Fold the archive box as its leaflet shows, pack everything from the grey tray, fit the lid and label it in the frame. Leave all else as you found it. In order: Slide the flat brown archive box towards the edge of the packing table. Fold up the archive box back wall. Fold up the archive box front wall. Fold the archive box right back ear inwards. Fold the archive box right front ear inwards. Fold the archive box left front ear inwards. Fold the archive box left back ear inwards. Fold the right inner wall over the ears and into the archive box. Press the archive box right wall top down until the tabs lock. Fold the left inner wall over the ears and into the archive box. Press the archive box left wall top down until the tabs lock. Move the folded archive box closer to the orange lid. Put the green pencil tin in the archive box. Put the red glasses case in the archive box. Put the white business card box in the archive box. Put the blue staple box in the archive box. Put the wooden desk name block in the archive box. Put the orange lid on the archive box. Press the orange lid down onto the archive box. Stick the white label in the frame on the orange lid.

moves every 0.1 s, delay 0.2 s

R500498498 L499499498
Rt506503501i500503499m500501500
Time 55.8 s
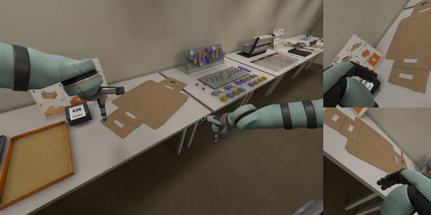C541 R558615339500600500463500593081t513490603i518589604m503590605e617529281 L452581336500600500537500407081t513510603i518411604m503410605e415506262 E478534

Rt531522501i501508497m500508499 L500498499
Rt549548489i503521488m500519496 L500498499
Rt544570472i504527481m500530487
Rt512577460i504524481m500529483
Rt489558466i502515486m500517489
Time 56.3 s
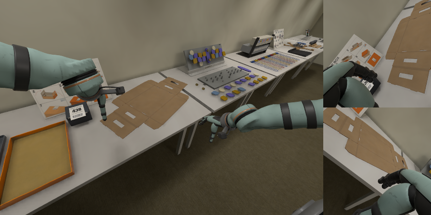C541 R558615339500600500463500593073t551517602i519601598m503602604e617529281 L452581336500600500537500407081t513510603i518411604m503410605e416506262 E478534

Rt485531480i501504496m500510491
Rt493510493i500499501m500503497
Rt497503499i499482511m501492505
Rt500499502i498463511m501470513
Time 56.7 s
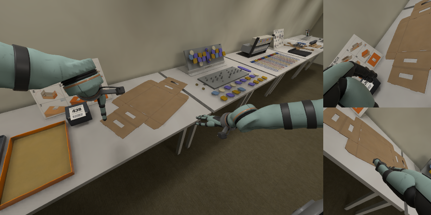C541 R558615339500600500463500593027t553583564i522619583m503626589e617529281 L452581336500600500537500407081t513510603i518411604m503410605e416506262 E478534

Rt501497503i498455503m501454508
Rt501497503i498466495m500455499
Rt502498501
Ri500494496
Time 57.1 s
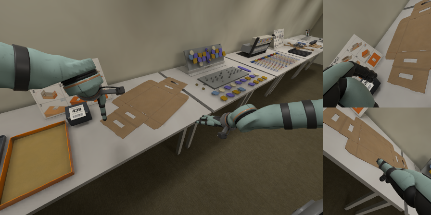C541 R558615339500600500463500593000t553582566i520574592m504583598e617529281 L452581336500600500537500407081t513510603i518411604m503410605e416506262 E478534

Rt501499501m500496498
Rt500499501i500499499
R500501498e500504501 L499502499
R500509498e498507503 L499510499e495515505
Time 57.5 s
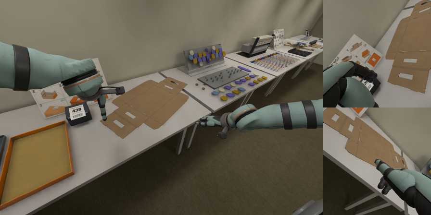C541 R558615339500600500463500593000t554581567i520568588m504571593e617529281 L452581336500600500537500407081t513510603i518411604m503410605e416506262 E478534

R500514499e494508505 L499515499e492522506
R499512500e492504504 L499513499e493520505
R499504499 Le496512503
L500497497
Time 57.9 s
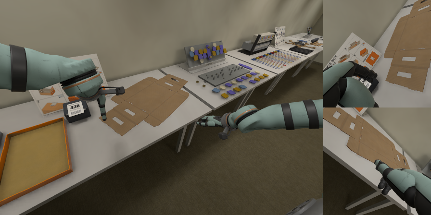C542 R560614336500600500463500593000t554580567i519568588m504571593e616526280 L453581333500600500537500407081t513510603i518411604m503410605e414507261 E478534

R501496496
hold
hold
hold
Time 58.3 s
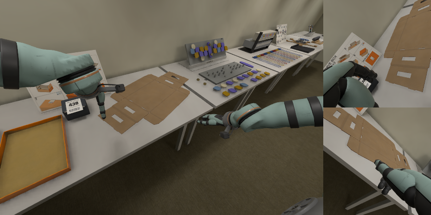C542 R560613336500600500463500593000t554580567i519568588m504571593e616524280 L454579332500600500537500407081t513510603i518411604m503410605e414507260 E478534

B502498501
B506492503
B512484505
B517477507
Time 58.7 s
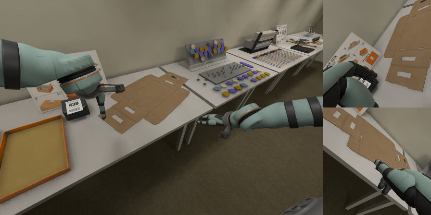C542 R560613336500600500463500593000t554580567i519568588m504571593e617524280 L454579333500600500537500407081t513510603i518411604m503410605e414507261 E478534

B522470510
B527464512
B531459513
B535455515
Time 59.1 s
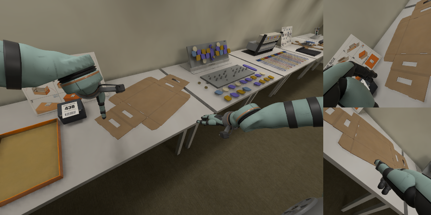C542 R560614336500600500463500593000t554580567i519568588m504571593e615525277 L454580333500600500537500407081t513510603i518411604m503410605e413507259 E478534

B538452516
B539449517
B540447518
B541446518
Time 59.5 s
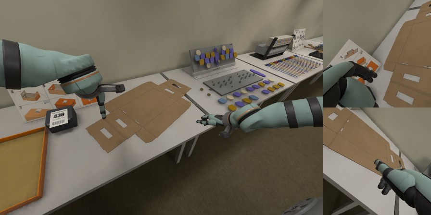C542 R560614336500600500463500593000t554580567i519568588m504571593e615524276 L454580333500600500537500407081t513510603i518411604m503410605e412507258 E478534

B540447517
B539449517
L498498498 B538452516
B535455515
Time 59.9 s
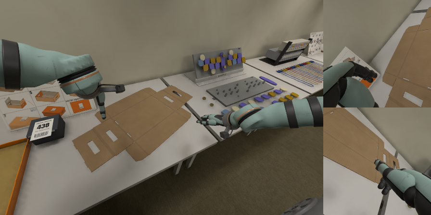C542 R560614336500600500463500593000t554580567i519568588m504571593e614524275 L454579332500600500537500407081t513510603i518411604m503410605e411507257 E478534

B531459513
B527464512
B522470510
B517477508
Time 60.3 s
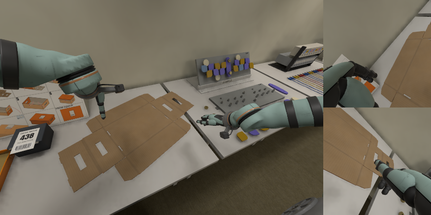C543 R560614335500600499463500593000t554580567i519568588m504571593e615524278 L453580332500600500537500407081t513510603i518411604m503410605e413507259 E478534

B512484505
B507492503
hold
hold
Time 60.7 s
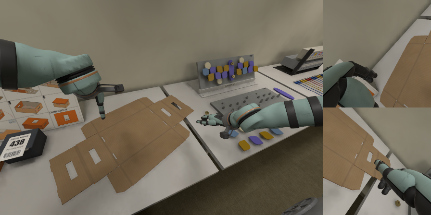C543 R559614335500600499463500593000t554580567i519568588m504571593e615523278 L453579332500600500537500407081t513510603i518411604m503410605e412507259 E478534

hold
hold
hold
hold
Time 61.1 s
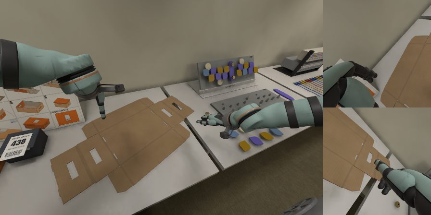C542 R560613336500600500463500593000t554580567i519568588m504571593e616524280 L454579333500600500537500407081t513510603i518411604m503410605e414507261 E478534

hold
hold
E501501
E512515
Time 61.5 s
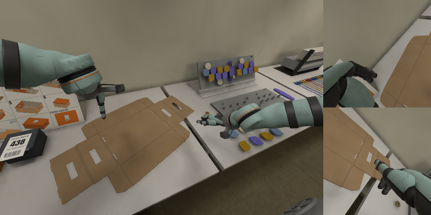C542 R560614336500600500463500593000t554580567i519568588m504571593e616524279 L454579332500600500537500407081t513510603i518411604m503410605e414507260 E478534

E531539
E547559
E547560
E532541
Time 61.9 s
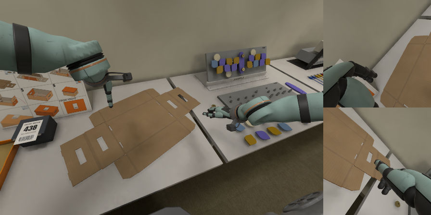C550 R571611330500600500472500596000t554580567i519568588m504571593e621521269 L465577338500600500527500404081t513510603i518411604m503410605e417504270 E484542

hold
hold
hold
hold
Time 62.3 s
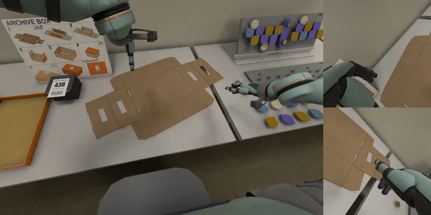C558 R581608324500600500483500599000t554580567i519568588m504571593e624518257 L477574343500600500517500401081t513510603i518411604m503410605e423501281 E490550

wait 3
L501500498499499498500
L504502495497497495500
L509505492494495491500
L514508489491493486500
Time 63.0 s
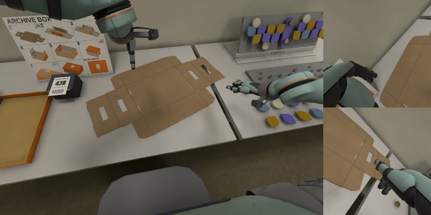C559 R581608324500600500483500599000t554580567i519568588m504571593e624518257 L478574342503600498519497402081t513510603i518411604m503410605e422502281 E490550

L519508485488490481500e493514506
L523507482485487477500e491516506
L527505480481483473500e489522508
L531500479476480469500e487526508
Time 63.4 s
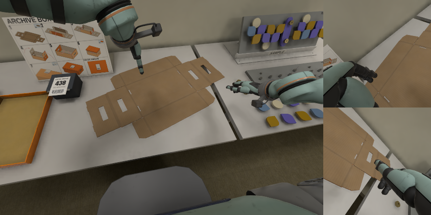C559 R581608324500600500483500599000t554580567i519568588m504571593e624518257 L488578336532593483529473408081t513510603i518411604m503410605e419508284 E490550

L532494479472478467500e487530508
L532485481467475465500e484532506
L529474485462472462500e481536504
L523464492458471461500e480539502
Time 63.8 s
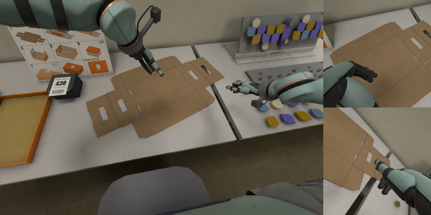C559 R581608324500600500483500599000t554580567i519568588m504571593e624518257 L502576328573562470532431436081t513510603i518411604m503410605e414520287 E490550

L514456500452471460500e480543500
L501449510447471459500e479546497
L484446521443473458500e479547493
L466446531439476456500e478548488
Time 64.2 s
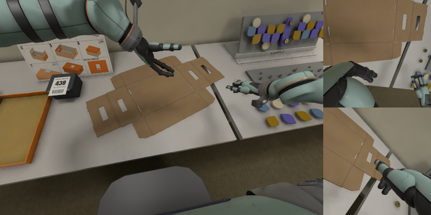C559 R581608324500600500483500599000t554580567i519568588m504571593e624518257 L512557327599493493493400506081t513510603i518411604m503410605e405537287 E490550

L448451539437479453500e479549484
L440463543438483453500e483547483
L457484541444484459500e494538489
L489511535450483472500e505529498
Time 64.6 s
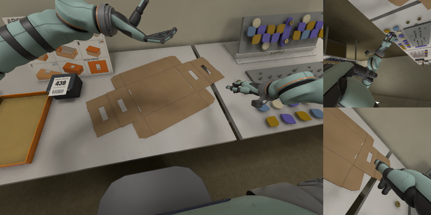C559 R581608324500600500483500599000t554580567i519568588m504571593e625518257 L494534344571456555430466563081t513510603i518411604m503410605e396556281 E490550

L510532526451484483500e512523503
L518548516450486489500
L521560503449489494500e514518504
L515566492449491499500e511517502
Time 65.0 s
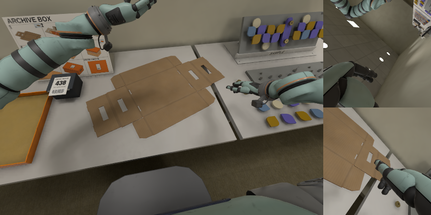C559 R582608324500600500483500599000t554580567i519568588m504571593e625518257 L489543360541495591417540539081t513510603i518411604m503410605e399566281 E490550

L497561490452489502500e506516498
L476553492456485503500e500514494
L464547490460482504500e496513492
L462543485464483505500e496513491
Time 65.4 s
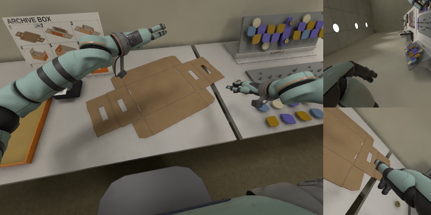C559 R581608324500600500483500599000t554580567i519568588m504571593e624518257 L491573358525560576415552487081t513510603i518411604m503410605e402574280 E490550

L462539480466484506500e496512491
L464533475469486507500e497511491
L466528473472488507500e497511492
L468523473475490507500e497509492
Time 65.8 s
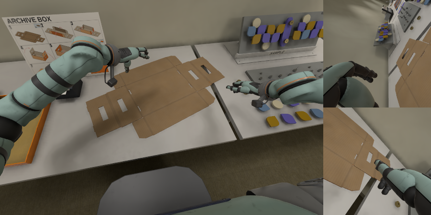C559 R582608324500600500483500599000t554580567i519568588m504571593e625518257 L474594350505593536421526444081t513510603i518411604m503410605e400580275 E490550

L470519473479491508500e498508493
L472514475482493508500e498507493
L474511477484494508500e499507495
L477508480487495507500e499506495
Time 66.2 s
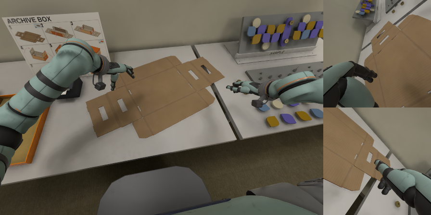C559 R582608324500600500483500599000t554580567i519568588m504571593e625518257 L460604337492600501430495429081t513510603i518411604m503410605e398584271 E490550

L481506484490497506500e499504496
L484504487492498505500e500503497
L487502490494498504500e500503498
L491501493496498503500e501502499
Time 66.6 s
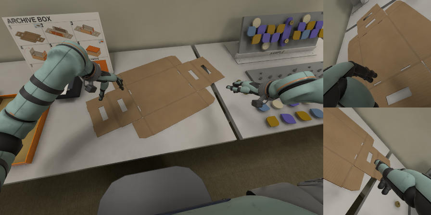C559 R582608324500600500483500599000t554580567i519568588m504571593e625518257 L450608328483597481436474428081t513510603i518411604m503410605e397586268 E490550

L495500496498499502500e501501500
L498499498
hold
hold
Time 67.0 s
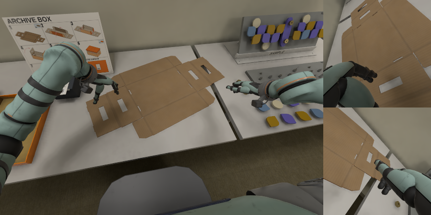C559 R582608324500600500483500599000t554580567i519568588m504571593e624518257 L447609326480595477438469428081t513510603i518411604m503410605e397587268 E490550

hold
hold
L499497498
hold
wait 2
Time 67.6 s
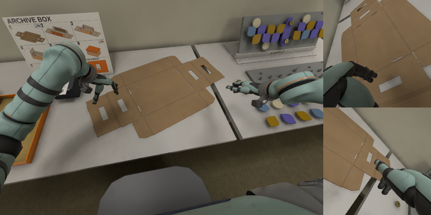C559 R582608324500600500483500599000t554580567i519568588m504571593e624518257 L447609326480595477438469428081t513510603i518411604m503410605e397587268 E490550

R493509517502496503500 L499506498
R486519536505491506500e524586506 L499513498
R485523541505490508500 L501515500
R482523542505490508500 L501515500
R481523543506489507500 L499515499
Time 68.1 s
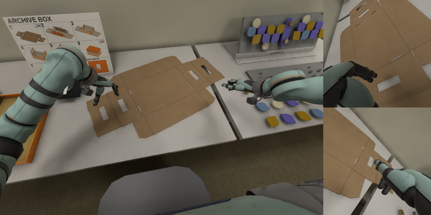C559 R577615337492600504473494596000t554580567i519568588m504571593e631544260 L447613325480595477438469428081t513510603i518411604m503410605e398590266 E490550

R480523542507489507500 L498516498
R480522542507490507500 L499515498500500500500
R482522542506490507500 L499515498e508511495
R483523543506490507500 L500515499
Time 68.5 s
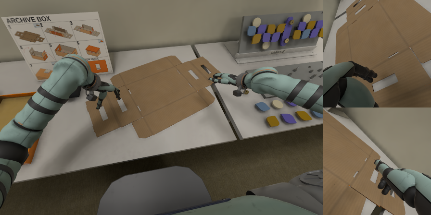C559 R570624354481598509461484591000t554580567i519568588m504571593e624566271 L447620325480595477438469428081t513510603i518411604m503410605e399594263 E490550

R483523544506490507500 L500515499
R483522544506490507500 L500516499
R483521539506491506500 L499514499
R488513522505494504500 L498508498
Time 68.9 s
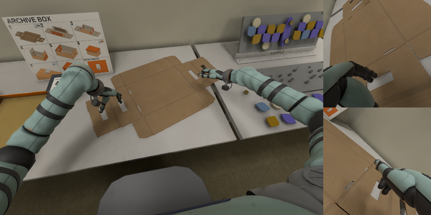C559 R562635374469594512450473582000t554580567i519568588m504571593e606584284 L447628325480595476438469428081t513510603i518411604m503410605e402598261 E490550

R494503506
R499498499 L500498498
hold
hold
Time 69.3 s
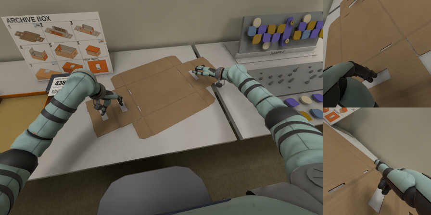C559 R558640382463592514445466576000t554580567i519568588m504571593e597589289 L447631325480595476438469428081t513510603i518411604m503410605e402599259 E490550

hold
R499498499 L500499500
R499497498 L500498500
hold
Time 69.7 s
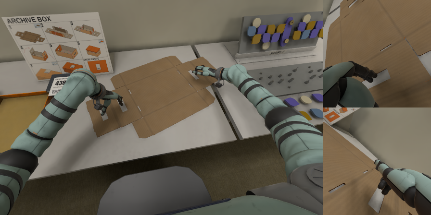C559 R558640382463592514445466577000t554580567i519568588m504571593e597589289 L447631325480595476438469428081t513510603i518411604m503410605e402599260 E490550

hold
hold
R499505498 L499505498
R499512497 L499510498500501500500
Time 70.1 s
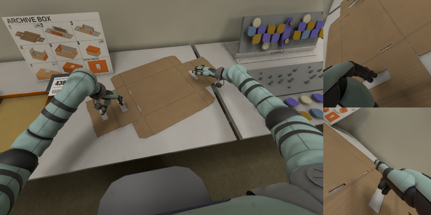C559 R558640382463592515445466577000t554580567i519568588m504571593e597589289 L447631325480595477438469428081t513510603i518411604m503410605e402599260 E490550

R499514497499501500500 L499511497
R500513497 L499511497
R500508497 L499506498
hold
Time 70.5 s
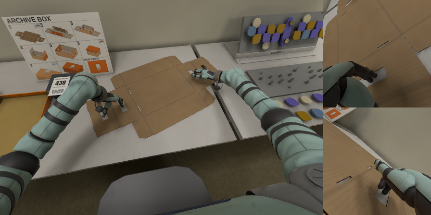C559 R558646381463592514446466577000t554580567i519568588m504571593e594592289 L447637325480595476438469428081t513510603i518411604m503410605e403601258 E490550

hold
hold
R500500489500501500500m500498501 L502501496
R499500478500503500500 L503504492
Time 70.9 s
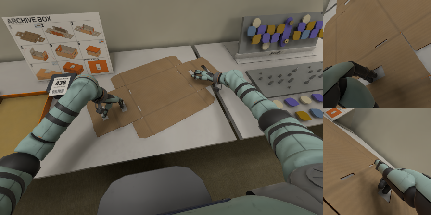C559 R558647381463592515446466577000t554580567i519568588m504572592e594592289 L447637324480595477438469428081t513510603i518411604m503410605e403602258 E490550

R494500468500504499500 L493502488500503500500
R488500462499505499500m500497501 L481501485500506500500
R485500460499506500500m500497501 L476501485499507500500e487500484
R484501459499506500500 L474501485499507500500
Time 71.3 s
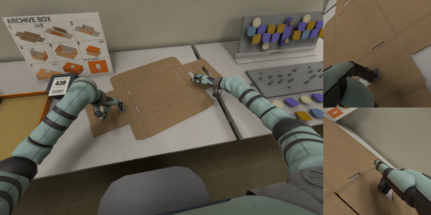C559 R555647370465592517451466580000t554580567i519568588m504572593e606592279 L443638321479595478434470431081t513510603i518411604m503409605e399602253 E490550

R483501458499505501500m500497501 L474501485499507501500m500502501
R482501458499505502500 L475501486499507501500
R484501459499506501500m500496501 L475501485499507501500m500503501
R486501460499506500500 L474501485499508501500
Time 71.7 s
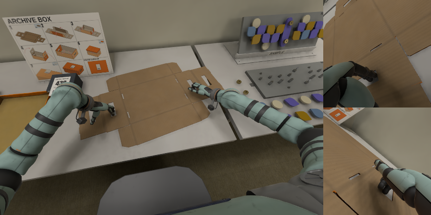C559 R549647353466592521459466584000t554580567i519568588m504571593e613593266 L433638315477595481427470438081t513510603i518411604m504409605e393601246 E490550

R486501460499506500500 L473501485499508501500m500503501
R485501460499506500500 L474501485498507501500m500503501e489496485
R485501460499507499500 L475501485498507501500e491496485
R487501461499507499500 L477501485499506501500
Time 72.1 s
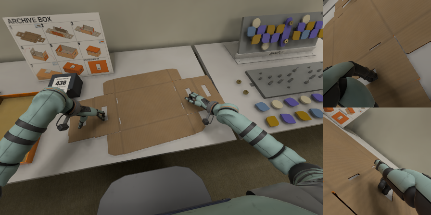C559 R543646336468592524467466588000t554580567i519568588m504571593e608607246 L422638309475595484420470447081t513510603i518411604m504409605e387599239 E490550

R491501467499505500500 L485501487499504501500m500503501
R496501476 L495501489m500503501
R498501486 L500501493
hold
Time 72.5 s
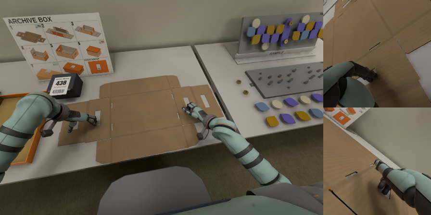C558 R540647323470592526474466590000t554580567i519568588m504570594e601613230 L416638304474595485417470452081t513510603i518411604m503410605e384597233 E490550

L500501498m501502501
hold
hold
B493500500
Lm501501501 B479500500
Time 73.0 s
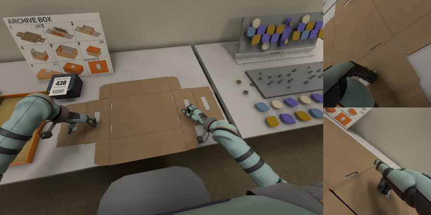C559 R539647321470592526474466590000t554580567i519568588m504571593e600613228 L416638303474595485417470452081t513510603i518411604m503411605e384597233 E490550

Lm502500501 B464500500
Rm500495501 B453499500
Rm500495501 Lm503499501 B446499500
Rm500496501 B446499500
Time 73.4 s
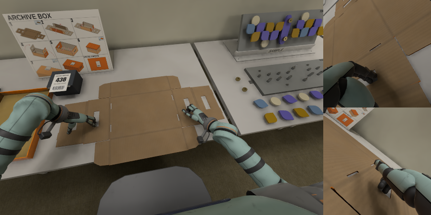C559 R540646320470592526474466590000t554580567i519568588m504571593e601612226 L416638302474596485417471452081t513510603i517411604m503412606e384597230 E490550

R500501501m500497500 B451500501
Lm501499500 B461500501
B475500500
B489500500
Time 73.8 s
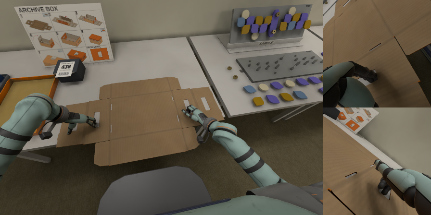C558 R539647322470592526474466590000t554580567i519568588m504570594e600613228 L416638304474595485418470452081t513510603i518411604m504411606e384598233 E490550

Rm500499500
hold
Rm500501501 Lm499498500
Rm500503502
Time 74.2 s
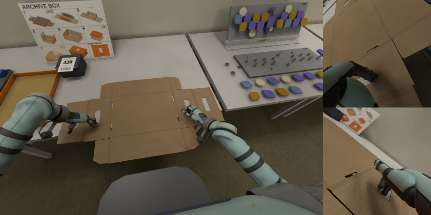C558 R539647321470592526474466590000t554580567i519568588m504567592e600613229 L416638303474595485417470453081t513510603i518411604m506412606e384597233 E490550

Rm500504502 Lm498497499
Lm498497499
Rm499504502 Lm498497499
Lm498498500
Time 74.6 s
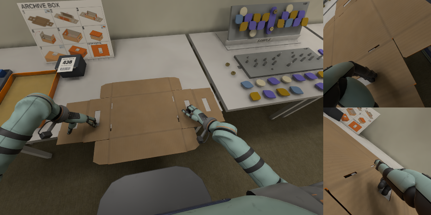C558 R539647321470592526474466590000t554580567i519568588m504569592e600613229 L416638303474595485417470453081t513510603i518411604m505411605e384597233 E490550

Rm499503502 Lm498498500
R500499502500500500500m500502502 L500499500500500500500
R498499514500501500500 Li499500500
R496499526m500501502
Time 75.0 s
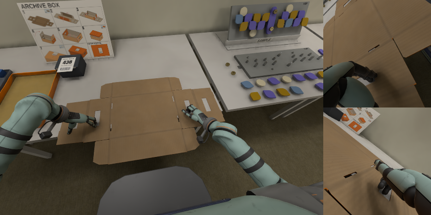C558 R539647323470592526474466590000t554580567i519568588m504572593e600613229 L416638303475596485417471453081t513510603i518411604m503409605e384597233 E490550

R495499531500502500500 Lm499500500
R496499530 Lm500501500
R497499523m500500501
R498499516 L501499499500499501500
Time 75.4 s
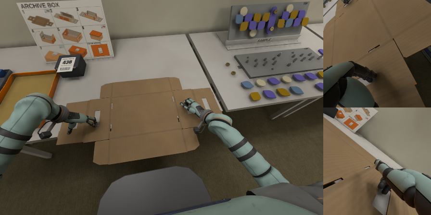C559 R537646334471592527476466591000t554580567i519568588m504572594e597615240 L416638303475596485417471453081t513510603i517411604m502409605e384597233 E490550

R498499512500499500500m500499500 L501499499500498500500m501501500
R498499510 L501499500500498500500
R499499509500499500500 Li500499500
R499499507 L501499500500499500500
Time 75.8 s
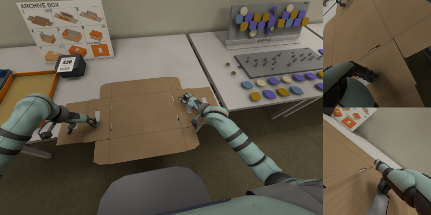C559 R536646340471592526475466591000t554580567i519568588m504571594e596615246 L416638303475596484418470451081t513510603i517411604m503410605e384597232 E490550

R499499504499499500500m499500500
Li501500500
hold
Li501499500
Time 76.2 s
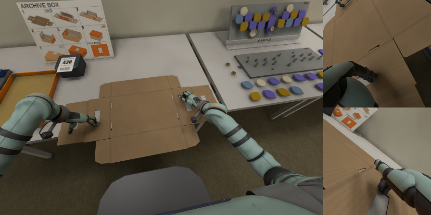C559 R536646342470592525474467590000t554580567i519568588m503571594e597614249 L417638303475596484418471450081t513510603i518411604m503410605e384597232 E490550

Rm500500499
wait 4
L501499498
hold
R501499499
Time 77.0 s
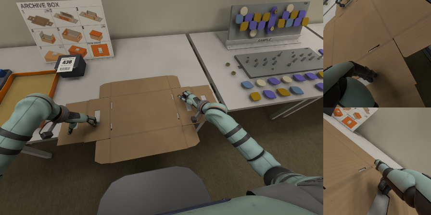C559 R536646342470592525474467591000t554580567i519568588m504571593e597614249 L417638303475596484418471450081t513510603i518410604m503410605e384597232 E490550

hold
hold
R491483505500500497500 L512485501501496500500i499500500
R480469512499499494500 L524474503502492499500
R472476523498499493500 L531483506504488498500
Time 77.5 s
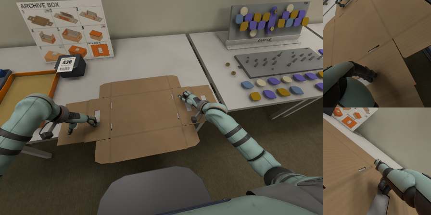C559 R533642344473593525472468591000t554580567i519568588m504571593e596614251 L420634303476596484421471446081t513510603i518410604m503410605e384597233 E490550

R467488533499500494500 L536496507505485496500i500501500e516516506
R465492538499500494500 L538502507506484496500e522522505
R465493538499500494500 L539503507506483496500e523521505
R465493537499500495500 L539502507506483496500e525521505
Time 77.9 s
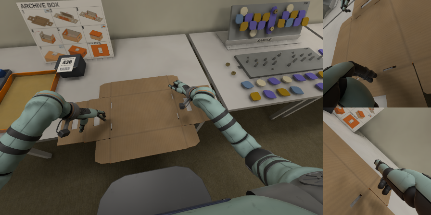C559 R519637359482596522469473591000t554580567i519568588m504571593e582614269 L436632306484598487434479428081t513510603i517412604m503410605e389601236 E490550

R465493537499500495500 L539502506506484497500e529521505
R466494538499500494500 L539503506506484497500
R468497538499500495500 L538503506506484496500
R476507537500500497500 L538503506506483496500
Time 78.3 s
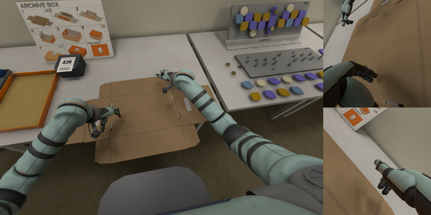C559 R506635374490598520467478592000t554580567i519568588m504571593e565607287 L452634310491599491452488413081t513510603i517411604m503410605e402611238 E490550

R486517533 L539503506506483497500
R495520519501500499500 L539503506506484497500
R500516505 L537503506506485497500
R502508499 L527508503504489497500
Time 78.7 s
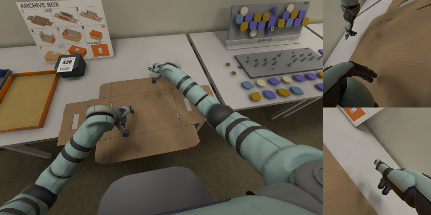C559 R498642387493598519466480592000t554580567i519568588m504571593e552596297 L469636313498600498475498403081t513510603i517411604m503410605e419618239 E490550

L515513501503494498500
L506510500505497500500
L501504498507499501500
R500499499 L500501497508500502500
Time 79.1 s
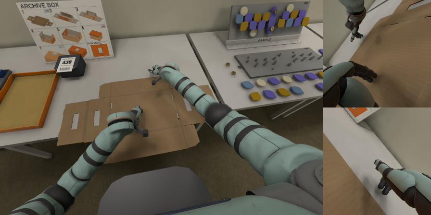C559 R498644388493598519466479592000t554580567i519568588m504571593e551597297 L477641314500600505487505401081t513510603i517411604m503410605e425620238 E490550

L500500497509501502500
R501499497 L500499498507501501500
R501498493 L500499498504500501500
R503497484
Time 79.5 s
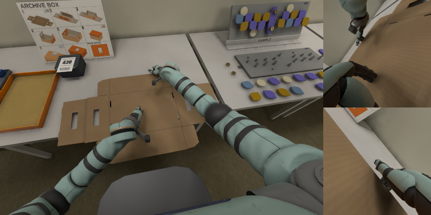C559 R499644387493598519466479592000t554580567i519568588m504571593e551597297 L478641314498599516486516402081t513511603i517411604m503410605e423621235 E490550

R504495477
R504494483 L500500500498500499500
R502493493 L499500500496500499500
R500495498 L498500501494500499500
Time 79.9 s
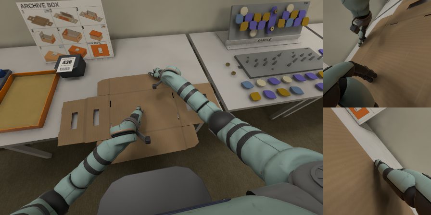C559 R500643380493598520466479592000t554580567i519568588m504571593e556603292 L478641314498599516487516402081t512512603i517411604m503410605e423621235 E490550

L499500502492500498500
Ri500499500 L499500502490500499500
L499500501489500500500m499499501e507498514
Ri500498500 L500500501487500501500e505495520
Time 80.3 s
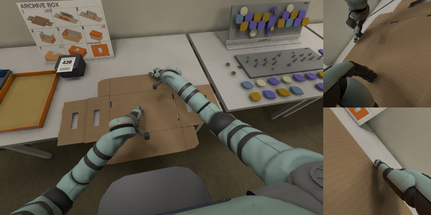C559 R500642380493598519466480592000t554580567i519568588m504571593e556603292 L477640315500600503487503401081t513511603i517411604m504411604e426621238 E490550

L500500502486500501500e505493523
L499501501490500501500m500500502
hold
hold
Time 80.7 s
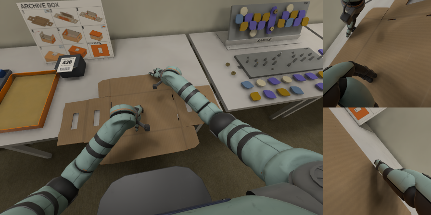C559 R500642380493598519466480592000t554580567i519567588m504571593e556603292 L478639315499600491487490401081t513511603i517411604m503411605e428619245 E490550

hold
R501480490499500500500i501499499
R503463480497499499500
R505463471e514508491 Lm499498501
R506468464500500500500
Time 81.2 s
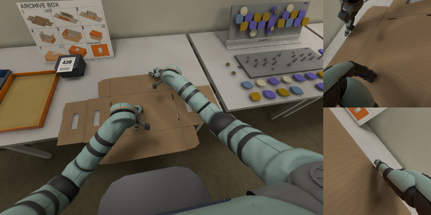C559 R501635376494598517466482592000t554580567i519569588m504571593e558604290 L478639315498600491487491401081t513511603i517411604m504412605e428619245 E490550

R507475459
R507483456 Lm499497500
R508493455i500496499 Lm499497500
R508501456
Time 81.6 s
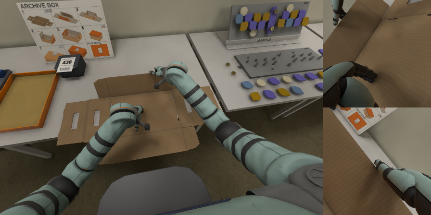C559 R503625362494598517466482592000t554580567i520569588m504571593e563611281 L477639315499600490487490401081t513511603i517411604m504412606e428619245 E490550

R507509461 Lm499496500
R505515468
R503513479i499495498
R502507489e507502494 Lm498495500
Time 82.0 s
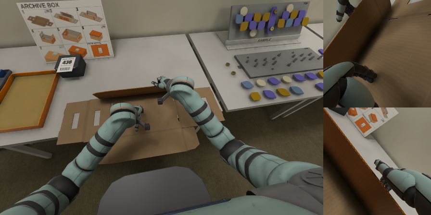C559 R506627344494598517466482592000t554580567i520569588m504571593e568618268 L478640315499599490487490401081t513511603i517411604m504412606e428619245 E490550

R500500498e505499502
R499495506500498500500e501496508
R498484521500493500500i500497500
R498473532501489501500 L498502501498501500500
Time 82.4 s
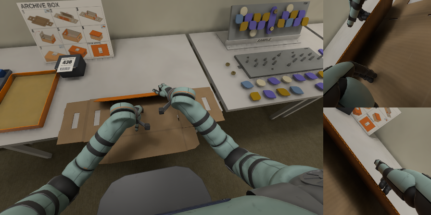C559 R507630340494598517465482592000t554580567i519567587m504571593e570618267 L478640315499599490487490401081t513511603i517411604m504411606e428619245 E490550

R502468522503486502500 L494498503496506501500m498495499
R508468505505484503500i500499500 L490493505495512502500m498494499
R512476490506484504500i500501501 L489489506496516501500
R512485482506485504500i500503501 L489486506496517501500m501502500
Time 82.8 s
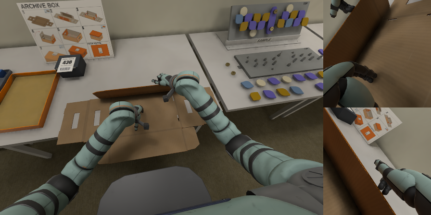C559 R508617349488597519447478582000t554580567i519565587m504571593e576611277 L475639316496599486478486404081t513511603i517411604m502407605e426617247 E490550

R509491483504488504500 L489485506496517501500m502504500
R506495489502493503500 L489486506496516501500
R503497495501497501500 L493492504497510501500
hold
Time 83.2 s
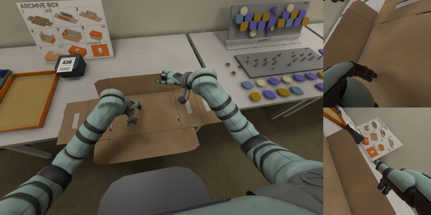C559 R511613343480595522436470570000t554580567i519567588m504571593e586610274 L471634319491598483456481412081t513511603i517411604m503409605e420612255 E490550

L500498500
L500498499
hold
hold
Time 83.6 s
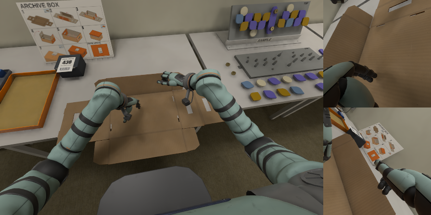C559 R512613343479595522435469569000t554580567i519567588m504571593e586610273 L470632320489598482452479415081t513511603i517411604m504410605e419611255 E490550

R495499508498507499500 L505503493502492499500
R491499516496515498500 L511507486504484498500
R490498518496518497500 L513508484505482498500
R490498520496518496500 L512509484505483499500
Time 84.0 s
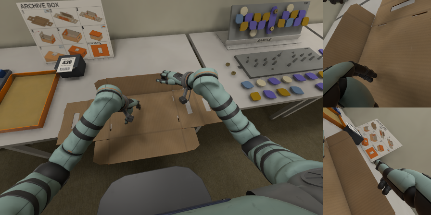C559 R510613347484596521445474579000t554580567i519567588m504571593e581610276 L473635316494599484465483408081t513511603i517411604m504410605e421614251 E490550

R489501524495518497500 L510511487504486499500
R489504529496517497500 L508512491503490499500
R489510536498511498500 L504510496501495500500
R489518541499506499500 L501506500
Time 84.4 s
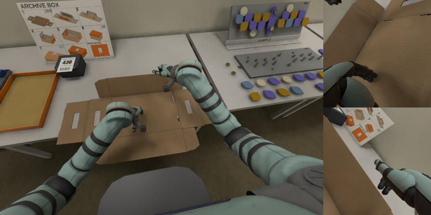C559 R506615360493598517465482592000t554580567i519567588m504571593e567609284 L477640312498599489483489402081t513511603i517411604m503410605e426619243 E490550

R492527534 L499505502499500500500m500501501
R496531519 L498504504
R502517492 L499504503
R505501469 Lm499497501
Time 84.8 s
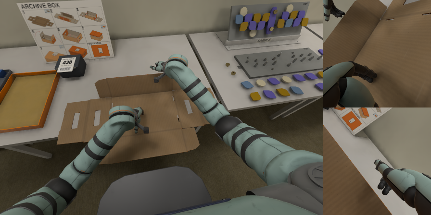C558 R503626371494599516468483593000t554580567i519567588m504571593e561605290 L477640313498600490484490402081t513511603i517411604m504413605e426619244 E490550

R507493457 Lm499495501
R507493454 Lm499494501
R507501454 Lm499493501
R507511456e513516468 Lm499492501
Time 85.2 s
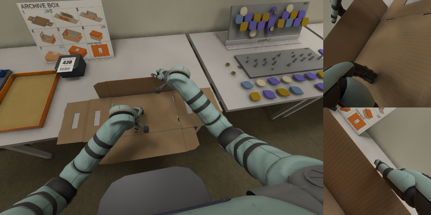C558 R506625352494598517469482593000t554580567i519569589m504571593e566613279 L477640314498600491484491402081t513511603i517411604m504414605e426619244 E490550

R505519462i500498499e515513470
R504525469 Lm499491500
R503525478i501496499 Lm499490499
R502522485m501498501
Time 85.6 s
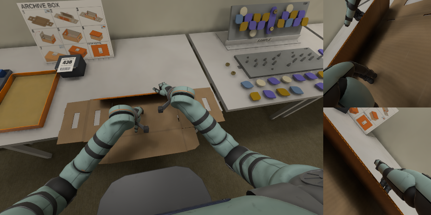C558 R508632338494598518469481593000t554580567i519571588m503572593e571619265 L477640314498600491484491402081t513511603i517411604m504414606e426619244 E490550

R501518490i501491500m501494502 Lm499489499
R500512496i501489500 Lm499488498
R498500505
R497486516496498498500i501485499m501489502 Lm499487498
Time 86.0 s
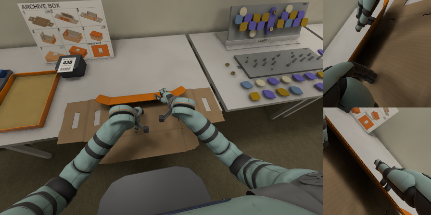C558 R508634336493598520470479593000t554580567i519576588m504578592e573620262 L477640314498600491484491402081t513511603i517411604m503413606e426619245 E490550

R496474529498494499500i500485498m501489502
R497467536500490500500i500489498m501495500 L498504502497501500500m499487498
R502465526502486501500m500501500 L495500504496506501500m499488498
R507466510504483502500i500498500m500504499 L491496507495511502500
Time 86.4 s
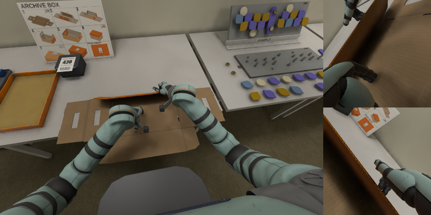C558 R507625346492598517462481591000t554580567i520561587m505567594e571616273 L477640314498600491483491402081t513511603i517411604m503409605e426619244 E490550

R511474493506483503500i500502501 L489490509494515502500m499495499
R513483482507484505500i500507502 L488485510495518501500m500503501e484484522
R510490482505488504500i500508501 L488484510496518501500m501509501e483483522
R506494487503492502500 L489485509496517501500m501510501
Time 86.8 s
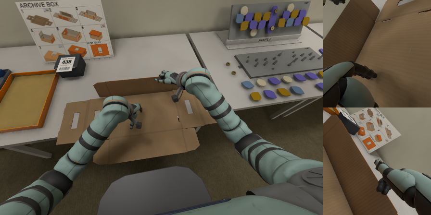C559 R511614344483596522441472576000t554580567i520562588m505570593e583611274 L473636317493599485463484409081t513511603i517411604m502400604e420614250 E490550

R502498494501496501500 L493491506497510501500m501507501
L497496502499503500500
hold
hold
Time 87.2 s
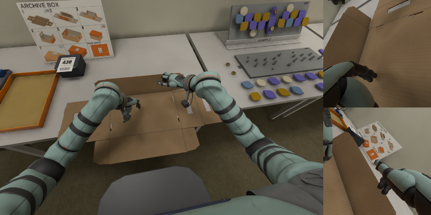C559 R513613341480595523437469571000t554580567i520567588m505571593e587610272 L470633320489598483449480416081t513511603i517411604m504410605e417610256 E490550

hold
hold
R500499499
B498499500
B488496498
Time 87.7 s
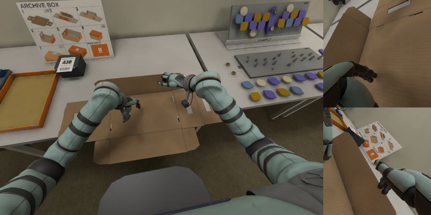C559 R513613341480595523437469571000t554580567i520567588m505571593e587610272 L470633320490598483449480416081t513511603i517411604m504410605e417610256 E490550

B474493496
B465490494
B466490494
B476493496
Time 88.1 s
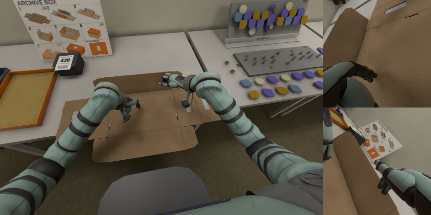C559 R513614340480595523437470571000t554580567i520567588m505571593e590610267 L470633318490598482449479416081t513511603i517411604m504410605e419610252 E490550

hold
hold
hold
hold
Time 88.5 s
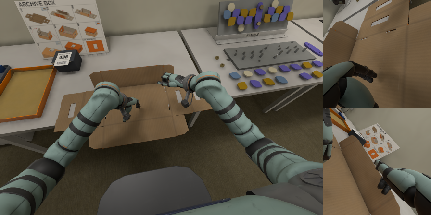C558 R512613342479595523437469571000t554580567i520567588m505571593e586610274 L469633321489598483449480416081t513511603i517411604m504410605e416610257 E490550

L502496495
hold
hold
hold
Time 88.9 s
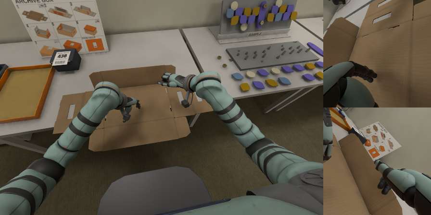C559 R513613341479595523437469571000t554580567i520567588m505571593e587610272 L470633320490598483449480416081t513511603i517411604m504410605e417610256 E490550

hold
hold
hold
Rt500501499i500506503m499503502
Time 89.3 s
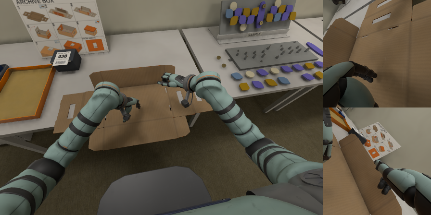C559 R513613341480595523437469571000t554580567i520567588m505571593e587610272 L470633320490598482449480416081t513511603i517411604m504410605e417610256 E490550

Rt498503498i501524507m499517507
Rt496504497i501539503m499535507
Rt496505496i502544492m500549495
Rt494505497i502531487m500539488
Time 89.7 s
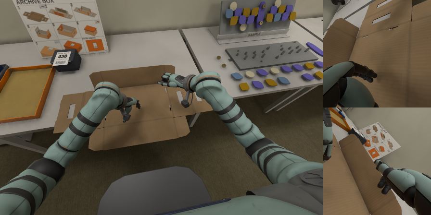C559 R513613341480595523437469571000t553582566i520581594m504580598e587610272 L469633320490598483449480416081t513511603i517411604m504410605e417610256 E490550

Rm500521489
Ri501505494m500508493
Rm500505495
hold
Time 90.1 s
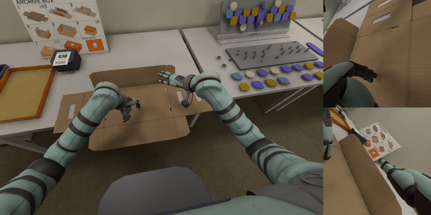C559 R513613341480595523437469571022t548587562i522619583m504624590e587610272 L470633320490598483449480416081t513511603i517411604m504410605e417610256 E490550

hold
Rt501500500
hold
hold
Rt498501500
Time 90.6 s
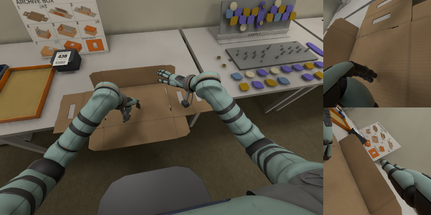C559 R513613341480595523437469571024t546588562i523620581m504628586e587610272 L470633320490598483449480416081t513511603i517411604m504410605e417610256 E490550

Rt497501500
hold
hold
Rt501499500
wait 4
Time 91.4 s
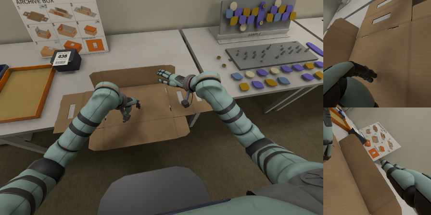C559 R513613341480595523437469571025t546587562i523620581m504628586e587610272 L470633320490598483449480416081t513511603i517411604m504410605e417610256 E490550

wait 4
R503502488501497502500 L496499507500508501500
R508506475503493504500 L492499515499516502500
R512510464504489505500 L490498518499518502500
R515514455505487507500 L490498518499518502500
R516516450505485508500e536492449 L491499517499518502500
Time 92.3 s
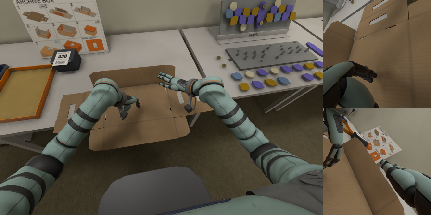C559 R515616334474593524433464565025t546587562i523620581m504628586e595611262 L467633324485597483437477426081t513511603i517411604m504410605e415606261 E490550

R516516449505485508500 L491499517499518502500
R514517450505485508500 L490499518499518502500
R512521451505484508500e538466474 L490499518499518502500
R509528457504485509500e528471484 L490499518499518502500
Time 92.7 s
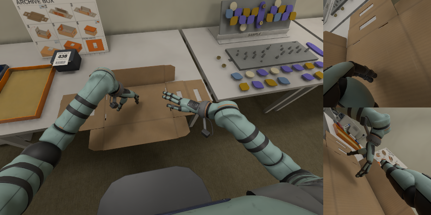C559 R521623313458587525426451546025t546587562i523620581m504628586e611604241 L463633333478597487420474447081t513511603i517411604m504410605e416600269 E490550

R505537464503488509500e504496477 L490500517499518502500
R500544470503490508500 L491502515499517502500
R496546474503490509500 L492504513499515502500
R493546476503490509500 L495509507500509501500
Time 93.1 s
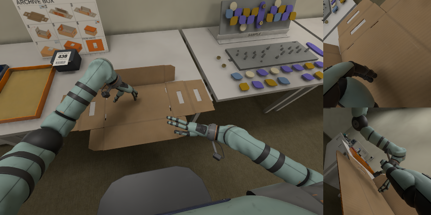C559 R523640293441578519426438525025t546587562i523620581m504628586e613602228 L458634342471595492408470474081t513511603i517411604m504410605e419594276 E490550

R492547479503491509500 L498512502
R490549489502494509500 L499507501
R487546501501497508500 L497505502
R488528517500499504500 L497504505m499498500
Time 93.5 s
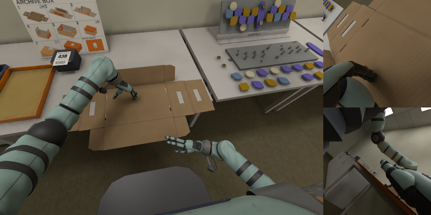C558 R520658286429569515433427514025t546587562i523620581m504628586e595615223 L457637345471595495406470482081t513511603i517411604m504412605e422592279 E490550

R492506528 L497504507
R496482524e508498517 Lm497497501
R498463514e520491505 L498503500m497496501
R499454512500502497500e524488502 Lm496495501
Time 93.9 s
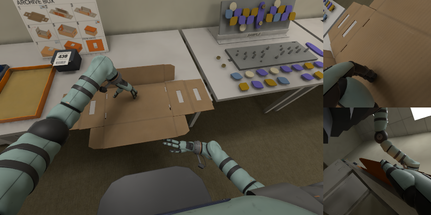C559 R515665295424564514437423512025t546587562i523620581m504628586e590618232 L457638347472596495406471482081t513510603i517411604m505413604e423591280 E490550

R499453516499504494500
R498457523498507491500m498504496 Lm498493500
R497463528497511488500m497506493
R496472529496512488500m496507492 Lm500492501
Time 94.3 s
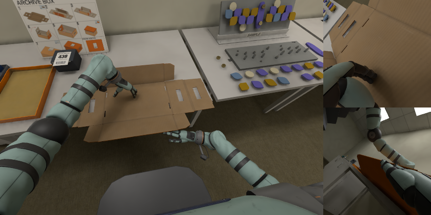C558 R515649301430570516432429516022t546587562i523620581m507623592e601612237 L456637348472596495406472482081t513511603i517411604m502414605e423591281 E490550

R496480527496512490500m495508491e524470548
R494486526496512491500m495509491e507486533
R493491527495512491500m494508492e482514508
R495503531494512489500m494507493e470525502
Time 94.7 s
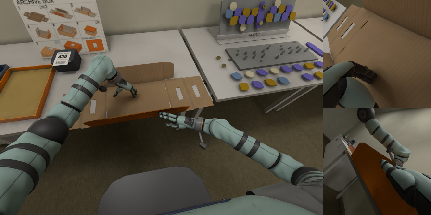C559 R514638314449583523424444534023t546587562i523620581m508626588e611602253 L456637348472596495406471481081t513511603i517411604m499410606e423591280 E490550

R497516533494511488500m493505494e470520511 Lm504495499
R497521527494507490500m493503497e476513515
R498521519495504493500m492501498 Lm505496499
R499515511497503496500m491499501 Lm506496500
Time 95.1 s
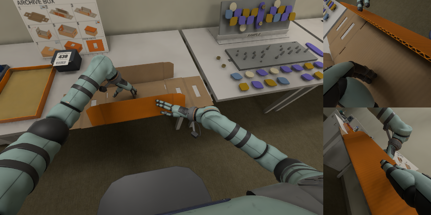C558 R513642326464591522422458547027t546587562i523620581m508634580e599610258 L456637348472596496406471481081t513511603i517411604m499409605e423591280 E490550

Rm491497506 Lm506497500
R501495496i499500500m491493511 Lm506498501
R501481487499502500500m490492513 Lm507499501
R502472475500504502500i499499502
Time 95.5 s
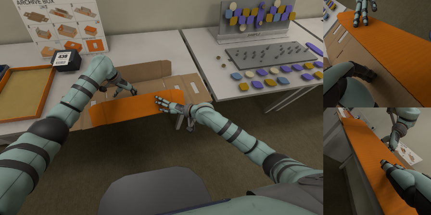C558 R512646330468592522422461549031t546587562i523621580m505639570e597611259 L456637348471596495406471481081t513511603i517411604m502408605e423591280 E490550

R504468464500505502500i500499501m495493509 Lm505500501
R506463472499506500500m496494506 Lm503501501
R508457493497506499500m498495505
R511466515493507501500m500497503e500496518 Lm502502501
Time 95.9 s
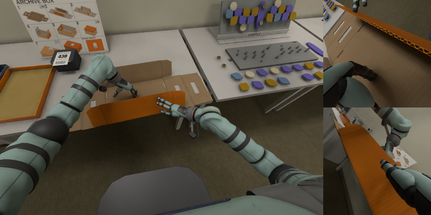C559 R514634318467591524426459553025t546587562i522620581m498630584e600612247 L456637348472596495406472481081t513511603i517411604m506407605e423591280 E490550

R515482532489509505500m505500500 Lm501503501
R518493540487509508500i500500501m506502499
R519497541487509509500m506503498 Lm501503501
R519497540488510509500m503502498 Lm500503502
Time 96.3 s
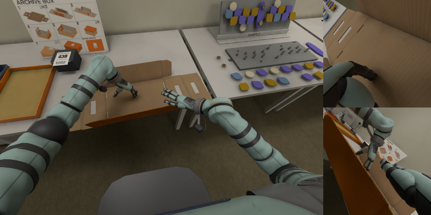C559 R520622327465592517435463567023t546587562i523620581m499626588e601609257 L457637348472596495406472481081t513511603i517411604m506408605e423591280 E490550

R518497540488510509500 Lm500503502
R518498540488510509500e495493522 Lm499504502
R518498540488510509500i500500499m500499500e493494522
R518498540488510509500m500499500 Lm499504502
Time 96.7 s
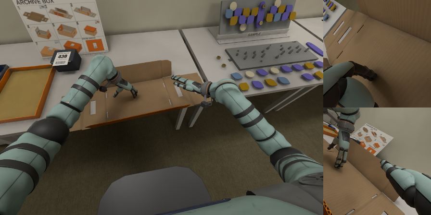C559 R528621345454588504451470582024t546587562i522620582m503627588e601605267 L457637348472596495406471482081t513511603i517411604m506409605e423591280 E490550

R518499540488510509500m500503496 Lm498505502
R513499529491507507500
R505499512
Ri500500501
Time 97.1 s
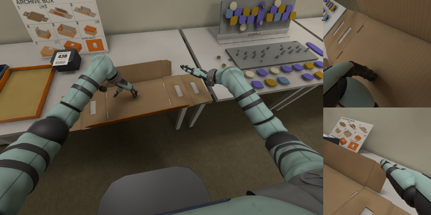C559 R536621362441581496467481592023t546587562i522620581m503625590e598601277 L457637347472596495406472482081t513511603i517411604m505409605e423591280 E490550

Rm500499500 Lm497505501
Rm500502497
Rm500499500
Rm500504495 Lm498506502
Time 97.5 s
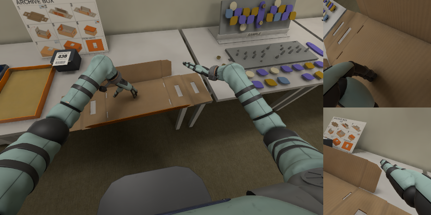C559 R537621364440580495468482593023t546587562i522620582m503625590e598601277 L457637347472596495406472482081t513511603i517411604m504409605e423591280 E490550

R498500499i500500499 Lm497506502
hold
hold
Lm497506502
Rt503498501i500499502
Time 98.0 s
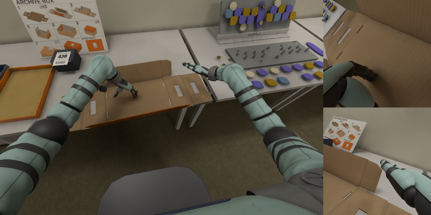C559 R537621363440580495468481593023t546587562i522620581m503626590e598601277 L457637347472596495406472482081t513511603i517411604m504410605e423591280 E490550

Rt517482511i498493509m500498502 Lm497507502
Rt518458527i497480518m500486510
Rt499434538i496472520m500473514
Rt461421534i497478514m500470512 Lm498506502
Rt450436519i498485507
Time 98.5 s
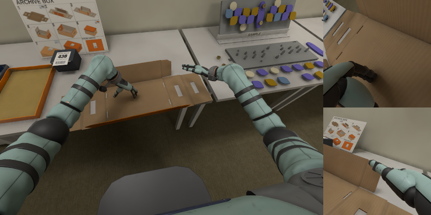C559 R537621363440580495468481593042t564554584i520604597m503613600e598601277 L457637347472596495406472482081t513511603i517411604m503411605e423591280 E490550

Rt460462505i499494503m500488502
Rt481482497
Rt492493498 Lm499505502
hold
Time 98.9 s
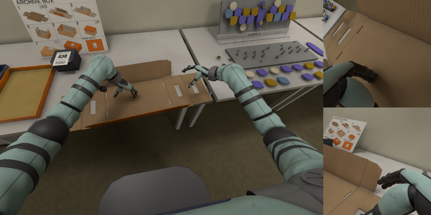C559 R537621363440580495468481593081t516493604i518590604m503591605e598601277 L457637347472596495406472482081t513511603i517411604m503411605e423591280 E490550

hold
R490510504502505499500 Lm499505501
R477527511504511498500 L497504499
R474534511505512498500
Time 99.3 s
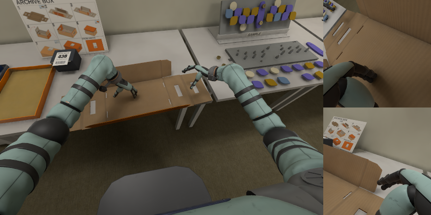C559 R535623364440580498471481594081t513489603i518590604m503590605e596602277 L457637347472596495406472482081t513511603i517411604m503411606e422591280 E490550

R480533507504509498500 L497503499
R490526500503505499500
R498516494 L498502499m498504501
R501508490500501500500 L499502497
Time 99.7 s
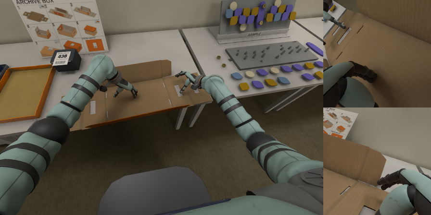C559 R528637368443581510483476596081t513489603i518589604m503590605e587610274 L457637347472596495406471482081t513511603i517411604m504411605e423591280 E490550

R502502488500502499500 L499502495499501502500m498503501
R502501486500502499500 L499502494499502502500
R502501486500502500500t497497499 L499502493500502502500m501501501
R502501487500503500500t496495498 L499502493500502502500m501500501
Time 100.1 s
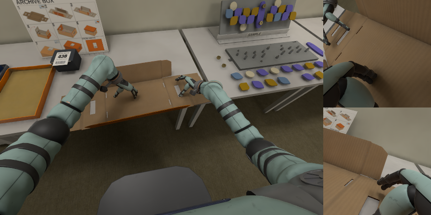C559 R529639363443582512486476596081t516494605i518589604m503590605e588612269 L458637346471596496406470485081t513511603i517411604m501414605e423591279 E490550

R502500488t495493498 L499502493499502501500m501499501
R501500492501501500500t494492497 Lm502498501
R500500498t494492497 L499503497m502497501
R502497504497499502500t494492497 L499504498m502496500
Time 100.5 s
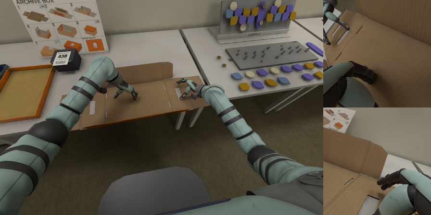C559 R529639359443581513488476596081t515492604i518589604m503590605e588614264 L458637345471596496405471487081t513511603i517411604m502414606e422592278 E490550

R505493510492496505500t494493497e505488519 L499505498m502496500
R508490513489495507500 L499506498m503495500
R510488512487494509500t501501500 L499507498m503494500
R512488511485493509500t503503502 Lm502492500
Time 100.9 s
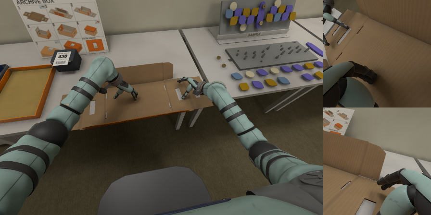C559 R531637363438578502485485598081t509485601i518589604m503590605e590610271 L458638345471596497405471486081t513511603i517411604m503415606e422592278 E490550

R511489512485494509500t503504502 Lm502491500
R508491509489496507500 Lm502490499
Lm502489499
Lm502488499
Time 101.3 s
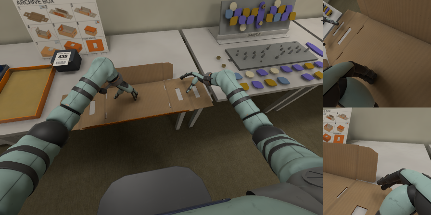C559 R536633367428567481478503597081t512489603i518589604m503590605e591602282 L458638345472596497405472486081t513511603i517411604m503415606e422593278 E490550

R499498499500500500500 Lm502487499
Lm502487499
Lm502486499
Lm502485498
hold
R501498500 Lm502484498
hold
R500499500 Lm502483497
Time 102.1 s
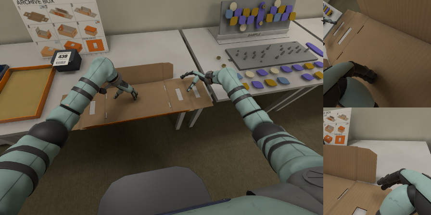C558 R536633367428567481477504597081t512489603i518589604m503590605e591602282 L458638345472596497405472486081t513511603i517411604m503414605e422593278 E490550

Lm502482497
hold
R498500505500500501500 Lm502481496
R493503525500500503500
R486506540499500505500 Lm502481495
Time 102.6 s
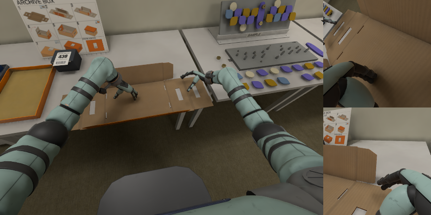C558 R536633368428566481477504597081t512489603i518589604m503590605e590602283 L458638345472596497405472486081t513511603i517411604m503413606e422593279 E490550

R475508534499500504500 Lm503480495
R469508518500500502500
R476504495 Lm502479495
R487500475
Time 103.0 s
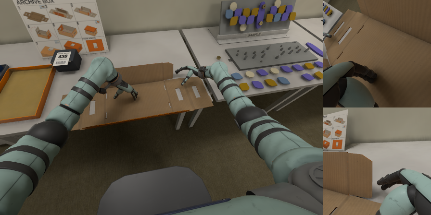C559 R526636381424561479476503597081t512489603i518589604m503590605e574596296 L458638345472596497405472486081t513511603i517411604m504413606e422593278 E490550

R492495464 Lm501479494
R490492463 Lm501478494
R480493468i501498501
R471494478
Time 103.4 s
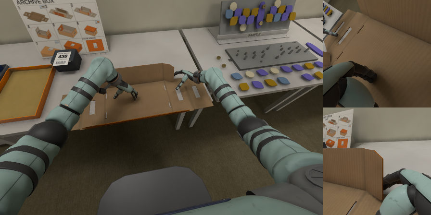C558 R521635368424562481477503597081t512489603i517591603m503590605e582604285 L457638345472596497405472486081t513511603i517411604m504410605e422593278 E490550

R468493496i501497501
R469494512i501496501
R469502517 Lm500482495
R473509514i502499501
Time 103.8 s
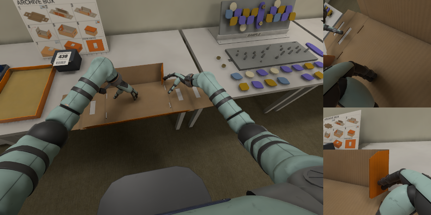C558 R508632365424562480477503597081t512489603i517588604m503590605e578605285 L457638345472596497405472486081t513511603i517411604m504409605e422593279 E490550

R490506504i501501500
R509499493i500502500 Lm500483495
R529495484 Lm500483496
R543494481m500502499 Lm500484496
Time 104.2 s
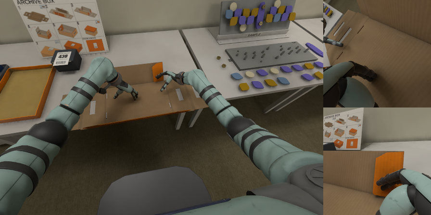C558 R503634367424562480477503597081t512489603i518588605m504588606e574605287 L458638345473596497405472486081t513511603i517411604m504408605e422593278 E490550

R550495486 Lm499484496
R551496488 Lm499484496
R546499479 L501507498m499484496
R539502467m500499500 Lm499485496
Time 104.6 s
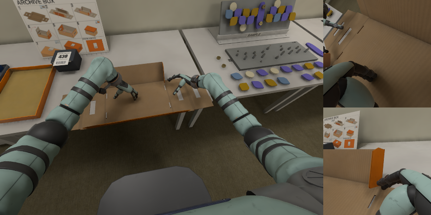C558 R523632360424562480477503597081t512489603i518588605m504590605e590606278 L457638345472596497405472486081t513511603i517411604m504409605e422593279 E490550

R531503458e527505459 Lm499485497
R522504455
R507506456
R492507462 Lm500485497
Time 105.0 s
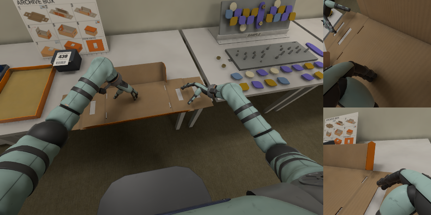C558 R537634343424562481477503597081t512489603i518588605m504590605e602607261 L457638345472596497405472487081t513511603i517411604m503409605e422593279 E490550

R479506483
R473504505
R477499524 Lm500486496
R482495533t501501500
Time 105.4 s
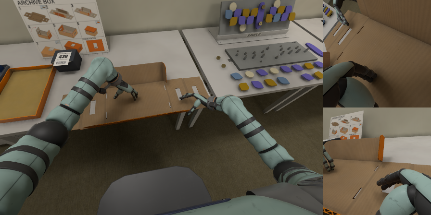C558 R529636337424562480477503597081t512488603i518588605m504589605e601610256 L458638346472596497405472486081t513511603i517411604m503409606e422593279 E490550

R477493529
R469492520t501502501e477503524 Lm500486497
R467492505t502503501e479506512
R469494490t503504502
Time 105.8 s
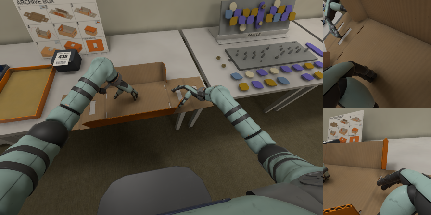C558 R519634347424562479476503597081t511487602i518588605m504589605e592610268 L458638345472596497405472487081t513511603i517411604m504410605e422593279 E490550

R474497478t504504502
R480501472t505504502 Lm499486497
R485506475
R492509485
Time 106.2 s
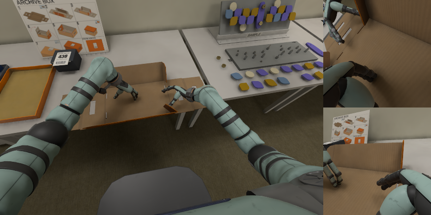C558 R507633337424562480477503597081t513491604i518588605m504589605e588614265 L458638345472596497405472487081t513511603i517411604m503410605e422593279 E490550

R502503505
R513496524t500499500
R525493532t499498499 Lm500487498
R534491532
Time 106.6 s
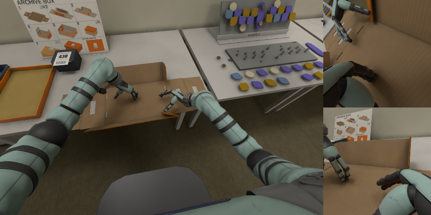C558 R508634340424562480477503597081t515492604i518588605m504589605e588614266 L458638345472596497405472487081t513511603i517411604m503409605e422593279 E490550

R535485526502498497500t498498499 Lm500488498
R530478519504496494500e514483516
R516469511507494491500
R502462506508492488500
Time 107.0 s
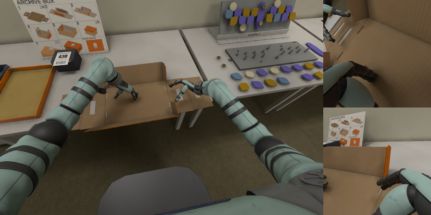C558 R522628351428566479473501596081t514490603i518588605m504589605e595606273 L458638345472596497405472487081t513511603i517411604m504410605e422593279 E490550

R497459504509491486500 Lm499487498
R496463504508492488500
R498478502505495493500
hold
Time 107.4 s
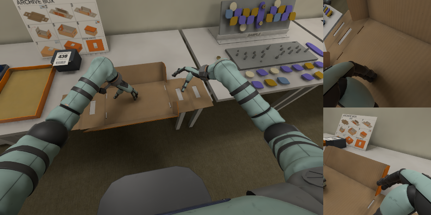C558 R523612354444580481461495592081t513489603i518588605m504589605e599596283 L458637345472596497405472487081t513511603i517411604m503410605e422593279 E490550

hold
hold
Lm500488497
R498499500500498499500
R492497497502493496500
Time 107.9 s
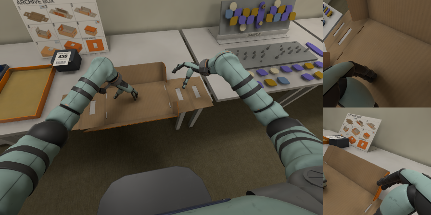C558 R523610354446582481460495591081t513489603i518588605m504589605e599594284 L458637345472596497405472487081t513511603i517411604m503410605e422593279 E490550

R487495495505488492500
R485494493505486491500
R485494493505485490500 L499504498
R484495493506485490500 L499493498499499503500
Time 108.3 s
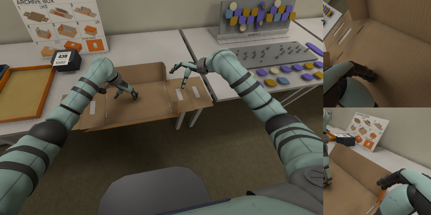C559 R519609352456587479448494585081t513489603i518588605m504589605e597591289 L458638345472596497405472487081t513511603i517411604m504410605e422593278 E490550

R484495493506485491500 L498483497499497501500m500489499
R485494492505485491500e485493514 L490483494499492496500m500502501
R485494490505485490500 L483490490500487492500m500510502
R483495490506485490500 L479496488500485490500m500511502
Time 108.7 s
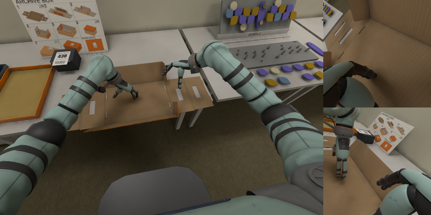C559 R513608348474594478429497570081t513489603i518588605m504589605e592587294 L457633343473596495405472483081t513511603i517411604m503399603e418592276 E490550

R483497492505486490500 L478499489500485489500e484514479
R484500493505486490500 L479500490500485489500
R485503494505485491500 L481501489500485490500
R485508495504485491500 L481501489500485490500
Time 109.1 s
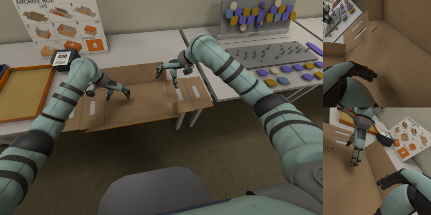C559 R506607345496599483414505550081t513489603i518588605m504589605e585583301 L447632339492599491409489459081t513511603i517411604m503410605e410598267 E490550

R485514496503485490500 L481500489500485489500
R484524499503485489500 L481500490500485489500
R484533501502486489500 L481500490499485490500
R485540502501486489500 L482500491498485490500
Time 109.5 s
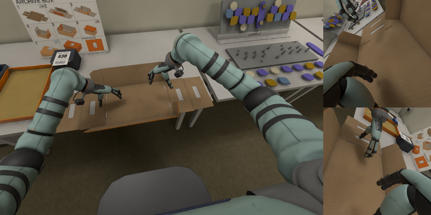C559 R501612344512599489406515532081t513489603i518588605m504589605e575582305 L440633335509599491419502442081t513511603i517411604m503410605e404603255 E490550

R487540502501487490500 L484500492498485490500
R492532501502492494500 L484500492497486490500
R497522500501497498500 L484500491497486490500e499507484
R500519499 L485499491496485490500e501507484
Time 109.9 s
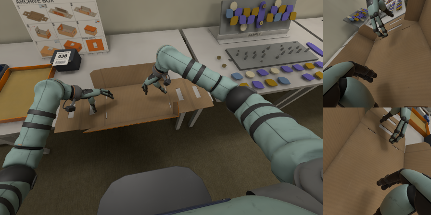C559 R495630346530595494406530513081t513489603i518588605m504589605e563585305 L433633332526596492436511424081t513511603i517411604m503410605e401606246 E490550

R501517499501500500500 L486499492496485490500
R501511499 L487499493496485490500
R502507499 L487499494495485490500
Rm500503501 L486500495495485491500
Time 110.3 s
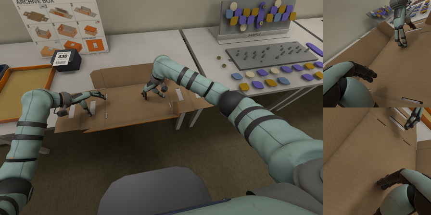C558 R494638346530595496405530512081t513489603i518588605m504587604e561588304 L426633329545589495460515410081t513511603i517411604m503410605e400610239 E490550

Rm500504502 L486500495495486491500
R503505500 L487499494495486490500
Rm500506502 L487499494495485490500
L487499493495485490500
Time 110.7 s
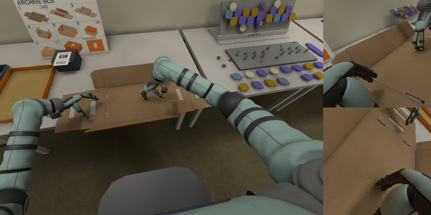C558 R494638347529596497405529512081t513489603i518588605m504586604e561589304 L420633327557582499480512403081t513511603i517411604m503410605e399611233 E490550

Rm499507501 L487499493495485491500
Rm499508500 L488500491495486491500
Rm499509500 L491500486496487491500e506507479
Rm499510500 L498502472497490493500
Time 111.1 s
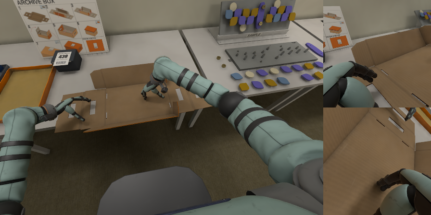C558 R494638347528596497405528512081t513489603i518588605m504586606e561589304 L414633324568573508505506400081t513511603i517411604m503410605e399612226 E490550

L507504462498493496500
Rm499511499 L519505465499497498500
Rm499512499 L527506478
L523505502e514508501
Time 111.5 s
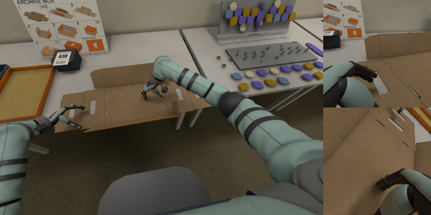C558 R494637347528596497405528512081t513489603i518588605m504587606e562589304 L415634311572567515520500402081t513511603i517411604m503410605e404615209 E490550

Rm499512499 L515503520
L508502516
Rm499513498
Rm498514498
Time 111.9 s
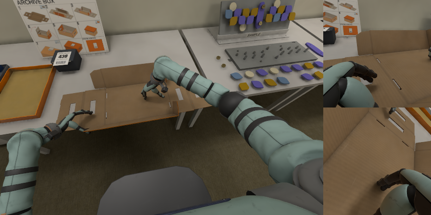C558 R494637347528596497405528512081t513489603i518588605m504587606e561589304 L423636312573567514519500402081t512511603i517411604m503410605e408617212 E490550

hold
Rm498515497
Rm498515497 Lt502499501
Rm498516497 L500499502
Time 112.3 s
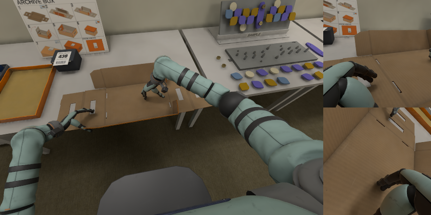C558 R494637347528596497405528512081t513489603i518588605m504587606e561589304 L424636313573567514519500402081t512511603i517411604m503410605e408617212 E490550

Lt502498501
Rm498516496 L501499502
hold
Rm497517496
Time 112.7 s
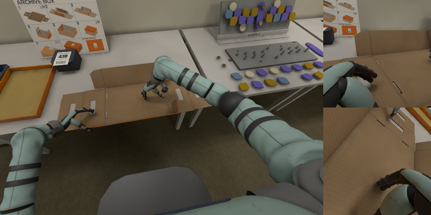C558 R494637347528596497405528512081t513489603i518588605m504588606e561589305 L424636313573567514519500402081t513511603i517411604m503410605e408617213 E490550

hold
Rm497517496 L500497511
Rm497518496 L499493528
L505491536
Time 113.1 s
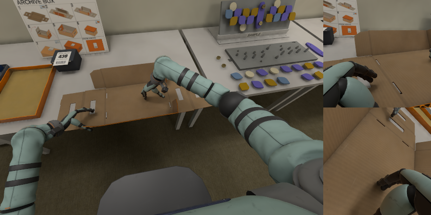C558 R494637347528596497405529512081t513489603i518588605m503588605e561589305 L423635317573567514519500402081t513511603i517411604m503410605e407617215 E490550

L516490534
L526491523e512503522
Rm498517496 L532493509t502498501e518507509
L535497496
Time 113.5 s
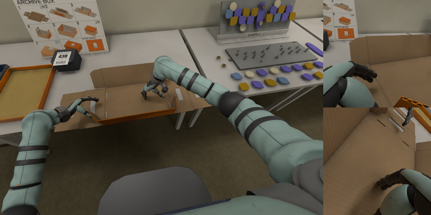C558 R494637347528596497405528512081t513489603i518588605m503590605e562589304 L430632328573567514518500402081t511511603i517411604m503410605e408617228 E490550

L534504486
L527508485t504498501
L517509488
Rm499515497 L499504501
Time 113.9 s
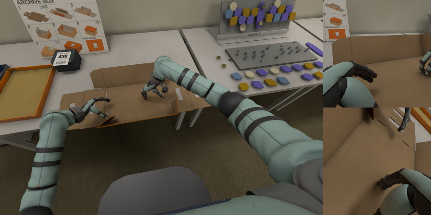C558 R494637347528596497405528512081t513489603i518588605m503591605e561589304 L444633324573567514519500402081t513509604i517411604m503410605e416621224 E490550

L480496519t501501500
L464492523t500502499
Rm499514497 L453493517t499502499e477488517
Rm499514497 L450495514t498502499e479487515
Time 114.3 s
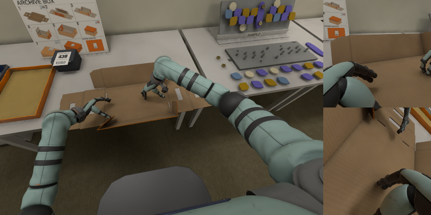C558 R494637347528596497405528512081t513489603i518588605m503591605e561589304 L434633330573567514519500402081t515509604i517411604m503410605e411618228 E490550

L451498516e481486519
L454500523
Rm499514497 L457502531
Rm500513498 L465504539
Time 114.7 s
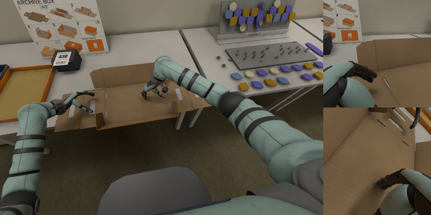C558 R494637347528596497405528512081t513489603i518588605m503591605e562589304 L413632339573567514518500402081t513511603i517411604m503410605e403612238 E490550

L477506546
L494506545
L511507539
L521507520
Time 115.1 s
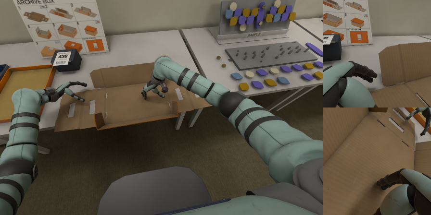C558 R494637347528596497405528512081t513489603i518588605m503590606e562589304 L405635356574566514518500402081t513511603i517411604m503410605e403601259 E490550

L524504496
L522499478
L519493468
L524490470i501501501
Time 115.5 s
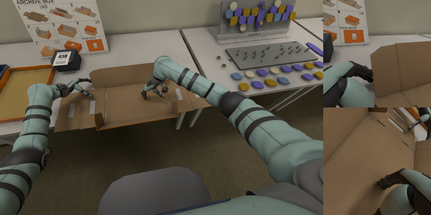C559 R494637347528596497405528512081t513489603i518588605m503590606e562589304 L414636356573567514519500402081t513511603i517410604m503410605e406605257 E490550

L532490478
L535492493e513511492
Rm500513497 L533495510i502503501
L530501522
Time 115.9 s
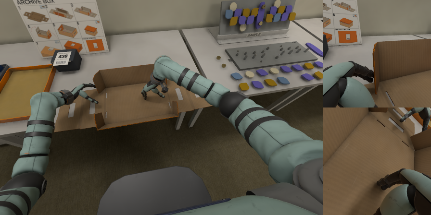C558 R494637347528596497405528512081t513489603i518588605m503590606e562589304 L428632348573567515520500402081t513511603i517410604m503410605e408612246 E490550

L526509528
L517509519i502501500
L504503502i500499500
L489497484
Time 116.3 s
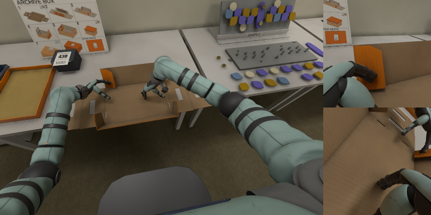C559 R494637347528596497405528512081t513489603i518588605m504590605e561589304 L437635356573567514519500402081t513511603i519412604m503411606e415611254 E490550

L476494469
Rm499512497 L464494466
L455494472
Rm500511497 L464496483
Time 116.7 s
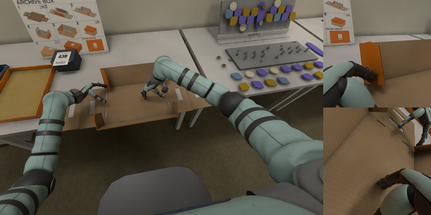C558 R494637347528596497405528512081t513489603i518588605m503591605e562589304 L425633344573567515519500402081t513511603i518411604m503410606e408613244 E490550

Rm500511498 L485499494
L498499499
L500499500
hold
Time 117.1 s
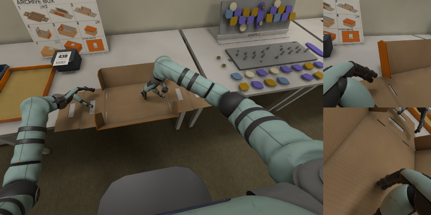C558 R494638347528596497405528512081t513489603i518588605m503590604e562589304 L419632341573567514519500402081t513511603i518411604m503410605e404611241 E490550

hold
Rm500511499 L501478502499499508500t500496501i500501500m500501500e495496503
L503458504499498516500t500488502i500506501m500507500
Rm500511499 L505454506499498518500t500483502i500512501m500512500
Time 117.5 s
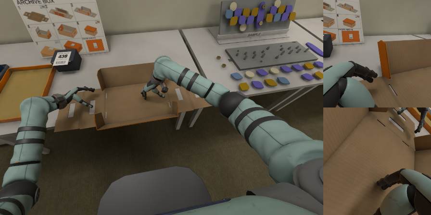C559 R494637347528596497405528512081t513489603i518588605m503590605e562589304 L419628342569571514519501402081t513510603i518412604m503410605e403611241 E490550

L508458510499498518500t499485501i500514501m500511500
L517469520499498518500t499489500i500512500m500511500
L526482530500499517500t500491500i500511500m500512500
L532492537500499517500t500495500i500510500m500512500
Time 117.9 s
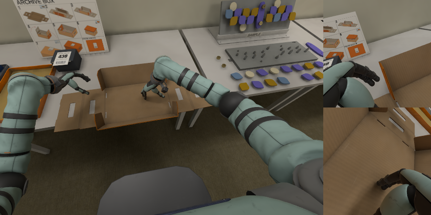C558 R494637347528596497405528512081t513489603i518588605m503590605e562589304 L424611349543589515522506403054t512492605i518427606m503425606e398603250 E490550

L536498540500499516500t500494500i500504500m500507500
L538501541501499515500i500504500m500505500
L538502540501499515500m500503500
L538502540501499516500t500497499i500505499m500503499
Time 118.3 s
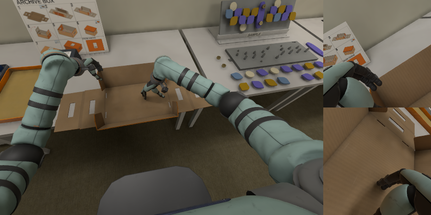C559 R494637347528596497405528512081t513489603i518588605m503590605e562589304 L437610364523596516521511403040t512487605i518434606m503434606e409597268 E490550

L536504539501499515500t500499500i500501500m500501500
Rm500510499 L530511533500500512500
L522519525500500509500
L512528513501500505500
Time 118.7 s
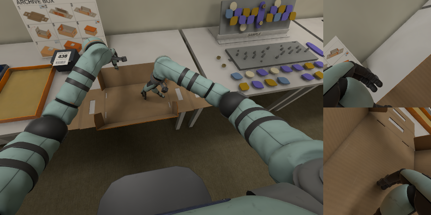C559 R494637347528596497405528512081t513489603i518588605m504590605e561589304 L451613380501599516520516403036t512485605i518437605m503436605e426587283 E490550

L503532504
L499522500
hold
L500501499500500500500
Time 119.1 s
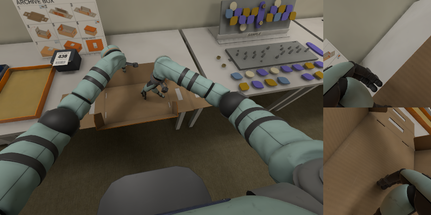C559 R494637347528596497405528512081t513489603i518588605m504590605e562589304 L454624384497598517519518403036t512485605i518436606m503436606e432586285 E490550

L500500500
hold
Rm500509498
hold
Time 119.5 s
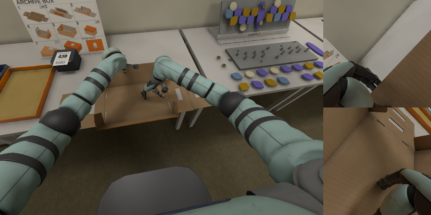C559 R494637347528596497405528512081t513489603i518588605m504590605e562589304 L454624384496598517519518403036t512485605i518436606m503436606e432586285 E490550

hold
Rm500508499 L499500499
L498500499
L498499499
Rm500508500
hold
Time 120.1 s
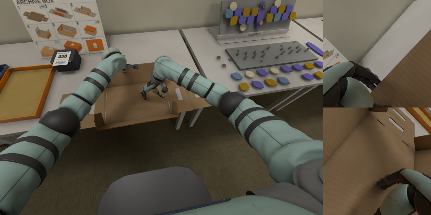C559 R494637347528596497405528512081t513489603i518588605m504590605e562589304 L454624384496598517519518403036t512485605i518436606m503436606e432587285 E490550

hold
L501499496498500500500t500494500i500506500m500506500
L501498492497500499500
L501497490496500499500i500506500m500506500
L501498490496500499500t500494500i500506500m500506500
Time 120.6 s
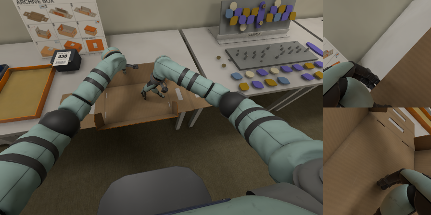C559 R494637347528596497405528512081t513489603i518588605m503590605e562589304 L454624382497599514519515403027t513481605i518441606m503441606e431588284 E490550

Rm500508499 L502498491496500499500t500495500i500502500m500506500
L501497491496500499500t500495500m500506500
L501497490496500499500t500494500m500506500
Rm500507500 L501497490496500500500t500494500m500501500
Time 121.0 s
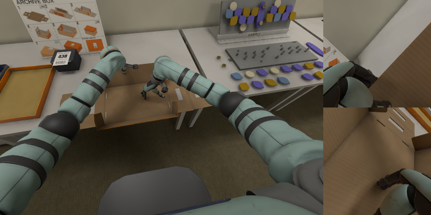C559 R494637347528596497405528512081t513489603i518588605m503590605e562589304 L455623378498600509519509402018t513476605i518444606m503446606e430589283 E490550

L502497490496500500500t500494499m500500499
L502497490496500499500t500494499
L502497490496500499500t500495499
L502497491497500499500t500496500
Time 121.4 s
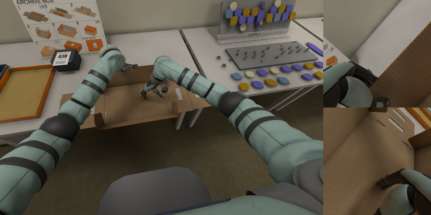C559 R494637347528596497405528512081t513489603i518588605m503590605e562589304 L456622373499600503519504402012t513469604i518443606m503446606e430591282 E490550

L501498494498500499500t500497500
L500498498499500500500t500497501
Lt500499499i500503499m500502499
Lt501491496i499509498m500505498
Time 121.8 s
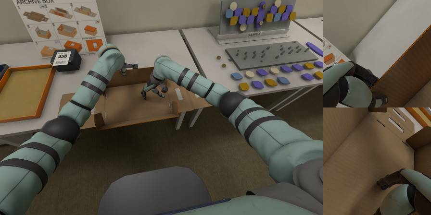C559 R494637347528596497405528512081t513489603i518588605m503590605e562589304 L457621371500600500519500402008t513465604i518443606m503445606e431592281 E490550

Lt502482491i499515495m500508497
Lt503478488i499517494m501510496
hold
L499499499i499515494m501508496
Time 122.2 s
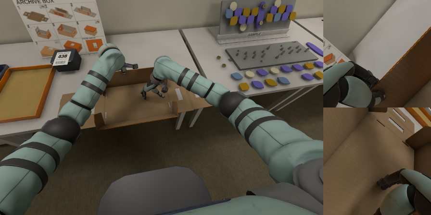C559 R494637347528596497405528512081t513489603i518588605m503590605e562589304 L457621371500600500519500402000t513459602i517449604m504449605e431592281 E490550

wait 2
Rm500507499e492503498
Re488509494
Re485515490
Re483517488
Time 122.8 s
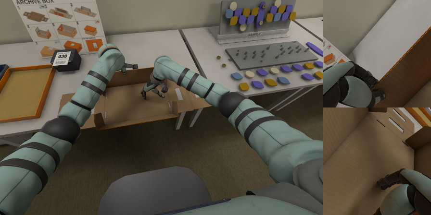C559 R494638347528596497405528512081t513489603i518588605m504590605e560591302 L456622371500600500519500402000t513459602i516449604m504449604e430592281 E490550

Re483514489
Rm499506500
hold
hold
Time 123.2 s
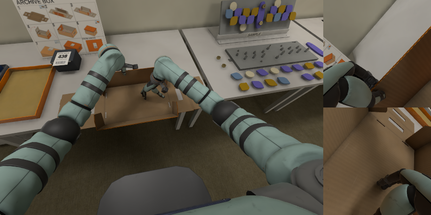C559 R494638347528596497405528512081t513489603i518588605m503590605e556596298 L456622371500600500519500402000t513459602i516449604m504449604e430592281 E490550

L500503499
R502504498 L500508499
R503495496498502499500 L499511499
R505482494498504502500 L499514499
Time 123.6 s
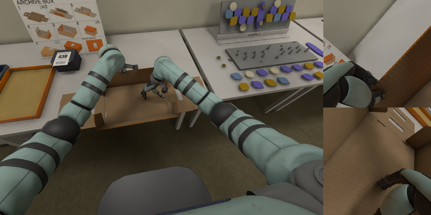C558 R494637346528596497405528512081t513489603i518588605m502592605e556597298 L457622371500600501519501402000t513459602i516449604m504449604e430592281 E490550

R507464491499506506500m501498500 L500514498
R511454486499508510500m501495500
R520456478499508513500m501494500e535507490 L500512498
R528463471499508514500
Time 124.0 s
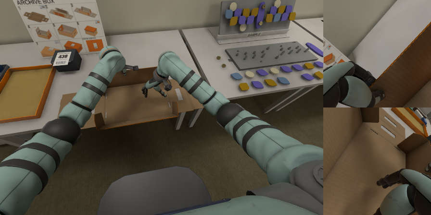C558 R497624342518598494404519520081t513489603i518588605m503593605e565597298 L457623371500600502519502402000t513458601i516449604m504449603e431592281 E490550

R532469467499508515500
R534473466498508515500
R538481468498507516500e541515459
R542490472498506517500e536519447
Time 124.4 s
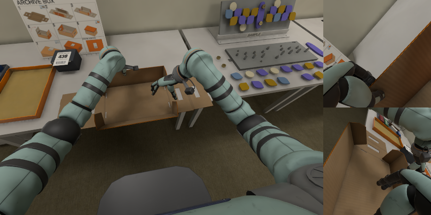C558 R510610328494600493405497532081t513489603i518588605m504590605e584602287 L456623371500600502519502402000t513458601i516449604m504449603e430592281 E490550

R546500477499506518500e531519438
R548508481499505518500e523518433
R546516484499506517500e510517433
R542523488498509516500e499515436 L499511498
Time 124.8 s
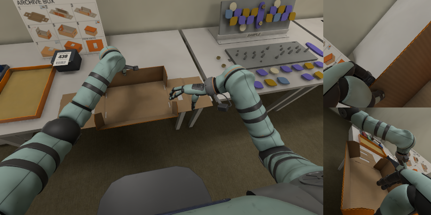C558 R531610316464593494414469541081t513489603i518588605m504590605e597611260 L456623372499600502519502402000t513458601i516449604m504449603e430592281 E490550

R535534494498512513500e487515445
R528544499498514511500e476515454
R524549501497515510500e471513463
R523551502496516509500e470510471
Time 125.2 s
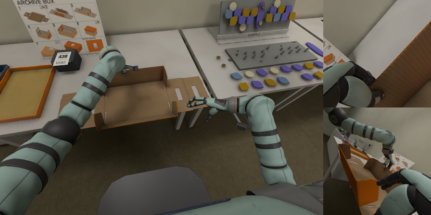C558 R544623314446584499429455555081t513489603i518588605m504590605e592618235 L456623372499600502519502402000t513458601i516449604m504449603e430592281 E490550

R522551502496517508500e471508479
R522551502497517508500e480505485
R521549502497516508500e494501490
R518546504497517508500e497500495
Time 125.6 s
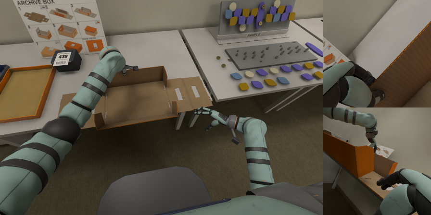C558 R555649315434574511455449574081t513489603i518588605m504590605e581621226 L456623372499600502519502402000t513458601i516449604m504449603e430592282 E490550

R509533511498517508500e494502500
R498519518498517507500e492503503
R490506524499517507500e492502503
R485494525499517506500e494501500
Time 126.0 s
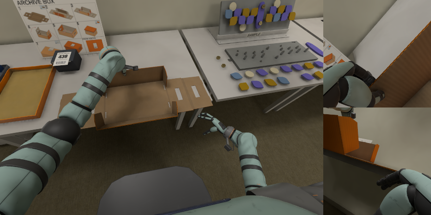C558 R558661320430567524479448583081t513489603i518588605m504590605e578622226 L456623372499600502519502402000t513458601i516449604m504449603e430592281 E490550

R484475515499512504500e510496491
R485458504499505502500e522491485
R486452499499502501500e524489486
R486451498499502500500e523489490
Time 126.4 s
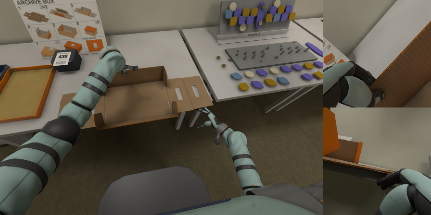C558 R552652327431563535497449586081t513489603i518588605m504590605e582620223 L456623372499600502519502402000t513458601i516449604m504449603e430592281 E490550

R486451497499502500500e521490494
R485453497499502501500e509495495
R480464495499505503500i501503499e482506491
R474476493498510505500e458512485
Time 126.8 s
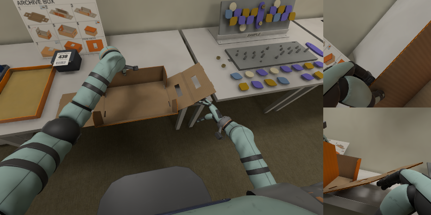C558 R546631326432564536500451587081t513489603i517587605m504590605e590616219 L456623372499600502519502402000t513458601i516449604m504448604e430592281 E490550

R469486492497514506500i501503499e443511480
R469493492497515506500e438506480
R480497496498510503500e461502488
Re488500497
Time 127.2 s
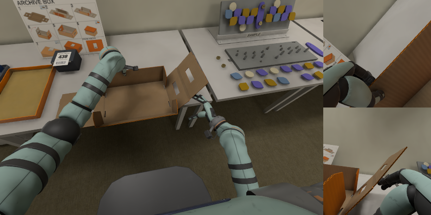C558 R534624323435559547521455587081t513489603i517590604m504590605e567621211 L456623372499600502519502402000t513458601i516449604m504448604e430592282 E490550

R499500501
hold
Ri502499500
Re512500502
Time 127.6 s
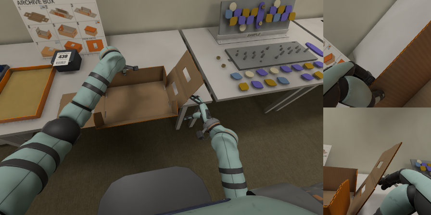C558 R533624323436559548524456586081t513489603i517590604m504590605e563620210 L456623372499600502519502402000t513458601i516449604m504448604e430592281 E490550

Re532498505
Ri501500500e542496508
Re541494511
Re538493512
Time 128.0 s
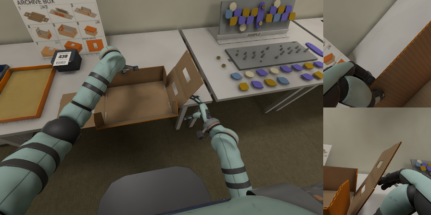C558 R533624323436560548524456586081t513489603i518589604m504590605e575620212 L456623372499600502519502402000t513458601i516449604m504448604e430592281 E490550

Re535491513
Re533490514
Re531489516
R497499500499501500500i501499500e524492515
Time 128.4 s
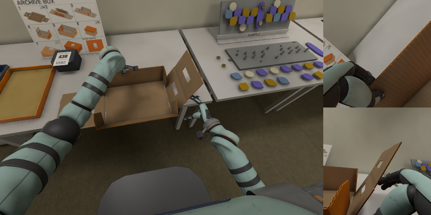C558 R533624323436560548524456586081t513489603i518589604m504590605e590616218 L456623372499600502519502402000t513458601i516449604m504448604e430592281 E490550

R486500498497506498500e493505506
R474501496494512495500
R468501495493514494500i501497501e442521492
R468500496493513493500i501494502e448516499
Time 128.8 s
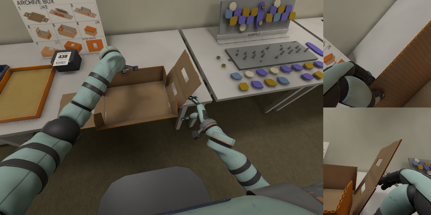C558 R527624322443564551531459586081t513489603i518590603m504590605e586618219 L456623372499600502519502402000t513458601i516449604m504448604e430592281 E490550

R474492503498507492500i500492502e470510514
R480484510504501492500i500492502e492506526
R487483513510497494500i500493502e504503524
R492484512514495497500i501495502
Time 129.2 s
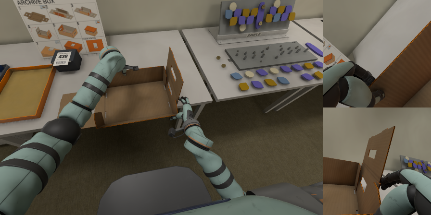C558 R517621323457570556537457582081t513489603i517583605m504590605e573623225 L456623372500600502519502402000t513458601i516449604m504448604e430592282 E490550

R493487510513492498500i501495501
R492490510511489497500i502497500e517497515
R492493509509486497500i503500500e524495521
R490496509507483496500i503501500e531491528
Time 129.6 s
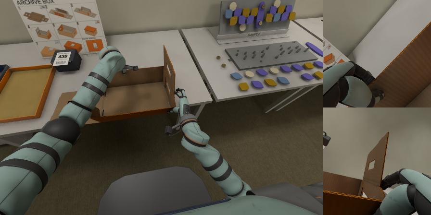C558 R514616328454561564526440576081t513488603i515579606m504590605e578622230 L456623372499600502519502402000t513456600i516448605m504447604e430592281 E490550

R489499508504483494500t499503501i504500500e532488533
R489502507503483492500t499504501i506498501
R488505506503483491500t498505502i508496502
R486508505502483489500t497506502i509493503
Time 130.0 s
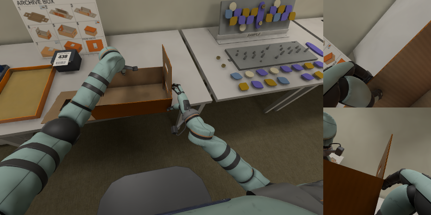C558 R511614330444560557501432573081t517486602i511585604m503591604e591618242 L455624372499600502520502402000t510453598i515445605m504444605e430592281 E490550

R485514504502483487500t496506502i510490503m501498501 Lt506489494m500514495
R487517502502485487500i511490503
R490512500501490491500t497501500i511491502
R492507502t499498500
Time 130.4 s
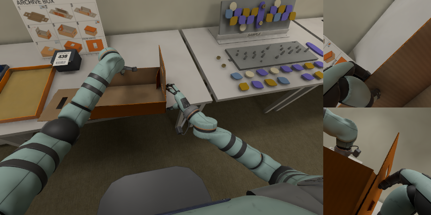C558 R509619330443565550478429567077t513492604i515574607m504590605e600611252 L454625372499600501520502402000t508453598i515444605m504442606e430592281 E490550

Ri507504500
R496501501t500498500i505508500
Ri504511499
Ri503514498
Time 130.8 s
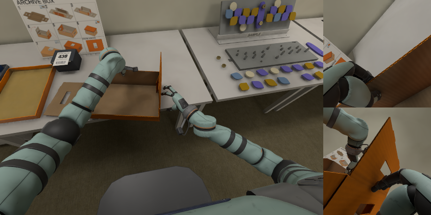C559 R508620330444567549475430567076t513490603i521567608m504590605e601610254 L455625371499600501520501402000t508454599i516446605m504443606e430593280 E490550

Ri503517497
Ri502517497
Ri502517497
Ri500512498 Lt507486492m500514495
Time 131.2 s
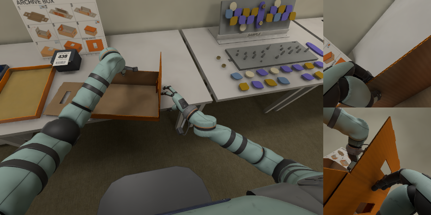C559 R508620330443567548474430567080t512490603i522575607m504590605e601610255 L456625371499600501520501402000t508454599i516446605m504443606e430593280 E490550

Ri500511498
hold
Ri499509497
Ri499509497
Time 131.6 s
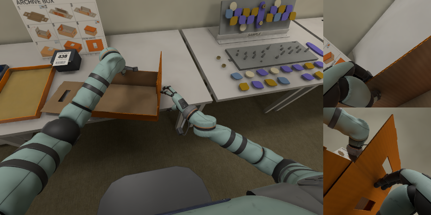C559 R508620330443567548474430567081t512490603i520580606m504590605e601610254 L456625371499600501520501402000t508454599i516446605m504443606e430593280 E490550

Ri498509498
Ri498506499
Ri499503499
Ri500503498
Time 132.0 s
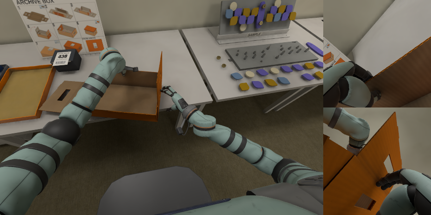C559 R508620330443567548474430567081t512490603i517586605m504590605e601610255 L456625371499600501519501402000t508454599i516447605m504443606e430593280 E490550

hold
Ri500502499
Ri500501500
Ri501499501
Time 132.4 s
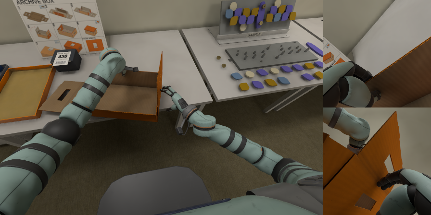C559 R508620330444567548474431567081t512490603i517586604m504590605e601610255 L456625371499600501519501402000t508454599i516447605m504443606e430593280 E490550

Ri501498501
Ri501497501
Ri501498501
Ri501499500
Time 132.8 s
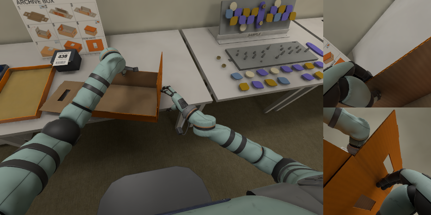C559 R508620330444567548474431567081t512490603i517581606m504590605e601610255 L456625371499600501519501402000t508454599i516447605m504443606e430593280 E490550

R504499500i501500500
R512499499
R515499496498502502500i500502500
R513501492495505505500i500503500 Lt507486492i501516494
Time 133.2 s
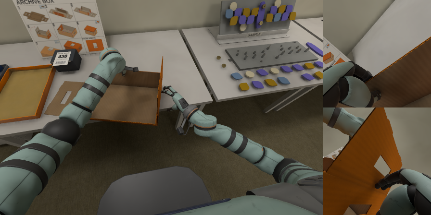C559 R511620330444567548474431568081t512490603i518580606m504590605e603608254 L456625371499600501519501402000t509454599i516447605m504444606e430593280 E490550

R508502488493508507500
R504502485492510508500i500501500e491511475
R502502485491510508500i500500499e488511474
R502503485491510509500i500500499e485512472
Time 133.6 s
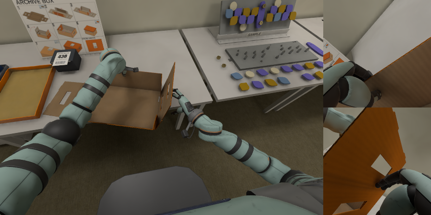C559 R515621325442566547491437577081t512490603i518582606m504590605e602611243 L456626370499600501519501402000t509454599i517448605m504444606e430593280 E490550

R502503484491511509500i500501499
R502503485491511509500i500499501
R502502489493508506500i500498501
Ri500497501
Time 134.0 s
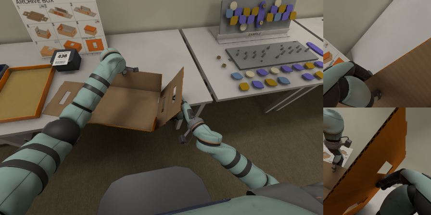C559 R516623319440565547510447584081t512490603i517583605m504590605e595616230 L456626370499600500519500402000t509454599i518448605m504444606e430593280 E490550

Ri500499500
hold
hold
Ri500499500
hold
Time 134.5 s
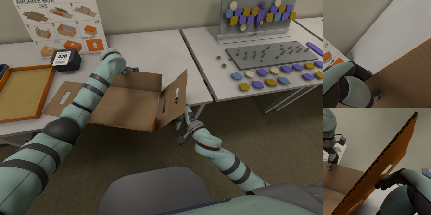C559 R516623318441565547513450586081t512490603i517580606m504590605e593616228 L456626370500600500519500402000t509454599i518448605m504444606e431593280 E490550

R499499498
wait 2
R499498499
Ri501500501
hold
Ri501501500
Ri501502499
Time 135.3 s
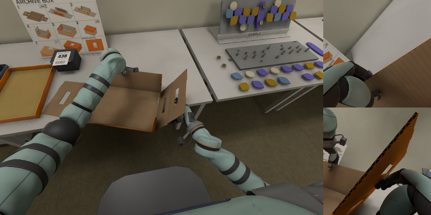C559 R516623318441565547513450586081t512490603i517580607m504590605e593617227 L456626370500600500519500402000t509454599i518448605m504444606e431593280 E490550

R500499499i501504498
R509507489i501507497
R522518476500499500500i500509497
R521520468500496496500i500509497
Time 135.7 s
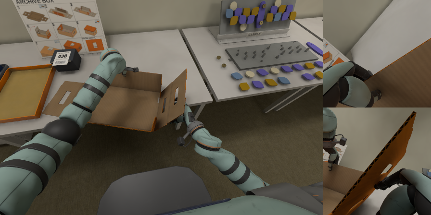C559 R517624317441565547513450585081t512490603i518579607m504590605e594616224 L457626370500600500519500402000t509454599i518448605m504444606e431593280 E490550

R512517466501493490500
R503514469501491487500e521483493 Lt507485491i499514494
R497510472500490486500e522485505
R494508474500489485500
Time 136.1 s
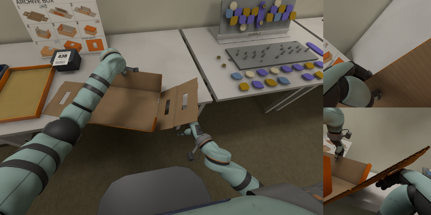C559 R524632304444570543502449586081t512490603i518585606m504590605e602608213 L456626370500600500519500402000t509454599i518448605m504444606e431593280 E490550

R494508474501489485500
R493507475501489486500
R491506476501489486500
R489505480502490486500
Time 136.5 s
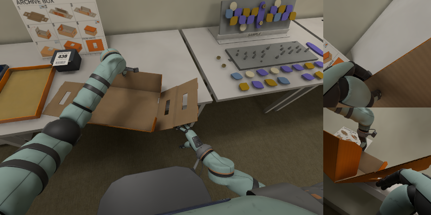C559 R522637292455582536477450583081t512490603i518585606m504590605e609603217 L456626371499600500519500402000t509454599i517448605m504444606e431593280 E490550

R487505483502490486500
R484504487503489486500
R481502491505489486500e494510526
R479500494506489487500e489513526
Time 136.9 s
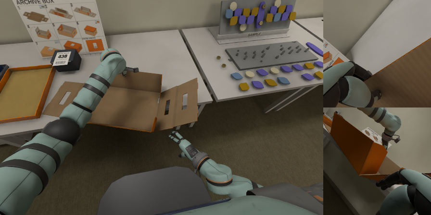C559 R517640284468589533453455576081t512490603i518585606m504589605e609605223 L456626371499600500519500402000t509454599i517448605m504444606e431593280 E490550

R477500497506490487500e484516525
R476500499506490487500
R475499501507489488500
R474498501507489488500
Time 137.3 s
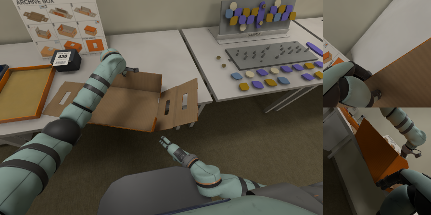C559 R507641282483591538431462561081t512490603i518585606m504589605e602611234 L457626371499600500519500402000t509454599i517448605m504444606e431593280 E490550

R475498501507490488500
R475499501507490488500
R475499501507490488500
R475499501507490488500
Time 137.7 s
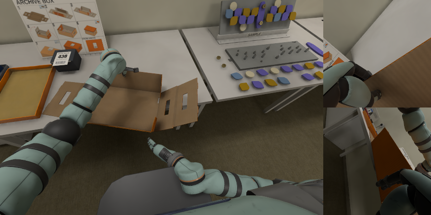C559 R497641283493589545417469547081t512490603i518585606m504589605e591618243 L457626370499600500519500402000t509454599i517448605m504444606e431593280 E490550

R475499501508490488500e472507523
R475499501508489488500
R475499501507489488500
R474499502507490488500
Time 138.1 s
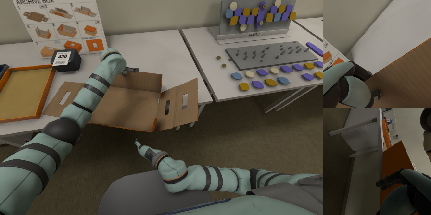C559 R486641284501583555406481530081t512490603i518585606m504589605e579621252 L457626370499600500519500402000t509454599i517448605m504444606e431593280 E490550

R472499504507490488500
R467500509507491488500
R461500515507492490500e458494524
R458499522506495494500e458490526
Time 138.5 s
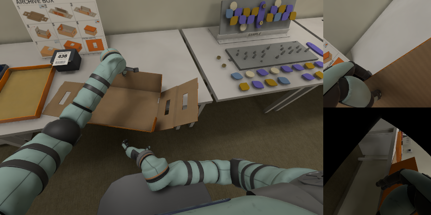C559 R474641286507576565401498514081t512490603i518585606m504589605e563622260 L457626370499600500519500402000t509454599i517448605m504444606e431593280 E490550

R459498527505498497500
R472499520
R489498507501500501500
R499498500
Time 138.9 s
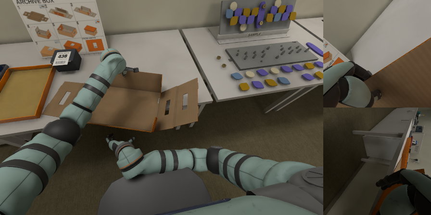C559 R457641297510569572401506508081t512490603i518585606m504590605e547617268 L457626370500600500519500402000t509454599i517448605m504444606e431593280 E490550

hold
hold
hold
R501499500
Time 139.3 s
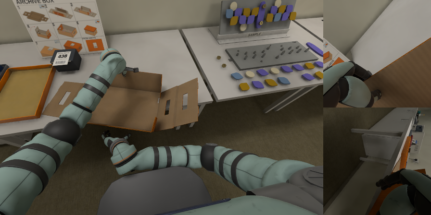C559 R456642298510569572400505508081t512490603i518585606m504589605e547617269 L457626370500600500519500402000t509454599i517448605m504444606e431593280 E490550

hold
R501499500
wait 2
R502497508
R504495515500499500500 Li500513495m500514494
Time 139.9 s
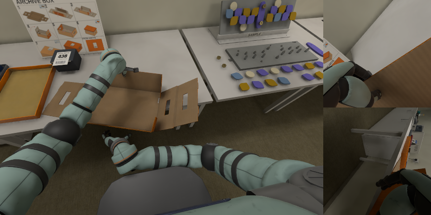C559 R456642298510569572400505508081t512490603i518585606m504589605e547617269 L457626370500600500519500402000t509454599i517448605m504444606e431593280 E490550

R510496514500496500500
R516498511500494500500 L501499498
R519499509500493500500 L501498497
R521499509500492500500t498500500
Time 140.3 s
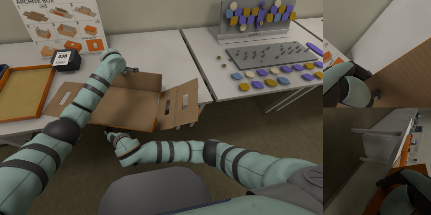C559 R459641303507569572400505504081t514489603i518585606m504590605e553615274 L457626370500600500519500402000t509453599i517447605m505444606e431593280 E490550

R521499509500491500500t497500500e529486521 L501499497
R521499510500491500500m499500500 L501499497
R520499511500491500500t496500500
R520499511501491500500t495500500 L500500497i500516494
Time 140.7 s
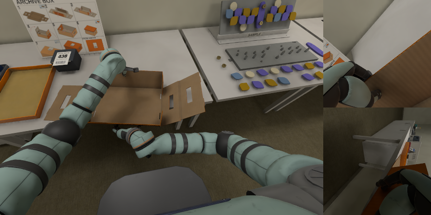C559 R468641307496569572401505490081t515489603i518585606m504590605e566611282 L457625370500600501519501402000t510454599i517446605m505444606e431593279 E490550

R519499512501492500500 L500500497
R518499512500492500500t495500500 L500500497
R515499510500493499500t495501500 L500500497
R510498507500495500500t495501500
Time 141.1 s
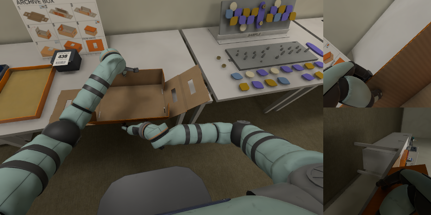C559 R476641312487569572403505478081t514489603i518585605m503590605e577603288 L457625369500600501519501402000t511455600i518446605m505445606e430594279 E490550

Lt505483489m500512495
Rt495500500 L500502498
L500504498
Rt495501500 L500507498
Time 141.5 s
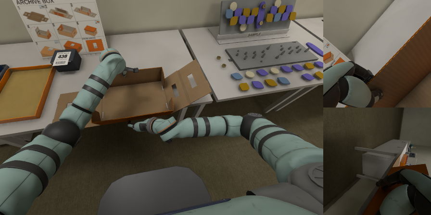C559 R479641314484569571404505474081t513489603i518585605m503590605e580600290 L457625369500600501519501402000t512455600i518446605m505445606e430594279 E490550

L500509498
R500499501 L500511498
L500511498t504487493i499519493
L500511498
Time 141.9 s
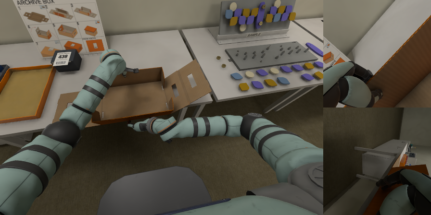C558 R479641314484569571404505474081t512489603i518586605m503590605e580600290 L457625370500600502519502402000t512455599i518445605m505445606e430594280 E490550

hold
hold
R508499488500501500500
R518498478498502502500
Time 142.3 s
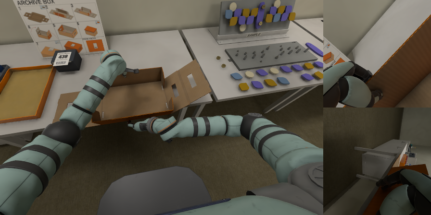C558 R479641314484569571404505474081t513490603i518586605m503590605e580600290 L457626370500600502519502402000t511456600i517446605m505446605e430594280 E490550

R522498483496506507500t501499500
R522498492494510511500t503499500
R523498497493511512500t504499500
R522498500493511512500
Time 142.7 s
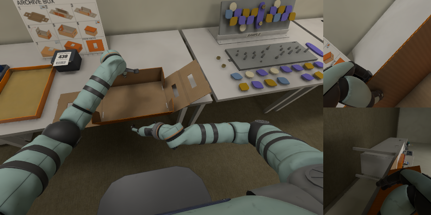C558 R487641308484571569402496481081t510490603i518586605m503590605e590604280 L457626370500600502519502402000t511456601i517447605m505446605e430594280 E490550

R521498500493511512500
R521498500494511512500
R522498500494511513500
R522498500493511513500
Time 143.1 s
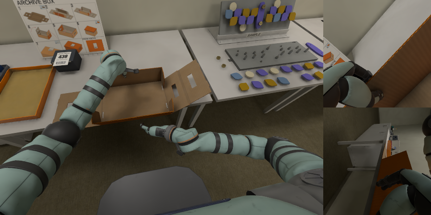C558 R497640307481575564403477499081t513489603i518586605m503590605e600606266 L457626370500600502519502402000t511456601i517447605m505446605e430594280 E490550

R522498500493512512500
R521498500494512512500
R521498500494511512500
R521498500493511512500
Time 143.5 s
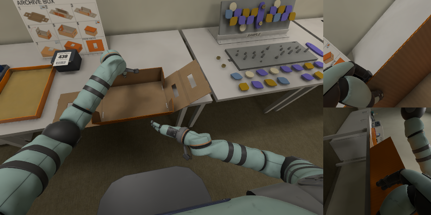C558 R508640307477577559412457522081t513489603i518586605m503590605e606607250 L457626370500600502519502402000t511456601i517447605m505446605e430594280 E490550

R520498500493511512500
R520498501493512512500
R519498501493512512500
R519498502494511512500
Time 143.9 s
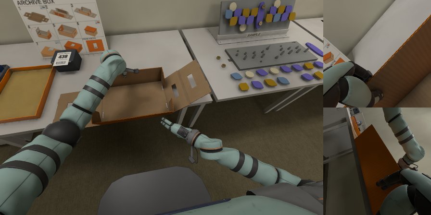C558 R516639307472579555425446538081t513489603i518586605m503590605e608607234 L457626370500600502519502402000t511456601i517447605m505446605e430594280 E490550

R518498502494511512500
R518497503493512512500
R517497503493512512500
R516497503494511512500
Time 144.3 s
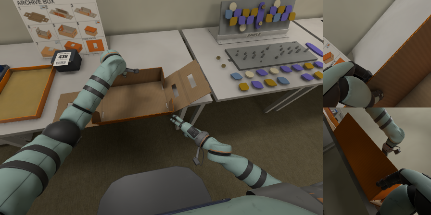C558 R525639307466578552444439556081t513489603i518586605m503590605e605608222 L457626370500600502519502402000t511456601i517447605m505446605e430594280 E490550

R516497504494511512500
R516497505493512512500
R515496505493512512500
R515496505493511512500
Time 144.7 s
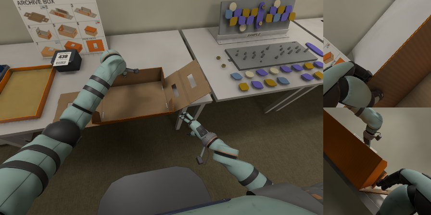C558 R532637309460577550468437570081t513489603i518586605m503590605e601608213 L457626370500600502519502402000t511456601i517447605m505446605e430594280 E490550

R515497505493511512500
R514497505493511512500
R514496505493511512500
R514496506493512512500
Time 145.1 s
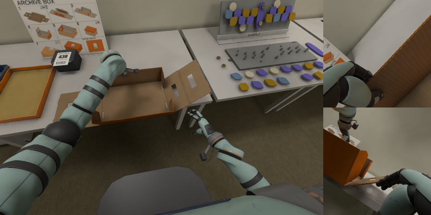C558 R539636311454574549493442581081t513489603i518586605m503590605e597609208 L457626370500600502519502402000t511456601i517447605m505446605e430594280 E490550

R514496510493512512500e489505497
R512496515494510511500e492507505
R504495524496507507500e492512517
R496493529499504504500e492514526
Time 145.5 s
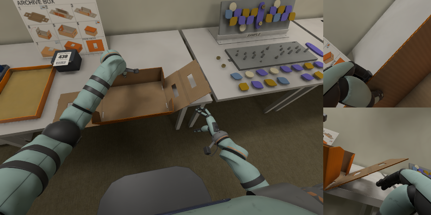C558 R546635316448569550520453586081t513489603i518586605m503590605e593611207 L457626370500600502519502402000t511456601i517447605m505446605e430594280 E490550

R488487522504503507500
R481480510508503512500
R475476501509502513500
R471475497510502512500
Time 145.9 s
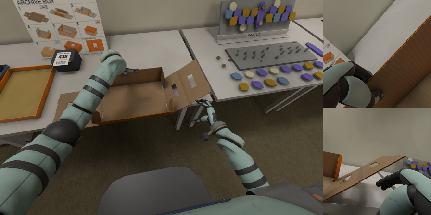C558 R543630325444562554529453584081t513489603i518586605m503590605e585617213 L456626370499600502519502402000t511457601i517447605m505447604e430594280 E490550

R467477495511501510500
R467480494511500508500i500504499
R479488496507499505500
R493496498i500505498
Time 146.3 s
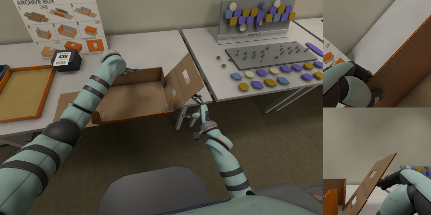C558 R529620324436543564539446575081t513489603i518586605m503590605e569620209 L457626370500600502519502402000t511457601i517447605m505447604e430594280 E490550

R499499499501500500500
R500499500
hold
Ri501500500
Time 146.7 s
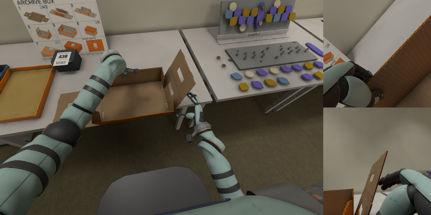C558 R526618323435538566540444572081t513489603i517591603m503590605e567620209 L457626370500600502519502402000t511457601i517447605m505447604e430594280 E490550

hold
hold
R499499500i501499500
hold
Ri500499501
Ri500498501
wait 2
R485494499501500500500
R472489499502501501500i500498500
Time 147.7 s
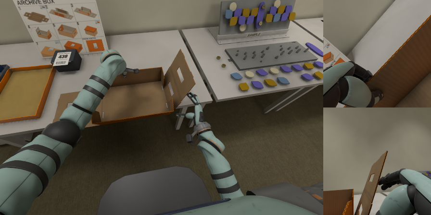C558 R526618324435538566540444572081t513489603i518589604m503590605e567620209 L457626370500600502519502402000t511457601i517447605m505447604e430594280 E490550

R473488508503501500500i500497500
R480490518504500498500i500497500e486507521
R487493519506498496500i500497501e499508524
R490496514508496494500i500496501e507506521
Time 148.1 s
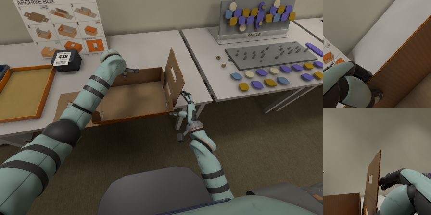C558 R517614326435535568541441570081t512489603i518587604m503590605e557622213 L457626370500600502519502402000t512457601i517447605m505447604e431594280 E490550

R490497508505495489500t501502501i500495502e516505519
R490498503502495485500i500495502e524503519
R490500501502493484500i500495501e530502521
R491501501502492485500
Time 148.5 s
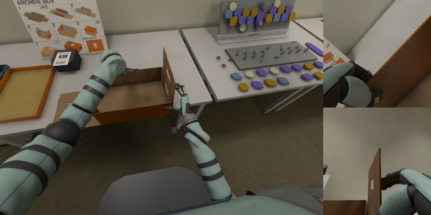C558 R512612331436538567528431567081t513488603i517583605m503590605e564624222 L457625370500600502519502402000t511457601i517447605m505447604e430594280 E490550

R494501501501495490500
Rt499502501i501497501
hold
Rt498502500i502496501
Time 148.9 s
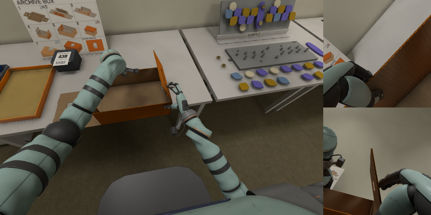C558 R509613331439548563510426567081t514489603i517581606m503590605e572624228 L456625370499600502519502402000t511457601i517447605m505447604e430594280 E490550

hold
R495502501500497495500i502495501
R491505501501493489500i501495501
R490508500500491487500t498501501i501495501
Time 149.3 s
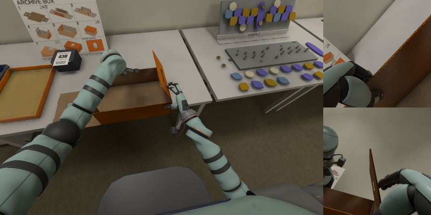C558 R509613331439550562507426567081t513490603i517580606m503590605e574623229 L457625370500600502519502402000t511457601i517447605m505447604e430594280 E490550

R490510501499491487500
R490512501497490487500i501497501
R491513500496489487500
R494509500497493491500i501499500
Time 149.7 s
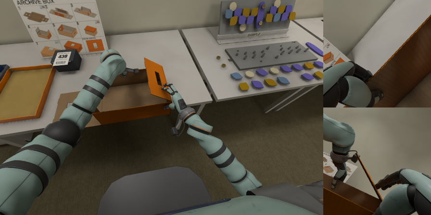C558 R506617331441560555487426566081t513490603i517578607m503590605e586620242 L456625370499600502519502402000t511457601i517447605m505447604e430594280 E490550

R497504500498497497500i501499500
R498501500i501500500
Ri501499500
Ri501499500
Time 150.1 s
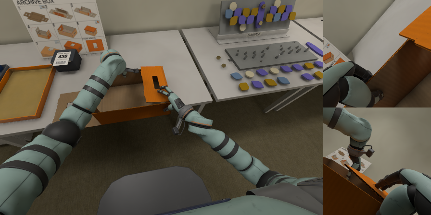C558 R504620331443567548474430567081t512490603i518581606m503590605e591617248 L457625370499600502519502402000t511457601i517447605m505447604e430594280 E490550

Rt499500500
Ri500497501
hold
hold
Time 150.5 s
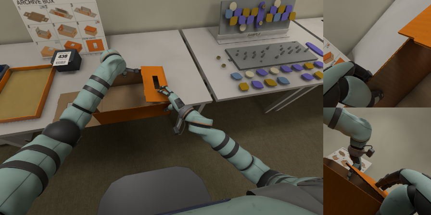C558 R504620331443567548474431567081t512489603i518582606m503590605e591617248 L457625370499600502519502402000t511457601i517447605m505447604e430594280 E490550

R497503499501503496500i500498500
R496507498502506493500 L499510498
R496512498503508491500 L499510499
R496515499503510490500t500501500i500496501 L499511499
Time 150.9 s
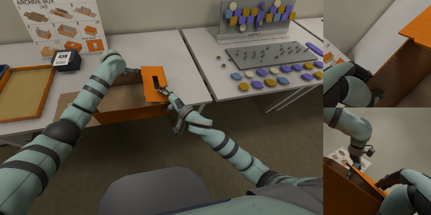C558 R504621330449569552474430567081t512489603i518584605m503590605e588619245 L456625370499600502519502402000t511457601i517447605m505447604e430594280 E490550

R496512501502509491500i500494502 L499511499t504484491m499510497
R497511504502507492500
R498515506501507492500i500488503m500496501
R499519505500508493500m500494501
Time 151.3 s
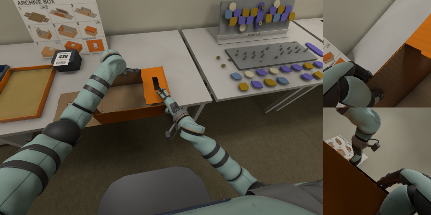C558 R504624331463570561474429566081t513489603i518590604m503593604e577623238 L456626371500600502519502402000t511457601i517447605m505447605e430594281 E490550

R499518505498506495500i499484504m500492502e489502496
R500515506495503496500i498480505m499489503e502500508
R504511506490499495500t500502501m499486504
R507508505484496493500i498478506m499484504
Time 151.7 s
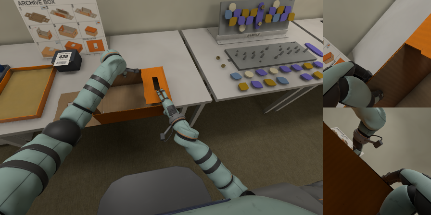C558 R504626331473569567475428564081t513489603i519596601m504598603e572624235 L457626372500600502519502402000t511456601i517447605m504446605e430594282 E490550

R509506504481493492500t499503501m499482504
R509505503481491493500t500501500m498481504
R509505504482489494500m497479504
R510505504483487496500t500499500i496479506m497477504
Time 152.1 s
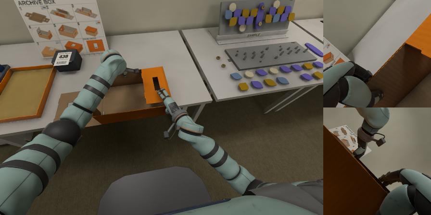C558 R506624330472580553464440571081t512491604i520595601m505598603e585620248 L457626371500600502519502402000t512457601i517447605m504447605e431594281 E490550

R510506504484486497500m497476504
R508506504484485496500t500499500i496480505m498475504
R507507505487485494500m499473504
R506508506490484492500m500472503
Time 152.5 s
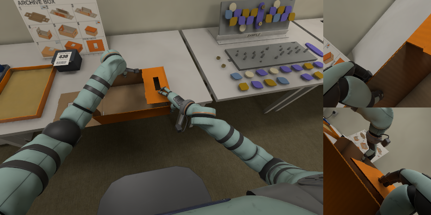C558 R509621330465589530444455570081t512490603i518593603m502597603e599608264 L457626371500600502519502402000t511457601i517447605m504447605e430594281 E490550

R506509506492484490500m501471503
R505510506492484489500m502471503
R505511505492483489500m502471503
R505511505493483489500m503471503
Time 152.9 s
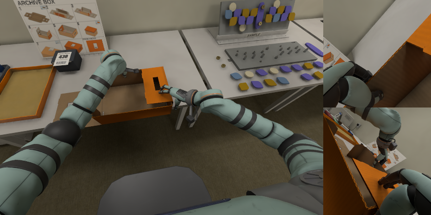C558 R512620332468593518425464555081t513490603i517590604m500594603e607592278 L457626371500600502519502402000t511457601i517447605m504447605e430594281 E490550

R504512505493483489500m503470503
R502513505493483488500i500485503m504470503
R499514504494483487500m505470503
R497516504494483486500i501487503
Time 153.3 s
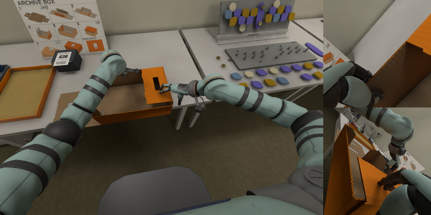C558 R513618334473596510412471538081t513490603i516587604m498592604e608579288 L456626371499600502519502402000t511457601i517447605m504447605e430594281 E490550

R496519504495482486500m507472503
R495522503495481485500i502489502
R499501502500500500500t500504501i502487503m506472501 L499502502500500500500
R500502500500506502500m506474501
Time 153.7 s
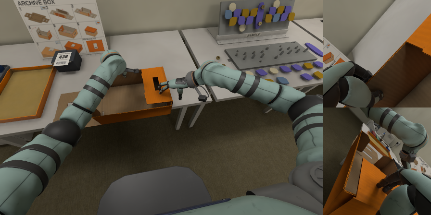C558 R512616337482598504402482511080t513490603i515581606m499583604e602575296 L456626371499600502519502402000t511457601i517447605m504447605e430594281 E490550

Ri501496501m504482499
Ri500509499m502488499 L499502498
Ri500512497m501492499
Ri500512497m501496500
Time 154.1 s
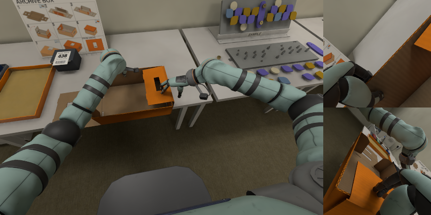C559 R512615336479597507404478517064t513494604i518572608m506567607e605575292 L457625371499600503519503402000t511458601i517448605m504448605e430594279 E490550

Ri500509498m501500500
Rm500503500
Rm500505500
Ri500502499m499508500
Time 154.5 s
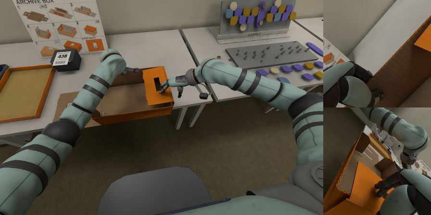C559 R512615336480598506404479517070t513494604i518583606m506569606e605575292 L457625370499600503519503402000t511458601i517448605m504448605e430594279 E490550

Rm499510500
R499503499m498512500
Rm499511500
Rm498509500
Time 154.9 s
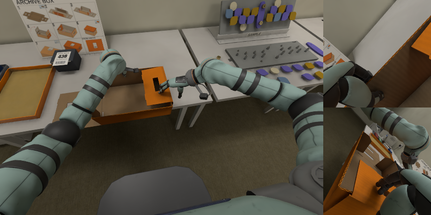C559 R513616336480598506404480516075t513494604i518585605m506577606e605575292 L456625371499600503519503402000t511458601i517448605m504448605e430594279 E490550

hold
Rm498504499
Rt500499500i500501500m498503500
Rt500496499i500505499m498506499 L499504498
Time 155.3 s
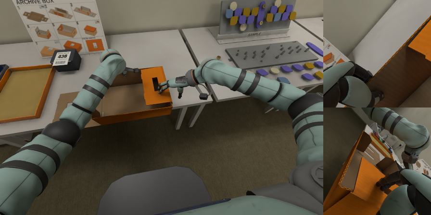C559 R513616335480598506403480517080t513494604i518585605m504587605e605575292 L456625370499600503519503402000t511458601i517448605m504448605e430594279 E490550

L500506498e497498501
Ri500505498 L500507497e497498501
Rm500501500 L499508497
R496501498499497500500m501500501 L499509497
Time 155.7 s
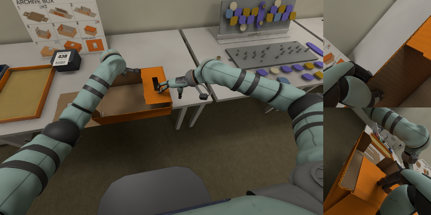C559 R513616336480598506403480517081t513491604i518589604m502593604e605575292 L457625371499600503519503402000t511458601i517448605m504448605e429593280 E490550

R493503495498493501500m501499501
R490503494498490500500i500499501m502498501
R488503495498489499500i500498501m502496501
R485502497499487497500m502496501
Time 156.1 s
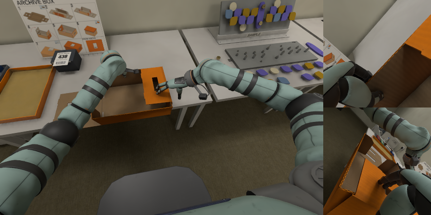C558 R511617334479598502403479510081t513490603i518591603m502594605e602577294 L456626371499600504519504402000t511458601i517448605m504448605e429594280 E490550

R484501499500486494500m501496501
R488501500500491495500m501496500
R494500500m501497500
R498500499500499499500m501498500
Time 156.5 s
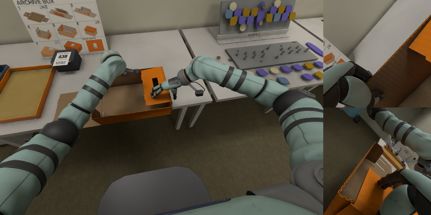C558 R505618333484599498402484491081t513490603i518590604m504591605e595577299 L456626371499600504519504402000t511458601i517448605m504448605e429594280 E490550

hold
hold
hold
R498504501500498492500
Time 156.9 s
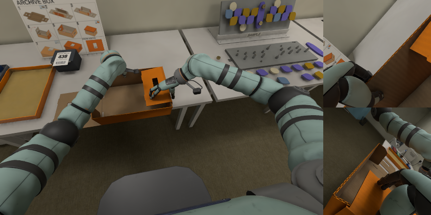C558 R504618333485599498402484490081t513490603i518590604m504589605e594577300 L457626371499600504519504402000t511458601i517448605m504448605e429594280 E490550

R497508502501496485500
R499509503502496483500m500499501
R501510504503497483500
R504512507503497483500
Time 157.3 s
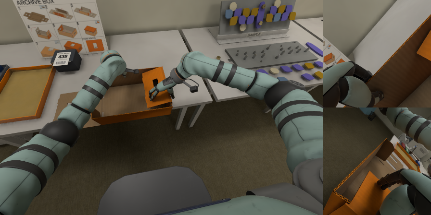C558 R505621334502600499401501485081t513490603i518590604m504589605e589573304 L457626371499600504519504402000t511458601i517448605m504448605e429593280 E490550

R505512509503497483500
R506511511503499482500
R506509512503500483500m499498501
R504505508502500490500
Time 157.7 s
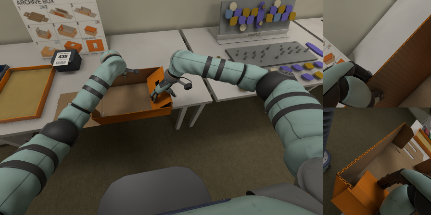C558 R508627338530595504406531482081t513490603i518590604m505590605e581569309 L457626371499600504519504402000t511458601i517448605m504448605e429593280 E490550

R502501503m498497501
R501500501501501499500
Ri500498501
hold
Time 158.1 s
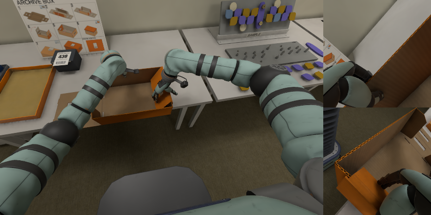C558 R509627340536593505408536483081t513490603i518590604m504591605e578567311 L457626371499600504519504402000t511458601i517448605m504448605e429593280 E490550

R500500503
R497500518i499498501m498495501
R494500534m498495500 L499509499
R493500541
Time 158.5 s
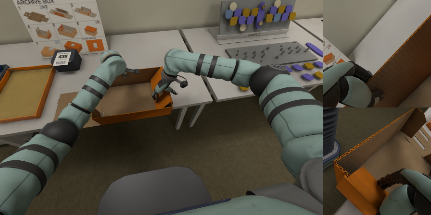C558 R508628345536593505408536483081t513490603i518590604m503591605e576567312 L457626371499600504519504402000t511458601i517448605m504448605e429594280 E490550

R493500541501500499500 L499510499
R495501536502500496500
R498502530502500492500
R501503520503500487500
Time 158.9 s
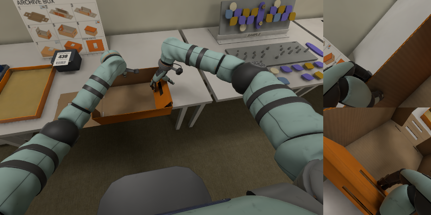C558 R506628360538592505409538483081t513490603i518589604m503589605e560567314 L457626371499600504519504402000t511458601i517448605m504448605e429593280 E490550

R504504511504500484500
R508504507505501484500
R513504506504501484500i499497501m499494502
R516505506503501488500i499495502
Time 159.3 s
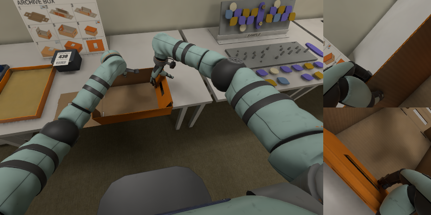C558 R508628366558581510420558485081t513490603i518592603m503593603e547565315 L457626371500600504519504402000t512458601i517448605m504448605e430593281 E490550

R518506506502501492500m499490503
R520507505i499492503m499488504
R520506504i499493502m499486504
R519506503i499492503m500485505
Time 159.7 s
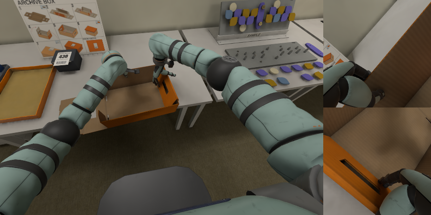C558 R511627367562578511424563486081t513490603i518592603m502596603e546564314 L458626371500600504519504402000t515457601i517448605m504448605e430593281 E490550

R520506503m501482505
R521506503i500489504m502479505
R521506503i501488504m503476505
R518506502500500494500i502487505m503474505
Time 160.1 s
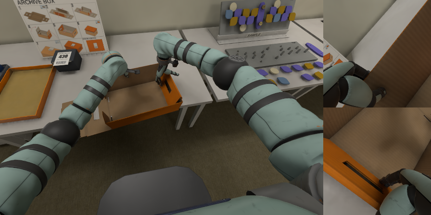C558 R515627368561578511423562486081t513490603i516594602m501599603e551564315 L458627371500600503518503402000t520457600i517448605m504449605e430594280 E490550

R516506501i502486504m503473504
R515506500i502486505m504471504
Ri502486504m504471503 Lt494483491
Ri503485504m504469503
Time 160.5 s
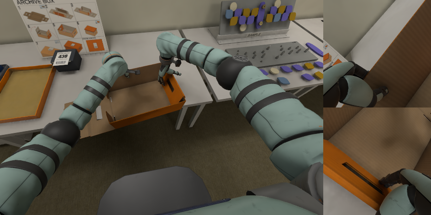C559 R517627369561578511423562486081t513490603i516592603m501597603e553564314 L459627370501600503518503402000t523458601i517449605m504451604e430594280 E490550

Rm504468503
Ri503487504m504469502
R511504499m504469501
hold
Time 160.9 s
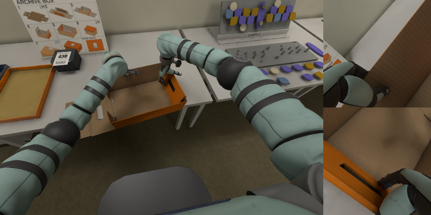C559 R518628368562578511424563486081t513489603i518587605m502593605e553564314 L459627370501600503518503402000t524459601i517450604m504451604e430594279 E490550

Ri501490502m503470500
Ri501492502m502471500 Lt497487494i500510496m500504498
R508502499m502471500 L493502499t498496498i500503499m500501499
R504501498i501496501 L494501498t499500500i500499500m500499500
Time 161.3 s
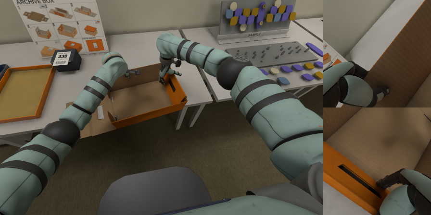C559 R518628368563577511424564486081t513488603i518583606m505587605e553564314 L458628370500600503518503402000t525459602i517450604m504452604e430594279 E490550

R501500497i501499500 L496500497t498501500i500498500m500498500
R499499497i500503499m500480499 L498498497t498501500i500498500m500498500
Rt501505502i500506499m499484500 Lt498502500i500498500m500497500
Rt501507502i499510497m499489500 Lt496510501i500493500m500493500
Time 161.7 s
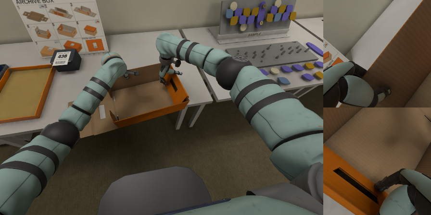C559 R518627368564576511425565486080t512485602i519578607m507578606e552564314 L457628369499600502519502402000t525461602i517448605m504449604e429594278 E490550

Rt501508503i499509497m498492500 L501498499t493520502i500487501m500488501
Rt501509503i499506498m498495500 L501494499t492524502i500482500m500485501
Rt500508503m498497500 L501479499t493525502i500481501m500484502
Rt500509503m497499500 L501466498499501500500t495523501i500481500m500482501
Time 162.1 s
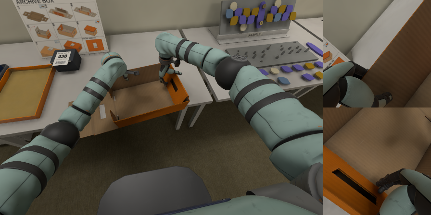C559 R518627368564576511426565486081t513486602i518587605m507577607e551563314 L457627369499600502519502402027t519477604i517436605m504439605e429594278 E490550

Rt501509503m497501500 L503463496498503500500t496521500i500482499m500480500
Rt501510503m497503500 L506468492497506500500t498519498i500487498m500482499
Rt501510503m496504500 L509481488495511500500t499513498
Rm496505500 L512492484493515500500
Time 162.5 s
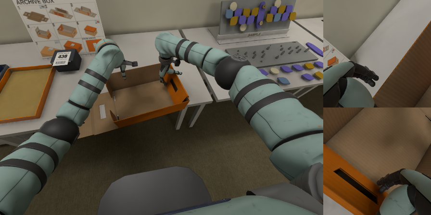C559 R518627368565575511426566486081t512488603i518589604m505581606e551563314 L458612367500600500514500401075t513503605i517414605m504416606e430591281 E490550

Rt501508502m496504500 L513496483492516500500
Rm498504500 L513497483492516501500
Rm499503500 L511500485493517501500
L509502487494517500500
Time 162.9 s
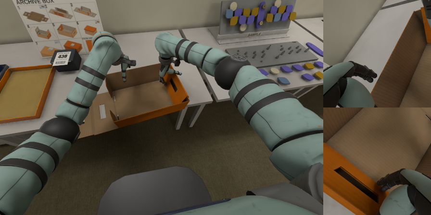C559 R518627368565575511426566486081t513491604i518589604m501588606e551563314 L465610359497599488487488402081t513510603i517411604m504411605e430591281 E490550

Rm500501500 L507505489494516501500
L506508491495517501500
Rm501501499 L504510494496517501500
Rt501506501 L503511495496517502500
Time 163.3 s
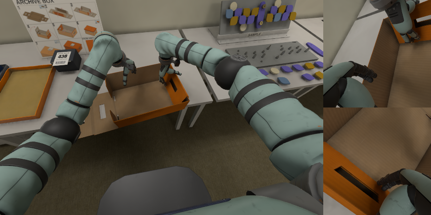C559 R518627368565575511426566486081t513491604i518589604m501590606e551563314 L468613354491598482462480410081t513510603i517411604m504411605e430591281 E490550

Rm502500500 L502513496497517502500
Rm502500500 L501514497497517502500
L500514497497517502500
Rt500503500m501499500 L501514496498518501500
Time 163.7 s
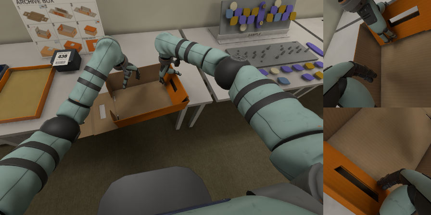C559 R518627368565575511426566486081t514493604i518589604m503591605e551563314 L468620353483596480440474424081t513510603i517411604m504411605e431591281 E490550

Rt499501500 L501515496498518501500
Rm501498501 L501516497497516502500e500492505
L501517497498514502500e498491506
Rt499502500m501498501 L500518498499512501500
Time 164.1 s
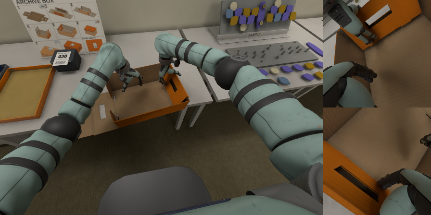C559 R518627368565575511426566486081t513492603i518589604m504591605e551563314 L468627352475595482424469443081t513510603i517411604m504411605e431589282 E490550

L500519498499507501500
L500518498499503501500
L500517499500501500500
Rm500498500 L500515499
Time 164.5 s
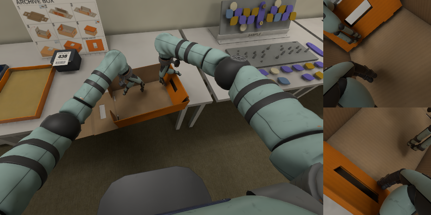C559 R518627368565575511426566486081t513493603i518589604m504590605e551563314 L468635352472595483419467451081t513510603i517411604m504411605e432589282 E490550

L500509498
Rt500501500 Lm499497501
Rm500498501 Lm500496501
Lm500495501
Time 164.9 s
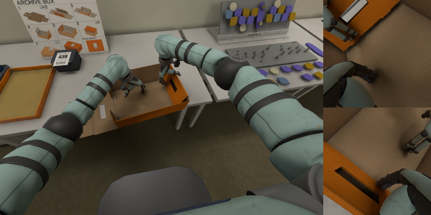C558 R518627368565575511426566486081t512493603i518589604m504590605e550564314 L469638353474595485418470451081t513510603i517411604m503414604e432590283 E490550

Lm500494502
Rt501501500 Lm500493502
Rt502501500m499498500 L497508498m500492502
L497510498m500491501
L497511497m499490500
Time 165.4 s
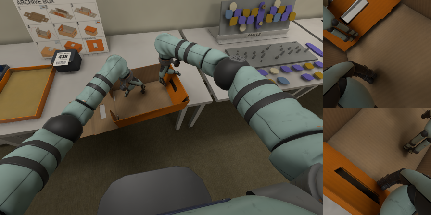C558 R518627368565575511426566486081t512494603i518589604m504589606e550564314 L469638353475596486418471451081t513510603i517411604m504415605e432590283 E490550

Rm500499500 Lm499489500
Lm499488500
Lm499487500
Rt502500500 Lm499486500
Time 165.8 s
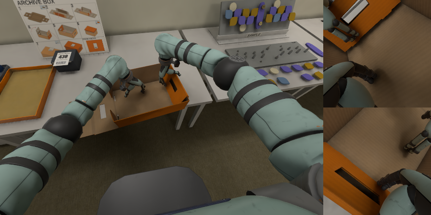C558 R518627369565575511426566486081t513494603i518589604m503589605e550564315 L469638353476596487418472450081t513510603i517411604m504414605e432591283 E490550

hold
Rt503500500m501499500 Lm499485499
L498512498m499484498
R503501504500496500500 Lm499483498
R508502508500491499500 Lm498482497
R510502510500491499500 Lm498482497
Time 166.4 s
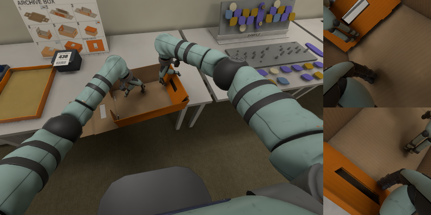C558 R518628369565575513427566484081t515493602i518589604m504590605e550564315 L469638354476596487418473450081t513510603i517411604m504414606e432591283 E490550

R511502510501492499500t499498501m499498501 Lm498481496
R514500510501495499500t498496501m498496502
R516499510m498495502 Lm498483497
R516499508t498498500m498493502 L499512498
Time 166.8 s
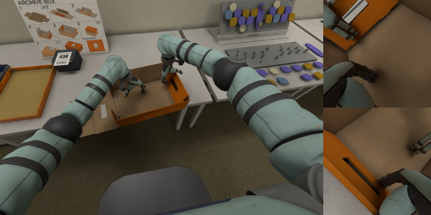C558 R522628373563575521429567475081t515491603i518592603m505594604e551564315 L469638354476596487418473450081t513510603i517411604m503407604e433591283 E490550

R514497506i500495502m499491502 Lm498493500
R512496506 Lm499500502
R512495505i500494502m500490502 Lm499507504
R512495505m500490502 L498511497m499512506
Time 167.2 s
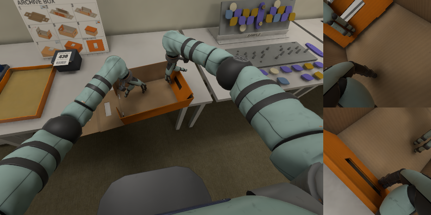C558 R527627375563575521430567475081t513489603i518591603m503593605e553564315 L469638353477597488417474450081t513510603i517411604m503390599e432591282 E490550

R512495505i500494502m500489502 L498511497m499517507
R513495504m500488502 L498512497i501501501m499521508
R514496504i500492503m500487502 Lt499500500m499525509
R512497504m500486502 L496512496m499532510
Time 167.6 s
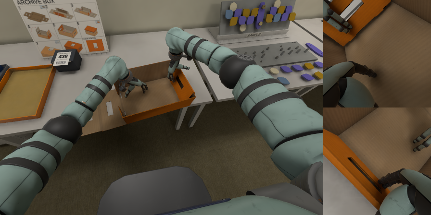C558 R531624376563575521429566475081t513489603i518592603m503594604e555563315 L470639353478597488417475450081t513510603i518408603m503387597e432591282 E490550

R510497504i500491503m500484502 L496513496i500505502m499536511
Ri500490503m501483502 Lm499539510
Rm501483502 Lm499540509
Ri500490503m501483502 L494515496m500541508
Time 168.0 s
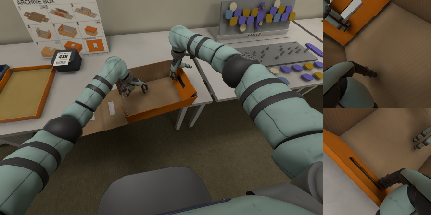C558 R532623377563575521429566475081t513490603i518591603m503593604e556562315 L470639353479597488417476450081t512510603i518411604m503392599e432592282 E490550

Ri500490503m501482502 L494515496m500540506
Li500499500m501540505
Ri500489503m501481502 Lm501538503
Li500498499m501533503
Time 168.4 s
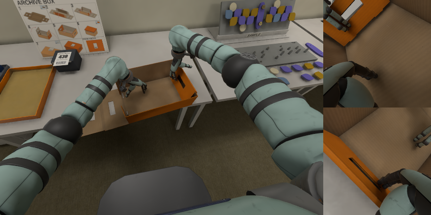C558 R532624377563575521429566475081t513490603i518591604m503593604e556562315 L470639354479597489417476450081t512510603i518413605m502407603e432591282 E490550

Rm501481502
R504501501m500483501 Lm500501502
R502504500500500498500m500485501 L497511497i499507503m500479501
R500506500 Li499509504m500474499
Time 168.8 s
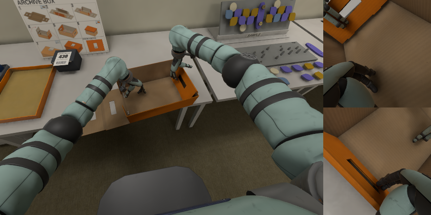C558 R532624377563575521429566475081t513490603i518585605m504587605e556562316 L469639353478597487417474450077t512510603i518404601m503438606e433591282 E490550

R499508499m500489501 L497510497i499511504m500473498
R498509499501499499500i499497500m500493501 L497509497i499513505m500473498
R498510499i499500500m500498501 Li499516506m500474497
R499509499i500507499m500502501 L498509498i499518507m500473497
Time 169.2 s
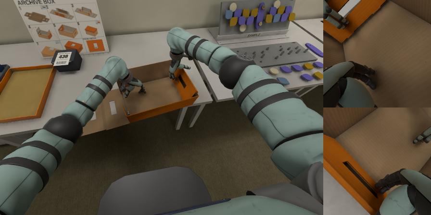C558 R530626377563575522430566475076t513490603i517579606m503577606e554564315 L469639353476596486418473451081t512510603i518402600m504427605e433591283 E490550

R500506500i501509498m500504501 Li499520507m500472496
Ri501507498m500506501 Li499519506m500472496
Rt500503501i500504499m501506500 Li499517505m500473495
Rt500504502m501506500 Lm499474495
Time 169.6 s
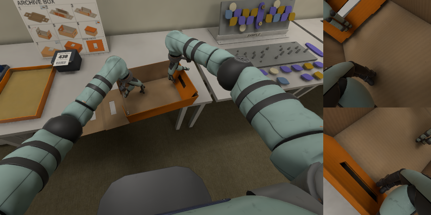C558 R529628376563574522430567475081t512487602i518587605m503582607e553564315 L469639353476596486418472450081t512510603i518411604m504418604e432591283 E490550

Rm501505500 Lm499474495
R500503500t501506502m500505499 Li500508502m499475495 B500499500
L497511498i500505501 B500498501
R500504499t501509503m500503499 L498512498i501500500m499479496 B501497502
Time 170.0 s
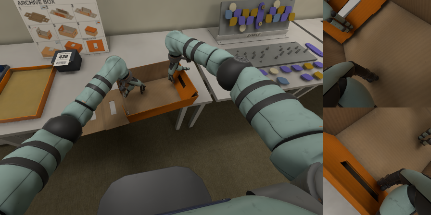C558 R529627377563574522430567475081t512485601i518589604m504589606e553565315 L468638353476596487418473450081t512510603i517421607m504410603e432591283 E490550

R499504498t501509503 L498512498496501504500i501492498m499482497 B501495503
R499504498499501500500t501510503 L498512498i501488497 B501494504
R499504498t501511504m499500500e501498501 L497513497496501505500i500489497m499486498 B501493504
R498504497500501500500t502511504m499499500 L496513496m499488498 B502491505
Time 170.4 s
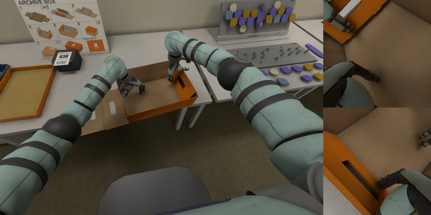C558 R528627376564574521430567475081t513486602i518590604m504592605e553565315 L467638353476596488417473451081t512510603i518416606m503404603e431591283 E490550

R498505497500502500500 L496513496495501505500m499491499 B502490506
R498505497t501509503m500498500 L496513497m499495500 B502489506
R497504495499501500500 L495513496495502505500m499497501 B502488507
R497504495500502500500t500509502m500498500 L494513496i500499500m499498502 B502488507
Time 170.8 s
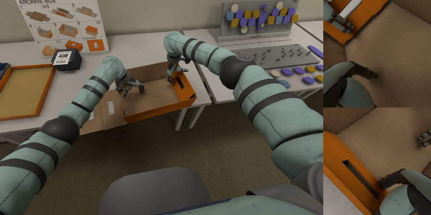C558 R527627374564574521430567476081t514489603i518590604m503591605e555564316 L466638352477597488416474452081t512510603i518412604m503402603e430592282 E490550

R497504495500502500500 L494513496495501506500m500499502 B502487508
R496504494500502500500i501499501m500498500 L493513495495502506500m500500503 B503486509
R496503494500502500500m500498500 L492513495m500502503 B503485509
R496503494499502500500t500505501 L492513495495501506500m500503503 B503485509
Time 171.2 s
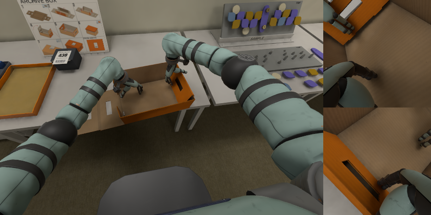C558 R526627371565574519430568478081t513492604i518589604m503590605e556564316 L464638351477597489415474455081t512510603i518412605m503402604e428593281 E490550

R496503494499503500500t500504501 L492514495495502506500m500504503 B503485509
R495503494t500503501 L491514495495502506500m500505503 B503484509
R495503494500502500500i500499500m500498501 L490514495495502506500m500506503 B502484510
R495502493500502500500t500503501 L490514495m500507503 B503484510
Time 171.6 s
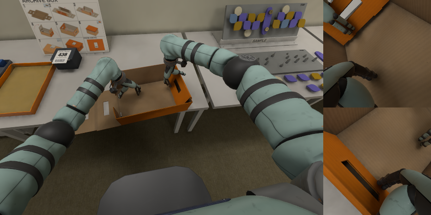C558 R523627368565574517429567480081t513492604i518589604m503590605e557564316 L462638350476597490413475457081t512510603i518412605m503404604e426594280 E490550

R495502493500502500500 L490513494495501506500m500508503 B503484509
R494503494499502500500t500504501 L490513495495502506500m500509503 B503484509
R494502493499502500500i499500500 L490513494495502506500m500510503 B503485510
R495502493500502500500t499504501 L489513494495502507500 B503485510
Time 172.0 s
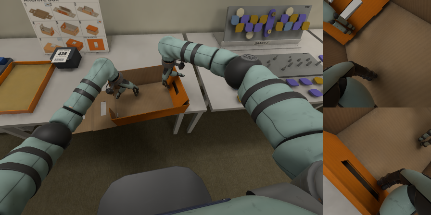C558 R521627364566574515428567482081t513490603i518588604m504589605e557563315 L458638349476597491412475460081t512510603i518412605m503406604e423594278 E490550

R495502494500503500500m500499500 L489513495m501511504 B502485509
R495502494 L489513495496501506500m501512504 B502486508
R495502494500502500500 L489513494496501506500m501513504 B503487508
R495502495t500504501m500499501 L489513495495501506500 B503487508
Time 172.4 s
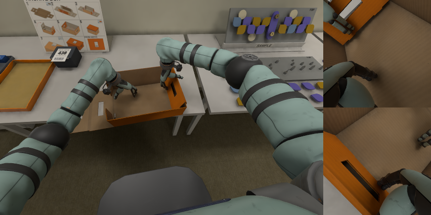C558 R519627362566574513427567484081t513491603i517589604m503589605e558563315 L456638348475597491411474462081t512510603i518412605m503406604e421595277 E490550

R495502496499502500500t500505501 L489513495495501506500m502514505 B502488507
R496502496t500505501 L490513495496501506500m501515505 B501490506
R496502496500501499500 L490513495496501506500m501516505 B501491506
R496502496500501499500 L490513495496501506500 B502491505
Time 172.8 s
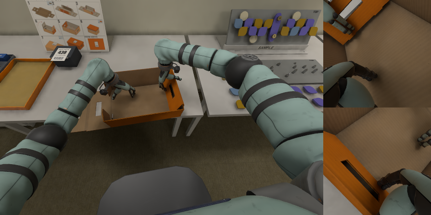C558 R517628360566574512427567486081t513492603i517589604m504589606e558563315 L454638347475597492410474464081t512510603i518412605m503407604e420595276 E490550

R496502497 L490513495m502517504 B502492504
R497502498499501500500t500503500m499500500 L491513496495501506500m502518504 B501494504
R497502498t500502499 L492513496 B501495503
R497501498500501500500 Lm501518504 B501496502
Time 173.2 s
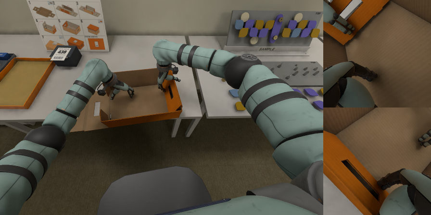C558 R516628359566574511427567487081t514493604i517589604m504589606e557563315 L453638347475597492410474465081t512510603i518412605m503407605e419595276 E490550

Rt499501500 L492513496m502518504
R499501499 Lm501518504 B500500501
Ri501500500m500499499
hold
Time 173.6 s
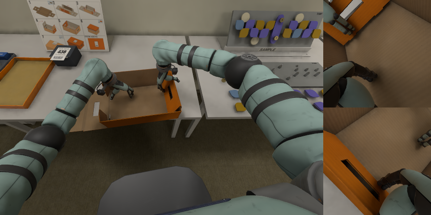C558 R515628358566574511427567487081t513493603i517589604m503590606e557563315 L452638346475597492410474466081t512510603i518412605m504408605e419595276 E490550

Lm501520503
Rm500499500
Lm501521503
Rm500499501
hold
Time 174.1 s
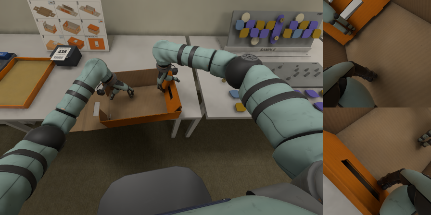C558 R515628358566575510427567487081t513493603i518589604m503590604e558563315 L453638346475597492410474466081t512510603i518412605m504411605e419595276 E490550

hold
L493512496m500512503
R499499500i499500500 L499500500500500500500m500509503
Ri499499500 Lm500505503
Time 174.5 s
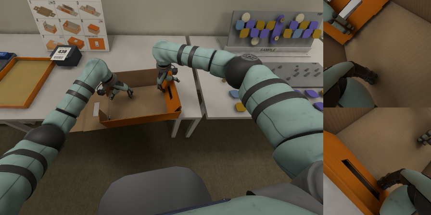C558 R515628358566574510427567487081t513494603i518589604m503590605e558563315 L452638346474596491410473466081t512510603i517412605m504420606e419595276 E490550

Rt500501501i499497501 Lm500498501
Ri500499501 Lm499490499
Lm499488498
Rt501502500i501500500 Lm499486498
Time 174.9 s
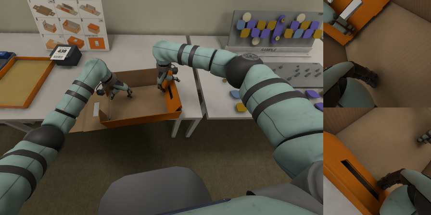C559 R516627357566574510427567487081t513492603i517589604m503590605e559563314 L453638346475597492409474466079t512510603i517412605m504425608e420595275 E490550

L500500499m499485498
Rm501498501 Lm499486498
Lm499486498
Ri500502499 Lm499487497
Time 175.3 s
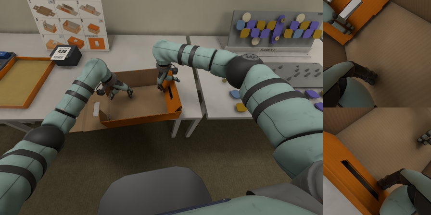C559 R516627357566575510427567487081t514493603i518587605m504589606e559563314 L453638346475596492410474466081t512510603i517412605m503415606e420595275 E490550

Ri500503499m500499500 Lm499488497
Lm500489498
Ri500504499
Lm500493499
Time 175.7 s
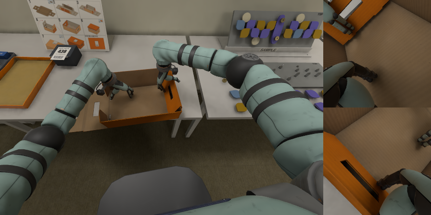C559 R516627357566575510427567487081t514493603i518588605m504589606e559563314 L453638346475596492410474466081t512510603i517412605m503408604e419595275 E490550

Rt499501501i500501500 Lm500494499
Lm500495499
Ri500499501m499499500 Lm500496500
Lm500497500
hold
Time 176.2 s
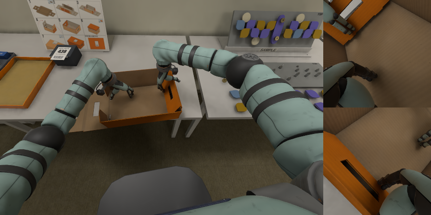C559 R516627357566575510427567487081t513492603i518589604m503590605e559563314 L453638346475597492410474466081t512510603i517412605m503407604e419595275 E490550

Rt500503500m500499500 Lm500498500
hold
Lm500499500
Lm500499501
Lm500500501
hold
Lm500500501
L500501499m500501500
L500493499498497500500
L501483498498494499500m500501500
L507482497498490497500m500501500
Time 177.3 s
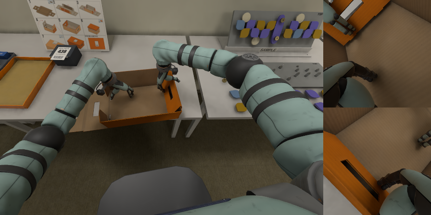C559 R516628357566574510427567487081t513493603i518589604m503590605e559563314 L453637346476597491410474465081t512510603i517412605m503409605e419594275 E490550

Rt499501500 L514489495497486495500m500501500
L517494493496483493500
L518496493496483493500
L518497493497483493500
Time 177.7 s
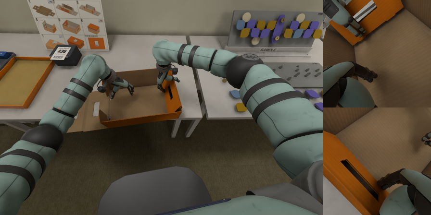C559 R516627357566574510427567487081t513493603i518589604m504590605e559563314 L457632344484597484416478451081t512510603i517412605m503410605e419596274 E490550

L518497493497483492500
L518497493497483492500
L518498493497483493500
L518498493497483493500
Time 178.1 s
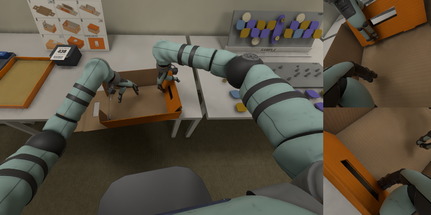C559 R516627357566574510427567487081t513494603i518589604m503590605e559563314 L467631341503597476432484429081t512510603i517412605m503410605e420600270 E490550

L518498492496483492500
Rm500500501 L518498493495484492500
L518498494495485492500
L519499494494485491500
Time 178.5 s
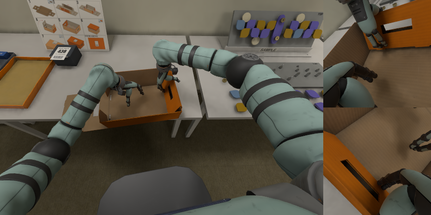C559 R516627357566574510427567487081t513494603i518589604m503590605e559563314 L475630338518595473448486416081t512510603i517412605m503410605e422604267 E490550

L519500495493485490500
Rm500499500 L519501495492486490500e508505496
L518501495492487490500e504503497
L518501495492487490500e504503497
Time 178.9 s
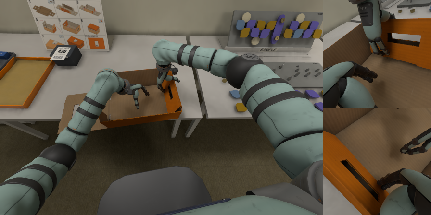C559 R516627357566575510427567487081t513494603i518589604m504590606e559563314 L484630336538588470467483407081t512510603i517412605m503410605e426607264 E490550

L518501495492486490500e501502498
L519501495492486490500e502503497
L519500495492487490500e504504496
L519500495492487489500e503503497
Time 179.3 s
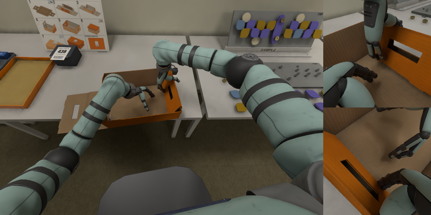C559 R516628357566575510427567487081t513494603i518589604m504590605e559563314 L492631334557577470484474405081t512510603i517412605m503410605e427609262 E490550

L519501495492487490500e502502497
L517503496494490493500e500500501
L515504499497495496500e499497505
L513505500499498498500e501495507
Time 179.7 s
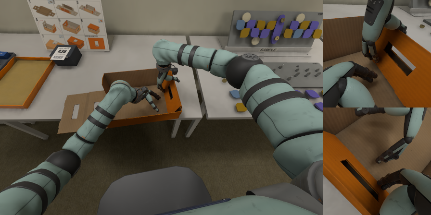C559 R516628357566575510427567487081t513493603i518589604m504590605e559563314 L502632332573563474498464407081t512510603i517412605m503410605e428610261 E490550

L512505501e503495507
L507503500e503497505
Rm499500499
Rm500500499
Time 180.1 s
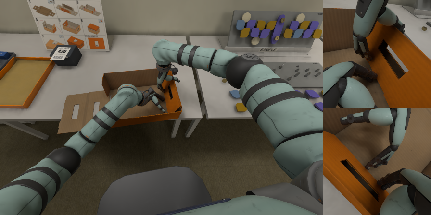C559 R516628357566574510427567487081t513493603i518589604m504589606e559563314 L507634333575561475500462407081t512510603i517412605m503410605e428608263 E490550

Rm500501500
Rt500501500
Li501498499
hold
L501500499
L500501499i501497499
R502494499500500502500 L500502499
R505485498500501506500 L500502499
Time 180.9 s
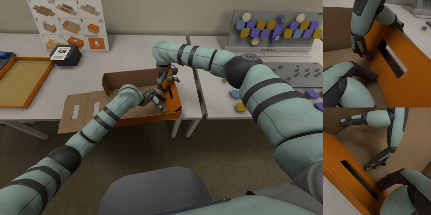C559 R516628357566574510427567487081t513494603i518589604m503590605e559563314 L507635333575561475500462407081t512510603i518412605m503410605e428609263 E490550

R508478497499505509500t500498501 Li500497499
R511474496498510511500t500496501 L501501499
R511473496498512512500t500496500 Lm498500500
R511474496497513513500 Lm497500500
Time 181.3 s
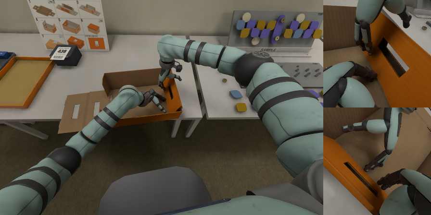C559 R518621356559581506420559491081t513493603i518589604m503590605e569559314 L507635333575561475500463407081t512510603i518410604m505411605e428609263 E490550

R511476496496514513500t500499500
R512477496497514512500
R514483495497514511500 Lm496499500
R518492494495515510500 Li500500499
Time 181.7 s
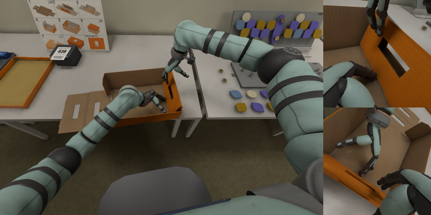C559 R522610354541591493409542507081t513490603i518589604m503590605e582555311 L507635333575561476500463407081t512510603i518410604m505411605e428609263 E490550

R520498494495515509500 Li500501500
R521501494495515509500 Lm496499500
R520503494494515509500 Lm495498500
R517505493494515509500
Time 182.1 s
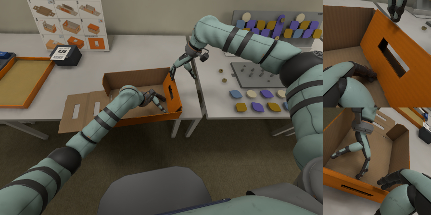C559 R530608352524595479408529526081t513489603i518589604m503590605e595556305 L507635333575561476500463407081t512510603i518410603m505412605e428609263 E490550

R512507493494515508500 Lm495497500
R507510492493515507500
R504512492492516507500
R501512492492515506500 Lm495496499
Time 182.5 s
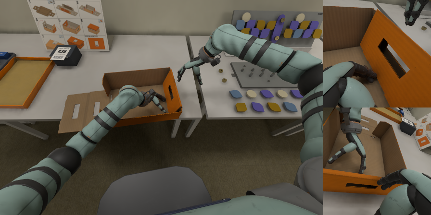C559 R536611349505594467413520545081t513489603i518589604m503590605e603559299 L507635333575561476500463407081t512510603i517410604m504412606e428609263 E490550

R500513492492515506500 L499501499i502501500
R499513492491515507500
R499513491491515507500 Li502502500m495495499
R499514491492515506500 Li502503501
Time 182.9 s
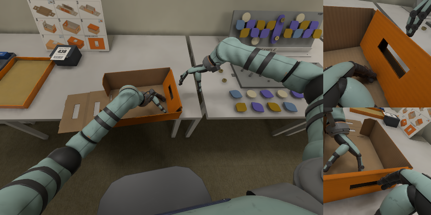C559 R536618345483588455425518564081t513489603i518589604m503590605e607562295 L507635333575561476500463407081t512510603i517410603m504412605e428609263 E490550

R500514491492515506500 Li501504501
R500513491492515506500 Li501506502m494494499
R499513491492515506500 Li501508502
R499513491492515506500e506506492 Li500508503
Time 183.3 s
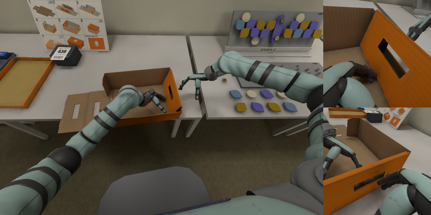C559 R535624341466580451438521576081t513489603i518589604m503590605e611566290 L507635333575561476500463407081t512510603i518412604m504412605e428609263 E490550

R498513492491515506500e504505494 Li500508502
R496512493491515504500 Li500507502m495494499
R494511493490515503500 Li500507501
R492510494489515502500 Li500504500
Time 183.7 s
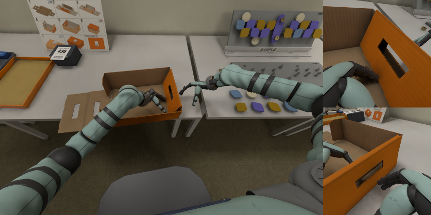C559 R534629338448570451455527585081t513489603i518589604m503590605e613568287 L507635333575561476500463407081t512510603i518419606m503411606e428609263 E490550

R490508495492511501500 Li500502500m495494498
R487505496496505501500 Lm495494498
R489503497499502500500 Lm495494498
hold
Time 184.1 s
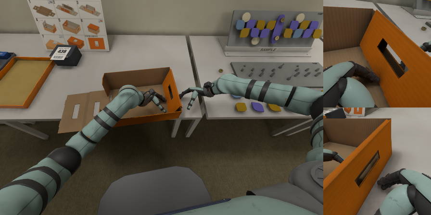C559 R530634336437561453470537588081t513489603i518589604m503590605e612569288 L507635333575561476500463407081t512510603i518423606m503410605e428609263 E490550

R499498499500500500500
Lm495495499
Li500500501
Li500500501m495495500
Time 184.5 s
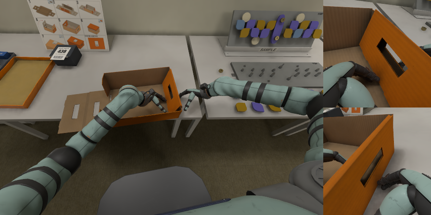C559 R528635335436561453471538588081t513489603i518589604m503590605e612570288 L507635333575561476500463407081t512510603i518422606m503409605e428609263 E490550

Li500500499m495496500
Li500499499
Li500498499
Li500499500
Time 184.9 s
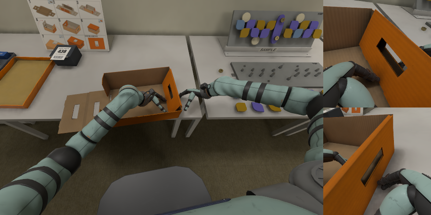C559 R528635335436561453471538588081t513489603i518589604m503590605e612570288 L507635333575561476500464407081t512510603i517422606m503409605e428609263 E490550

Lm495497499
Lm495498500
Li500498500
hold
Lm496499500
Li501496499
Li501496499
Li501495499
Li501495499m496499500
Li501496499m496500500
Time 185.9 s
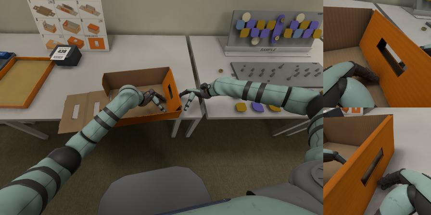C559 R528635335436561453471538588081t513489603i518589604m503590605e612570288 L507635333575561476500464407081t512510603i517419606m504409605e428609263 E490550

hold
hold
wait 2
Li501499500
Li501500500m495500500
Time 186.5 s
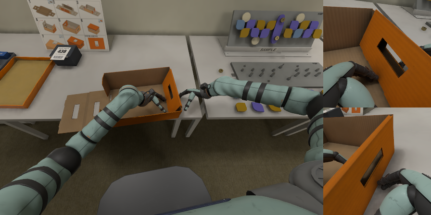C559 R528635335436561453471538588081t513489603i518589604m503590605e612569288 L507635333575561476500464407081t512510603i518417606m504410605e428609263 E490550

hold
R498499500499502499500 L501500500497498500500i500501500
R495498501498505499500 L502498502496495500500i500502500e501496505
R493497502498507499500 L502496502496493500500i500502501e499494507
R493497502497507499500 L503495502496493500500m497498500e500494507
R494498501498505499500 L504496502497495500500e502495506
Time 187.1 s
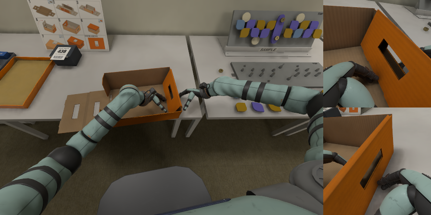C559 R526634336434561456477540589081t513489603i518589604m503590605e611568290 L508634334577560479506460408081t512510603i517419606m501411605e428608265 E490550

R495499500499503499500 L504497501498497500500i502499499m498498499
R496499499 L505497500m499499499
R496499497 L506497499i502498499
R495499497i502499500 L506497499m503500500
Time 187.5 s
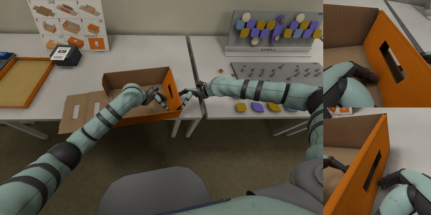C559 R525634337432561458483543589081t513489603i517590604m503590605e610566291 L510633335578560481511457410081t512510603i517418606m499409605e429606266 E490550

R495500497 L506497500i503501500m504501500e501495506
R495500497i503498501 L507497500i504503501m504501501e499493508
R494500497 L507497500i504504501e500493508
R493500497i504496502 L508497500i504505502e502495506
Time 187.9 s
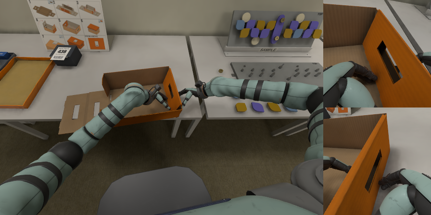C559 R525634337432561459484542589081t513489603i516591603m503590605e610566292 L511633336577560482512457411081t512510603i515416605m502410605e429605268 E490550

R492501496 L509497499i505506502
Ri505495502 L508497499i506507502
Li507509502
Ri506494502 Li508509503
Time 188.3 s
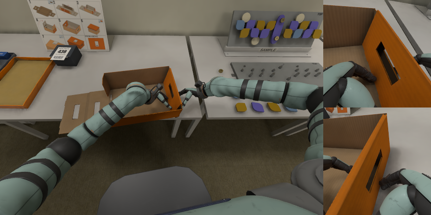C559 R525634338432561460485542589081t512489603i515591603m503590605e610566292 L512633336577561482514457411081t512510603i512416605m503410605e429604270 E490550

Ri506494502 L507498498i509510503
Rt502501501i506493502
Rt502502501i506491503 Li510509502
Ri507490503
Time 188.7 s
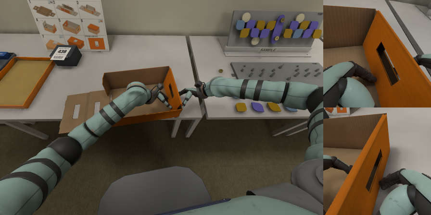C559 R525634338432561460485542589081t512488603i515591603m503590605e610566292 L512633336577561483514457411081t512510603i512418606m503410605e429604270 E490550

Rt502502501i507489504 Li511508502
R492500495i507487504
Rt503503501i507486504 Li511507501
Ri507485504 Li512507501
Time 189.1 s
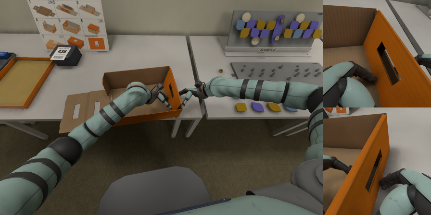C559 R525634338432562460486542590081t512489603i515590603m503590605e610566292 L512633336577561483514457411081t512510603i514418606m503410606e429604269 E490550

Ri507484504 Li512507501
Ri508484504 Li513508502
Li512510502
Li513510502
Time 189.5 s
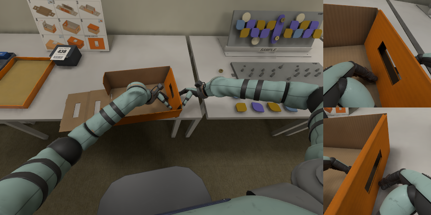C559 R525634338432562461486542590081t513490603i515589604m503590605e610565291 L512633336577561483515457411081t512510603i516418606m503410606e429604269 E490550

Li513508501
Rt501501500i509485503
hold
Ri510485503 Li511506500
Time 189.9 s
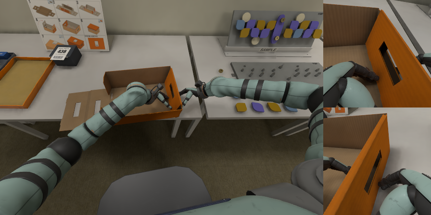C559 R525634338432562461487542590081t514490603i515588604m503590605e610565291 L512633336577562483515457411081t512510603i518419606m503410606e429604269 E490550

Li510506501
Rt501501500 Li510507501
Ri510485503 Li509507501
Rt501502500i511485503 Li509506500
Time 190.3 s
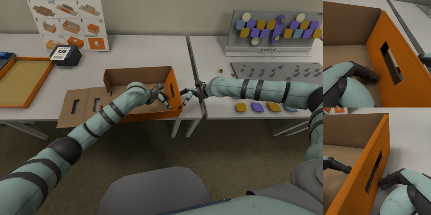C559 R525634338432562461487542590081t513490603i516588604m503590605e610565291 L512633336577562483515457411081t512510603i519419606m503410606e429604269 E490550

Li509505500
Rt500502501i511485503 Li509505501
Ri511485503 Li508507501
Rt500502501 Li508507502
Rt501503500 Li508506501
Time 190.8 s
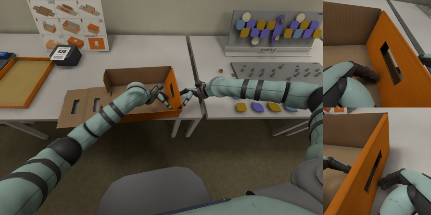C559 R526635338432562461487543590081t513492604i517588604m503590605e610565291 L512633336577562483515457411081t512510603i519420606m503410606e429604269 E490550

Li508505500
Ri511484503 Li508504500
Rt501501500 Li508503500
Rt501500500
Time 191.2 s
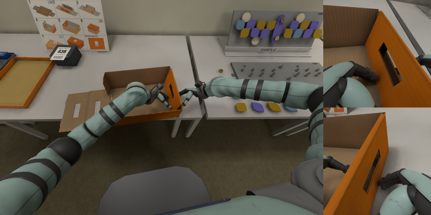C559 R526635338432562461487543589081t513494603i517588604m503590605e610565291 L512633336577562483515457411081t512510603i518419606m503410606e429604269 E490550

R488499494500495503500 L509498497
R487499494501494503500 L511498498501505498500
R486499493 L512498498
R485499493501494503500t500497500 L513498498501505497500i508504501e504494507
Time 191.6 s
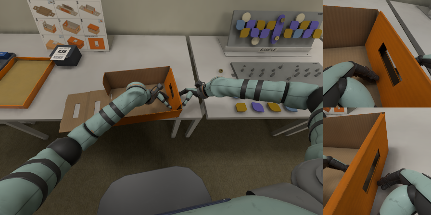C559 R526635338432562461487542590081t514494603i518588604m503590605e610566292 L512633337577562483515458410081t512510603i517419606m503410606e429604270 E490550

R484500492501493503500 L514498498i509505501e502492509
R484500492501493503500t500497499 L514499497e504493509
R483501492501493503500t499498500 L514499498500506497500
R482501492501492503500 L515499498501507497500
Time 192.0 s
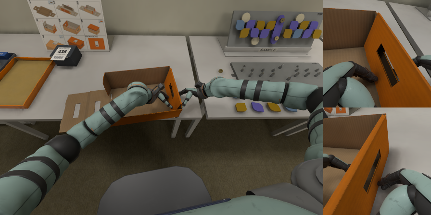C559 R525635338432563462486540591081t513491603i516588604m503590605e610566292 L513632337577562484515459410081t512510603i515418606m503410606e428602272 E490550

R481501492 L516500497i511506501
R481502491500492503500i513484503 L517500497i514507502
R481502491 Li515508502
Rt501500500 Li516509502
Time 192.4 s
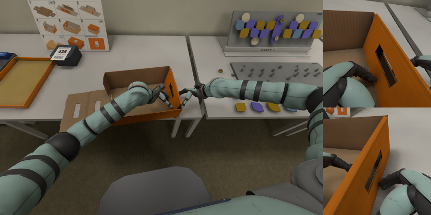C558 R525635339433564463485537592081t512490603i514588604m503590605e610566292 L513632338576563485515460409081t512510603i512418605m503410606e428601273 E490550

Ri516484503 Li517509502
Ri517483503
Li518509502
Rt502500500i518483503 Li519509501
hold
Li520508501
Li520509501
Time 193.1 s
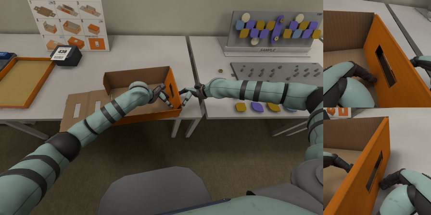C558 R525635339433564463485537592081t512489603i513588604m503590605e610566292 L513632338576564486516461409081t512510603i512418606m503410606e429601273 E490550

Li520510502
Rt502501500
hold
Li520509501
Li520508501
Rt503501500 Li521507501
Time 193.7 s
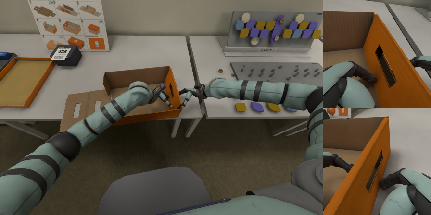C558 R525635339433564463485537592081t512489603i513588604m503590605e610566292 L513632338576564486516461409081t512510603i512418606m503410606e428601273 E490550

Li521507501
Rt503502501
Rt503503501
Rt503504501 Li521507501
Rt504505501
Rt504506502
Rt504506502 Li521507501
Rt504505501 L515501497
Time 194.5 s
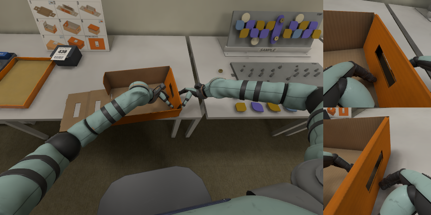C558 R525635339433564463485537592081t512491603i514589604m503590605e610566292 L513632338576564486516461409081t512510603i512417605m503410605e428601273 E490550

Rt504504501
Rt504503500
Rt504502500
hold
Li521508501
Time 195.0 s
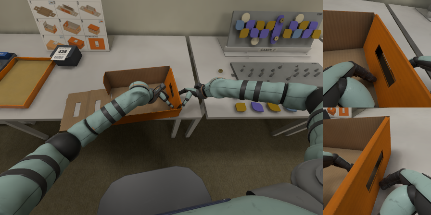C558 R525635339433564463484537592081t512492603i514590603m503590605e610566292 L514632338576564486516461409081t512510603i512417605m503410605e429601273 E490550

Rt505502500
Li521509501
Li520511502
Li520512502
Li520511502
hold
Li519513502
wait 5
Rt506501501
hold
hold
Rt506502500
Li520511502
Li519513502
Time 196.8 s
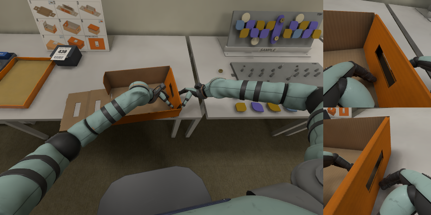C558 R525635339433564463484537592081t513492603i514590603m503590605e610566292 L513632338576564486516461409081t512510603i512417605m503410605e428601273 E490550

Rt506501500
Li520512502
hold
hold
hold
Li520511502
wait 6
Li520510501
hold
hold
Li520511502
hold
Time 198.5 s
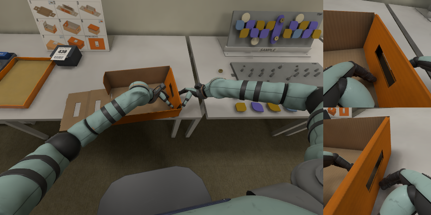C558 R525635339433564463484537592081t513492603i514590603m503590605e610567292 L514632338576564486516461409081t512510603i512417605m503410605e429601273 E490550

Li519513502
Li520512502
hold
hold
Rt505501500
hold
hold
hold
hold
hold
hold
hold
Rt504502500
hold
hold
Rt504501500
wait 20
R485502493 L511501496
R488501493497493502500 L507501495499508496500
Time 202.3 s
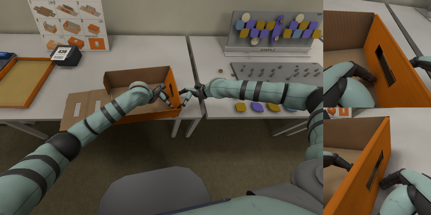C558 R525635339433564463485537592081t513492602i514590603m503590605e610566292 L514632338576564486516461409081t512510603i512417605m503410605e429601273 E490550

R490501494 L504501495
R492499494t501500501 L502500495i516511501
R493498494t497497502 L501498495499506497500i514511501
R494497494499494501500 L500497494i511509500
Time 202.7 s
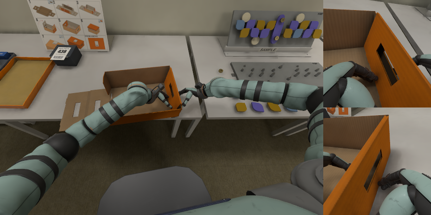C559 R526635338433564461484538591081t516493602i518588604m503590605e610566291 L512633336576563484514460410081t512510603i519419606m503410606e426601271 E490550

R496497495t498499501i511487502 L499498495i509505500
R497497496t499501500i507489501 L499499496i508501500
Rt500501500 L500499497i505495500m500498499
Rt501500500i501494500 Li503493500
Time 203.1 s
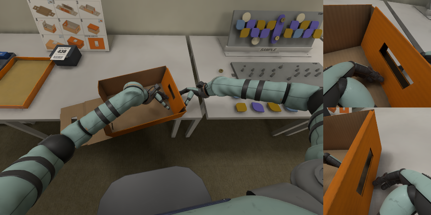C559 R527635338434563459482539590081t513489603i528579607m504590605e611567290 L509632335576562481511459410075t512510603i526433607m504412606e424601270 E490550

Rt500499500i500497500 L502499499i502489499
Rt500499500i499497501 Li502486498
Ri499498501 Li501483497
R496499499i498497501 L501498500499501500500i500483497
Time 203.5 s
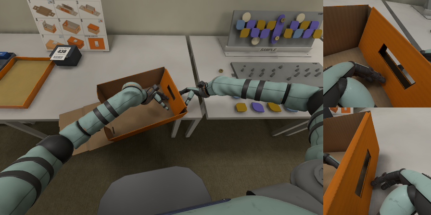C559 R527635338434563458480539590081t512490603i527577607m504590605e610567290 L509633335576561480509459409076t512510603i526433608m504410605e423601270 E490550

R493499513501498500500t501499500i498498500 L500495502494505503500i500485497m500501500
R491498527503498500500i498498500 L498492504489509506500i499489498
R490498534503499501500t502500500i498502499 L497491505487510508500i498494499
R490499535504500500500i498503499 L497491504486510508500i497498500
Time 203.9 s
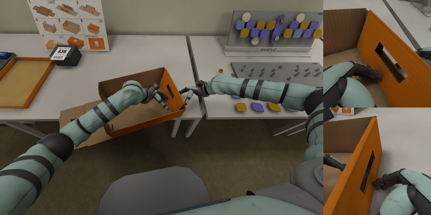C559 R526635343435563458479538590081t512489603i523577607m504590605e607569293 L509632336573562472507453412081t512510603i525418605m504410605e425597276 E490550

R491499533507501500500i496509498 L498489502485510508500i497500500
R492499530509503499500i496509498 L500489499485509508500i497502500
R494501524513507498500t499500500i496508498 L502489495486507508500i496502500
R494503519515508498500i498504499e492498506 L504489491486506508500i496503501
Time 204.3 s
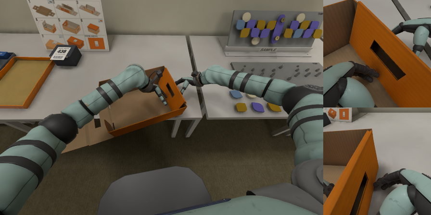C559 R522635360435567465480530593081t514489603i520585605m504590605e598574298 L508628336558561446501433426081t512510603i521415605m504411605e433585285 E490550

R492501521513504500500e487504507 L506490482490504507500i496503501
R491498526511500501500i500501500e480513506 L508491473495502505500i497504501
R491495526511496501500 L508492468499501504500
R492493522512492501500 L508494467504500504500
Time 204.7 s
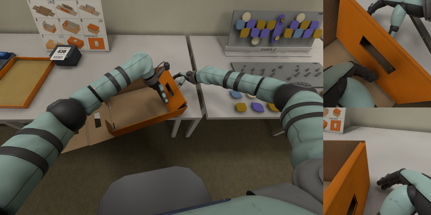C559 R519636369433572481487513598081t512489603i518589604m504590605e593575300 L509624330548558434504423436081t512510603i516418606m504411605e437580288 E490550

R493493514513490502500 L506498476510498505500i500502500
R493493507514490502500 L504501487514496506500
R494493502514489503500 L504502492515496507500i501501500
R494492500514488503500 L503503493516496507500
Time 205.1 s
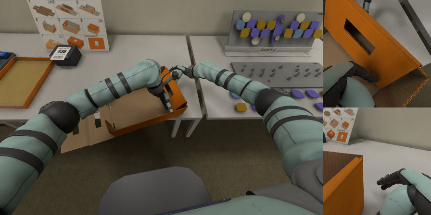C559 R516634378434573486474495596081t512489603i518589604m503590605e585584300 L513623319545568442512431429081t512510603i515421606m504411605e432581287 E490550

R495492497514488503500 L502503494517496507500
R495492494513489503500 L502503494516496507500i502499500
R496493494512490503500 L502504495516497507500
R497494496509492502500 L502505496517497507500i502499500
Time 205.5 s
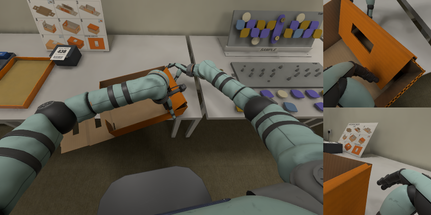C559 R514631378432573490456472585081t512489603i518589604m503590605e581590298 L514626317539586467525455414081t512510603i516422606m504411605e431581287 E490550

R497496497505496501500 L501505498516496506500
L500506499516496506500i502499500
L501506499517496507500
L501506499515496507500
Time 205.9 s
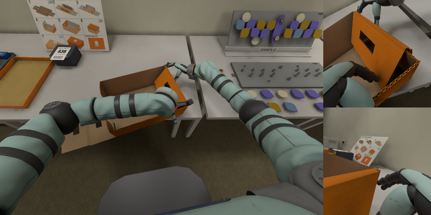C559 R513630378432572491451463579081t512489603i518589604m503590605e579592297 L514629317531595492533482407081t512510603i518422606m504411605e435583287 E490550

L500503499509498504500
Li500500501
hold
Li499501500
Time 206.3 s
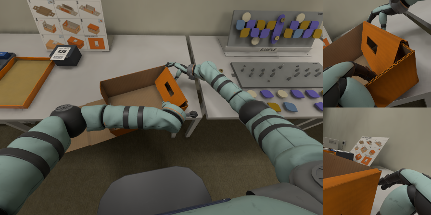C559 R513630378432572491451463579081t512489603i518589604m503590605e579592297 L514631318525597507537498407081t512510603i519421606m504411605e438584286 E490550

Li499498499
Li499497498
R500498498 Li499496498
R500497497 Li499497499
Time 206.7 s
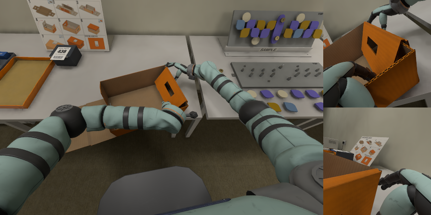C559 R513630378432572491451463579081t512489603i518589604m503590605e579592297 L514631318525597507537498407081t512510603i518421606m504411605e438584286 E490550

Li500498500
Li500500501
R499498499 Li500502501
hold
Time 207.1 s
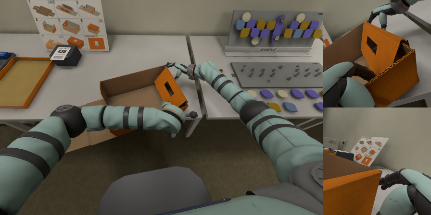C559 R513629377432572491451463579081t512489603i518589604m503590605e580592297 L514631318525597507537497407081t512510603i517417606m504411605e438584286 E490550

Li501504500
Li501503500
Li501504501
hold
Li500503501
hold
Li500501500
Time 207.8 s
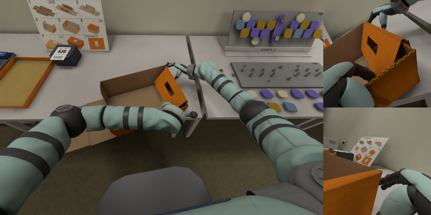C559 R513629377432572491451463579081t512489603i518589604m503590605e579592297 L514631318525597507537497407081t512510603i517422607m504411605e438584286 E490550

hold
Li500499500
hold
hold
Li501498499
Li501497499
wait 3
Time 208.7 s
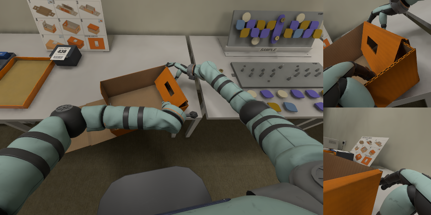C559 R513629377432572491451463579081t512489603i518589604m503590605e579592297 L514631318525597507537497407081t512510603i518419606m504411605e438584286 E490550

Li500500501
Li500501500
hold
Li500499499
Li499500500
hold
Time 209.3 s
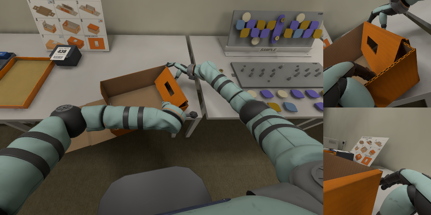C559 R513629377432572491451463579081t512489603i518589604m503590605e579592297 L514631318525597507537497407081t512510603i518420606m504411605e438584286 E490550

hold
Li500502500
Li500501500
hold
Li501501500
Li501501500
Li501501501
Li501501501
Li500502501
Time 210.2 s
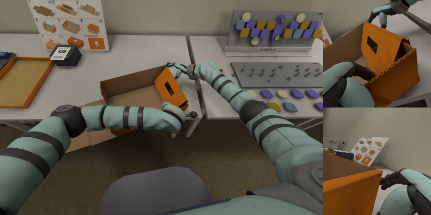C559 R513629377432572491451463579081t512489603i518589604m503590605e579592297 L514631318525597507537497407081t512510603i517420606m504411605e438584286 E490550

Li500499499
hold
Li500498499
Li500498499
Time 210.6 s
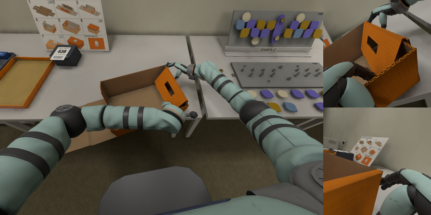C559 R513629377432572491451463579081t512489603i518589604m503590605e579592297 L514631318525597507537497407081t512510603i517421606m504411605e438584286 E490550

Li500498500
Li500499500
Li500501500
Li500502500
hold
Li500502501
hold
L500499498500499502500i500503501
L502499499498498509500
L504498500496496514500
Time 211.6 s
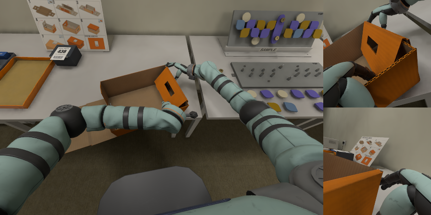C559 R513629377432572491451463579081t512489603i518589604m503590605e579592297 L514631318523597507537498407081t512510603i517421606m504411605e439585286 E490550

L505498500495495516500i501501500
L505498500495496516500i501500500
L504498499496497514500e529487502
R499498497 L503498500497497512500i500499500e526481504
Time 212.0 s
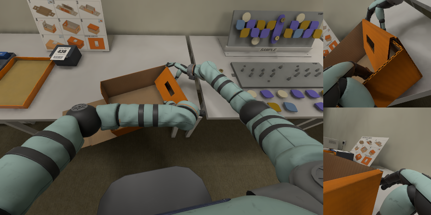C559 R513630377432572491451463579081t512489603i518589604m503590605e579592297 L516631318500600501543501410081t512510603i518422606m504411605e452583286 E490550

R500498495 L501498503498497510500
R501498493 L500498505498498506500e514489502
R502498492 L498498506499499503500e506489504
R502498491500499500500 L497498506i500499499e502491503
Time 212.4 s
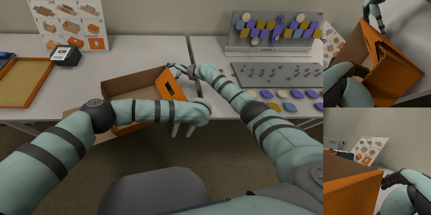C559 R513629376432572491451464579081t512489603i518590604m503590605e581593296 L516631320485599496547504412081t512510603i517421606m504411605e461576287 E490550

R501498491 L497499507e500493502
R501499491 L496499507t501500500e500493502
R502499491 L497499506e500494502
R502498492i501498501 L498498505i501499500e500495502
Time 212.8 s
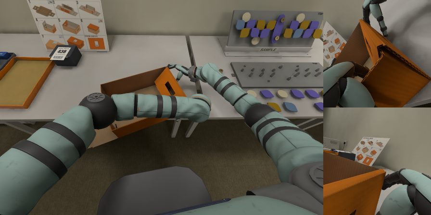C559 R514630373432572491451464579081t512489603i517591604m503590605e584593294 L515631323484599497547505412081t512510603i517421606m504411605e461573288 E490550

Ri501496501 L498498503i501500501e500497501
Ri502495502
Ri502493503 Li500502501
Ri503493503
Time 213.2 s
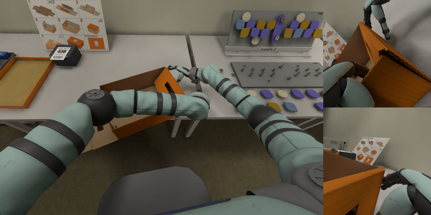C559 R515630371432572490451464579081t512489603i516593603m503590605e586594293 L515631324484599497547505412081t513511603i518421606m504411605e461571289 E490550

R499498497i503492503 Lt500499499i500501500
Ri503491503
Lt500498500i500499500
Ri503492503 Lt502498501
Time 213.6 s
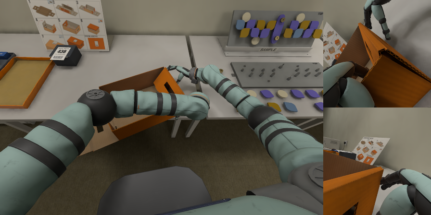C559 R515630371432572491451464579081t512489603i517591603m503590605e586594292 L515631325484599497547505412081t513510602i517422606m504411605e462571289 E490550

R498498497501499500500 L498499500499500499500t501496501
R497498496501496500500 L498499501499500498500
R497498495501495500500i502491503 L498499502499501497500i501499499
R498498495 L498499502499502496500i501498499e493497503
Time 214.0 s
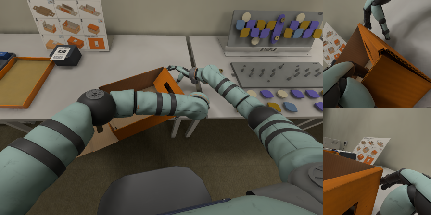C559 R514629371432572489449464578081t512489603i518590604m503590605e585594293 L515631325485599497546505411079t514507603i517421607m504411605e461571289 E490550

R499498495 L499499501500503494500
R501498497500502500500i501500500 L500499500501505491500i501498499
R502498498500504500500i500502499 L500498500501506490500i501499500
R502498499500504500500i499505498 L499498499501507490500i501500500
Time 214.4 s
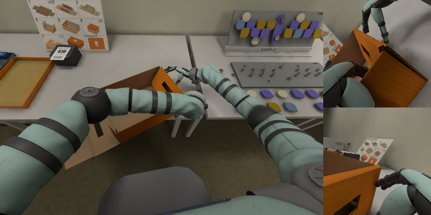C559 R514629370432572489449463578081t512489603i519583606m503590605e586594292 L515632326494600499542501409079t514506603i517419605m504411605e456570291 E490550

R502498499500504500500i498505498 L499499500501507490500i501502501
R502498499500505500500 L500499500501507490500
R502498498500505500500 L500500500501507490500i501503501
R502498498500504500500 L500500500502507490500t499500500i500503501
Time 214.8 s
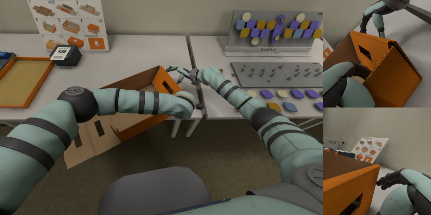C559 R516629370431572494454464581081t512489603i518588604m503590605e589594290 L516631326509600500532497405079t514506603i518419606m504411605e447572292 E490550

R502498499501504500500 L499499500502506490500
R502498499501505500500 L499499500501506490500
R502499499500505499500 L499500500501507490500e481502498
R502498499500504500500 L500500500501507489500
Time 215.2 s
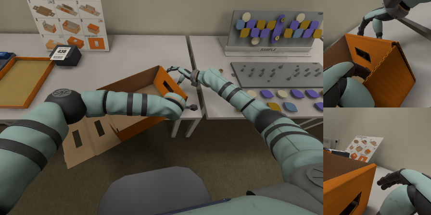C559 R517629370431572499460463584081t512489603i518589604m503590605e592594289 L517632327523597501522496402078t513506603i517421607m504411605e439574291 E490550

R501498498500503500500 L500499500501506491500i501500500
L499499500i501499499
Li501498499
Li501497499
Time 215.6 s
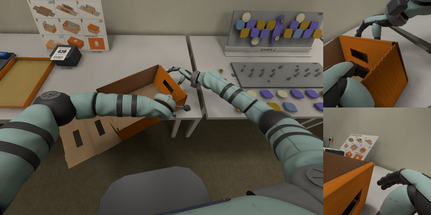C559 R518630370431573502464463586081t512489603i518589604m503590605e594593288 L517632327534594500513495401078t513506603i517421606m504411605e433575290 E490550

R500498499
hold
hold
Li500501500
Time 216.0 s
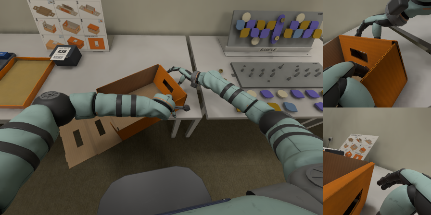C559 R518630370431573502464463586081t512489603i518589604m503590605e594593288 L517632327534594500513495401079t513506603i518419606m504411605e433575290 E490550

hold
Li500502501
hold
Li500502501
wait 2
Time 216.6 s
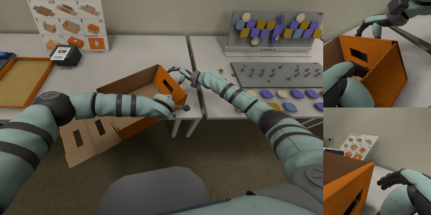C559 R518630370431573502464463586081t512489603i518589604m503590605e594593288 L517632327534594500513495401078t513506603i517422607m504411605e433575290 E490550

Li500501500
Lt501500500
Li500499500
Li500499500
hold
Li500498499
Li500497499
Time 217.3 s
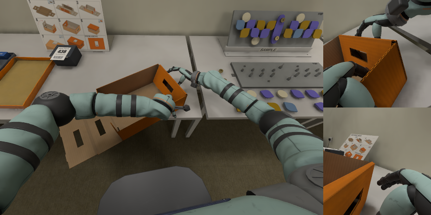C559 R518630370431573502464463586081t512489603i518589604m503590605e594593288 L517632327534594500513495401078t514506603i517421607m504411605e433575290 E490550

hold
Lt499499500i500497499
hold
Li500499500
Li501501500
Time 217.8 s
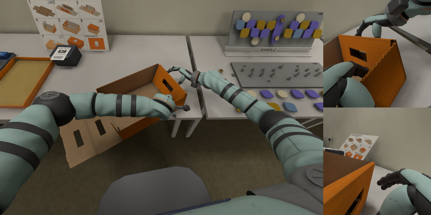C559 R518630370431573502464463586081t512489603i518589604m503590605e594593288 L517632327534594500513495401079t514506603i517418606m504411605e433575290 E490550

Li501502501
hold
Li501502501
hold
Li500503501
Li500502500
Li500501500
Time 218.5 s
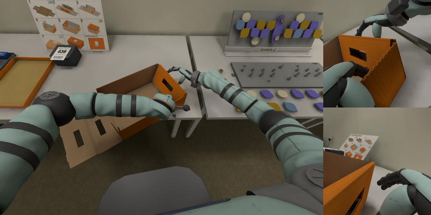C559 R518630370431573502464463586081t512489603i518589604m503590605e594593288 L517632327534594500513495401077t513506603i517421607m504411605e433575290 E490550

Li501499499
Li501499500
hold
Lt501500500
hold
Li500499500
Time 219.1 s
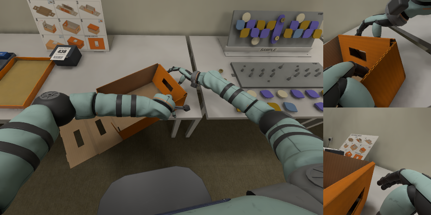C559 R518630370431573502464463586081t512489603i518589604m503590605e594593288 L517632327534594500513495401078t514506603i518420606m504411605e433575290 E490550

hold
Li500498499
Li500498499
hold
Lt499500500i500500501
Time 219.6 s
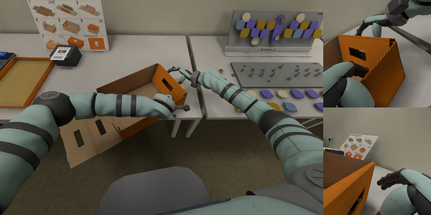C559 R518630370431573502464463586081t512489603i518589604m503590605e594593288 L517632327534594500513495401079t514506603i517419606m504411605e433575290 E490550

hold
Li500501500
Li500499499
Li500498499
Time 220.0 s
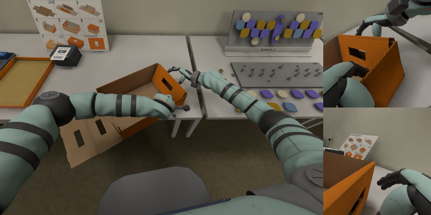C559 R518630370431573502464463586081t512489603i518589604m503590605e594593288 L517632327534594500513495401079t513506603i517419607m504411605e433575290 E490550

Li501494498
Li501492497
R501499494497499495500e507485508 Li501491497
R503501486492497489500 Li501490497
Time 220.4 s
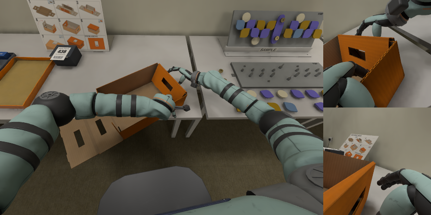C559 R518630369432573501463465586081t512489603i518589604m503590605e594593288 L517632327534594500513495401079t513506603i517418606m504411605e433575290 E490550

R506503481490496486500 Li501491497
R507504480489496485500 Lt500503501i501492497
R509506477487497486500t501500500 Lt500504500i501495497
R512507474486498488500 Lt500504500
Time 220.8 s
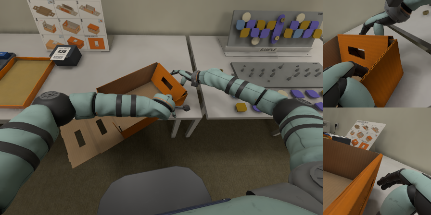C559 R521632363446584488454483587081t512490603i518589604m503590605e600579294 L517632327534594500513495401081t513507603i518410604m504411605e433575290 E490550

R509505478489499492500 L501498500499498499500t500501500
R502501487494499496500 L502498501498494498500t500501500
R498499494t503498500 L503498502497489497500
L504498504495485496500
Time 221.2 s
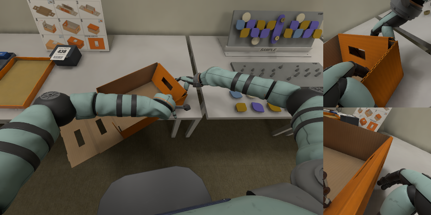C559 R525635354458587474452503588081t511491603i518589604m503590605e603572295 L518632327536593500517493402081t513511603i518410604m504411605e434576290 E490550

Rt504498499 L506497504494484496500i501497498
L507497505495485496500e516501500
L507498505497489496500e514500500
Rt503499500 L507498505499494497500
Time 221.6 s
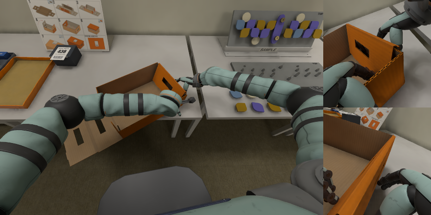C559 R525635353458587473451504587081t512489603i518589604m503590605e603572295 L520631330541591501539484409081t513511603i518411604m504411605e440577290 E490550

Rt503499500 L507498504500497498500
L507498504501497497500
R499499498 L505498503
hold
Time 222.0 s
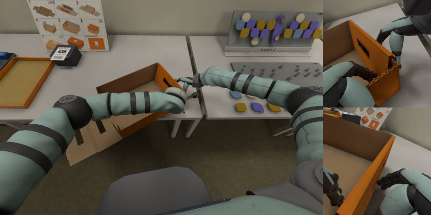C559 R525635354458587473451503587081t512489603i518589604m503590605e603572295 L524631332545589504545481413081t513511603i517411604m504411605e444578289 E490550

hold
Rt504499500 Lt500499500
hold
R498498498 L500498500
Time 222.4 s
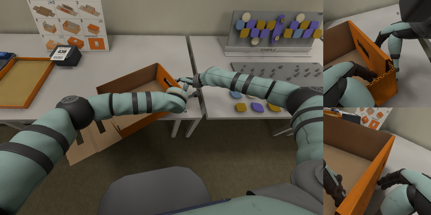C559 R525635353458587473451503587081t513489603i518589604m503590605e603572295 L525631333545589504546481413081t513511603i517411604m504411605e444578289 E490550

R497498498t504499500 L501498502t500499500
R497498498t504499500 L503498503
R497498498501500500500 L504498504t500499500
R496498498501499500500t502499499 L504498504t500499500i502496499
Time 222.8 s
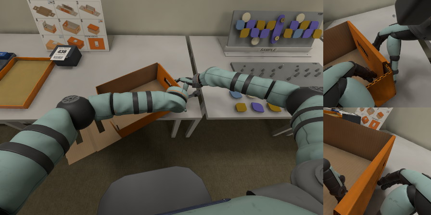C559 R524635353458587473451503587081t514489603i518589604m503590605e603572295 L526631334545589504546481413081t513509603i517411604m504411605e445578289 E490550

R496498498 L503498503t500499500
R496498498 L503499502
Ri502500501 L502499501t500502500
R497499497t502499500
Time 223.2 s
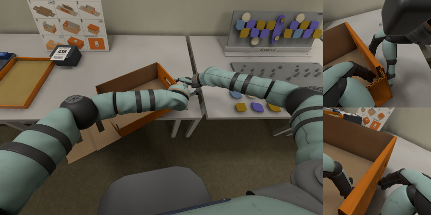C559 R523635353458587473450503587081t511490603i515590604m503590605e602573295 L527631335545589505546481413081t513508603i514409603m504411605e448577289 E490550

Rt506498500i503499501 Li505499500
Rt503499500 Li506499500
Rt508498500i504499501
Rt506499500
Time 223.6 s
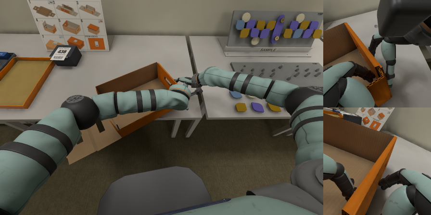C559 R523635353458587473451503587081t510490603i516590604m503590605e602573295 L527631336545589505547481413081t513511603i514409603m504411605e448577289 E490550

Ri505498501 Li507500500
Rt506499499
Rt505499499i505498501 Li508500500
Rt506499500
Rt503500500 Li509501501
Rt502500500
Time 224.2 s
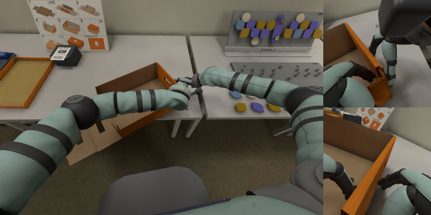C559 R523635353458587473451503587081t510489602i517590604m503590605e602573295 L527631336545589505547481414081t513511603i515410603m504411605e448577289 E490550

Rt506500500 Li509502500
Rt502501500 Li510502500
Rt507501501i504497501 Li510503500
Li510505502
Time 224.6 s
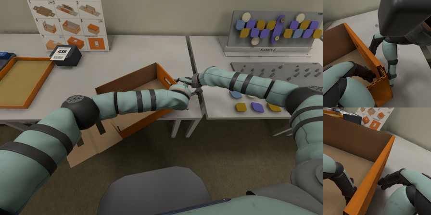C559 R523635353458587473451503587081t509490602i517590604m503590605e602572295 L527631336544589505547481414081t513511603i516410603m504411605e448577289 E490550

Rt508502501 L501499499500502499500t499500500i509507503
Li509509503
Rt507503501 Li509511503
Ri505496501 L502499499i509512503
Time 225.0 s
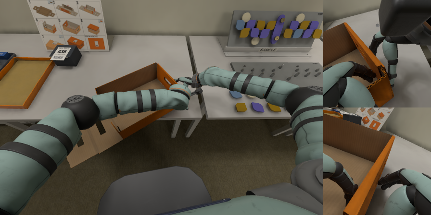C559 R524635353458587473451503587081t509490602i518590604m503590605e602572295 L526631336544590505548481414081t513511603i517411604m504411605e448577289 E490550

Rt507504501 Li508513503
Lt500499500i508513503
Rt504505501 Li508514503
Ri504496501 Lt500498500i508514503
Rt505504501i504495501 L503499498
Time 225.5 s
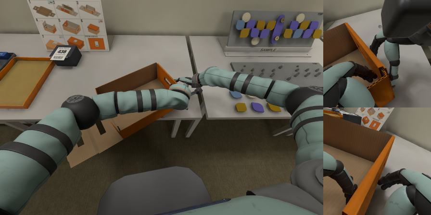C559 R524635353458587473451503587081t509491603i518590604m503590605e602572295 L526631336544590505548482414081t513511603i517413605m504411605e448577289 E490550

Rt508503501i504494502 Lt499498500
Rt508503501i504493502 Lt499497500
Rt509504501i504492502
Rt509503501i503490503
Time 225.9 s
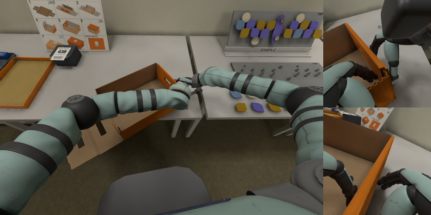C559 R524635354458587474451503587081t508493603i518588604m503590605e602572295 L526631336544590505548482414081t513508603i517416605m504411605e448577289 E490550

Ri503488503 Lt499498500
R494499496t509501500i503487503 L504499499i508511502
R494499494i503489502 L505499498500504498500
R494500489499503500500i503489502 L504499493500507498500
R495500485499505500500 L502500489500509498500
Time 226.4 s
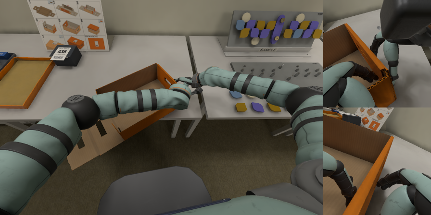C559 R524635353458587475452502588081t507492602i517584605m503590605e603572295 L527631336544590505547482414080t513506603i517417606m504411605e448577289 E490550

R495500483500506501500t512502501i503489503 L500500487500510498500
R494500483499507501500i503490502e505497498 L500500487500511498500i509509501
R494500484499506501500e504499497 L500500487500511498500
R494500485500506501500t514501501i503492501e504505494 L499500487499510498500i510508501
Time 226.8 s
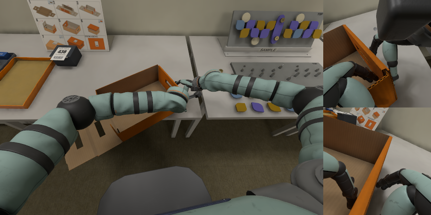C559 R524635348456587478461503592081t505492602i517582606m503590605e606569294 L525631331544590501538482409079t513506603i516419606m504411605e444578290 E490550

R494500484500507501500i503493501e504510492 L499500487499510498500i510509501
R494500484499507501500t515502501i503495501 L499500486500511498500i510509502
R493500484499507501500 L499500486500511498500
R492500485500508501500 L499500487499511498500e489498500
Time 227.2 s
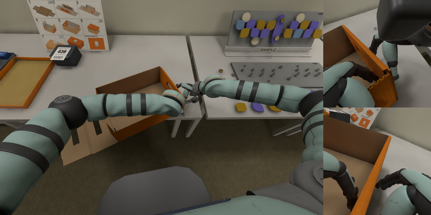C559 R524635343454587482468503595081t505492602i518581606m503590605e609571290 L523631326544590497530482406078t513506603i517420606m504411605e438578289 E490550

R492500485500508501500t516501501 L498500487499510498500i510506500e489497500
R492500485500507501500i503496501 L499500486500510498500i510504500
R492500485500507501500t517501501 L498500486500511498500i510503500
R491500485500508501500i502497500 L498500487499511498500
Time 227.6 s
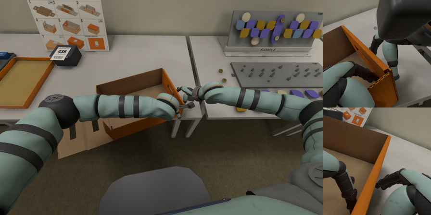C559 R523635339453587487478503598081t505492602i518580606m503590605e611576285 L521631321543590492521482404078t513506603i517421606m504411605e433577289 E490550

R491500485500508501500t517501501 L498499487499510498500i511503500
R492500487500507502500t518501501i502498500 L498500488499509498500
R493500492 L501500492
R493500496500502501500 L504499496500505498500
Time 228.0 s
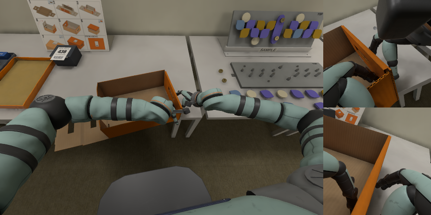C559 R522635334452587492488503599081t505492602i518581606m503590605e611581281 L518631317542590488511481402078t513506603i518420606m504411605e429577289 E490550

Rt519501501
R494500497 Lt500500501
Ri502497501
Rt519501501 Li510504500
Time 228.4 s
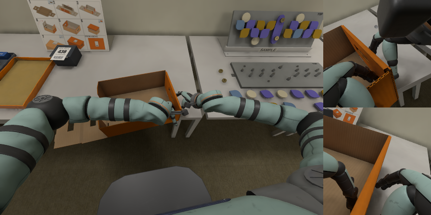C559 R522635333452587492488503599081t505492602i518581606m503590605e611582281 L518631316542590487510481402078t513506603i518420606m504411605e428577289 E490550

R493500498500503501500t520501501 L503499498500505498500t500499500i509504501
R491500499500505501500 L500499500500507498500
R491500500500507501500 L499499502500508498500t500499500i509505501
R491500501500507501500i501498500 L498499502500509498500
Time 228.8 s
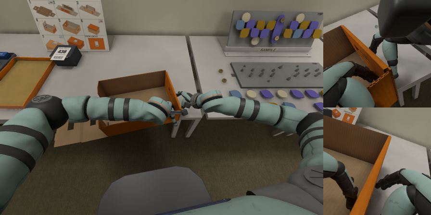C559 R521635334452587493491502600081t505492602i518580606m503590605e611583281 L517631317541590486507481402078t514506603i518421606m504411605e427576289 E490550

R490500501500507501500i501499500 L498499502499509498500t499500500
R490499501500507501500 L499499502499509497500
R493499500500505501500i501498501 L500500500i509503500
R496500500 L501500497500505498500i509502500
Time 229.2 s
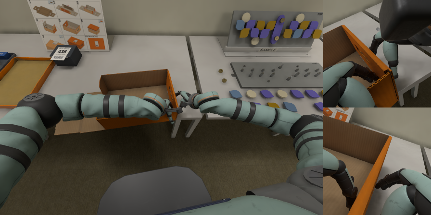C559 R520635335451587498499502600081t505492603i517580606m503590605e609586281 L514631319540590482499481402077t514506603i518421606m504411605e424575289 E490550

R498499499t519501500i502499500 L501499496
R499499499499502501500i502500500 L500499496
R499499499i501501499 L500499496
R499498499t513502500 L501499496
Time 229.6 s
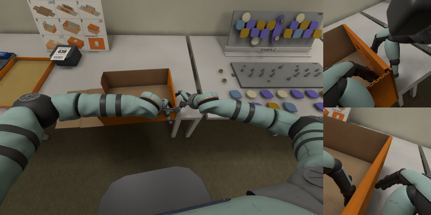C559 R521635335451587498500503600081t512491603i518580606m503590605e609586280 L513631319540590482497481402078t513506603i520420606m504411605e422575288 E490550

Rt510502500i501501500 L501499496i506504501
Rt507503500i501502500
Rt505503500 Li505505501
Rt507502500 Li504505501
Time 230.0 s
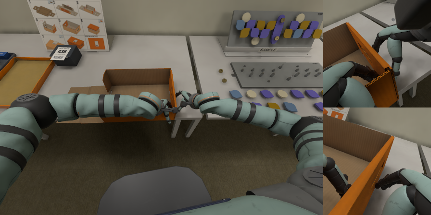C559 R521635335450587498501503600081t512492602i517581606m503590605e609586280 L512631318541589481496481402078t513506603i522420606m504411605e421575288 E490550

Rt506502500 Li503505501
Rt502502500 L502499497
Rt505502500i501502499 Li502504500
Rt504502500 Li502503500
Li501502500
Li501502500
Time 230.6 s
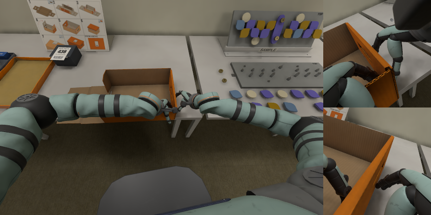C559 R521635335450587498501503600081t511492602i517581606m503590605e609587280 L513631318541589481496481402078t513506603i521420606m504411605e421575288 E490550

Rt506502501 Li500502501
Ri501500500
Lt500501500i499503500
Ri501499501 Lt500503500i499502500
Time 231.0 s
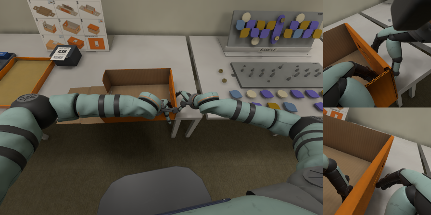C559 R521635335450587498501503600081t511492602i518582605m503590605e609587280 L513631318541589481495481402078t513506603i519420607m504411605e421575288 E490550

Rt504501500i501498501 Lt500504500
Rt505501500
Rt503501500i501498500 Li501500500
Rt504501500i500497501
Ri500498500
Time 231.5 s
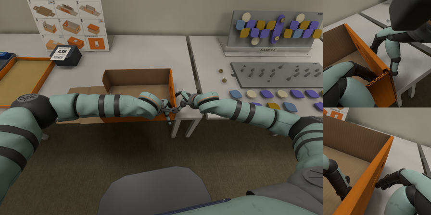C559 R521635335450587498501503600080t512492602i518580606m503590605e609587280 L513631318541589481495481402081t513510603i517420606m504411605e421575288 E490550

Rt501502500
Ri500499500
Rt503501501i500498501
hold
Ri500499501
R499499499t504501500i500501499
Rt505501500i500502499
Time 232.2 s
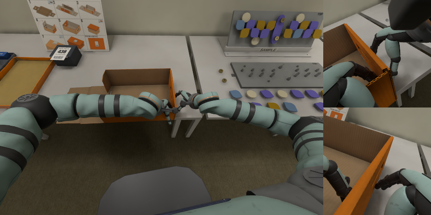C559 R521635335450587498501503600079t512493603i517579607m503590605e609587280 L513631318541589481495481402081t513510603i517420606m504411605e421575288 E490550

Rt504501500i501503499
Rt503501500i501507498
Rt505501500i501509497
Rt504501500i501510496
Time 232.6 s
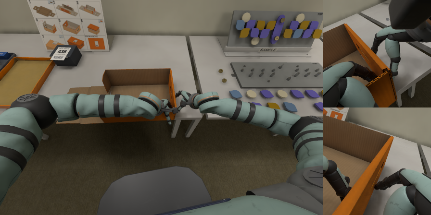C559 R521635335450587498501503600079t512493603i518579607m503590605e609587280 L513631318541589481495481402081t513510603i517420606m504411605e421575288 E490550

Rt502501500i501511496 Lt500501499
Rt504501500i500507498
Rt503501500
Rt504501500 Lt499500500
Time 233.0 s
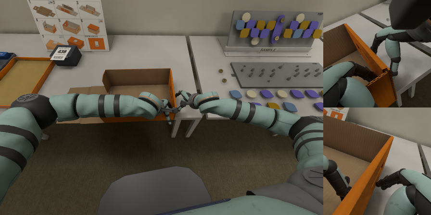C559 R521635335450587498501503600081t512493602i518587605m503590605e609587280 L513631318541589481495481402081t513511603i517420606m504411605e421575288 E490550

Rt503501500
Rt505501500
Rt504501500
Rt501501500 Lt501500500
hold
Rt503501500 Li501501500
hold
Rt505500501
Rt504500501
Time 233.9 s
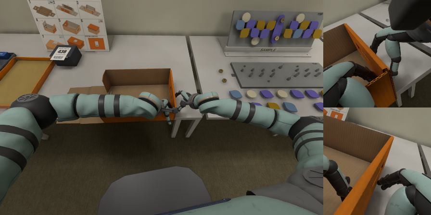C559 R521635335450587498501503600081t512493602i518589604m503590605e609587280 L513631318541589481495481402081t513511603i517420606m504411605e421575288 E490550

hold
Rt504501500
Rt503501500 Li501502501
Rt504501500
hold
Rt501501500
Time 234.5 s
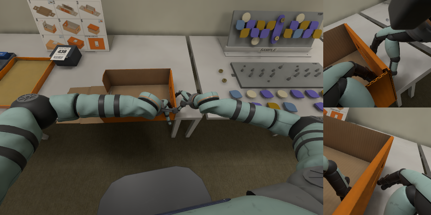C559 R521635335450587498501503600081t512493603i518589604m503590605e609587280 L513631318541589481495481402081t513511603i517420606m504411605e421575288 E490550

Rt504501500
Rt503501500
Rt505501500 Li502500500
Rt504501500
Rt503501500 Li502499499
Li502499500
Rt504501500 Li501500500
Li501501501
Rt501501500 Li501500500
Rt505500501
Rt503500500 Li502498499
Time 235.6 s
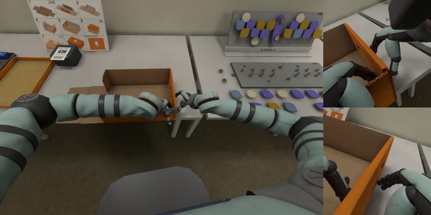C559 R521635335450587498501503600081t512493602i518589604m503590605e609587280 L513631318541589481495481402081t513511603i517420606m504411605e421575288 E490550

Rt504501500
Rt504501500 Li502497499
Rt503501500
Li501499500
Rt504500500
Li501500500
Rt501500500 Li501501500
Rt504500500
Rt503500500
Rt505500500 Li501501501
Rt503501500 Li501502501
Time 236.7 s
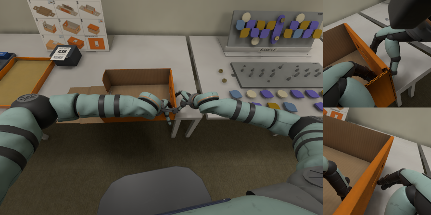C559 R521635335450587498501503600081t512493602i518589604m503590605e609587280 L513631318541589481495481402081t513511603i517420606m504411605e421575288 E490550

Rt505501500
hold
Rt503500500
hold
Rt504500500
hold
Rt501501500
Rt504501501 Li502500500
Rt503501501
Rt505501501
Rt504501500
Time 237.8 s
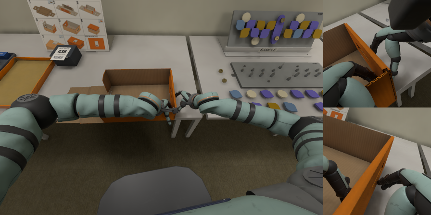C559 R521635335450587498501503600081t512493603i518589604m503590605e609587280 L513631318541589481495481402081t513511603i517420606m504411605e421575288 E490550

Rt503501500
hold
Rt504501500 Li501499500
hold
Rt501501500
Rt504501500
Rt503501500
Rt504500500 Li501500500
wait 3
Rt504501500 Li501499500
Rt503501500
Rt505501500
Rt504501500 Li501498499
Rt501501500
hold
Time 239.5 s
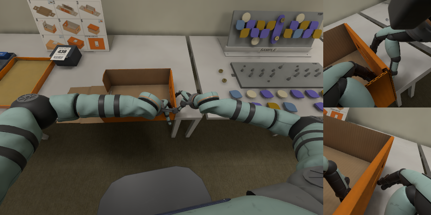C559 R521635335450587498501503600081t512493602i518589604m503590605e609587280 L513631318541589481495481402081t513511603i517419606m504411605e421575288 E490550

R501499500499501500500t503500500 L497498499500500500500i502498500
R503499504498502500500 L495498500500498500500i502499500
R502499514498502501500t505500501e497494509 L495497500501497501500
R500499526498501502500e493492515 L497496500502496504500i501501500
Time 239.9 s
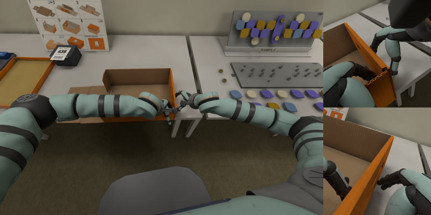C559 R522635336450587497502505600081t513494602i518589604m503590605e609586280 L512631318541589481496481402081t513511603i518417606m504411605e421575288 E490550

R498500539498500503500t502501500e486492521 L500496500504493508500i500502500
R497500549498499505500t499502500 L503496501505490512500i500502501
R496500553498497507500t502501500 L505496501506488513500i500503501
R495499552499495509500 L506496501507489514500e534492508
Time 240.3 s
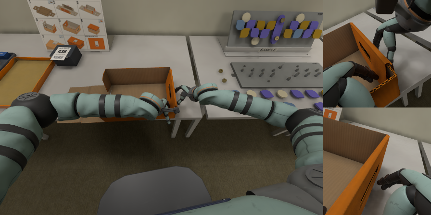C559 R521636350446584494502508600081t515493603i518589604m503590605e604582289 L512630319534593488506485401081t513511603i518418605m504411605e426573290 E490550

R494497545501493511500t502499500 L506497501507490515500e536492507
R494495536505491510500 L505497501508490515500i500502500
R494493522510489507500t500501500 L505498500508490514500
R493492509514488504500t497501500 L506498501508491514500i500501500
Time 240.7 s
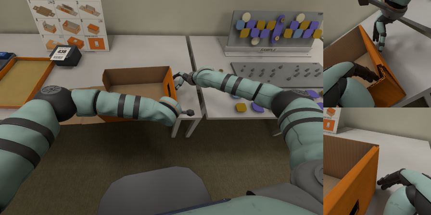C559 R519635373434574488489507599081t515492602i518589604m503590605e593578299 L513629320512599504527501404081t513511603i518420606m504411605e441570292 E490550

R494492501515488503500t501500500 L506498501507492514500
R495492498515489503500 L505498500506493512500
R495492495516490503500t500501500 L503499500504496507500
R495492492516491503500t500502500
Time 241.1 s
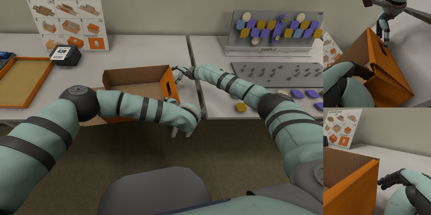C559 R516633376432573490473488596081t513492602i518589604m503590605e588587296 L515629322493599514536515408081t513511603i517421606m504411605e456570291 E490550

R495491491516491503500t503501500
R495492492515491503500t501499501
R497495494509495502500t497497501 L499498498
Rt497496501i501499501
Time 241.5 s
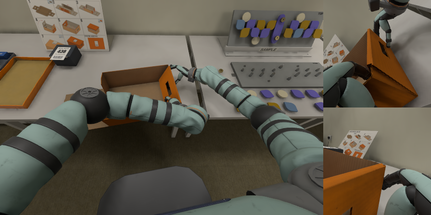C559 R515629374430571498461464585081t515494602i517590604m503590605e586596291 L515629322489598516537519409081t513511603i517421606m504411605e457570290 E490550

hold
Rt501499500
Rt501500500
Ri500499500
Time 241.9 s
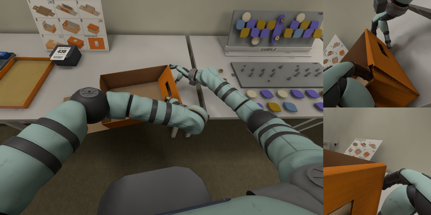C559 R514629373429570499459460582081t513490603i518589604m503590605e586596290 L515629322489598516537519409081t513511603i517422606m504411605e457570290 E490550

Li501499500
R499498499
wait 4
Ri501501500
hold
Ri501499500 Li500499500
Ri500497501
Ri500496501
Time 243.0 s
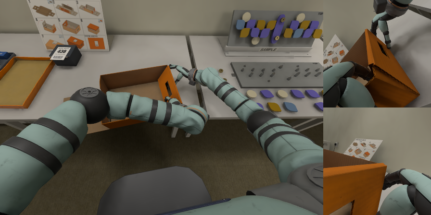C559 R514629373429570499459460582081t513490603i518589604m503590605e586596290 L515629322489598516537519409081t513511603i518421606m504411605e457570290 E490550

Ri500496501
Ri500496501
Ri500496501
Ri500495501
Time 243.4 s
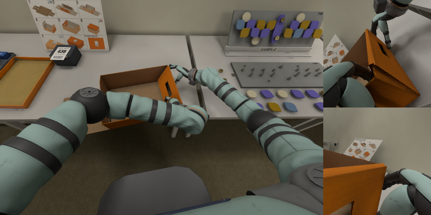C559 R514629373429570499459460582081t513490603i518585605m503590605e586596290 L515629322489598516537519409081t513511603i517420606m504411605e457570290 E490550

Ri501495501 Li500499499
Ri501495501
Ri501496501
hold
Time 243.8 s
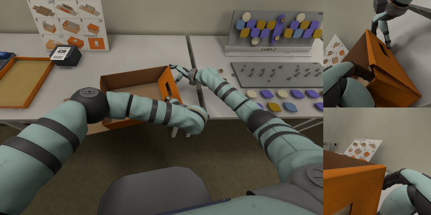C559 R514629373429570499459460582081t513490603i518581606m503590605e586596290 L515629322489598516537519409081t513511603i517420606m504411605e457570290 E490550

Ri500497501 Li500499500
Li501500501
Li501501501
Ri500501500 Li501502501
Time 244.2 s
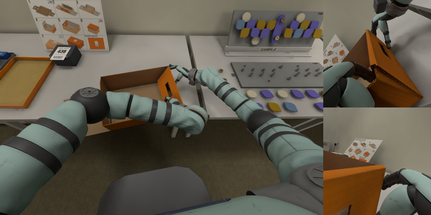C559 R514629373429570499459460582081t513490603i518578607m503590605e586596290 L515629322489598516537519409081t513511603i517420606m504411605e457570290 E490550

hold
Ri500503499
Ri500503499
Ri500503499
Li500500499
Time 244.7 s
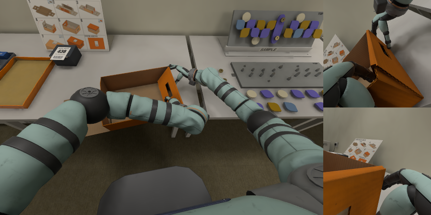C559 R514629373429570499459460582081t513490603i517581606m503590605e586596290 L515629322489598516537519409081t513511603i518421607m504411605e457570290 E490550

Li500499500
hold
hold
Ri500499500
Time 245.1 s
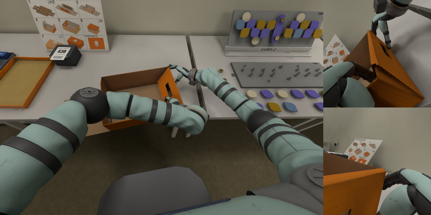C559 R514629373429570499459460582081t513490603i517582606m503590605e586596290 L515629322489598516537519409081t513511603i517420607m504411605e457570290 E490550

hold
Ri500498500 Li501499499
hold
Ri501498501
Li500500501
Ri501498501 Li500501501
hold
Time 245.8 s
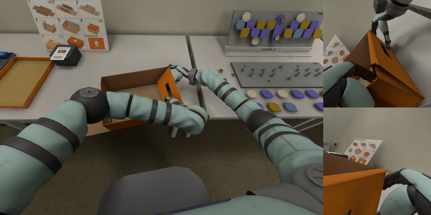C559 R514629373429570499459460582081t513489603i518581606m503590605e586596290 L515629322489598516537519409081t513511603i518419606m504411605e457570290 E490550

Ri500497501 Li500499499
Ri500498500
Ri500499500 Li500497499
Ri500501499 Li501500500
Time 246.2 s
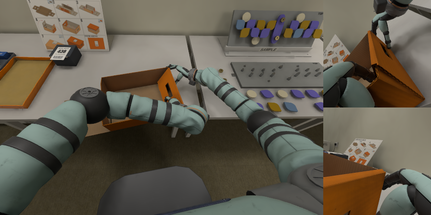C559 R514629373429570499459460582081t513489603i518579607m503590605e586596290 L515629322489598516537519409081t513511603i517420606m504411605e457570290 E490550

Ri500501500
hold
hold
Li500501501
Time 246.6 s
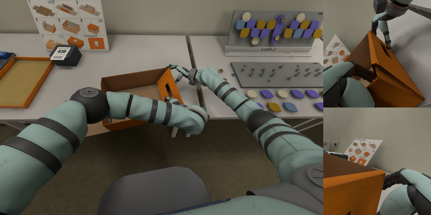C559 R514629373429570499459460582081t513489603i517580606m503590605e586596290 L515629322489598516537519409081t513511603i518419606m504411605e457570290 E490550

Ri500501500 Li500502501
Ri500501499 Li500501500
Ri500502499 Li501499499
Li501498499
Li501499500
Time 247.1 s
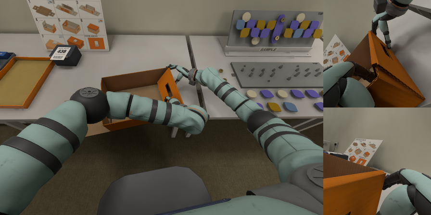C559 R514629373429570499459460582081t513489603i517581606m503590605e586596290 L515629322489598516537519409081t513511603i517420606m504411605e457570290 E490550

Ri501500500 Li500501501
Li500502501
Ri501499501 Li501500500
Ri500498501 Li501499499
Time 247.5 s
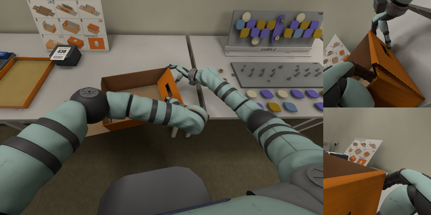C559 R514629373429570499459460582081t513489603i518582606m503590605e586596290 L515629322489598516537519409081t513511603i517419606m504411605e457570290 E490550

hold
Ri500497500
Li500501500
Ri500498500 Li500501501
Ri500498501 Li500502501
Ri500498501 Li500502501
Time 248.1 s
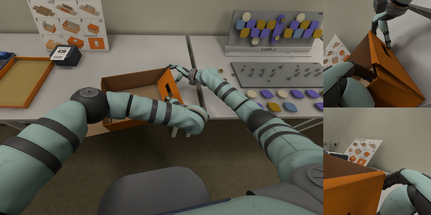C559 R514629373429570499459460582081t513489603i517580606m503590605e586596290 L515629322489598516537519409081t513511603i518419606m504411605e457570290 E490550

Ri500497501 Li500500499
Ri500499500
Ri500501500 Li500499500
Li500501501
Li501503501
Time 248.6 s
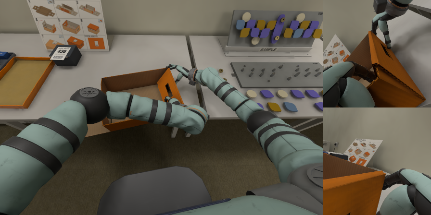C559 R514629373429570499459460582081t513489603i517579607m503590605e586596290 L515629322489598516537519409081t513511603i517419605m504411605e457570290 E490550

Ri500501499 Li501501500
hold
Ri501502499 Li501501500
Ri501500500
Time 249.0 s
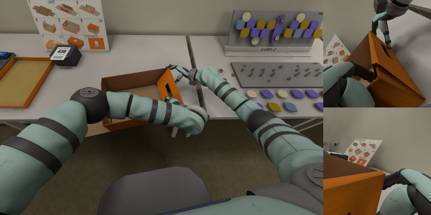C559 R514629373429570499459460582081t513489603i517581606m503590605e586596290 L515629322489598516537519409081t513511603i517419606m504411605e457570290 E490550

Li500502501
Ri500498501
Ri500498501 Lt500499500
Ri500497501 Li500500499
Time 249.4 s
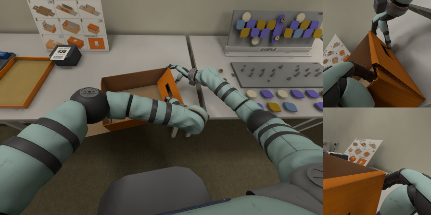C559 R514629373429570499459460582081t513489603i518582606m503590605e586596290 L515629322489598516537519409081t513511603i517420607m504411605e457570290 E490550

Ri500499500 Li501499499
Li501498499
hold
Lt500499500
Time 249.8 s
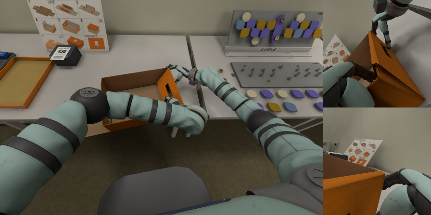C559 R514629373429570499459460582081t513489603i518580606m503590605e586596290 L515629322489598516537519409081t513508603i518419606m504411605e457570290 E490550

Ri500499500
Lt500498499i500501500
Lt500498500
Ri500499501 Lt500497500
Li500502501
hold
Ri500500499 Li500503501
Ri500501499 Lt501500500
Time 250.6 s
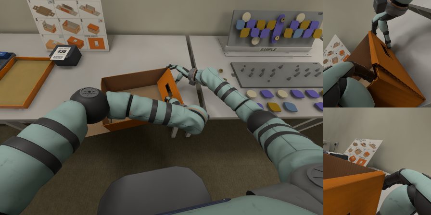C559 R514629373429570499459460582081t513489603i517581607m503590605e586596290 L515629322489598516537519409078t513506603i517419606m504411605e457570290 E490550

Ri500502499
Ri500503499
hold
Ri500501500 Li501502500
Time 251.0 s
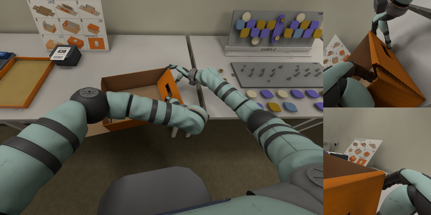C559 R514629373429570499459460582081t513489603i517583605m503590605e586596290 L515629322489598516537519409078t514506603i517420606m504411605e457570290 E490550

Ri500499500
Ri500498501
Ri500497501 Li501502501
Ri500497501
Ri500496501
Li500500499
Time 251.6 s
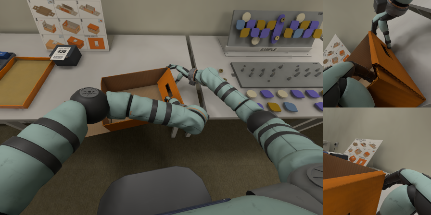C559 R514629373429570499459460582081t513489603i517582606m503590605e586596290 L515629322489598516537519409078t514506603i518421607m504411605e457570290 E490550

Li500499499
Ri501499500 Li500498499
hold
hold
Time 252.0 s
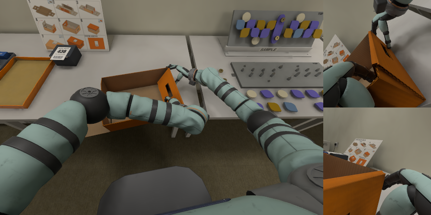C559 R514629373429570499459460582081t513489603i517580606m503590605e586596290 L515629322489598516537519409078t514506603i517419606m504411605e457570290 E490550

hold
Lt499500500i500501500
hold
hold
Li501501500
Li501502501
hold
Li500503501
Lt501500500
hold
Li500501500
hold
hold
Ri499500500
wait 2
Ri500499500 Li501500500
hold
Ri501499500
hold
Lt499500500
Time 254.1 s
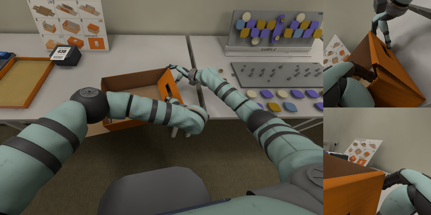C559 R514629373429570499459460582081t513489603i517579606m503590605e586596290 L515629322489598516537519409078t513506603i518421606m504411605e457570290 E490550

hold
hold
Ri500499500
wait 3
Ri500499501
R499496499
R501485501501499500500i500498501 Lt501500500
R502474503502497499500 Li500501500
R501476501504492499500i501499500
R498483497507487499500i501504499
R496487495509485499500i501509498
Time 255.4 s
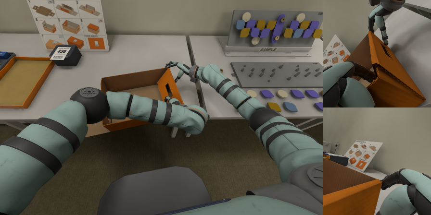C559 R515622374430571497454458578081t513489603i517578607m503590605e587593292 L515629322489598516537519409077t514506603i517421606m504411605e457570290 E490550

R496490494510485499500i500510498
R496491494510485499500
R495492494509486498500
R496494494508486497500i500501500
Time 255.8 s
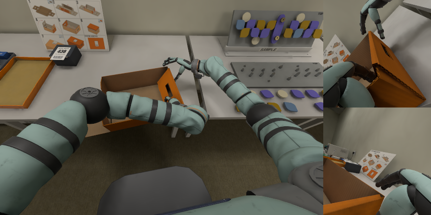C559 R514617372432573492437448558081t513489603i518588605m503590605e583592295 L515629322489598516537519409077t514506603i517421606m504411605e457570290 E490550

R496495494508486495500 Lt499500500i500501501
R496495494509486494500 Li500502501
R497497493509486493500
R497498493508487492500 Li501501500
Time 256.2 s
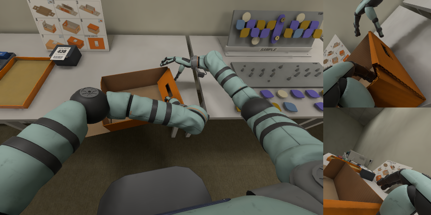C559 R512616370438578488425447539081t513489603i518589604m503590605e578588300 L515629322489598516537519409078t514506603i517421606m504411605e457570290 E490550

R497499493508487492500
R497499493508488491500 Li501499500
R497500493508488490500 Li501500500
R498501493508488490500
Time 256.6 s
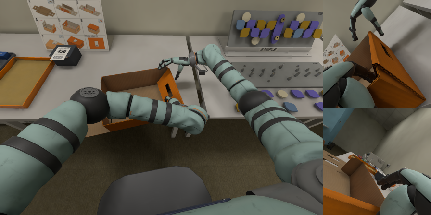C559 R512617367451586488413452516081t513489603i518589604m503590605e576584303 L515629322489598516537519409077t513506603i518421607m504411605e457570290 E490550

R498502493508489489500 Lt500501500i500499499
R497504493507489488500 Lt500503501
R497505494506490487500 Lt500504500i500499500
R497506494506492486500 Li500501501
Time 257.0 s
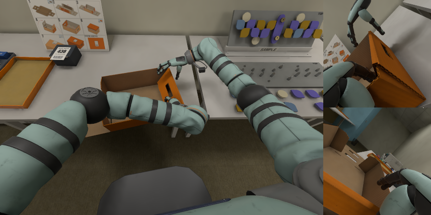C559 R511619365470595492405469492081t513489603i518589604m503590605e573581306 L516629322489598516537519409079t513507603i518420606m504411605e457570290 E490550

R498508494506493485500e493490506
R498509495505493485500e491490506 Li500501500
R498509496505494486500 Li500499499
R498505497503497491500 Lt500501500i500498499
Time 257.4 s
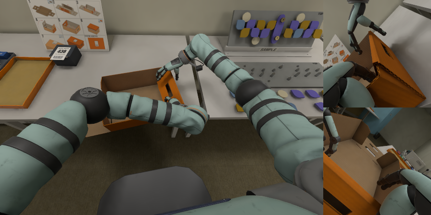C559 R511623363490599497403489480081t513489603i518589604m503590605e571577308 L516629322489598516537519409081t513510603i517420607m504411605e457571290 E490550

hold
hold
hold
Li501500500
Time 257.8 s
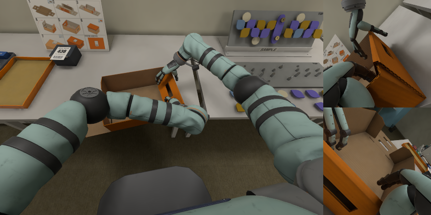C559 R511625363500600500403500476081t513489603i518589604m503590605e570576309 L516629322489598516537519409081t513511603i517418606m504411605e457570290 E490550

Rt499504501i500496501m500498500 Li501501500
R503501500500499500500t499510501i500493501m500495500
R508505501i500493501m500495500 Li500502500
R507505501500499500500i500494500m500496500 Li500502501
R504502500t500505500i500495500m500495500 Li500503501
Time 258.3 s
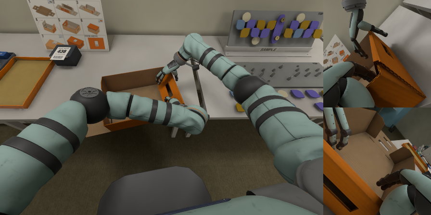C559 R513626363500600500403500475077t513495604i518584605m504587605e570577308 L516629322489598516537519409081t513511603i518419606m504411605e457570290 E490550

Rt500506500i500496500
Rt500506500i500495500m500495500
Rt500506500i500495500m500495500 Li500502500
Rt500506500i500499500m500495500
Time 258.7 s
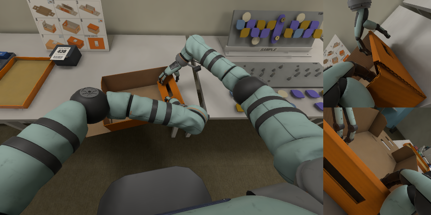C559 R514628364500600500403500474063t512503604i518577605m504581605e569577308 L516629322489598516537519409081t513511603i517421606m504411605e457570290 E490550

Rt500505500i500501500m500495500 Li500493499
Rt500505500i500502500m500495500 Li500491499
Rt500504500m500495500 Li500491498
Rt500504500m500501500 Li500495498
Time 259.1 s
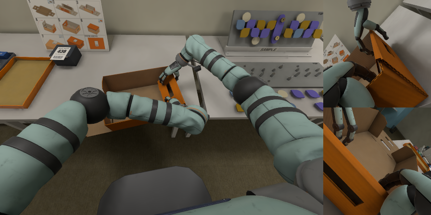C559 R514628364500600500403500474055t512509604i518577605m504576605e569577308 L516629322489598516537519409081t513511603i518418606m504411605e457570290 E490550

Rt500504500m500502500
Rm500502500
Rt500503500
Rt500503500
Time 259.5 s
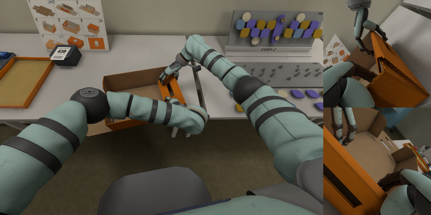C559 R514628364500600500403500474051t512513604i518577605m504576605e569577308 L516629322489598516537519409081t513511603i517414605m504411605e457570290 E490550

Rt501500500i500499500
Rt501511498i500491500m500495499
Rt502521495i499484500m500491499
Rt502527492i499481499m500489499
Rt502521494m500493500
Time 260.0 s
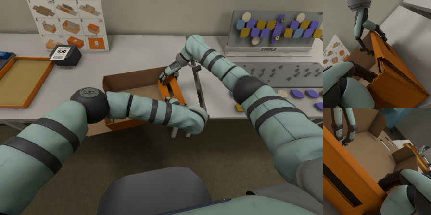C559 R514628364500600500403500474040t513520604i518572605m504573605e569577308 L516629322489598516537519409081t513511603i517414605m504411605e457570290 E490550

Rt502518494i500483496m500490499
Rt502513496i500484495m500490498
Ri500484495m500491498
Rt502512496i500484496m500492499 Lt500499500
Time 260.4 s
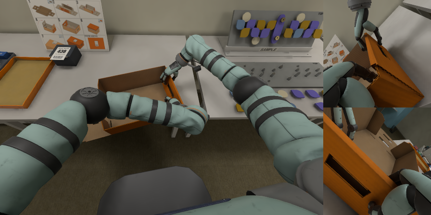C559 R514628364500600500403500475012t513536600i517560604m504562604e569577308 L516629322489598516537519409081t513511603i517414605m504411605e457570290 E490550

Rt502513495
Rt502514495i500485496
Rt502516494i500484495m500493498 Lt499499500
hold
Rt502517493i499483495m500492498
Lt500499500
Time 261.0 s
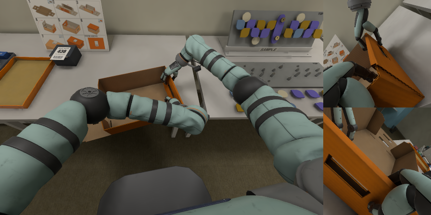C559 R514628364500600500403500475010t513536602i518558605m504559605e569577308 L516629322489598516537519409081t512509603i517414605m504411605e457570290 E490550

Lt501499500
Ri499483494m500491497 Lt501498500
Lt501498500
Lt501498500
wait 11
Lt500499500
Rm501491496
hold
Lt499500500
hold
hold
Rt502516493m500491496
hold
hold
hold
hold
Lt501500500
hold
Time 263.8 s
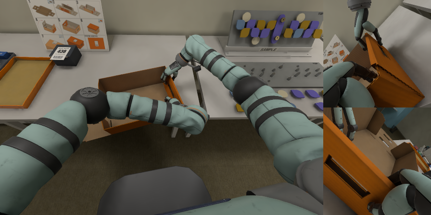C559 R514628364500600500403500474010t512535602i517557605m504558605e569577308 L516629322489598516537519409081t514506603i518412605m504411605e457570290 E490550

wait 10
Rt502515493m500491495
hold
Lt499500500
hold
hold
hold
hold
hold
hold
hold
Lt501500500
hold
hold
hold
hold
hold
hold
hold
Lt500499500
hold
hold
L500498499
L506497501500499497500
L512497503500499495500t499500500
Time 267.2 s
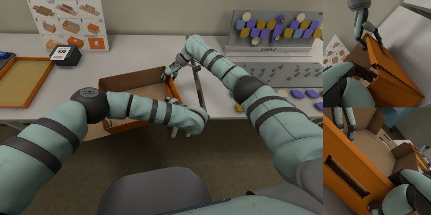C559 R514628364500600500403500474010t512534602i517556605m503557603e569577308 L516629322489598516537519409081t514506603i518412605m504411605e457570290 E490550

L509498504t499501501
L502498504501500499500t499504501
L498498504
R499498498 L497498506t500502500
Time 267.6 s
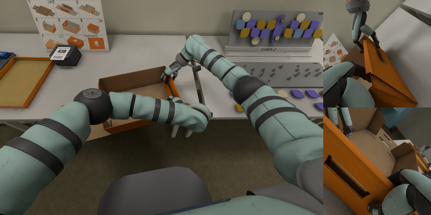C559 R514628364500600500403500475010t512534602i517556605m503557603e569577308 L519629323493599515539517409081t513507603i518412605m504411605e459571290 E490550

L497499507
Rt505517493 L497500506
L497500504
Rt507519492 Lt501497501
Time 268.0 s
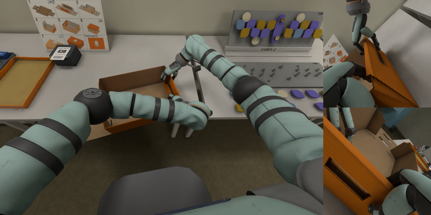C559 R514628364500600500403500475010t509533603i516555604m503556603e569577308 L520629326493598517539518409081t512513602i518412605m504411605e460570290 E490550

R500498497 Lt501496501
Lt501496501
Lt501496501
hold
Lt501498500
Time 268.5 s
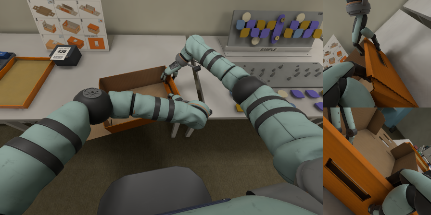C559 R514628364500600500403500475010t509533603i516555604m503556603e569577308 L519629326493598517538518409081t513507603i518412605m504411605e459570290 E490550

Rt508520492m500493498 Lt500498500
Lt500498500
Lt500498500
Rt509521491i501485494m500492497
hold
hold
hold
hold
hold
Rt510522490 Lt500499500
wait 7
Lt499500501
Rt511523490
hold
Lt500497501
hold
hold
Lt501498500
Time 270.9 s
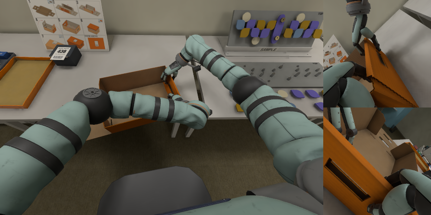C559 R514628364500600500403500475009t510533604i518554604m503555603e569577308 L519628326493598517538518409081t513506603i518412605m504411605e459570290 E490550

hold
hold
Rt511523489m501493498
hold
hold
hold
hold
hold
Rt512523488
hold
Lt501499500
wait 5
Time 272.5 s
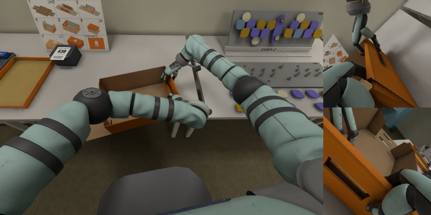C559 R514628364500600500403500475009t512533604i519554604m503555603e569577308 L519629326493598517539518410081t514505603i518412605m504411605e459570290 E490550

Rt506513495i499492497m500496498 L495499494498498499500t499494503i500505501m500506501
Rt501501500i500499500m500499500 L491499489497497499500t499495502i500511501m500512501
Rt499499500i500501500m500501500 L490499487496497499500t499496501i500511500m500513500
R498497498t500499500i500501500m500502500 L491499487496498499500t499501500m500511500
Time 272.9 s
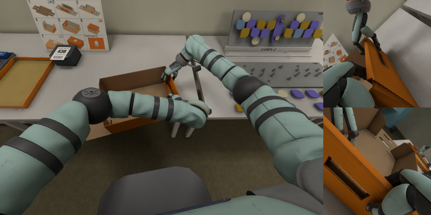C559 R514628364500600500403500474011t513532604i519555604m503556604e569577308 L517629324494599514541515410073t513503605i517417606m504416606e457571290 E490550

R497497499t500500499i500501500m500502500 L494498490497498499500i500506499m500504500
R496497499t501500499i500501500m500502500 L497498494m500505500
R496497498500499500500t501489499i500508500m500509500 Lt500493501m500501500
R496497498t501480499i499516500m500517501 L498498498t500499500m500502500
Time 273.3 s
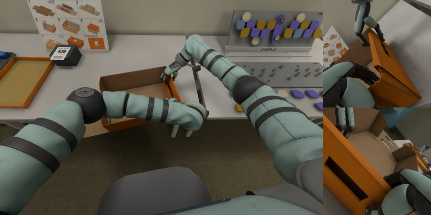C559 R514627364500600500403500474017t512528605i519558605m503558604e569577308 L515629320495599510543511411065t512503605i517426605m504425605e455571291 E490550

R496497499t501472498i499524499m500520501 Lt500495500m500501500
R497498499t500476499i498528497m500520500 Lt500496500i500501500
R497498499t500482501i498525495m500517500 Lt501490501i500508500m500505500
R496497499t500487500i499507499 L500499499t501479499i500515498m500509498
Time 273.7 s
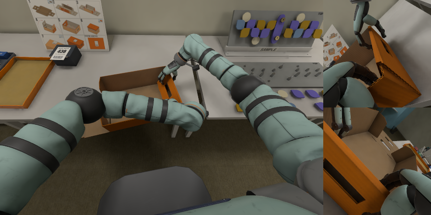C559 R512627364500600500404500474057t513507604i518578605m503576605e567576309 L515629320495599509544511411059t512499605i517428605m504427605e454571291 E490550

R496496499500500501500i500499501 Lt501474497i500519497m500511498
R497494498499502503500t500496499i501495503 Lt501478496i500512498m500507499
R498490498497506508500 Lt499511499i501486501m500493501
R499487500495509511500 Lt499521501i501478502
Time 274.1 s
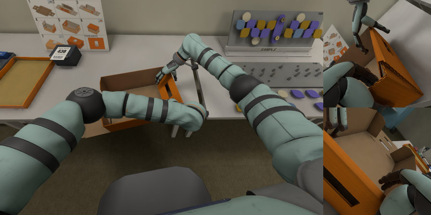C559 R511626364499600500403499474081t513491604i517591603m503590605e567576309 L515629320495599509544511411026t513478604i517444604m504437604e455571291 E490550

R499487501494510512500 Lt499521501i501477501
R499487503494511513500 Lt500509500i501486499
R498489504494512512500 Lt500501500
R498490504494512511500 Lt500499500i500497499
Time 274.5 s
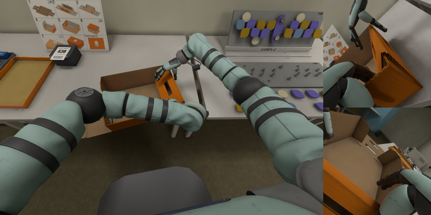C559 R509621365479597492403478491081t513490603i518588605m503590605e571579307 L515629320495599510544511411056t513494605i518422605m504429605e454571291 E490550

R499491505493512511500 Li500501500
R499493506493513511500 Li500503501
R499496507493514510500 Li500505501
R500496508493514509500 Li500507501
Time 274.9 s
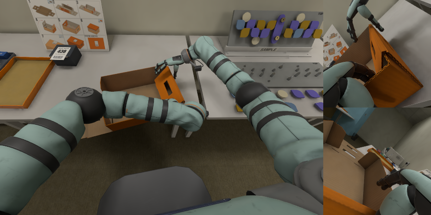C559 R509617368463592489407464509081t513490603i518588605m503590605e573582305 L515629320495599510544511411057t512493605i518419604m504428605e454571291 E490550

R501498509493514508500 Li500507500
R501499509493514507500 Li500507500
R501500509493514507500 Li500505500
R500501509493514507500 Li500504500
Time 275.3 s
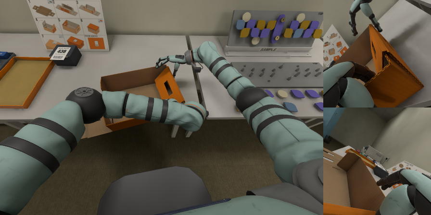C559 R509617372448585488417454533081t513490603i518588605m503590605e574585303 L515629320495599510544511411054t512493605i518426605m504428605e454571291 E490550

R500507508492515505500 Li500503500
R499512508492515503500
R497517505493512501500
R497519502495509500500
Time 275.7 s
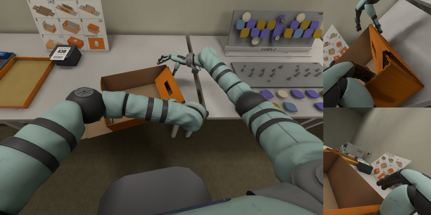C559 R509620377438578491433454559081t512489603i518588605m503590605e575589301 L515629320495599510544511411052t512493605i518429605m504428605e454571291 E490550

R498511500497505500500
R498504498
Rt502501501e499497502 Li501500501
hold
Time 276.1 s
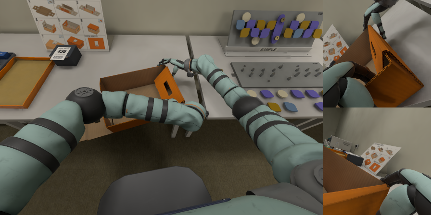C559 R508626379437577492439457567081t512489603i518589604m503590605e573591300 L515629320495599510544511411051t512493605i517430605m504428605e454571291 E490550

R499499498501500499500t502502501 Li501499501
Rt502502501 Li500499500
Ri499500500 Li500498500
L499498500i500498499
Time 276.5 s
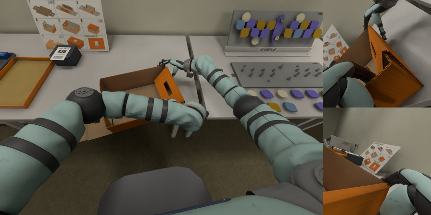C559 R508626379438578492439457567081t512488603i518589604m503590605e574590300 L515629320495599510544511411051t512493605i518430606m504428605e454571291 E490550

Rt502503501 L498498502
L498498505500499499500
R499499497t502502501 L498498506
R500498496t502502501 L498499505
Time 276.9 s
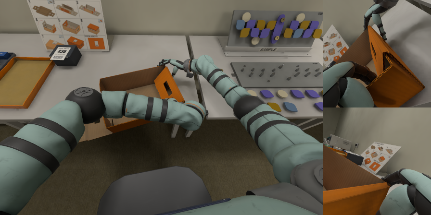C559 R508626378438578492438457566081t513489603i517590604m503590605e574590300 L514629322496599509544510411052t512493605i518428605m504428605e454571291 E490550

R501498494 L497499505
R501499493i500498500 L497498505
R501499493 L498498505
R501499493500499500500t503500500 L498499504
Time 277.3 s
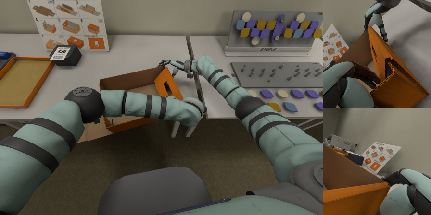C559 R509626377438578492438457566081t512491604i517590604m503590605e576591299 L514629325496599509544510411052t512493605i518428605m504428605e453571291 E490550

R501499493 L498499504
R501499493t504499500i500501500 L497499505
R501500494 L497499505
R501500494t504499500i501501499 L498499504
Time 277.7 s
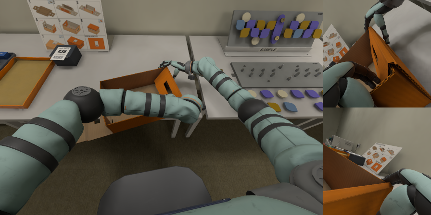C559 R510626375438578492438457566081t512491604i517587605m503590605e579592298 L513629327496599509544510411053t512494605i518428605m504428605e453571291 E490550

R500499495i501500500 L499499502t501498500
Li500500501
Ri501498501 L499499500t501495500i500503500m500501500
R499499497 Lt501491500i500505500m500502500
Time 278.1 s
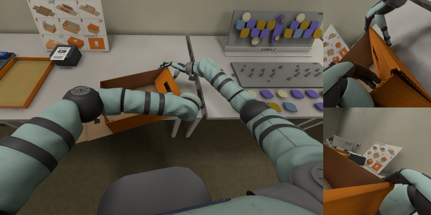C559 R510626373438578492438458566081t513490603i517591603m503590605e580592297 L513629328496599509544510411054t511496604i518430605m504429605e453571291 E490550

Ri501497501
Rt502499500 L500499500501502497500i500504500
Ri501496501 L501499501502504495500
L501499502502505494500t502494500i500501500
Ri501497501 L502499502502506494500t502496500i500499500
L502499502503505494500t502497500i500498500m500499500e491498502
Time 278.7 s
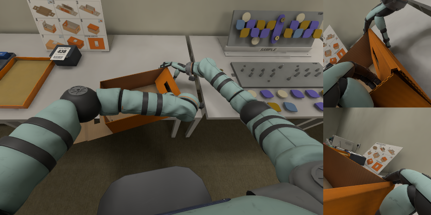C559 R510626373438578491438458566081t513489603i518590604m503590605e580592297 L513629329501599511541510409051t510495604i517433605m504430605e450571292 E490550

L502499501503505494500
Ri501496502 L502499501503505494500t503497501i501498500
L502499501504505494500i501498500
Rt502501500 L502499501504505495500m500499500
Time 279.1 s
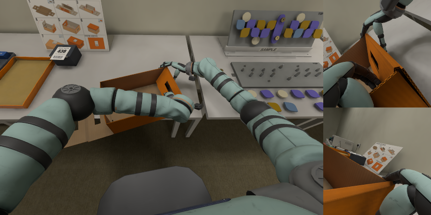C559 R510626373438578491438458566081t513489603i518590604m503590605e580592297 L515628329511598514534510407054t510497604i517431605m504430605e445570292 E490550

L502499501503504495500t502494500i501500500
Ri501493502 L502499501503504495500t502490500i501502500m500501500
L502499501503505495500t502489500i501503500m500502500
Rt502502501i501493502 Lt502489501i501504500
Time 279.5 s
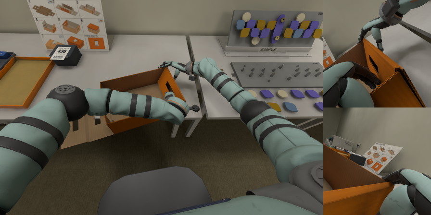C559 R510626373438578492438458566081t513488603i518591604m503590605e580592297 L517628330520596519528513405056t511498604i517430605m504429605e442571292 E490550

Rt502502501 L500498501501501498500i501503500
Lt502492501i501501500
Rt503503500 Lt502493500i500499500m500499500
Ri502496501 Lt502494500
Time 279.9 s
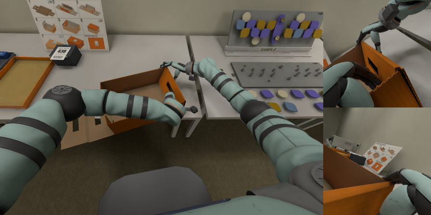C559 R510626373438578491438458566081t512489603i518588604m503590605e580592297 L517628330523595520526513404053t511498604i517432605m504431605e441571292 E490550

Rt503503501
Rt503504501i502495501 Lt502487500i501503500m500502500
Rt503505502i501494502 Lt502480499i500507499m500504499
Ri501493502 Lt502479499i500508499
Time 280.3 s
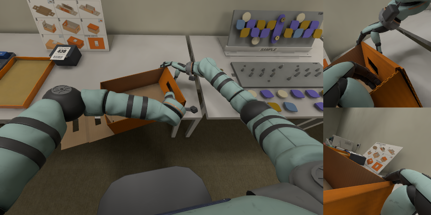C559 R510626373438578491438458566081t513490603i518588604m503590605e580592297 L517628330523595520526514404054t511498604i517432605m504430605e441571292 E490550

Rt503505501i500491502 Lt502477498i500509499m500505499
Rt504506501i500489503 Lt502478498
Ri500488503 Lt502477498i501505500m500503500
Rt504504501i501488503 Lt502477497
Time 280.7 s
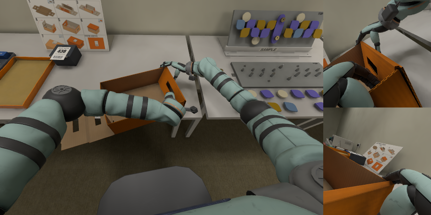C559 R510626373438578491438458566081t512492603i517588604m503590605e580592297 L517628330524595519526513404042t511494604i517441604m504436604e441571292 E490550

Rt504502500i501486503 L498498501t502476497i500503499m500502500
L499499500500499500500t503476497i500503499
Rt505502500i501487503 L499499500t502475496i500503499
L499498499499498500500t503470494i500508498m500507499
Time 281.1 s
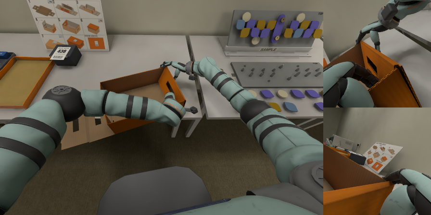C559 R510626374438578491438458566081t512491603i517586604m503590605e580592297 L517628329524595519526513404038t512491604i517444604m504438604e441572292 E490550

Rt505503501 L499499499t503469493i500509498m500507499
L499499499499499499500t503469492i500509498m500508499
Rt506503501 L498498499499498499500t504470491i500507498m500505499
L498498500i500504499
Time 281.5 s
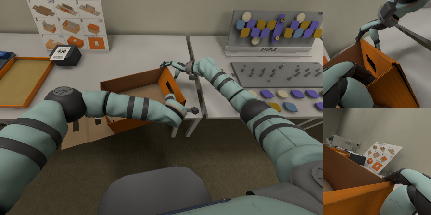C559 R510626374438578491438458566081t512491603i517586604m503590605e580592297 L518629328524595517528510404023t512484604i517452602m504444603e441572292 E490550

Ri502488503 L498498500500499500500
L498498499499498500500
L498498499499498500500t504471490i500505498m500506499
Ri502487503 L498497499499498500500i500506498m500507499
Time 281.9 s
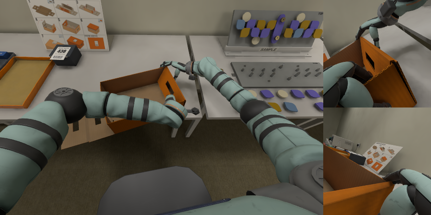C559 R510626374438578491438458566081t513491603i518586605m503590605e580592297 L518629326524596515530508405013t512478603i517456601m504447602e441573291 E490550

L498497499
L498497500499499499500i500503500
L498497501t504474490i500503500m500503500
L498497501500499500500i500504499m500503500
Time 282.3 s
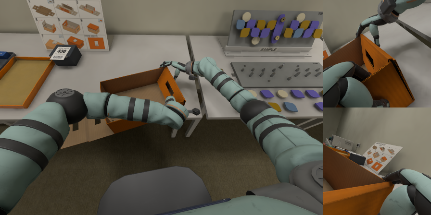C559 R510626374438578491438458566081t513491603i518586605m503590605e580592297 L518629325525596514531506405003t512473603i517461599m504454602e441573291 E490550

Li500505499m500503500
Li500505498
hold
Li499505497m500501500
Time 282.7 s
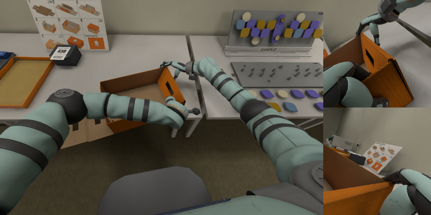C559 R510626374438578491438458566081t513491603i518586605m503590605e580592297 L518629325525596513532505405000t512472603i518462601m504457602e442574291 E490550

Lt504475489
Rt505503500
hold
Rt505504500
Ri501488502
hold
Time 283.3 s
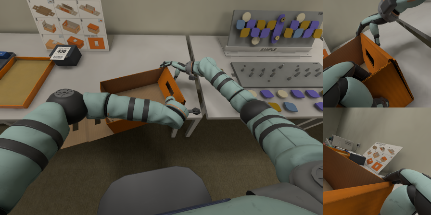C559 R510626374438578491438458566081t514492603i518585605m503590605e580592297 L518629325525596513532505405000t512472603i517462600m504458602e442573291 E490550

Ri500488502 Li499505497
Ri500487503
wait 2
Ri501488502
Rt504502500
hold
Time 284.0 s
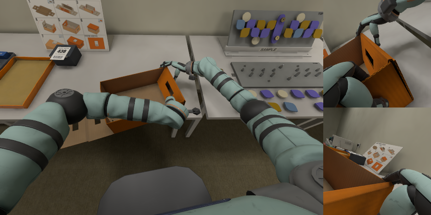C559 R510625374438578491438458566081t513492602i517586605m503590605e580592297 L518629325525596513532505405000t511472603i515462600m504458602e442574291 E490550

Ri501488503
hold
hold
Ri501488502
hold
hold
Li501506497
Ri502490502
hold
hold
hold
Lt504476490
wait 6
R500499505499501500500
R501499512496503499500
R505500511493507498500t502502501i500492502 Lt504475490i501511495m500502500
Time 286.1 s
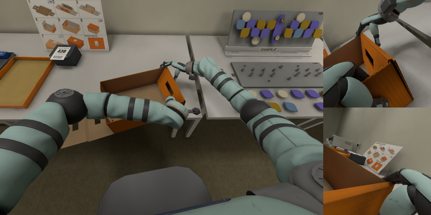C559 R510626375438578490438459567081t514492602i519582606m503590605e578591298 L518629325525596514532505405000t511471603i515461601m504458602e441573291 E490550

R508501507490511497500i499496501 Lt503480493
R510501504489512496500 L500498499t502486495i501510496m500501500
R510503501488512496500t500502500i498499500 Lt502484494m500501499
R509503498487511496500t498500501i499500500 Lt503480492i499510495m500502499
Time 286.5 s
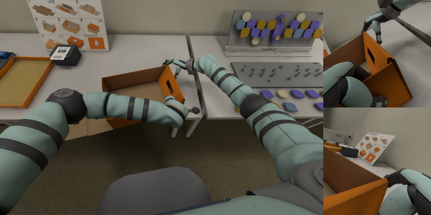C559 R514627379440579487447473580077t516493603i519575607m503590605e580587300 L518629326525596514532505405000t511470604i518460602m504458602e442573291 E490550

R508503495487510496500t497497500i499502499 Lt502477490i497511494
R507503492487510496500i499503499 Lt503476489i498512493m500503499
R508504488486509496500t498497500i499503500 Lt502483493i500509495m500501500
R510504480486508496500t499498500
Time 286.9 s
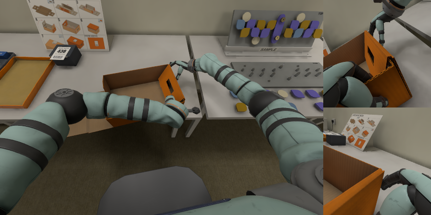C559 R518630377442579480461496592081t513491603i517580606m503590605e585583300 L518629325525596514532505405000t511470604i517461602m504458602e442573291 E490550

R512504472487507496500e523487494 Lt503480491i500510494
R513504461490504498500i500493501e530488488 Lt505476490i500509495m500502499
R513503451493500500500i501485504 Lt505472488
R514500450495499501500i501498501 Li500513493m500504498
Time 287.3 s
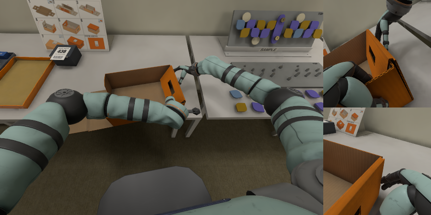C559 R523632366443578472470512595081t513490603i516587605m503590605e596578297 L518629325525596514532506405000t511471604i516461601m504459602e442573291 E490550

R512499453495499500500i501506499 Lt504475489i499515492
R503499465496499500500i501507498
R494499480
R493498491i500503499
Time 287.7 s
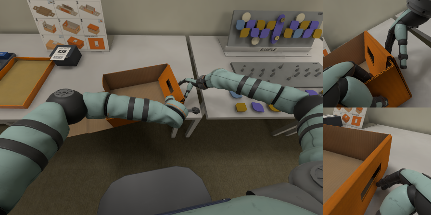C559 R527632347443575467470518594081t513490603i517587605m503590605e609574289 L517629326525596514532506405000t511470604i517461602m503458603e441573291 E490550

hold
Ri501503499 Li499515491m501502499
hold
R499498498500500500500 Lt501491497i500501500m499492503
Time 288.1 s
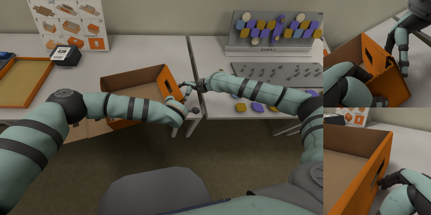C559 R526632345443575467470518593081t513490603i517589604m503590605e609574288 L518629326525596514532505405000t511470604i517461602m503459602e441573291 E490550

Lt499513500i501500500m499492501
Lm499491502
Lt500513500m499490502
Lt499512499i499500500m499489502
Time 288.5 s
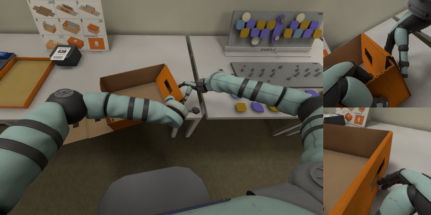C559 R526632345443575467470519593081t512490603i517590604m503590605e609574289 L518629326525596514532506405008t511477604i518461603m503452604e441573291 E490550

Ri501499500 Lt499504500i499500500m499489502
Lt499500500m499490501
Lm499489500
Ri501501500 Lt500497500m499490500
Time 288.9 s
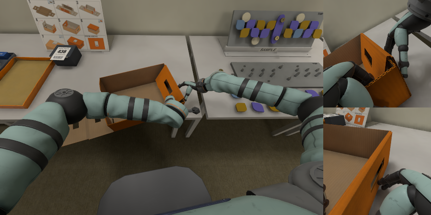C559 R526632345443575467470518593081t512489603i518588604m503590605e609574289 L518629326524596514532506405023t510486604i517461602m502439607e441573291 E490550

Lm499489500
Ri501502499 Lt500499500m500490499
Ri501502499
hold
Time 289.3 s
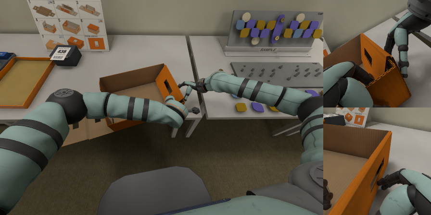C559 R526632345443575467470518593081t512489603i518588604m503590605e609574289 L518629326524596514532506405027t510483604i517461602m501426606e441573291 E490550

R500499499 L500499499
R502499498500501500500i501503499 L502499498 B500500502
R505498496 L505499497500501500500 B501500506
R509498494500502500500 L508499496500502500500 B502500510
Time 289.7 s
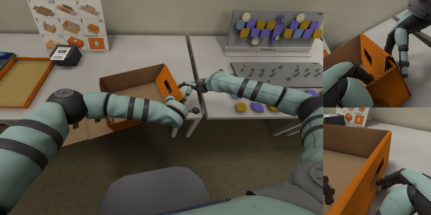C559 R526632345443575467470518594081t512490603i518587605m503590605e610573288 L518629326524596514532506405029t510483604i517461602m501423605e442573291 E490550

R512499494500503500500i500502499 L511499495500503500500e508497501 B503500513
R515498493500503500500 L513498494500504500500 B503500516
R517498491500503500500i499500500 L514498493500504500500 B504500518
R518498490500504500500 L515499492500504499500 B504500520
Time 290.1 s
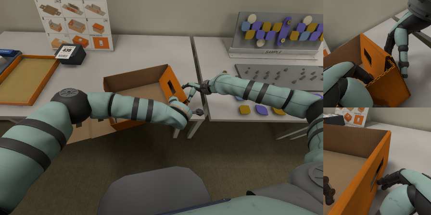C559 R533632342441575470475519595081t512490603i518588605m503590605e614571283 L524629323525596512527505404029t510483604i517461602m501423605e446573292 E490550

R518499490500504500500 L516499492500504499500 B504500521
R517498490500504500500 L515499491500504500500 B504500520
R516498490500504500500 L514498491501504500500 B504500519
R514498491500503500500 L513498492501503500500 B504500517
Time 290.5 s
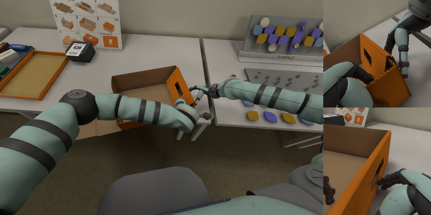C559 R541632338439575474481518596081t512490603i518589604m503590605e620567278 L531629320526596511521505402029t510483604i517461602m501423605e451574291 E490550

R512498492500502500500 L510499494500503500500 B503500514
R509498493500502500500t501500500 L507499495 B502500511
R505499494 L504498496500501500500 B501500508
L502498497
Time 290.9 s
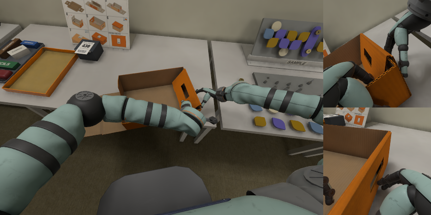C559 R546632335438575476484518597081t512490603i517589604m503590605e623564274 L535629318526596510518506402028t510483604i517461602m501423605e454574290 E490550

hold
R499498499
hold
Ri501499500
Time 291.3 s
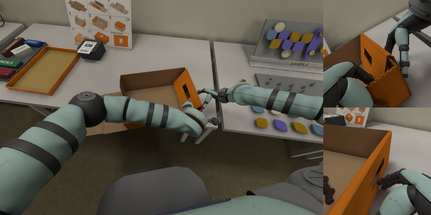C559 R547632335438575476484518597081t513490603i517590604m503590605e623564274 L535629318526596510517506402028t510483604i517461602m501423605e454574290 E490550

hold
hold
Ri500502499
hold
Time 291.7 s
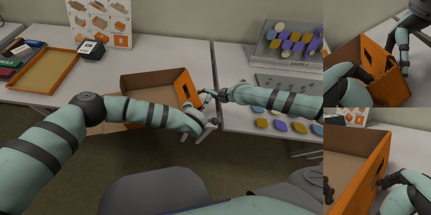C559 R547632335438575476484518597081t513490603i518586605m503590605e623564274 L535629318526596510517506402028t510483604i517461602m501423605e454574290 E490550

Ri500504499 L499498499498502500500
L498497500495507500500
Ri501504498 L497496500493510500500
Ri501502499 L496496500493511499500
Ri501500500 L496496500493511499500m499499501
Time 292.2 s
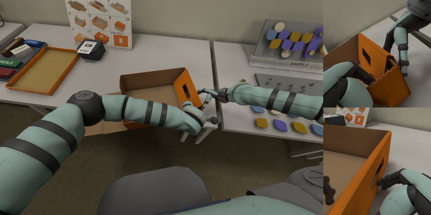C559 R547632335438575476484518597081t513490603i517589604m503590605e623564274 L535629318526596503510501401029t510483604i517461602m501423605e451572291 E490550

Ri500499501 L496496500492511500500
L497497500494508500500
L499498500497504500500
Lt501498500m501501500
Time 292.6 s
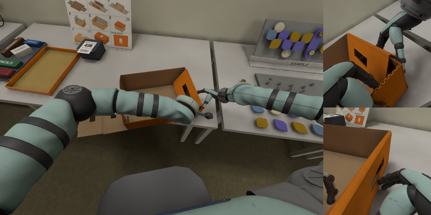C559 R547632335438575476484518597081t513490603i518590604m503590605e623564274 L534628318526596487493489401029t510483604i517461602m500422606e447570292 E490550

Lt501497499m502501500
Lt501496499m503501499
Lt497514500i500493501m500489499
Lt496516501i499493501m498485498
Lt495518500i499486504m496485498
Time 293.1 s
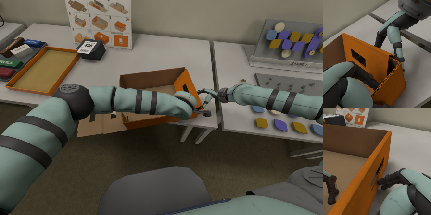C559 R547632335438575476484518597081t513490603i518589604m503590605e623564274 L534628318526596486492488401026t511481603i517460603m502423606e447570292 E490550

Lt497513500i499486504m494486497
Lt498511499i499486503
Lt499510499i499485502m499498501
Lt499508498i500485501m502505502
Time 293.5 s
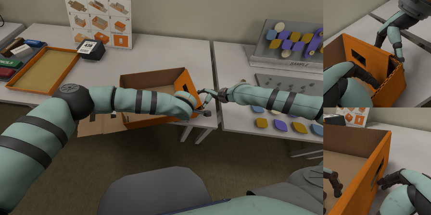C559 R547632335438575476484518597081t513490603i518589604m503590605e623564274 L534628318526596486492488401062t506501604i516447606m497405604e447570292 E490550

Li500485500m504508503
Lt499506498i501485499
Lt499503499i502485498
Lt500501500i502485498
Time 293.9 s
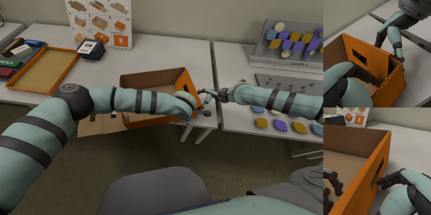C559 R547632335438575476484518597081t513490603i518589604m503590605e623564274 L534628318526596486492488401077t505510602i515431607m498408605e447570292 E490550

Lt500498501i502485497m500501500
Li502487496
Li501487495
L500499498499495501500i500491496
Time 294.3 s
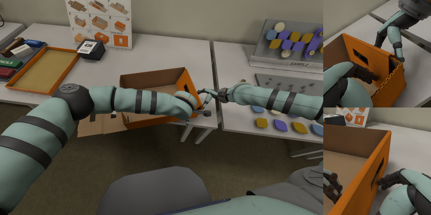C559 R547632335438575476484518597081t513490603i518589604m503590605e623564274 L534628318526596486492488401081t505511602i516414605m499411606e447570292 E490550

L500500497498488503500t500499500i499493497
L501501497497485504500i498502501
Ri500501500 L502501496497484504500i498506502
L502501496497483505500t500501500e523496497
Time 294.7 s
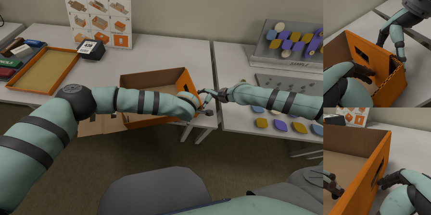C559 R547632335438575476484518597081t513490603i518589604m503590605e623564274 L534628317525596487505486401081t505510602i516404601m499411606e451570292 E490550

Rt500499499 L502501497496483505500i500504502e524491498
R501498503 L501501497496483505500i500503501e524487498
R503497509 L501501496497483505500
R503496522501498499500t500500501 L501501497497484504500
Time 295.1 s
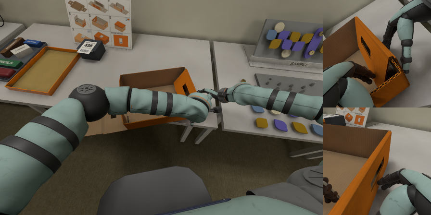C559 R547632335438575476484519597081t513490603i518590604m503590605e623564274 L535630316521597487531481407081t505511602i514410603m499411606e461566291 E490550

R500495539502497499500i500499500 L501501497497485504500
R496493548503496499500 L500500498498489503500
R493493550504495499500 L500499499499495502500
R490491548505494498500
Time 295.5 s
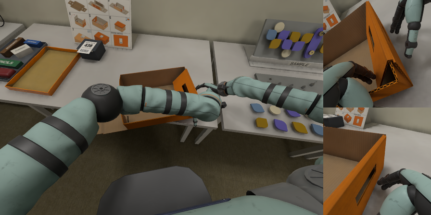C559 R548631349439575475481517597081t513489603i518589604m503590605e616570282 L535631315517598488554480418081t504511602i514412604m499411606e469565289 E490550

R489489545507492497500
R488488537508489496500 Lt502499500
R487487526509487496500
R486487517510486496500 Lt501500500
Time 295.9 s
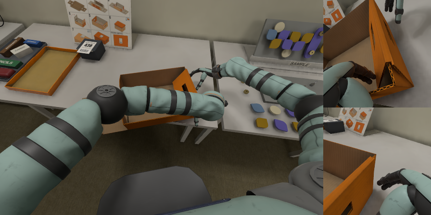C559 R544628369445579473469510595081t513489603i518589604m503590605e602575294 L535631315517598488556480420081t504511602i514412604m499411606e470565288 E490550

R486487513510486496500 Lt499500500
R487489508509485496500
R487492502509485496500 Lt499500500
R487494498509485497500
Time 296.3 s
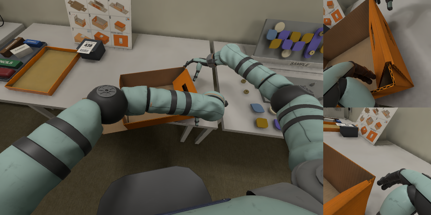C559 R539623377455586474449500586081t513489603i518589604m503590605e592575301 L536631315517598488556480419081t505510602i514412604m499411606e470565288 E490550

R488494496508485497500
R487495494507486498500
R487497493507488498500
R490498494505492499500
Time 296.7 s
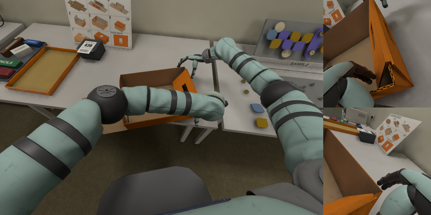C559 R534621377465591476430492571081t513489603i518589604m503590605e587575303 L536631315517598488556480419081t505510602i514412604m499411606e470565288 E490550

R496498496502496499500
hold
hold
hold
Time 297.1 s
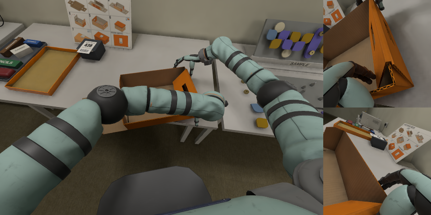C559 R531621376470593478423490563081t513489603i518589604m503590605e586576304 L536631315517598488556480419081t505510602i514412604m499411606e470565288 E490550

hold
R499498496 L498499501
R499498493500499500500 L498499504
R500498491 L498498506t503501500
R500498491 L498498506t506501500
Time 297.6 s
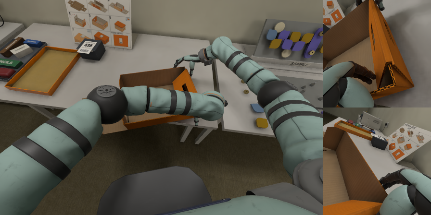C559 R531621375470593477423490563081t513489603i518589604m503590605e587576303 L535631316517598488556480419081t505510602i514412604m499411606e470565288 E490550

R500499491 L498499506
R501499491 L499499506t503499501
R501498491 L499498506t500496502
R500498491e506498498 L498498506t500493502
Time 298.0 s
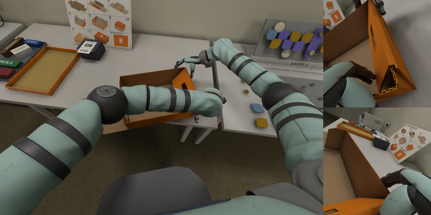C559 R531621371470593477423490563081t513489603i518590604m503590605e591576301 L535631319517598488556480419081t510512602i514412604m499411606e470565288 E490550

R500499491 L498499506500499500500t504493502
R500499492i501498501 L498500506t506495501
R500498494i502496501
Ri502495501 Lt503497501
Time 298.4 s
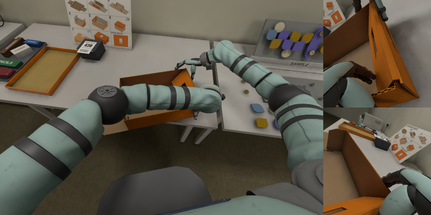C559 R532621368470593477423490563081t513490603i516593602m503590605e595576299 L535630323517598488557480420081t513506604i514412604m499411606e471565287 E490550

Ri503492502 Lt500497501
Ri503491503
Ri503489504
Ri502487504
R500499497500500500500i502485504 L499500501500500499500
R500499495500501500500i502483504 L499500502500501498500
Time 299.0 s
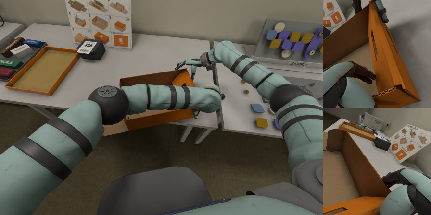C559 R532621368469592477423490563081t513489603i517590603m503590605e595576299 L535630322517598488556481420081t514506604i514412604m499411606e471565288 E490550

R499499494500501500500 L499500502500502497500t498507498
R499500494500501500500i503484504 L499500503500502496500t497506498
R499500494501502500500 L499500503500503496500t496502499
L500500503501505495500t497496501
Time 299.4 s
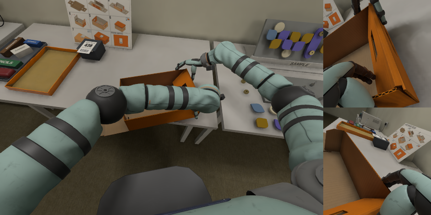C559 R532621367468592478425490566081t511489603i516589603m503590605e596576298 L536630323521597489553479418081t511512602i513412604m499411606e469566288 E490550

R500500494500500500500t504501500i504484504 L500500504501505494500e490501503
L500500504500505494500t501497501
Rt505501501 L500500504500506494500
Rt505501501 L500500504500506494500
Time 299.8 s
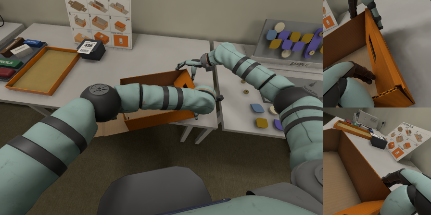C559 R532621367468592478427490567081t510489602i517590603m503590605e597576298 L537630324528595490544478413081t508511602i513412604m499411606e465566290 E490550

Rt506501501i504483504 L500500504500505495500
Rt506502500
Ri505483504
hold
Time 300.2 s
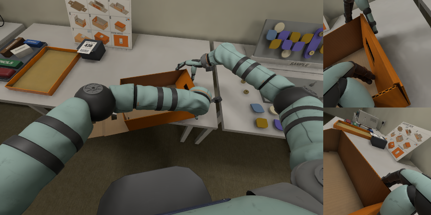C559 R532621367468592478427490568081t511489603i517590603m503590605e597576298 L538630324532594491538478410081t509510603i513412604m499411606e462567290 E490550

Rt506503501
Rt506504501 L497500503497500499500
Rt508505502 L497500503498501498500
Rt507506502 L498500503499503496500
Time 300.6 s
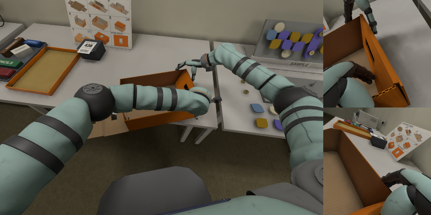C559 R532621367468592478427490568081t512490603i518591603m503590605e597576298 L538630324533594491538478410081t509510603i513411604m499411606e461567291 E490550

Rt507507502 L499500504499504495500
L500500504500505494500
Rt507505501 L500500504501506493500
L500500503500506493500
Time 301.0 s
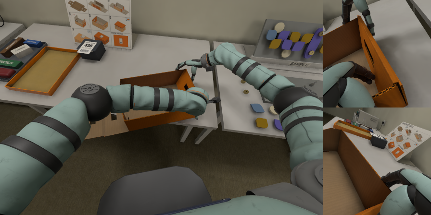C559 R532621367468592478427491567081t513491603i518591603m503590605e597576298 L539630324539592491530478407081t509510603i513411604m499411606e459568291 E490550

Rt507503500 L500500503500506494500
L500500503501506494500
L500500503501505494500
Rt506502500 L499500504501505495500
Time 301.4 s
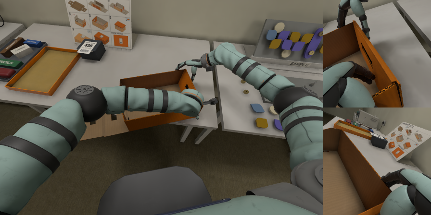C559 R532621367468592478427490567081t514492603i518591603m503590605e597576298 L541630324545589491521480404081t510510603i512411604m499411606e455570291 E490550

L499500503501505495500
L500500503501505495500
Rt507503500 L500500504501505495500
Rt508503500
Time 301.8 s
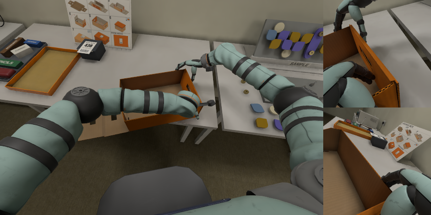C559 R532621367468592478427490567081t514492603i518591603m503590605e597576298 L542629325549587492515482403081t511510603i512412604m499411606e452571291 E490550

Rt506503500 Lt502501500
Lt504498501
Lt505497501
Rt505502501i502482505 Lt504497501
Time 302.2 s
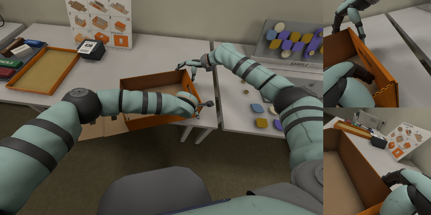C559 R532621367468592478427490567081t514492603i518592603m503590605e597576298 L542629325550586492513484402081t513511603i511412603m499411606e451572291 E490550

hold
Rt505503501 Lt498496501
hold
L498500502499502498500
L499500502499503496500
L500500503499504494500
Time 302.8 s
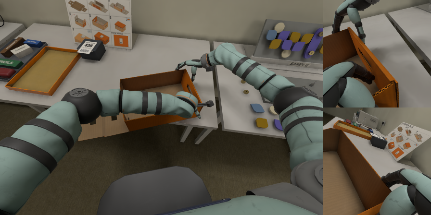C559 R532621367468592478427490567081t513491603i518592603m503590605e597576298 L542629325551586492513484402081t517509603i511412603m499411606e451572291 E490550

L500500503500505494500
Rt505503500 L500500503500504496500t494503499
Lt493499500
Lt491495501
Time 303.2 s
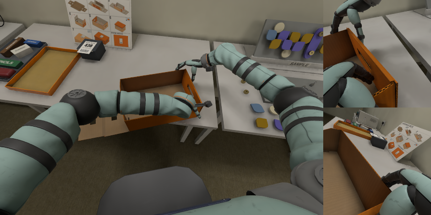C559 R532621367468592478427490567081t513491603i518592603m503590605e597576298 L543629325555583492509484402081t517509603i509411603m499411606e449574291 E490550

Lt491495501
Rt505503501
Rt504503501 Lt495496501
hold
hold
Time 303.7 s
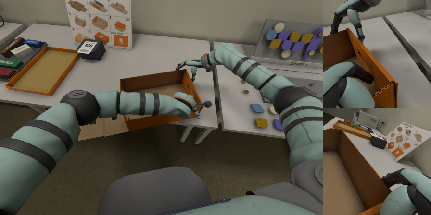C559 R532621367468592479427490568081t512491602i517592603m503590605e597576298 L543629325555583492510484402081t510514602i509411603m499411606e450574291 E490550

Ri504482504 L497501502498502499500
L496501501497500502500
L495502501496498504500t499496501e504493502
L494502501495497504500t501494502
Ri504482505 L494502501495497504500t503493502
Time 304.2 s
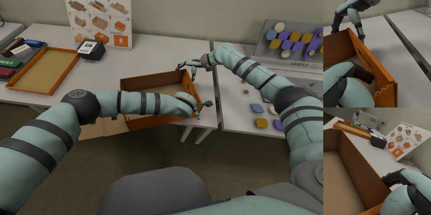C559 R532621367468592478427490568081t513491603i518591603m503590605e597576298 L542629325552585492513483402081t509513602i511411603m499411606e451572291 E490550

L495501501496498503500t504492503
L496501501t504495502
Ri503482504 L497501501498500500500t503497501
hold
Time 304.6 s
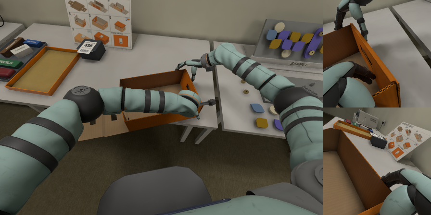C559 R532621367468592478427490568081t513492603i519592603m503590605e597576298 L541630324547588491520480404081t513511603i514412604m499411606e453570291 E490550

hold
Ri502483504
Ri502482504
hold
hold
hold
Ri502482504
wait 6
Ri501482504
hold
hold
hold
hold
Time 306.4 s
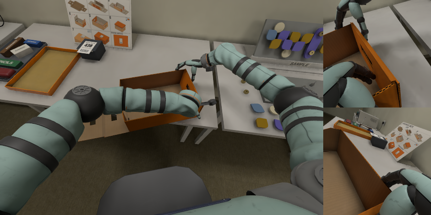C559 R532621367468592478427490567081t513491603i518591603m503590605e597576298 L541630324546588491520480404081t517510603i514412604m499411606e454570291 E490550

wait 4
R499499496500499499500
R499497496499499494500
R499495496498499489500
R499494496497499486500
R499494496497500486500i502482505
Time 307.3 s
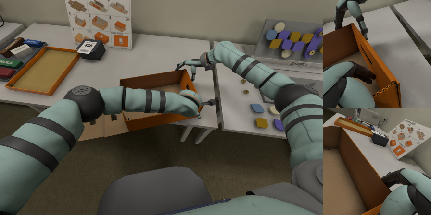C559 R532620367476594476426498567081t513492603i517591603m503590605e596572299 L541630324546588491520480404081t516510603i514412604m499411606e454570291 E490550

R499494496498501486500i503482505
R499494496498501486500i503483504
R498495495498502487500
R497495494499503488500i502482504
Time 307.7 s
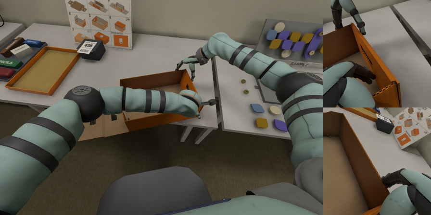C559 R532618367497596472430517569081t513493603i518592603m503590605e594566304 L541630324546588491520480404081t516510603i514412604m499411606e454570291 E490550

R497496494501504489500
R497497494502505491500
R497498494502506493500
R497499494502506494500
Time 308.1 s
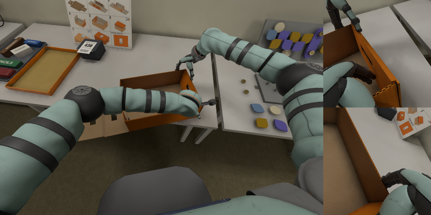C559 R532617366508596474440526575081t515493603i519592603m503590605e592561306 L541630324546588491520480404081t517510603i514412604m499411606e454570291 E490550

R498499495502503496500t499500500
Rt497497500
hold
Ri501482504
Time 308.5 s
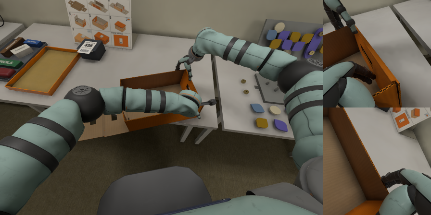C559 R531616365511596475445526579081t515493603i519592603m503590605e592560306 L541630324546588491520480404081t516510603i514412604m499411606e454570291 E490550

Rt499498500
Rt499498500
Ri500483504
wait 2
R501499497499497499500
R501500497499495499500
R500500497500495500500
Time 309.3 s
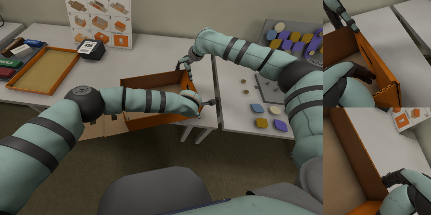C559 R531616365511596475444527579081t513489603i518591603m503590605e591560306 L541630324546588491520480404081t517510603i514412604m499411606e454570291 E490550

R501500497501496500500
R501500497501497500500
R500500496501498501500
R500500496501498501500
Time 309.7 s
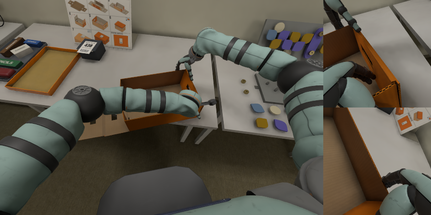C559 R532617366512596477441526576081t513489603i517591603m503590605e592560306 L541630324546588491520480404081t517510603i514412604m499411606e454570291 E490550

R500500496501498501500i502482504
R499500496501499501500
Ri503482504
hold
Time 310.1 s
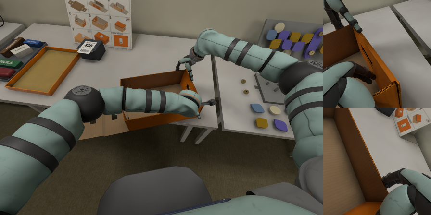C559 R532617366511597479440523576081t513489603i517591603m503590605e593561305 L541630324546588491520480404081t517510603i514412604m499411606e454570291 E490550

Ri503482504
L497500502499501499500
Rt500502501 L498500503499502498500
R500500496 L499500503500503497500
Ri503482504 L499500503500504496500
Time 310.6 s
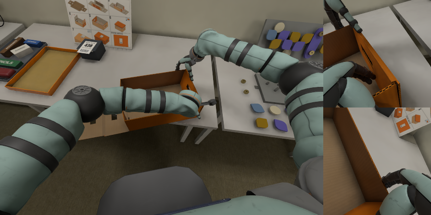C559 R532617366510597479440523577081t513488603i517591603m503590605e593561305 L541630324547588491519480404081t516510603i513412604m499411606e454570291 E490550

Rt501503501 L499500503500504495500
Ri504482505 L499500503501504495500
L499500503500504495500t493501499
Ri504483504 L499500503500504495500t491496501
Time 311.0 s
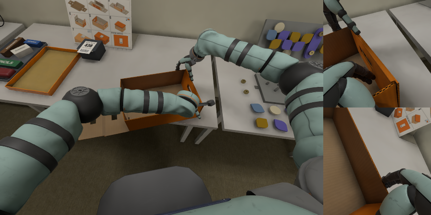C559 R532617366510597479440523577081t513489603i517591603m503590605e593561305 L542629324550586491514482403081t517510603i513412604m499411606e451572291 E490550

L499500503500504495500t489495500
Lt491495500
Lt491495500
Lt495496501
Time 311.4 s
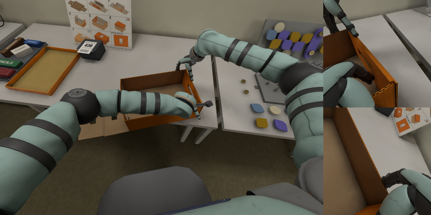C559 R532617366510597479440523577081t513489603i518591603m503590605e593561306 L543629325554584491510483402081t510509603i510412603m499411606e450573291 E490550

hold
hold
Rt500502500
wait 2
R499501496
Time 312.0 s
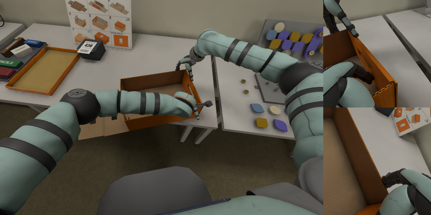C559 R532617366510597479440523577081t513490603i518592603m503590605e593561306 L543629325554584491510483402081t508513602i510412603m499411606e450573291 E490550

R499504496
R499507496
R499509496t500503501
R499509496
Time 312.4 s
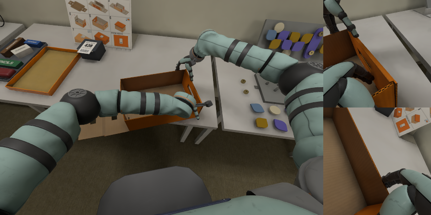C558 R532618367510597479440522577081t512489603i518591603m503590605e593561306 L543629325554584491510483402081t508512602i510411603m499411606e450573292 E490550

R500509496t500505501i503482504
R500510496t501507501
Rt501507502i503482505
Rt501508502i503483504
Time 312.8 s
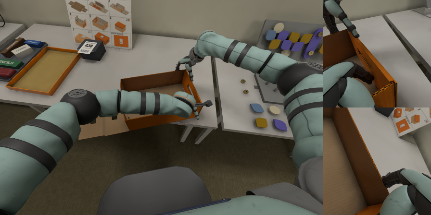C558 R532618367510597479440522577081t512488602i518590603m503590605e592562307 L543629325554584491510483402081t508512602i510411603m499411606e450573292 E490550

Rt502509502
Rt502511503
hold
Rt502509502i502483504
Rt502509502
R500510495t502508502
R500512496t502507501
R500514496t502506501
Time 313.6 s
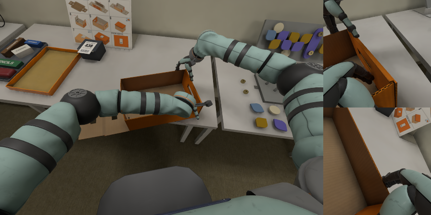C558 R532618367510597479440523577081t512488602i518591603m503590605e592562307 L543629325554584491510483402081t508512602i510411603m499411606e450573292 E490550

hold
R500514495t503506501
hold
R500514496
hold
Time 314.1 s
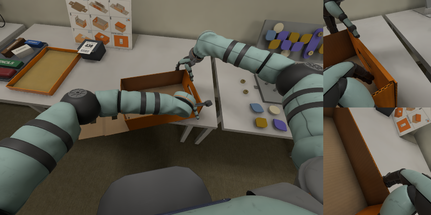C558 R532618367510597479440523576081t511487602i518591603m503590605e592562307 L543629326554584491510483402081t508512602i510411603m499411606e450573292 E490550

R500514495
Rt504507502
Rt505508502
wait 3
R500511495500499499500t506509502
R500509495499499499500
R500506495498499499500t506509502
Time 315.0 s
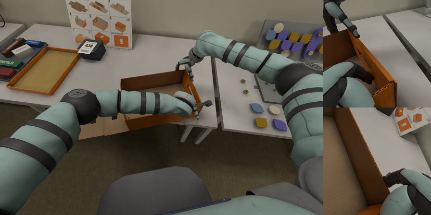C558 R532619367511597478440524576081t511487601i518591603m503590605e591562307 L543629326554584491510483402081t508512602i510411603m499411606e450573292 E490550

R499503495498499499500t506508502
R499502496499500499500
R499500496499500499500
R498500495499501499500
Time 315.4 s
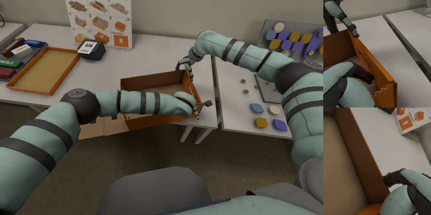C559 R532618366512596476441527576081t512489602i518592603m503590605e591561307 L543629325554584491511483402081t508512602i510411603m499411606e450573292 E490550

R498501495500502500500
R498502495501501501500 L497501504499503498500
R499502495502500501500
R499503495502500502500t505504501
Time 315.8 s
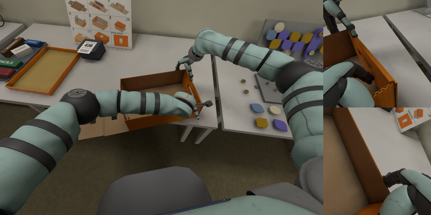C559 R531618366512596475443527578081t513491602i518592603m503590605e591561307 L543629325554584492511483402081t508512602i510412603m499411606e450573291 E490550

R499504495503499502500
R499504495503499502500
Rt506503501
hold
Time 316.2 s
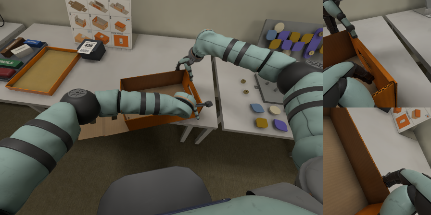C559 R531618366511597477444525579081t512490602i518592603m503590605e592561306 L543629325554584492510484402081t508512602i510412603m499411606e450573291 E490550

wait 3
R499507495
R498510495
R498512495t507504501
R499514495
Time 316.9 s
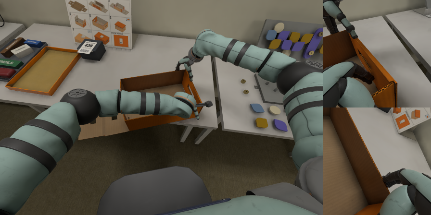C559 R531618366511597477444525579081t512489602i518591603m503590605e591561307 L543629325554584492510484402081t508512602i510412603m499411606e450573292 E490550

R499515494
R499516494
L498501504
R500516494
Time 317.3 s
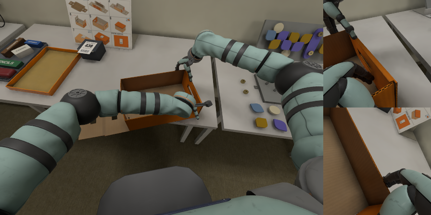C558 R531618367511597477444525579081t513487602i517590603m503590605e591562308 L543629326554584491510483402081t508512602i510411603m499411606e450573292 E490550

hold
hold
Ri504484504
hold
Rt506508502
hold
hold
hold
hold
hold
Rt506509502i505484504
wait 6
Rt506510503
hold
hold
R501516493t505511503
hold
Rt505512503
hold
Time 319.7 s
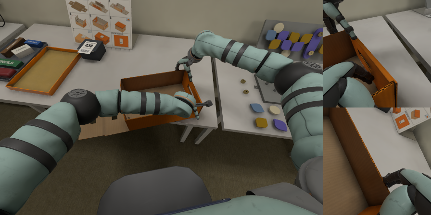C558 R531619367511597477444525579081t513486602i518589604m503590605e591562307 L543629325554584491510483402081t508512602i510411603m499411606e450573292 E490550

Rt504512503
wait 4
R501516493503498503500
R501517494504498504500t503512503
R501517494504499503500
R501517493505499503500i504485503
R501518493506498504500
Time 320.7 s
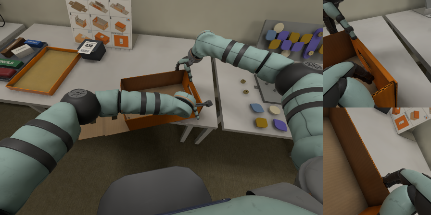C558 R531619367509597478443523579081t513485601i518588604m503590605e591562307 L543629325554584491510483402081t508512602i510411603m499411606e451573292 E490550

R502518493506498505500
R502519493
hold
hold
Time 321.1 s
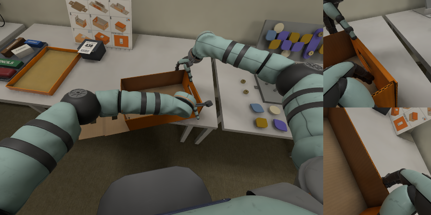C558 R531618367509597479443522579081t513484601i518587604m503590605e592562307 L543629325554584491510483402081t508512602i510411603m499411606e451573292 E490550

R502519493506499505500t503514503i504486503
hold
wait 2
R502517494505498504500
R502516494504498504500t503514504
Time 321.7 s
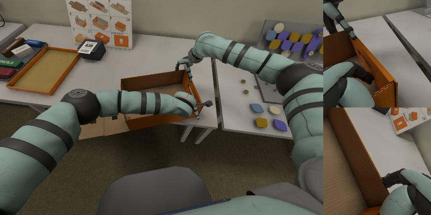C558 R531618367509597479444522580081t512485601i518588604m503590605e592562307 L543629325554584491510483402081t508512602i510411603m499411606e451573292 E490550

R502514494503498503500t503515504
R501513494
R501511494502499502500
R501510494501498501500
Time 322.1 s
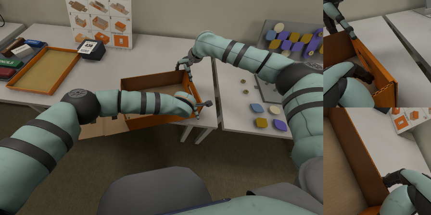C559 R531618367510597478444524579081t513485601i518589604m503590605e592562307 L543629325554584491510483402081t508512602i510412603m499411606e451573292 E490550

R501509494501498501500t502513503
R500507494
R500507495501498501500
R500508495t502511502
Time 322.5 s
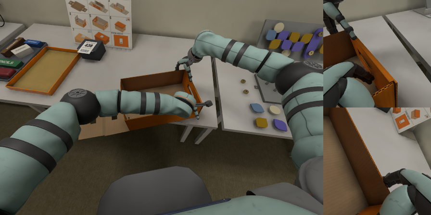C559 R531618366511597477444525579081t513488602i518591603m503590605e591561307 L543629325554584492510484402081t508512602i510412603m499411606e450573292 E490550

Rt501510502i503483504
Rt501509501
Rt501508501
Rt501507501
Rt500507501
hold
hold
Rt500507501
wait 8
Rt499508501
hold
Rt499508502
hold
Rt499509502
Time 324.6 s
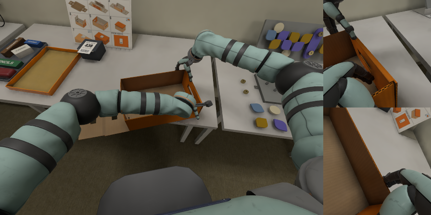C558 R531618366511597477444525579081t513488602i518591603m503590605e591561307 L543629325554584492510484402081t508512602i510412603m499411606e450573292 E490550

hold
hold
Rt499510502
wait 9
Rt499511502
hold
R500507495500498500500
R500507496499498499500
R499506496498498499500t499510502
R499506496498498499500
R499505496497498498500
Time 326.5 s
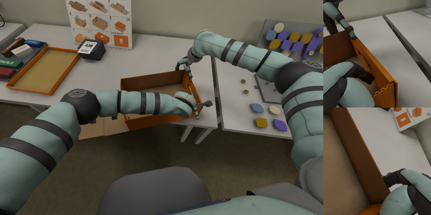C558 R531618366512596475445527579081t513489602i518591603m503590605e590561308 L543629325554584492510484402081t508512602i510412603m499411606e450573292 E490550

R499505496496498497500
R499505496496498497500
R500504496496498497500t500504501
hold
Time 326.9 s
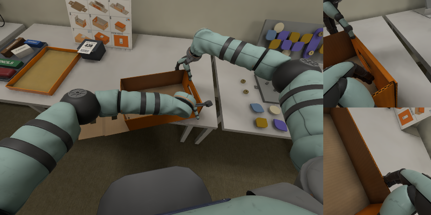C559 R531618366515595471446532578081t512494603i518591603m503590605e588560309 L543629325554584492510484402081t508512602i510412603m499411606e450573292 E490550

Rt501500500
R500505495498498498500t501497500i504482505
hold
Rt501496500
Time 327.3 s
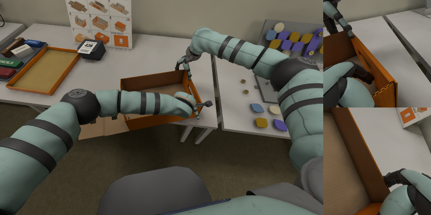C559 R531618366516594471446533577081t512495604i518592603m503590605e587560309 L543629325554584492510484402081t508512602i510412603m499411606e450573292 E490550

Rt500497500 L498501504499503497500
Rt500497499
L499501504499503497500
L499501504500503496500
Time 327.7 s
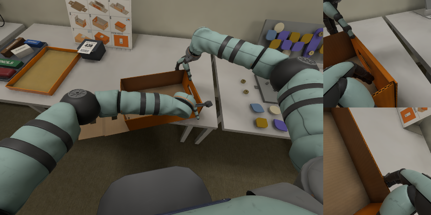C559 R531618366516594471446533577081t513491604i519592603m503590605e587560309 L543629325555583492510484402081t508512602i509412603m499411606e450573291 E490550

Rt500499500i503482504 L499501504500504496500
L500501504t501498501
L500501504500504496500t503497501
L501501504500505495500t505495502
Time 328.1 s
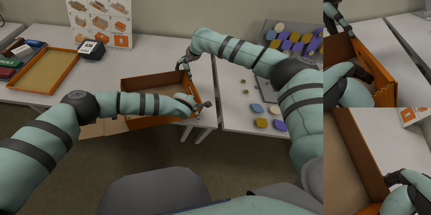C559 R531618366516594471446534577081t513489603i518592603m503590605e587560309 L544629325556583493510485402081t510513602i509412603m499411606e450574291 E490550

Lt504492502
Ri503481505 Lt501494501
Lt498496501
hold
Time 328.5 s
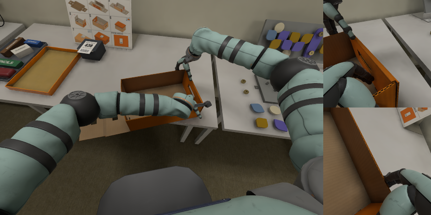C559 R531618366516594471446534577081t513490603i518592603m503590605e588560309 L544629326557582493509485402081t519509603i509413603m499411606e450574291 E490550

Ri503481505
hold
hold
hold
hold
hold
hold
hold
hold
hold
R500504495
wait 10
Ri504482504
hold
hold
Ri504482505
Ri504481505
Ri504481505
Ri504481505
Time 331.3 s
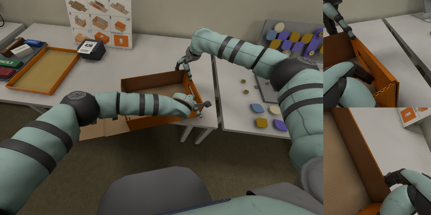C559 R531618366516594470446534577081t513490603i518592603m503590605e588560309 L544629326557582493509485402081t519510603i509413603m499411606e450574291 E490550

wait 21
R500504495498497499500 L500501502499504498500
R500504496498496499500 L499501502499503499500
R501504497498495499500 L499501501498503499500
R501504497498495499500 L499501501498502499500t493502499
R500504496498496499500 L499501501498502500500t491499500
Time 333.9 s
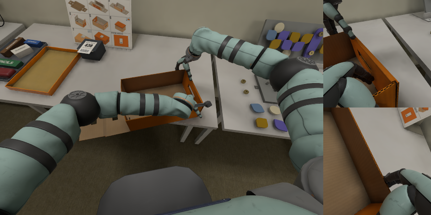C559 R531618367517594471444534576081t513490603i519591603m503590605e587560309 L544629325556583493510485402081t518510603i509412603m499411606e450574291 E490550

R500504496498496499500 L498501501498502500500t490495501
R501504497498496499500i503483504 L498502500498501500500t490495500
R501503497498496499500 L498502500498501500500t491495500
Ri502484504 Lt494496500
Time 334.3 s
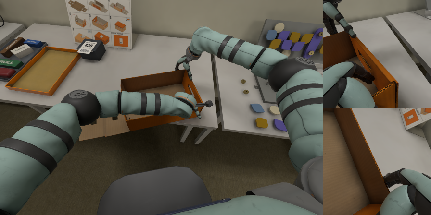C559 R531618367518594471442534574081t513489603i519590604m503590605e586561309 L543629325554584493511484402081t512511603i510412603m499411606e451573291 E490550

L498501501498502499500
hold
hold
hold
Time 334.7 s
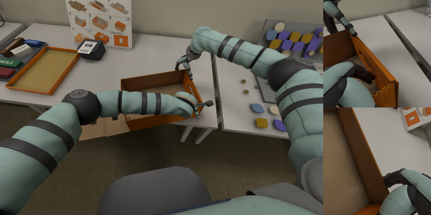C559 R531618367518594471440534573081t513489603i519590604m503590605e586561309 L543629325553584492512483402081t506509602i512412603m499411606e451573291 E490550

R500504496499498499500i501484504
R500504497500498500500
R500504497500498500500
R500504497500498500500t499502500
R500504497500499501500
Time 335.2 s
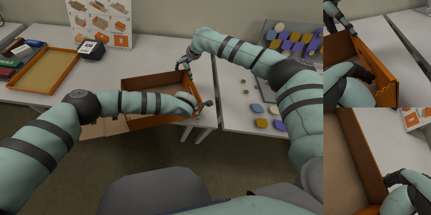C559 R531618368517595473439532573081t513488603i518588604m503590605e587561309 L543629325554584491511483402081t506511601i512411603m499411606e451573291 E490550

R501505498500499501500
R501505498501498501500t500504501
Rt499506501
R500505498500499500500t499508502
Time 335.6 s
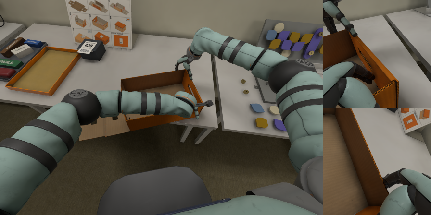C559 R531619368515596475438529573081t513487602i518587605m503590605e588562309 L543629325554584491511483402081t506511601i512411603m499411606e451573291 E490550

Rt499509502
Rt499510502i501487502
Rt499511503
Ri501488502
hold
Rt498510502i501487503
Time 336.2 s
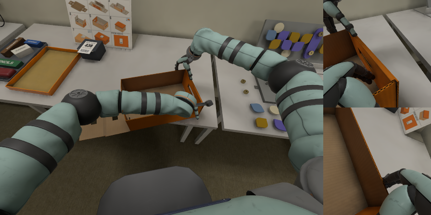C559 R531619368516595474439530573081t513487602i518586605m503590605e587562309 L543629325554584491511483402081t506511602i512411603m499411606e451573291 E490550

Rt498510502
Rt498509501i501488502
R501505498t498507501 L499501501499501499500
R502505499501500501500t496505500i501488502
R502505499501502501500 L499500501t508501501
R503505499500502501500 L500500500500502499500
R503505499500502501500t496506501 L500500500500502498500t508500501
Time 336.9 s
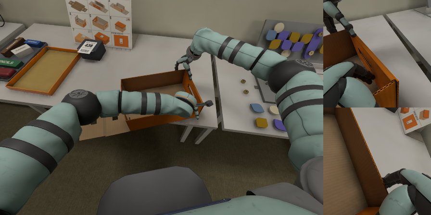C559 R531619368515595474440530575081t514489602i518585605m503590605e587562309 L543629325554584491511483402081t507511602i512411603m499411606e451573291 E490550

R503505499501502500500 Lt506497501
R503504499501502500500t496506501 L501499499t506494502
R503504500501502501500i499490502 L501499499500502499500t506496501
R503504500501502501500
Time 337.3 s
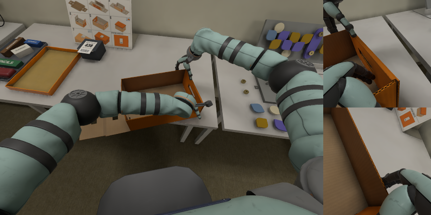C559 R531619368514595473443530576081t513488602i519584605m503590605e588561308 L543629325554583491510483402081t517511603i512412604m499411606e451574291 E490550

Rt496507501 L500499499
Ri499490502 Le499497501
Ri498491502
hold
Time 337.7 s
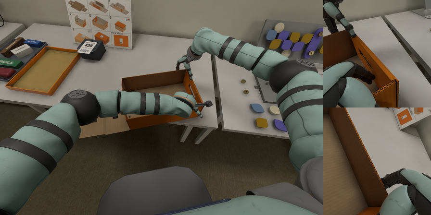C559 R531619369513595473445530578081t512488602i519583606m503590605e588561308 L543629325555583491509483402081t523509603i512411603m499411606e450573291 E490550

Rt497507501
Ri499492501
hold
Ri500494501
Ri500494501
R502504498
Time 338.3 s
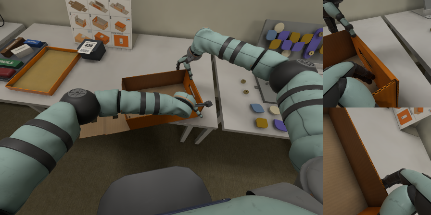C559 R532619369513595473445530578081t512488602i517582606m503590605e588561308 L543629325555583491509483402081t523509603i512411603m499411606e450573291 E490550

R503503499t498507501
R504503499
R504503499
R503503499t497506501
hold
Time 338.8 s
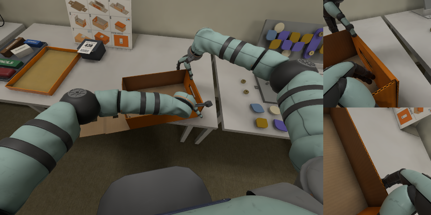C559 R532619369513595473445530578081t513489602i517583606m503590605e588561308 L544629325555583491509483402081t522509603i513411604m499411606e450573291 E490550

hold
hold
R502505499
R502507499i501493501
R502510499
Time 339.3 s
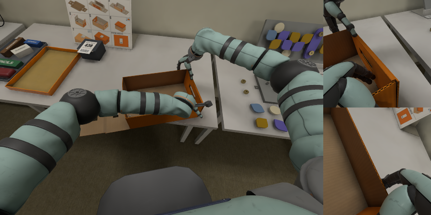C559 R533619369513595473445530578081t513488602i517583606m503590605e588561308 L544629325555583491509483402081t522509603i513411604m499411606e450573291 E490550

R502511498 Lt489504499
Ri500493501 Lt489503499
R503511498 Lt490499500
R503512498i500492502 Lt494496501
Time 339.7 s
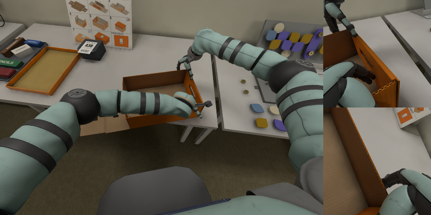C558 R532619369514595472445531578081t513487602i518582606m503590605e588562309 L544629325555583491509483402081t516511603i513411604m499411606e450573292 E490550

Lt496496501
R503512497 Lt495496500
Ri501495501
Rt497510502i501496500 L501500500
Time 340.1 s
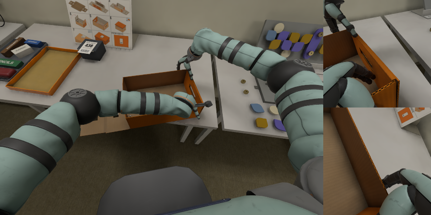C558 R532620370514595472445531578081t513485601i517581607m503590605e587562309 L544629325555583491509483402081t509508603i513411604m499411606e451573292 E490550

R504511497
Ri501497500 Lt506504500
R504512497t497511502i501496501 Lt509499502
Ri501495501 Lt509498502
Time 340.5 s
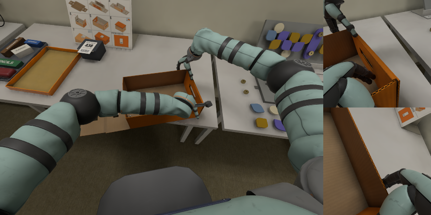C559 R532620370515595471445532578081t513485601i517581606m503590605e587562309 L544629325555583491509483402081t508507603i513412604m499411606e451573292 E490550

Lt507497501
R503513497
R503514497 Lt501500499
Rt497512503
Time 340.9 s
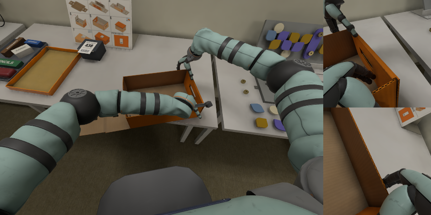C558 R532620370515595471446532578081t512485601i517581606m503590605e587562309 L544629325555583491509484402081t519507604i514412604m499411606e451573292 E490550

R504515497i501494501
R504515497t498513503
Rt498515504 Lt491503500
R504515496t499516504i501495501 Lt491497501
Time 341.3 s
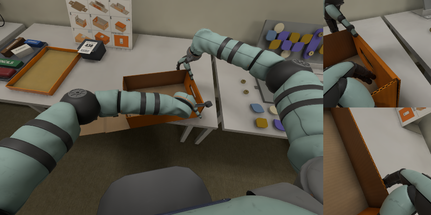C559 R532620370515594471446533577081t511483600i517580606m503590605e586562309 L544629325555583491509483402081t518508603i514412604m499411606e451573292 E490550

R504516496 Lt491495501
Rt499517504 Lt493495500
R505516496t500517505 Lt494495500
Rt500518505i501496501 Lt496496500
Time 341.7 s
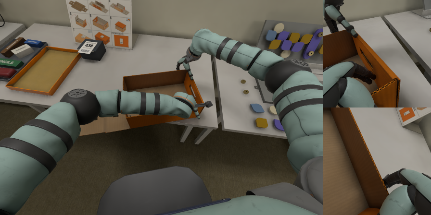C558 R532621370515594471446533577081t511483600i517580606m503590605e586562310 L544629325555583491509484402081t509506604i514412604m499411606e451573292 E490550

Lt500497501
Lt504497502
Rt499521506i501497500 Lt508498502
Lt509498502
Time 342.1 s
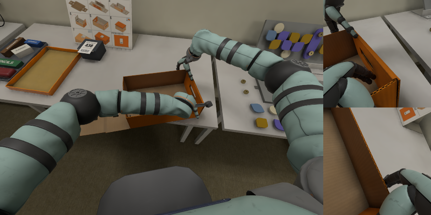C558 R532621370515594471446533577081t512481600i517581606m503590605e586562310 L544629325555583491509483402080t508504604i514412604m499411606e451573292 E490550

Lt507500500
R504514497504499504500i501495501 Lt504505498
R504514498505499504500t500521506 Lt500510495
R504515498 Lt496512495
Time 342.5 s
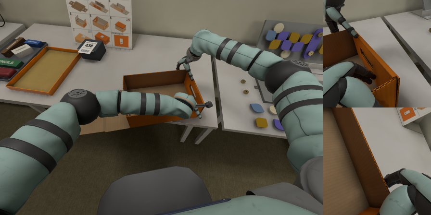C558 R532621370515595471445532577081t511481600i517581606m503590605e586563310 L544629325555583492509484402081t517509604i514412604m499411606e451573292 E490550

Rt500522506i502495501
Ri502495501 Lt497505498
Lt499504498
R501500500500500500500t499524507 L501500500500500500500t499505497
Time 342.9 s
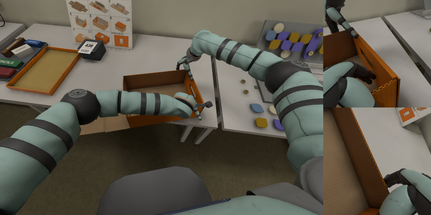C558 R532621370515595472445532577081t512480599i518580606m503590605e586563310 L544629325555583491509484402081t514521599i514412604m499411606e451573292 E490550

hold
Ri500495501 Lt499503498
Lt500502499
L500499499t502501500
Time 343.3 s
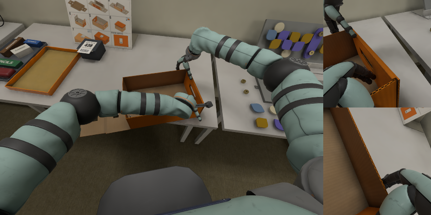C559 R532620370517594470446535577081t513486602i519580606m503590605e584561309 L544629324555583492509484402081t514526596i514412604m499411606e450573291 E490550

Rt497518504i499497500
R500504499503499503500 Lt501501499
R499504499505499505500
Ri500499500
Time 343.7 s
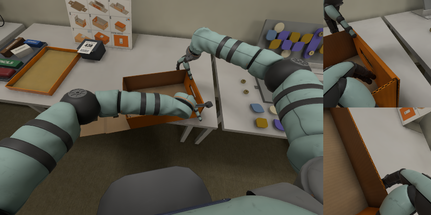C559 R532620370515595472445532577081t513486602i518579606m503590605e585562309 L544629324555583491509484402081t516526596i514412604m499411606e450573291 E490550

hold
hold
R500499500500500500500
Lt501501499
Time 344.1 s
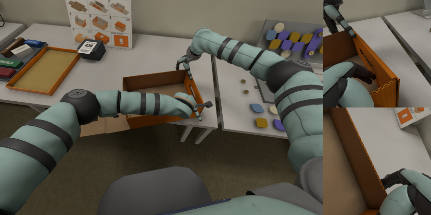C559 R531620370514595473445530578081t512485602i517579606m503590605e586562309 L544629325555583491509484402081t516527595i514412604m499411606e450573291 E490550

hold
Ri500498500
Rt499514503 Lt501500500
R499502499t500513503i500498501 Lt501500500
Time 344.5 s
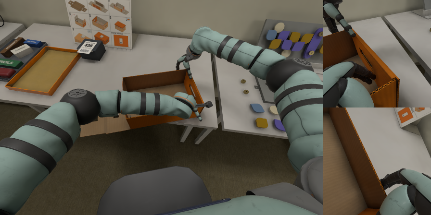C559 R531619370515595472445532578081t511490603i517579606m503590605e586561309 L544629324555583491509484402081t517528594i514412604m499411606e450573291 E490550

R499505499502500502500i500498501 Lt502501500
R498508499503500503500t500512503i500497501
R499508498t501513503
R500508498503499502500i500499500
Rt504515504 Lt499501499
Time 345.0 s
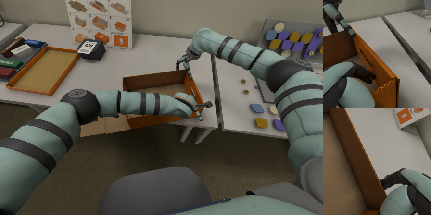C559 R531619370513595473445530578081t509487602i517578607m503590605e586562309 L544629325555583491509484402081t519528595i514412604m499411606e450573291 E490550

Ri500501499 Lt497500499
Rt505516504 Lt496500499
R500499500500500500500i500505499 Lt496500500
Rt506515504i500508499
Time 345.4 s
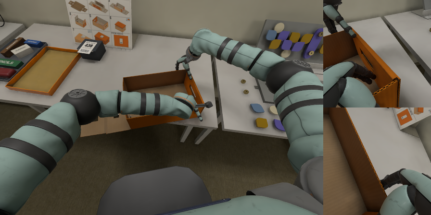C559 R531620370514596474445529578081t510486602i517578606m503590605e586562309 L544629324555583491509484402081t517529593i514412604m499411606e450573291 E490550

Rt503506502i500508499 Lt499501500
Rt500494499i500507499 Lt501501499
Rt498491498 Lt500501499
Rt498493498 Lt499501499
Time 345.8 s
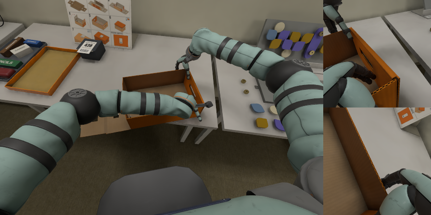C559 R531620370514595473445530578077t515498605i517586605m503590605e586562308 L544629324555583491509484402081t515528595i514412604m499411606e450573290 E490550

R500500497501500501500
R501503497501501502500 Lm502500500
Lm503500499
Rt500499500 Lm503500499
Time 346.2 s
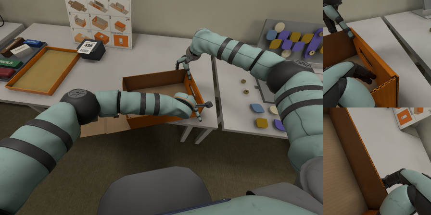C559 R531621369512596475445528578081t513490603i517587605m503590605e587563307 L544629324555583491509484402081t514529594i514412604m499411606e450573291 E490550

R499499498 Lm502499499
hold
Lm501500500
Lm501500500
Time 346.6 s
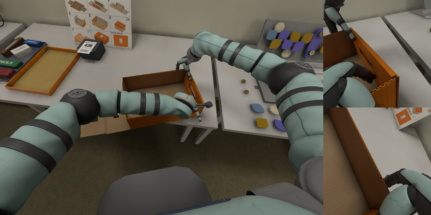C559 R531621369512596475445528579081t513489603i517587605m503590605e588563307 L544629324555583491509484402081t514529594i514412604m503410605e450573291 E490550

hold
R499498499
hold
hold
R500499499
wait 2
R498488500 L492486498t499486508i504499500
R496477501 L485473497t499482510
R496469500 L479462498i503499500
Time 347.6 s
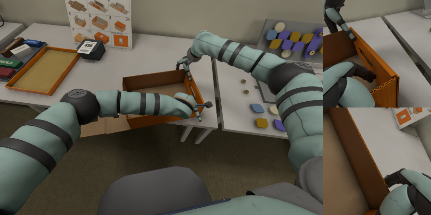C559 R531621369512596474445528579081t513489603i517587605m503590605e587562308 L543628324555583491509484402081t514529594i514412604m503410605e448572291 E490550

R498467499 L475456500501500500500t499491504e474472508
R499471498 L468460501503501502500
R498479497501499500500 L461468502504501504500
R488489489501492500500 L453480503507501505500
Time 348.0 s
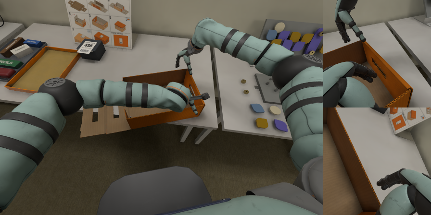C559 R530608370512596475445527579081t513489603i517587605m503590605e588556308 L533612324554584493509486401081t513512603i518411604m503410605e436561294 E490550

R476494480501485500500 L449490504509501506500
R471497476502483501500 L447495504509501507500e458490490
R470497475502482501500 L447496504510502507500e458490487
R471498475502482501500 L447496504510502507500e458492484
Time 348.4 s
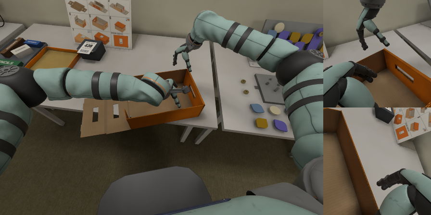C559 R522604363515597480431525568081t513489603i517587605m503590605e588556309 L510605327547588503508500400081t513511603i518411604m503410605e418556292 E490550

R471498475502482501500 L447497504509501507500e458493480
R471498475502482501500 L448497503508502507500e461492477
R471497475502482501500 L448497502507503507500e462490474
R471498475501482501500 L448498501506503506500e463490471
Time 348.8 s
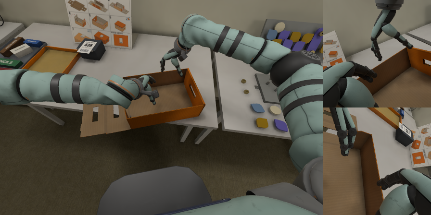C559 R511604354519597487416523550081t513489603i517587605m503590605e584557310 L489603329539591514505513401081t513511603i518411604m503410605e399552283 E490550

R474498477501483501500 L448498501504503504500e465488468
R483498484501489500500 L448498500502504504500
R493498492501495500500 L448498499501505504500
R498499497 L449498499501505504500
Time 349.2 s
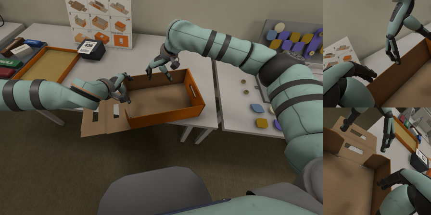C559 R499603344520598495406521526081t513489603i517587605m503590605e579559312 L463603330532593519497521402081t513511603i518411604m503410605e383546269 E490550

L453498498501504503500
L471499498500503502500
L491499499
hold
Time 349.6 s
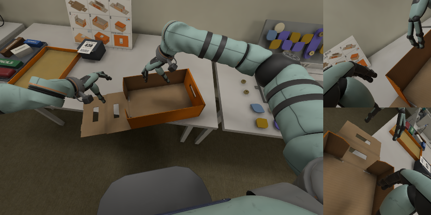C559 R498603344520598496405521525081t513489603i517587605m503590605e578559312 L444603330529594519490522403081t513511603i518411604m503410605e375541255 E490550

hold
hold
R501498499
R502498499 L502498499
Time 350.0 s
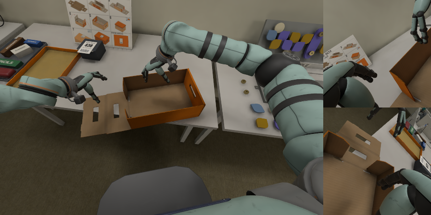C559 R498603344520598496405521525081t513489603i517587605m503590605e578559312 L443603330529594518490522403081t513511603i518411604m503410605e374540255 E490550

R503498499
hold
hold
L501499499
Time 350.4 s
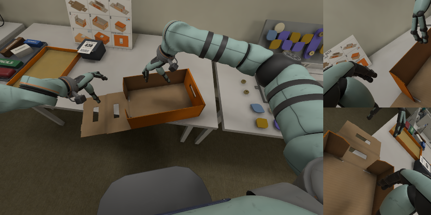C559 R498603344520598496405521525081t513489603i517587605m503590605e579559312 L443603330529594518490522403081t513511603i518411604m503410605e374540255 E490550

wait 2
L501498499e498513498
Le496527494
Le496535491
Le498536491
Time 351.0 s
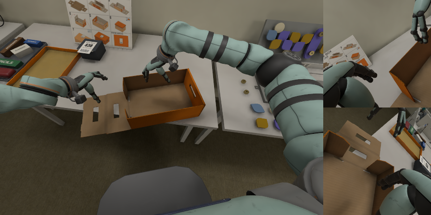C559 R498603344520598496405521525081t513489603i517587605m503590605e579559312 L444603330529594518490522403081t513511603i518411604m503410605e373546254 E490550

L501499499e501538492
Le503541492
Le506544492
Le511547492
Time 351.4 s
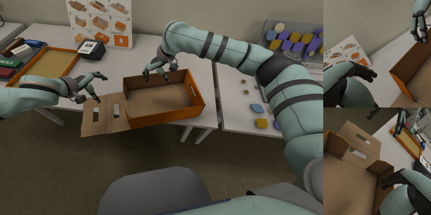C559 R498603344520598496405521525081t513489603i517587605m503590605e579559312 L444603331529594518490522403081t513511603i518411604m503410605e373563250 E490550

Le516549493
Le522551493
Le529553495
Le528542497
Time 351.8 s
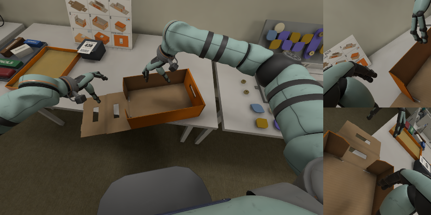C559 R498603344520598496405521525081t513489603i517587605m503590605e579559312 L444603330529594518489522403081t513511603i518411604m503410605e380584246 E490550

hold
hold
hold
hold
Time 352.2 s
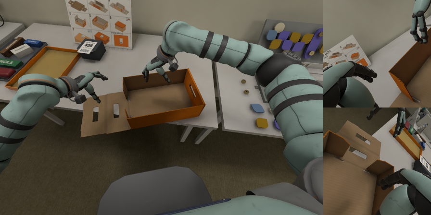C559 R498603344520598496405521525081t513489603i517587605m503590605e579559312 L444603330529594518490522403081t513511603i518411604m503410605e387594245 E490550

L500498499 B500499500
B498491502
B495478505
B493464507
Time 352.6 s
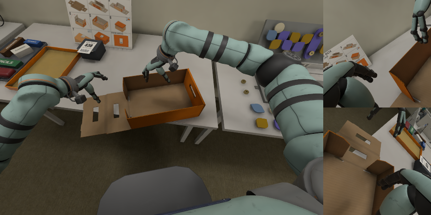C559 R499603344521598496405521525081t513489603i517587605m503590605e580559312 L444603330529594518490522403081t513511603i518411604m503410605e388594245 E490550

B491453509
B490447510
B490448510
B491454509
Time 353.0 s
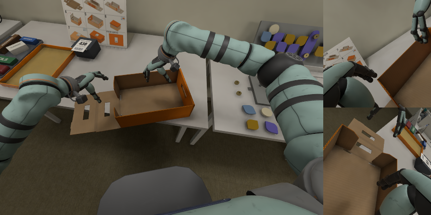C559 R499603344520598496405520525081t513489603i517587605m503590605e579559312 L444603330529594518490522403081t513511603i518411604m503410605e387594245 E490550

B492465507
B495479504
hold
hold
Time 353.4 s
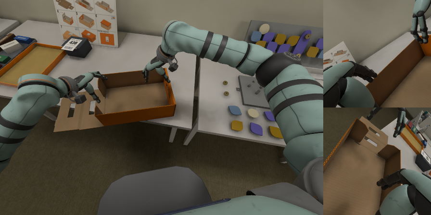C559 R497603344520598496405520525081t513489603i517587605m503590605e576559312 L442603331528594518490522403081t513511603i518411604m503410605e384594245 E490550

hold
hold
hold
hold
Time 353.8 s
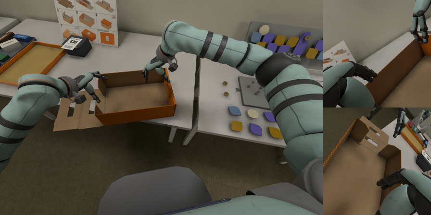C559 R499603344520598496405521525081t513489603i517587605m503590605e580559312 L444603330529594518490522403081t513511603i518411604m503410605e388594245 E490550

hold
hold
hold
hold
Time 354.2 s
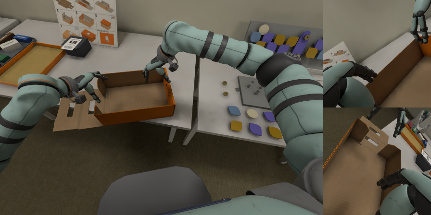C559 R498603344520598496405521525081t513489603i517587605m503590605e578559312 L443603330529594518490522403081t513511603i518411604m503410605e386594245 E490550

hold
hold
hold
hold
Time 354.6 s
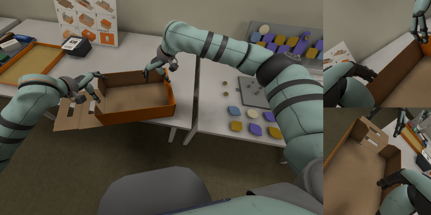C559 R498603344520598496405521525081t513489603i517587605m503590605e579559312 L444603330529594518490522403081t513511603i518411604m503410605e386594245 E490550

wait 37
R499502498500499500500 L497499497
R492520491500495499500 L480500487501501500500
R487538485499490498500 L461501477502503500500
R490548488499488496500 L453503472502503500500
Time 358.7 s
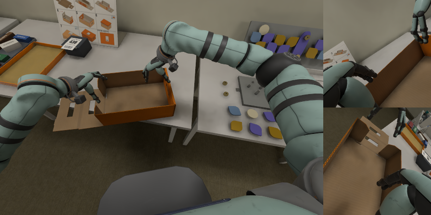C559 R497608342521598496405521521081t513489603i517587605m503590605e577562312 L439603328529594518489522403081t513511603i518411604m503410605e383593240 E490550

R497551494500488495500 L454505470502502499500e483487450
R503545498500490496500 L458507467503502499500e490491446
R506537499500493497500 L461510464504502498500e496492444
R507527500 L466514461505501496500e504496442
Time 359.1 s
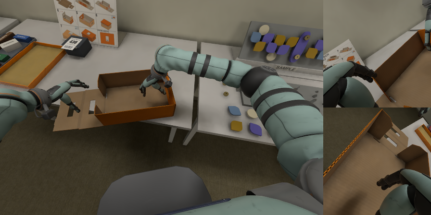C559 R495629340528596499404528504081t513489603i517587605m503590605e571573310 L419606315531593521486527405081t513511603i518411604m503410605e376587217 E490550

R507518500 L470517458506500495500e513502443
R505509500 L471519456506499495500e521508445
R504505499 L472520455506499495500e528513450
L473521456507499494500
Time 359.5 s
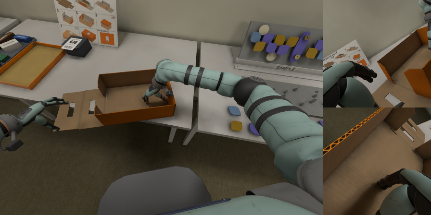C558 R497638340528596500404528502081t513489603i517587605m503590604e571578309 L405613298538588529488536408081t513511603i518411604m503410605e381588191 E490550

L476520460506499494500
Rm501499502 L487512475504500497500
L497504492
hold
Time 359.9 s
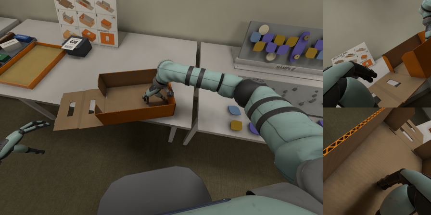C558 R497638341527596500404527502081t513489603i517587605m503590604e571578309 L394620282543582538492546411081t513511603i518411604m503410605e393593177 E490550

Rm501499502
hold
hold
L502498501
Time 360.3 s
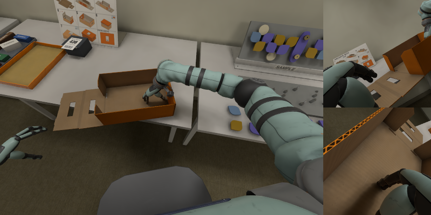C559 R497637341527596500404527502081t513489603i517587605m503590605e571578309 L394621282543582538491545411081t513511603i518411604m503410605e394594177 E490550

Rm501500502
L501499501
hold
hold
hold
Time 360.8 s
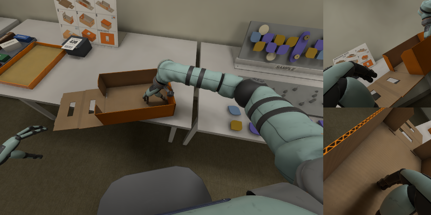C559 R497637341526596500404526502081t513489603i517587605m504589606e571578309 L394621282544582538491545411081t513511603i518411604m503410605e393594177 E490550

hold
R503507499
R503508499
R504508499m500501501
R504509499
hold
R504509499m500502501
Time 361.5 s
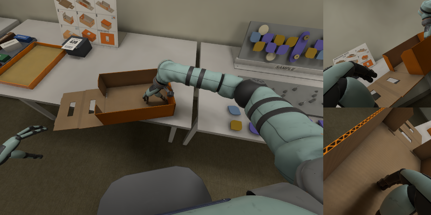C558 R497638341525597501403525502081t513489603i517587605m504588605e571579309 L394621283544582538491545411081t513511603i518411604m503410605e393594178 E490550

hold
Rm500503501
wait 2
R504509500m500504501
hold
R504510499 L499512501501500500500
Rm500505501 L495534502503501501500
L493547503505503501500
L493551503506503501500
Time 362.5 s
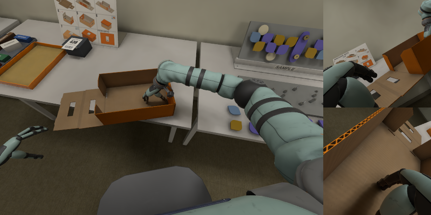C558 R496638341525597501403525502081t513489603i517587605m503588605e571579309 L394626283544581539491547412081t513511603i518411604m503410605e397599180 E490550

Rm500506501 L493551503506502502500
L493551503505502502500
L494543510504502502500
L493531520503502502500
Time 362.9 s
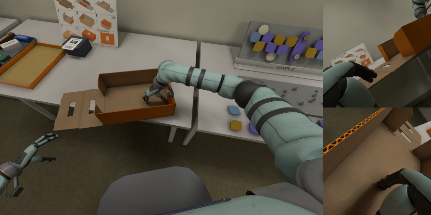C558 R496638341525597501403525502081t513489603i517587605m504588605e571579309 L390649284544578545487555418081t513511603i518411604m503410605e405611191 E490550

Rm500507500 L492518527502502502500
L493504532501501502500
L494484526501502502500
L494463513501504502500
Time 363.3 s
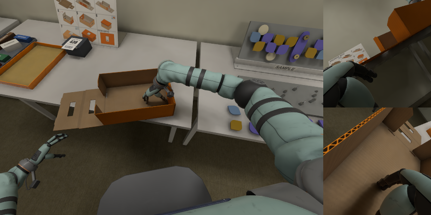C558 R496638341525597501403525502081t513489603i517587605m504588605e571579309 L387661293545576548483559421081t513511603i518411604m503410605e404615207 E490550

Rm499508501 L496452504501505503500
L501449502501507503500
Rm499508501 L505449504500509504500
Rm499509500 L508450505500511505500
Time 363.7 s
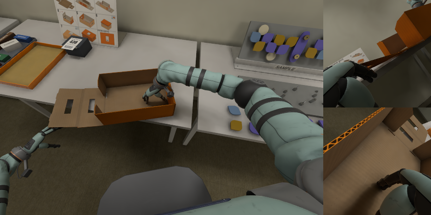C558 R496638341525597501403525502081t513489603i517587605m504589605e571579309 L385642299545577545474560424081t513511603i518411604m503411605e396609204 E490550

L514451508500512505500
L520453510499513507500
L525456512498514508500
Rm499510500 L528458515499514508500
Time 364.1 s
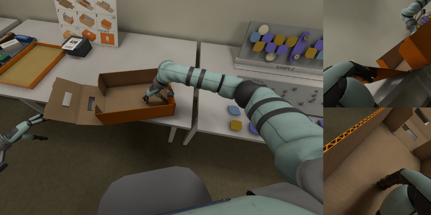C558 R497638341525597501403525502081t513489603i517587605m503588605e571579309 L390623301545581537458556429081t513511603i518411604m503411605e386600205 E490550

L530461516499514509500
L531466516498514509500i500498499
L533471517498515509500i500497499
Rm499511499 L533474517498515510500
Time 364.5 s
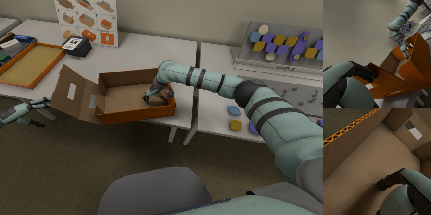C558 R497638341525597501403525502081t513489603i517587605m503589606e571579309 L404605308539589524434545441081t513511603i518413605m503410605e377590215 E490550

R504510500 L532479517498514510500
L532485517497514510500i501498499
L534491517497514510500
R503509499 L538497518497514510500i501499499
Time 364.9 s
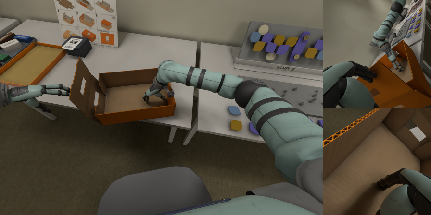C558 R497638341525597501403525502081t513489603i517587605m504589606e571579309 L416596314530594515418533454081t513510603i517411604m503410605e373580233 E490550

L541506518497514510500i500501500
Rm499511498 L541516516497513510500i500503501
L537526513498511511500i499505502
L531536511498509513500i499502501
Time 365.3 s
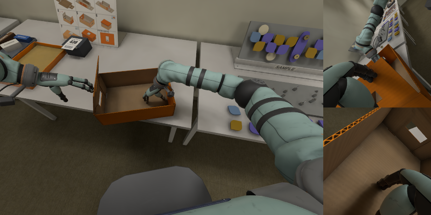C558 R497638341525597501403525502081t513489603i517587605m504589606e571579309 L433598320516599505405517473081t513511603i519412604m503411605e379578252 E490550

Rm498511499 L520541507498506510500i499498500
R502509499 L508541503499502505500i500496499m500498500
R502510499m498510499 L500530500m500497500
L499513499
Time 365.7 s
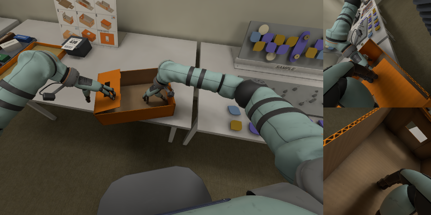C559 R497638341525597501403525502081t513489603i517587605m504590605e571579308 L443614324501600500401501484081t513511603i517413605m504412605e387584260 E490550

hold
hold
L494506507498500508500
L488512513497500516500t501498501m500500501
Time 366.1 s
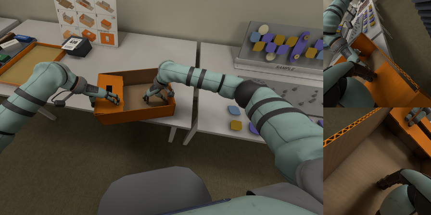C558 R497638341525597501403525502081t513489603i517587605m504590605e571579309 L443620324500600500401500484081t512512603i518411604m504409605e387586259 E490550

L487513516497500519500m499502501
L487512515497500519500e513492520
Rm498509499 L488510512497500519500m499504500
L489508509497500519500t500501500
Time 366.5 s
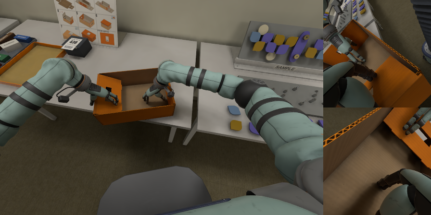C558 R497638341525597501403525502081t513489603i517587605m504590605e571579308 L438624329478597496404477485081t513510603i518410604m504408605e391582267 E490550

L490506506497499519500
Rm498509500 L491504504497499519500i499502501m499503501
L489502503498500517500
L487501501498500514500m499503501
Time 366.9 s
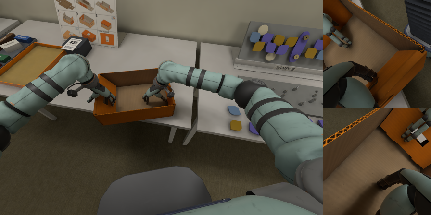C558 R497638341525597501403525502081t513489603i517587605m504590605e571579308 L432628332451587492414450486081t513511603i518410604m504409605e396578275 E490550

L487500499499500508500
Rm498508500 L485501498
Rm498504501 L484502498i500504501m500507501
R501510499499500494500m498499502 L484502497499500501500i501505502m500508502
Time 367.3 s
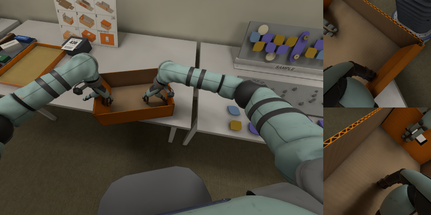C558 R496638341524597501403524502081t513489603i517587605m503597604e570579308 L427627332437577490424437487081t513511603i517408603m503407604e396575276 E490550

Rm499495502 L483502497i501507502m500510502
Rt500495498m499493503 L483502497i501509503m501512503
Rt499492497m499489504 L484502497i501512504m501514503
Rt499489497m499485506 L486502498i501514505m501517504
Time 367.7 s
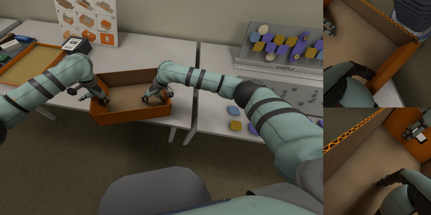C558 R496638341524597501403524501081t513496605i517587605m503604602e570579308 L423627331438578490423438488081t513511603i517404601m503403603e394575274 E490550

Rt499486496m499481507 Li501515505m500519504
R506510500t498484495m499477507 Li500517505m500520504
Rt498482494m500474507 Li500519505m500522504
Rt498481493m500471507 Li500520506m500523504
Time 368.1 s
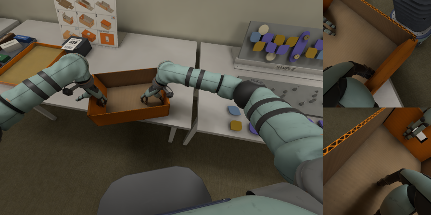C559 R495638340524597501403524501081t514499605i517587605m503606601e570579308 L422627331439579490422438488081t513511603i518404601m503402603e393575273 E490550

R507511500t498480493m500468507 Li500521506m500524504
Rm500466506 Lm500523503
R509511500t501482493m500463505
Rt499483493m501462504 L493501499m500520502
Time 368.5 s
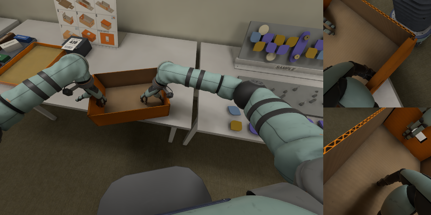C559 R495638340523597501403523501081t514495604i517587605m503603601e571580308 L422627331439578490423438488081t513511603i518410603m503408605e393575273 E490550

Rt499483493m501463503 L491500498500499503500
Rt498482492 L489499498500499504500m500516501
R510511500t497482492m500481500 L488498498m500515500
Rt497478491i501500500m500511501 L486499497499500504500m500516500
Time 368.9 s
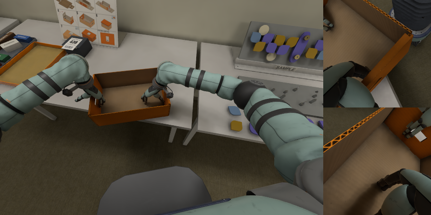C559 R495639340524597501403524501072t515496605i517589604m503572606e571579308 L421628330438578490423437487081t513511603i518414605m503413606e393575272 E490550

R509511501t498476490m500521501 L486500498m500517501
Rt497474489i501498501m500522501 L487500498499499504500
Rt496471487m500519499
R509511501t494469486i501495502m500523498 Li499517504m500520502
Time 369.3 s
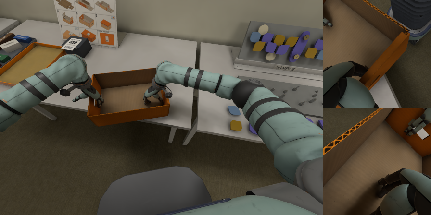C558 R495639340526597500403525502069t517501606i517593603m504571606e569579308 L418627330436576490425436488081t513511603i518409603m504408605e392574272 E490550

Rt494467485i501494502m500524498
Rt493466484i501493503m500527497
Ri501492503m500528496 Lm500521501
Ri501491503m499530495
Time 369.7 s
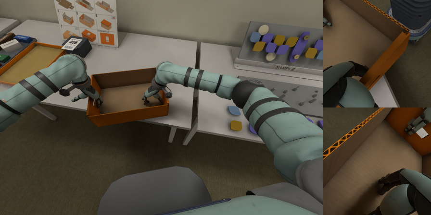C558 R495639340525597500403525502070t516502606i517594602m504576605e569579308 L418627330436576489425435488081t513511603i518409603m504409605e392574272 E490550

Rt492465483i501491503m499530494
Rt492464483i501491503m499530494 Lm500521501
R509511501t492463482m499528494
Rt491462482 Lm500522501
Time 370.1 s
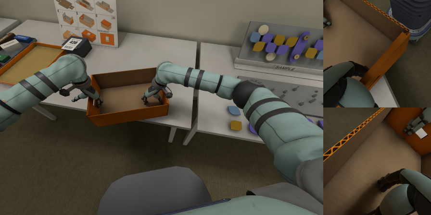C558 R495639340524597500403524502073t516503607i518590604m504587603e570580308 L418627330436576489425435488081t513511603i518409604m504409605e392574272 E490550

Rt491461481m499521496
Rt491461480i499499500
R508512501t491460480i499504499m499512498
Rt490460479i499506498m499508499
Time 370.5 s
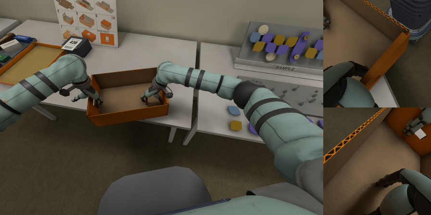C558 R495638341524597501403524502076t516503606i519583606m504599602e570580308 L418627330436576489425435488081t513511603i518410604m504409605e392574272 E490550

Rt490460478m499503501 Lm500522501
Rm500498503 Lm500523501
Rt490460478m500495504
Rt490460477i500503499m500492505
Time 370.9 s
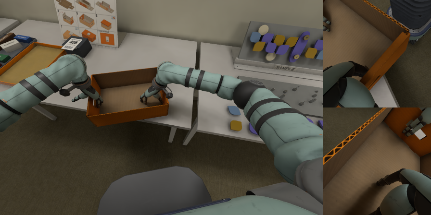C558 R495639340523597500403523502081t515501606i518586605m503607600e571580308 L418627330436576489425435488081t513511603i518410604m504409605e392574272 E490550

R510512502i500504498m500488506
Rm500485507
R511513501m500482508 Lm499524501
Rt489461477i500502499m500479507
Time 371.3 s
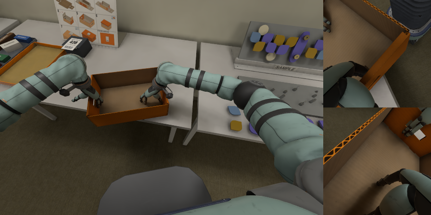C558 R494639340522598501402522502081t515500606i518588605m503607600e571580308 L418627330436576489425435488081t513511603i518409604m504409605e392574272 E490550

Rm501476507
Rm501473507
Rt489463478i500503499m502470507 Lm500524501
Rm502467507
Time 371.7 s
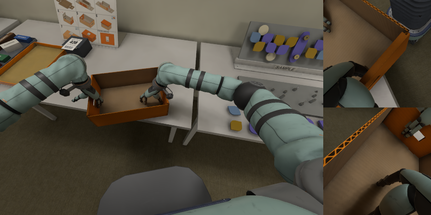C558 R494639340521598501402520502081t514498606i518586605m502605601e571581307 L418627330436576489425435488081t513511603i518409604m503409605e392574272 E490550

R513513502t489464479i500504498m502464506 Lm500525501
Rm502462506
Rt489465480m502459505 L493500500500499502500
R514514502t489466480i500502499m502457503 L500500500501498497500
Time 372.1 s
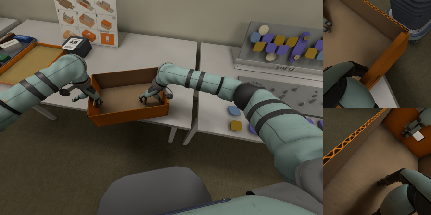C558 R494639340520598501402520502081t514496605i517587605m502603601e571581307 L418627330437577489424436488081t513511603i518410604m503409605e392574272 E490550

Rm502458502 L506500498502496491500m500525501
L506500495503497487500i499516503
Rt496474483m501487500 L504499493504499484500
Rt496473483i501503499m499516502 L504499491504499483500m501517500
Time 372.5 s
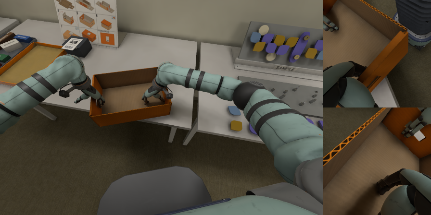C558 R495639340522597500403522502072t509490603i517587605m504563605e571580308 L422628329448585490416447484081t513511603i517416606m502417606e390576269 E490550

R511512501t497473484m499523502 L505499491504499482500i500506501m502512500e490514478
Rt498473484m499522501 L506500491503500481500m502507500
Rt499474485m499519499 L506501491503500481500m502503500
R508512501t500476486i502503499m499521499 L506501491504500481500i500497500m501500500
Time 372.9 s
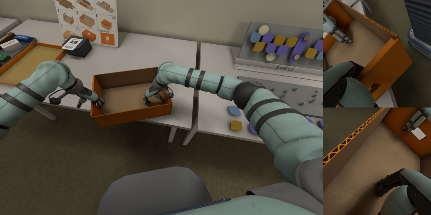C558 R496639341523597500403523501078t509489603i517588605m504572606e571580308 L425629325474596495406473481073t513511603i517425607m503426607e386582260 E490550

Rt500478487i502504499m500524498 L505500492504500483500i501489498m501497500
Rt500480488m500524497 L503500496502500490500i501487497m500489499
Rt500482489m500525496 Li501488497m499485498
R508512500t500483490i501503499m500525497 L502499501500500499500i501492497m499487498
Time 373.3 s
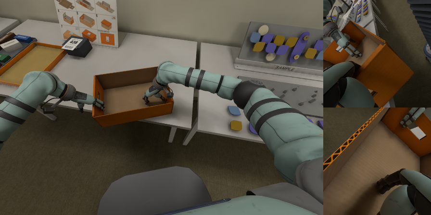C558 R496639341524597501403524502081t511485602i518589604m503581604e571580309 L427630322497600499402496480080t513511603i517415605m504421607e384586252 E490550

Rt500483490i501503499m500525496 Li501495498
R507512499t501483490m500524496
Rt500484491
Rt500485491m501521497 Li500497499m500499500
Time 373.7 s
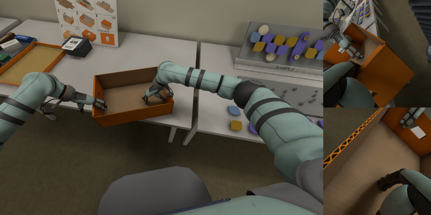C558 R496639341525597501403524502081t512486602i519591604m502588603e571580308 L427630322497600499402497480081t513511603i518411604m504411605e384586252 E490550

R507511499t501485492m502519498
Rt501486492i499499500m502516498
Ri499498501m502512499 Li500499500
Rt501486493m502508500 Li500502501
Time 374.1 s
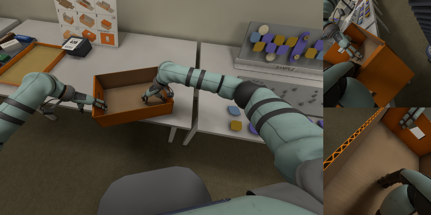C558 R496638341524597501403524502081t512487602i519591603m503597603e571580308 L427630322497600499402497480081t513511603i518408603m504410605e384586252 E490550

Rm502505501
R506511498m501501502
Rt501487493m501497503 L503500500
Rt501488494m501494504 L508502500500499499500i499501500
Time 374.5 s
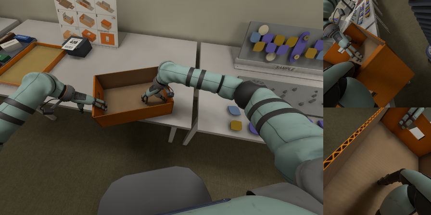C558 R496638341524597501403524502081t512486602i518590604m504605602e572580308 L427630322497600499402497480081t513511603i518410604m504410605e384586252 E490550

Rt502489494m501491505 L512505499500498498500
Rt503489495m500489505 L512507499500498498500
Rt504490495m500486506 L509508500501499498500
Rt503491496m500483506 L505510500
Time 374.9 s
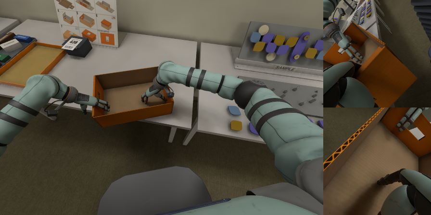C558 R496638341523597501403523502081t512486602i518589604m504604602e572580308 L432632322500600500402500478081t513511603i517411604m504410605e385589251 E490550

Rt503492496m500481506 L502511500500500500500
Rt503493497m500478506 L501512500
Rt503494497m501476506 L500514500
Rt503496498m502473506
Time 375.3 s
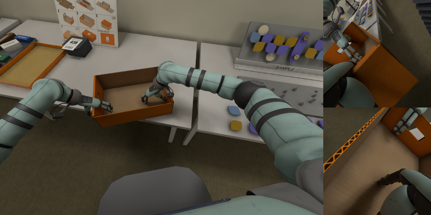C558 R496638341523597501403523501081t513485601i518589604m503604602e571580309 L432634323501600501403501478081t513511603i517411604m504410605e386591252 E490550

R507512501t501497498m502471505 L499513500
Rt501499499m502468505 L499514499
R507512500t500501500m502465505 L498515499
Rt501502501m502464503
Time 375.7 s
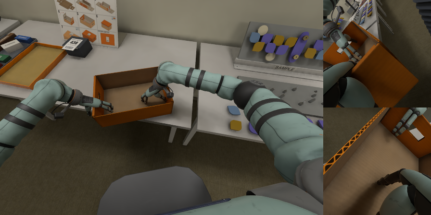C558 R495639342523597501403523502081t515483600i518589604m503601602e571580309 L432635323501600501403501478081t513511603i517411604m504410605e386591252 E490550

Rt501502501m501466502
R506512501t501503501m501470501
Rt500503501m500482501
R503510501t500502501i500497501m500512501 L498515500
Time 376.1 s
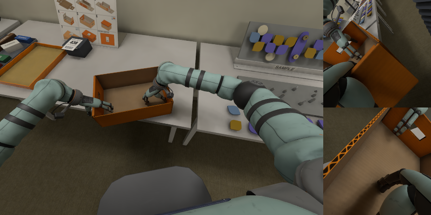C558 R496639341524597501403524501078t516488602i518593603m504565605e570580309 L432635323500600501403500478081t513511603i517411604m504410605e386591252 E490550

Rt499502501i500495502m499519501
R501510501t499503501i500493503m499521501 L496514499
Rt499503501i499491504m499517500
Rm499520499
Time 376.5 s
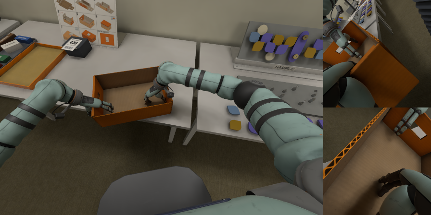C558 R496639341525597500403525501078t516492603i518594602m504571605e570580309 L432635323500600500403500478081t513511603i517411604m504410605e386591253 E490550

Rt498498500i499489504m499523498
Rt498497500i499488504m499526497
Ri499487504m499528496 L496515499
Rt498497500i499487505m499529496
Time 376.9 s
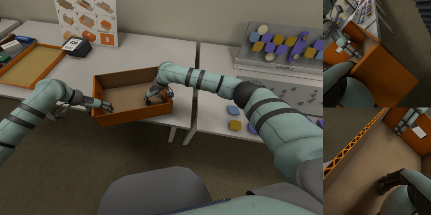C558 R496639341525597501403525501080t514492604i518594602m504576605e570580309 L432635323500600500403500478081t513511603i517411604m504410605e386591253 E490550

Ri499487504m499528495 L496516499
Rt498497499i499487504m499526495
Rm499526495
Rt498496499i500490503
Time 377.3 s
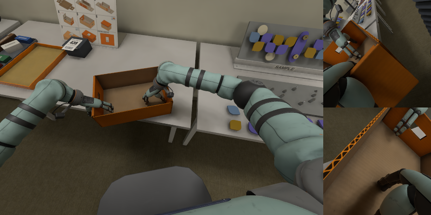C558 R496639342525597501403525502081t513491604i517589604m503588603e570580309 L432635323500600500403500478081t513511603i517411604m504410605e386591253 E490550

R501511501m499521496
Rt498495498i500497501m499517497
Ri500503499m499513498
R500511501t498494498i500508498m499508500
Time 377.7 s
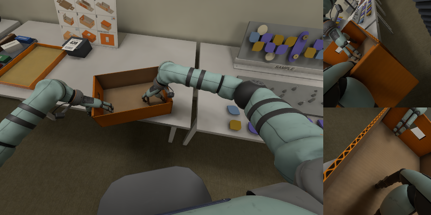C558 R496639342524597501403524502081t513492604i517580607m503600602e570580309 L432635323500600500403500478081t513511603i517411604m504410605e386591253 E490550

Rt498493497i501509497m499503501
Rm499499502
Rt498493497m499496503
Rm499493505
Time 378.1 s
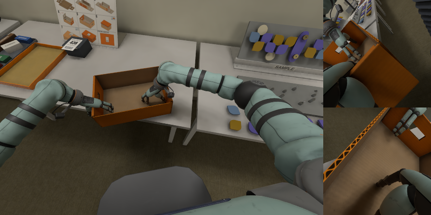C558 R496639342524597501403524502081t513491603i518585605m503606601e570580309 L432635323500600500403500478081t513511603i517411604m504410605e386591253 E490550

Rm500490506
Rm500487506
Rm500485506
Rt499496499m500483506
Rt499498499m500480506
Rm500478506
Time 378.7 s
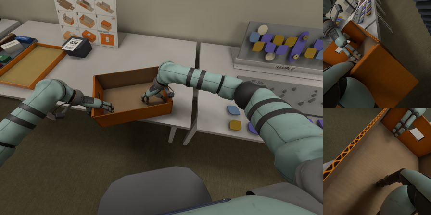C558 R496638342523597501403523502081t513489603i518586605m503604603e570580309 L432635323500600500403500478081t513511603i517411604m504410605e386591253 E490550

Rt499499499m500476505
R504512501t499500500m500474505
Rt500502501m500472505
Rt501502501m501469504
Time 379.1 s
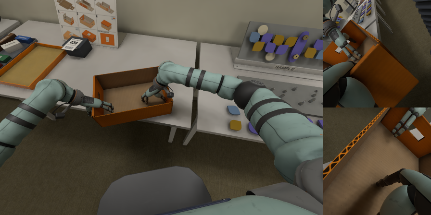C558 R495638341523597501403523501081t512488602i518586605m503602602e570580309 L433635323499600500403499478081t513511603i517411604m504410605e386591253 E490550

R505512501m501466503
R505513501m501466503
Rm501469502
Ri500504499m501476502
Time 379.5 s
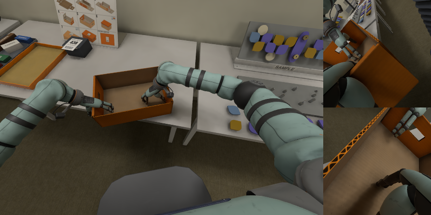C558 R495639341523597501403523501081t513490603i518586605m503588603e570580309 L433635323499600500403499478081t513511603i517411604m504410605e386591253 E490550

R503512501m500495501
Rt500498500m500516501
Rm500520500
Rt500497499m500519499
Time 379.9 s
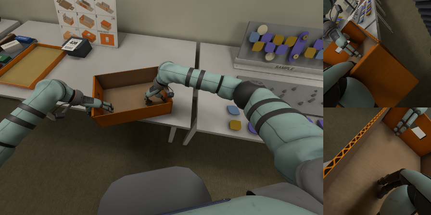C558 R496639342524597500403524501076t513492604i518591604m504570606e569580309 L432635323500600500403500478081t513511603i517411604m504410605e386591253 E490550

Rm500519499
Rt500495498i499498501m499521499
Rt500504501i499495502m499499500 L495515500t500492501i500508501m500504500
Rt500511501i499489502m500491500 L494510499t500486501i500513501m500509500
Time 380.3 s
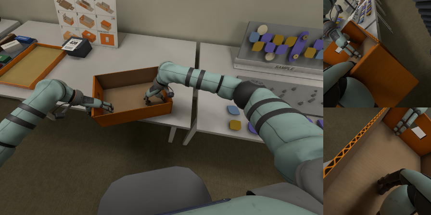C558 R496639342525597501403525501079t513492604i518591603m504576605e569580309 L432635323500600500403500478081t513511603i517411604m504410605e386591253 E490550

R500511501t500515501i500487502m500488500 L493505499t499484501i500515501m500512500
R500507500t500513500 L492500499t499487500i501513500m500512500
R499501500t500510500i499483502m500495500 L492495499t500487500i501513500m500512500
R495490499500499493500t500510500i499481502m500498500 L493493498t500494500i500505500m500512500
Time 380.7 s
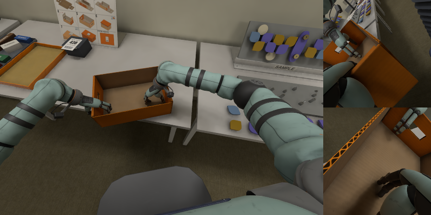C559 R496639341524597500403524501060t513505605i519589603m504566605e570579308 L431634322498600499402498478059t513496604i517427605m504422605e385590251 E490550

R492476498500497495500t500505500i499483502 L495492498t500493500i500505500m500511500
R492462500500494499500t500504500i500488500 L499494498500500498500m499500500
R498455502499491503500t500503500i500496500 Lt501486498i500509499m500500499
R507456503498490508500i500496500 L502499498t500501500i500501500m500501500
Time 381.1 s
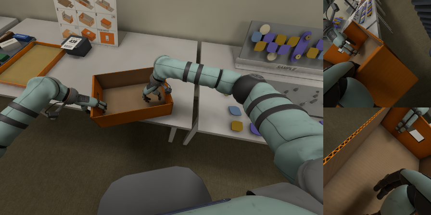C559 R494629340528596501404528496041t513513605i518569606m504564605e569573310 L431632320500600500402500478040t513487604i518434605m503434605e385588249 E490550

R517462502498491513500t500504500i500497500m500498500 Lt501492499i500506499m500507499
R531474499498492513500t501513498i500490499m500495499 Lt500504501i500498501m500502501
R540489496498494511500t500502500i500498500m500499500 Lm500502500
R538510494498496507500t500497500m500502500
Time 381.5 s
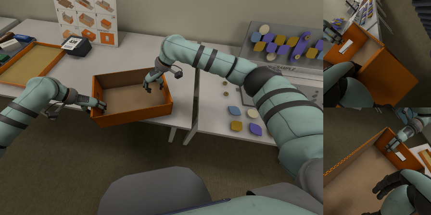C559 R500613341512599502402512482032t513518605i518564605m504562605e579569309 L431632321501600499402501478030t513481604i518439605m503436605e385588249 E490550

R528528495498498504500i500503500 Li500499500m500501500
R515542497499499502500m500502500
R504544498
R500527499
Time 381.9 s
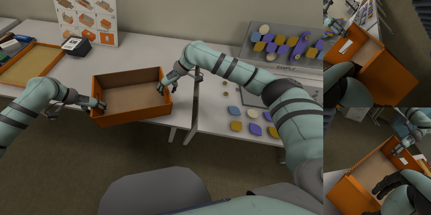C559 R512623339504600501403504477035t513515605i518563605m504564605e589577302 L430632321501600500402500478035t513484605i518437605m503436605e384588249 E490550

L500499499
hold
hold
hold
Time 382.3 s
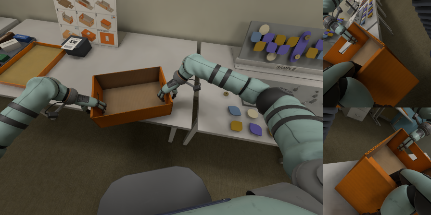C559 R512630339504600500403504477036t513515605i518563605m504564605e588580301 L430632321501600499402501478035t513484605i518437605m503436605e384588249 E490550

hold
R500500499 L500500499
R500500499 L499500498
hold
hold
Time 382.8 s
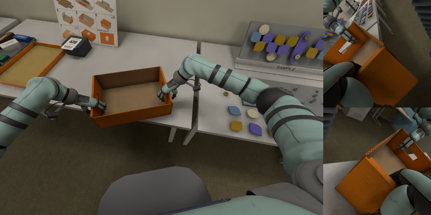C559 R512631339504600500403504477036t513515605i518563605m504564605e588580301 L430632320501600499402501478035t513484605i518437605m503436605e384589249 E490550

Rt500501500 Lt500499500i500501500
R501499498500500501500t500506500i500495500m500495500 L502497500t500495500i500505500m500505500
R501498497500501502500 L503495500
R501498497500501503500 L503495499501501501500t500495500i500505500m500505500
R501498497500501503500t500505500i500496500m500495500 L502495499t500495500i500506500m500505500
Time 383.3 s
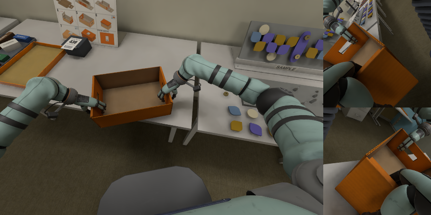C559 R512630339503600500402503478029t513519605i518560605m504560605e589581300 L431631320501600499402501478029t513481605i518440605m503440605e384588249 E490550

Ri500496500m500495500 Lt500495500i500505500m500505500
Rt500504500i500496500 L501498500t500495500i500506500m500505500
Rt499504500i500495500m500495500 Lt500496500i500506500m500505500
R500499499t499504500i500496500m500495500 L500499499t499495500i500506500m500505500
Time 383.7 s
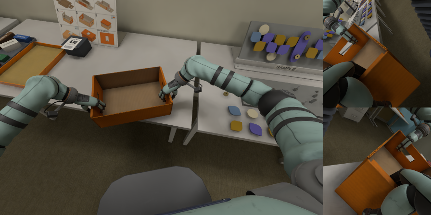C559 R512630338500600500402500479019t513524605i518555605m504555605e590581300 L431630321500600500402500479016t513475605i518447606m503446605e384588250 E490550

Rt500505500i500495500 Lt499495500i500506500m500505500
Rt500505500i500495500m500495500 Lt500495500i500506500m500505500
Rt500505500i500495500m499500500 Lt500495500i500501500m500505500
Rt500505500i500500499m500501500 Lt500498500i500504499m500501500
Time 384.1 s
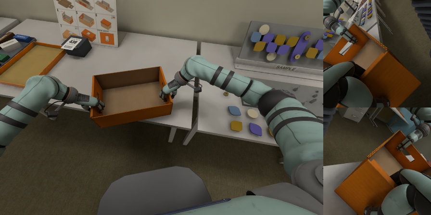C559 R512630338500600500402500479010t513528605i518551605m504551605e590581300 L431630321500600500402500479008t513472605i518451606m503451606e384588250 E490550

Rt500502500i500499500m500499500 Lt501491497i499508497m500502498
Rt501507497i500494498m500496499 Lt502484494i499513495m500504497
Rt501513494i499488496m500493497 Lt502480492i499514494m500506497 E503500
Rt502518492i499486494m500492496 Lt502481492i499514494 E519500
Ri499487495 Lt502481492i498515494m501507497 E545500
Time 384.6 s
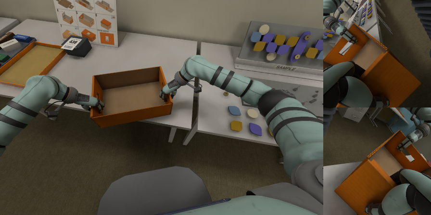C559 R512630338500600500402500479005t513531604i518549605m503550605e590581299 L431630321500600500402500479005t513469605i518453606m503452605e384588250 E490550

Rm501494498 E568500
E573500
E556500
hold
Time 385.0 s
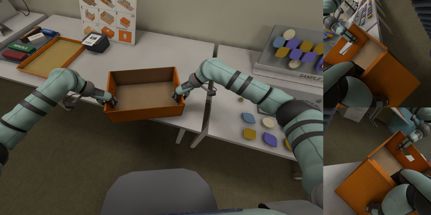C559 R533630334500600500400500498004t513532604i518548605m504549605e602581280 L450630332500600500400500498004t512469604i516453606m504452605e390588272 E501550

hold
hold
hold
hold
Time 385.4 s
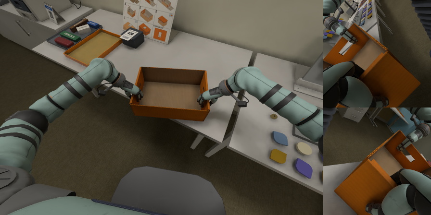C559 R548630328500600500401500513004t513532604i518548605m504549605e608581265 L466630338500600500401500513004t512469604i516453606m504452605e398588287 E510550

hold
R500489499 L500489499
R500481499 L500481499
R500486499 L500485498
R500494498
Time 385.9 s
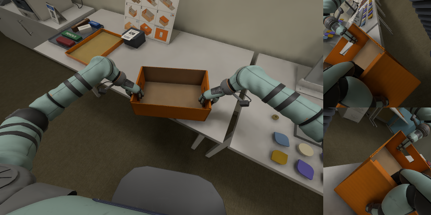C559 R548626328500600500401500513004t513532604i518548605m504549605e609579265 L466626338500600500401500513004t512469604i516453606m504452605e397586288 E510550

hold
hold
hold
hold
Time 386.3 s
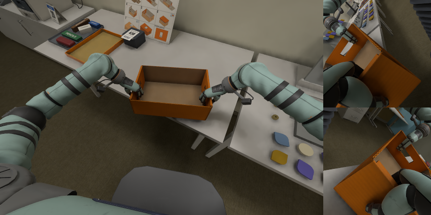C559 R548625328500600500401500513004t513532604i518548605m504549605e610579265 L466625338500600500401500513004t512470604i516453606m504452605e397585288 E510550

L500497499
hold
hold
hold
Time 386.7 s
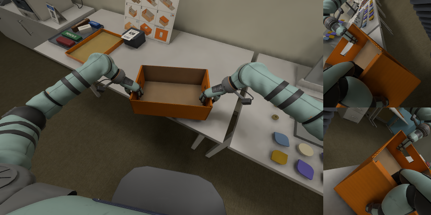C559 R548625328500600500401500513004t513532604i518548605m504549605e610579265 L466625338500600500401500513004t512470605i516453606m504452605e397585289 E510550

B500502499
B501508495
B503518490
B505527484
B507536480
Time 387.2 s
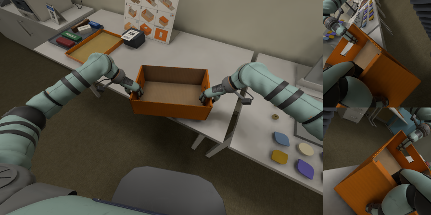C558 R548625328500600500401500513004t513532604i518548605m504549605e607579266 L466625339499600500401499513004t512470605i516453606m504452605e394585290 E510550

B508544476
B509550472
Rm500493496 B511555468
B512560465
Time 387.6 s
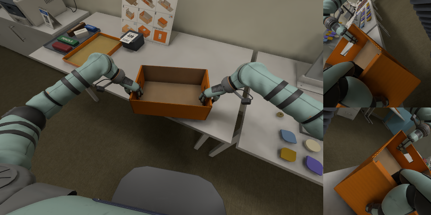C559 R548625328500600500401500513004t513532604i518548605m504549605e607579265 L466625339500600500401500513004t512470605i516453606m504452605e394585291 E510550

B513563464
Lt502481492m500506497 B513565463
B513565462
B513565463
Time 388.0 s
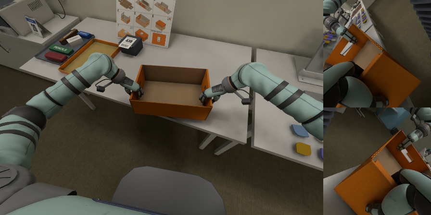C559 R548625328500600500401500513004t513532604i518548605m504549605e609579265 L466625339500600500401500513004t512470604i516453606m504452605e397585289 E510550

B512563464
B512559466
B511554469
B509549472
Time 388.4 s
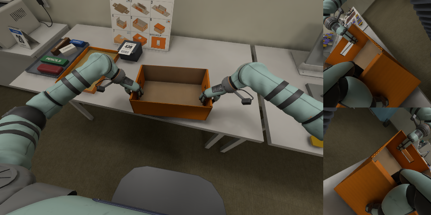C559 R548625328501600500401501513004t513532604i518548605m504549605e608579265 L467625338500600500401500513004t512470604i516453606m503452605e395585291 E510550

B508542476
B506534481
B504526486
B503517490
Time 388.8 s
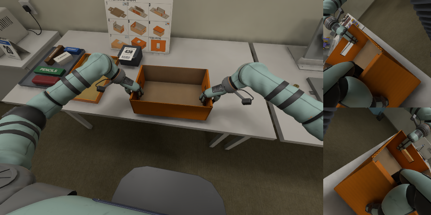C559 R549625327501600500401501513004t513532604i518548605m504549605e610579265 L467625338500600500401500513004t512470604i516453606m503452605e397585290 E510550

B502507495
hold
Lt502481492i501515493m500505498
hold
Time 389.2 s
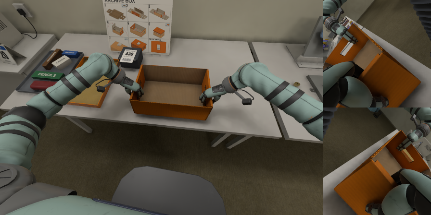C559 R549625327500600500401500513004t513532604i518548605m504549605e610579265 L467625338500600500401500513004t512470604i516453606m503452605e397585288 E510550

hold
Li497512495
hold
hold
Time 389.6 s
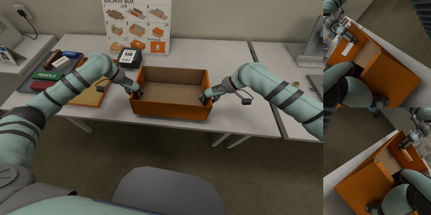C559 R548625328500600500401500513004t513532604i518548605m504549605e609579265 L466625338500600500401500513004t513470604i521454606m503453605e397585289 E510550

hold
R500503496 L500503495i499514495
R499508494 L499508492
R499509495501499500500 L499509494
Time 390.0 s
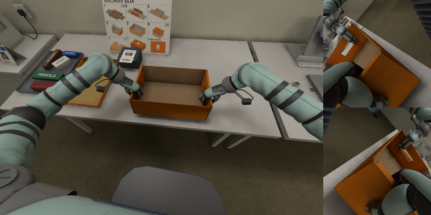C559 R548626327500600500401500513004t513532604i518548605m504549605e610579265 L466625338500600500401500513004t512469604i518453606m503452605e396585288 E510550

R500507498 L500508497
R501503499 L500504499
R500500499
R500499499 L500499499
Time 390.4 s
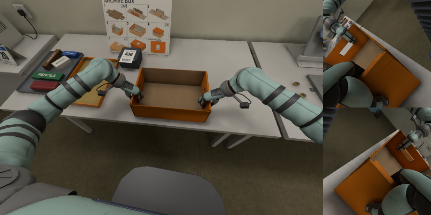C559 R548630326500600501401500513004t513532604i518548605m504549605e609581264 L466630336500600500401500513004t513469604i519453606m503452605e397587287 E510550

hold
Rt502513495i499491496m500495498 L500498499500499500500t500486495i498511496m500504499
Rt501504499i500497499m500498500 L500498499t500495499i499504499m500501500
Rt500499500i500501500m500501500 Lt500501500i500499500m500499500
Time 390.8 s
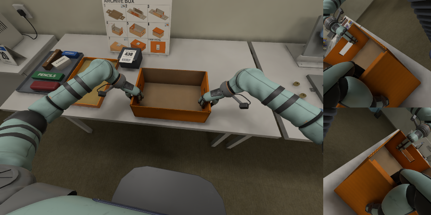C559 R548630326500600501401500513004t513532604i518548605m504549605e609581264 L466630337500600500401500512004t513470604i519453606m503452605e396588286 E510550

Rt500499500i500501500m500501500 Lt500501500i501499500
Rt500498500i500502500m500502500 Lt500501500i501498500m500498500
Rt500498500i500502500m500502500 Lt500502500i500498500m500497500
Rt500494500i500506500m500506500 Lt500505499i500493499m500494499
Rt500489500i500511500m500511500 Lt500511499i499488498m500489499
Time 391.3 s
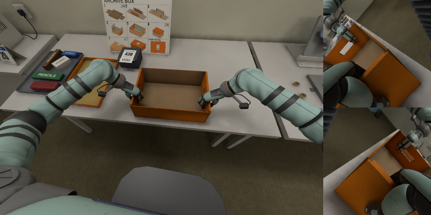C559 R548630326500600501401500512009t513529604i518551605m504551605e609581264 L466630337500600500401500512009t512472605i519450607m503450606e396588286 E510550

Rt500485500i500514500m500515500 Lt500515500i499485499m500485500
Rm500511500 Lt500518500i499483499m500483500
Rt500492500 Lt500518500i499483500m501484501
Lt500516500i500485500m501485500
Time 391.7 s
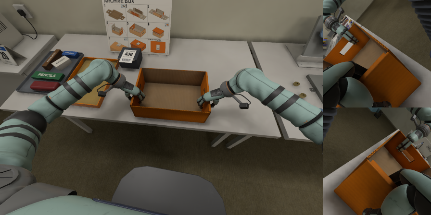C559 R548630326500600501401500512033t513518604i518563606m504563606e609581264 L466630337500600500401500512033t512483604i518438605m503438605e396588286 E510550

Lt500510500i500490500
hold
hold
hold
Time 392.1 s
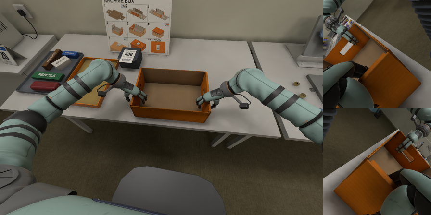C559 R548630326500600501401500512042t513512604i518566605m504567605e609581264 L466630337500600500401500512068t512501604i518420605m504420605e396588286 E510550

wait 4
R500496499 L500496499
R500483499 L500484499
R500470499 L500470499
R501463499 L500463499
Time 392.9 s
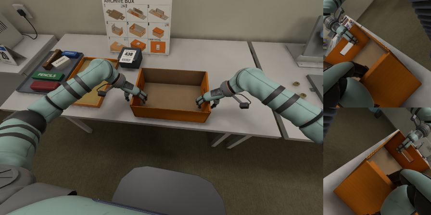C559 R548625326500600501401500513042t513512604i518566605m504567605e610580264 L466625336500600500401500512068t512501604i518420605m504420605e396586287 E510550

R502462497499501500500 L498462498
R507464491499503501500 L490465495500496500500
R516468483499505503500 L481471492500490500500
R526476473499509505500 L472481488500486500500
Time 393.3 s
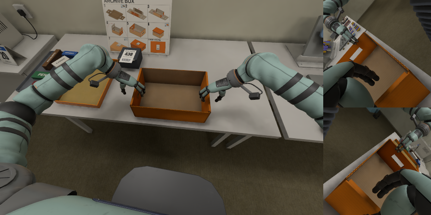C559 R549611325500600500401500515042t513512604i518566605m504567605e614571264 L464611336500600501400500510068t512501604i518420605m504420605e391577288 E510550

R534484465499512506500 L465490486500483500500
R537487461498513507500 L463494485499482500500e471487464
R538488461498513507500 L462496485499482500500
R539489462498513507500 L462496486500482500500
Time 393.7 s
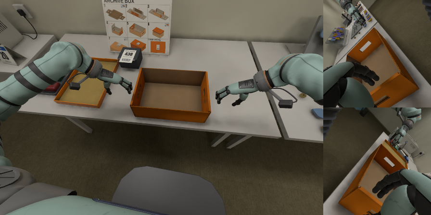C559 R565602309490600500406491534042t513512604i518566605m504567605e628564244 L447606330500600500402500481068t512501604i518420605m504420605e378569276 E510550

R538489462498513506500 L462496486500482500500
R536489464498512506500 L465496486500483500500
R534490466498511506500e498443455 L468496487499484501500
R528492473498509504500e492443471 L475497489499488501500
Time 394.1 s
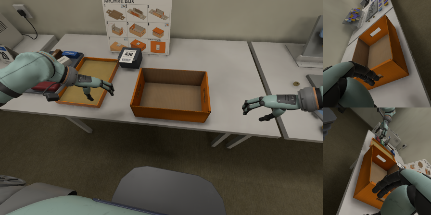C559 R579598295482598501415484549042t513512604i518566605m504567605e634548218 L433604325501600501409501458068t512501604i518420605m504420605e368559258 E510550

R517495483499506502500 L483498493500492501500
R508497490499502502500e496489490 L488499496500495500500
R507497491499502502500 L491499497500496500500
R509496490499503501500 L492498496500496501500
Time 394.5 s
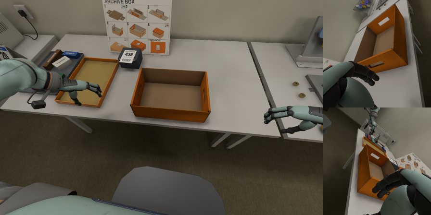C558 R587596287477597501420480557042t513512604i518566605m504567605e631531209 L425604322500600500416501446068t512501604i518420605m504420605e366556249 E510550

R511496488500503501500 L492497494500496501500
R510496488500504501500 L491498494500495500500
R509496489500504501500 L490498495500495500500
R515494484499505503500 L483497494500492500500
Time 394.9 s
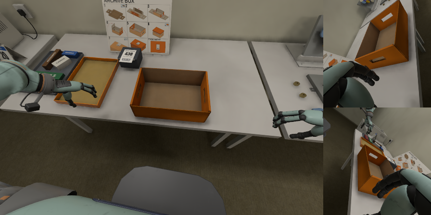C559 R591594282475597502424479562042t513512604i518566605m504567605e631540199 L421603320500600500420500440068t512501604i518420605m504420605e365556245 E510550

R527491473498509505500 L472496490500487500500
R533489465499512505500 L465495486500483500500
R533489464499511505500e482525458 L462495483500481500500
R523492474499508504500e486521475 L462495484500481501500
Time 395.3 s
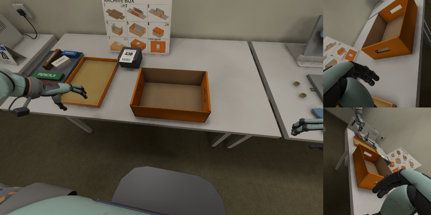C559 R601591272469595505434475571042t513512604i518566605m504567605e627549182 L409602316500600500433501426068t512501604i518420605m504420605e365558233 E510550

R510497489e493511491 L462496486499482501500
R502499499 L462497487499482500500
R500499501499500500500 L462496488500481500500
L462495487500481501500
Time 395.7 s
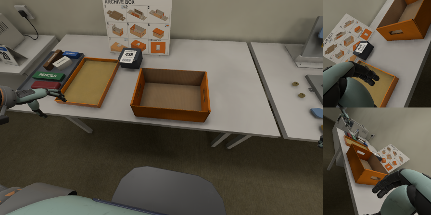C558 R608590266466594506441474576042t513512604i518566605m504567605e623556176 L392601311501600500457500410068t512501604i518420605m504420605e367560219 E510550

L462495485500482501500
L462495484500482501500
L463496485500482500500
L463496486500482500500
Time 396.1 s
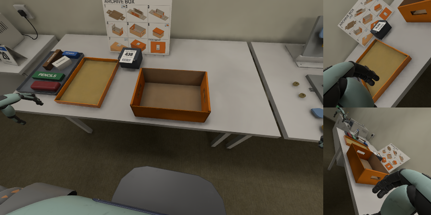C558 R608590265466594506441474576042t513512604i518566605m504567605e623555176 L375599304500600500484500401068t512501604i518420605m504420605e369560209 E510550

L462495487499481501500e505507489
L462495486499481501500e506512492
L462496486500482500500e504506493
L471496489500486500500
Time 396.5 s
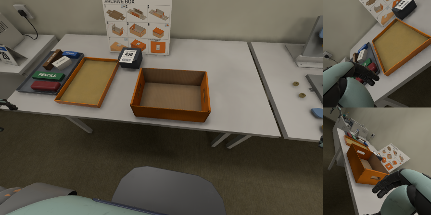C558 R608590265466594506441474576042t513512604i518566605m504567605e623555176 L358598298500600500513500401068t512501604i518420605m504420605e372563204 E510550

hold
L498498499
L500499500500500501500
hold
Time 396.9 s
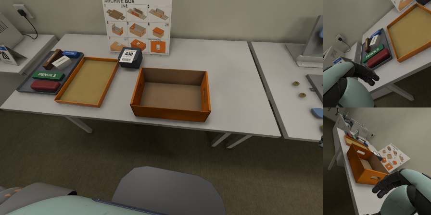C558 R608589265466594506441474576042t513512604i518566605m504567605e623555176 L351597295501600500525500403068t512501604i518420605m504420605e372562202 E510550

hold
hold
hold
R499498501 L500499501
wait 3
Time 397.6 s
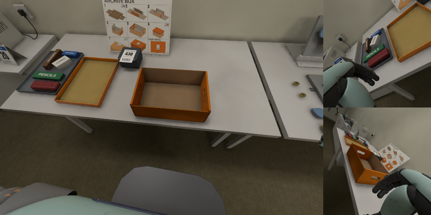C558 R607589266466594506441474576042t513512604i518566605m504567605e623555176 L351597295500600500525500403068t512501604i518420605m504420605e372562203 E510550

R500501499e500508501 L501501500
R500508500e498524502 L501508500e500497500
R501517501499500500500e497536504 L500517501499500500500e500498500
R501523501e496538504 L500522501e501504501
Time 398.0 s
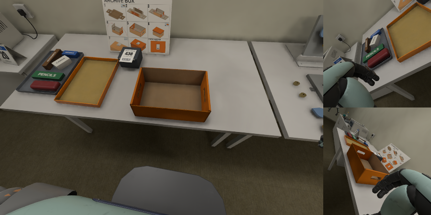C559 R607589265466594506441474576042t513512604i518566605m504567605e623558176 L351597295500600500525500403068t512501604i518420605m504420605e372560202 E510550

R500521501e496530503 L500520501e503507500
R500519500e497528502 L500519500e504510501
R500519499e496529502 L500519500e505511501
R500518499e496529502 L500519499e505512501
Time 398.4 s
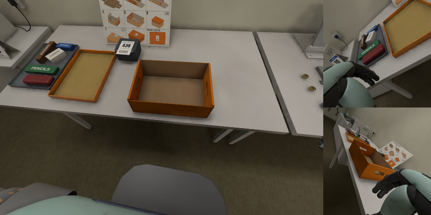C561 R606590260467594505440475576042t513512604i518566605m504567605e620563172 L350597290500600499525499403068t512501604i518420605m504420605e372553197 E510550

R500514499e496525502 L500514499e506510500
R500507499501500501500e497519501 L500507498501500500500e505505500
R499500498 Le503500499
hold
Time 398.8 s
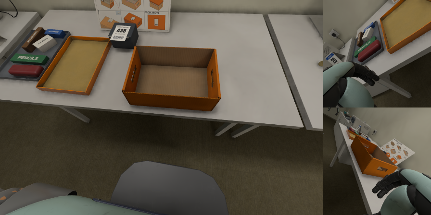C565 R605584253466594505440474576042t513512604i518566605m504567605e618562166 L348591282500600499526500403068t512501604i518420605m504420605e374544189 E510550

hold
hold
L500499500
B501502499
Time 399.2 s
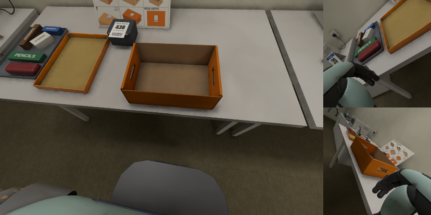C564 R605584253466594505440474576042t513512604i518566605m504567605e618562166 L348592282500600500526500403068t512501604i518420605m504420605e374544190 E510550

B502509494
B504519487
R497497501500500499500 B508529480
B511539474
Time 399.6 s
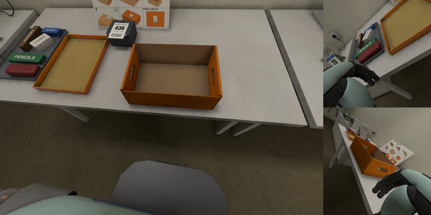C564 R604584254465594506441473576042t513512604i518566605m504567605e616562167 L348590282499600500526500403068t512501604i518420605m504420605e372544190 E510550

B512547468
R498499501 B514553464
B516558460
B517561458
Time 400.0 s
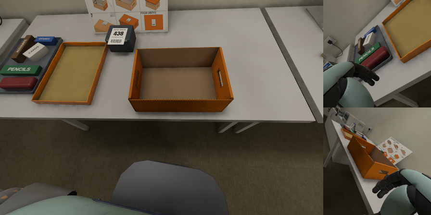C564 R605584254466594506440474576042t513512604i518566605m504567605e621562167 L348591282500600500526500403068t512501604i518420605m504420605e377544187 E510550

B518562457
B518562457
B517560459
B515556462
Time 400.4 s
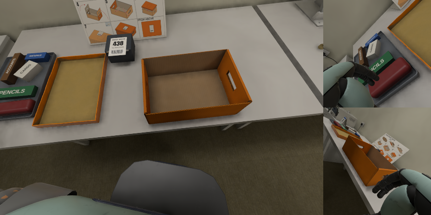C564 R605584253466594505440474576042t513512604i518566605m504567605e622562167 L348592282500600500526500403068t512501604i518420605m504420605e378544186 E510550

B514551465
B512544470
B509535476
B507526482
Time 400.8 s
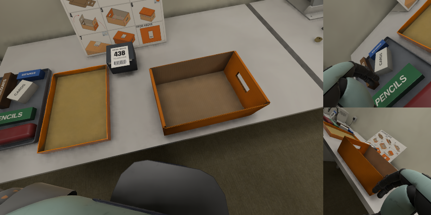C565 R605583253466594505440474576042t513512604i518566605m504567605e619562166 L349592282500600499526499403068t512501604i518420605m504420605e375544189 E510550

B504515489
hold
hold
hold
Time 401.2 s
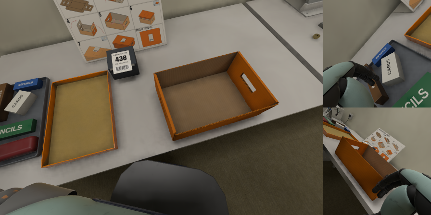C565 R606584253466594505440474576042t513512604i518566605m504567605e618562166 L349592282500600500526500403068t512501604i518420605m504420605e375544189 E510550

hold
hold
hold
hold
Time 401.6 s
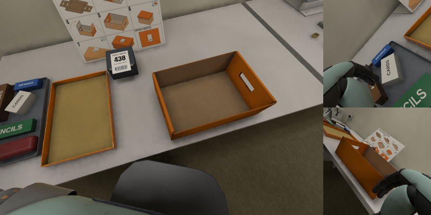C564 R605584253466594505440474576042t513512604i518566605m504567605e618562166 L348591282500600500526500403068t512501604i518420605m504420605e374544190 E510550

hold
E503500
E520500
E545500
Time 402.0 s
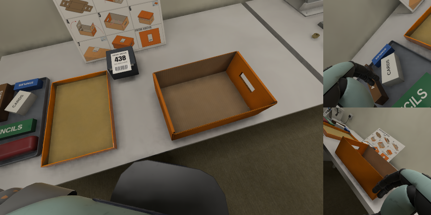C564 R605584253466594505440474576042t513512604i518566605m504567605e617562166 L348591283500600500525500403068t512501604i518420605m504420605e374544190 E510550

E565500
E566500
E546500
hold
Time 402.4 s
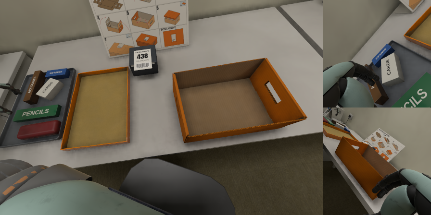C563 R608584226469594514461474588042t513512604i518566605m504567605e598562139 L367592318500600500500500400068t512501604i518420605m504420605e368544223 E525550

hold
hold
hold
hold
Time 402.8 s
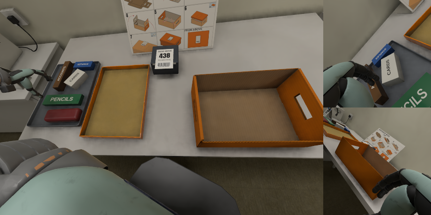C562 R607584221469594515466474590042t513512604i518566605m504567605e593563134 L371592325500600500495500400068t512501604i518420605m504420605e368545229 E528550

hold
L498514499t500498500i500502500m500502500e501521499
L496529498t500495500i500503500e504543497
L496533498t500498500i500502500e506544498
L497531499t500495500i500504500m500502500e506533498
L498525499t500501500i499500500m500501500e504519500
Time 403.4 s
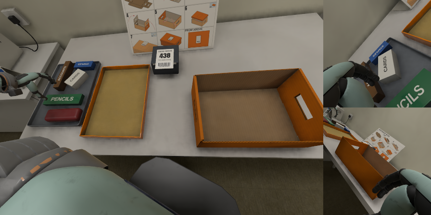C562 R607584220469594515466474590042t513512604i518566605m504567605e593562134 L370600325500600500495500400064t512499605i518422605m504422605e369558229 E528550

L499520499i500499500
L500518499
L500516499i500499500
L500509499
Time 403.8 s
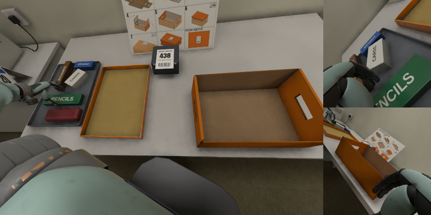C562 R607584221469594515466474590042t513512604i518566605m504567605e593563134 L370613325500600500495500400063t512498605i518423605m504423605e371566229 E528550

L500502499
hold
hold
hold
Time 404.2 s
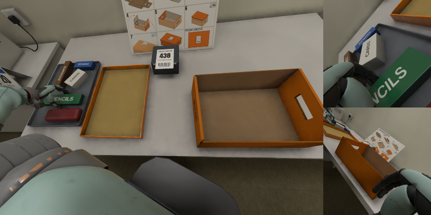C562 R607584221469594515466474590042t513512604i518566605m504567605e593563134 L370616325500600500495500400064t512499605i518422605m504423605e372567229 E528550

hold
L499498499
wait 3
Lt500495500i500505500m500505500
hold
Li500505500m500505500
Lt500496500i500505500m500505500
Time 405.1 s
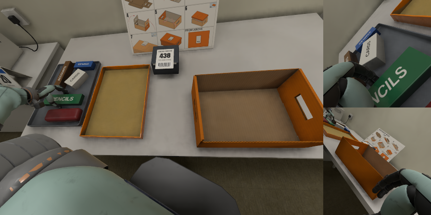C562 R607584221469594515466474590042t513512604i518566605m504567605e593563134 L370616325500600500495500400056t512495605i518426605m504427605e372567229 E528550

Lt500496500i500505500m500505500
Lt500496500i500505500m500505500
Lt500501500i500505500m499500500
Lt500495500i500503500m500501500
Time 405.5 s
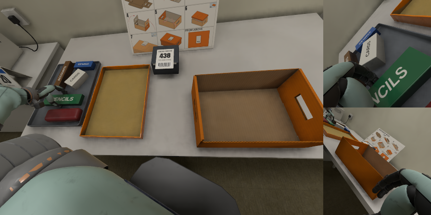C562 R607584221469594515466474590042t513512604i518566605m504567605e593563134 L370616325500600500495500400050t512494605i518432605m503431605e372567229 E528550

Lt501486499i500507499m500504499
Lt502477497i500512499m500507499
Lt502477496i500513498
Lt501477496i500515498m500509499
Lt501477496m500509498
hold
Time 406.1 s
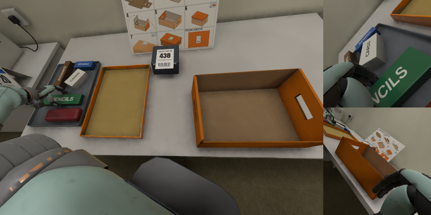C562 R607584221469594515466474590042t513512604i518566605m504567605e593563134 L370616325500600500495500400046t513491604i518432605m503431605e372567229 E528550

hold
L499498500e505515500
Le514538502
Le522551506
Le526552512
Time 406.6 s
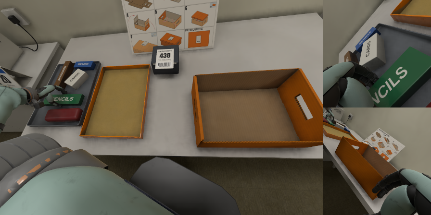C562 R607584220469594515466474590042t513512604i518566605m504567605e593562134 L370616325500600500495500400046t513491605i518432605m503431605e374575229 E528550

Le529550519
Le532547525
Le533541530
Le534536534
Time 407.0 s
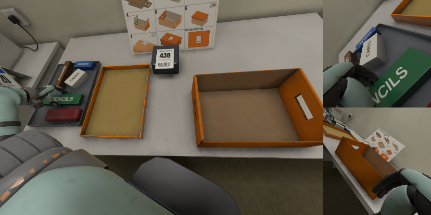C562 R607584221469594515466474590042t513512604i518566605m504567605e593562134 L370616325500600500495500400046t513491605i518432605m503431605e387597237 E528550

Le535530539
L500490499e520516530
L500474499e493495511
L504461499e476482498
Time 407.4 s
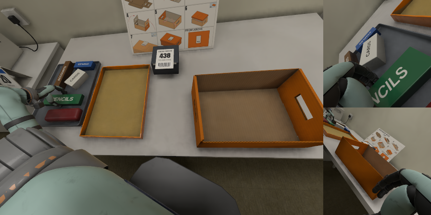C562 R607584221469594515466474590042t513512604i518566605m504567605e593562134 L370615324500600500495500400046t513491605i518432605m503431605e400610251 E528550

L511455498e472477494
L520455498e472475493
L528456499e473472494
L536460503
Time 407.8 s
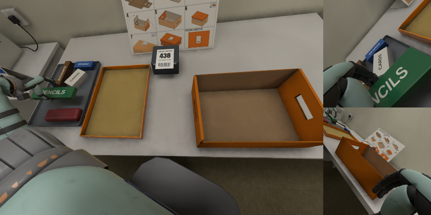C562 R607584220469594515466474590042t513512604i518566605m504567605e593562134 L375597324499600500495500400046t513491605i518432605m503431605e389600250 E528550

L542469509
L545479516
L547489522e492486526
L548496524501500499500e498491532
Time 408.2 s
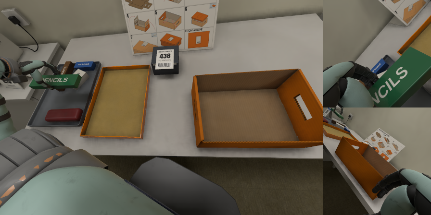C562 R608585221469594515466474590042t513512604i518566605m504567605e593563134 L395583330499600499495499400046t513491605i518432605m503431605e379588253 E528550

L549498523e498489532
L551498519e499485533
L552497514e500481534
L553497510e501478536
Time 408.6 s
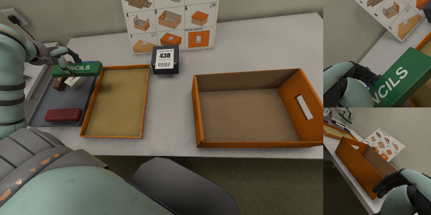C562 R607584220469594515466474590042t513512604i518566605m504567605e593562133 L414583338499600499496499400046t513491605i518432605m503431605e378582267 E528550

L554498508e503474538
L555498507e507469541
L555498506e511465543
L555498505e518463545
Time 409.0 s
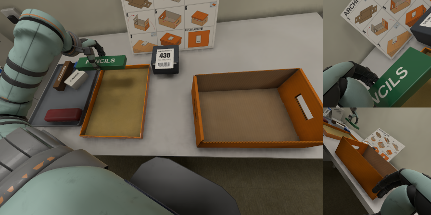C562 R607584220469594515466474590042t513512604i518566605m504567605e593562133 L441583342499600500496500400046t513491605i518432605m503431605e379569284 E528550

L555498503500500498500e525466545
L553497498e531478543
L552497492e539493542
L552498484e545501540
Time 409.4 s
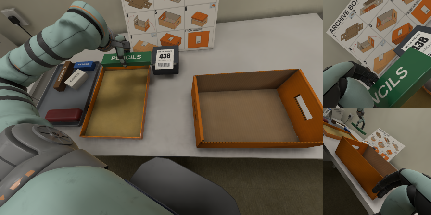C562 R607584220469594515466474590042t513512604i518566605m504567605e593563133 L462583343499600500496500400046t513491605i518432605m503431605e390555304 E528550

L550497477500500499500e548500536
L548497472e550495533
L546497469e552485529
L546498470e554474525
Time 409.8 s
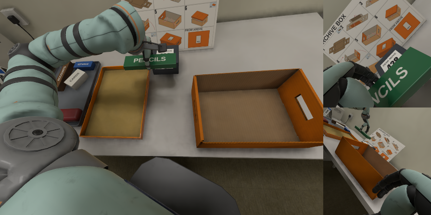C562 R607584220469594515466474590042t513512604i518566605m504567605e593562133 L484583334499600500497500400046t513491605i518432605m503431605e411553320 E528550

L546497472e557466519
L548498474e560465513
L549498478e562467506
L550498482e560469499
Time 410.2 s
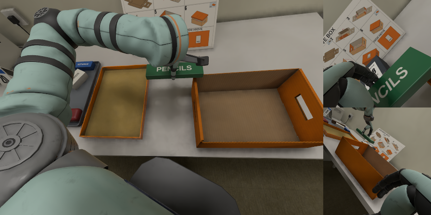C562 R607584220469594515466474590042t513512604i518566605m504567605e593562133 L505583322499600500496500400046t513491605i518432605m503431605e437539328 E528550

L552497486e558478494
L552497488e555492491
L552498488e552503489
L553498488e550507486
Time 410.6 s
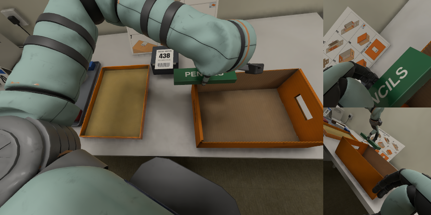C562 R607584220469594515466474590042t513512604i518566605m504567605e592562133 L531582314499600500497500400046t513491605i518432605m503431605e462529326 E528550

L553498489500500498500e547509483
L552498489e546511479
L552498488e544513476
L549504489e541518475
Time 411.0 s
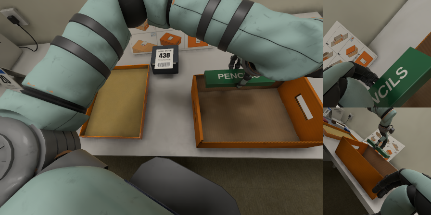C562 R607584220469594515466474590042t513512604i518566605m504567605e592562133 L552583310499600501497501400046t513491605i518432605m503431605e484531318 E528550

L542516491e534526476
L529529494499500498500
L512542497
L502550500t503477496i499515498m501509499
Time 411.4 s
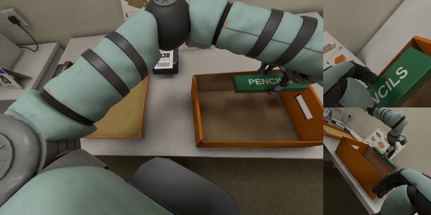C562 R607584220469594515466474590042t513512604i518566605m504567605e592562133 L570590306499600500497500400046t513491605i518432605m503431605e499540308 E528550

L499549501
L498541500
L498530499
L498517499
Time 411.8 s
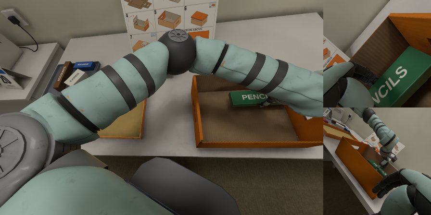C562 R607584220469594515466474590042t513512604i518566605m504567605e592562133 L571611306500600500497500400046t514491605i518432605m504432606e500554306 E528550

L498506500
hold
Lt500477496m500508498
hold
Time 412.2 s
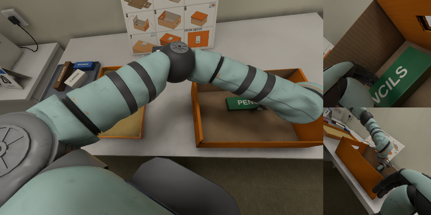C562 R607584220469594515466474590042t513512604i518566605m504567605e592562133 L571616306500600500497500400046t514491605i518432605m504432605e500557305 E528550

hold
hold
L498498500
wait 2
Lt500481497i499512498m500507499
Lt500493500i500505500m500503500
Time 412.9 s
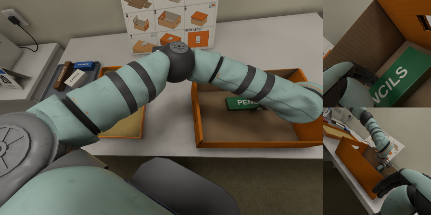C562 R607584220469594515466474590042t513512604i518566605m504567605e592562133 L571616306500600500497500400048t513492605i518432605m504431606e500557305 E528550

Lt500501500i500499500m500499500
Lt500501500
Lt500501500i500498500m500498500
Lt500502500i500498500m500497500
Lt500504500i500495500m500495500
Lt500506500i500493500m500493500
hold
Lt500503500
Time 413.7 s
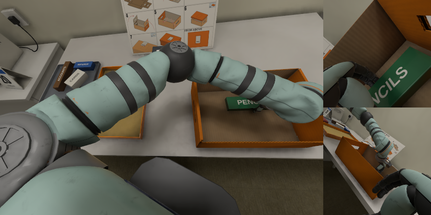C562 R607584220469594515466474590042t513512604i518566605m504567605e592562133 L571616306500600500497500400058t513497605i518426606m504426606e500557305 E528550

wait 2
Lt500499500
L498493499
L498485499
L499475500
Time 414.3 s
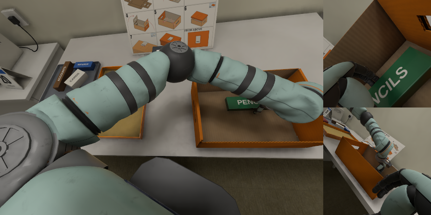C562 R607584220469594515466474590042t513512604i518566605m504567605e592562133 L571616306500600500497500400064t513499605i518423606m504423606e500557305 E528550

L499469500
L499478499
L499491499
hold
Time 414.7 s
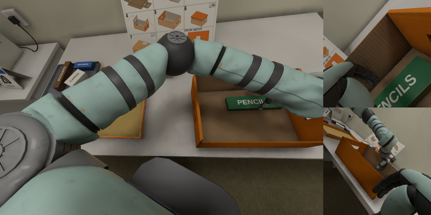C562 R607584220469594515466474590042t513512604i518566605m504567605e592562133 L571605306500600500497500400063t513499605i518423606m504423606e500550307 E528550

hold
L498498500
R498493499e501497501 L498492499e501494497
R498484499501500499500e502490500 L498483499501500500500e500482493
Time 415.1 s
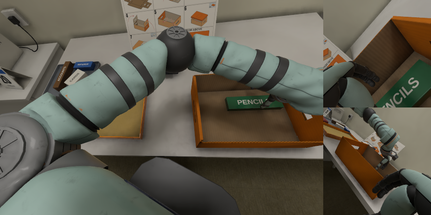C562 R607584220469594515466474590042t513512604i518566605m504567605e592562133 L571605306500600500497500400063t513499605i518423606m504423606e500550307 E528550

R498476498e503482499 L498476499e499473489
R498473498e504478499 L498472498e498471488
R498473499e505477500 L498472499e498474489
R499478500e504479500 L499478500e498481489
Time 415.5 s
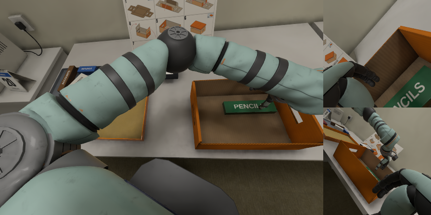C560 R609585224470594516466473590042t513512604i518566605m504567605e595565137 L574604310500600501497501400063t513499605i518423606m504423606e502548308 E528550

R500479501e504479500 L499481501e498484489
R500481501e504480501 L499483500e498486489
R499488500499500500500e502484501 L499489500e499492489
L498497499499500500500e500501493
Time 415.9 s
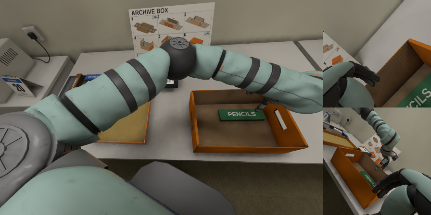C558 R612587230470594516466474590042t513512604i518566605m504567605e598567142 L577607316500600501496501400063t513499605i518423606m504423606e503552309 E528550

L498500500
R499499501 L499500501
R499498501500500500500
hold
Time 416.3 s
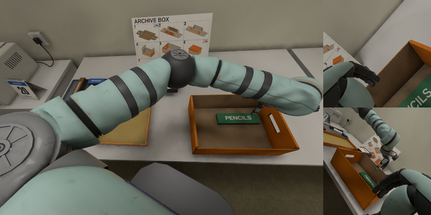C557 R613590231470594515467474591042t513512604i518566605m504567605e599569143 L578611317500600500496500400063t513499605i518423606m504423606e504555309 E528550

L492497500t500504500i500495500m500496500
L471498503
L453498507
L446499509
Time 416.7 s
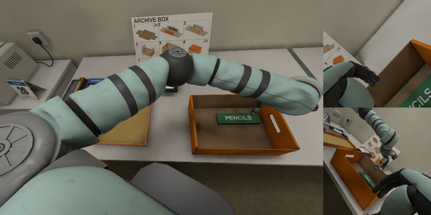C557 R613590231469594516467474591042t513512604i518566605m504567605e599569143 L572611318500600500496500400069t513502605i518419606m504420606e499555314 E528550

L445499508
L446499508
L446499508
L446499508
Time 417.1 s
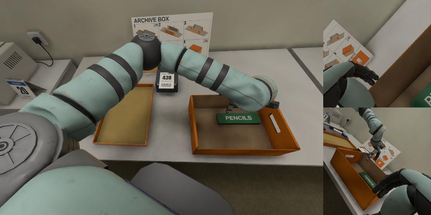C557 R613590231470594515467474591042t513512604i518566605m504567605e600569143 L550611322501600500496500400072t513503605i518418606m504419606e480552327 E528550

L446499509
L446500512
L448500515e448501506
L451500521
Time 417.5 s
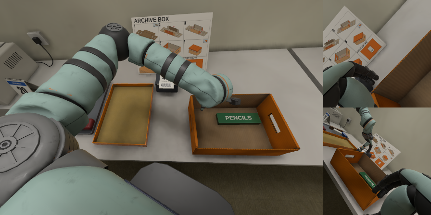C557 R613590231469594516467474591042t513512604i518566605m504567605e600569143 L524611328501600500496500400072t513503605i518418606m504419606e459549334 E528550

L453500527
L456500531
L458500533
L457501532
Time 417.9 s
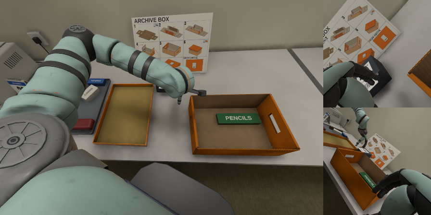C557 R613590231470594516467474591042t513512604i518566605m504567605e600569143 L506612338500600500496500400072t513503605i518418606m504419606e434550333 E528550

L455501529501499500500
L454500526
L452500523
L450500519
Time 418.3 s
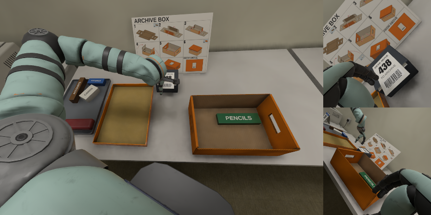C557 R613590231470594516467474591042t513512604i518566605m504567605e600569143 L487613352500600500497500400072t513503605i518418606m504419606e414546326 E528550

L449500515
L448501511
L448501508
L448500504
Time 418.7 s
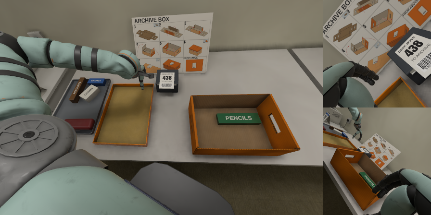C557 R613590231470594516467474591042t513512604i518566605m504567605e600569143 L464614359500600500497500400072t513503605i518418606m504419606e398539314 E528550

L447500500
L447500496
L448500493
L448500489
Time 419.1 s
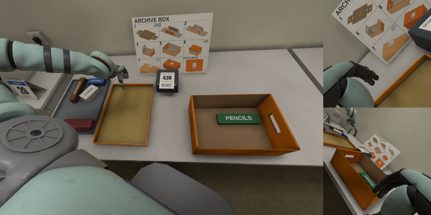C557 R613590231470594516467474591042t513512604i518566605m504567605e600569143 L441614360500600500497500400072t513503605i518418606m504419606e388530301 E528550

L449501485
L450501481e494481472
L452500478e495484472
L454501474
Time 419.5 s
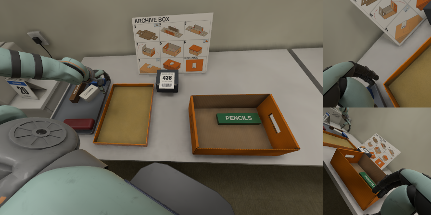C557 R613590231470594515467474591042t513512604i518566605m504567605e600569143 L418615354500600501497501400072t513503605i518418606m504419606e385520288 E528550

L456502470
L461503465
L465505461
L472508456
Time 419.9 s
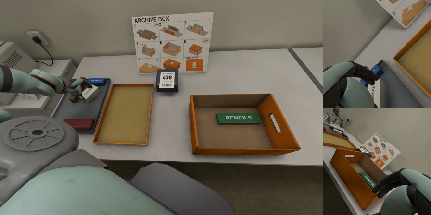C557 R613590231470594515467474591042t513512604i518566605m504567605e600568143 L399616341500600501497501400072t513503605i518418606m504419606e382515275 E528550

L478511454
L482511457
L485510461e498508465
L491507473e500503479
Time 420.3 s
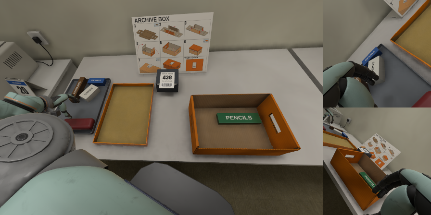C557 R613590231470594516467474591042t513512604i518566605m504567605e601568143 L388621322500600501497501400072t513503605i518418606m504419606e379519256 E528550

L496502488e501499494
Le501498501
hold
hold
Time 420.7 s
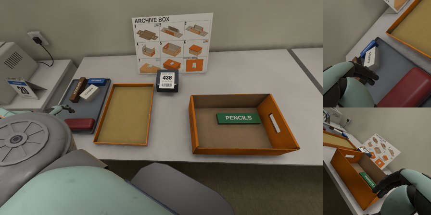C557 R613590231470594516467474591042t513512604i518566605m504567605e601569144 L386623315500600501497501400072t513503605i518418606m504419606e379520250 E528550

hold
hold
L501499500
hold
hold
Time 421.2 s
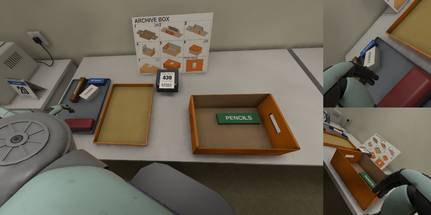C557 R613590231470594516467474591042t513512604i518566605m504567605e601569144 L386623316500600500497500400072t513503605i518418606m504419606e379520250 E528550

L500500500
L501507500
L502513500
L501516500500499500500e495511510
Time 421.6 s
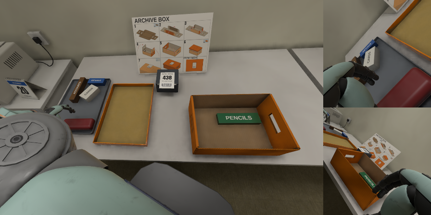C557 R613590231470594516467474591042t513512604i518566605m504567605e600569144 L386625316500600500497500400072t513503605i518418606m504419606e378521251 E528550

L498517500499498501500e498500531
L499518500e503491556
L502521500500500499500e507496566
L504517500e507503549
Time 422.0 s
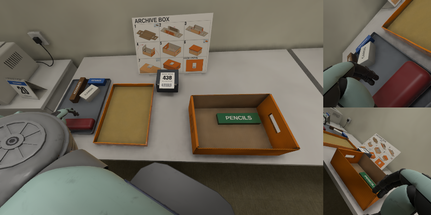C557 R613590231470594516467474591042t513512604i518566605m504567605e601569144 L386634316499600500498500400072t513503605i518418606m504419606e378522265 E528550

L502507500e504504523
L500500499e501501505
hold
hold
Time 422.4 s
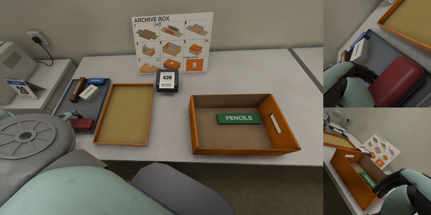C557 R613590231470594515467474591042t513512604i518566605m504567605e601568143 L387637315500600500498500400072t513503605i518418606m504419606e380523277 E528550

Lt500495500i500504500m500504500
hold
Li500504500m500504500
Lt500496500i500504500m500505500
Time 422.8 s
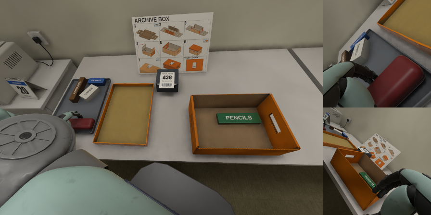C557 R613590231470594515467474591042t513512604i518566605m504567605e600568143 L387637315500600500498500400065t513499605i518422606m504422606e379523277 E528550

Lt500496500i500504500
Lt500496500i500504500m500505500
Lt499496500i500504500m500505500
Lt499496500i500504500m500505500
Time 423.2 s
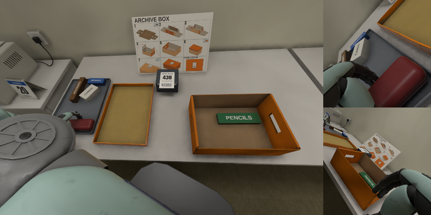C557 R613590231470594515467474591042t513512604i518566605m504567605e601568143 L387637315500600500498500400057t513496605i518425606m504426606e380523277 E528550

Lt500496500i500504500m500505500
Lt500501500i500504500m500500499
Lt500495500i500502500m500502499
Lt500486499i500507500m500504499
Lt501477497i500512499m500507499
Lt501477497i500513499m500508499
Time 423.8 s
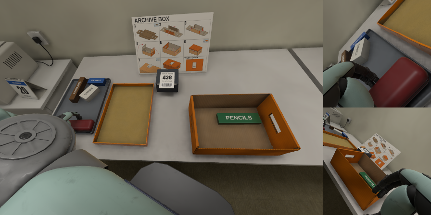C557 R613590231470594515467474591042t513512604i518566605m504567605e600568143 L387637315500600500498500400052t513494605i518429606m504429605e379523277 E528550

Lt502477497i499515498m500510499
hold
hold
L500480500
L499463500
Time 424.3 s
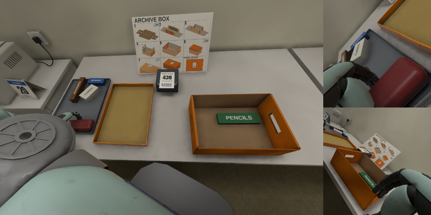C557 R613590231470594515467474591042t513512604i518566605m504567605e601568143 L387637315500600500498500400050t513493605i517430605m504430605e380523277 E528550

L500471498501501500500
hold
hold
hold
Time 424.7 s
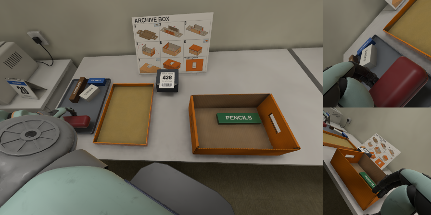C557 R613590231470594516467474591042t513512604i518566605m504567605e600568144 L387627315500600500498500400050t513493605i517430605m504430605e380516267 E528550

Lt500476496
hold
hold
hold
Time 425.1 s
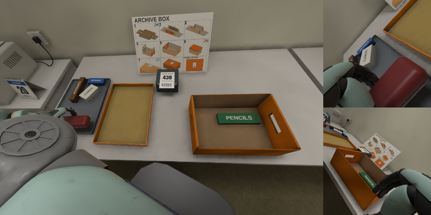C557 R613590231470594515467474591042t513512604i518566605m504567605e601568143 L387627315500600500498500400050t513493604i517430605m504430605e380516266 E528550

hold
hold
L509493514500508500500
L519487528500516500500
L522485532500518500500
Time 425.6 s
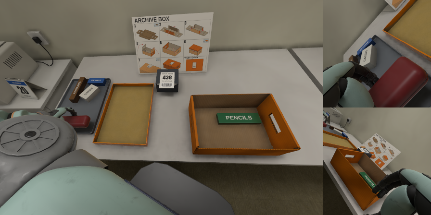C557 R613590231470594516467474591042t513512604i518566605m504567605e601568143 L389626318500600500493501400050t512493604i517430605m504430605e380516267 E528550

L522485533500518500500
L523485532500518500500
L525485530500519500500e495515505
L528486529501519500500e497512513
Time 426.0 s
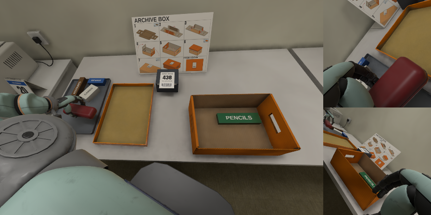C557 R613590231470594515467474591042t513512604i518566605m504567605e600568143 L398621331500600500468500405050t512493604i517430605m504430605e379519268 E528550

L531486528501518499500
L532487527500518499500
L534488524500518500500
L536488520501518500500
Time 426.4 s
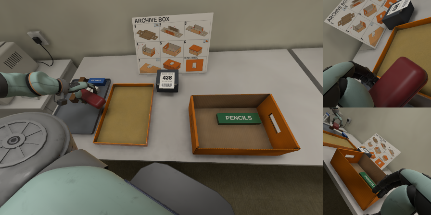C557 R613590231470594515467474591042t513512604i518566605m504567605e601569143 L411616344500600500443500418050t512493604i517430605m504430605e379524276 E528550

L537488516501518500500
L540488510500519500500
L542488505500519499500
L544488501500518499500
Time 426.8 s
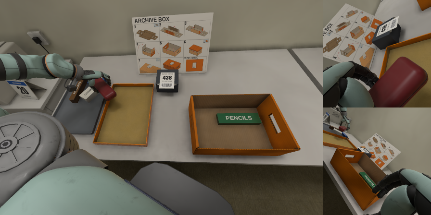C557 R613590231470594515467474591042t513512604i518566605m504567605e601569143 L427611352500600500422500438050t512493604i517430605m504430605e382526288 E528550

L546489498500518500500
L547490496500518500500
L548491494500518499500
L548493491500518499500
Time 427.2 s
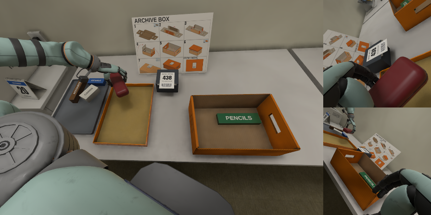C557 R613590231470594515467474591042t513512604i518566605m504567605e600569143 L448607353500600499407500463050t512493604i517430605m504430605e388526298 E528550

L549495488500518500500e523499528
L550496487500516500500e527497529
L551496486500514499500e529498528
L551497486500510499500
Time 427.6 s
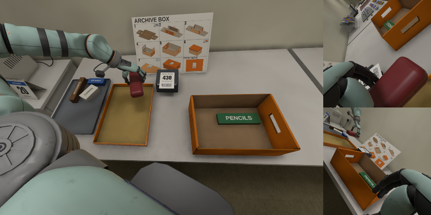C557 R613590231470594515467474591042t513512604i518566605m504567605e600568143 L470605349500600499401499490050t512493604i517430605m504430605e398526311 E528550

L551498486500506499500
L551498485
L550498483
L549498480e548484517
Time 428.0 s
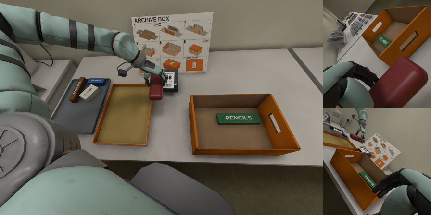C557 R613590231470594515467474591042t513512604i518566605m504567605e600568143 L493604342500600499400500503050t512493604i517430605m504430605e413525322 E528550

L548497477e554480513
L546497473e559474506
L545498468e575461495
R499498499 L542498465
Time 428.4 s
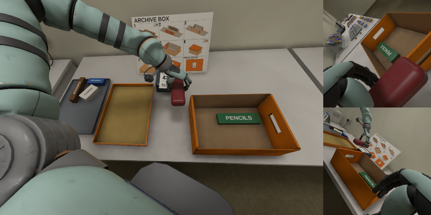C557 R613590231470594515467474591042t513512604i518566605m504567605e600569143 L515604333500600499400500503050t512493604i517430605m504430605e437516327 E528550

L539497464
L536498463501500500500
L533501462e554490474
L527512465e545504482
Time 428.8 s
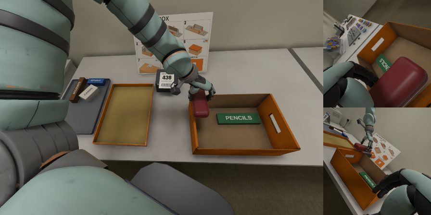C557 R613590231470594515467474591042t513512604i518566605m504567605e599568143 L533604318500600499400500503050t512493604i517430605m504430605e471500316 E528550

L521525472e539518491
L511538485e528534505
L503547495e517545516
Re501499501 L499549499e508549521
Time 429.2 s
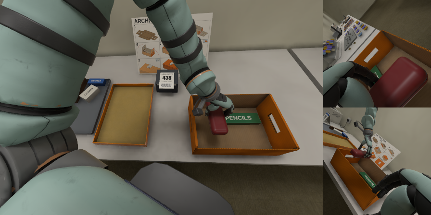C557 R613590231470594516467474591042t513512604i518566605m504567605e600568143 L545613305500600500400500503050t512493604i517430605m504430605e488507312 E528550

L498544500e501548520
L498532499e498539515
L497522499e498526509
L498510499e498514505
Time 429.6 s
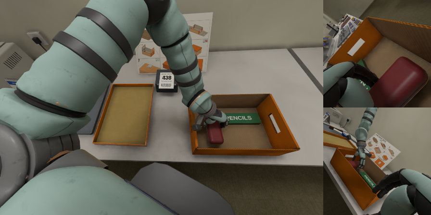C557 R613590231470594515467474591042t513512604i518566605m504567605e600568143 L545633304500600500400500503050t512493604i517430605m504430605e490527320 E528550

L499501499e500505501
Le500501500
hold
hold
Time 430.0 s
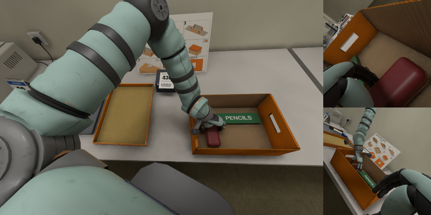C557 R613590231470594516467474591042t513512604i518566605m504567605e600568143 L545638304500600500400500503050t512493604i517430605m504430605e489530321 E528550

hold
hold
L498498500
hold
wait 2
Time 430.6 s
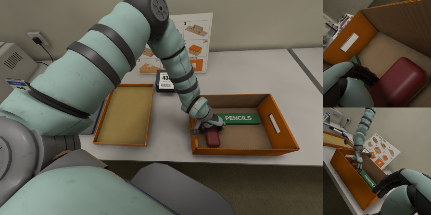C557 R613590231470594515467474591042t513512604i518566605m504567605e600568143 L545638304500600500400500503051t512493604i517430605m504429605e489530321 E528550

L499499500t501488499i500507499m500505499
Lt501500500i500501500m500501500
Lt500501500i500499500m500499500
Lt500501500i500498500m500498500
Lt500501500i500498500m500497500
Lt500502500i500497500m500497500
Lt500508500i500492500m500492500
Lt500509500i500491500m500491500
Lt500507500
hold
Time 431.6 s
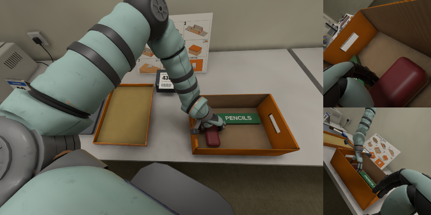C557 R613590231470594516467474591042t513512604i518566605m504567605e600568143 L545638304500600500400500503068t512501604i517421605m504421606e489530321 E528550

hold
hold
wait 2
L498492500
L498482500
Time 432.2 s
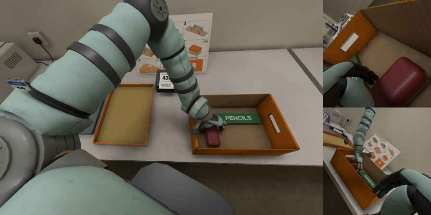C557 R613590231470594516467474591042t513512604i518566605m504567605e600568143 L545638304500600500400500503074t512504604i517418605m504418605e489530321 E528550

L499469499
L499455499
L497448501500499500500
L493448505500497500500
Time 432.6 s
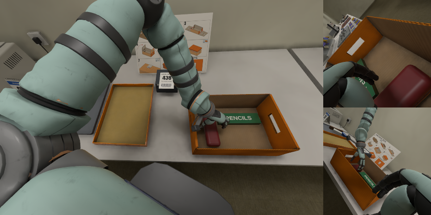C557 R613590231470594515467474591042t513512604i518566605m504567605e600568143 L545625304500600500400500503074t512504604i517418605m504418605e486518319 E528550

L485461512500492500500
L476481520499486500500
L471495526499482500500
L469500528500481501500e477499508
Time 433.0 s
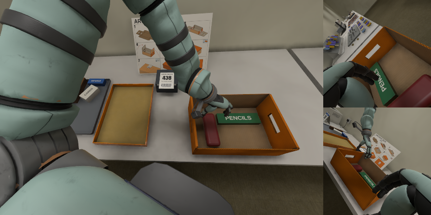C557 R613590231470594516467474591042t513512604i518566605m504567605e600568143 L539609310501600500400501491074t512504604i517418605m504418605e476503317 E528550

L468501528500482501500e473501510
L469501528500482500500e471504511
L470501529501481500500e470506511
L470502530501481501500e471509510
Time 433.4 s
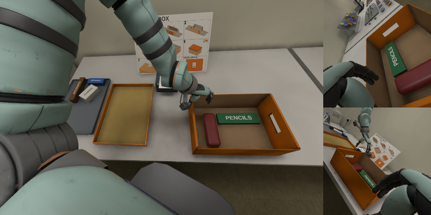C557 R613590231470594515467474591042t513512604i518566605m504567605e600568143 L525609322501600499407500463074t512504604i517418605m504418605e464504321 E528550

L470502530500482501500e471508508
L470501529500482500500e471508506
L468501527501481500500e466512506
L467501526501481500500e462515505
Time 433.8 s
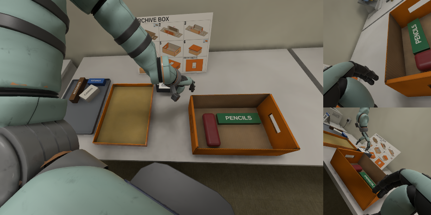C557 R613590231470594516467474591042t513512604i518566605m504567605e600568143 L513611336501600499422500438074t512504604i517418605m504418605e450507325 E528550

L466501524500482500500e461517503
L464501523500482500500e460517500
L463501521501482500500e461521498
L462501519501481501500e460520495
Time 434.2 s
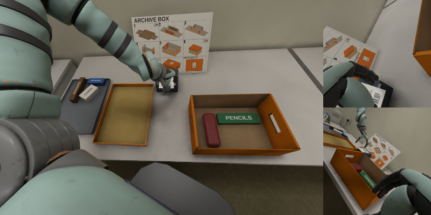C557 R613590231470594516467474591042t513512604i518566605m504567605e600568143 L498611347501600499443500418074t512504604i517418605m504418605e432514326 E528550

L461501518500481500500e462520492
L461502516500482500500e464519490
L459500514501482500500e470514488
L458501511500481500500
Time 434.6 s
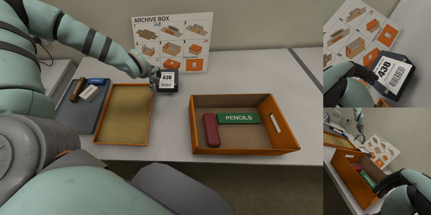C557 R613590231470594516467474591042t513512604i518566605m504567605e600568143 L481613356501600500469500405074t512504604i517418605m504418605e414523322 E528550

L458501509500481500500
L459501508501482501500
L458501506500482501500
L457501504500481500500
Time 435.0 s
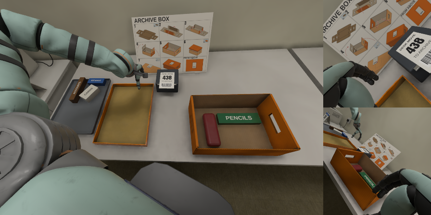C557 R613590231470594516467474591042t513512604i518566605m504567605e600568143 L460614361500600500500500400074t512504604i517418605m504418605e404526316 E528550

L456501502500481500500
L456501501500482501500
L457501502500482501500
L457501502500481500500
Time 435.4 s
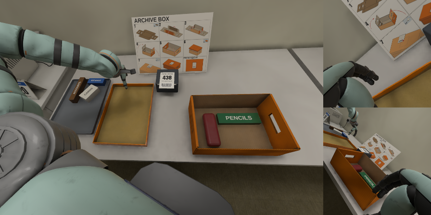C557 R613590231470594516467474591042t513512604i518566605m504567605e600568143 L443614362501600500525500403074t512504604i517418605m504418605e396526309 E528550

L456501501500481500500
L455502501500482501500
L454504501500482501500
L454505501500481501500
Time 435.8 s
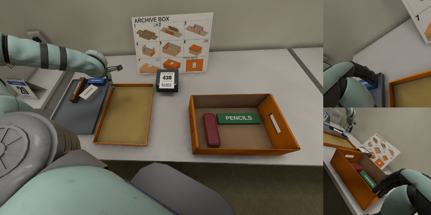C557 R613590231470594515467474591042t513512604i518566605m504567605e600568143 L423616363501600500552500415074t512504604i517418605m504418605e391527303 E528550

L453507502501481501500
L451509503501482500500
L451511502500482500500
L451511502500482501500
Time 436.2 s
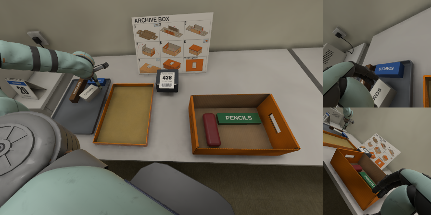C557 R613590231470594515467474591042t513512604i518566605m504567605e600568143 L402620365501600500574500433074t512504604i517418605m504418605e388528300 E528550

L463508502500486501500
L483503501
hold
hold
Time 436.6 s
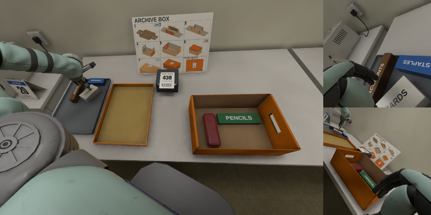C557 R613590231470594515467474591042t513512604i518566605m504567605e601568143 L387624366500600500586500449074t512504604i517418605m504418605e389529301 E528550

L501498499501499500500
L500498499
hold
L500506499500501500500
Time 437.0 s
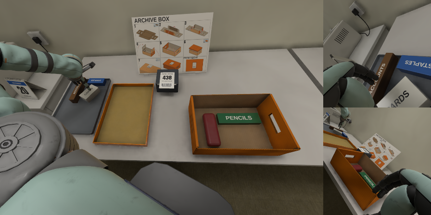C557 R613590231470594515467474591042t513512604i518566605m504567605e600568143 L387623366500600501586500450074t512504604i517418605m504418605e389529302 E528550

L501520500
L501526500500501500500e508514516
L500522500
L499518499
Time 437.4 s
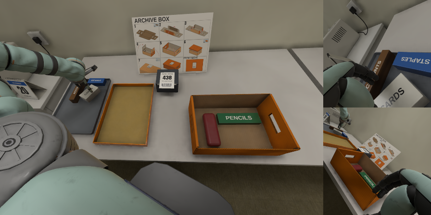C557 R613590231470594515467474591042t513512604i518566605m504567605e600568143 L387631366500600501586500449074t512504604i517418605m504418605e391532306 E528550

L500516499500500500500
L500512499
hold
hold
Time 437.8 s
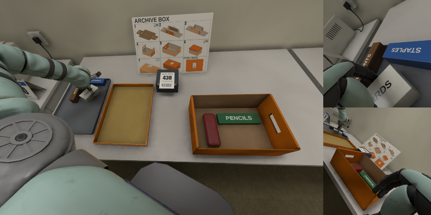C557 R613590231470594515467474591042t513512604i518566605m504567605e600568143 L387639366500600500586500449074t512504604i517418605m504418605e394536310 E528550

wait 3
L500498499
hold
hold
Lt500497500i500503500m500502500
Lt500495500i500505500m500505500
Lt500495500
Lt500495500i500505500m500505500
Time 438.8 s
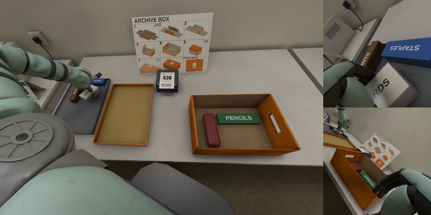C557 R613590231470594515467474591042t513512604i518566605m504567605e600568143 L387639366500600500586500448069t513502604i517421605m504419605e394536310 E528550

Lt500495500i500505500m500505500
Lt500495500i500505500m500505500
Lt500495500i501505500m500505500
Lt500495500i501505500m500505500
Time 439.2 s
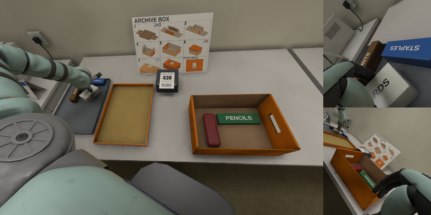C557 R613590231470594515467474591042t513512604i518566605m504567605e600568143 L387639366500600500586500448059t513497604i517426605m504425605e394536310 E528550

Lt501500500i501500500m500502500
Lt500494500i500503500
Lt501487500i499507500m500503499
Lt501481499i499511500m500505499
hold
Li500512499m500506499
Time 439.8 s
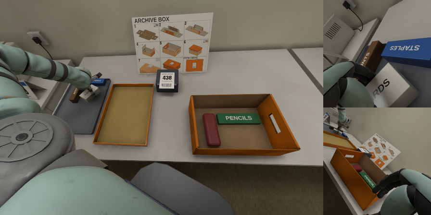C557 R613590231470594515467474591042t513512604i518566605m504567605e600568143 L387639366500600500586500448053t513494605i518428605m504428605e394536310 E528550

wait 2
L501480500
L505462502500502500500
L519463508500507500500
L534473516500512500500
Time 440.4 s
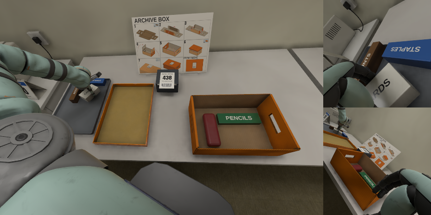C557 R613590231470594515467474591042t513512604i518566605m504567605e600568143 L388631366500600500585500447053t513494605i518429605m504428605e391533305 E528550

L542481522500515500500
L546487524500517500500
L548488523500518500500
L548488520500517499500
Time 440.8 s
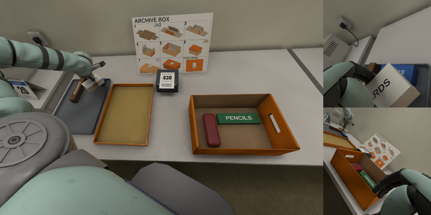C557 R613590231470594515467474591042t513512604i518566605m504567605e601568143 L403623374500600500574500433053t513494605i518429605m504428605e394532309 E528550

L549487517500517499500e518499517
L550487515501517500500
L551488513501517500500
L552489510500517499500
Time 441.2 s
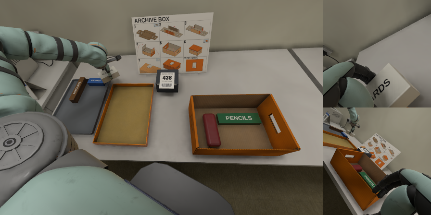C557 R613589231470594515467474591042t513512604i518566605m504567605e600568143 L425618383500600500553500415053t513494605i518429605m504428605e401531315 E528550

L552488507500517499500
L551488505500517500500
L552488503500516500500
L553488500500516499500e522499513
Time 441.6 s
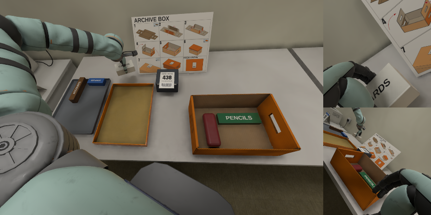C557 R613589231470594515467474591042t513512604i518566605m504567605e600568143 L451613387500600500526500403053t513494605i518429605m504428605e409532321 E528550

L552489498500517499500t500482498e523497512
L552489496500517499500e524497511
L552490492500516499500
L552491490500516499500
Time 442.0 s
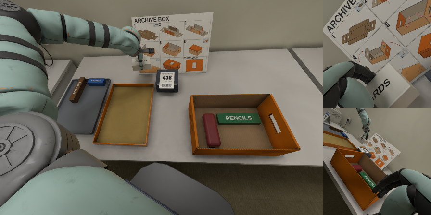C557 R613590231470594515467474591042t513512604i518566605m504567605e600568143 L472609387500600500504500400053t513494605i518429605m504428605e419531327 E528550

L551493488501517500500
L551495486501517500500
L550495483500516499500e527500507
L549496481500516499500
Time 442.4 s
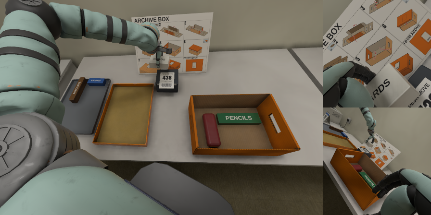C557 R613590231470594515467474591042t513512604i518566605m504567605e600568143 L496607383500600500478500402053t512494605i518429605m504428605e430532331 E528550

L549497478500516500500
L548497476500516500500
L546497474500516499500
L544497472500517499500e528501501
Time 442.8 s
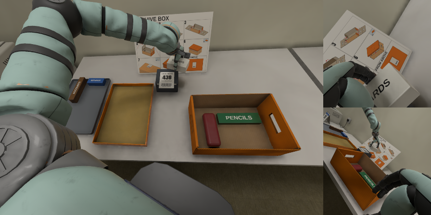C557 R613589231470594515467474591042t513512604i518566605m504567605e600568143 L518606374500600500455500411053t512494605i518429605m504428605e443532333 E528550

L543498470500517499500
L542498468500516499500
L541498466499516500500
L539498465500516500500
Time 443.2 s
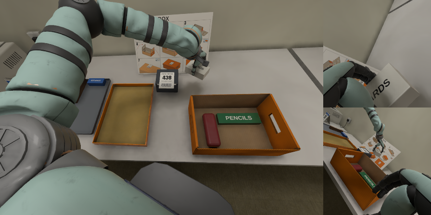C557 R613590231470594515467474591042t513512604i518566605m504567605e600568143 L539606361500600500433500425053t512494605i518429605m504428605e456534333 E528550

L538498463500516499500
L536498461500516499500e529503494
L533498459500516499500e530501492
L532498458500516499500
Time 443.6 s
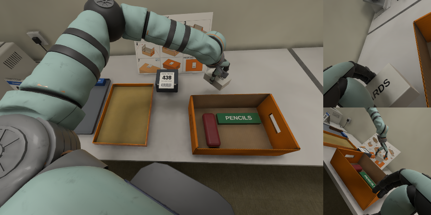C557 R613590231470594515467474591042t513512604i518566605m504567605e600568143 L557606345500600500417500444053t512494605i518429605m504428605e469535331 E528550

L530498456500516500500
L528498455499515500500
L527497454499516499500
L525498453500516499500t502483499i499511499
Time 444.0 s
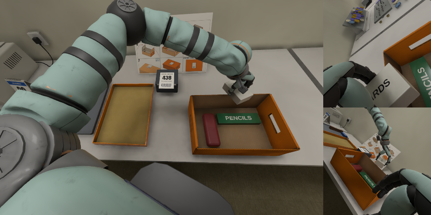C557 R613590231470594515467474591042t513512604i518566605m504567605e599568143 L571606326500600500406500466053t512494605i518429605m504428605e481537327 E528550

L522498452500516500500
L521500452500515500500
L518510458500513499500
L514523466499511499500e521520485
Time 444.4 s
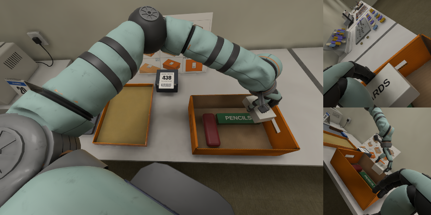C557 R613590231470594515467474591042t513512604i518566605m504567605e599568143 L584606302499600500400499493053t513494605i517429605m504428605e493540320 E528550

L507537481
L501547495
L498549500500500499500
L497545500
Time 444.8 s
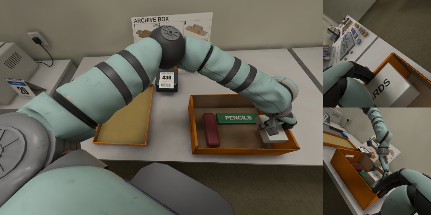C557 R613590231470594516467474591042t513512604i518566605m504567605e599568143 L588619292500600499400500503053t513494605i517429605m504428605e499551315 E528550

L497534501
L498521501
L498510500
hold
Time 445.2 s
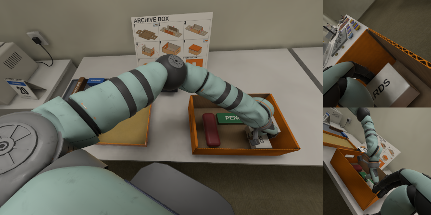C557 R613590231470594515467474591042t513512604i518566605m504567605e599568143 L588638292500600499400500503053t513494605i517429605m504428605e500563311 E528550

hold
Lt500482498m501505500
hold
hold
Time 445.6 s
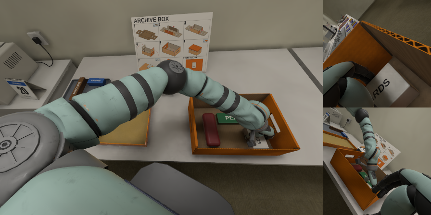C557 R613590231470594515467474591042t513512604i518566605m504567605e599568143 L588639293500600499400500503053t513494605i517429605m504428605e500564311 E528550

L498498499
hold
L498498500
hold
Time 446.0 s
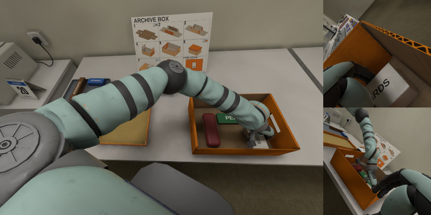C557 R613590231470594515467474591042t513512604i518566605m504567605e599568143 L588639293500600499400500503053t512494605i517428605m504428606e500564311 E528550

hold
Lt501487499i500509499m500505499
Lt500496500i500503500m500502500
Lt500501500i500499500m500499500
Lt500501500i500498500m500498500
Lt500501500i500498500m500498500
Lt500502500i500498500m500497500
Lt500505500i500495500m500495500
Lt500504500
hold
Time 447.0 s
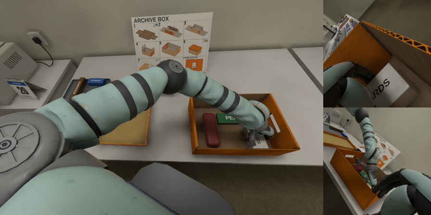C557 R613590231470594515467474591042t513512604i518566605m504567605e599568143 L588639293500600499400500503060t512497605i518425605m504424606e500564312 E528550

Lm499499500
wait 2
L498497499
L498487499
L499474500e501480505
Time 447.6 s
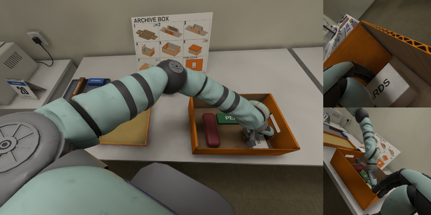C557 R613590231470594515467474591042t513512604i518566605m504567605e599568143 L588639293500600499400500503066t512500604i518422605m503421606e499564312 E528550

L499459500
L498449499
L494446501
L488450504500499500500
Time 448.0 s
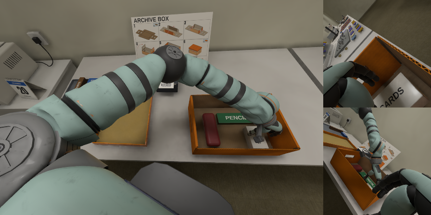C557 R613590231470594516467474591042t513512604i518566605m504567605e599568143 L588622293501600499400501503066t512500604i518422605m503421606e498551315 E528550

L473467511500496499500
L457486520500493499500
L450497524499492499500
L448501524499491499500e455496521
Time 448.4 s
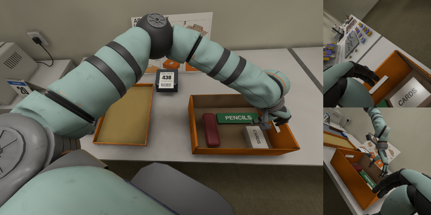C557 R613590231469594516467474591042t513512604i518566605m504567605e599568143 L577608298502600500400502497066t512500604i518421605m503421606e487540324 E528550

L448502523500491499500e452498518
L449502524500491499500e450501515
L450502525500490498500e449503511
L450503526500489498500
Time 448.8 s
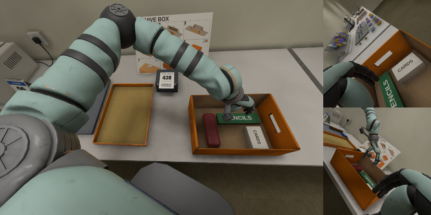C557 R613590231470594516467474591042t513512604i518566605m504567605e600568143 L555609309505600500401505484066t512500604i518421605m503421606e465539332 E528550

L451503527499489499500
L451503528499488498500
L453502530500488498500
L455502533500488498500
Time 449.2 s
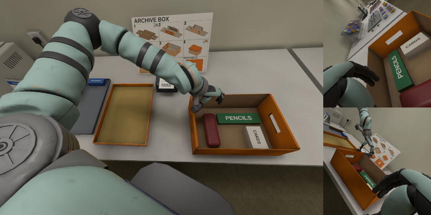C557 R613590231470594516467474591042t513512604i518566605m504567605e600568143 L534610321509600501406509467066t512500604i518421605m503421606e441542334 E528550

L457502534500487498500e458498489
L457502535500486498500e460497487
L456502534500486497500e463496485
L455503531500487497500
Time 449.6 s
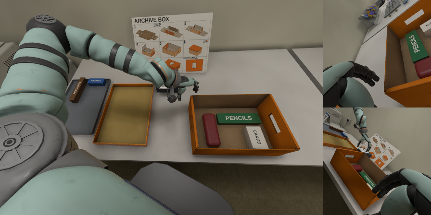C557 R613590231470594516467474591042t513512604i518566605m504567605e600568143 L515611337512599503415512449066t512500604i518421605m503421606e421541329 E528550

L454502529500487498500
L452502526500486498500
L450502523500486497500
L449502521500487497500
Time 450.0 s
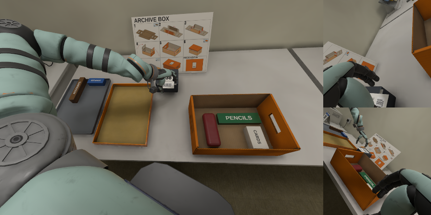C557 R613590231470594516467474591042t513512604i518566605m504567605e600568143 L492613352516598505430515430066t512500604i518421605m503421606e406539321 E528550

L449501518500487498500
L448501515500487498500
L448502514500487497500
L448502515500487497500
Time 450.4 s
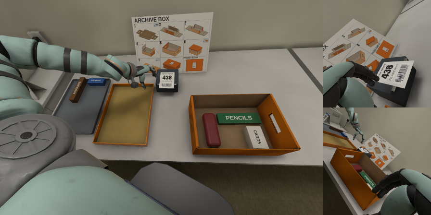C557 R613590231470594516467474591042t513512604i518566605m504567605e600568143 L472614359519598508444518419066t512500604i518421605m503421606e394535310 E528550

L448501517500488498500
L448501518500489498500
L448503518500489498500
L449503519501490499500
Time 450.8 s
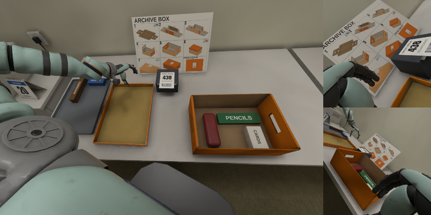C557 R613590231470594516467474591042t513512604i518566605m504567605e600568143 L449615367521597512461519410066t512500604i518421605m503421606e388532302 E528550

L450503519501491498500
L452504517500491498500
L464504512500494499500
L478503507501497500500
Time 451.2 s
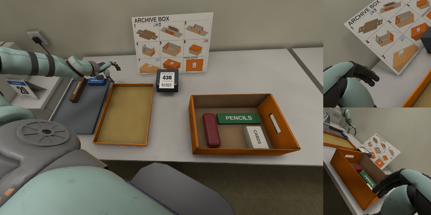C557 R613590231470594515467474591042t513512604i518566605m504567605e600568143 L427617376522596515475520405066t512500604i518421605m503421606e386531299 E528550

L483502504501498500500e496508497
L484501504500498499500e494513494
L483502504500497499500e492514492
L483501505501497499500
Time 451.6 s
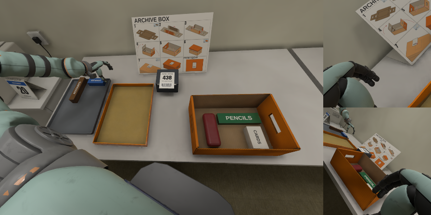C557 R613590231470594515467474591042t513512604i518566605m504567605e600568143 L419619379522596515479520404066t512500604i518421605m503421606e384535297 E528550

L474502509501496499500
L459505514500494499500e490532489
L450506517500493499500e493536491
L450507517501493499500e498537496
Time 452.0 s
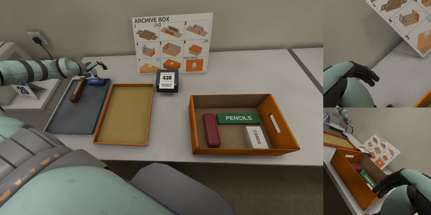C557 R613590231470594516467474591042t513512604i518566605m504567605e600568143 L406621384522596517486520403066t512500604i518421605m503421606e380546293 E528550

L463506512501495499500e502525502
L485500505e502508503
L498498501e501502501
Le500502499
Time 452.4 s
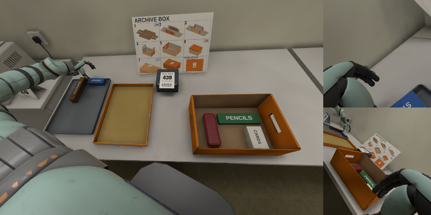C557 R614590231470594515467474591042t513512604i518566605m504567605e601568143 L391624389523596518493520402066t512500604i518421605m503421606e380557292 E528550

hold
hold
hold
L500498499
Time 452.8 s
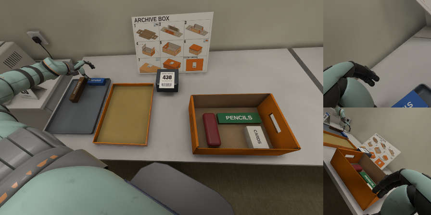C557 R613589231470594515467474591042t513512604i518566605m504567605e601568143 L391623389523596519493521402066t512500604i518421605m503421606e380557292 E528550

hold
L502498498
hold
hold
Lt500499500i500501500
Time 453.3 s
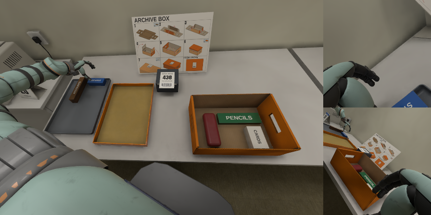C557 R613589231470594515467474591042t513512604i518566605m504567605e601568143 L391623389523596519493521402066t512500604i518421605m503421606e380556292 E528550

L500504499t500497500m500501500
L500511499t500495501i500504501
L500514500t500498500i500503500m500502500
L499515499t500498500i500502500m500501500
L500515499t500493500i500504500m500502500
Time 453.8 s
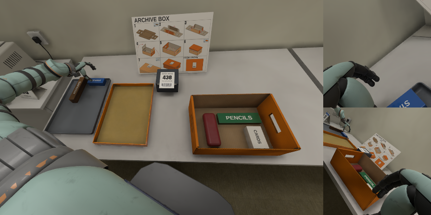C557 R613589231470594515467474591042t513512604i518566605m504567605e601568143 L391628389523596519493521402061t513497605i518424606m503422606e381561293 E528550

L500516499t500501500i500499500m500500499
L500516499t500495500i500504500m500503500
L500515499t500502500i500499500m500502500
L500509499t500497500i500502500m500501500
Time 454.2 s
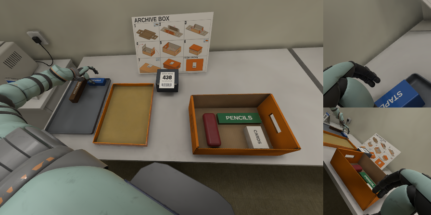C557 R613589231470594515467474591042t513512604i518566605m504567605e601568143 L391635389523596519493521402057t513494605i518426606m503423605e383568293 E528550

Lt500502500i500499500m500501500
hold
hold
Lt500497500i500504500m500505500
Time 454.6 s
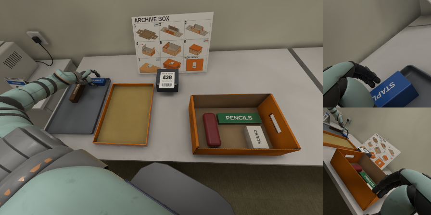C557 R613589231470594515467474591042t513512604i518566605m504567605e601568143 L391639389523596519493521402056t512494605i518427606m503425605e383570293 E528550

Lt500497500
Li500504500m500505500
Lt500497500i500505500m500505500
Lt500502500m500505500
Li500505500m500505500
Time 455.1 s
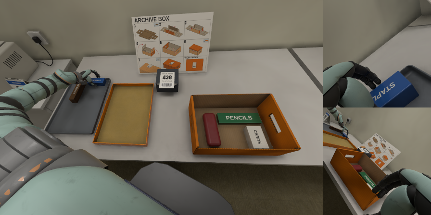C557 R613589231470594515467474591042t513512604i518566605m504567605e601568143 L391639389523596519493521402050t513493605i518431606m503430605e383570293 E528550

Li500505500m500505500
Li500506500m500505500
Lt500502500i500506500m500500499
Li500506500m500499500
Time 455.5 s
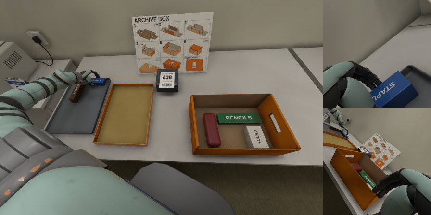C557 R613589231470594515467474591042t513512604i518566605m504567605e601568143 L391639389523596519493521402045t512494605i518437606m503436606e383570293 E528550

Li500506500
Lt500499500i500502499m500501500
Lt501493499i500505498m500503499
Lt501493500
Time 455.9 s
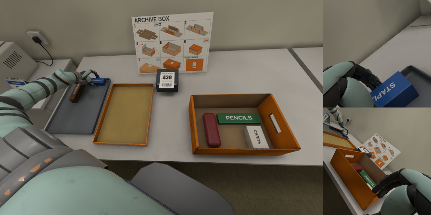C557 R613589231470594515467474591042t513512604i518566605m504567605e600568143 L391638389523596519493521402045t512496605i518441606m503435605e383570293 E528550

hold
Lt500493500i500507499m500504500
Lt500492500i500508499
Lt500491500i500509499m500504500
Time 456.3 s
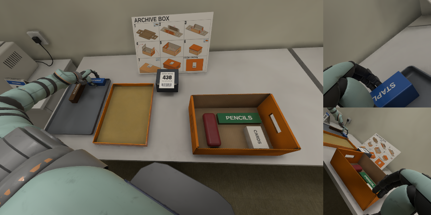C557 R613589231470594515467474591042t513512604i518566605m504567605e600568143 L391639389523596519493521402040t513492605i518441605m503437605e383570293 E528550

Lt501489499i499510498m500504499
Lt501488498i499511497m500504499
Lt501487498m500504499
L500489499t501486498i500512496
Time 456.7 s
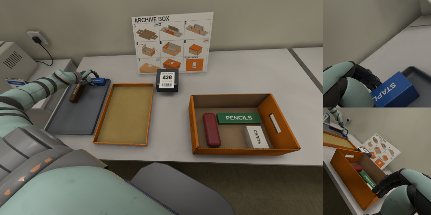C557 R613589231470594515467474591042t513512604i518566605m504567605e600568143 L391638389523596519493521402038t513491605i518442606m503439605e383570293 E528550

L501470499t501484498m500504499
L512462502500502500500t501482497i500514496m500505499
L530467506500506500500
L544476509500509500500
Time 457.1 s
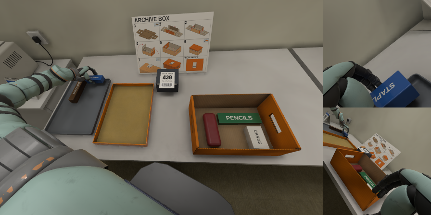C557 R613589231470594515467474591042t513512604i518566605m504567605e601568143 L394629389523596519492521403036t512491604i518443605m503442604e382560293 E528550

L550483510500510500500
L552486510500510500500
L552487508500510499500e512497517
L552486505500510499500e511501514
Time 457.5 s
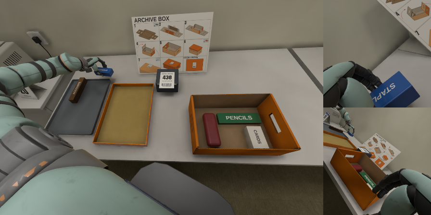C557 R613589231470594515467474591042t513512604i518566605m504567605e600568143 L418621394525596515476521405036t512491604i519444605m503442604e385554300 E528550

L553487502500510500500e512501515
L553487501500510500500e513500515
L553487499500510499500e514501516
L554487497500511499500t503481498e516493517
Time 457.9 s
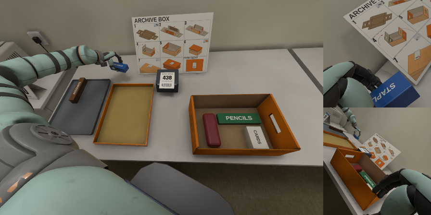C557 R613590231470594515467474591042t513512604i518566605m504567605e600568143 L438617396527596511464521409036t512491604i519444605m503442604e391554307 E528550

L554487494500511500500e522479523
L552487492500510500500e524472522
L551485490500510500500e526473521
L551486487500510500500e527476520
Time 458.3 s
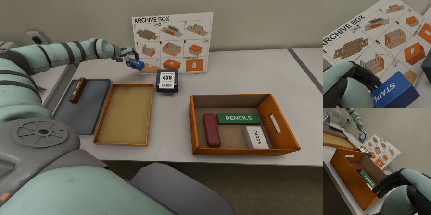C557 R613590231470594515467474591042t513512604i518566605m504567605e600568143 L463613393529596506449521416035t513491604i519444605m503443604e400546316 E528550

L550487485500511500500e527480517
L550489483500511500500e529481516
L550491481500511500500e530484515
L549492479500510500500e530486513
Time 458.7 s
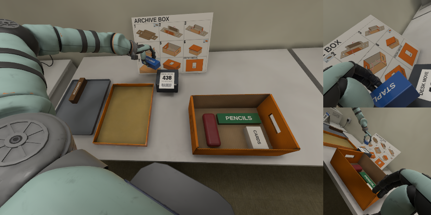C557 R613590231470594515467474591042t513512604i518566605m504567605e600568143 L485608387529596502436521426035t513491604i519444605m503443604e412536324 E528550

L549493476500510500500e531488512
L548494473500511500500e531489510
L546496471500511500500e532491509
L544497470500511499500e532490507
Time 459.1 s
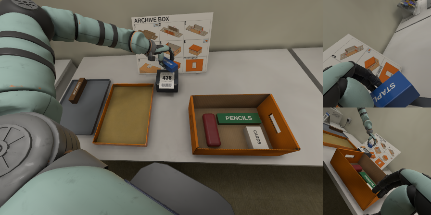C557 R613590231470594515467474591042t513512604i518566605m504567605e600568143 L507606377529596497425521437035t513491604i519444605m503443604e425530329 E528550

L543497468500511499500
L542497466500511500500
L540497464499511500500
L538498462499511500500
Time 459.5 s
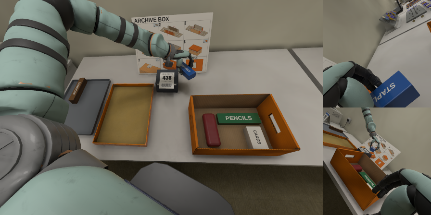C557 R613590231470594515467474591042t513512604i518566605m504567605e600568143 L527606363528596493416521451035t513491604i519444605m503443604e440526331 E528550

L537498461500510500500
L535498459500511499500
L532497458500511499500
L530498456500511500500
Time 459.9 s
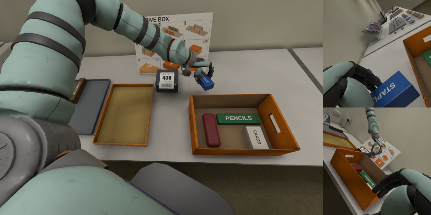C557 R613590231470594515467474591042t513512604i518566605m504567605e600568143 L544606345526596487408521465035t513491604i519444605m503443604e454524331 E528550

L528498455500511500500
L526498453500511499500
L524497452499511499500
L523497451499511500500
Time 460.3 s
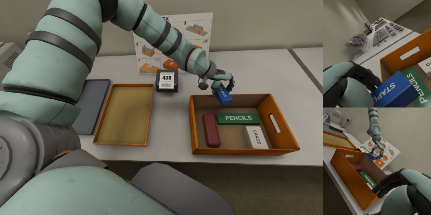C557 R613590231470594515467474591042t513512604i518566605m504567605e600568143 L557606325524596483404521482035t513491604i519444605m503443604e467522328 E528550

L521498451500511500500
L517505454500510500500
L514515460500509500500e524520495
L509529472500506499500e518533500
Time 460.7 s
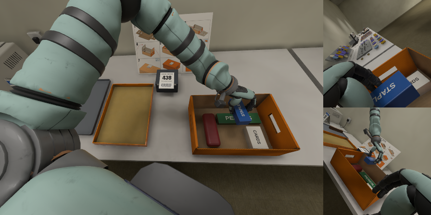C557 R613590231470594515467474591042t513512604i518566605m504567605e600568143 L566607304520596479402520497035t513491604i519444605m503443604e480522324 E528550

L503543489500503499500e512542503
L499548498e508548503
L498548500
L498539500
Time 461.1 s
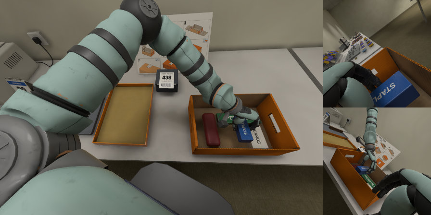C557 R613590231470594515467474591042t513512604i518566605m504567605e599568143 L569625296519596478402521504035t513491604i519444605m503443604e486539324 E528550

L498527499
L498515500
L498505500
hold
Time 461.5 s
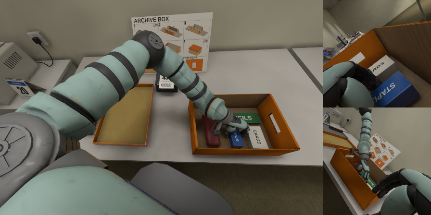C557 R613590231470594516467474591042t513512604i518566605m504567605e599568143 L569639296520596478402521503035t513491604i519444605m503443604e486553324 E528550

hold
hold
hold
L498498500i498514496
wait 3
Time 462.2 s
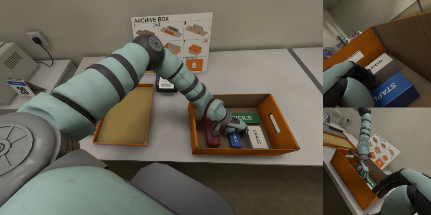C557 R613590231470594515467474591042t513512604i518566605m504567605e600568143 L569639296520596478402521503035t513491604i517444605m503443604e486553324 E528550

L499499500t501491499i500507498m500502499
Lt499500500i501500500m501500500
Lt500501500i500499500m500499500
Lt500501500i500498500m500498500
Lt500501500i500498500m500497500
Lt500502500i500497500m500497500
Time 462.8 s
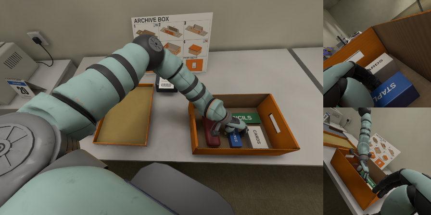C557 R613590231470594515467474591042t513512604i518566605m504567605e600568143 L569639296520596478402521503040t513494604i517441606m503441604e486553324 E528550

Lt500507500i500488500m500488501
Lt500506500i500487500m500488501
Lt500502500
Lt500498500
Lt500495500
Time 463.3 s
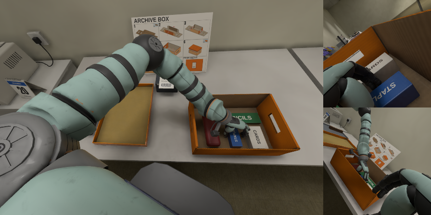C557 R613590231470594515467474591042t513512604i518566605m504567605e600568143 L569639296520596478402521503057t513499604i517429606m503429605e486553324 E528550

hold
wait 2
L498486499
L498463499
L499448500
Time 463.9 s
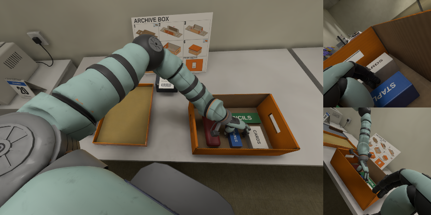C557 R613590231470594515467474591042t513512604i518566605m504567605e600568143 L569638296520596478402521503054t513494604i517428606m503428605e486551324 E528550

L499444500
L494450505500497500500
L486461516500492501500
L477475527500487501500
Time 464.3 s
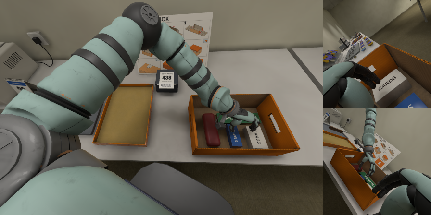C557 R613590231469594516467474591042t513512604i518566605m504567605e599568143 L568615298520596479402521501054t513494604i517428606m503428605e483529324 E528550

L471490534500484501500
L468498536501482502500
L468500536501481502500e477491504
L467501535501481502500e473497507
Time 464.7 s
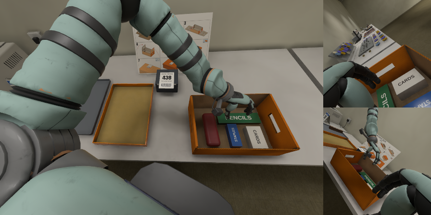C557 R613590231470594515467474591042t513512604i518566605m504567605e600568143 L557608312523596485404519478054t513494604i517428606m503428605e474519325 E528550

L465501533501482502500e471500507
L464501532501482502500
L463501530501481502500e473500504
L463500529500481502500e469502504
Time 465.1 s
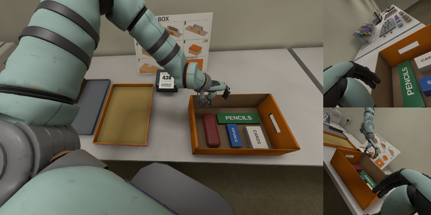C557 R613589231470594516467474591042t513512604i518566605m504567605e600568143 L542609327524597493414517452054t513494604i517428606m503428605e460518329 E528550

L462501527500482502500e469504503
L460502525500482502500e467507502
L460501525501481502500e466509501
L460500524501481502500e467509499
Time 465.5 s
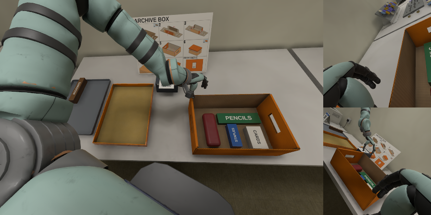C557 R613590231470594516467474591042t513512604i518566605m504567605e600568143 L527610339523597498428515432054t513494604i517428606m503428605e445520330 E528550

L460500522500482502500e470507497
L460501520499481502500e472507496
L460501519500481502500e472506495
L459501518500482502500
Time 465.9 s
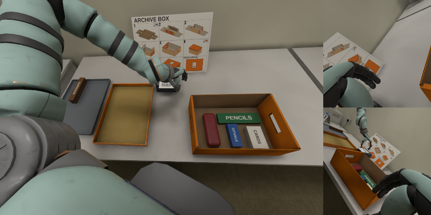C557 R613590231470594516467474591042t513512604i518566605m504567605e600568143 L510611350520598504451514414054t513494604i517428606m503428605e431524329 E528550

L459500518499481502500
L459500517499481502500e477504492
L458501516500481502500
L458501515500481502500
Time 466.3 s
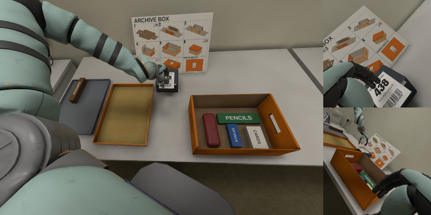C557 R613590231470594516467474591042t513512604i518566605m504567605e600568143 L491612358515599508477511403054t513494604i517428606m503428605e419526325 E528550

L458500515499481502500
L458501513499482501500
L458501512499482501500
L457500512499481502500
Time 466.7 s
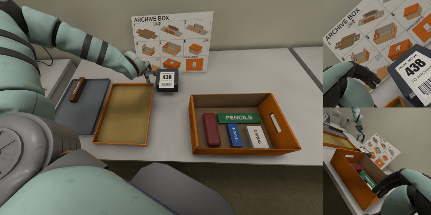C557 R613589231470594515467474591042t513512604i518566605m504567605e600568143 L473612365510599510506510401054t513494604i517428606m503428605e411526321 E528550

L457500511498481502500
L456501510498482501500
L456501509499481501500
L456500509499481501500
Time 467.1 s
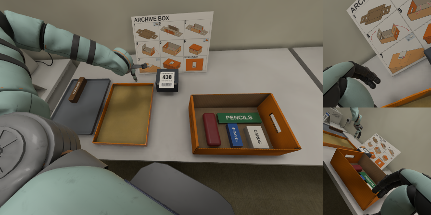C557 R613589231470594515467474591042t513512604i518566605m504567605e600568143 L453613371506599510534507406054t513494604i517428606m503428605e404527317 E528550

L455500508498482501500
L454500506498481501500
L454501505499481501500
L454501504499482501500
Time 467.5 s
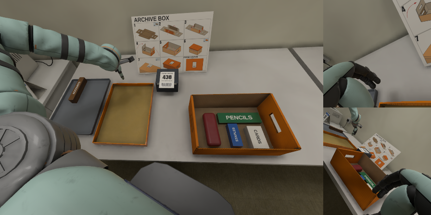C557 R613589231470594515467474591042t513512604i518566605m504567605e600568143 L433614375502600508559505419054t513494604i517428606m503428605e399527313 E528550

L453501503498481500500
L453501502498481500500
L452502500499482500500
L452504498499482500500
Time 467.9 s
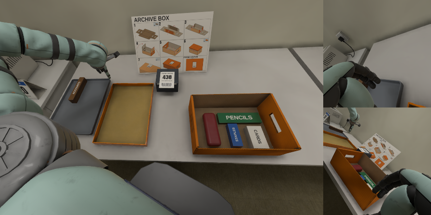C557 R613589231470594515467474591042t513512604i518566605m504567605e600568143 L410615377500600505582503443054t513494604i517428606m503428605e396528310 E528550

L452506497499481500500
L452507496498481500500
L452508494498482500500
L451509493499482500500
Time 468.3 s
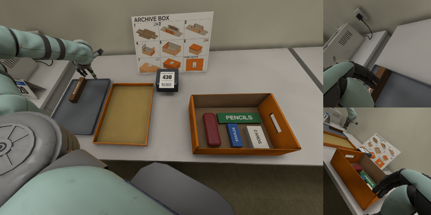C557 R613589231470594515467474591042t513512604i518566605m504567605e600568143 L391618376500600503594501465054t513494604i517428606m503428605e395530309 E528550

L451509493499481500500
L463506494499486500500
L484502497500494500500
hold
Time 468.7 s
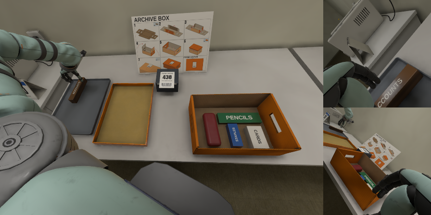C557 R613589231470594515467474591042t513512604i518566605m504567605e600568143 L370622373500600501600500493054t513494604i517428606m503428605e396534311 E528550

L500498498
hold
L500504499t500496500i500504500m500504500
L500513499499500500500
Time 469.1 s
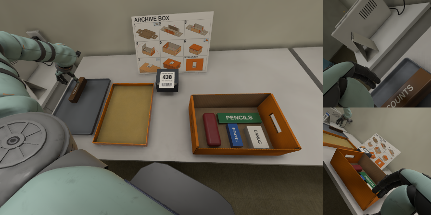C557 R613589231470594515467474591042t513512604i518566605m504567605e600567143 L368623373500600501600500495054t513494604i517428606m503428605e396534311 E528550

L500519499m500503500
L500520499t500495500
L501521498t499499500
L501522498
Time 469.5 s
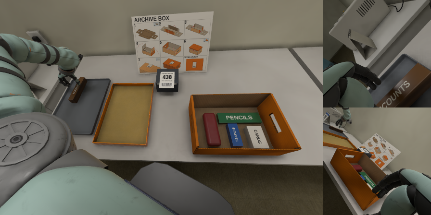C557 R613589231470594515467474591042t513512604i518566605m504567605e600567143 L368631373500600500600500495047t513490604i517431606m504431605e399539315 E528550

L500516499
L499506499
L500500499
hold
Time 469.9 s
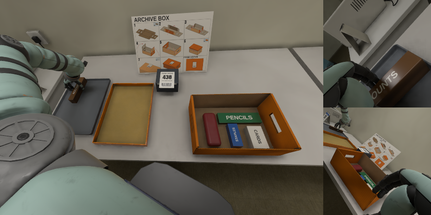C557 R613589231470594515467474591042t513512604i518566605m504567605e600567143 L368638373500600500600500495046t513490604i517431606m504431605e401544317 E528550

hold
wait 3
L501498499
hold
hold
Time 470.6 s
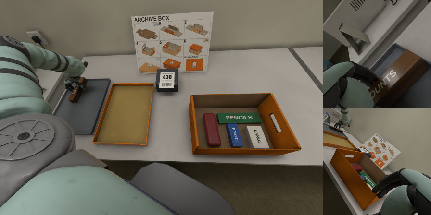C557 R613589231470594515467474591042t513512604i518566605m504567605e600567143 L368638373500600500600500495046t513490604i517431606m504431605e401544317 E528550

hold
Lt500495500i500505500m500505500
hold
Li500505500m500505500
Lt500496500i500506500m500505500
Lt500496500i500506500m500505500
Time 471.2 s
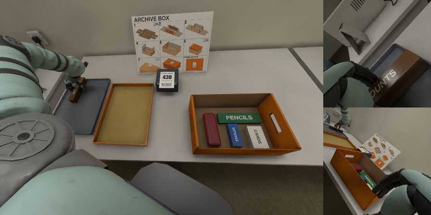C557 R613589231470594515467474591042t513512604i518566605m504567605e600567143 L368638373500600500600500495038t513486605i517435606m504435605e401544317 E528550

Lt500496500i500506500m500505500
Lt500496500i500507500m500505500
Lt500496500i500507500m500505500
Lt500501500i500501500m500505500
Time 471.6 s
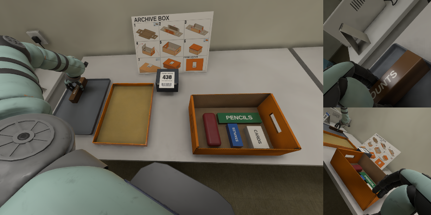C557 R613589231470594515467474591042t513512604i518566605m504567605e600567143 L368638373500600500600500495029t513483605i517441606m504441605e401544317 E528550

Lt500494499i500505498m500501499
Lt501485497i500509497m500503499
Lt502476493i500514495m500505497
Lt502476493i500514495
Li499516495m500507497
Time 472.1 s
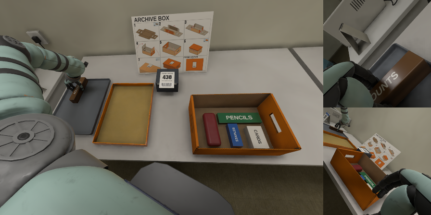C557 R613589231470594515467474591042t513512604i518566605m504567605e600567143 L368638373500600500600500495026t513482605i518444605m504443605e401544317 E528550

hold
hold
hold
L501479500
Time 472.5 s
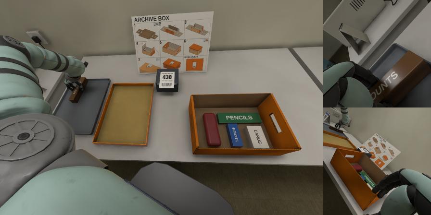C557 R613589231470594515467474591042t513512604i518566605m504567605e600567143 L368638373500600500600500495025t512481604i517444606m503443605e401544317 E528550

L505462502500501500500
L519463509500504500500
L534473517500507500500
L543482522500509501500
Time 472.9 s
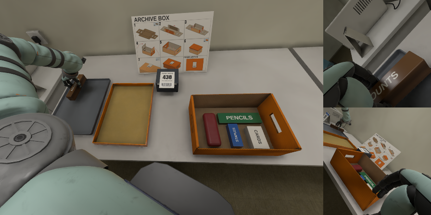C557 R613589231470594515467474591042t513512604i518566605m504567605e600567142 L370628374500600500600500494025t512481604i517444606m503443605e398536314 E528550

L548487524500510500500
L549488523500510500500
L549488520500510500500
L549488517500510500500
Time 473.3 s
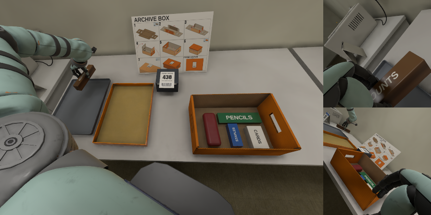C557 R613589231470594515467474591042t513512604i518566605m504567605e600567142 L390621384499600500598501480025t512481604i517444606m503443605e404535318 E528550

L550488516500510499500
L551488514500510499500
L552488512500510500500e524497513
L552488510500510500500e525496512
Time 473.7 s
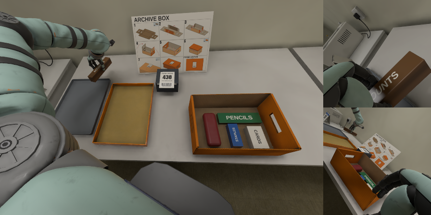C557 R613589231470594515467474591042t513512604i518566605m504567605e600567142 L412616392500600500594500465025t512481604i517444606m503443605e412534324 E528550

L553488507501510499500e525497512
L553489504501510499500
L552489503500510500500
L552489500500510500500
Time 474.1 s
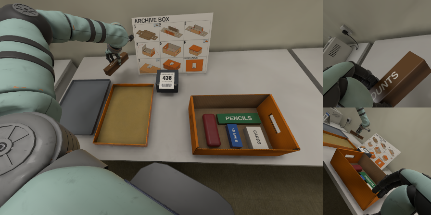C557 R613590231470594515467474591042t513512604i518566605m504567605e600568143 L436612396500600500587500451025t512481604i517444606m503443605e423533328 E528550

L553489498500510500500
L554490496500510500500
L553491494500510499500
L553493491500510499500
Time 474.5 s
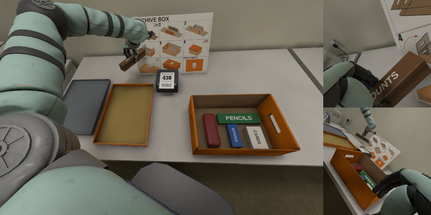C557 R613590231470594515467474591042t513512604i518566605m504567605e600568143 L460608396499600500578501438025t512481604i517444606m503443605e434533332 E528550

L552494489500510500500e531498503
L552495487500510500500e533498502
L551496484500510499500
L550497482500511499500
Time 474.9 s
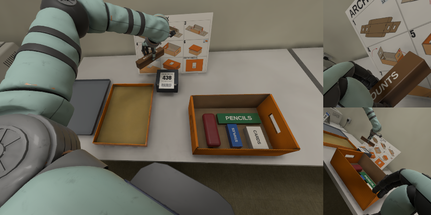C557 R613590231470594515467474591042t513512604i518566605m504567605e600568143 L487606391499600500566501425025t512481604i517444606m503443605e447532333 E528550

L550497480500511499500
L549498478500510500500
L548498476500510500500
L546498474500510499500
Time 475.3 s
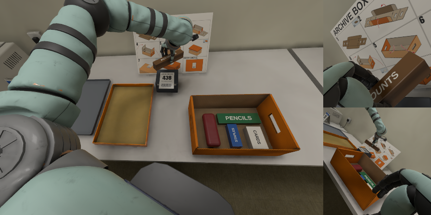C557 R613590231470594515467474591042t513512604i518566605m504567605e600568143 L507606384499600500555501416025t512481604i517444606m503443605e460532332 E528550

L545498472500510499500
L544498469500510499500
L542498468500510499500e531500490
L541498466500510500500
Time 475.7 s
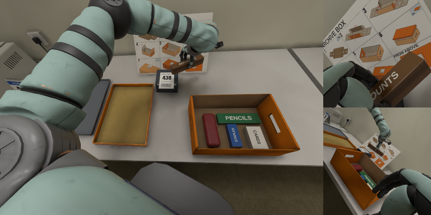C557 R613590231470594515467474591042t513512604i518566605m504567605e600568143 L529606372499600500541501409025t512481604i517444606m503443605e473533329 E528550

L540498464500510500500
L538498463500510499500
L536498461500510499500
L535498459499510500500
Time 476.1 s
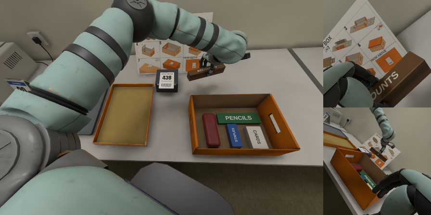C557 R613590231470594515467474591042t513512604i518566605m504567605e599568143 L549605354500600501525501403025t512481604i517444606m503443605e486533323 E528550

L533498458499510500500
L531498456500510499500
L530499455500510499500
L529501455500509500500
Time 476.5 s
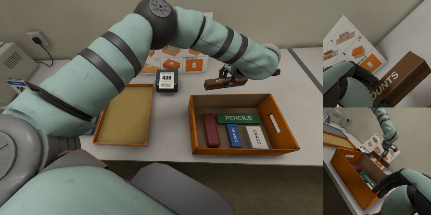C557 R613590231470594515467474591042t513512604i518566605m504567605e599568143 L563605338499600500511500401025t512481604i517444606m503443605e497534316 E528550

L526506459500509500500
L517524472500506499500
L506542487500503499500
L500548496
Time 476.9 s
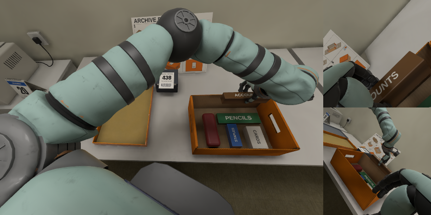C557 R613590231470594516467474591042t513512604i518566605m504567605e599568143 L576609320499600501498501400025t512481604i517444606m503443605e507539307 E528550

L498545500
L498534501
L498522500e500524495
L498510500e499516498
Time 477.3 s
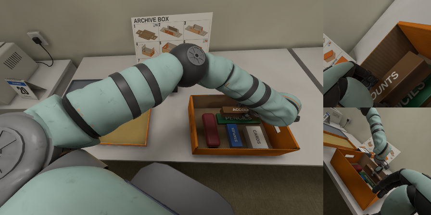C557 R613590231470594515467474591042t513512604i518566605m504567605e599568143 L577631317499600500496500400025t512481604i517444606m503443605e509553303 E528550

L498502500
L498499500
hold
hold
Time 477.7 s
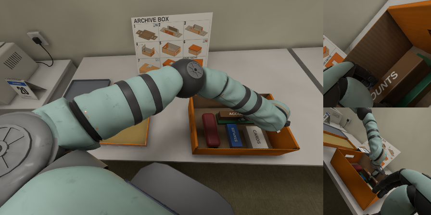C557 R613590231470594516467474591042t513512604i518566605m504567605e599568143 L577634318500600501496501400025t512481604i517444606m503443605e508557303 E528550

hold
L498498500t503477493m500507499
L497498500
hold
hold
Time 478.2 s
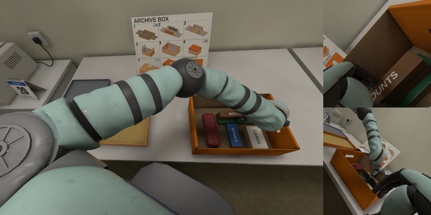C557 R613590231470594516467474591042t513512604i518566605m504567605e599568143 L576634318500600501496501400024t512481604i517444606m503443606e508557304 E528550

hold
Rt500495500i500505500m500505500 Lt501488498i500508498m500503499
Rt500489500i500511500m500510500 Lt500499500i500500501m500501500
Rm500510500 Lt500501500i500499500m500499500
Lt500501500i500498500m500498500
Lt500502499i500498499m500497499
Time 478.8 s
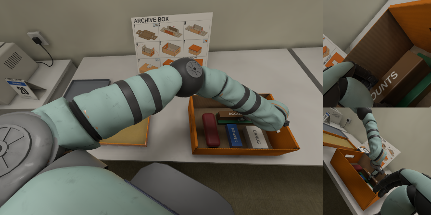C557 R613590231470594516467474591058t513504605i518575606m504575606e599568143 L576634318500600501496501400027t512483605i517443606m503443606e508557304 E528550

Lt500502500i500497500m500497500
Lt500507500i500491500m500492500
Lt500507500i500490500m500491500
Lt500505500
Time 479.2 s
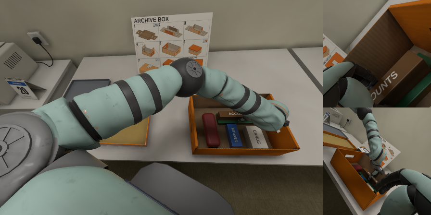C557 R613590231470594515467474591063t513501604i518577605m504577605e599568143 L576634318500600501496501400032t512484604i517440606m503440606e508557304 E528550

hold
hold
hold
R494500509500499499500
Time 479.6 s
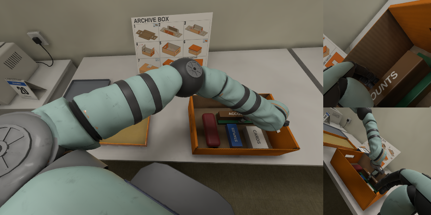C557 R613590231470594515467474591063t513501604i518577605m504577605e599568143 L576634318500600501496501400046t512490605i517431606m503431606e508557304 E528550

R485504525499498497500
R477507537498496495500
R475508542498496493500e525498530
R474509544498496493500 L499495499m501500500
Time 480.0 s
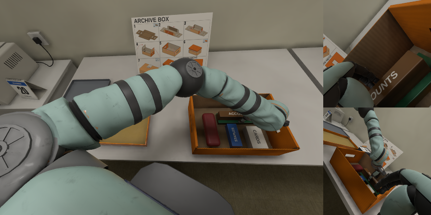C557 R607592241473595513462478590063t513501604i518577605m504577605e605567149 L576634318500600501496501400047t512490605i517431606m503431606e508557304 E528550

R473509544499496494500 L499489499
R471508542499495494500 L498476500
R468509540498495493500e524494547 L498460500
R463510536498496493500e518506548 L497452503500502500500
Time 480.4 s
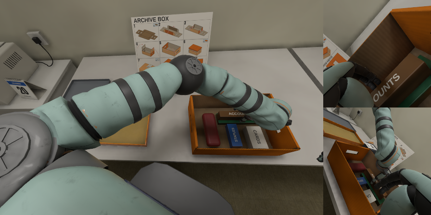C557 R596597260482598507454485587063t513501604i518577605m504577605e617563165 L576629318500600501496501400047t512490605i517431606m504431606e507553305 E528550

R458510529499495493500e512516547 L495453511500505500500
R453510522499495493500e507521547 L491465521499509500500
R450510517498495493500e503524548 L487483531499514500500
R454514513499495494500e497527543 L487500533500515500500
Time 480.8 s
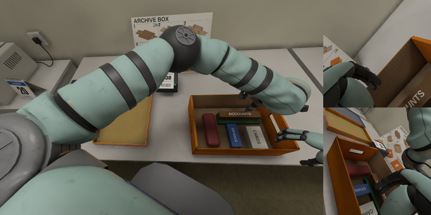C557 R580603273492600503446494584063t513501604i518577605m504577605e623568186 L574610323500600500488500401047t512490605i517431606m504431606e502541312 E528550

R463523509499496495500e491530532 L490518525500511500500
R477529507e488530518 L493524510500507500500
R491531506e488527506 L497519493
R498524508 L498512485
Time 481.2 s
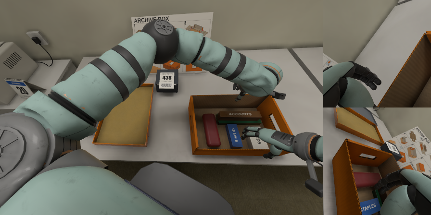C557 R564615278500600500442500581063t513501604i518577605m504577605e621580200 L571617333500600500470500405047t512490605i517431606m504431606e494545319 E528550

R500510511 L499504486
R499500512 L498499492
R498498508500500499500
R499498504 Li501503500
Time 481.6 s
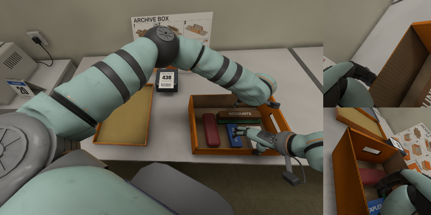C557 R564620282499600500442499581065t514500604i518577605m504577605e618585204 L570619328500600500470500404048t512490605i517429606m504431606e495546318 E528550

R499498501 L499498498i501504500
Rt497505501 Li501505499
Rt496505501 Li500506499m499501499
Rt496506501 Li500506499
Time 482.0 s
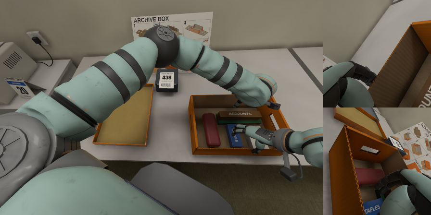C557 R564620283500600500442500581067t515498604i518577605m504577605e618586204 L570619328500600500471500404048t512490605i518429605m504431606e495546318 E528550

Rt495506500 Li500506500
Rt496507500 Li500506500
R499493496t498501500i499495500m500495500 L499493503i500506500
R498483488t499499500i499489500m500489500 L499484511i500506500m501500501
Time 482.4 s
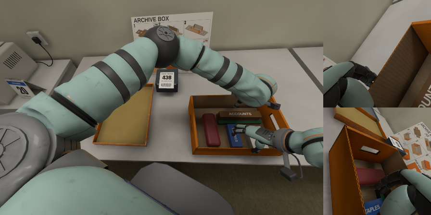C557 R564619283500600500442500581064t513500604i518577605m504577605e618586204 L570619328500600500470500404047t512490605i518431605m503432605e495546318 E528550

R504474483500500501500t500503500i500499500m500499500 L492475513500503500500
R516468484501502503500t501512500i500496500m500499499 L480470508500507500500i500498500
R529470484502503505500t500502500m500498500e510470466 L467475503500512500500i500496500e463478519
R540480482502504506500t500504500i500496500m500495500e504472454 L457489500500516500500
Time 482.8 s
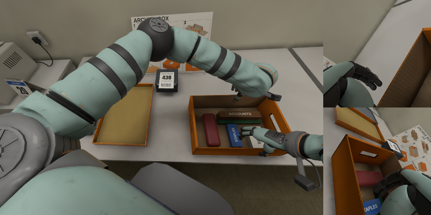C557 R568610277498600501443498582056t513503605i518572606m504573605e622576198 L567610332500600500465500406044t512490605i518435605m504432606e488540322 E528550

R547488481502505507500t500504500i500495500m500495500e499474451 L452497500500517500500
R550491480503506507500t500504500m500496500e494478455 L450500500500518500500
R550492480503506507500t500504500 L450501500499519501500
R550491480502506507500t500504500i500499500 L450501500499518501500
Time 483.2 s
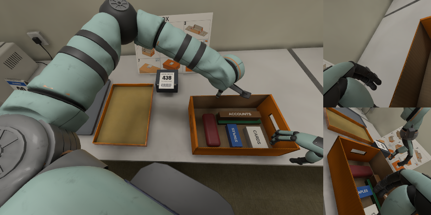C557 R590603269486599507451487586045t513509605i518566606m504567605e622565177 L545608333501600501440501420046t512490605i518432605m504432606e466536332 E528550

R550491480502506507500t500507499i500495499m500498499 L450501500500518500500
R550491480503506507500t500501500i500500499m499500500 L449500500500519500500
R550491479503505507500t500501500i500501500 L449500499499519501500
R550491479502505507500 L450501499499518501500e448490487
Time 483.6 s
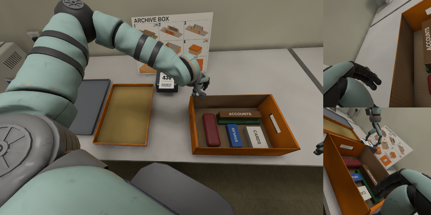C557 R610600261477597512459479589038t513514604i518563605m504565605e618563165 L526608333501600501422501438046t512490605i518432605m504432606e439535333 E528550

R539493483502505505500 L451501500499518500500
R521496491501503503500 L450501501500519500500
R507498496 L449500500500519501500
L449501499499518501500
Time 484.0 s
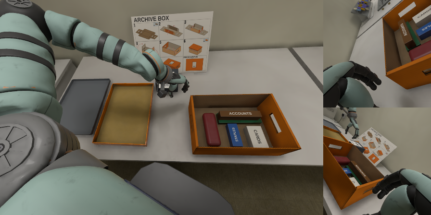C557 R626596255469594517467473590040t513513605i518566605m503566605e616564163 L504608333501600501407501462046t512490605i518432605m504432606e416530325 E528550

L451504500499518500500
L454510501500518500500
L461522501500517500500
L469536500500516500500
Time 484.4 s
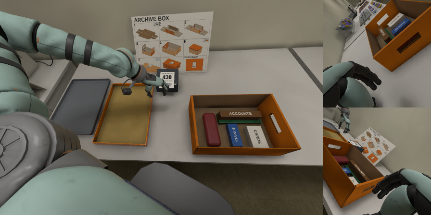C557 R626597254469594517467473591040t513513605i518566605m503566605e616564163 L483611334501600501401501489046t512490605i518432605m504432606e401527314 E528550

L479533500500512501500
L490515500
L497502499500501500500
hold
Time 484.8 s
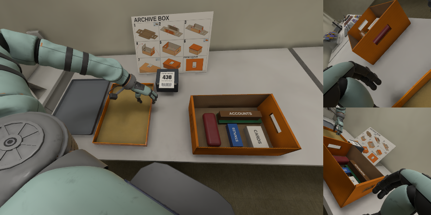C557 R626596254470594516467474591040t513513605i518566605m503566605e617564162 L474623334500600500400500506046t512490605i518432605m504432606e399533314 E528550

hold
hold
L500499500
hold
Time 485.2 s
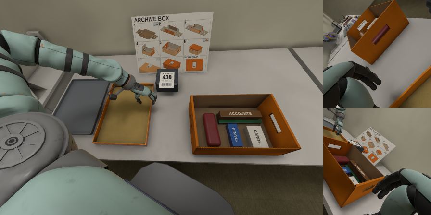C557 R626597254470594516467473591040t513513605i518566605m503566605e616564163 L474623334501600500400501506046t512490605i518432605m504432606e399533314 E528550

L501499500
hold
hold
hold
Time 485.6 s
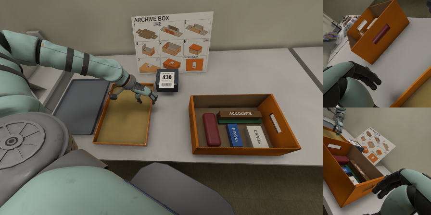C557 R626597254470594516467473591040t513513605i518566605m503566605e616564163 L474623334501600500400501506046t512490605i518432605m504432606e399533314 E528550

L499504499t501494500i500506500m500506499
L499510498t501489500i500511500m500512500
L500511497t501497500i500502500m500501500
L500511497t501490498i500506499m500503499
L499511498500501500500t500498500i500503500m500503500
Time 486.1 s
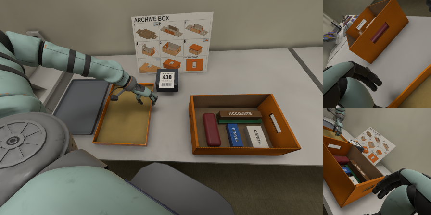C557 R626597254470594516467473591040t513513605i518566605m503566605e616564163 L474626334501600500400501506033t513484605i518439605m504439605e400535316 E528550

L499511498t500496500
L500512498t499498501i500503501m500504501
L500513498t500493499i500503499m500502499
L499515499t500499500i500501500m500501500e507510506
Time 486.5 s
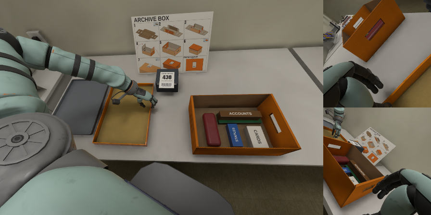C557 R626597254470594516467473591040t513513605i518566605m503566605e616564163 L474632333501600500400501507026t513480604i518442605m504442606e402539318 E528550

L499517499t500499500e507511506
L499511499t500502500
hold
hold
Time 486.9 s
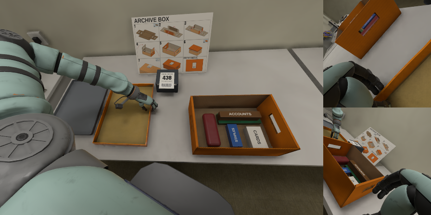C557 R626597255470594516467474591040t513513605i518566605m503566605e616564163 L475640333501600500400501507022t513477604i518443605m504443606e404544320 E528550

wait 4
L499498499
hold
hold
Lt500498500i500503500m500504499
L501499499t500496500i500505500m500506499
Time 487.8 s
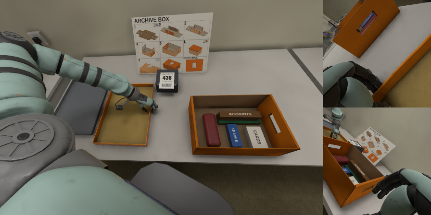C557 R626597255470594516467473591040t513513605i518566605m503566605e616564163 L474640333501600500400501507022t513478604i518443605m504444606e404543320 E528550

hold
L501499499t500496500i500505500m500505500
L502498499i500505500m500504500
Lt500497500i500505500m500504500
Lt500497500i500505500m499504500
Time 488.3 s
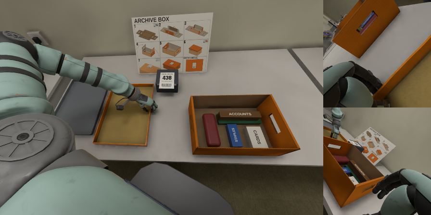C557 R626597255470594516467473591040t513513605i518566605m503566605e616564163 L475640333501600500400501507013t513474604i518449605m504449605e405543320 E528550

Lt500497500i500505500m499504500
Lt499497500i500506500m500504500
Lt499496500m500505500
hold
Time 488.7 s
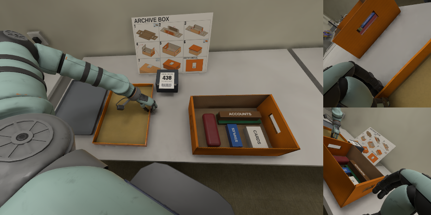C557 R626597255470594516467473591040t513513605i518566605m503566605e616564163 L475640333501600500400501507003t513471604i518455606m503454605e405543320 E528550

Lt500498500i499504499m500501500
Lt501491497i499508497m500502498
Lt502484493i498512495m501504497
Lt502481492i499513494m501505497
L500499500t502481492i499513494m501506497
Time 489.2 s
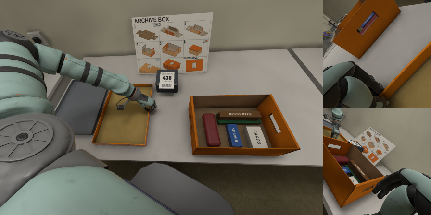C557 R626597255470594516467473591040t513513605i518566605m503566605e616564163 L475640333501600500400501507000t513469604i517458605m503457605e405543320 E528550

Lt503482493i501514494
hold
L499496499
L499481499501500503500i498512495
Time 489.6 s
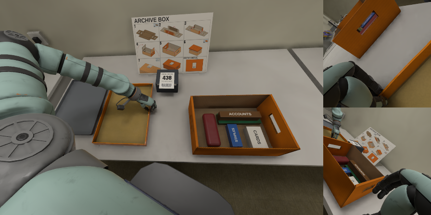C557 R626597255470594516467473591040t513513605i518566605m503566605e616564163 L476640333501600500400501507000t513469604i519458605m504457604e405543320 E528550

L500464499501500506500
L501457499500500507500
L501456499500500507500
L501456499500500507500
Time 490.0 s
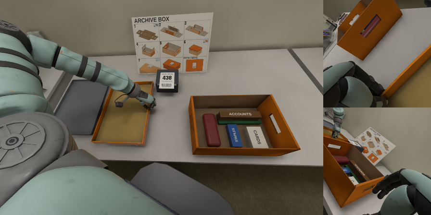C557 R626597255470594516467474591040t513513605i518566605m503566605e617564163 L476630333495600501400495507000t512470604i516459605m504458604e406532319 E528550

L503457501500498507500t503480492m499504499
L512463507500492505500
L521470512500487503500
L525478515499484502500
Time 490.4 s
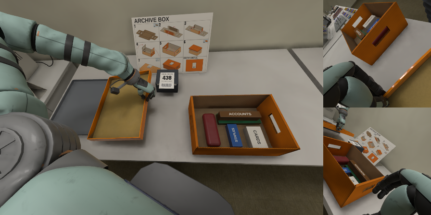C557 R626597255470594516467473591040t513513605i518566605m503566605e617564163 L477612334485599501401485504000t512470605i516459605m504458604e405523316 E528550

L527483517500482501500
L528485516500481500500
L527486515500481500500
L527486514501481500500
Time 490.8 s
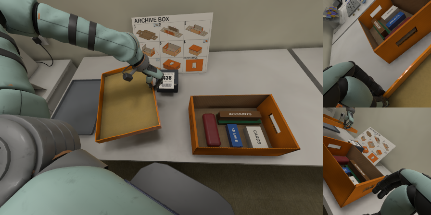C557 R626597255470594516467474591040t513513605i518566605m503566605e616564163 L488603340483599496404483479000t512470605i516459605m503459605e414517320 E528550

L527487512501481500500e526494509
L528489509500481500500e527497509
L529490507500481499500e531492507
L529491505500482499500
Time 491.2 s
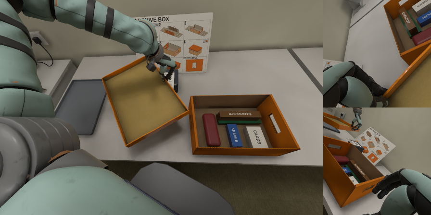C557 R626597255470594516467473591040t513513605i518566605m503566605e616564163 L501597346485598492414483452000t512470605i516459605m503459605e427514324 E528550

L529492503500482500500
L529493501500481500500t502479491m501502498
L530494499500481500500
L531495497501481500500
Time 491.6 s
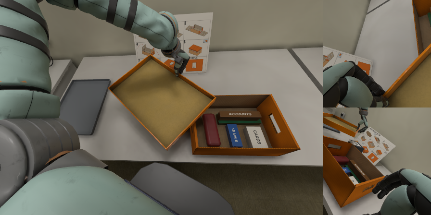C557 R626597255470594516467473591040t513513605i518566605m503566605e616564163 L515594348488598488431483430000t512470605i516459605m503459605e442509325 E528550

L532495496501481500500
L534496494500481500500
L536497492500482499500
L539498488500482499500
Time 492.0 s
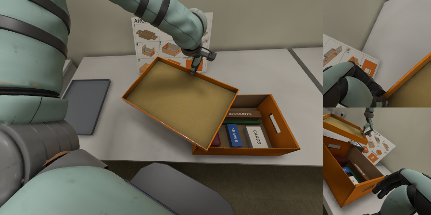C557 R626597255470594516467473591040t513513605i518566605m503566605e616564163 L530593347492599485455483413000t511470604i516459605m504457604e461506323 E528550

L543499485500482500500e553503481
L545501482500482500500
L546503481500483500500
L540506486500488499500
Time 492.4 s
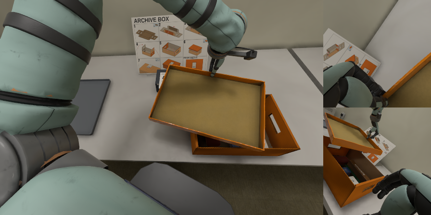C557 R626597254470594516467474591040t513513605i518566605m503566605e616564163 L549593341496599483481483403000t511470604i516459605m504457604e484508315 E528550

L531510492500494499500
L517506496
L503501499
hold
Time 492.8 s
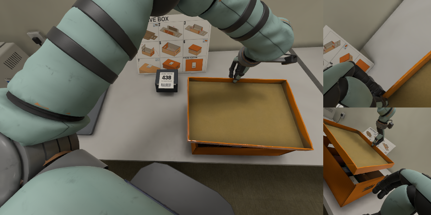C557 R626597255469594516467473591040t513513605i518566605m503566605e615564163 L565596336499598483496483402000t511470604i516459605m504457604e498516309 E528550

hold
hold
hold
hold
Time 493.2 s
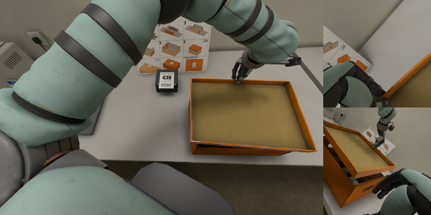C557 R626597255470594516467473591040t513513605i518566605m503566605e616564163 L566597336499599483496483402000t511470604i516459605m504457604e498516309 E528550

hold
hold
L497498500
hold
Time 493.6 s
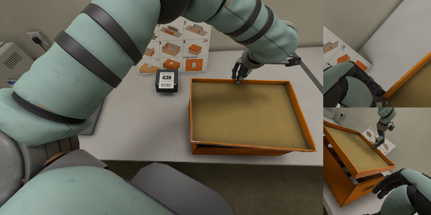C557 R626597255469594516467473591040t513513605i518566605m503566605e616564163 L566597336499599483496483402000t511470604i516459605m504457604e498516309 E528550

hold
hold
L500508500500496500500
L501518500500493500500
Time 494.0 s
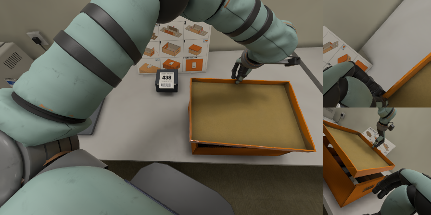C557 R626597255469594516467473591040t513513605i518566605m503566605e616564163 L565597336499599483496483402000t511470604i516459605m504457604e497516309 E528550

L501523500
L499525499500499500500e504523505
L498521499e501524508
L498516499e500521507
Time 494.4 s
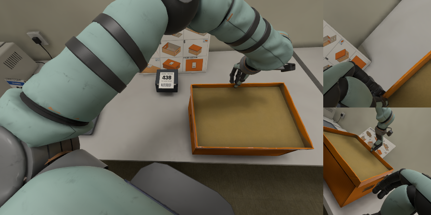C557 R626597255469594516467473591040t513513605i518566605m503566605e616564163 L566605336500599483502483401000t511470604i516459605m504457604e501524310 E528550

L498509499t504479491e500512503
Le501506501
hold
hold
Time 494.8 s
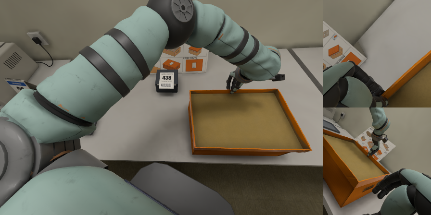C557 R626597255470594516467473591040t513513605i518566605m503566605e616564163 L566612336500599483502483401000t511469604i516459605m504457604e500529311 E528550

hold
hold
Le496508505
Le491520513
L498499499e488529516
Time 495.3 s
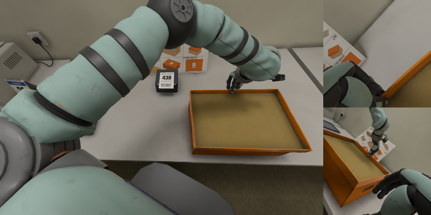C557 R626597255469594516467473591040t513513605i518566605m503566605e616564163 L566612336500599483502483401000t512469604i516459605m504457604e500530312 E528550

Le489533514
Le489537511
Le491540507
Le493540503
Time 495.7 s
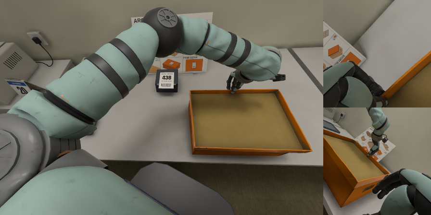C557 R626597255470594516467473591040t513513605i518566605m503566605e616564163 L566612336500599483502483401000t512469604i516459605m504457604e494544319 E528550

L499499499e496541498
Le498541494
L499499499e500539489
Le503538485
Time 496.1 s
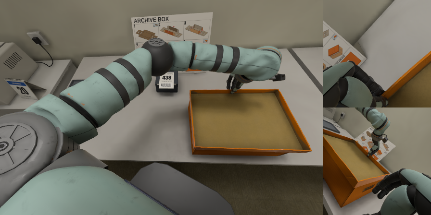C557 R626597255469594516467473591040t513513605i518566605m503566605e616564163 L566612336500599483502483402000t512469604i516459605m504457604e491561319 E528550

Le506536481
L499499498e506527482
Le504512490
L499498498
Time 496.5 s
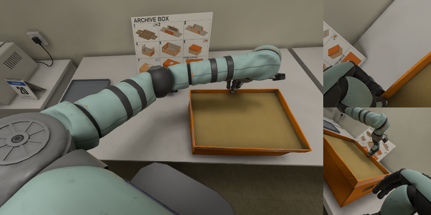C557 R626597254469594516467473591040t513513605i518566605m503566605e616564163 L566612336500598482502482402000t512469604i516459605m504457604e492576312 E528550

hold
hold
Lt503482493i501509496m500503499
Lt501493498i500503499m500501500
Lt500501500i499500500m500499500
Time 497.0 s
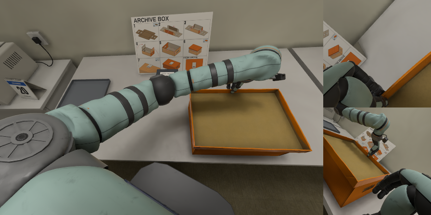C557 R626597255469594516467473591040t513513605i518566605m503566605e616564163 L566612336500599483502483401000t512469604i516459605m504457604e492577312 E528550

Li499499500
Lt500502500i499499500m500498499
Lt500502500i499497501m500497500
Lt500504499i499493500m500494500
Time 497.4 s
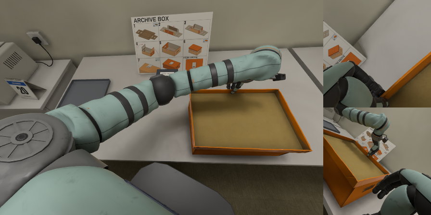C557 R626597255469594516467473591040t513513605i518566605m503566605e616564163 L566612336500599483502483401002t511472605i516458605m504456604e492577312 E528550

Lt501510500i500483500m500489501
Lt501514500i501481500m500485501
Lt501514501i502482500m500487501
Lt501507500i502489500m500489500
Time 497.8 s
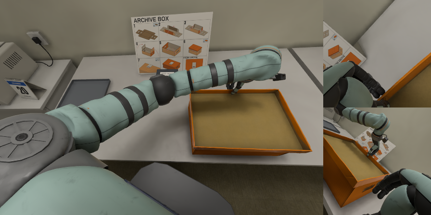C557 R626597255469594516467473591040t513513605i518566605m503566605e616564163 L566612336500599483502483401027t512482605i515442606m504443605e493577312 E528550

hold
hold
hold
hold
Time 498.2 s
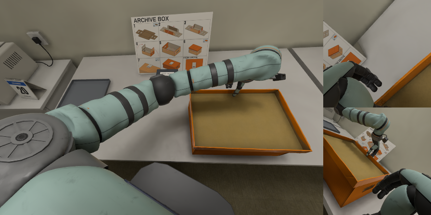C557 R626597255469594516467473591040t513513605i518566605m503566605e616564163 L566612336500599483502483401040t513487604i517434605m504434605e492577312 E528550

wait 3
L498497499
L497481500
L495463500501501499500e499485508
L486465499502507495500e483494515
L474477500503512492500
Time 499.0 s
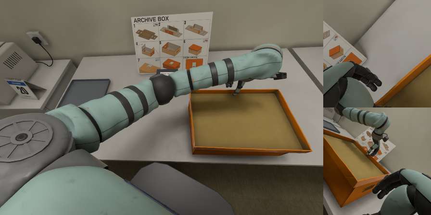C557 R626597255469594516467473591040t513513605i518566605m503566605e616564163 L566606336500599483502483401040t513487604i517434605m504434605e492574314 E528550

L467489501503514491500
L466497500503515491500
L466500500503515491500
L467500500503515491500
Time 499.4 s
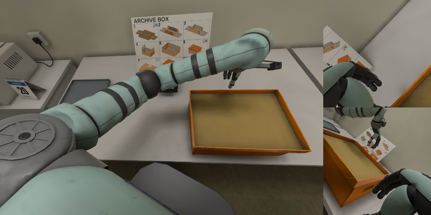C557 R626597255469594516467473591040t513513605i518566605m503566605e616564163 L555598337510599487482489402040t513487604i517434605m504434605e474581321 E528550

L467500500503516491500
R498498500 L467500501503516491500
R489499509501500502500 L467499501503515491500
R478500520503499505500 L467499501503515491500
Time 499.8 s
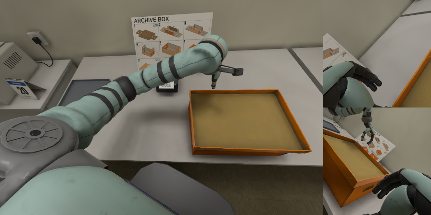C557 R626597255469594516467473591040t513513605i518566605m503566605e616564163 L542598337521597489459498409040t513487604i517434605m504434605e452588322 E528550

R469500528505499507500 L467500502503515490500
R464501533505499508500 L468500502503515490500
R462501535505499509500 L468500501503515491500
R462501536506499509500 L468500501503515491500
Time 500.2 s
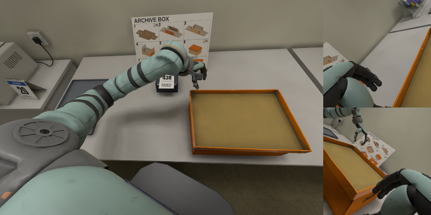C557 R614598267460589521469465588040t513513605i518566605m503566605e618571169 L526598338534593487437512423040t513487604i517434605m504434605e430593317 E528550

R462501536506499509500 L468500501503515490500e462504478
R463501534506499509500 L468500501503516490500e466504477
R475500522504499506500 L468500501503516491500
R489499509502500503500 L468500501504515491500
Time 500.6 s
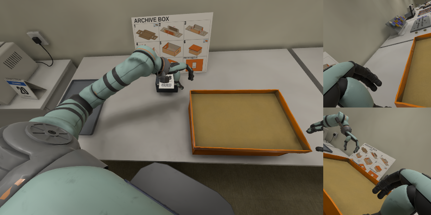C557 R599599281449582526472455585040t513513605i518566605m503566605e618582181 L514599338542589483425524438040t513487604i517434605m504434605e412594307 E528550

R497499502501500501500 L468500501504515490500
L469500501504515491500e488506483
L469500501504515491500
L471501501503515491500
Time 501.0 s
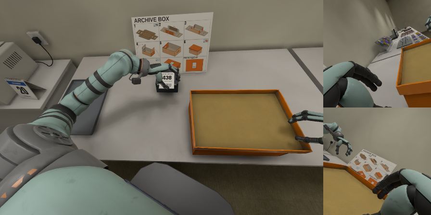C557 R595599286446579528473452583040t513513605i518566605m503566605e617584183 L500599339551583477418539458040t513487604i517434605m504434605e403595299 E528550

L481500500502510494500
hold
hold
hold
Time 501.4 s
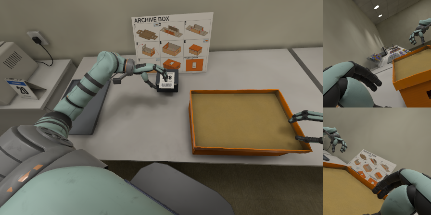C557 R595599286446579528473452583040t513513605i518566605m503566605e617584183 L491599340555578472417549474040t513487604i517434605m504434605e401596295 E528550

hold
R499498499
hold
L501499498
hold
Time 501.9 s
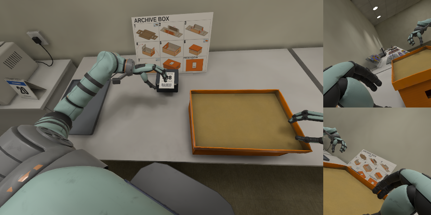C557 R595599286446579528473452583040t513513605i518566605m503566605e617584183 L491599340555579472417549474040t513487604i517434605m504434605e401596295 E528550

hold
hold
B499498502
B498491507
B495481515
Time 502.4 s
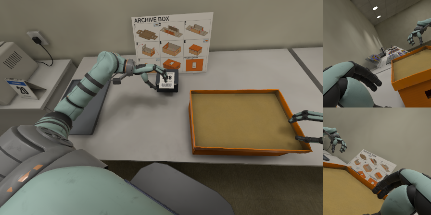C557 R595599286446579528473452583040t513513605i518566605m503566605e618584183 L491599339555579472417549474040t513487604i517434605m504434605e401596295 E528550

B492471523
B489461530
B488452537
B486446542
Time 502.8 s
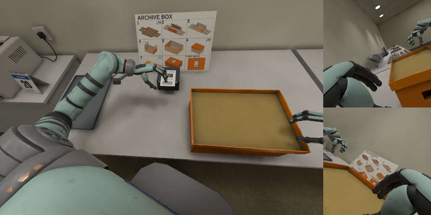C558 R595599285446579528473452584040t513513605i518566605m503566605e621584181 L492599339555578471417549474040t513487604i517434605m504434605e403596291 E528550

B485442546
L500499500 B485438548
B485437549
B485438548
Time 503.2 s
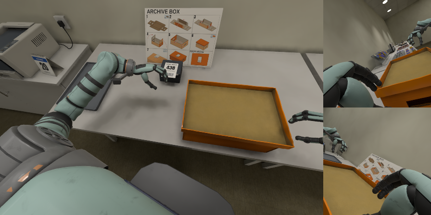C557 R595599286446579528473452583040t513513605i518566605m503566605e618584183 L491599339555578472417549474040t513487604i517434605m504434605e402596295 E528550

B485441546
B486445543
B488451539
B490459532
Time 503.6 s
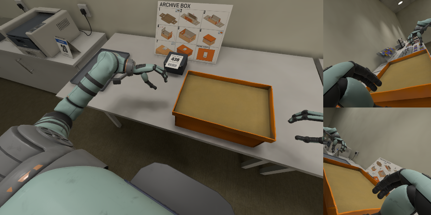C557 R595599286445579528473452583040t513513605i518566605m503566605e620584184 L491599340555579472417549474040t513487604i517434605m504434605e402596292 E528550

B492468525
B494478518
B496489509
hold
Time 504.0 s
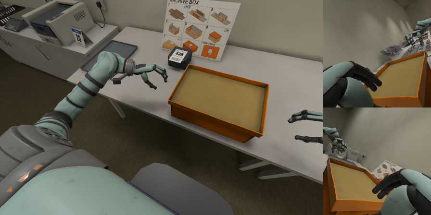C557 R594599286445579528473452583040t513513605i518566605m503566605e617584184 L491599340555579472417549474040t513487604i517434605m504434605e401596295 E528550

hold
hold
hold
hold
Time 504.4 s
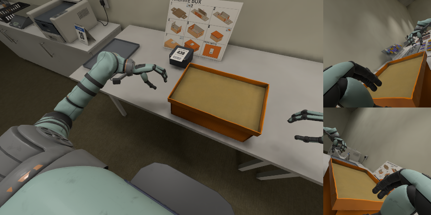C557 R595599286446579528473452584040t513513605i518566605m503566605e618584183 L491599339555578471417549474040t513487604i517434605m504434605e402596295 E528550

hold
hold
hold
E498500
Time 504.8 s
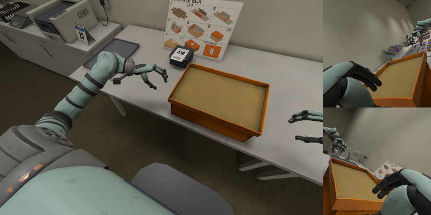C557 R595599286446579528473452583040t513513605i518566605m503566605e617584183 L491599339555579472417549474040t513487604i517434605m504434605e401596295 E528550

E481500
E453500
E426500
E416500
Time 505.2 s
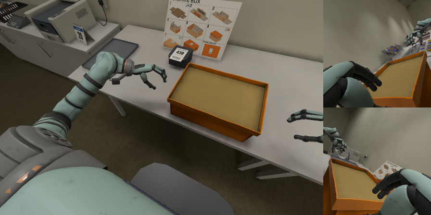C558 R592599290444579526470452582040t513513605i518566605m503566605e619584188 L486599339556579474418549470040t513487604i517434605m504434605e399596291 E526550

E427500
hold
hold
hold
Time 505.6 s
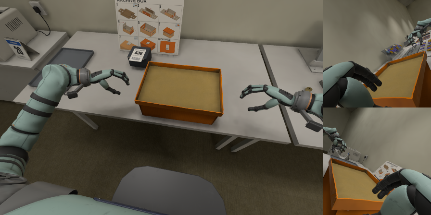C559 R566599317439579505444452567040t513513605i518566605m503566605e626583231 L450599328562579495433549444040t513487604i517434605m504434605e383596253 E506550

hold
hold
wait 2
R493518497500501500500 L497518501500501500500
R487537495500502500500 L495537502500502500500
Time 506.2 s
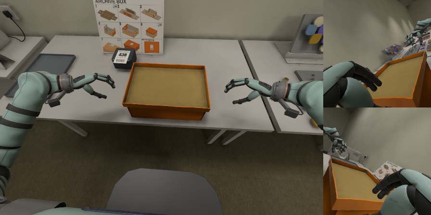C559 R564599319439579504442452566040t513513605i518566605m503566605e626583234 L447599327562579496434549443040t513487604i517434605m504434605e383596250 E504550

R487538496 L500538501
R489531498 L506530500500501501500
R486518499 L513517498
R484505500 L516505497
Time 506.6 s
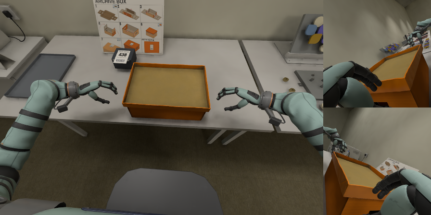C559 R559613318439579505443452567040t513513605i518566605m503566605e620593232 L447613328562578495433549444040t513487604i517434605m504434605e388602249 E504550

R489499500 L510500498
L503498499
hold
R500499499 Li501499500
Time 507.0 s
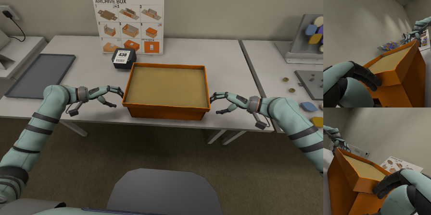C559 R554616318439579505443452567040t513513605i517565605m503566605e619594234 L452616327561579494433548444040t513487604i517435605m504434605e390604249 E504550

hold
L500499499
hold
R499498499 L501499499
Ri501501500
R499499499i501502500
Li500498500
R499499499i500503500 L501498499
hold
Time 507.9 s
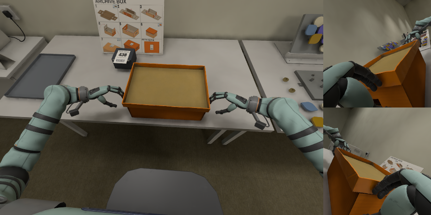C559 R554616318439579505443452567039t513513605i518564605m503566605e619595234 L452616327561579494433548444039t513487604i518436605m504434605e390604249 E504550

Ri500503500 L501499499i500497500
Ri500504500
Li501496500
Ri501504501
Li501496501
Ri501504501
R498494500 L501494499i501495501
R499487501i501505500 L502487499
R500476502 L502476499
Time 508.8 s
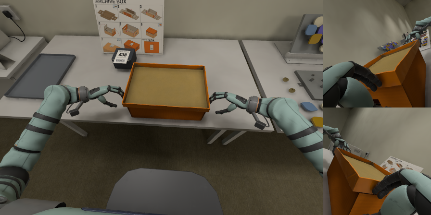C559 R554616318439579505443452567039t513513605i518564605m503566605e619594234 L452616327561579494433548444039t513487604i518436605m504434605e390604249 E504550

R501464503 L502464498i501494500
R500456500i501506501 L502456496i501494500
R499452495 L502452492i501494500
R499450489i501507501 L501450487i501493500
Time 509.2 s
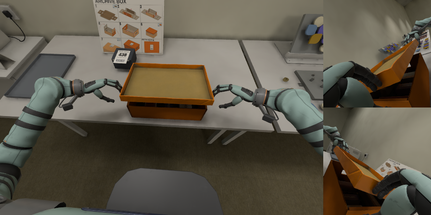C559 R554599319439579505443452567039t513513605i518564605m503566605e624586236 L453599326561579494433548444039t513487604i518436605m504434605e385597252 E504550

R498448485i501507500 L501448483
R498448482i501507500 L501448482
R498448481 L500448482i501493501
R497455476500500501500i501508500 L500456476i501493501
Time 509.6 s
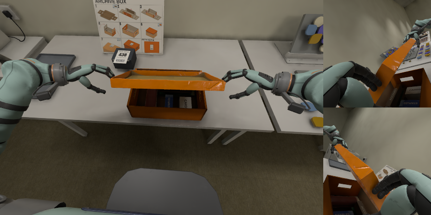C559 R554577313439579505443452567040t513513605i518565605m503566605e630572236 L453577320561579495433548444040t513487604i518435605m504434605e377586253 E504550

R496469466 L499469465
R496492468 L499492468
R498520483 L501520484
R499531506 L502531507i501492500
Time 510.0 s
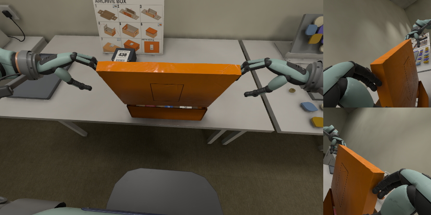C559 R553568302439579506444452567040t513513605i518565605m503566605e634563227 L452568309561579495433548444040t513487604i518435605m504434605e371578247 E504550

R501525528500499500500 L503525528
R501514541i501508501 L504514541
R501505545 L504505545
R501503545 L503503545
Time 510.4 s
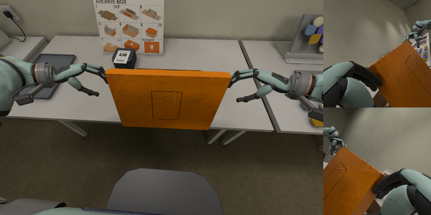C559 R554579312438579505444451567040t513513605i517565605m503566605e631572234 L453579319561579494433548444040t513487604i518435605m504434605e376585252 E504550

R501507543i502508500 L503506543
R501512542 L504512542i501491501
R501517542 L504517542
R501521541 L503521541
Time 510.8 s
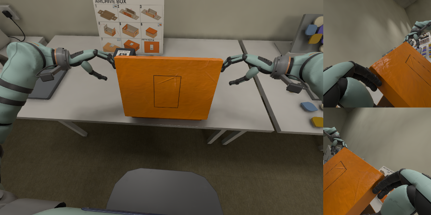C559 R556582332438578505444451567040t513513605i518566605m503566605e624577250 L454582339561579494432548444040t513487604i517435605m504434605e383585267 E504550

R501523539 L503524539
R501525535 L504525535
R500527530 L504527530i502494500
R500529524 L503529524
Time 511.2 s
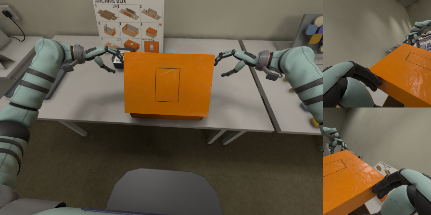C559 R557595351438578505444451567040t513513605i518566605m503566605e614583263 L455595357562579494433548444041t513487604i517433606m504434605e394588279 E504550

R499529519 L502528519
R499528515 L502527515i501494499
R499526512 L502526512
R499524509 L502525509
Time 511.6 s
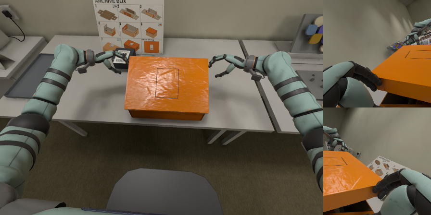C559 R557606359438578505444451567041t513513605i518567605m503566605e605587270 L455606365562578494433548444041t513487604i518434606m504434605e403590285 E504550

R499522506 L502522506i501494500
R499520504i500505501 L502520504i501495500
R499520503 L502520503
R499515502i500504501 L502515501i501495501
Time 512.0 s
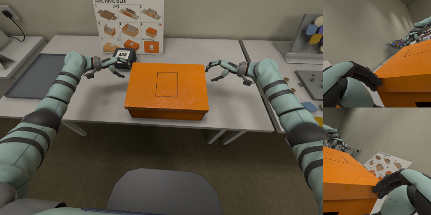C559 R558617362438578505444451567041t513513605i518567605m503566605e599590273 L455617369562579494433548444041t513487604i518434605m504434605e409591288 E504550

R498506500 L502506500
Ri501504500 Li500495501
hold
Ri501503499
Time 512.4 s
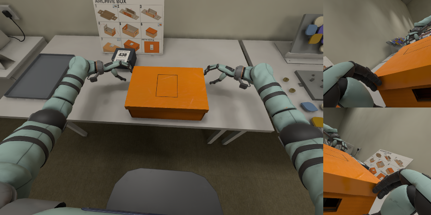C559 R558621363438579506444451567041t513513605i517567606m503566605e597591275 L456621370561579494433548444040t513487604i518434605m504434605e412591289 E504550

R503499499t500498500i501505499m500502500 L497499499t500495500i500504500m500505500
R512498498 L488498500i500505500
R517487498i500501500 L483487500t500495500i500505500m500505500
R515470498i500497500 L485471499t500496500i500505500m500505500
R504459496500499497500 L489463499501497501500t500499500i500502500m500501500
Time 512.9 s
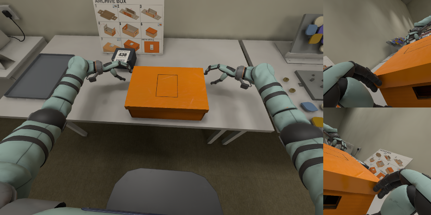C559 R561620363438579505444451567045t513512605i518571605m503567605e598589274 L452620370561579494433548444033t513484604i518437605m504438605e410590289 E504550

R491455494500497493500 L491465500503491503500t500495499i500504499m500501499
R479462492501496489500 L492474500504487503500t500499500i500503500m500501500
R471474491501495485500 L493485501504485504500t500496500i500503500
R467483491500494483500 L494492502504483505500t501491498i500506499m500504500
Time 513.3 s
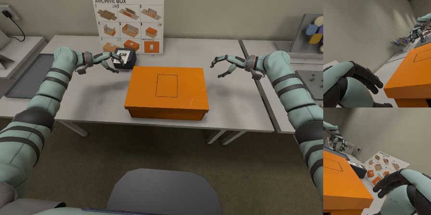C559 R561604361445583504438456565044t513511605i518568605m503568605e605582274 L447606371559581502436548439027t513480604i518441605m504441605e401589284 E504550

R466486491500493483500 L495494502505483505500t500499500i500501500m499500500
R465486490501493484500 L495496501505483505500i500499500m500500501
R465486490501494483500e491477518 L495497501505483505500m500499500
R466486490501494483500 L496497501505483504500
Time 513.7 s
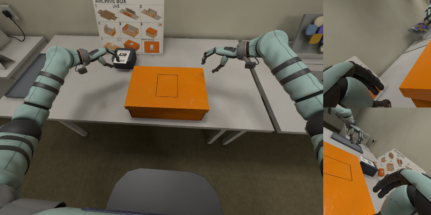C559 R545596357471596500422476557044t513511605i518568605m503568605e605574279 L444603373548585524452548427020t513476604i518444605m503443605e395591276 E504550

R466486490501494483500 L496498502505484505500
R471488491500494486500 L496498502505484506500t500501500
R480491493500496491500 L496498502505483505500
R490494496501498495500 L496498503505483505500
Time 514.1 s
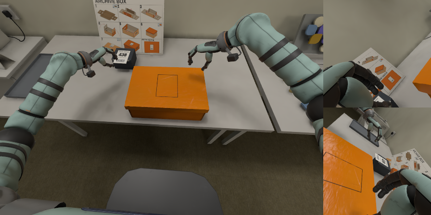C559 R531592353496600500413497550044t513511605i518568605m503568605e599564288 L442603375533585540468551420023t513478604i518442605m504443605e393593272 E504550

R497497498 L496498503505483506500
R500498499500500500500 L497498503505483506500
L496499502505482505500
L496499501504486504500
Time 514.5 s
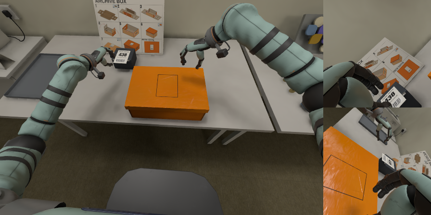C559 R529590353501600500412500548044t513511605i518568605m503568605e597562290 L440603377517584552483554418024t513479604i518442605m504443605e402602270 E504550

L498499500502493503500
hold
hold
L501498499
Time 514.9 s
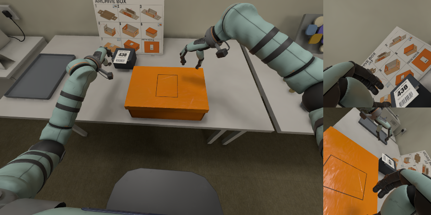C559 R528590353500600500412500548044t513511605i518568605m503568605e596562289 L438603377504582557493558418024t513479604i518442605m504443605e408607269 E504550

hold
hold
R500498497
hold
hold
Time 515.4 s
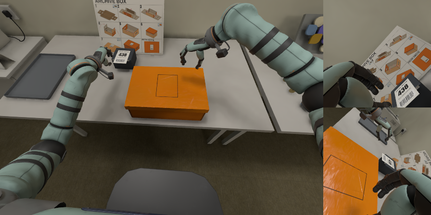C559 R528590352500600500412500548044t513511605i518568605m503568605e597562289 L438603377504582557493558418024t513479604i518442605m504443605e408607269 E504550

hold
L500512506507501499500
L500525512515501498500
R500499499 L500529512518500499500
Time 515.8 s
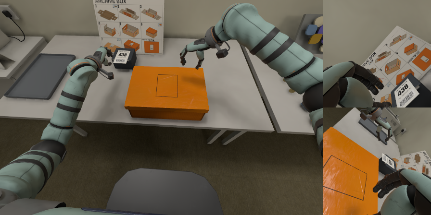C559 R528590352500600500412500548044t513511605i518568605m503568605e597562289 L438607380506577563493563423024t513479604i518442605m504442605e409608268 E504550

L500529513518500499500
L500530515518501499500
L501529517517501499500
L502521519512501499500
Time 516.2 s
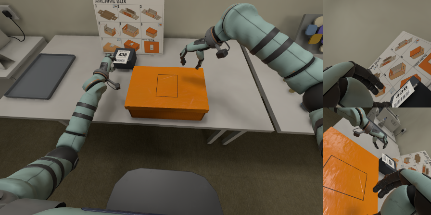C559 R528590352500600500412500548044t513511605i518568605m503568605e597562289 L438620388507558581494582443024t513479604i518442605m504442605e420614265 E504550

L503511521506500499500
L503504522503500499500
L502500521
L501498512
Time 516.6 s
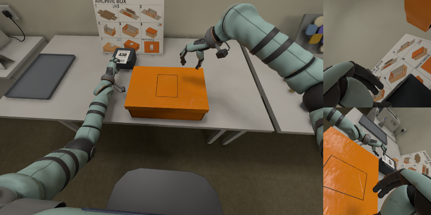C559 R528590352500600500412500548044t513511605i518568605m503568605e597562289 L439625396509550586495587451024t513479604i518442605m504442605e430611275 E504550

hold
hold
hold
hold
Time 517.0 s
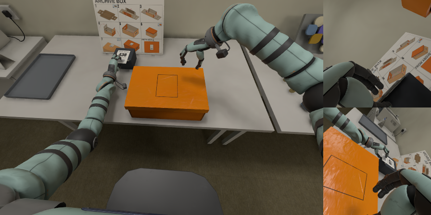C559 R528590352500600500412500548044t513511605i518568605m503568605e597562289 L439625400509550586495587451024t513479604i518442605m504442605e432608279 E504550

hold
Lt500496500i500504500m500504500
hold
Lt500496500i500504500m500504500
Lt500496500i500505500m500504500
L500498499m500504500
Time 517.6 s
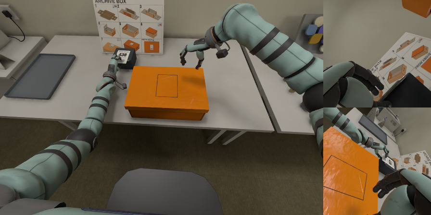C559 R528590352500600500412500548044t513511605i518568605m503568605e597562289 L439625400509550586495587450018t513476604i518446605m504446605e432608279 E504550

Lt500497500i500505500m500504500
Lt500497500i500505500m500504500
Lt500496500i500505500m500504500
Li500505500m500504500
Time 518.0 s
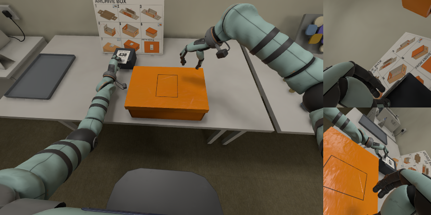C559 R528590352500600500412500548044t513511605i518568605m503568605e597562289 L439625400509550586495587450009t513472604i518451605m504451605e432608279 E504550

Lt500496500i500505500m500505500
Lt499496500i500504500m500505500
Li500501499m500504500
Lt500498500i500503499m500500499
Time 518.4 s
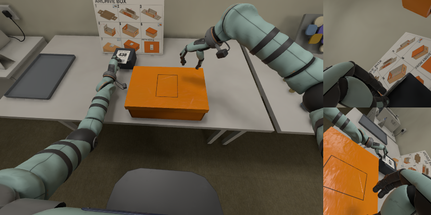C559 R528590352500600500412500548044t513511605i518568605m503568605e597562289 L439625400509550586495587451002t513470605i518455606m504455606e432608279 E504550

Lt500494498i499506498m500502499
Lt501489496i499507497m500503498
Lt501487495
hold
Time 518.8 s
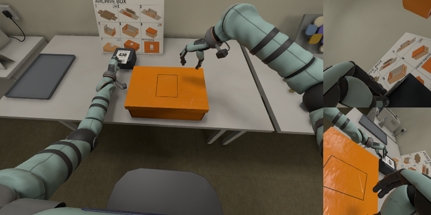C559 R528590352500600500412500548044t513511605i518568605m503568605e597562289 L439625400509550586495587451001t513470605i518457606m503456605e432608279 E504550

Lt501489496
hold
hold
hold
hold
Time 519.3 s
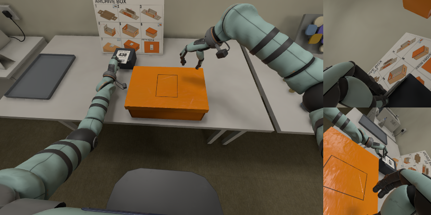C559 R528590352500600500412500548044t513511605i518568605m503568605e597562289 L439625400509549587495587451000t513468604i517458605m503456605e432608279 E504550

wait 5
Le505499502
hold
L500498499e508499502
L500491500
L500481502
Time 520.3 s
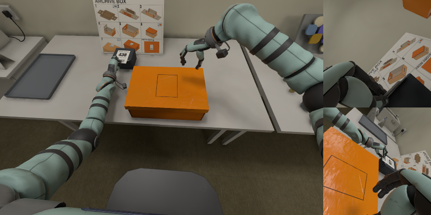C559 R528590352500600500412500548044t513511605i518568605m503568605e597562289 L439625400509549587495587451000t513468604i517458605m503456605e434608279 E504550

L500472505
L500466507
L500463507
L500461504
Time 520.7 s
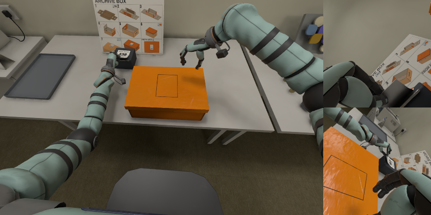C559 R528590352500600500412500548044t513511605i518568605m503568605e597562289 L439614402509550586495587450000t512467604i517459605m503457605e431607280 E504550

L500458497
L501457489
L511464479
L522474471501500500500
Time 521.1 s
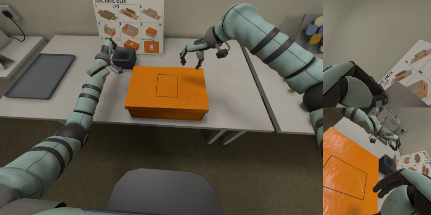C559 R528590352500600500412500548044t513511605i518568605m503568605e597562289 L440597402508550586495587450000t512467604i517459605m503457605e421604280 E504550

L531485468
L536494467502499500500
L538498466e527521478
L538499466502500500500t502491497m500503498e524517479
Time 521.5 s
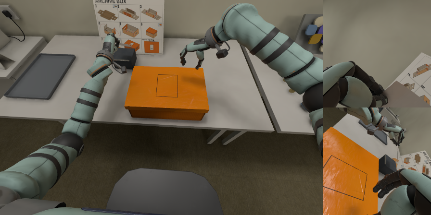C559 R528590352500600500412500548044t513511605i518568605m503568605e597562289 L454590386508549587496587452000t512467604i517459605m503457605e424611272 E504550

L538499466502500500500e523514479
L538499466502499500500e517511482
L538499466502499500500e511508485
L538499466e507506488
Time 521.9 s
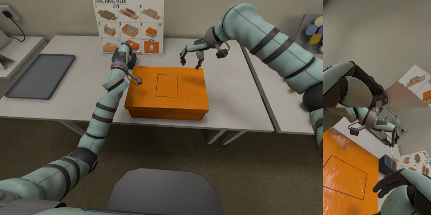C559 R528590352500600500412500548044t513511605i518568605m503568605e597562289 L469590373507547588496588454000t512467604i517459605m503457604e433618263 E504550

L537499466501500500500e504504492
L537500466502500500500e503502495
L538499467e503500499
L538499466501500499500e504499503
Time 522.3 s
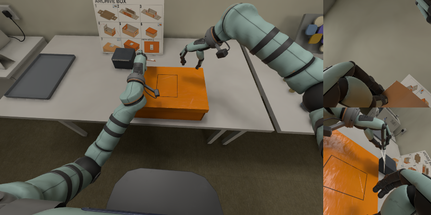C559 R528590352500600500412500548044t513511605i518568605m503568605e596562289 L486590358506545589496590456000t512467604i517459605m503457604e435620258 E504550

L538499466501499499500e506498507
L537499467502500500500e511498506
L524499478e510500502
L508499492e504500501
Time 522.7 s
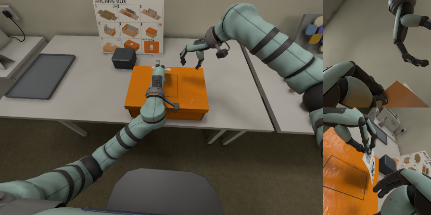C559 R528590352500600500412500548044t513511605i518568605m503568605e596562289 L503590343506542590498591458000t512467604i517459605m503457604e439620259 E504550

L500499499500500500500
hold
hold
L499507501500499500500
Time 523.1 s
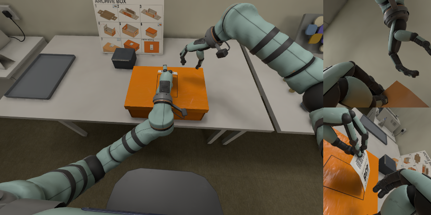C559 R528590352500600500412500548044t513511605i518568605m503568605e596562289 L505590341505542591497591458000t512467604i517459605m503457604e440620259 E504550

L497518503500498500500
L497523500
L497522494500499500500
L498519490
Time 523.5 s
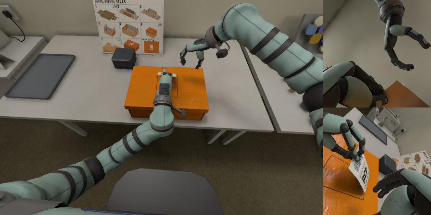C559 R528590352500600500412500548044t513511605i518568605m503568605e596562289 L504598342504542591498591458000t512467604i517459605m503457604e439621257 E504550

L498517489e495502493
L499516491
L499515492
L499509495
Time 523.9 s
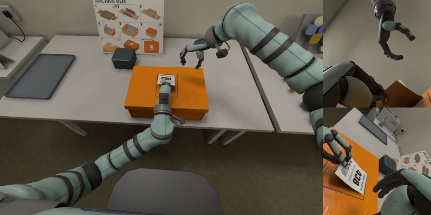C559 R528590352500600500412500548044t513511605i518568605m503568605e596562290 L504606338503542591498591458000t512467604i517459605m503457604e437622253 E504550

hold
hold
R483509501 L503499497500498500500
R467520503 L505499496500497500500
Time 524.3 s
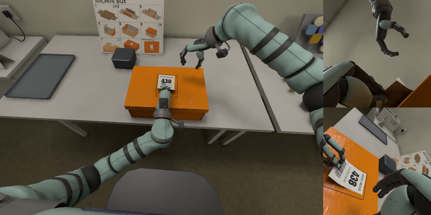C559 R527591353500600500412500548044t513511605i518568605m503568605e596562290 L504608337503542591498591458000t512467604i517459605m503457604e437622252 E504550

R462524503 L503499497500498500500
R462524503 L502498498500498500500
R466525502
R472525501
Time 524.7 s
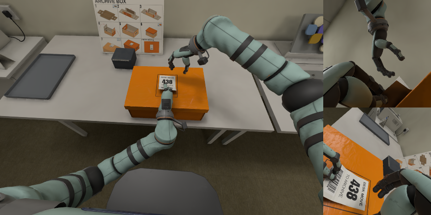C559 R513601354500600499412501548044t513511605i518568605m503568605e585567294 L506608336500542591500591458000t512467604i517459605m503457604e440623250 E504550

R484522500
R494519500
R499513499
R500507499
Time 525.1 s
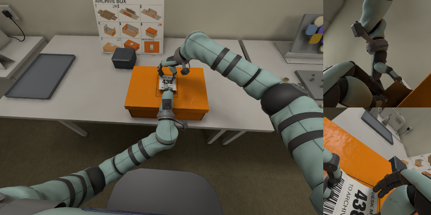C559 R505612355500600500412501548044t513511605i518568605m503568605e578573294 L506608336500542591500591458000t512467604i517459605m503457604e441623250 E504550

R501505499
Rm501500500
hold
hold
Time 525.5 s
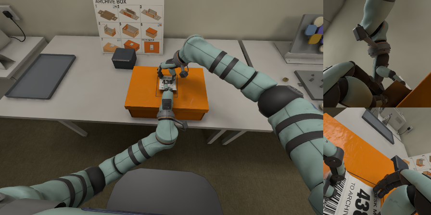C559 R505613356501600500412501548045t513511604i518568605m503567605e577573295 L506609336499542591500591458000t513467604i517459605m503457604e441623251 E504550

Rt500501500 Lt501495498i500502499m500501499
Rm500500501 Lt501500500i500499500m500500501
Lt500501500m500499500
Lt500501500i500498501m500498500
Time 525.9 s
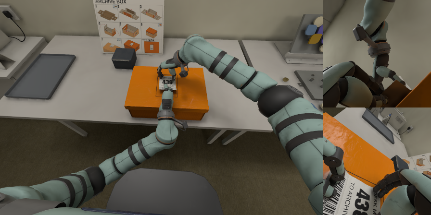C559 R505613356501600500412501548045t513510604i518568605m504567605e577573295 L506609336500542591500591458000t513468604i517459605m503457604e441623251 E504550

Lt500501500i500496501m500497500
Rm500501501 Lt500502500i500493502m500496500
Rt500502500 Lt500507499i500488501m500492500
Lt500508499i500488500m500493500
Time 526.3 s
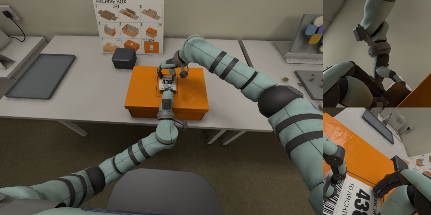C559 R505613356500600500412500548045t513510604i518568605m503567605e577573295 L506609336500542591500591458004t512472605i517457606m503454604e441623251 E504550

Lt501507499i500492499m500494501
Lt501505500
hold
Rt500503501
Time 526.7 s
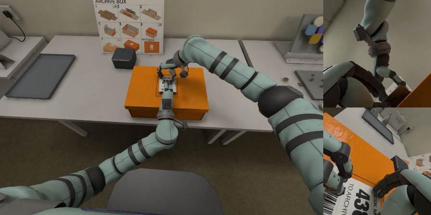C559 R505613356500600500412500548045t513510604i518568605m503567605e577574295 L506609336500542591500591458020t512480604i517447605m503447605e441623251 E504550

Rm500501502 Lt501500500
Lt501498500
hold
L500499499t502497500
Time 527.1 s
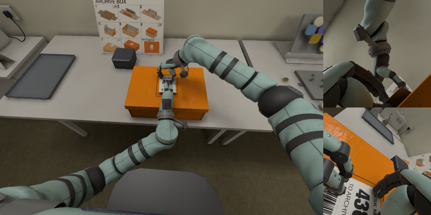C559 R505612356500600500412500548044t513511605i518568605m503567606e577573295 L506609336500542591500591458022t512481604i517447605m503447605e441623251 E504550

Rm500501501 L500499497t502497500
L499499495
Rt500503499 L499498494t501497500
Rm500502500 L500498494
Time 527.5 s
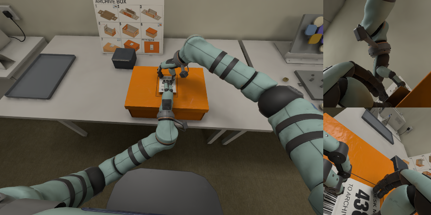C559 R505612356500600500412500548044t513511605i518568605m503567606e577573295 L506609335500542591500591458020t513479604i517447605m503447605e440623250 E504550

L500499495t499497500
L499499496
L499499496
L499499497
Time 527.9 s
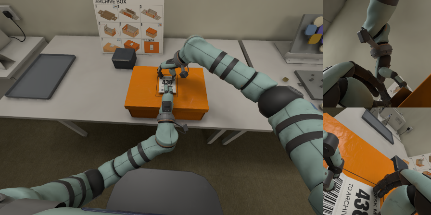C559 R505613356500600500412500548044t513511604i518568605m503568605e577574295 L505608333500542591500591458017t513476604i517447605m503447605e440623249 E504550

hold
R501504499
hold
Rt499502500m500500501
hold
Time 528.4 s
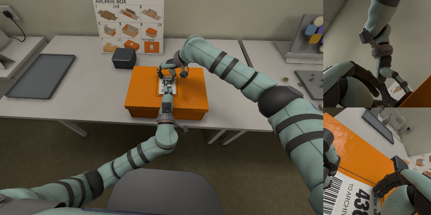C559 R505613356500600500412500548044t513511604i518568605m503568605e577574295 L505608332500542591500591458016t513475604i517447605m503447605e440623248 E504550

R500499500
hold
Rt500500501
Rt501499500
Rt501498500
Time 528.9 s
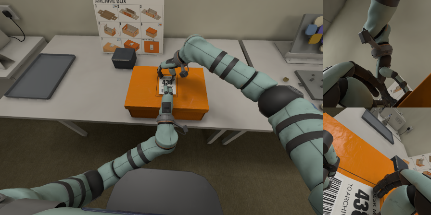C559 R505612355500600500412500548042t512513604i518568605m504567605e577573294 L505608332500542591500591458016t513475604i517447605m503447605e440623248 E504550

R500498499500500500500
L500499499
Rm500501500
hold
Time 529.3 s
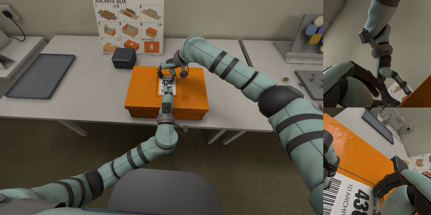C559 R505612355500600500412500548044t513511604i518568605m504568606e577573294 L505608332500542591500591458016t513475604i517447605m503447605e440623248 E504550

Rt500498500i499501500m500502499 L499498497
L499496488
L499493479
R500495498i500501500 L499487481
R501493494 L499484489
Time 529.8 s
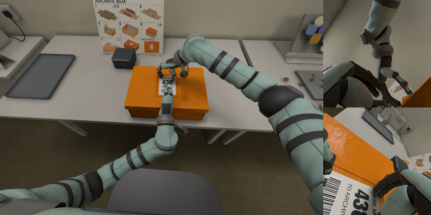C559 R505612355500600500412500548047t513510604i517569605m504569605e577573294 L505608328500542591500591458016t513475604i517447605m503447605e439624244 E504550

R500495477 L499489495
R498500462
R498505471
R499508489
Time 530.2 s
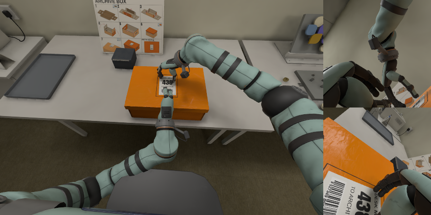C559 R505611349500600501412500548048t513509604i518569605m504570605e583574292 L505603324500542591500591458016t513475604i517447605m503447605e440624243 E504550

R499506498
R500503499
R500497499
R500492498
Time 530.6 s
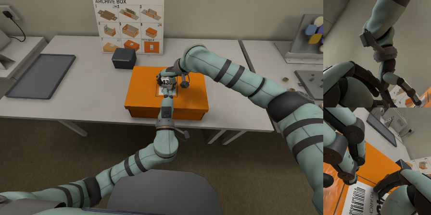C559 R505613344500600500412500548048t513509604i517569605m503570605e584575292 L505603325500542591500591458016t513475604i517447605m503447605e440624243 E504550

R499492490
R499497482500500500500
R499504486
R499508494
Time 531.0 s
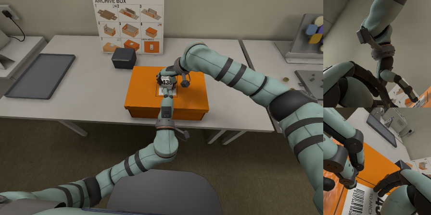C559 R504611340500600500412500548048t513509604i518570605m504570605e586575290 L505603324500542591500591458016t513475604i517447605m503447605e440624243 E504550

R499506499
hold
hold
Rm500500501
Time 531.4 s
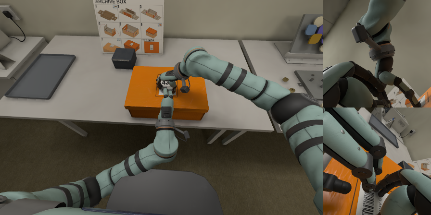C559 R504613339500600500412500548048t513508604i518569605m504569605e586576291 L505603325500542591500591458016t513475604i517447605m503447605e440624243 E504550

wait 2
Ri500501501
Rm500501501 L500499501
Rt500502501
hold
Ri501501500
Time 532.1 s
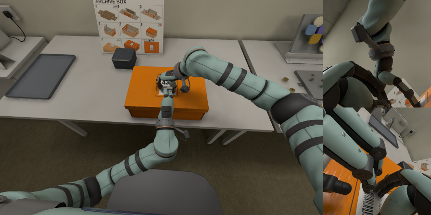C559 R504613339500600500412500548048t513509605i518569606m504569605e586576290 L505603325499542591500591458016t513475604i517447605m503447605e440624244 E504550

R500494499 L496491500t500506500i501494500m501494500
R502475498t500501500 L489478500t500511500i501488500m501488500
R510464495 L480475500t500513500i500487500m500487500e487499504
R523469489t500499499i499500499 L469483500e475498502
R534478486m500500499 L462489501
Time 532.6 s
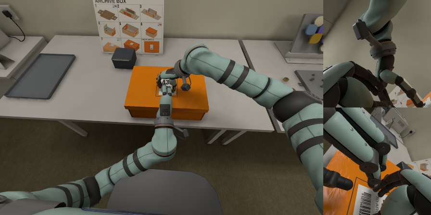C559 R505606338500600500412500548047t513510605i518570606m503570606e589571290 L502597325500543591500591457030t513481604i518439606m504439605e437624243 E504550

R539485486 L460492501
R541489486 L461493502
R542489486 L461492502e467493495
R532491489 L470494501
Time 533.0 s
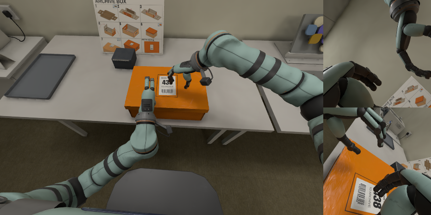C559 R523597332500600501412500548048t513509604i517570605m503570605e604566283 L483593326500542591500591458043t513489604i517433605m503433605e423622241 E504550

R515496494 L486497500
hold
L499499500
hold
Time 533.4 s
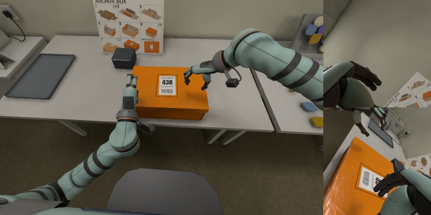C559 R531595330500600500412500548048t513509604i517570605m503570605e611564278 L475591327500542591500591458043t513489604i517433605m503433605e416621240 E504550

hold
hold
L500498497
hold
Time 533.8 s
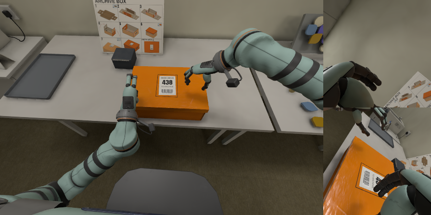C559 R531595329500600500412500548048t513509604i517570605m503570605e611564278 L475591327500542591500591458043t513489604i517433605m503433605e416621240 E504550

hold
hold
B496500500
B485500500
L499498497 B470500500
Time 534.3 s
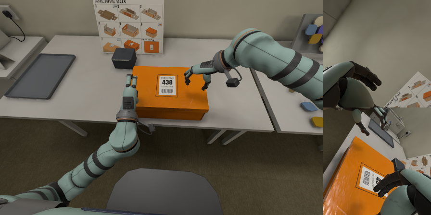C559 R531595329500600500412500548048t513509604i517570605m503570605e611564277 L475591327500542591500591458043t513489604i517433605m503433605e416621239 E504550

B457500499
B449500499
B446500500
B449500500
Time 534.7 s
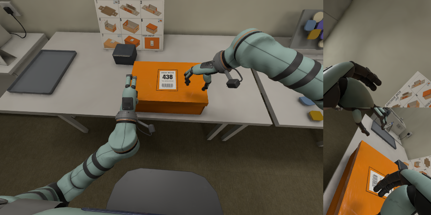C559 R531595328500600500412500548048t513509604i517570605m503570605e611563273 L475591325499542591500591458043t513489604i517433605m503433605e415621234 E504550

B457500499
B470500499
B485500500
hold
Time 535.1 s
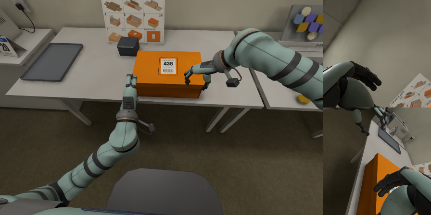C558 R531595331500600500412500548048t513509604i517570605m503570605e611564280 L475591328500542591500591458043t513489604i517433605m503433605e416621242 E504550

hold
hold
hold
hold
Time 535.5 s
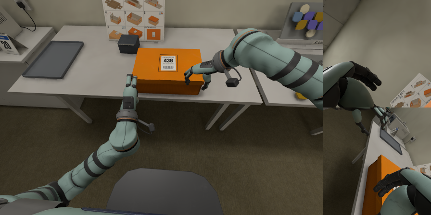C559 R531596330500600500412500548048t513509604i517570605m503570605e611564278 L475592327499543591500591457043t513489604i517433605m503433605e416621239 E504550

hold
hold
hold
hold
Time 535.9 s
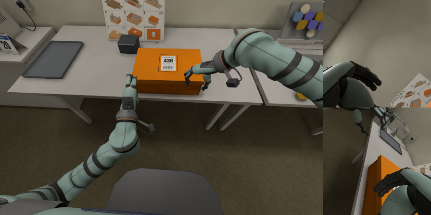C559 R531595330500600500412500548048t513509604i517570605m503570605e611564279 L475591327500542591500591458043t513489604i517433605m503433605e416621240 E504550

hold
hold
hold
hold
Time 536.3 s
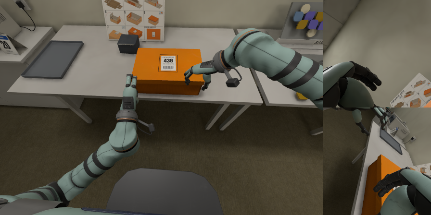C559 R531595329500600500412500548048t513509604i517570605m503570605e611564278 L475591327500542591500591458043t513489604i517433605m503433605e416621240 E504550

hold
hold
hold
hold
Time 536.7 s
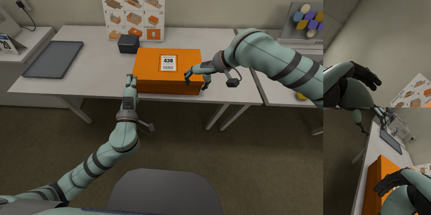C559 R531595329500600500412500548048t513509604i517570605m503570605e611564278 L475591327500542591500591458043t513489604i517433605m503433605e416621240 E504550

hold
hold
hold
hold
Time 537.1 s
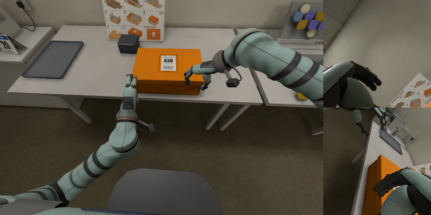C559 R531595329500600500412500548048t513509604i517570605m503570605e611564278 L475591327500542591500591458043t513489604i517433605m503433605e416621240 E504550

done
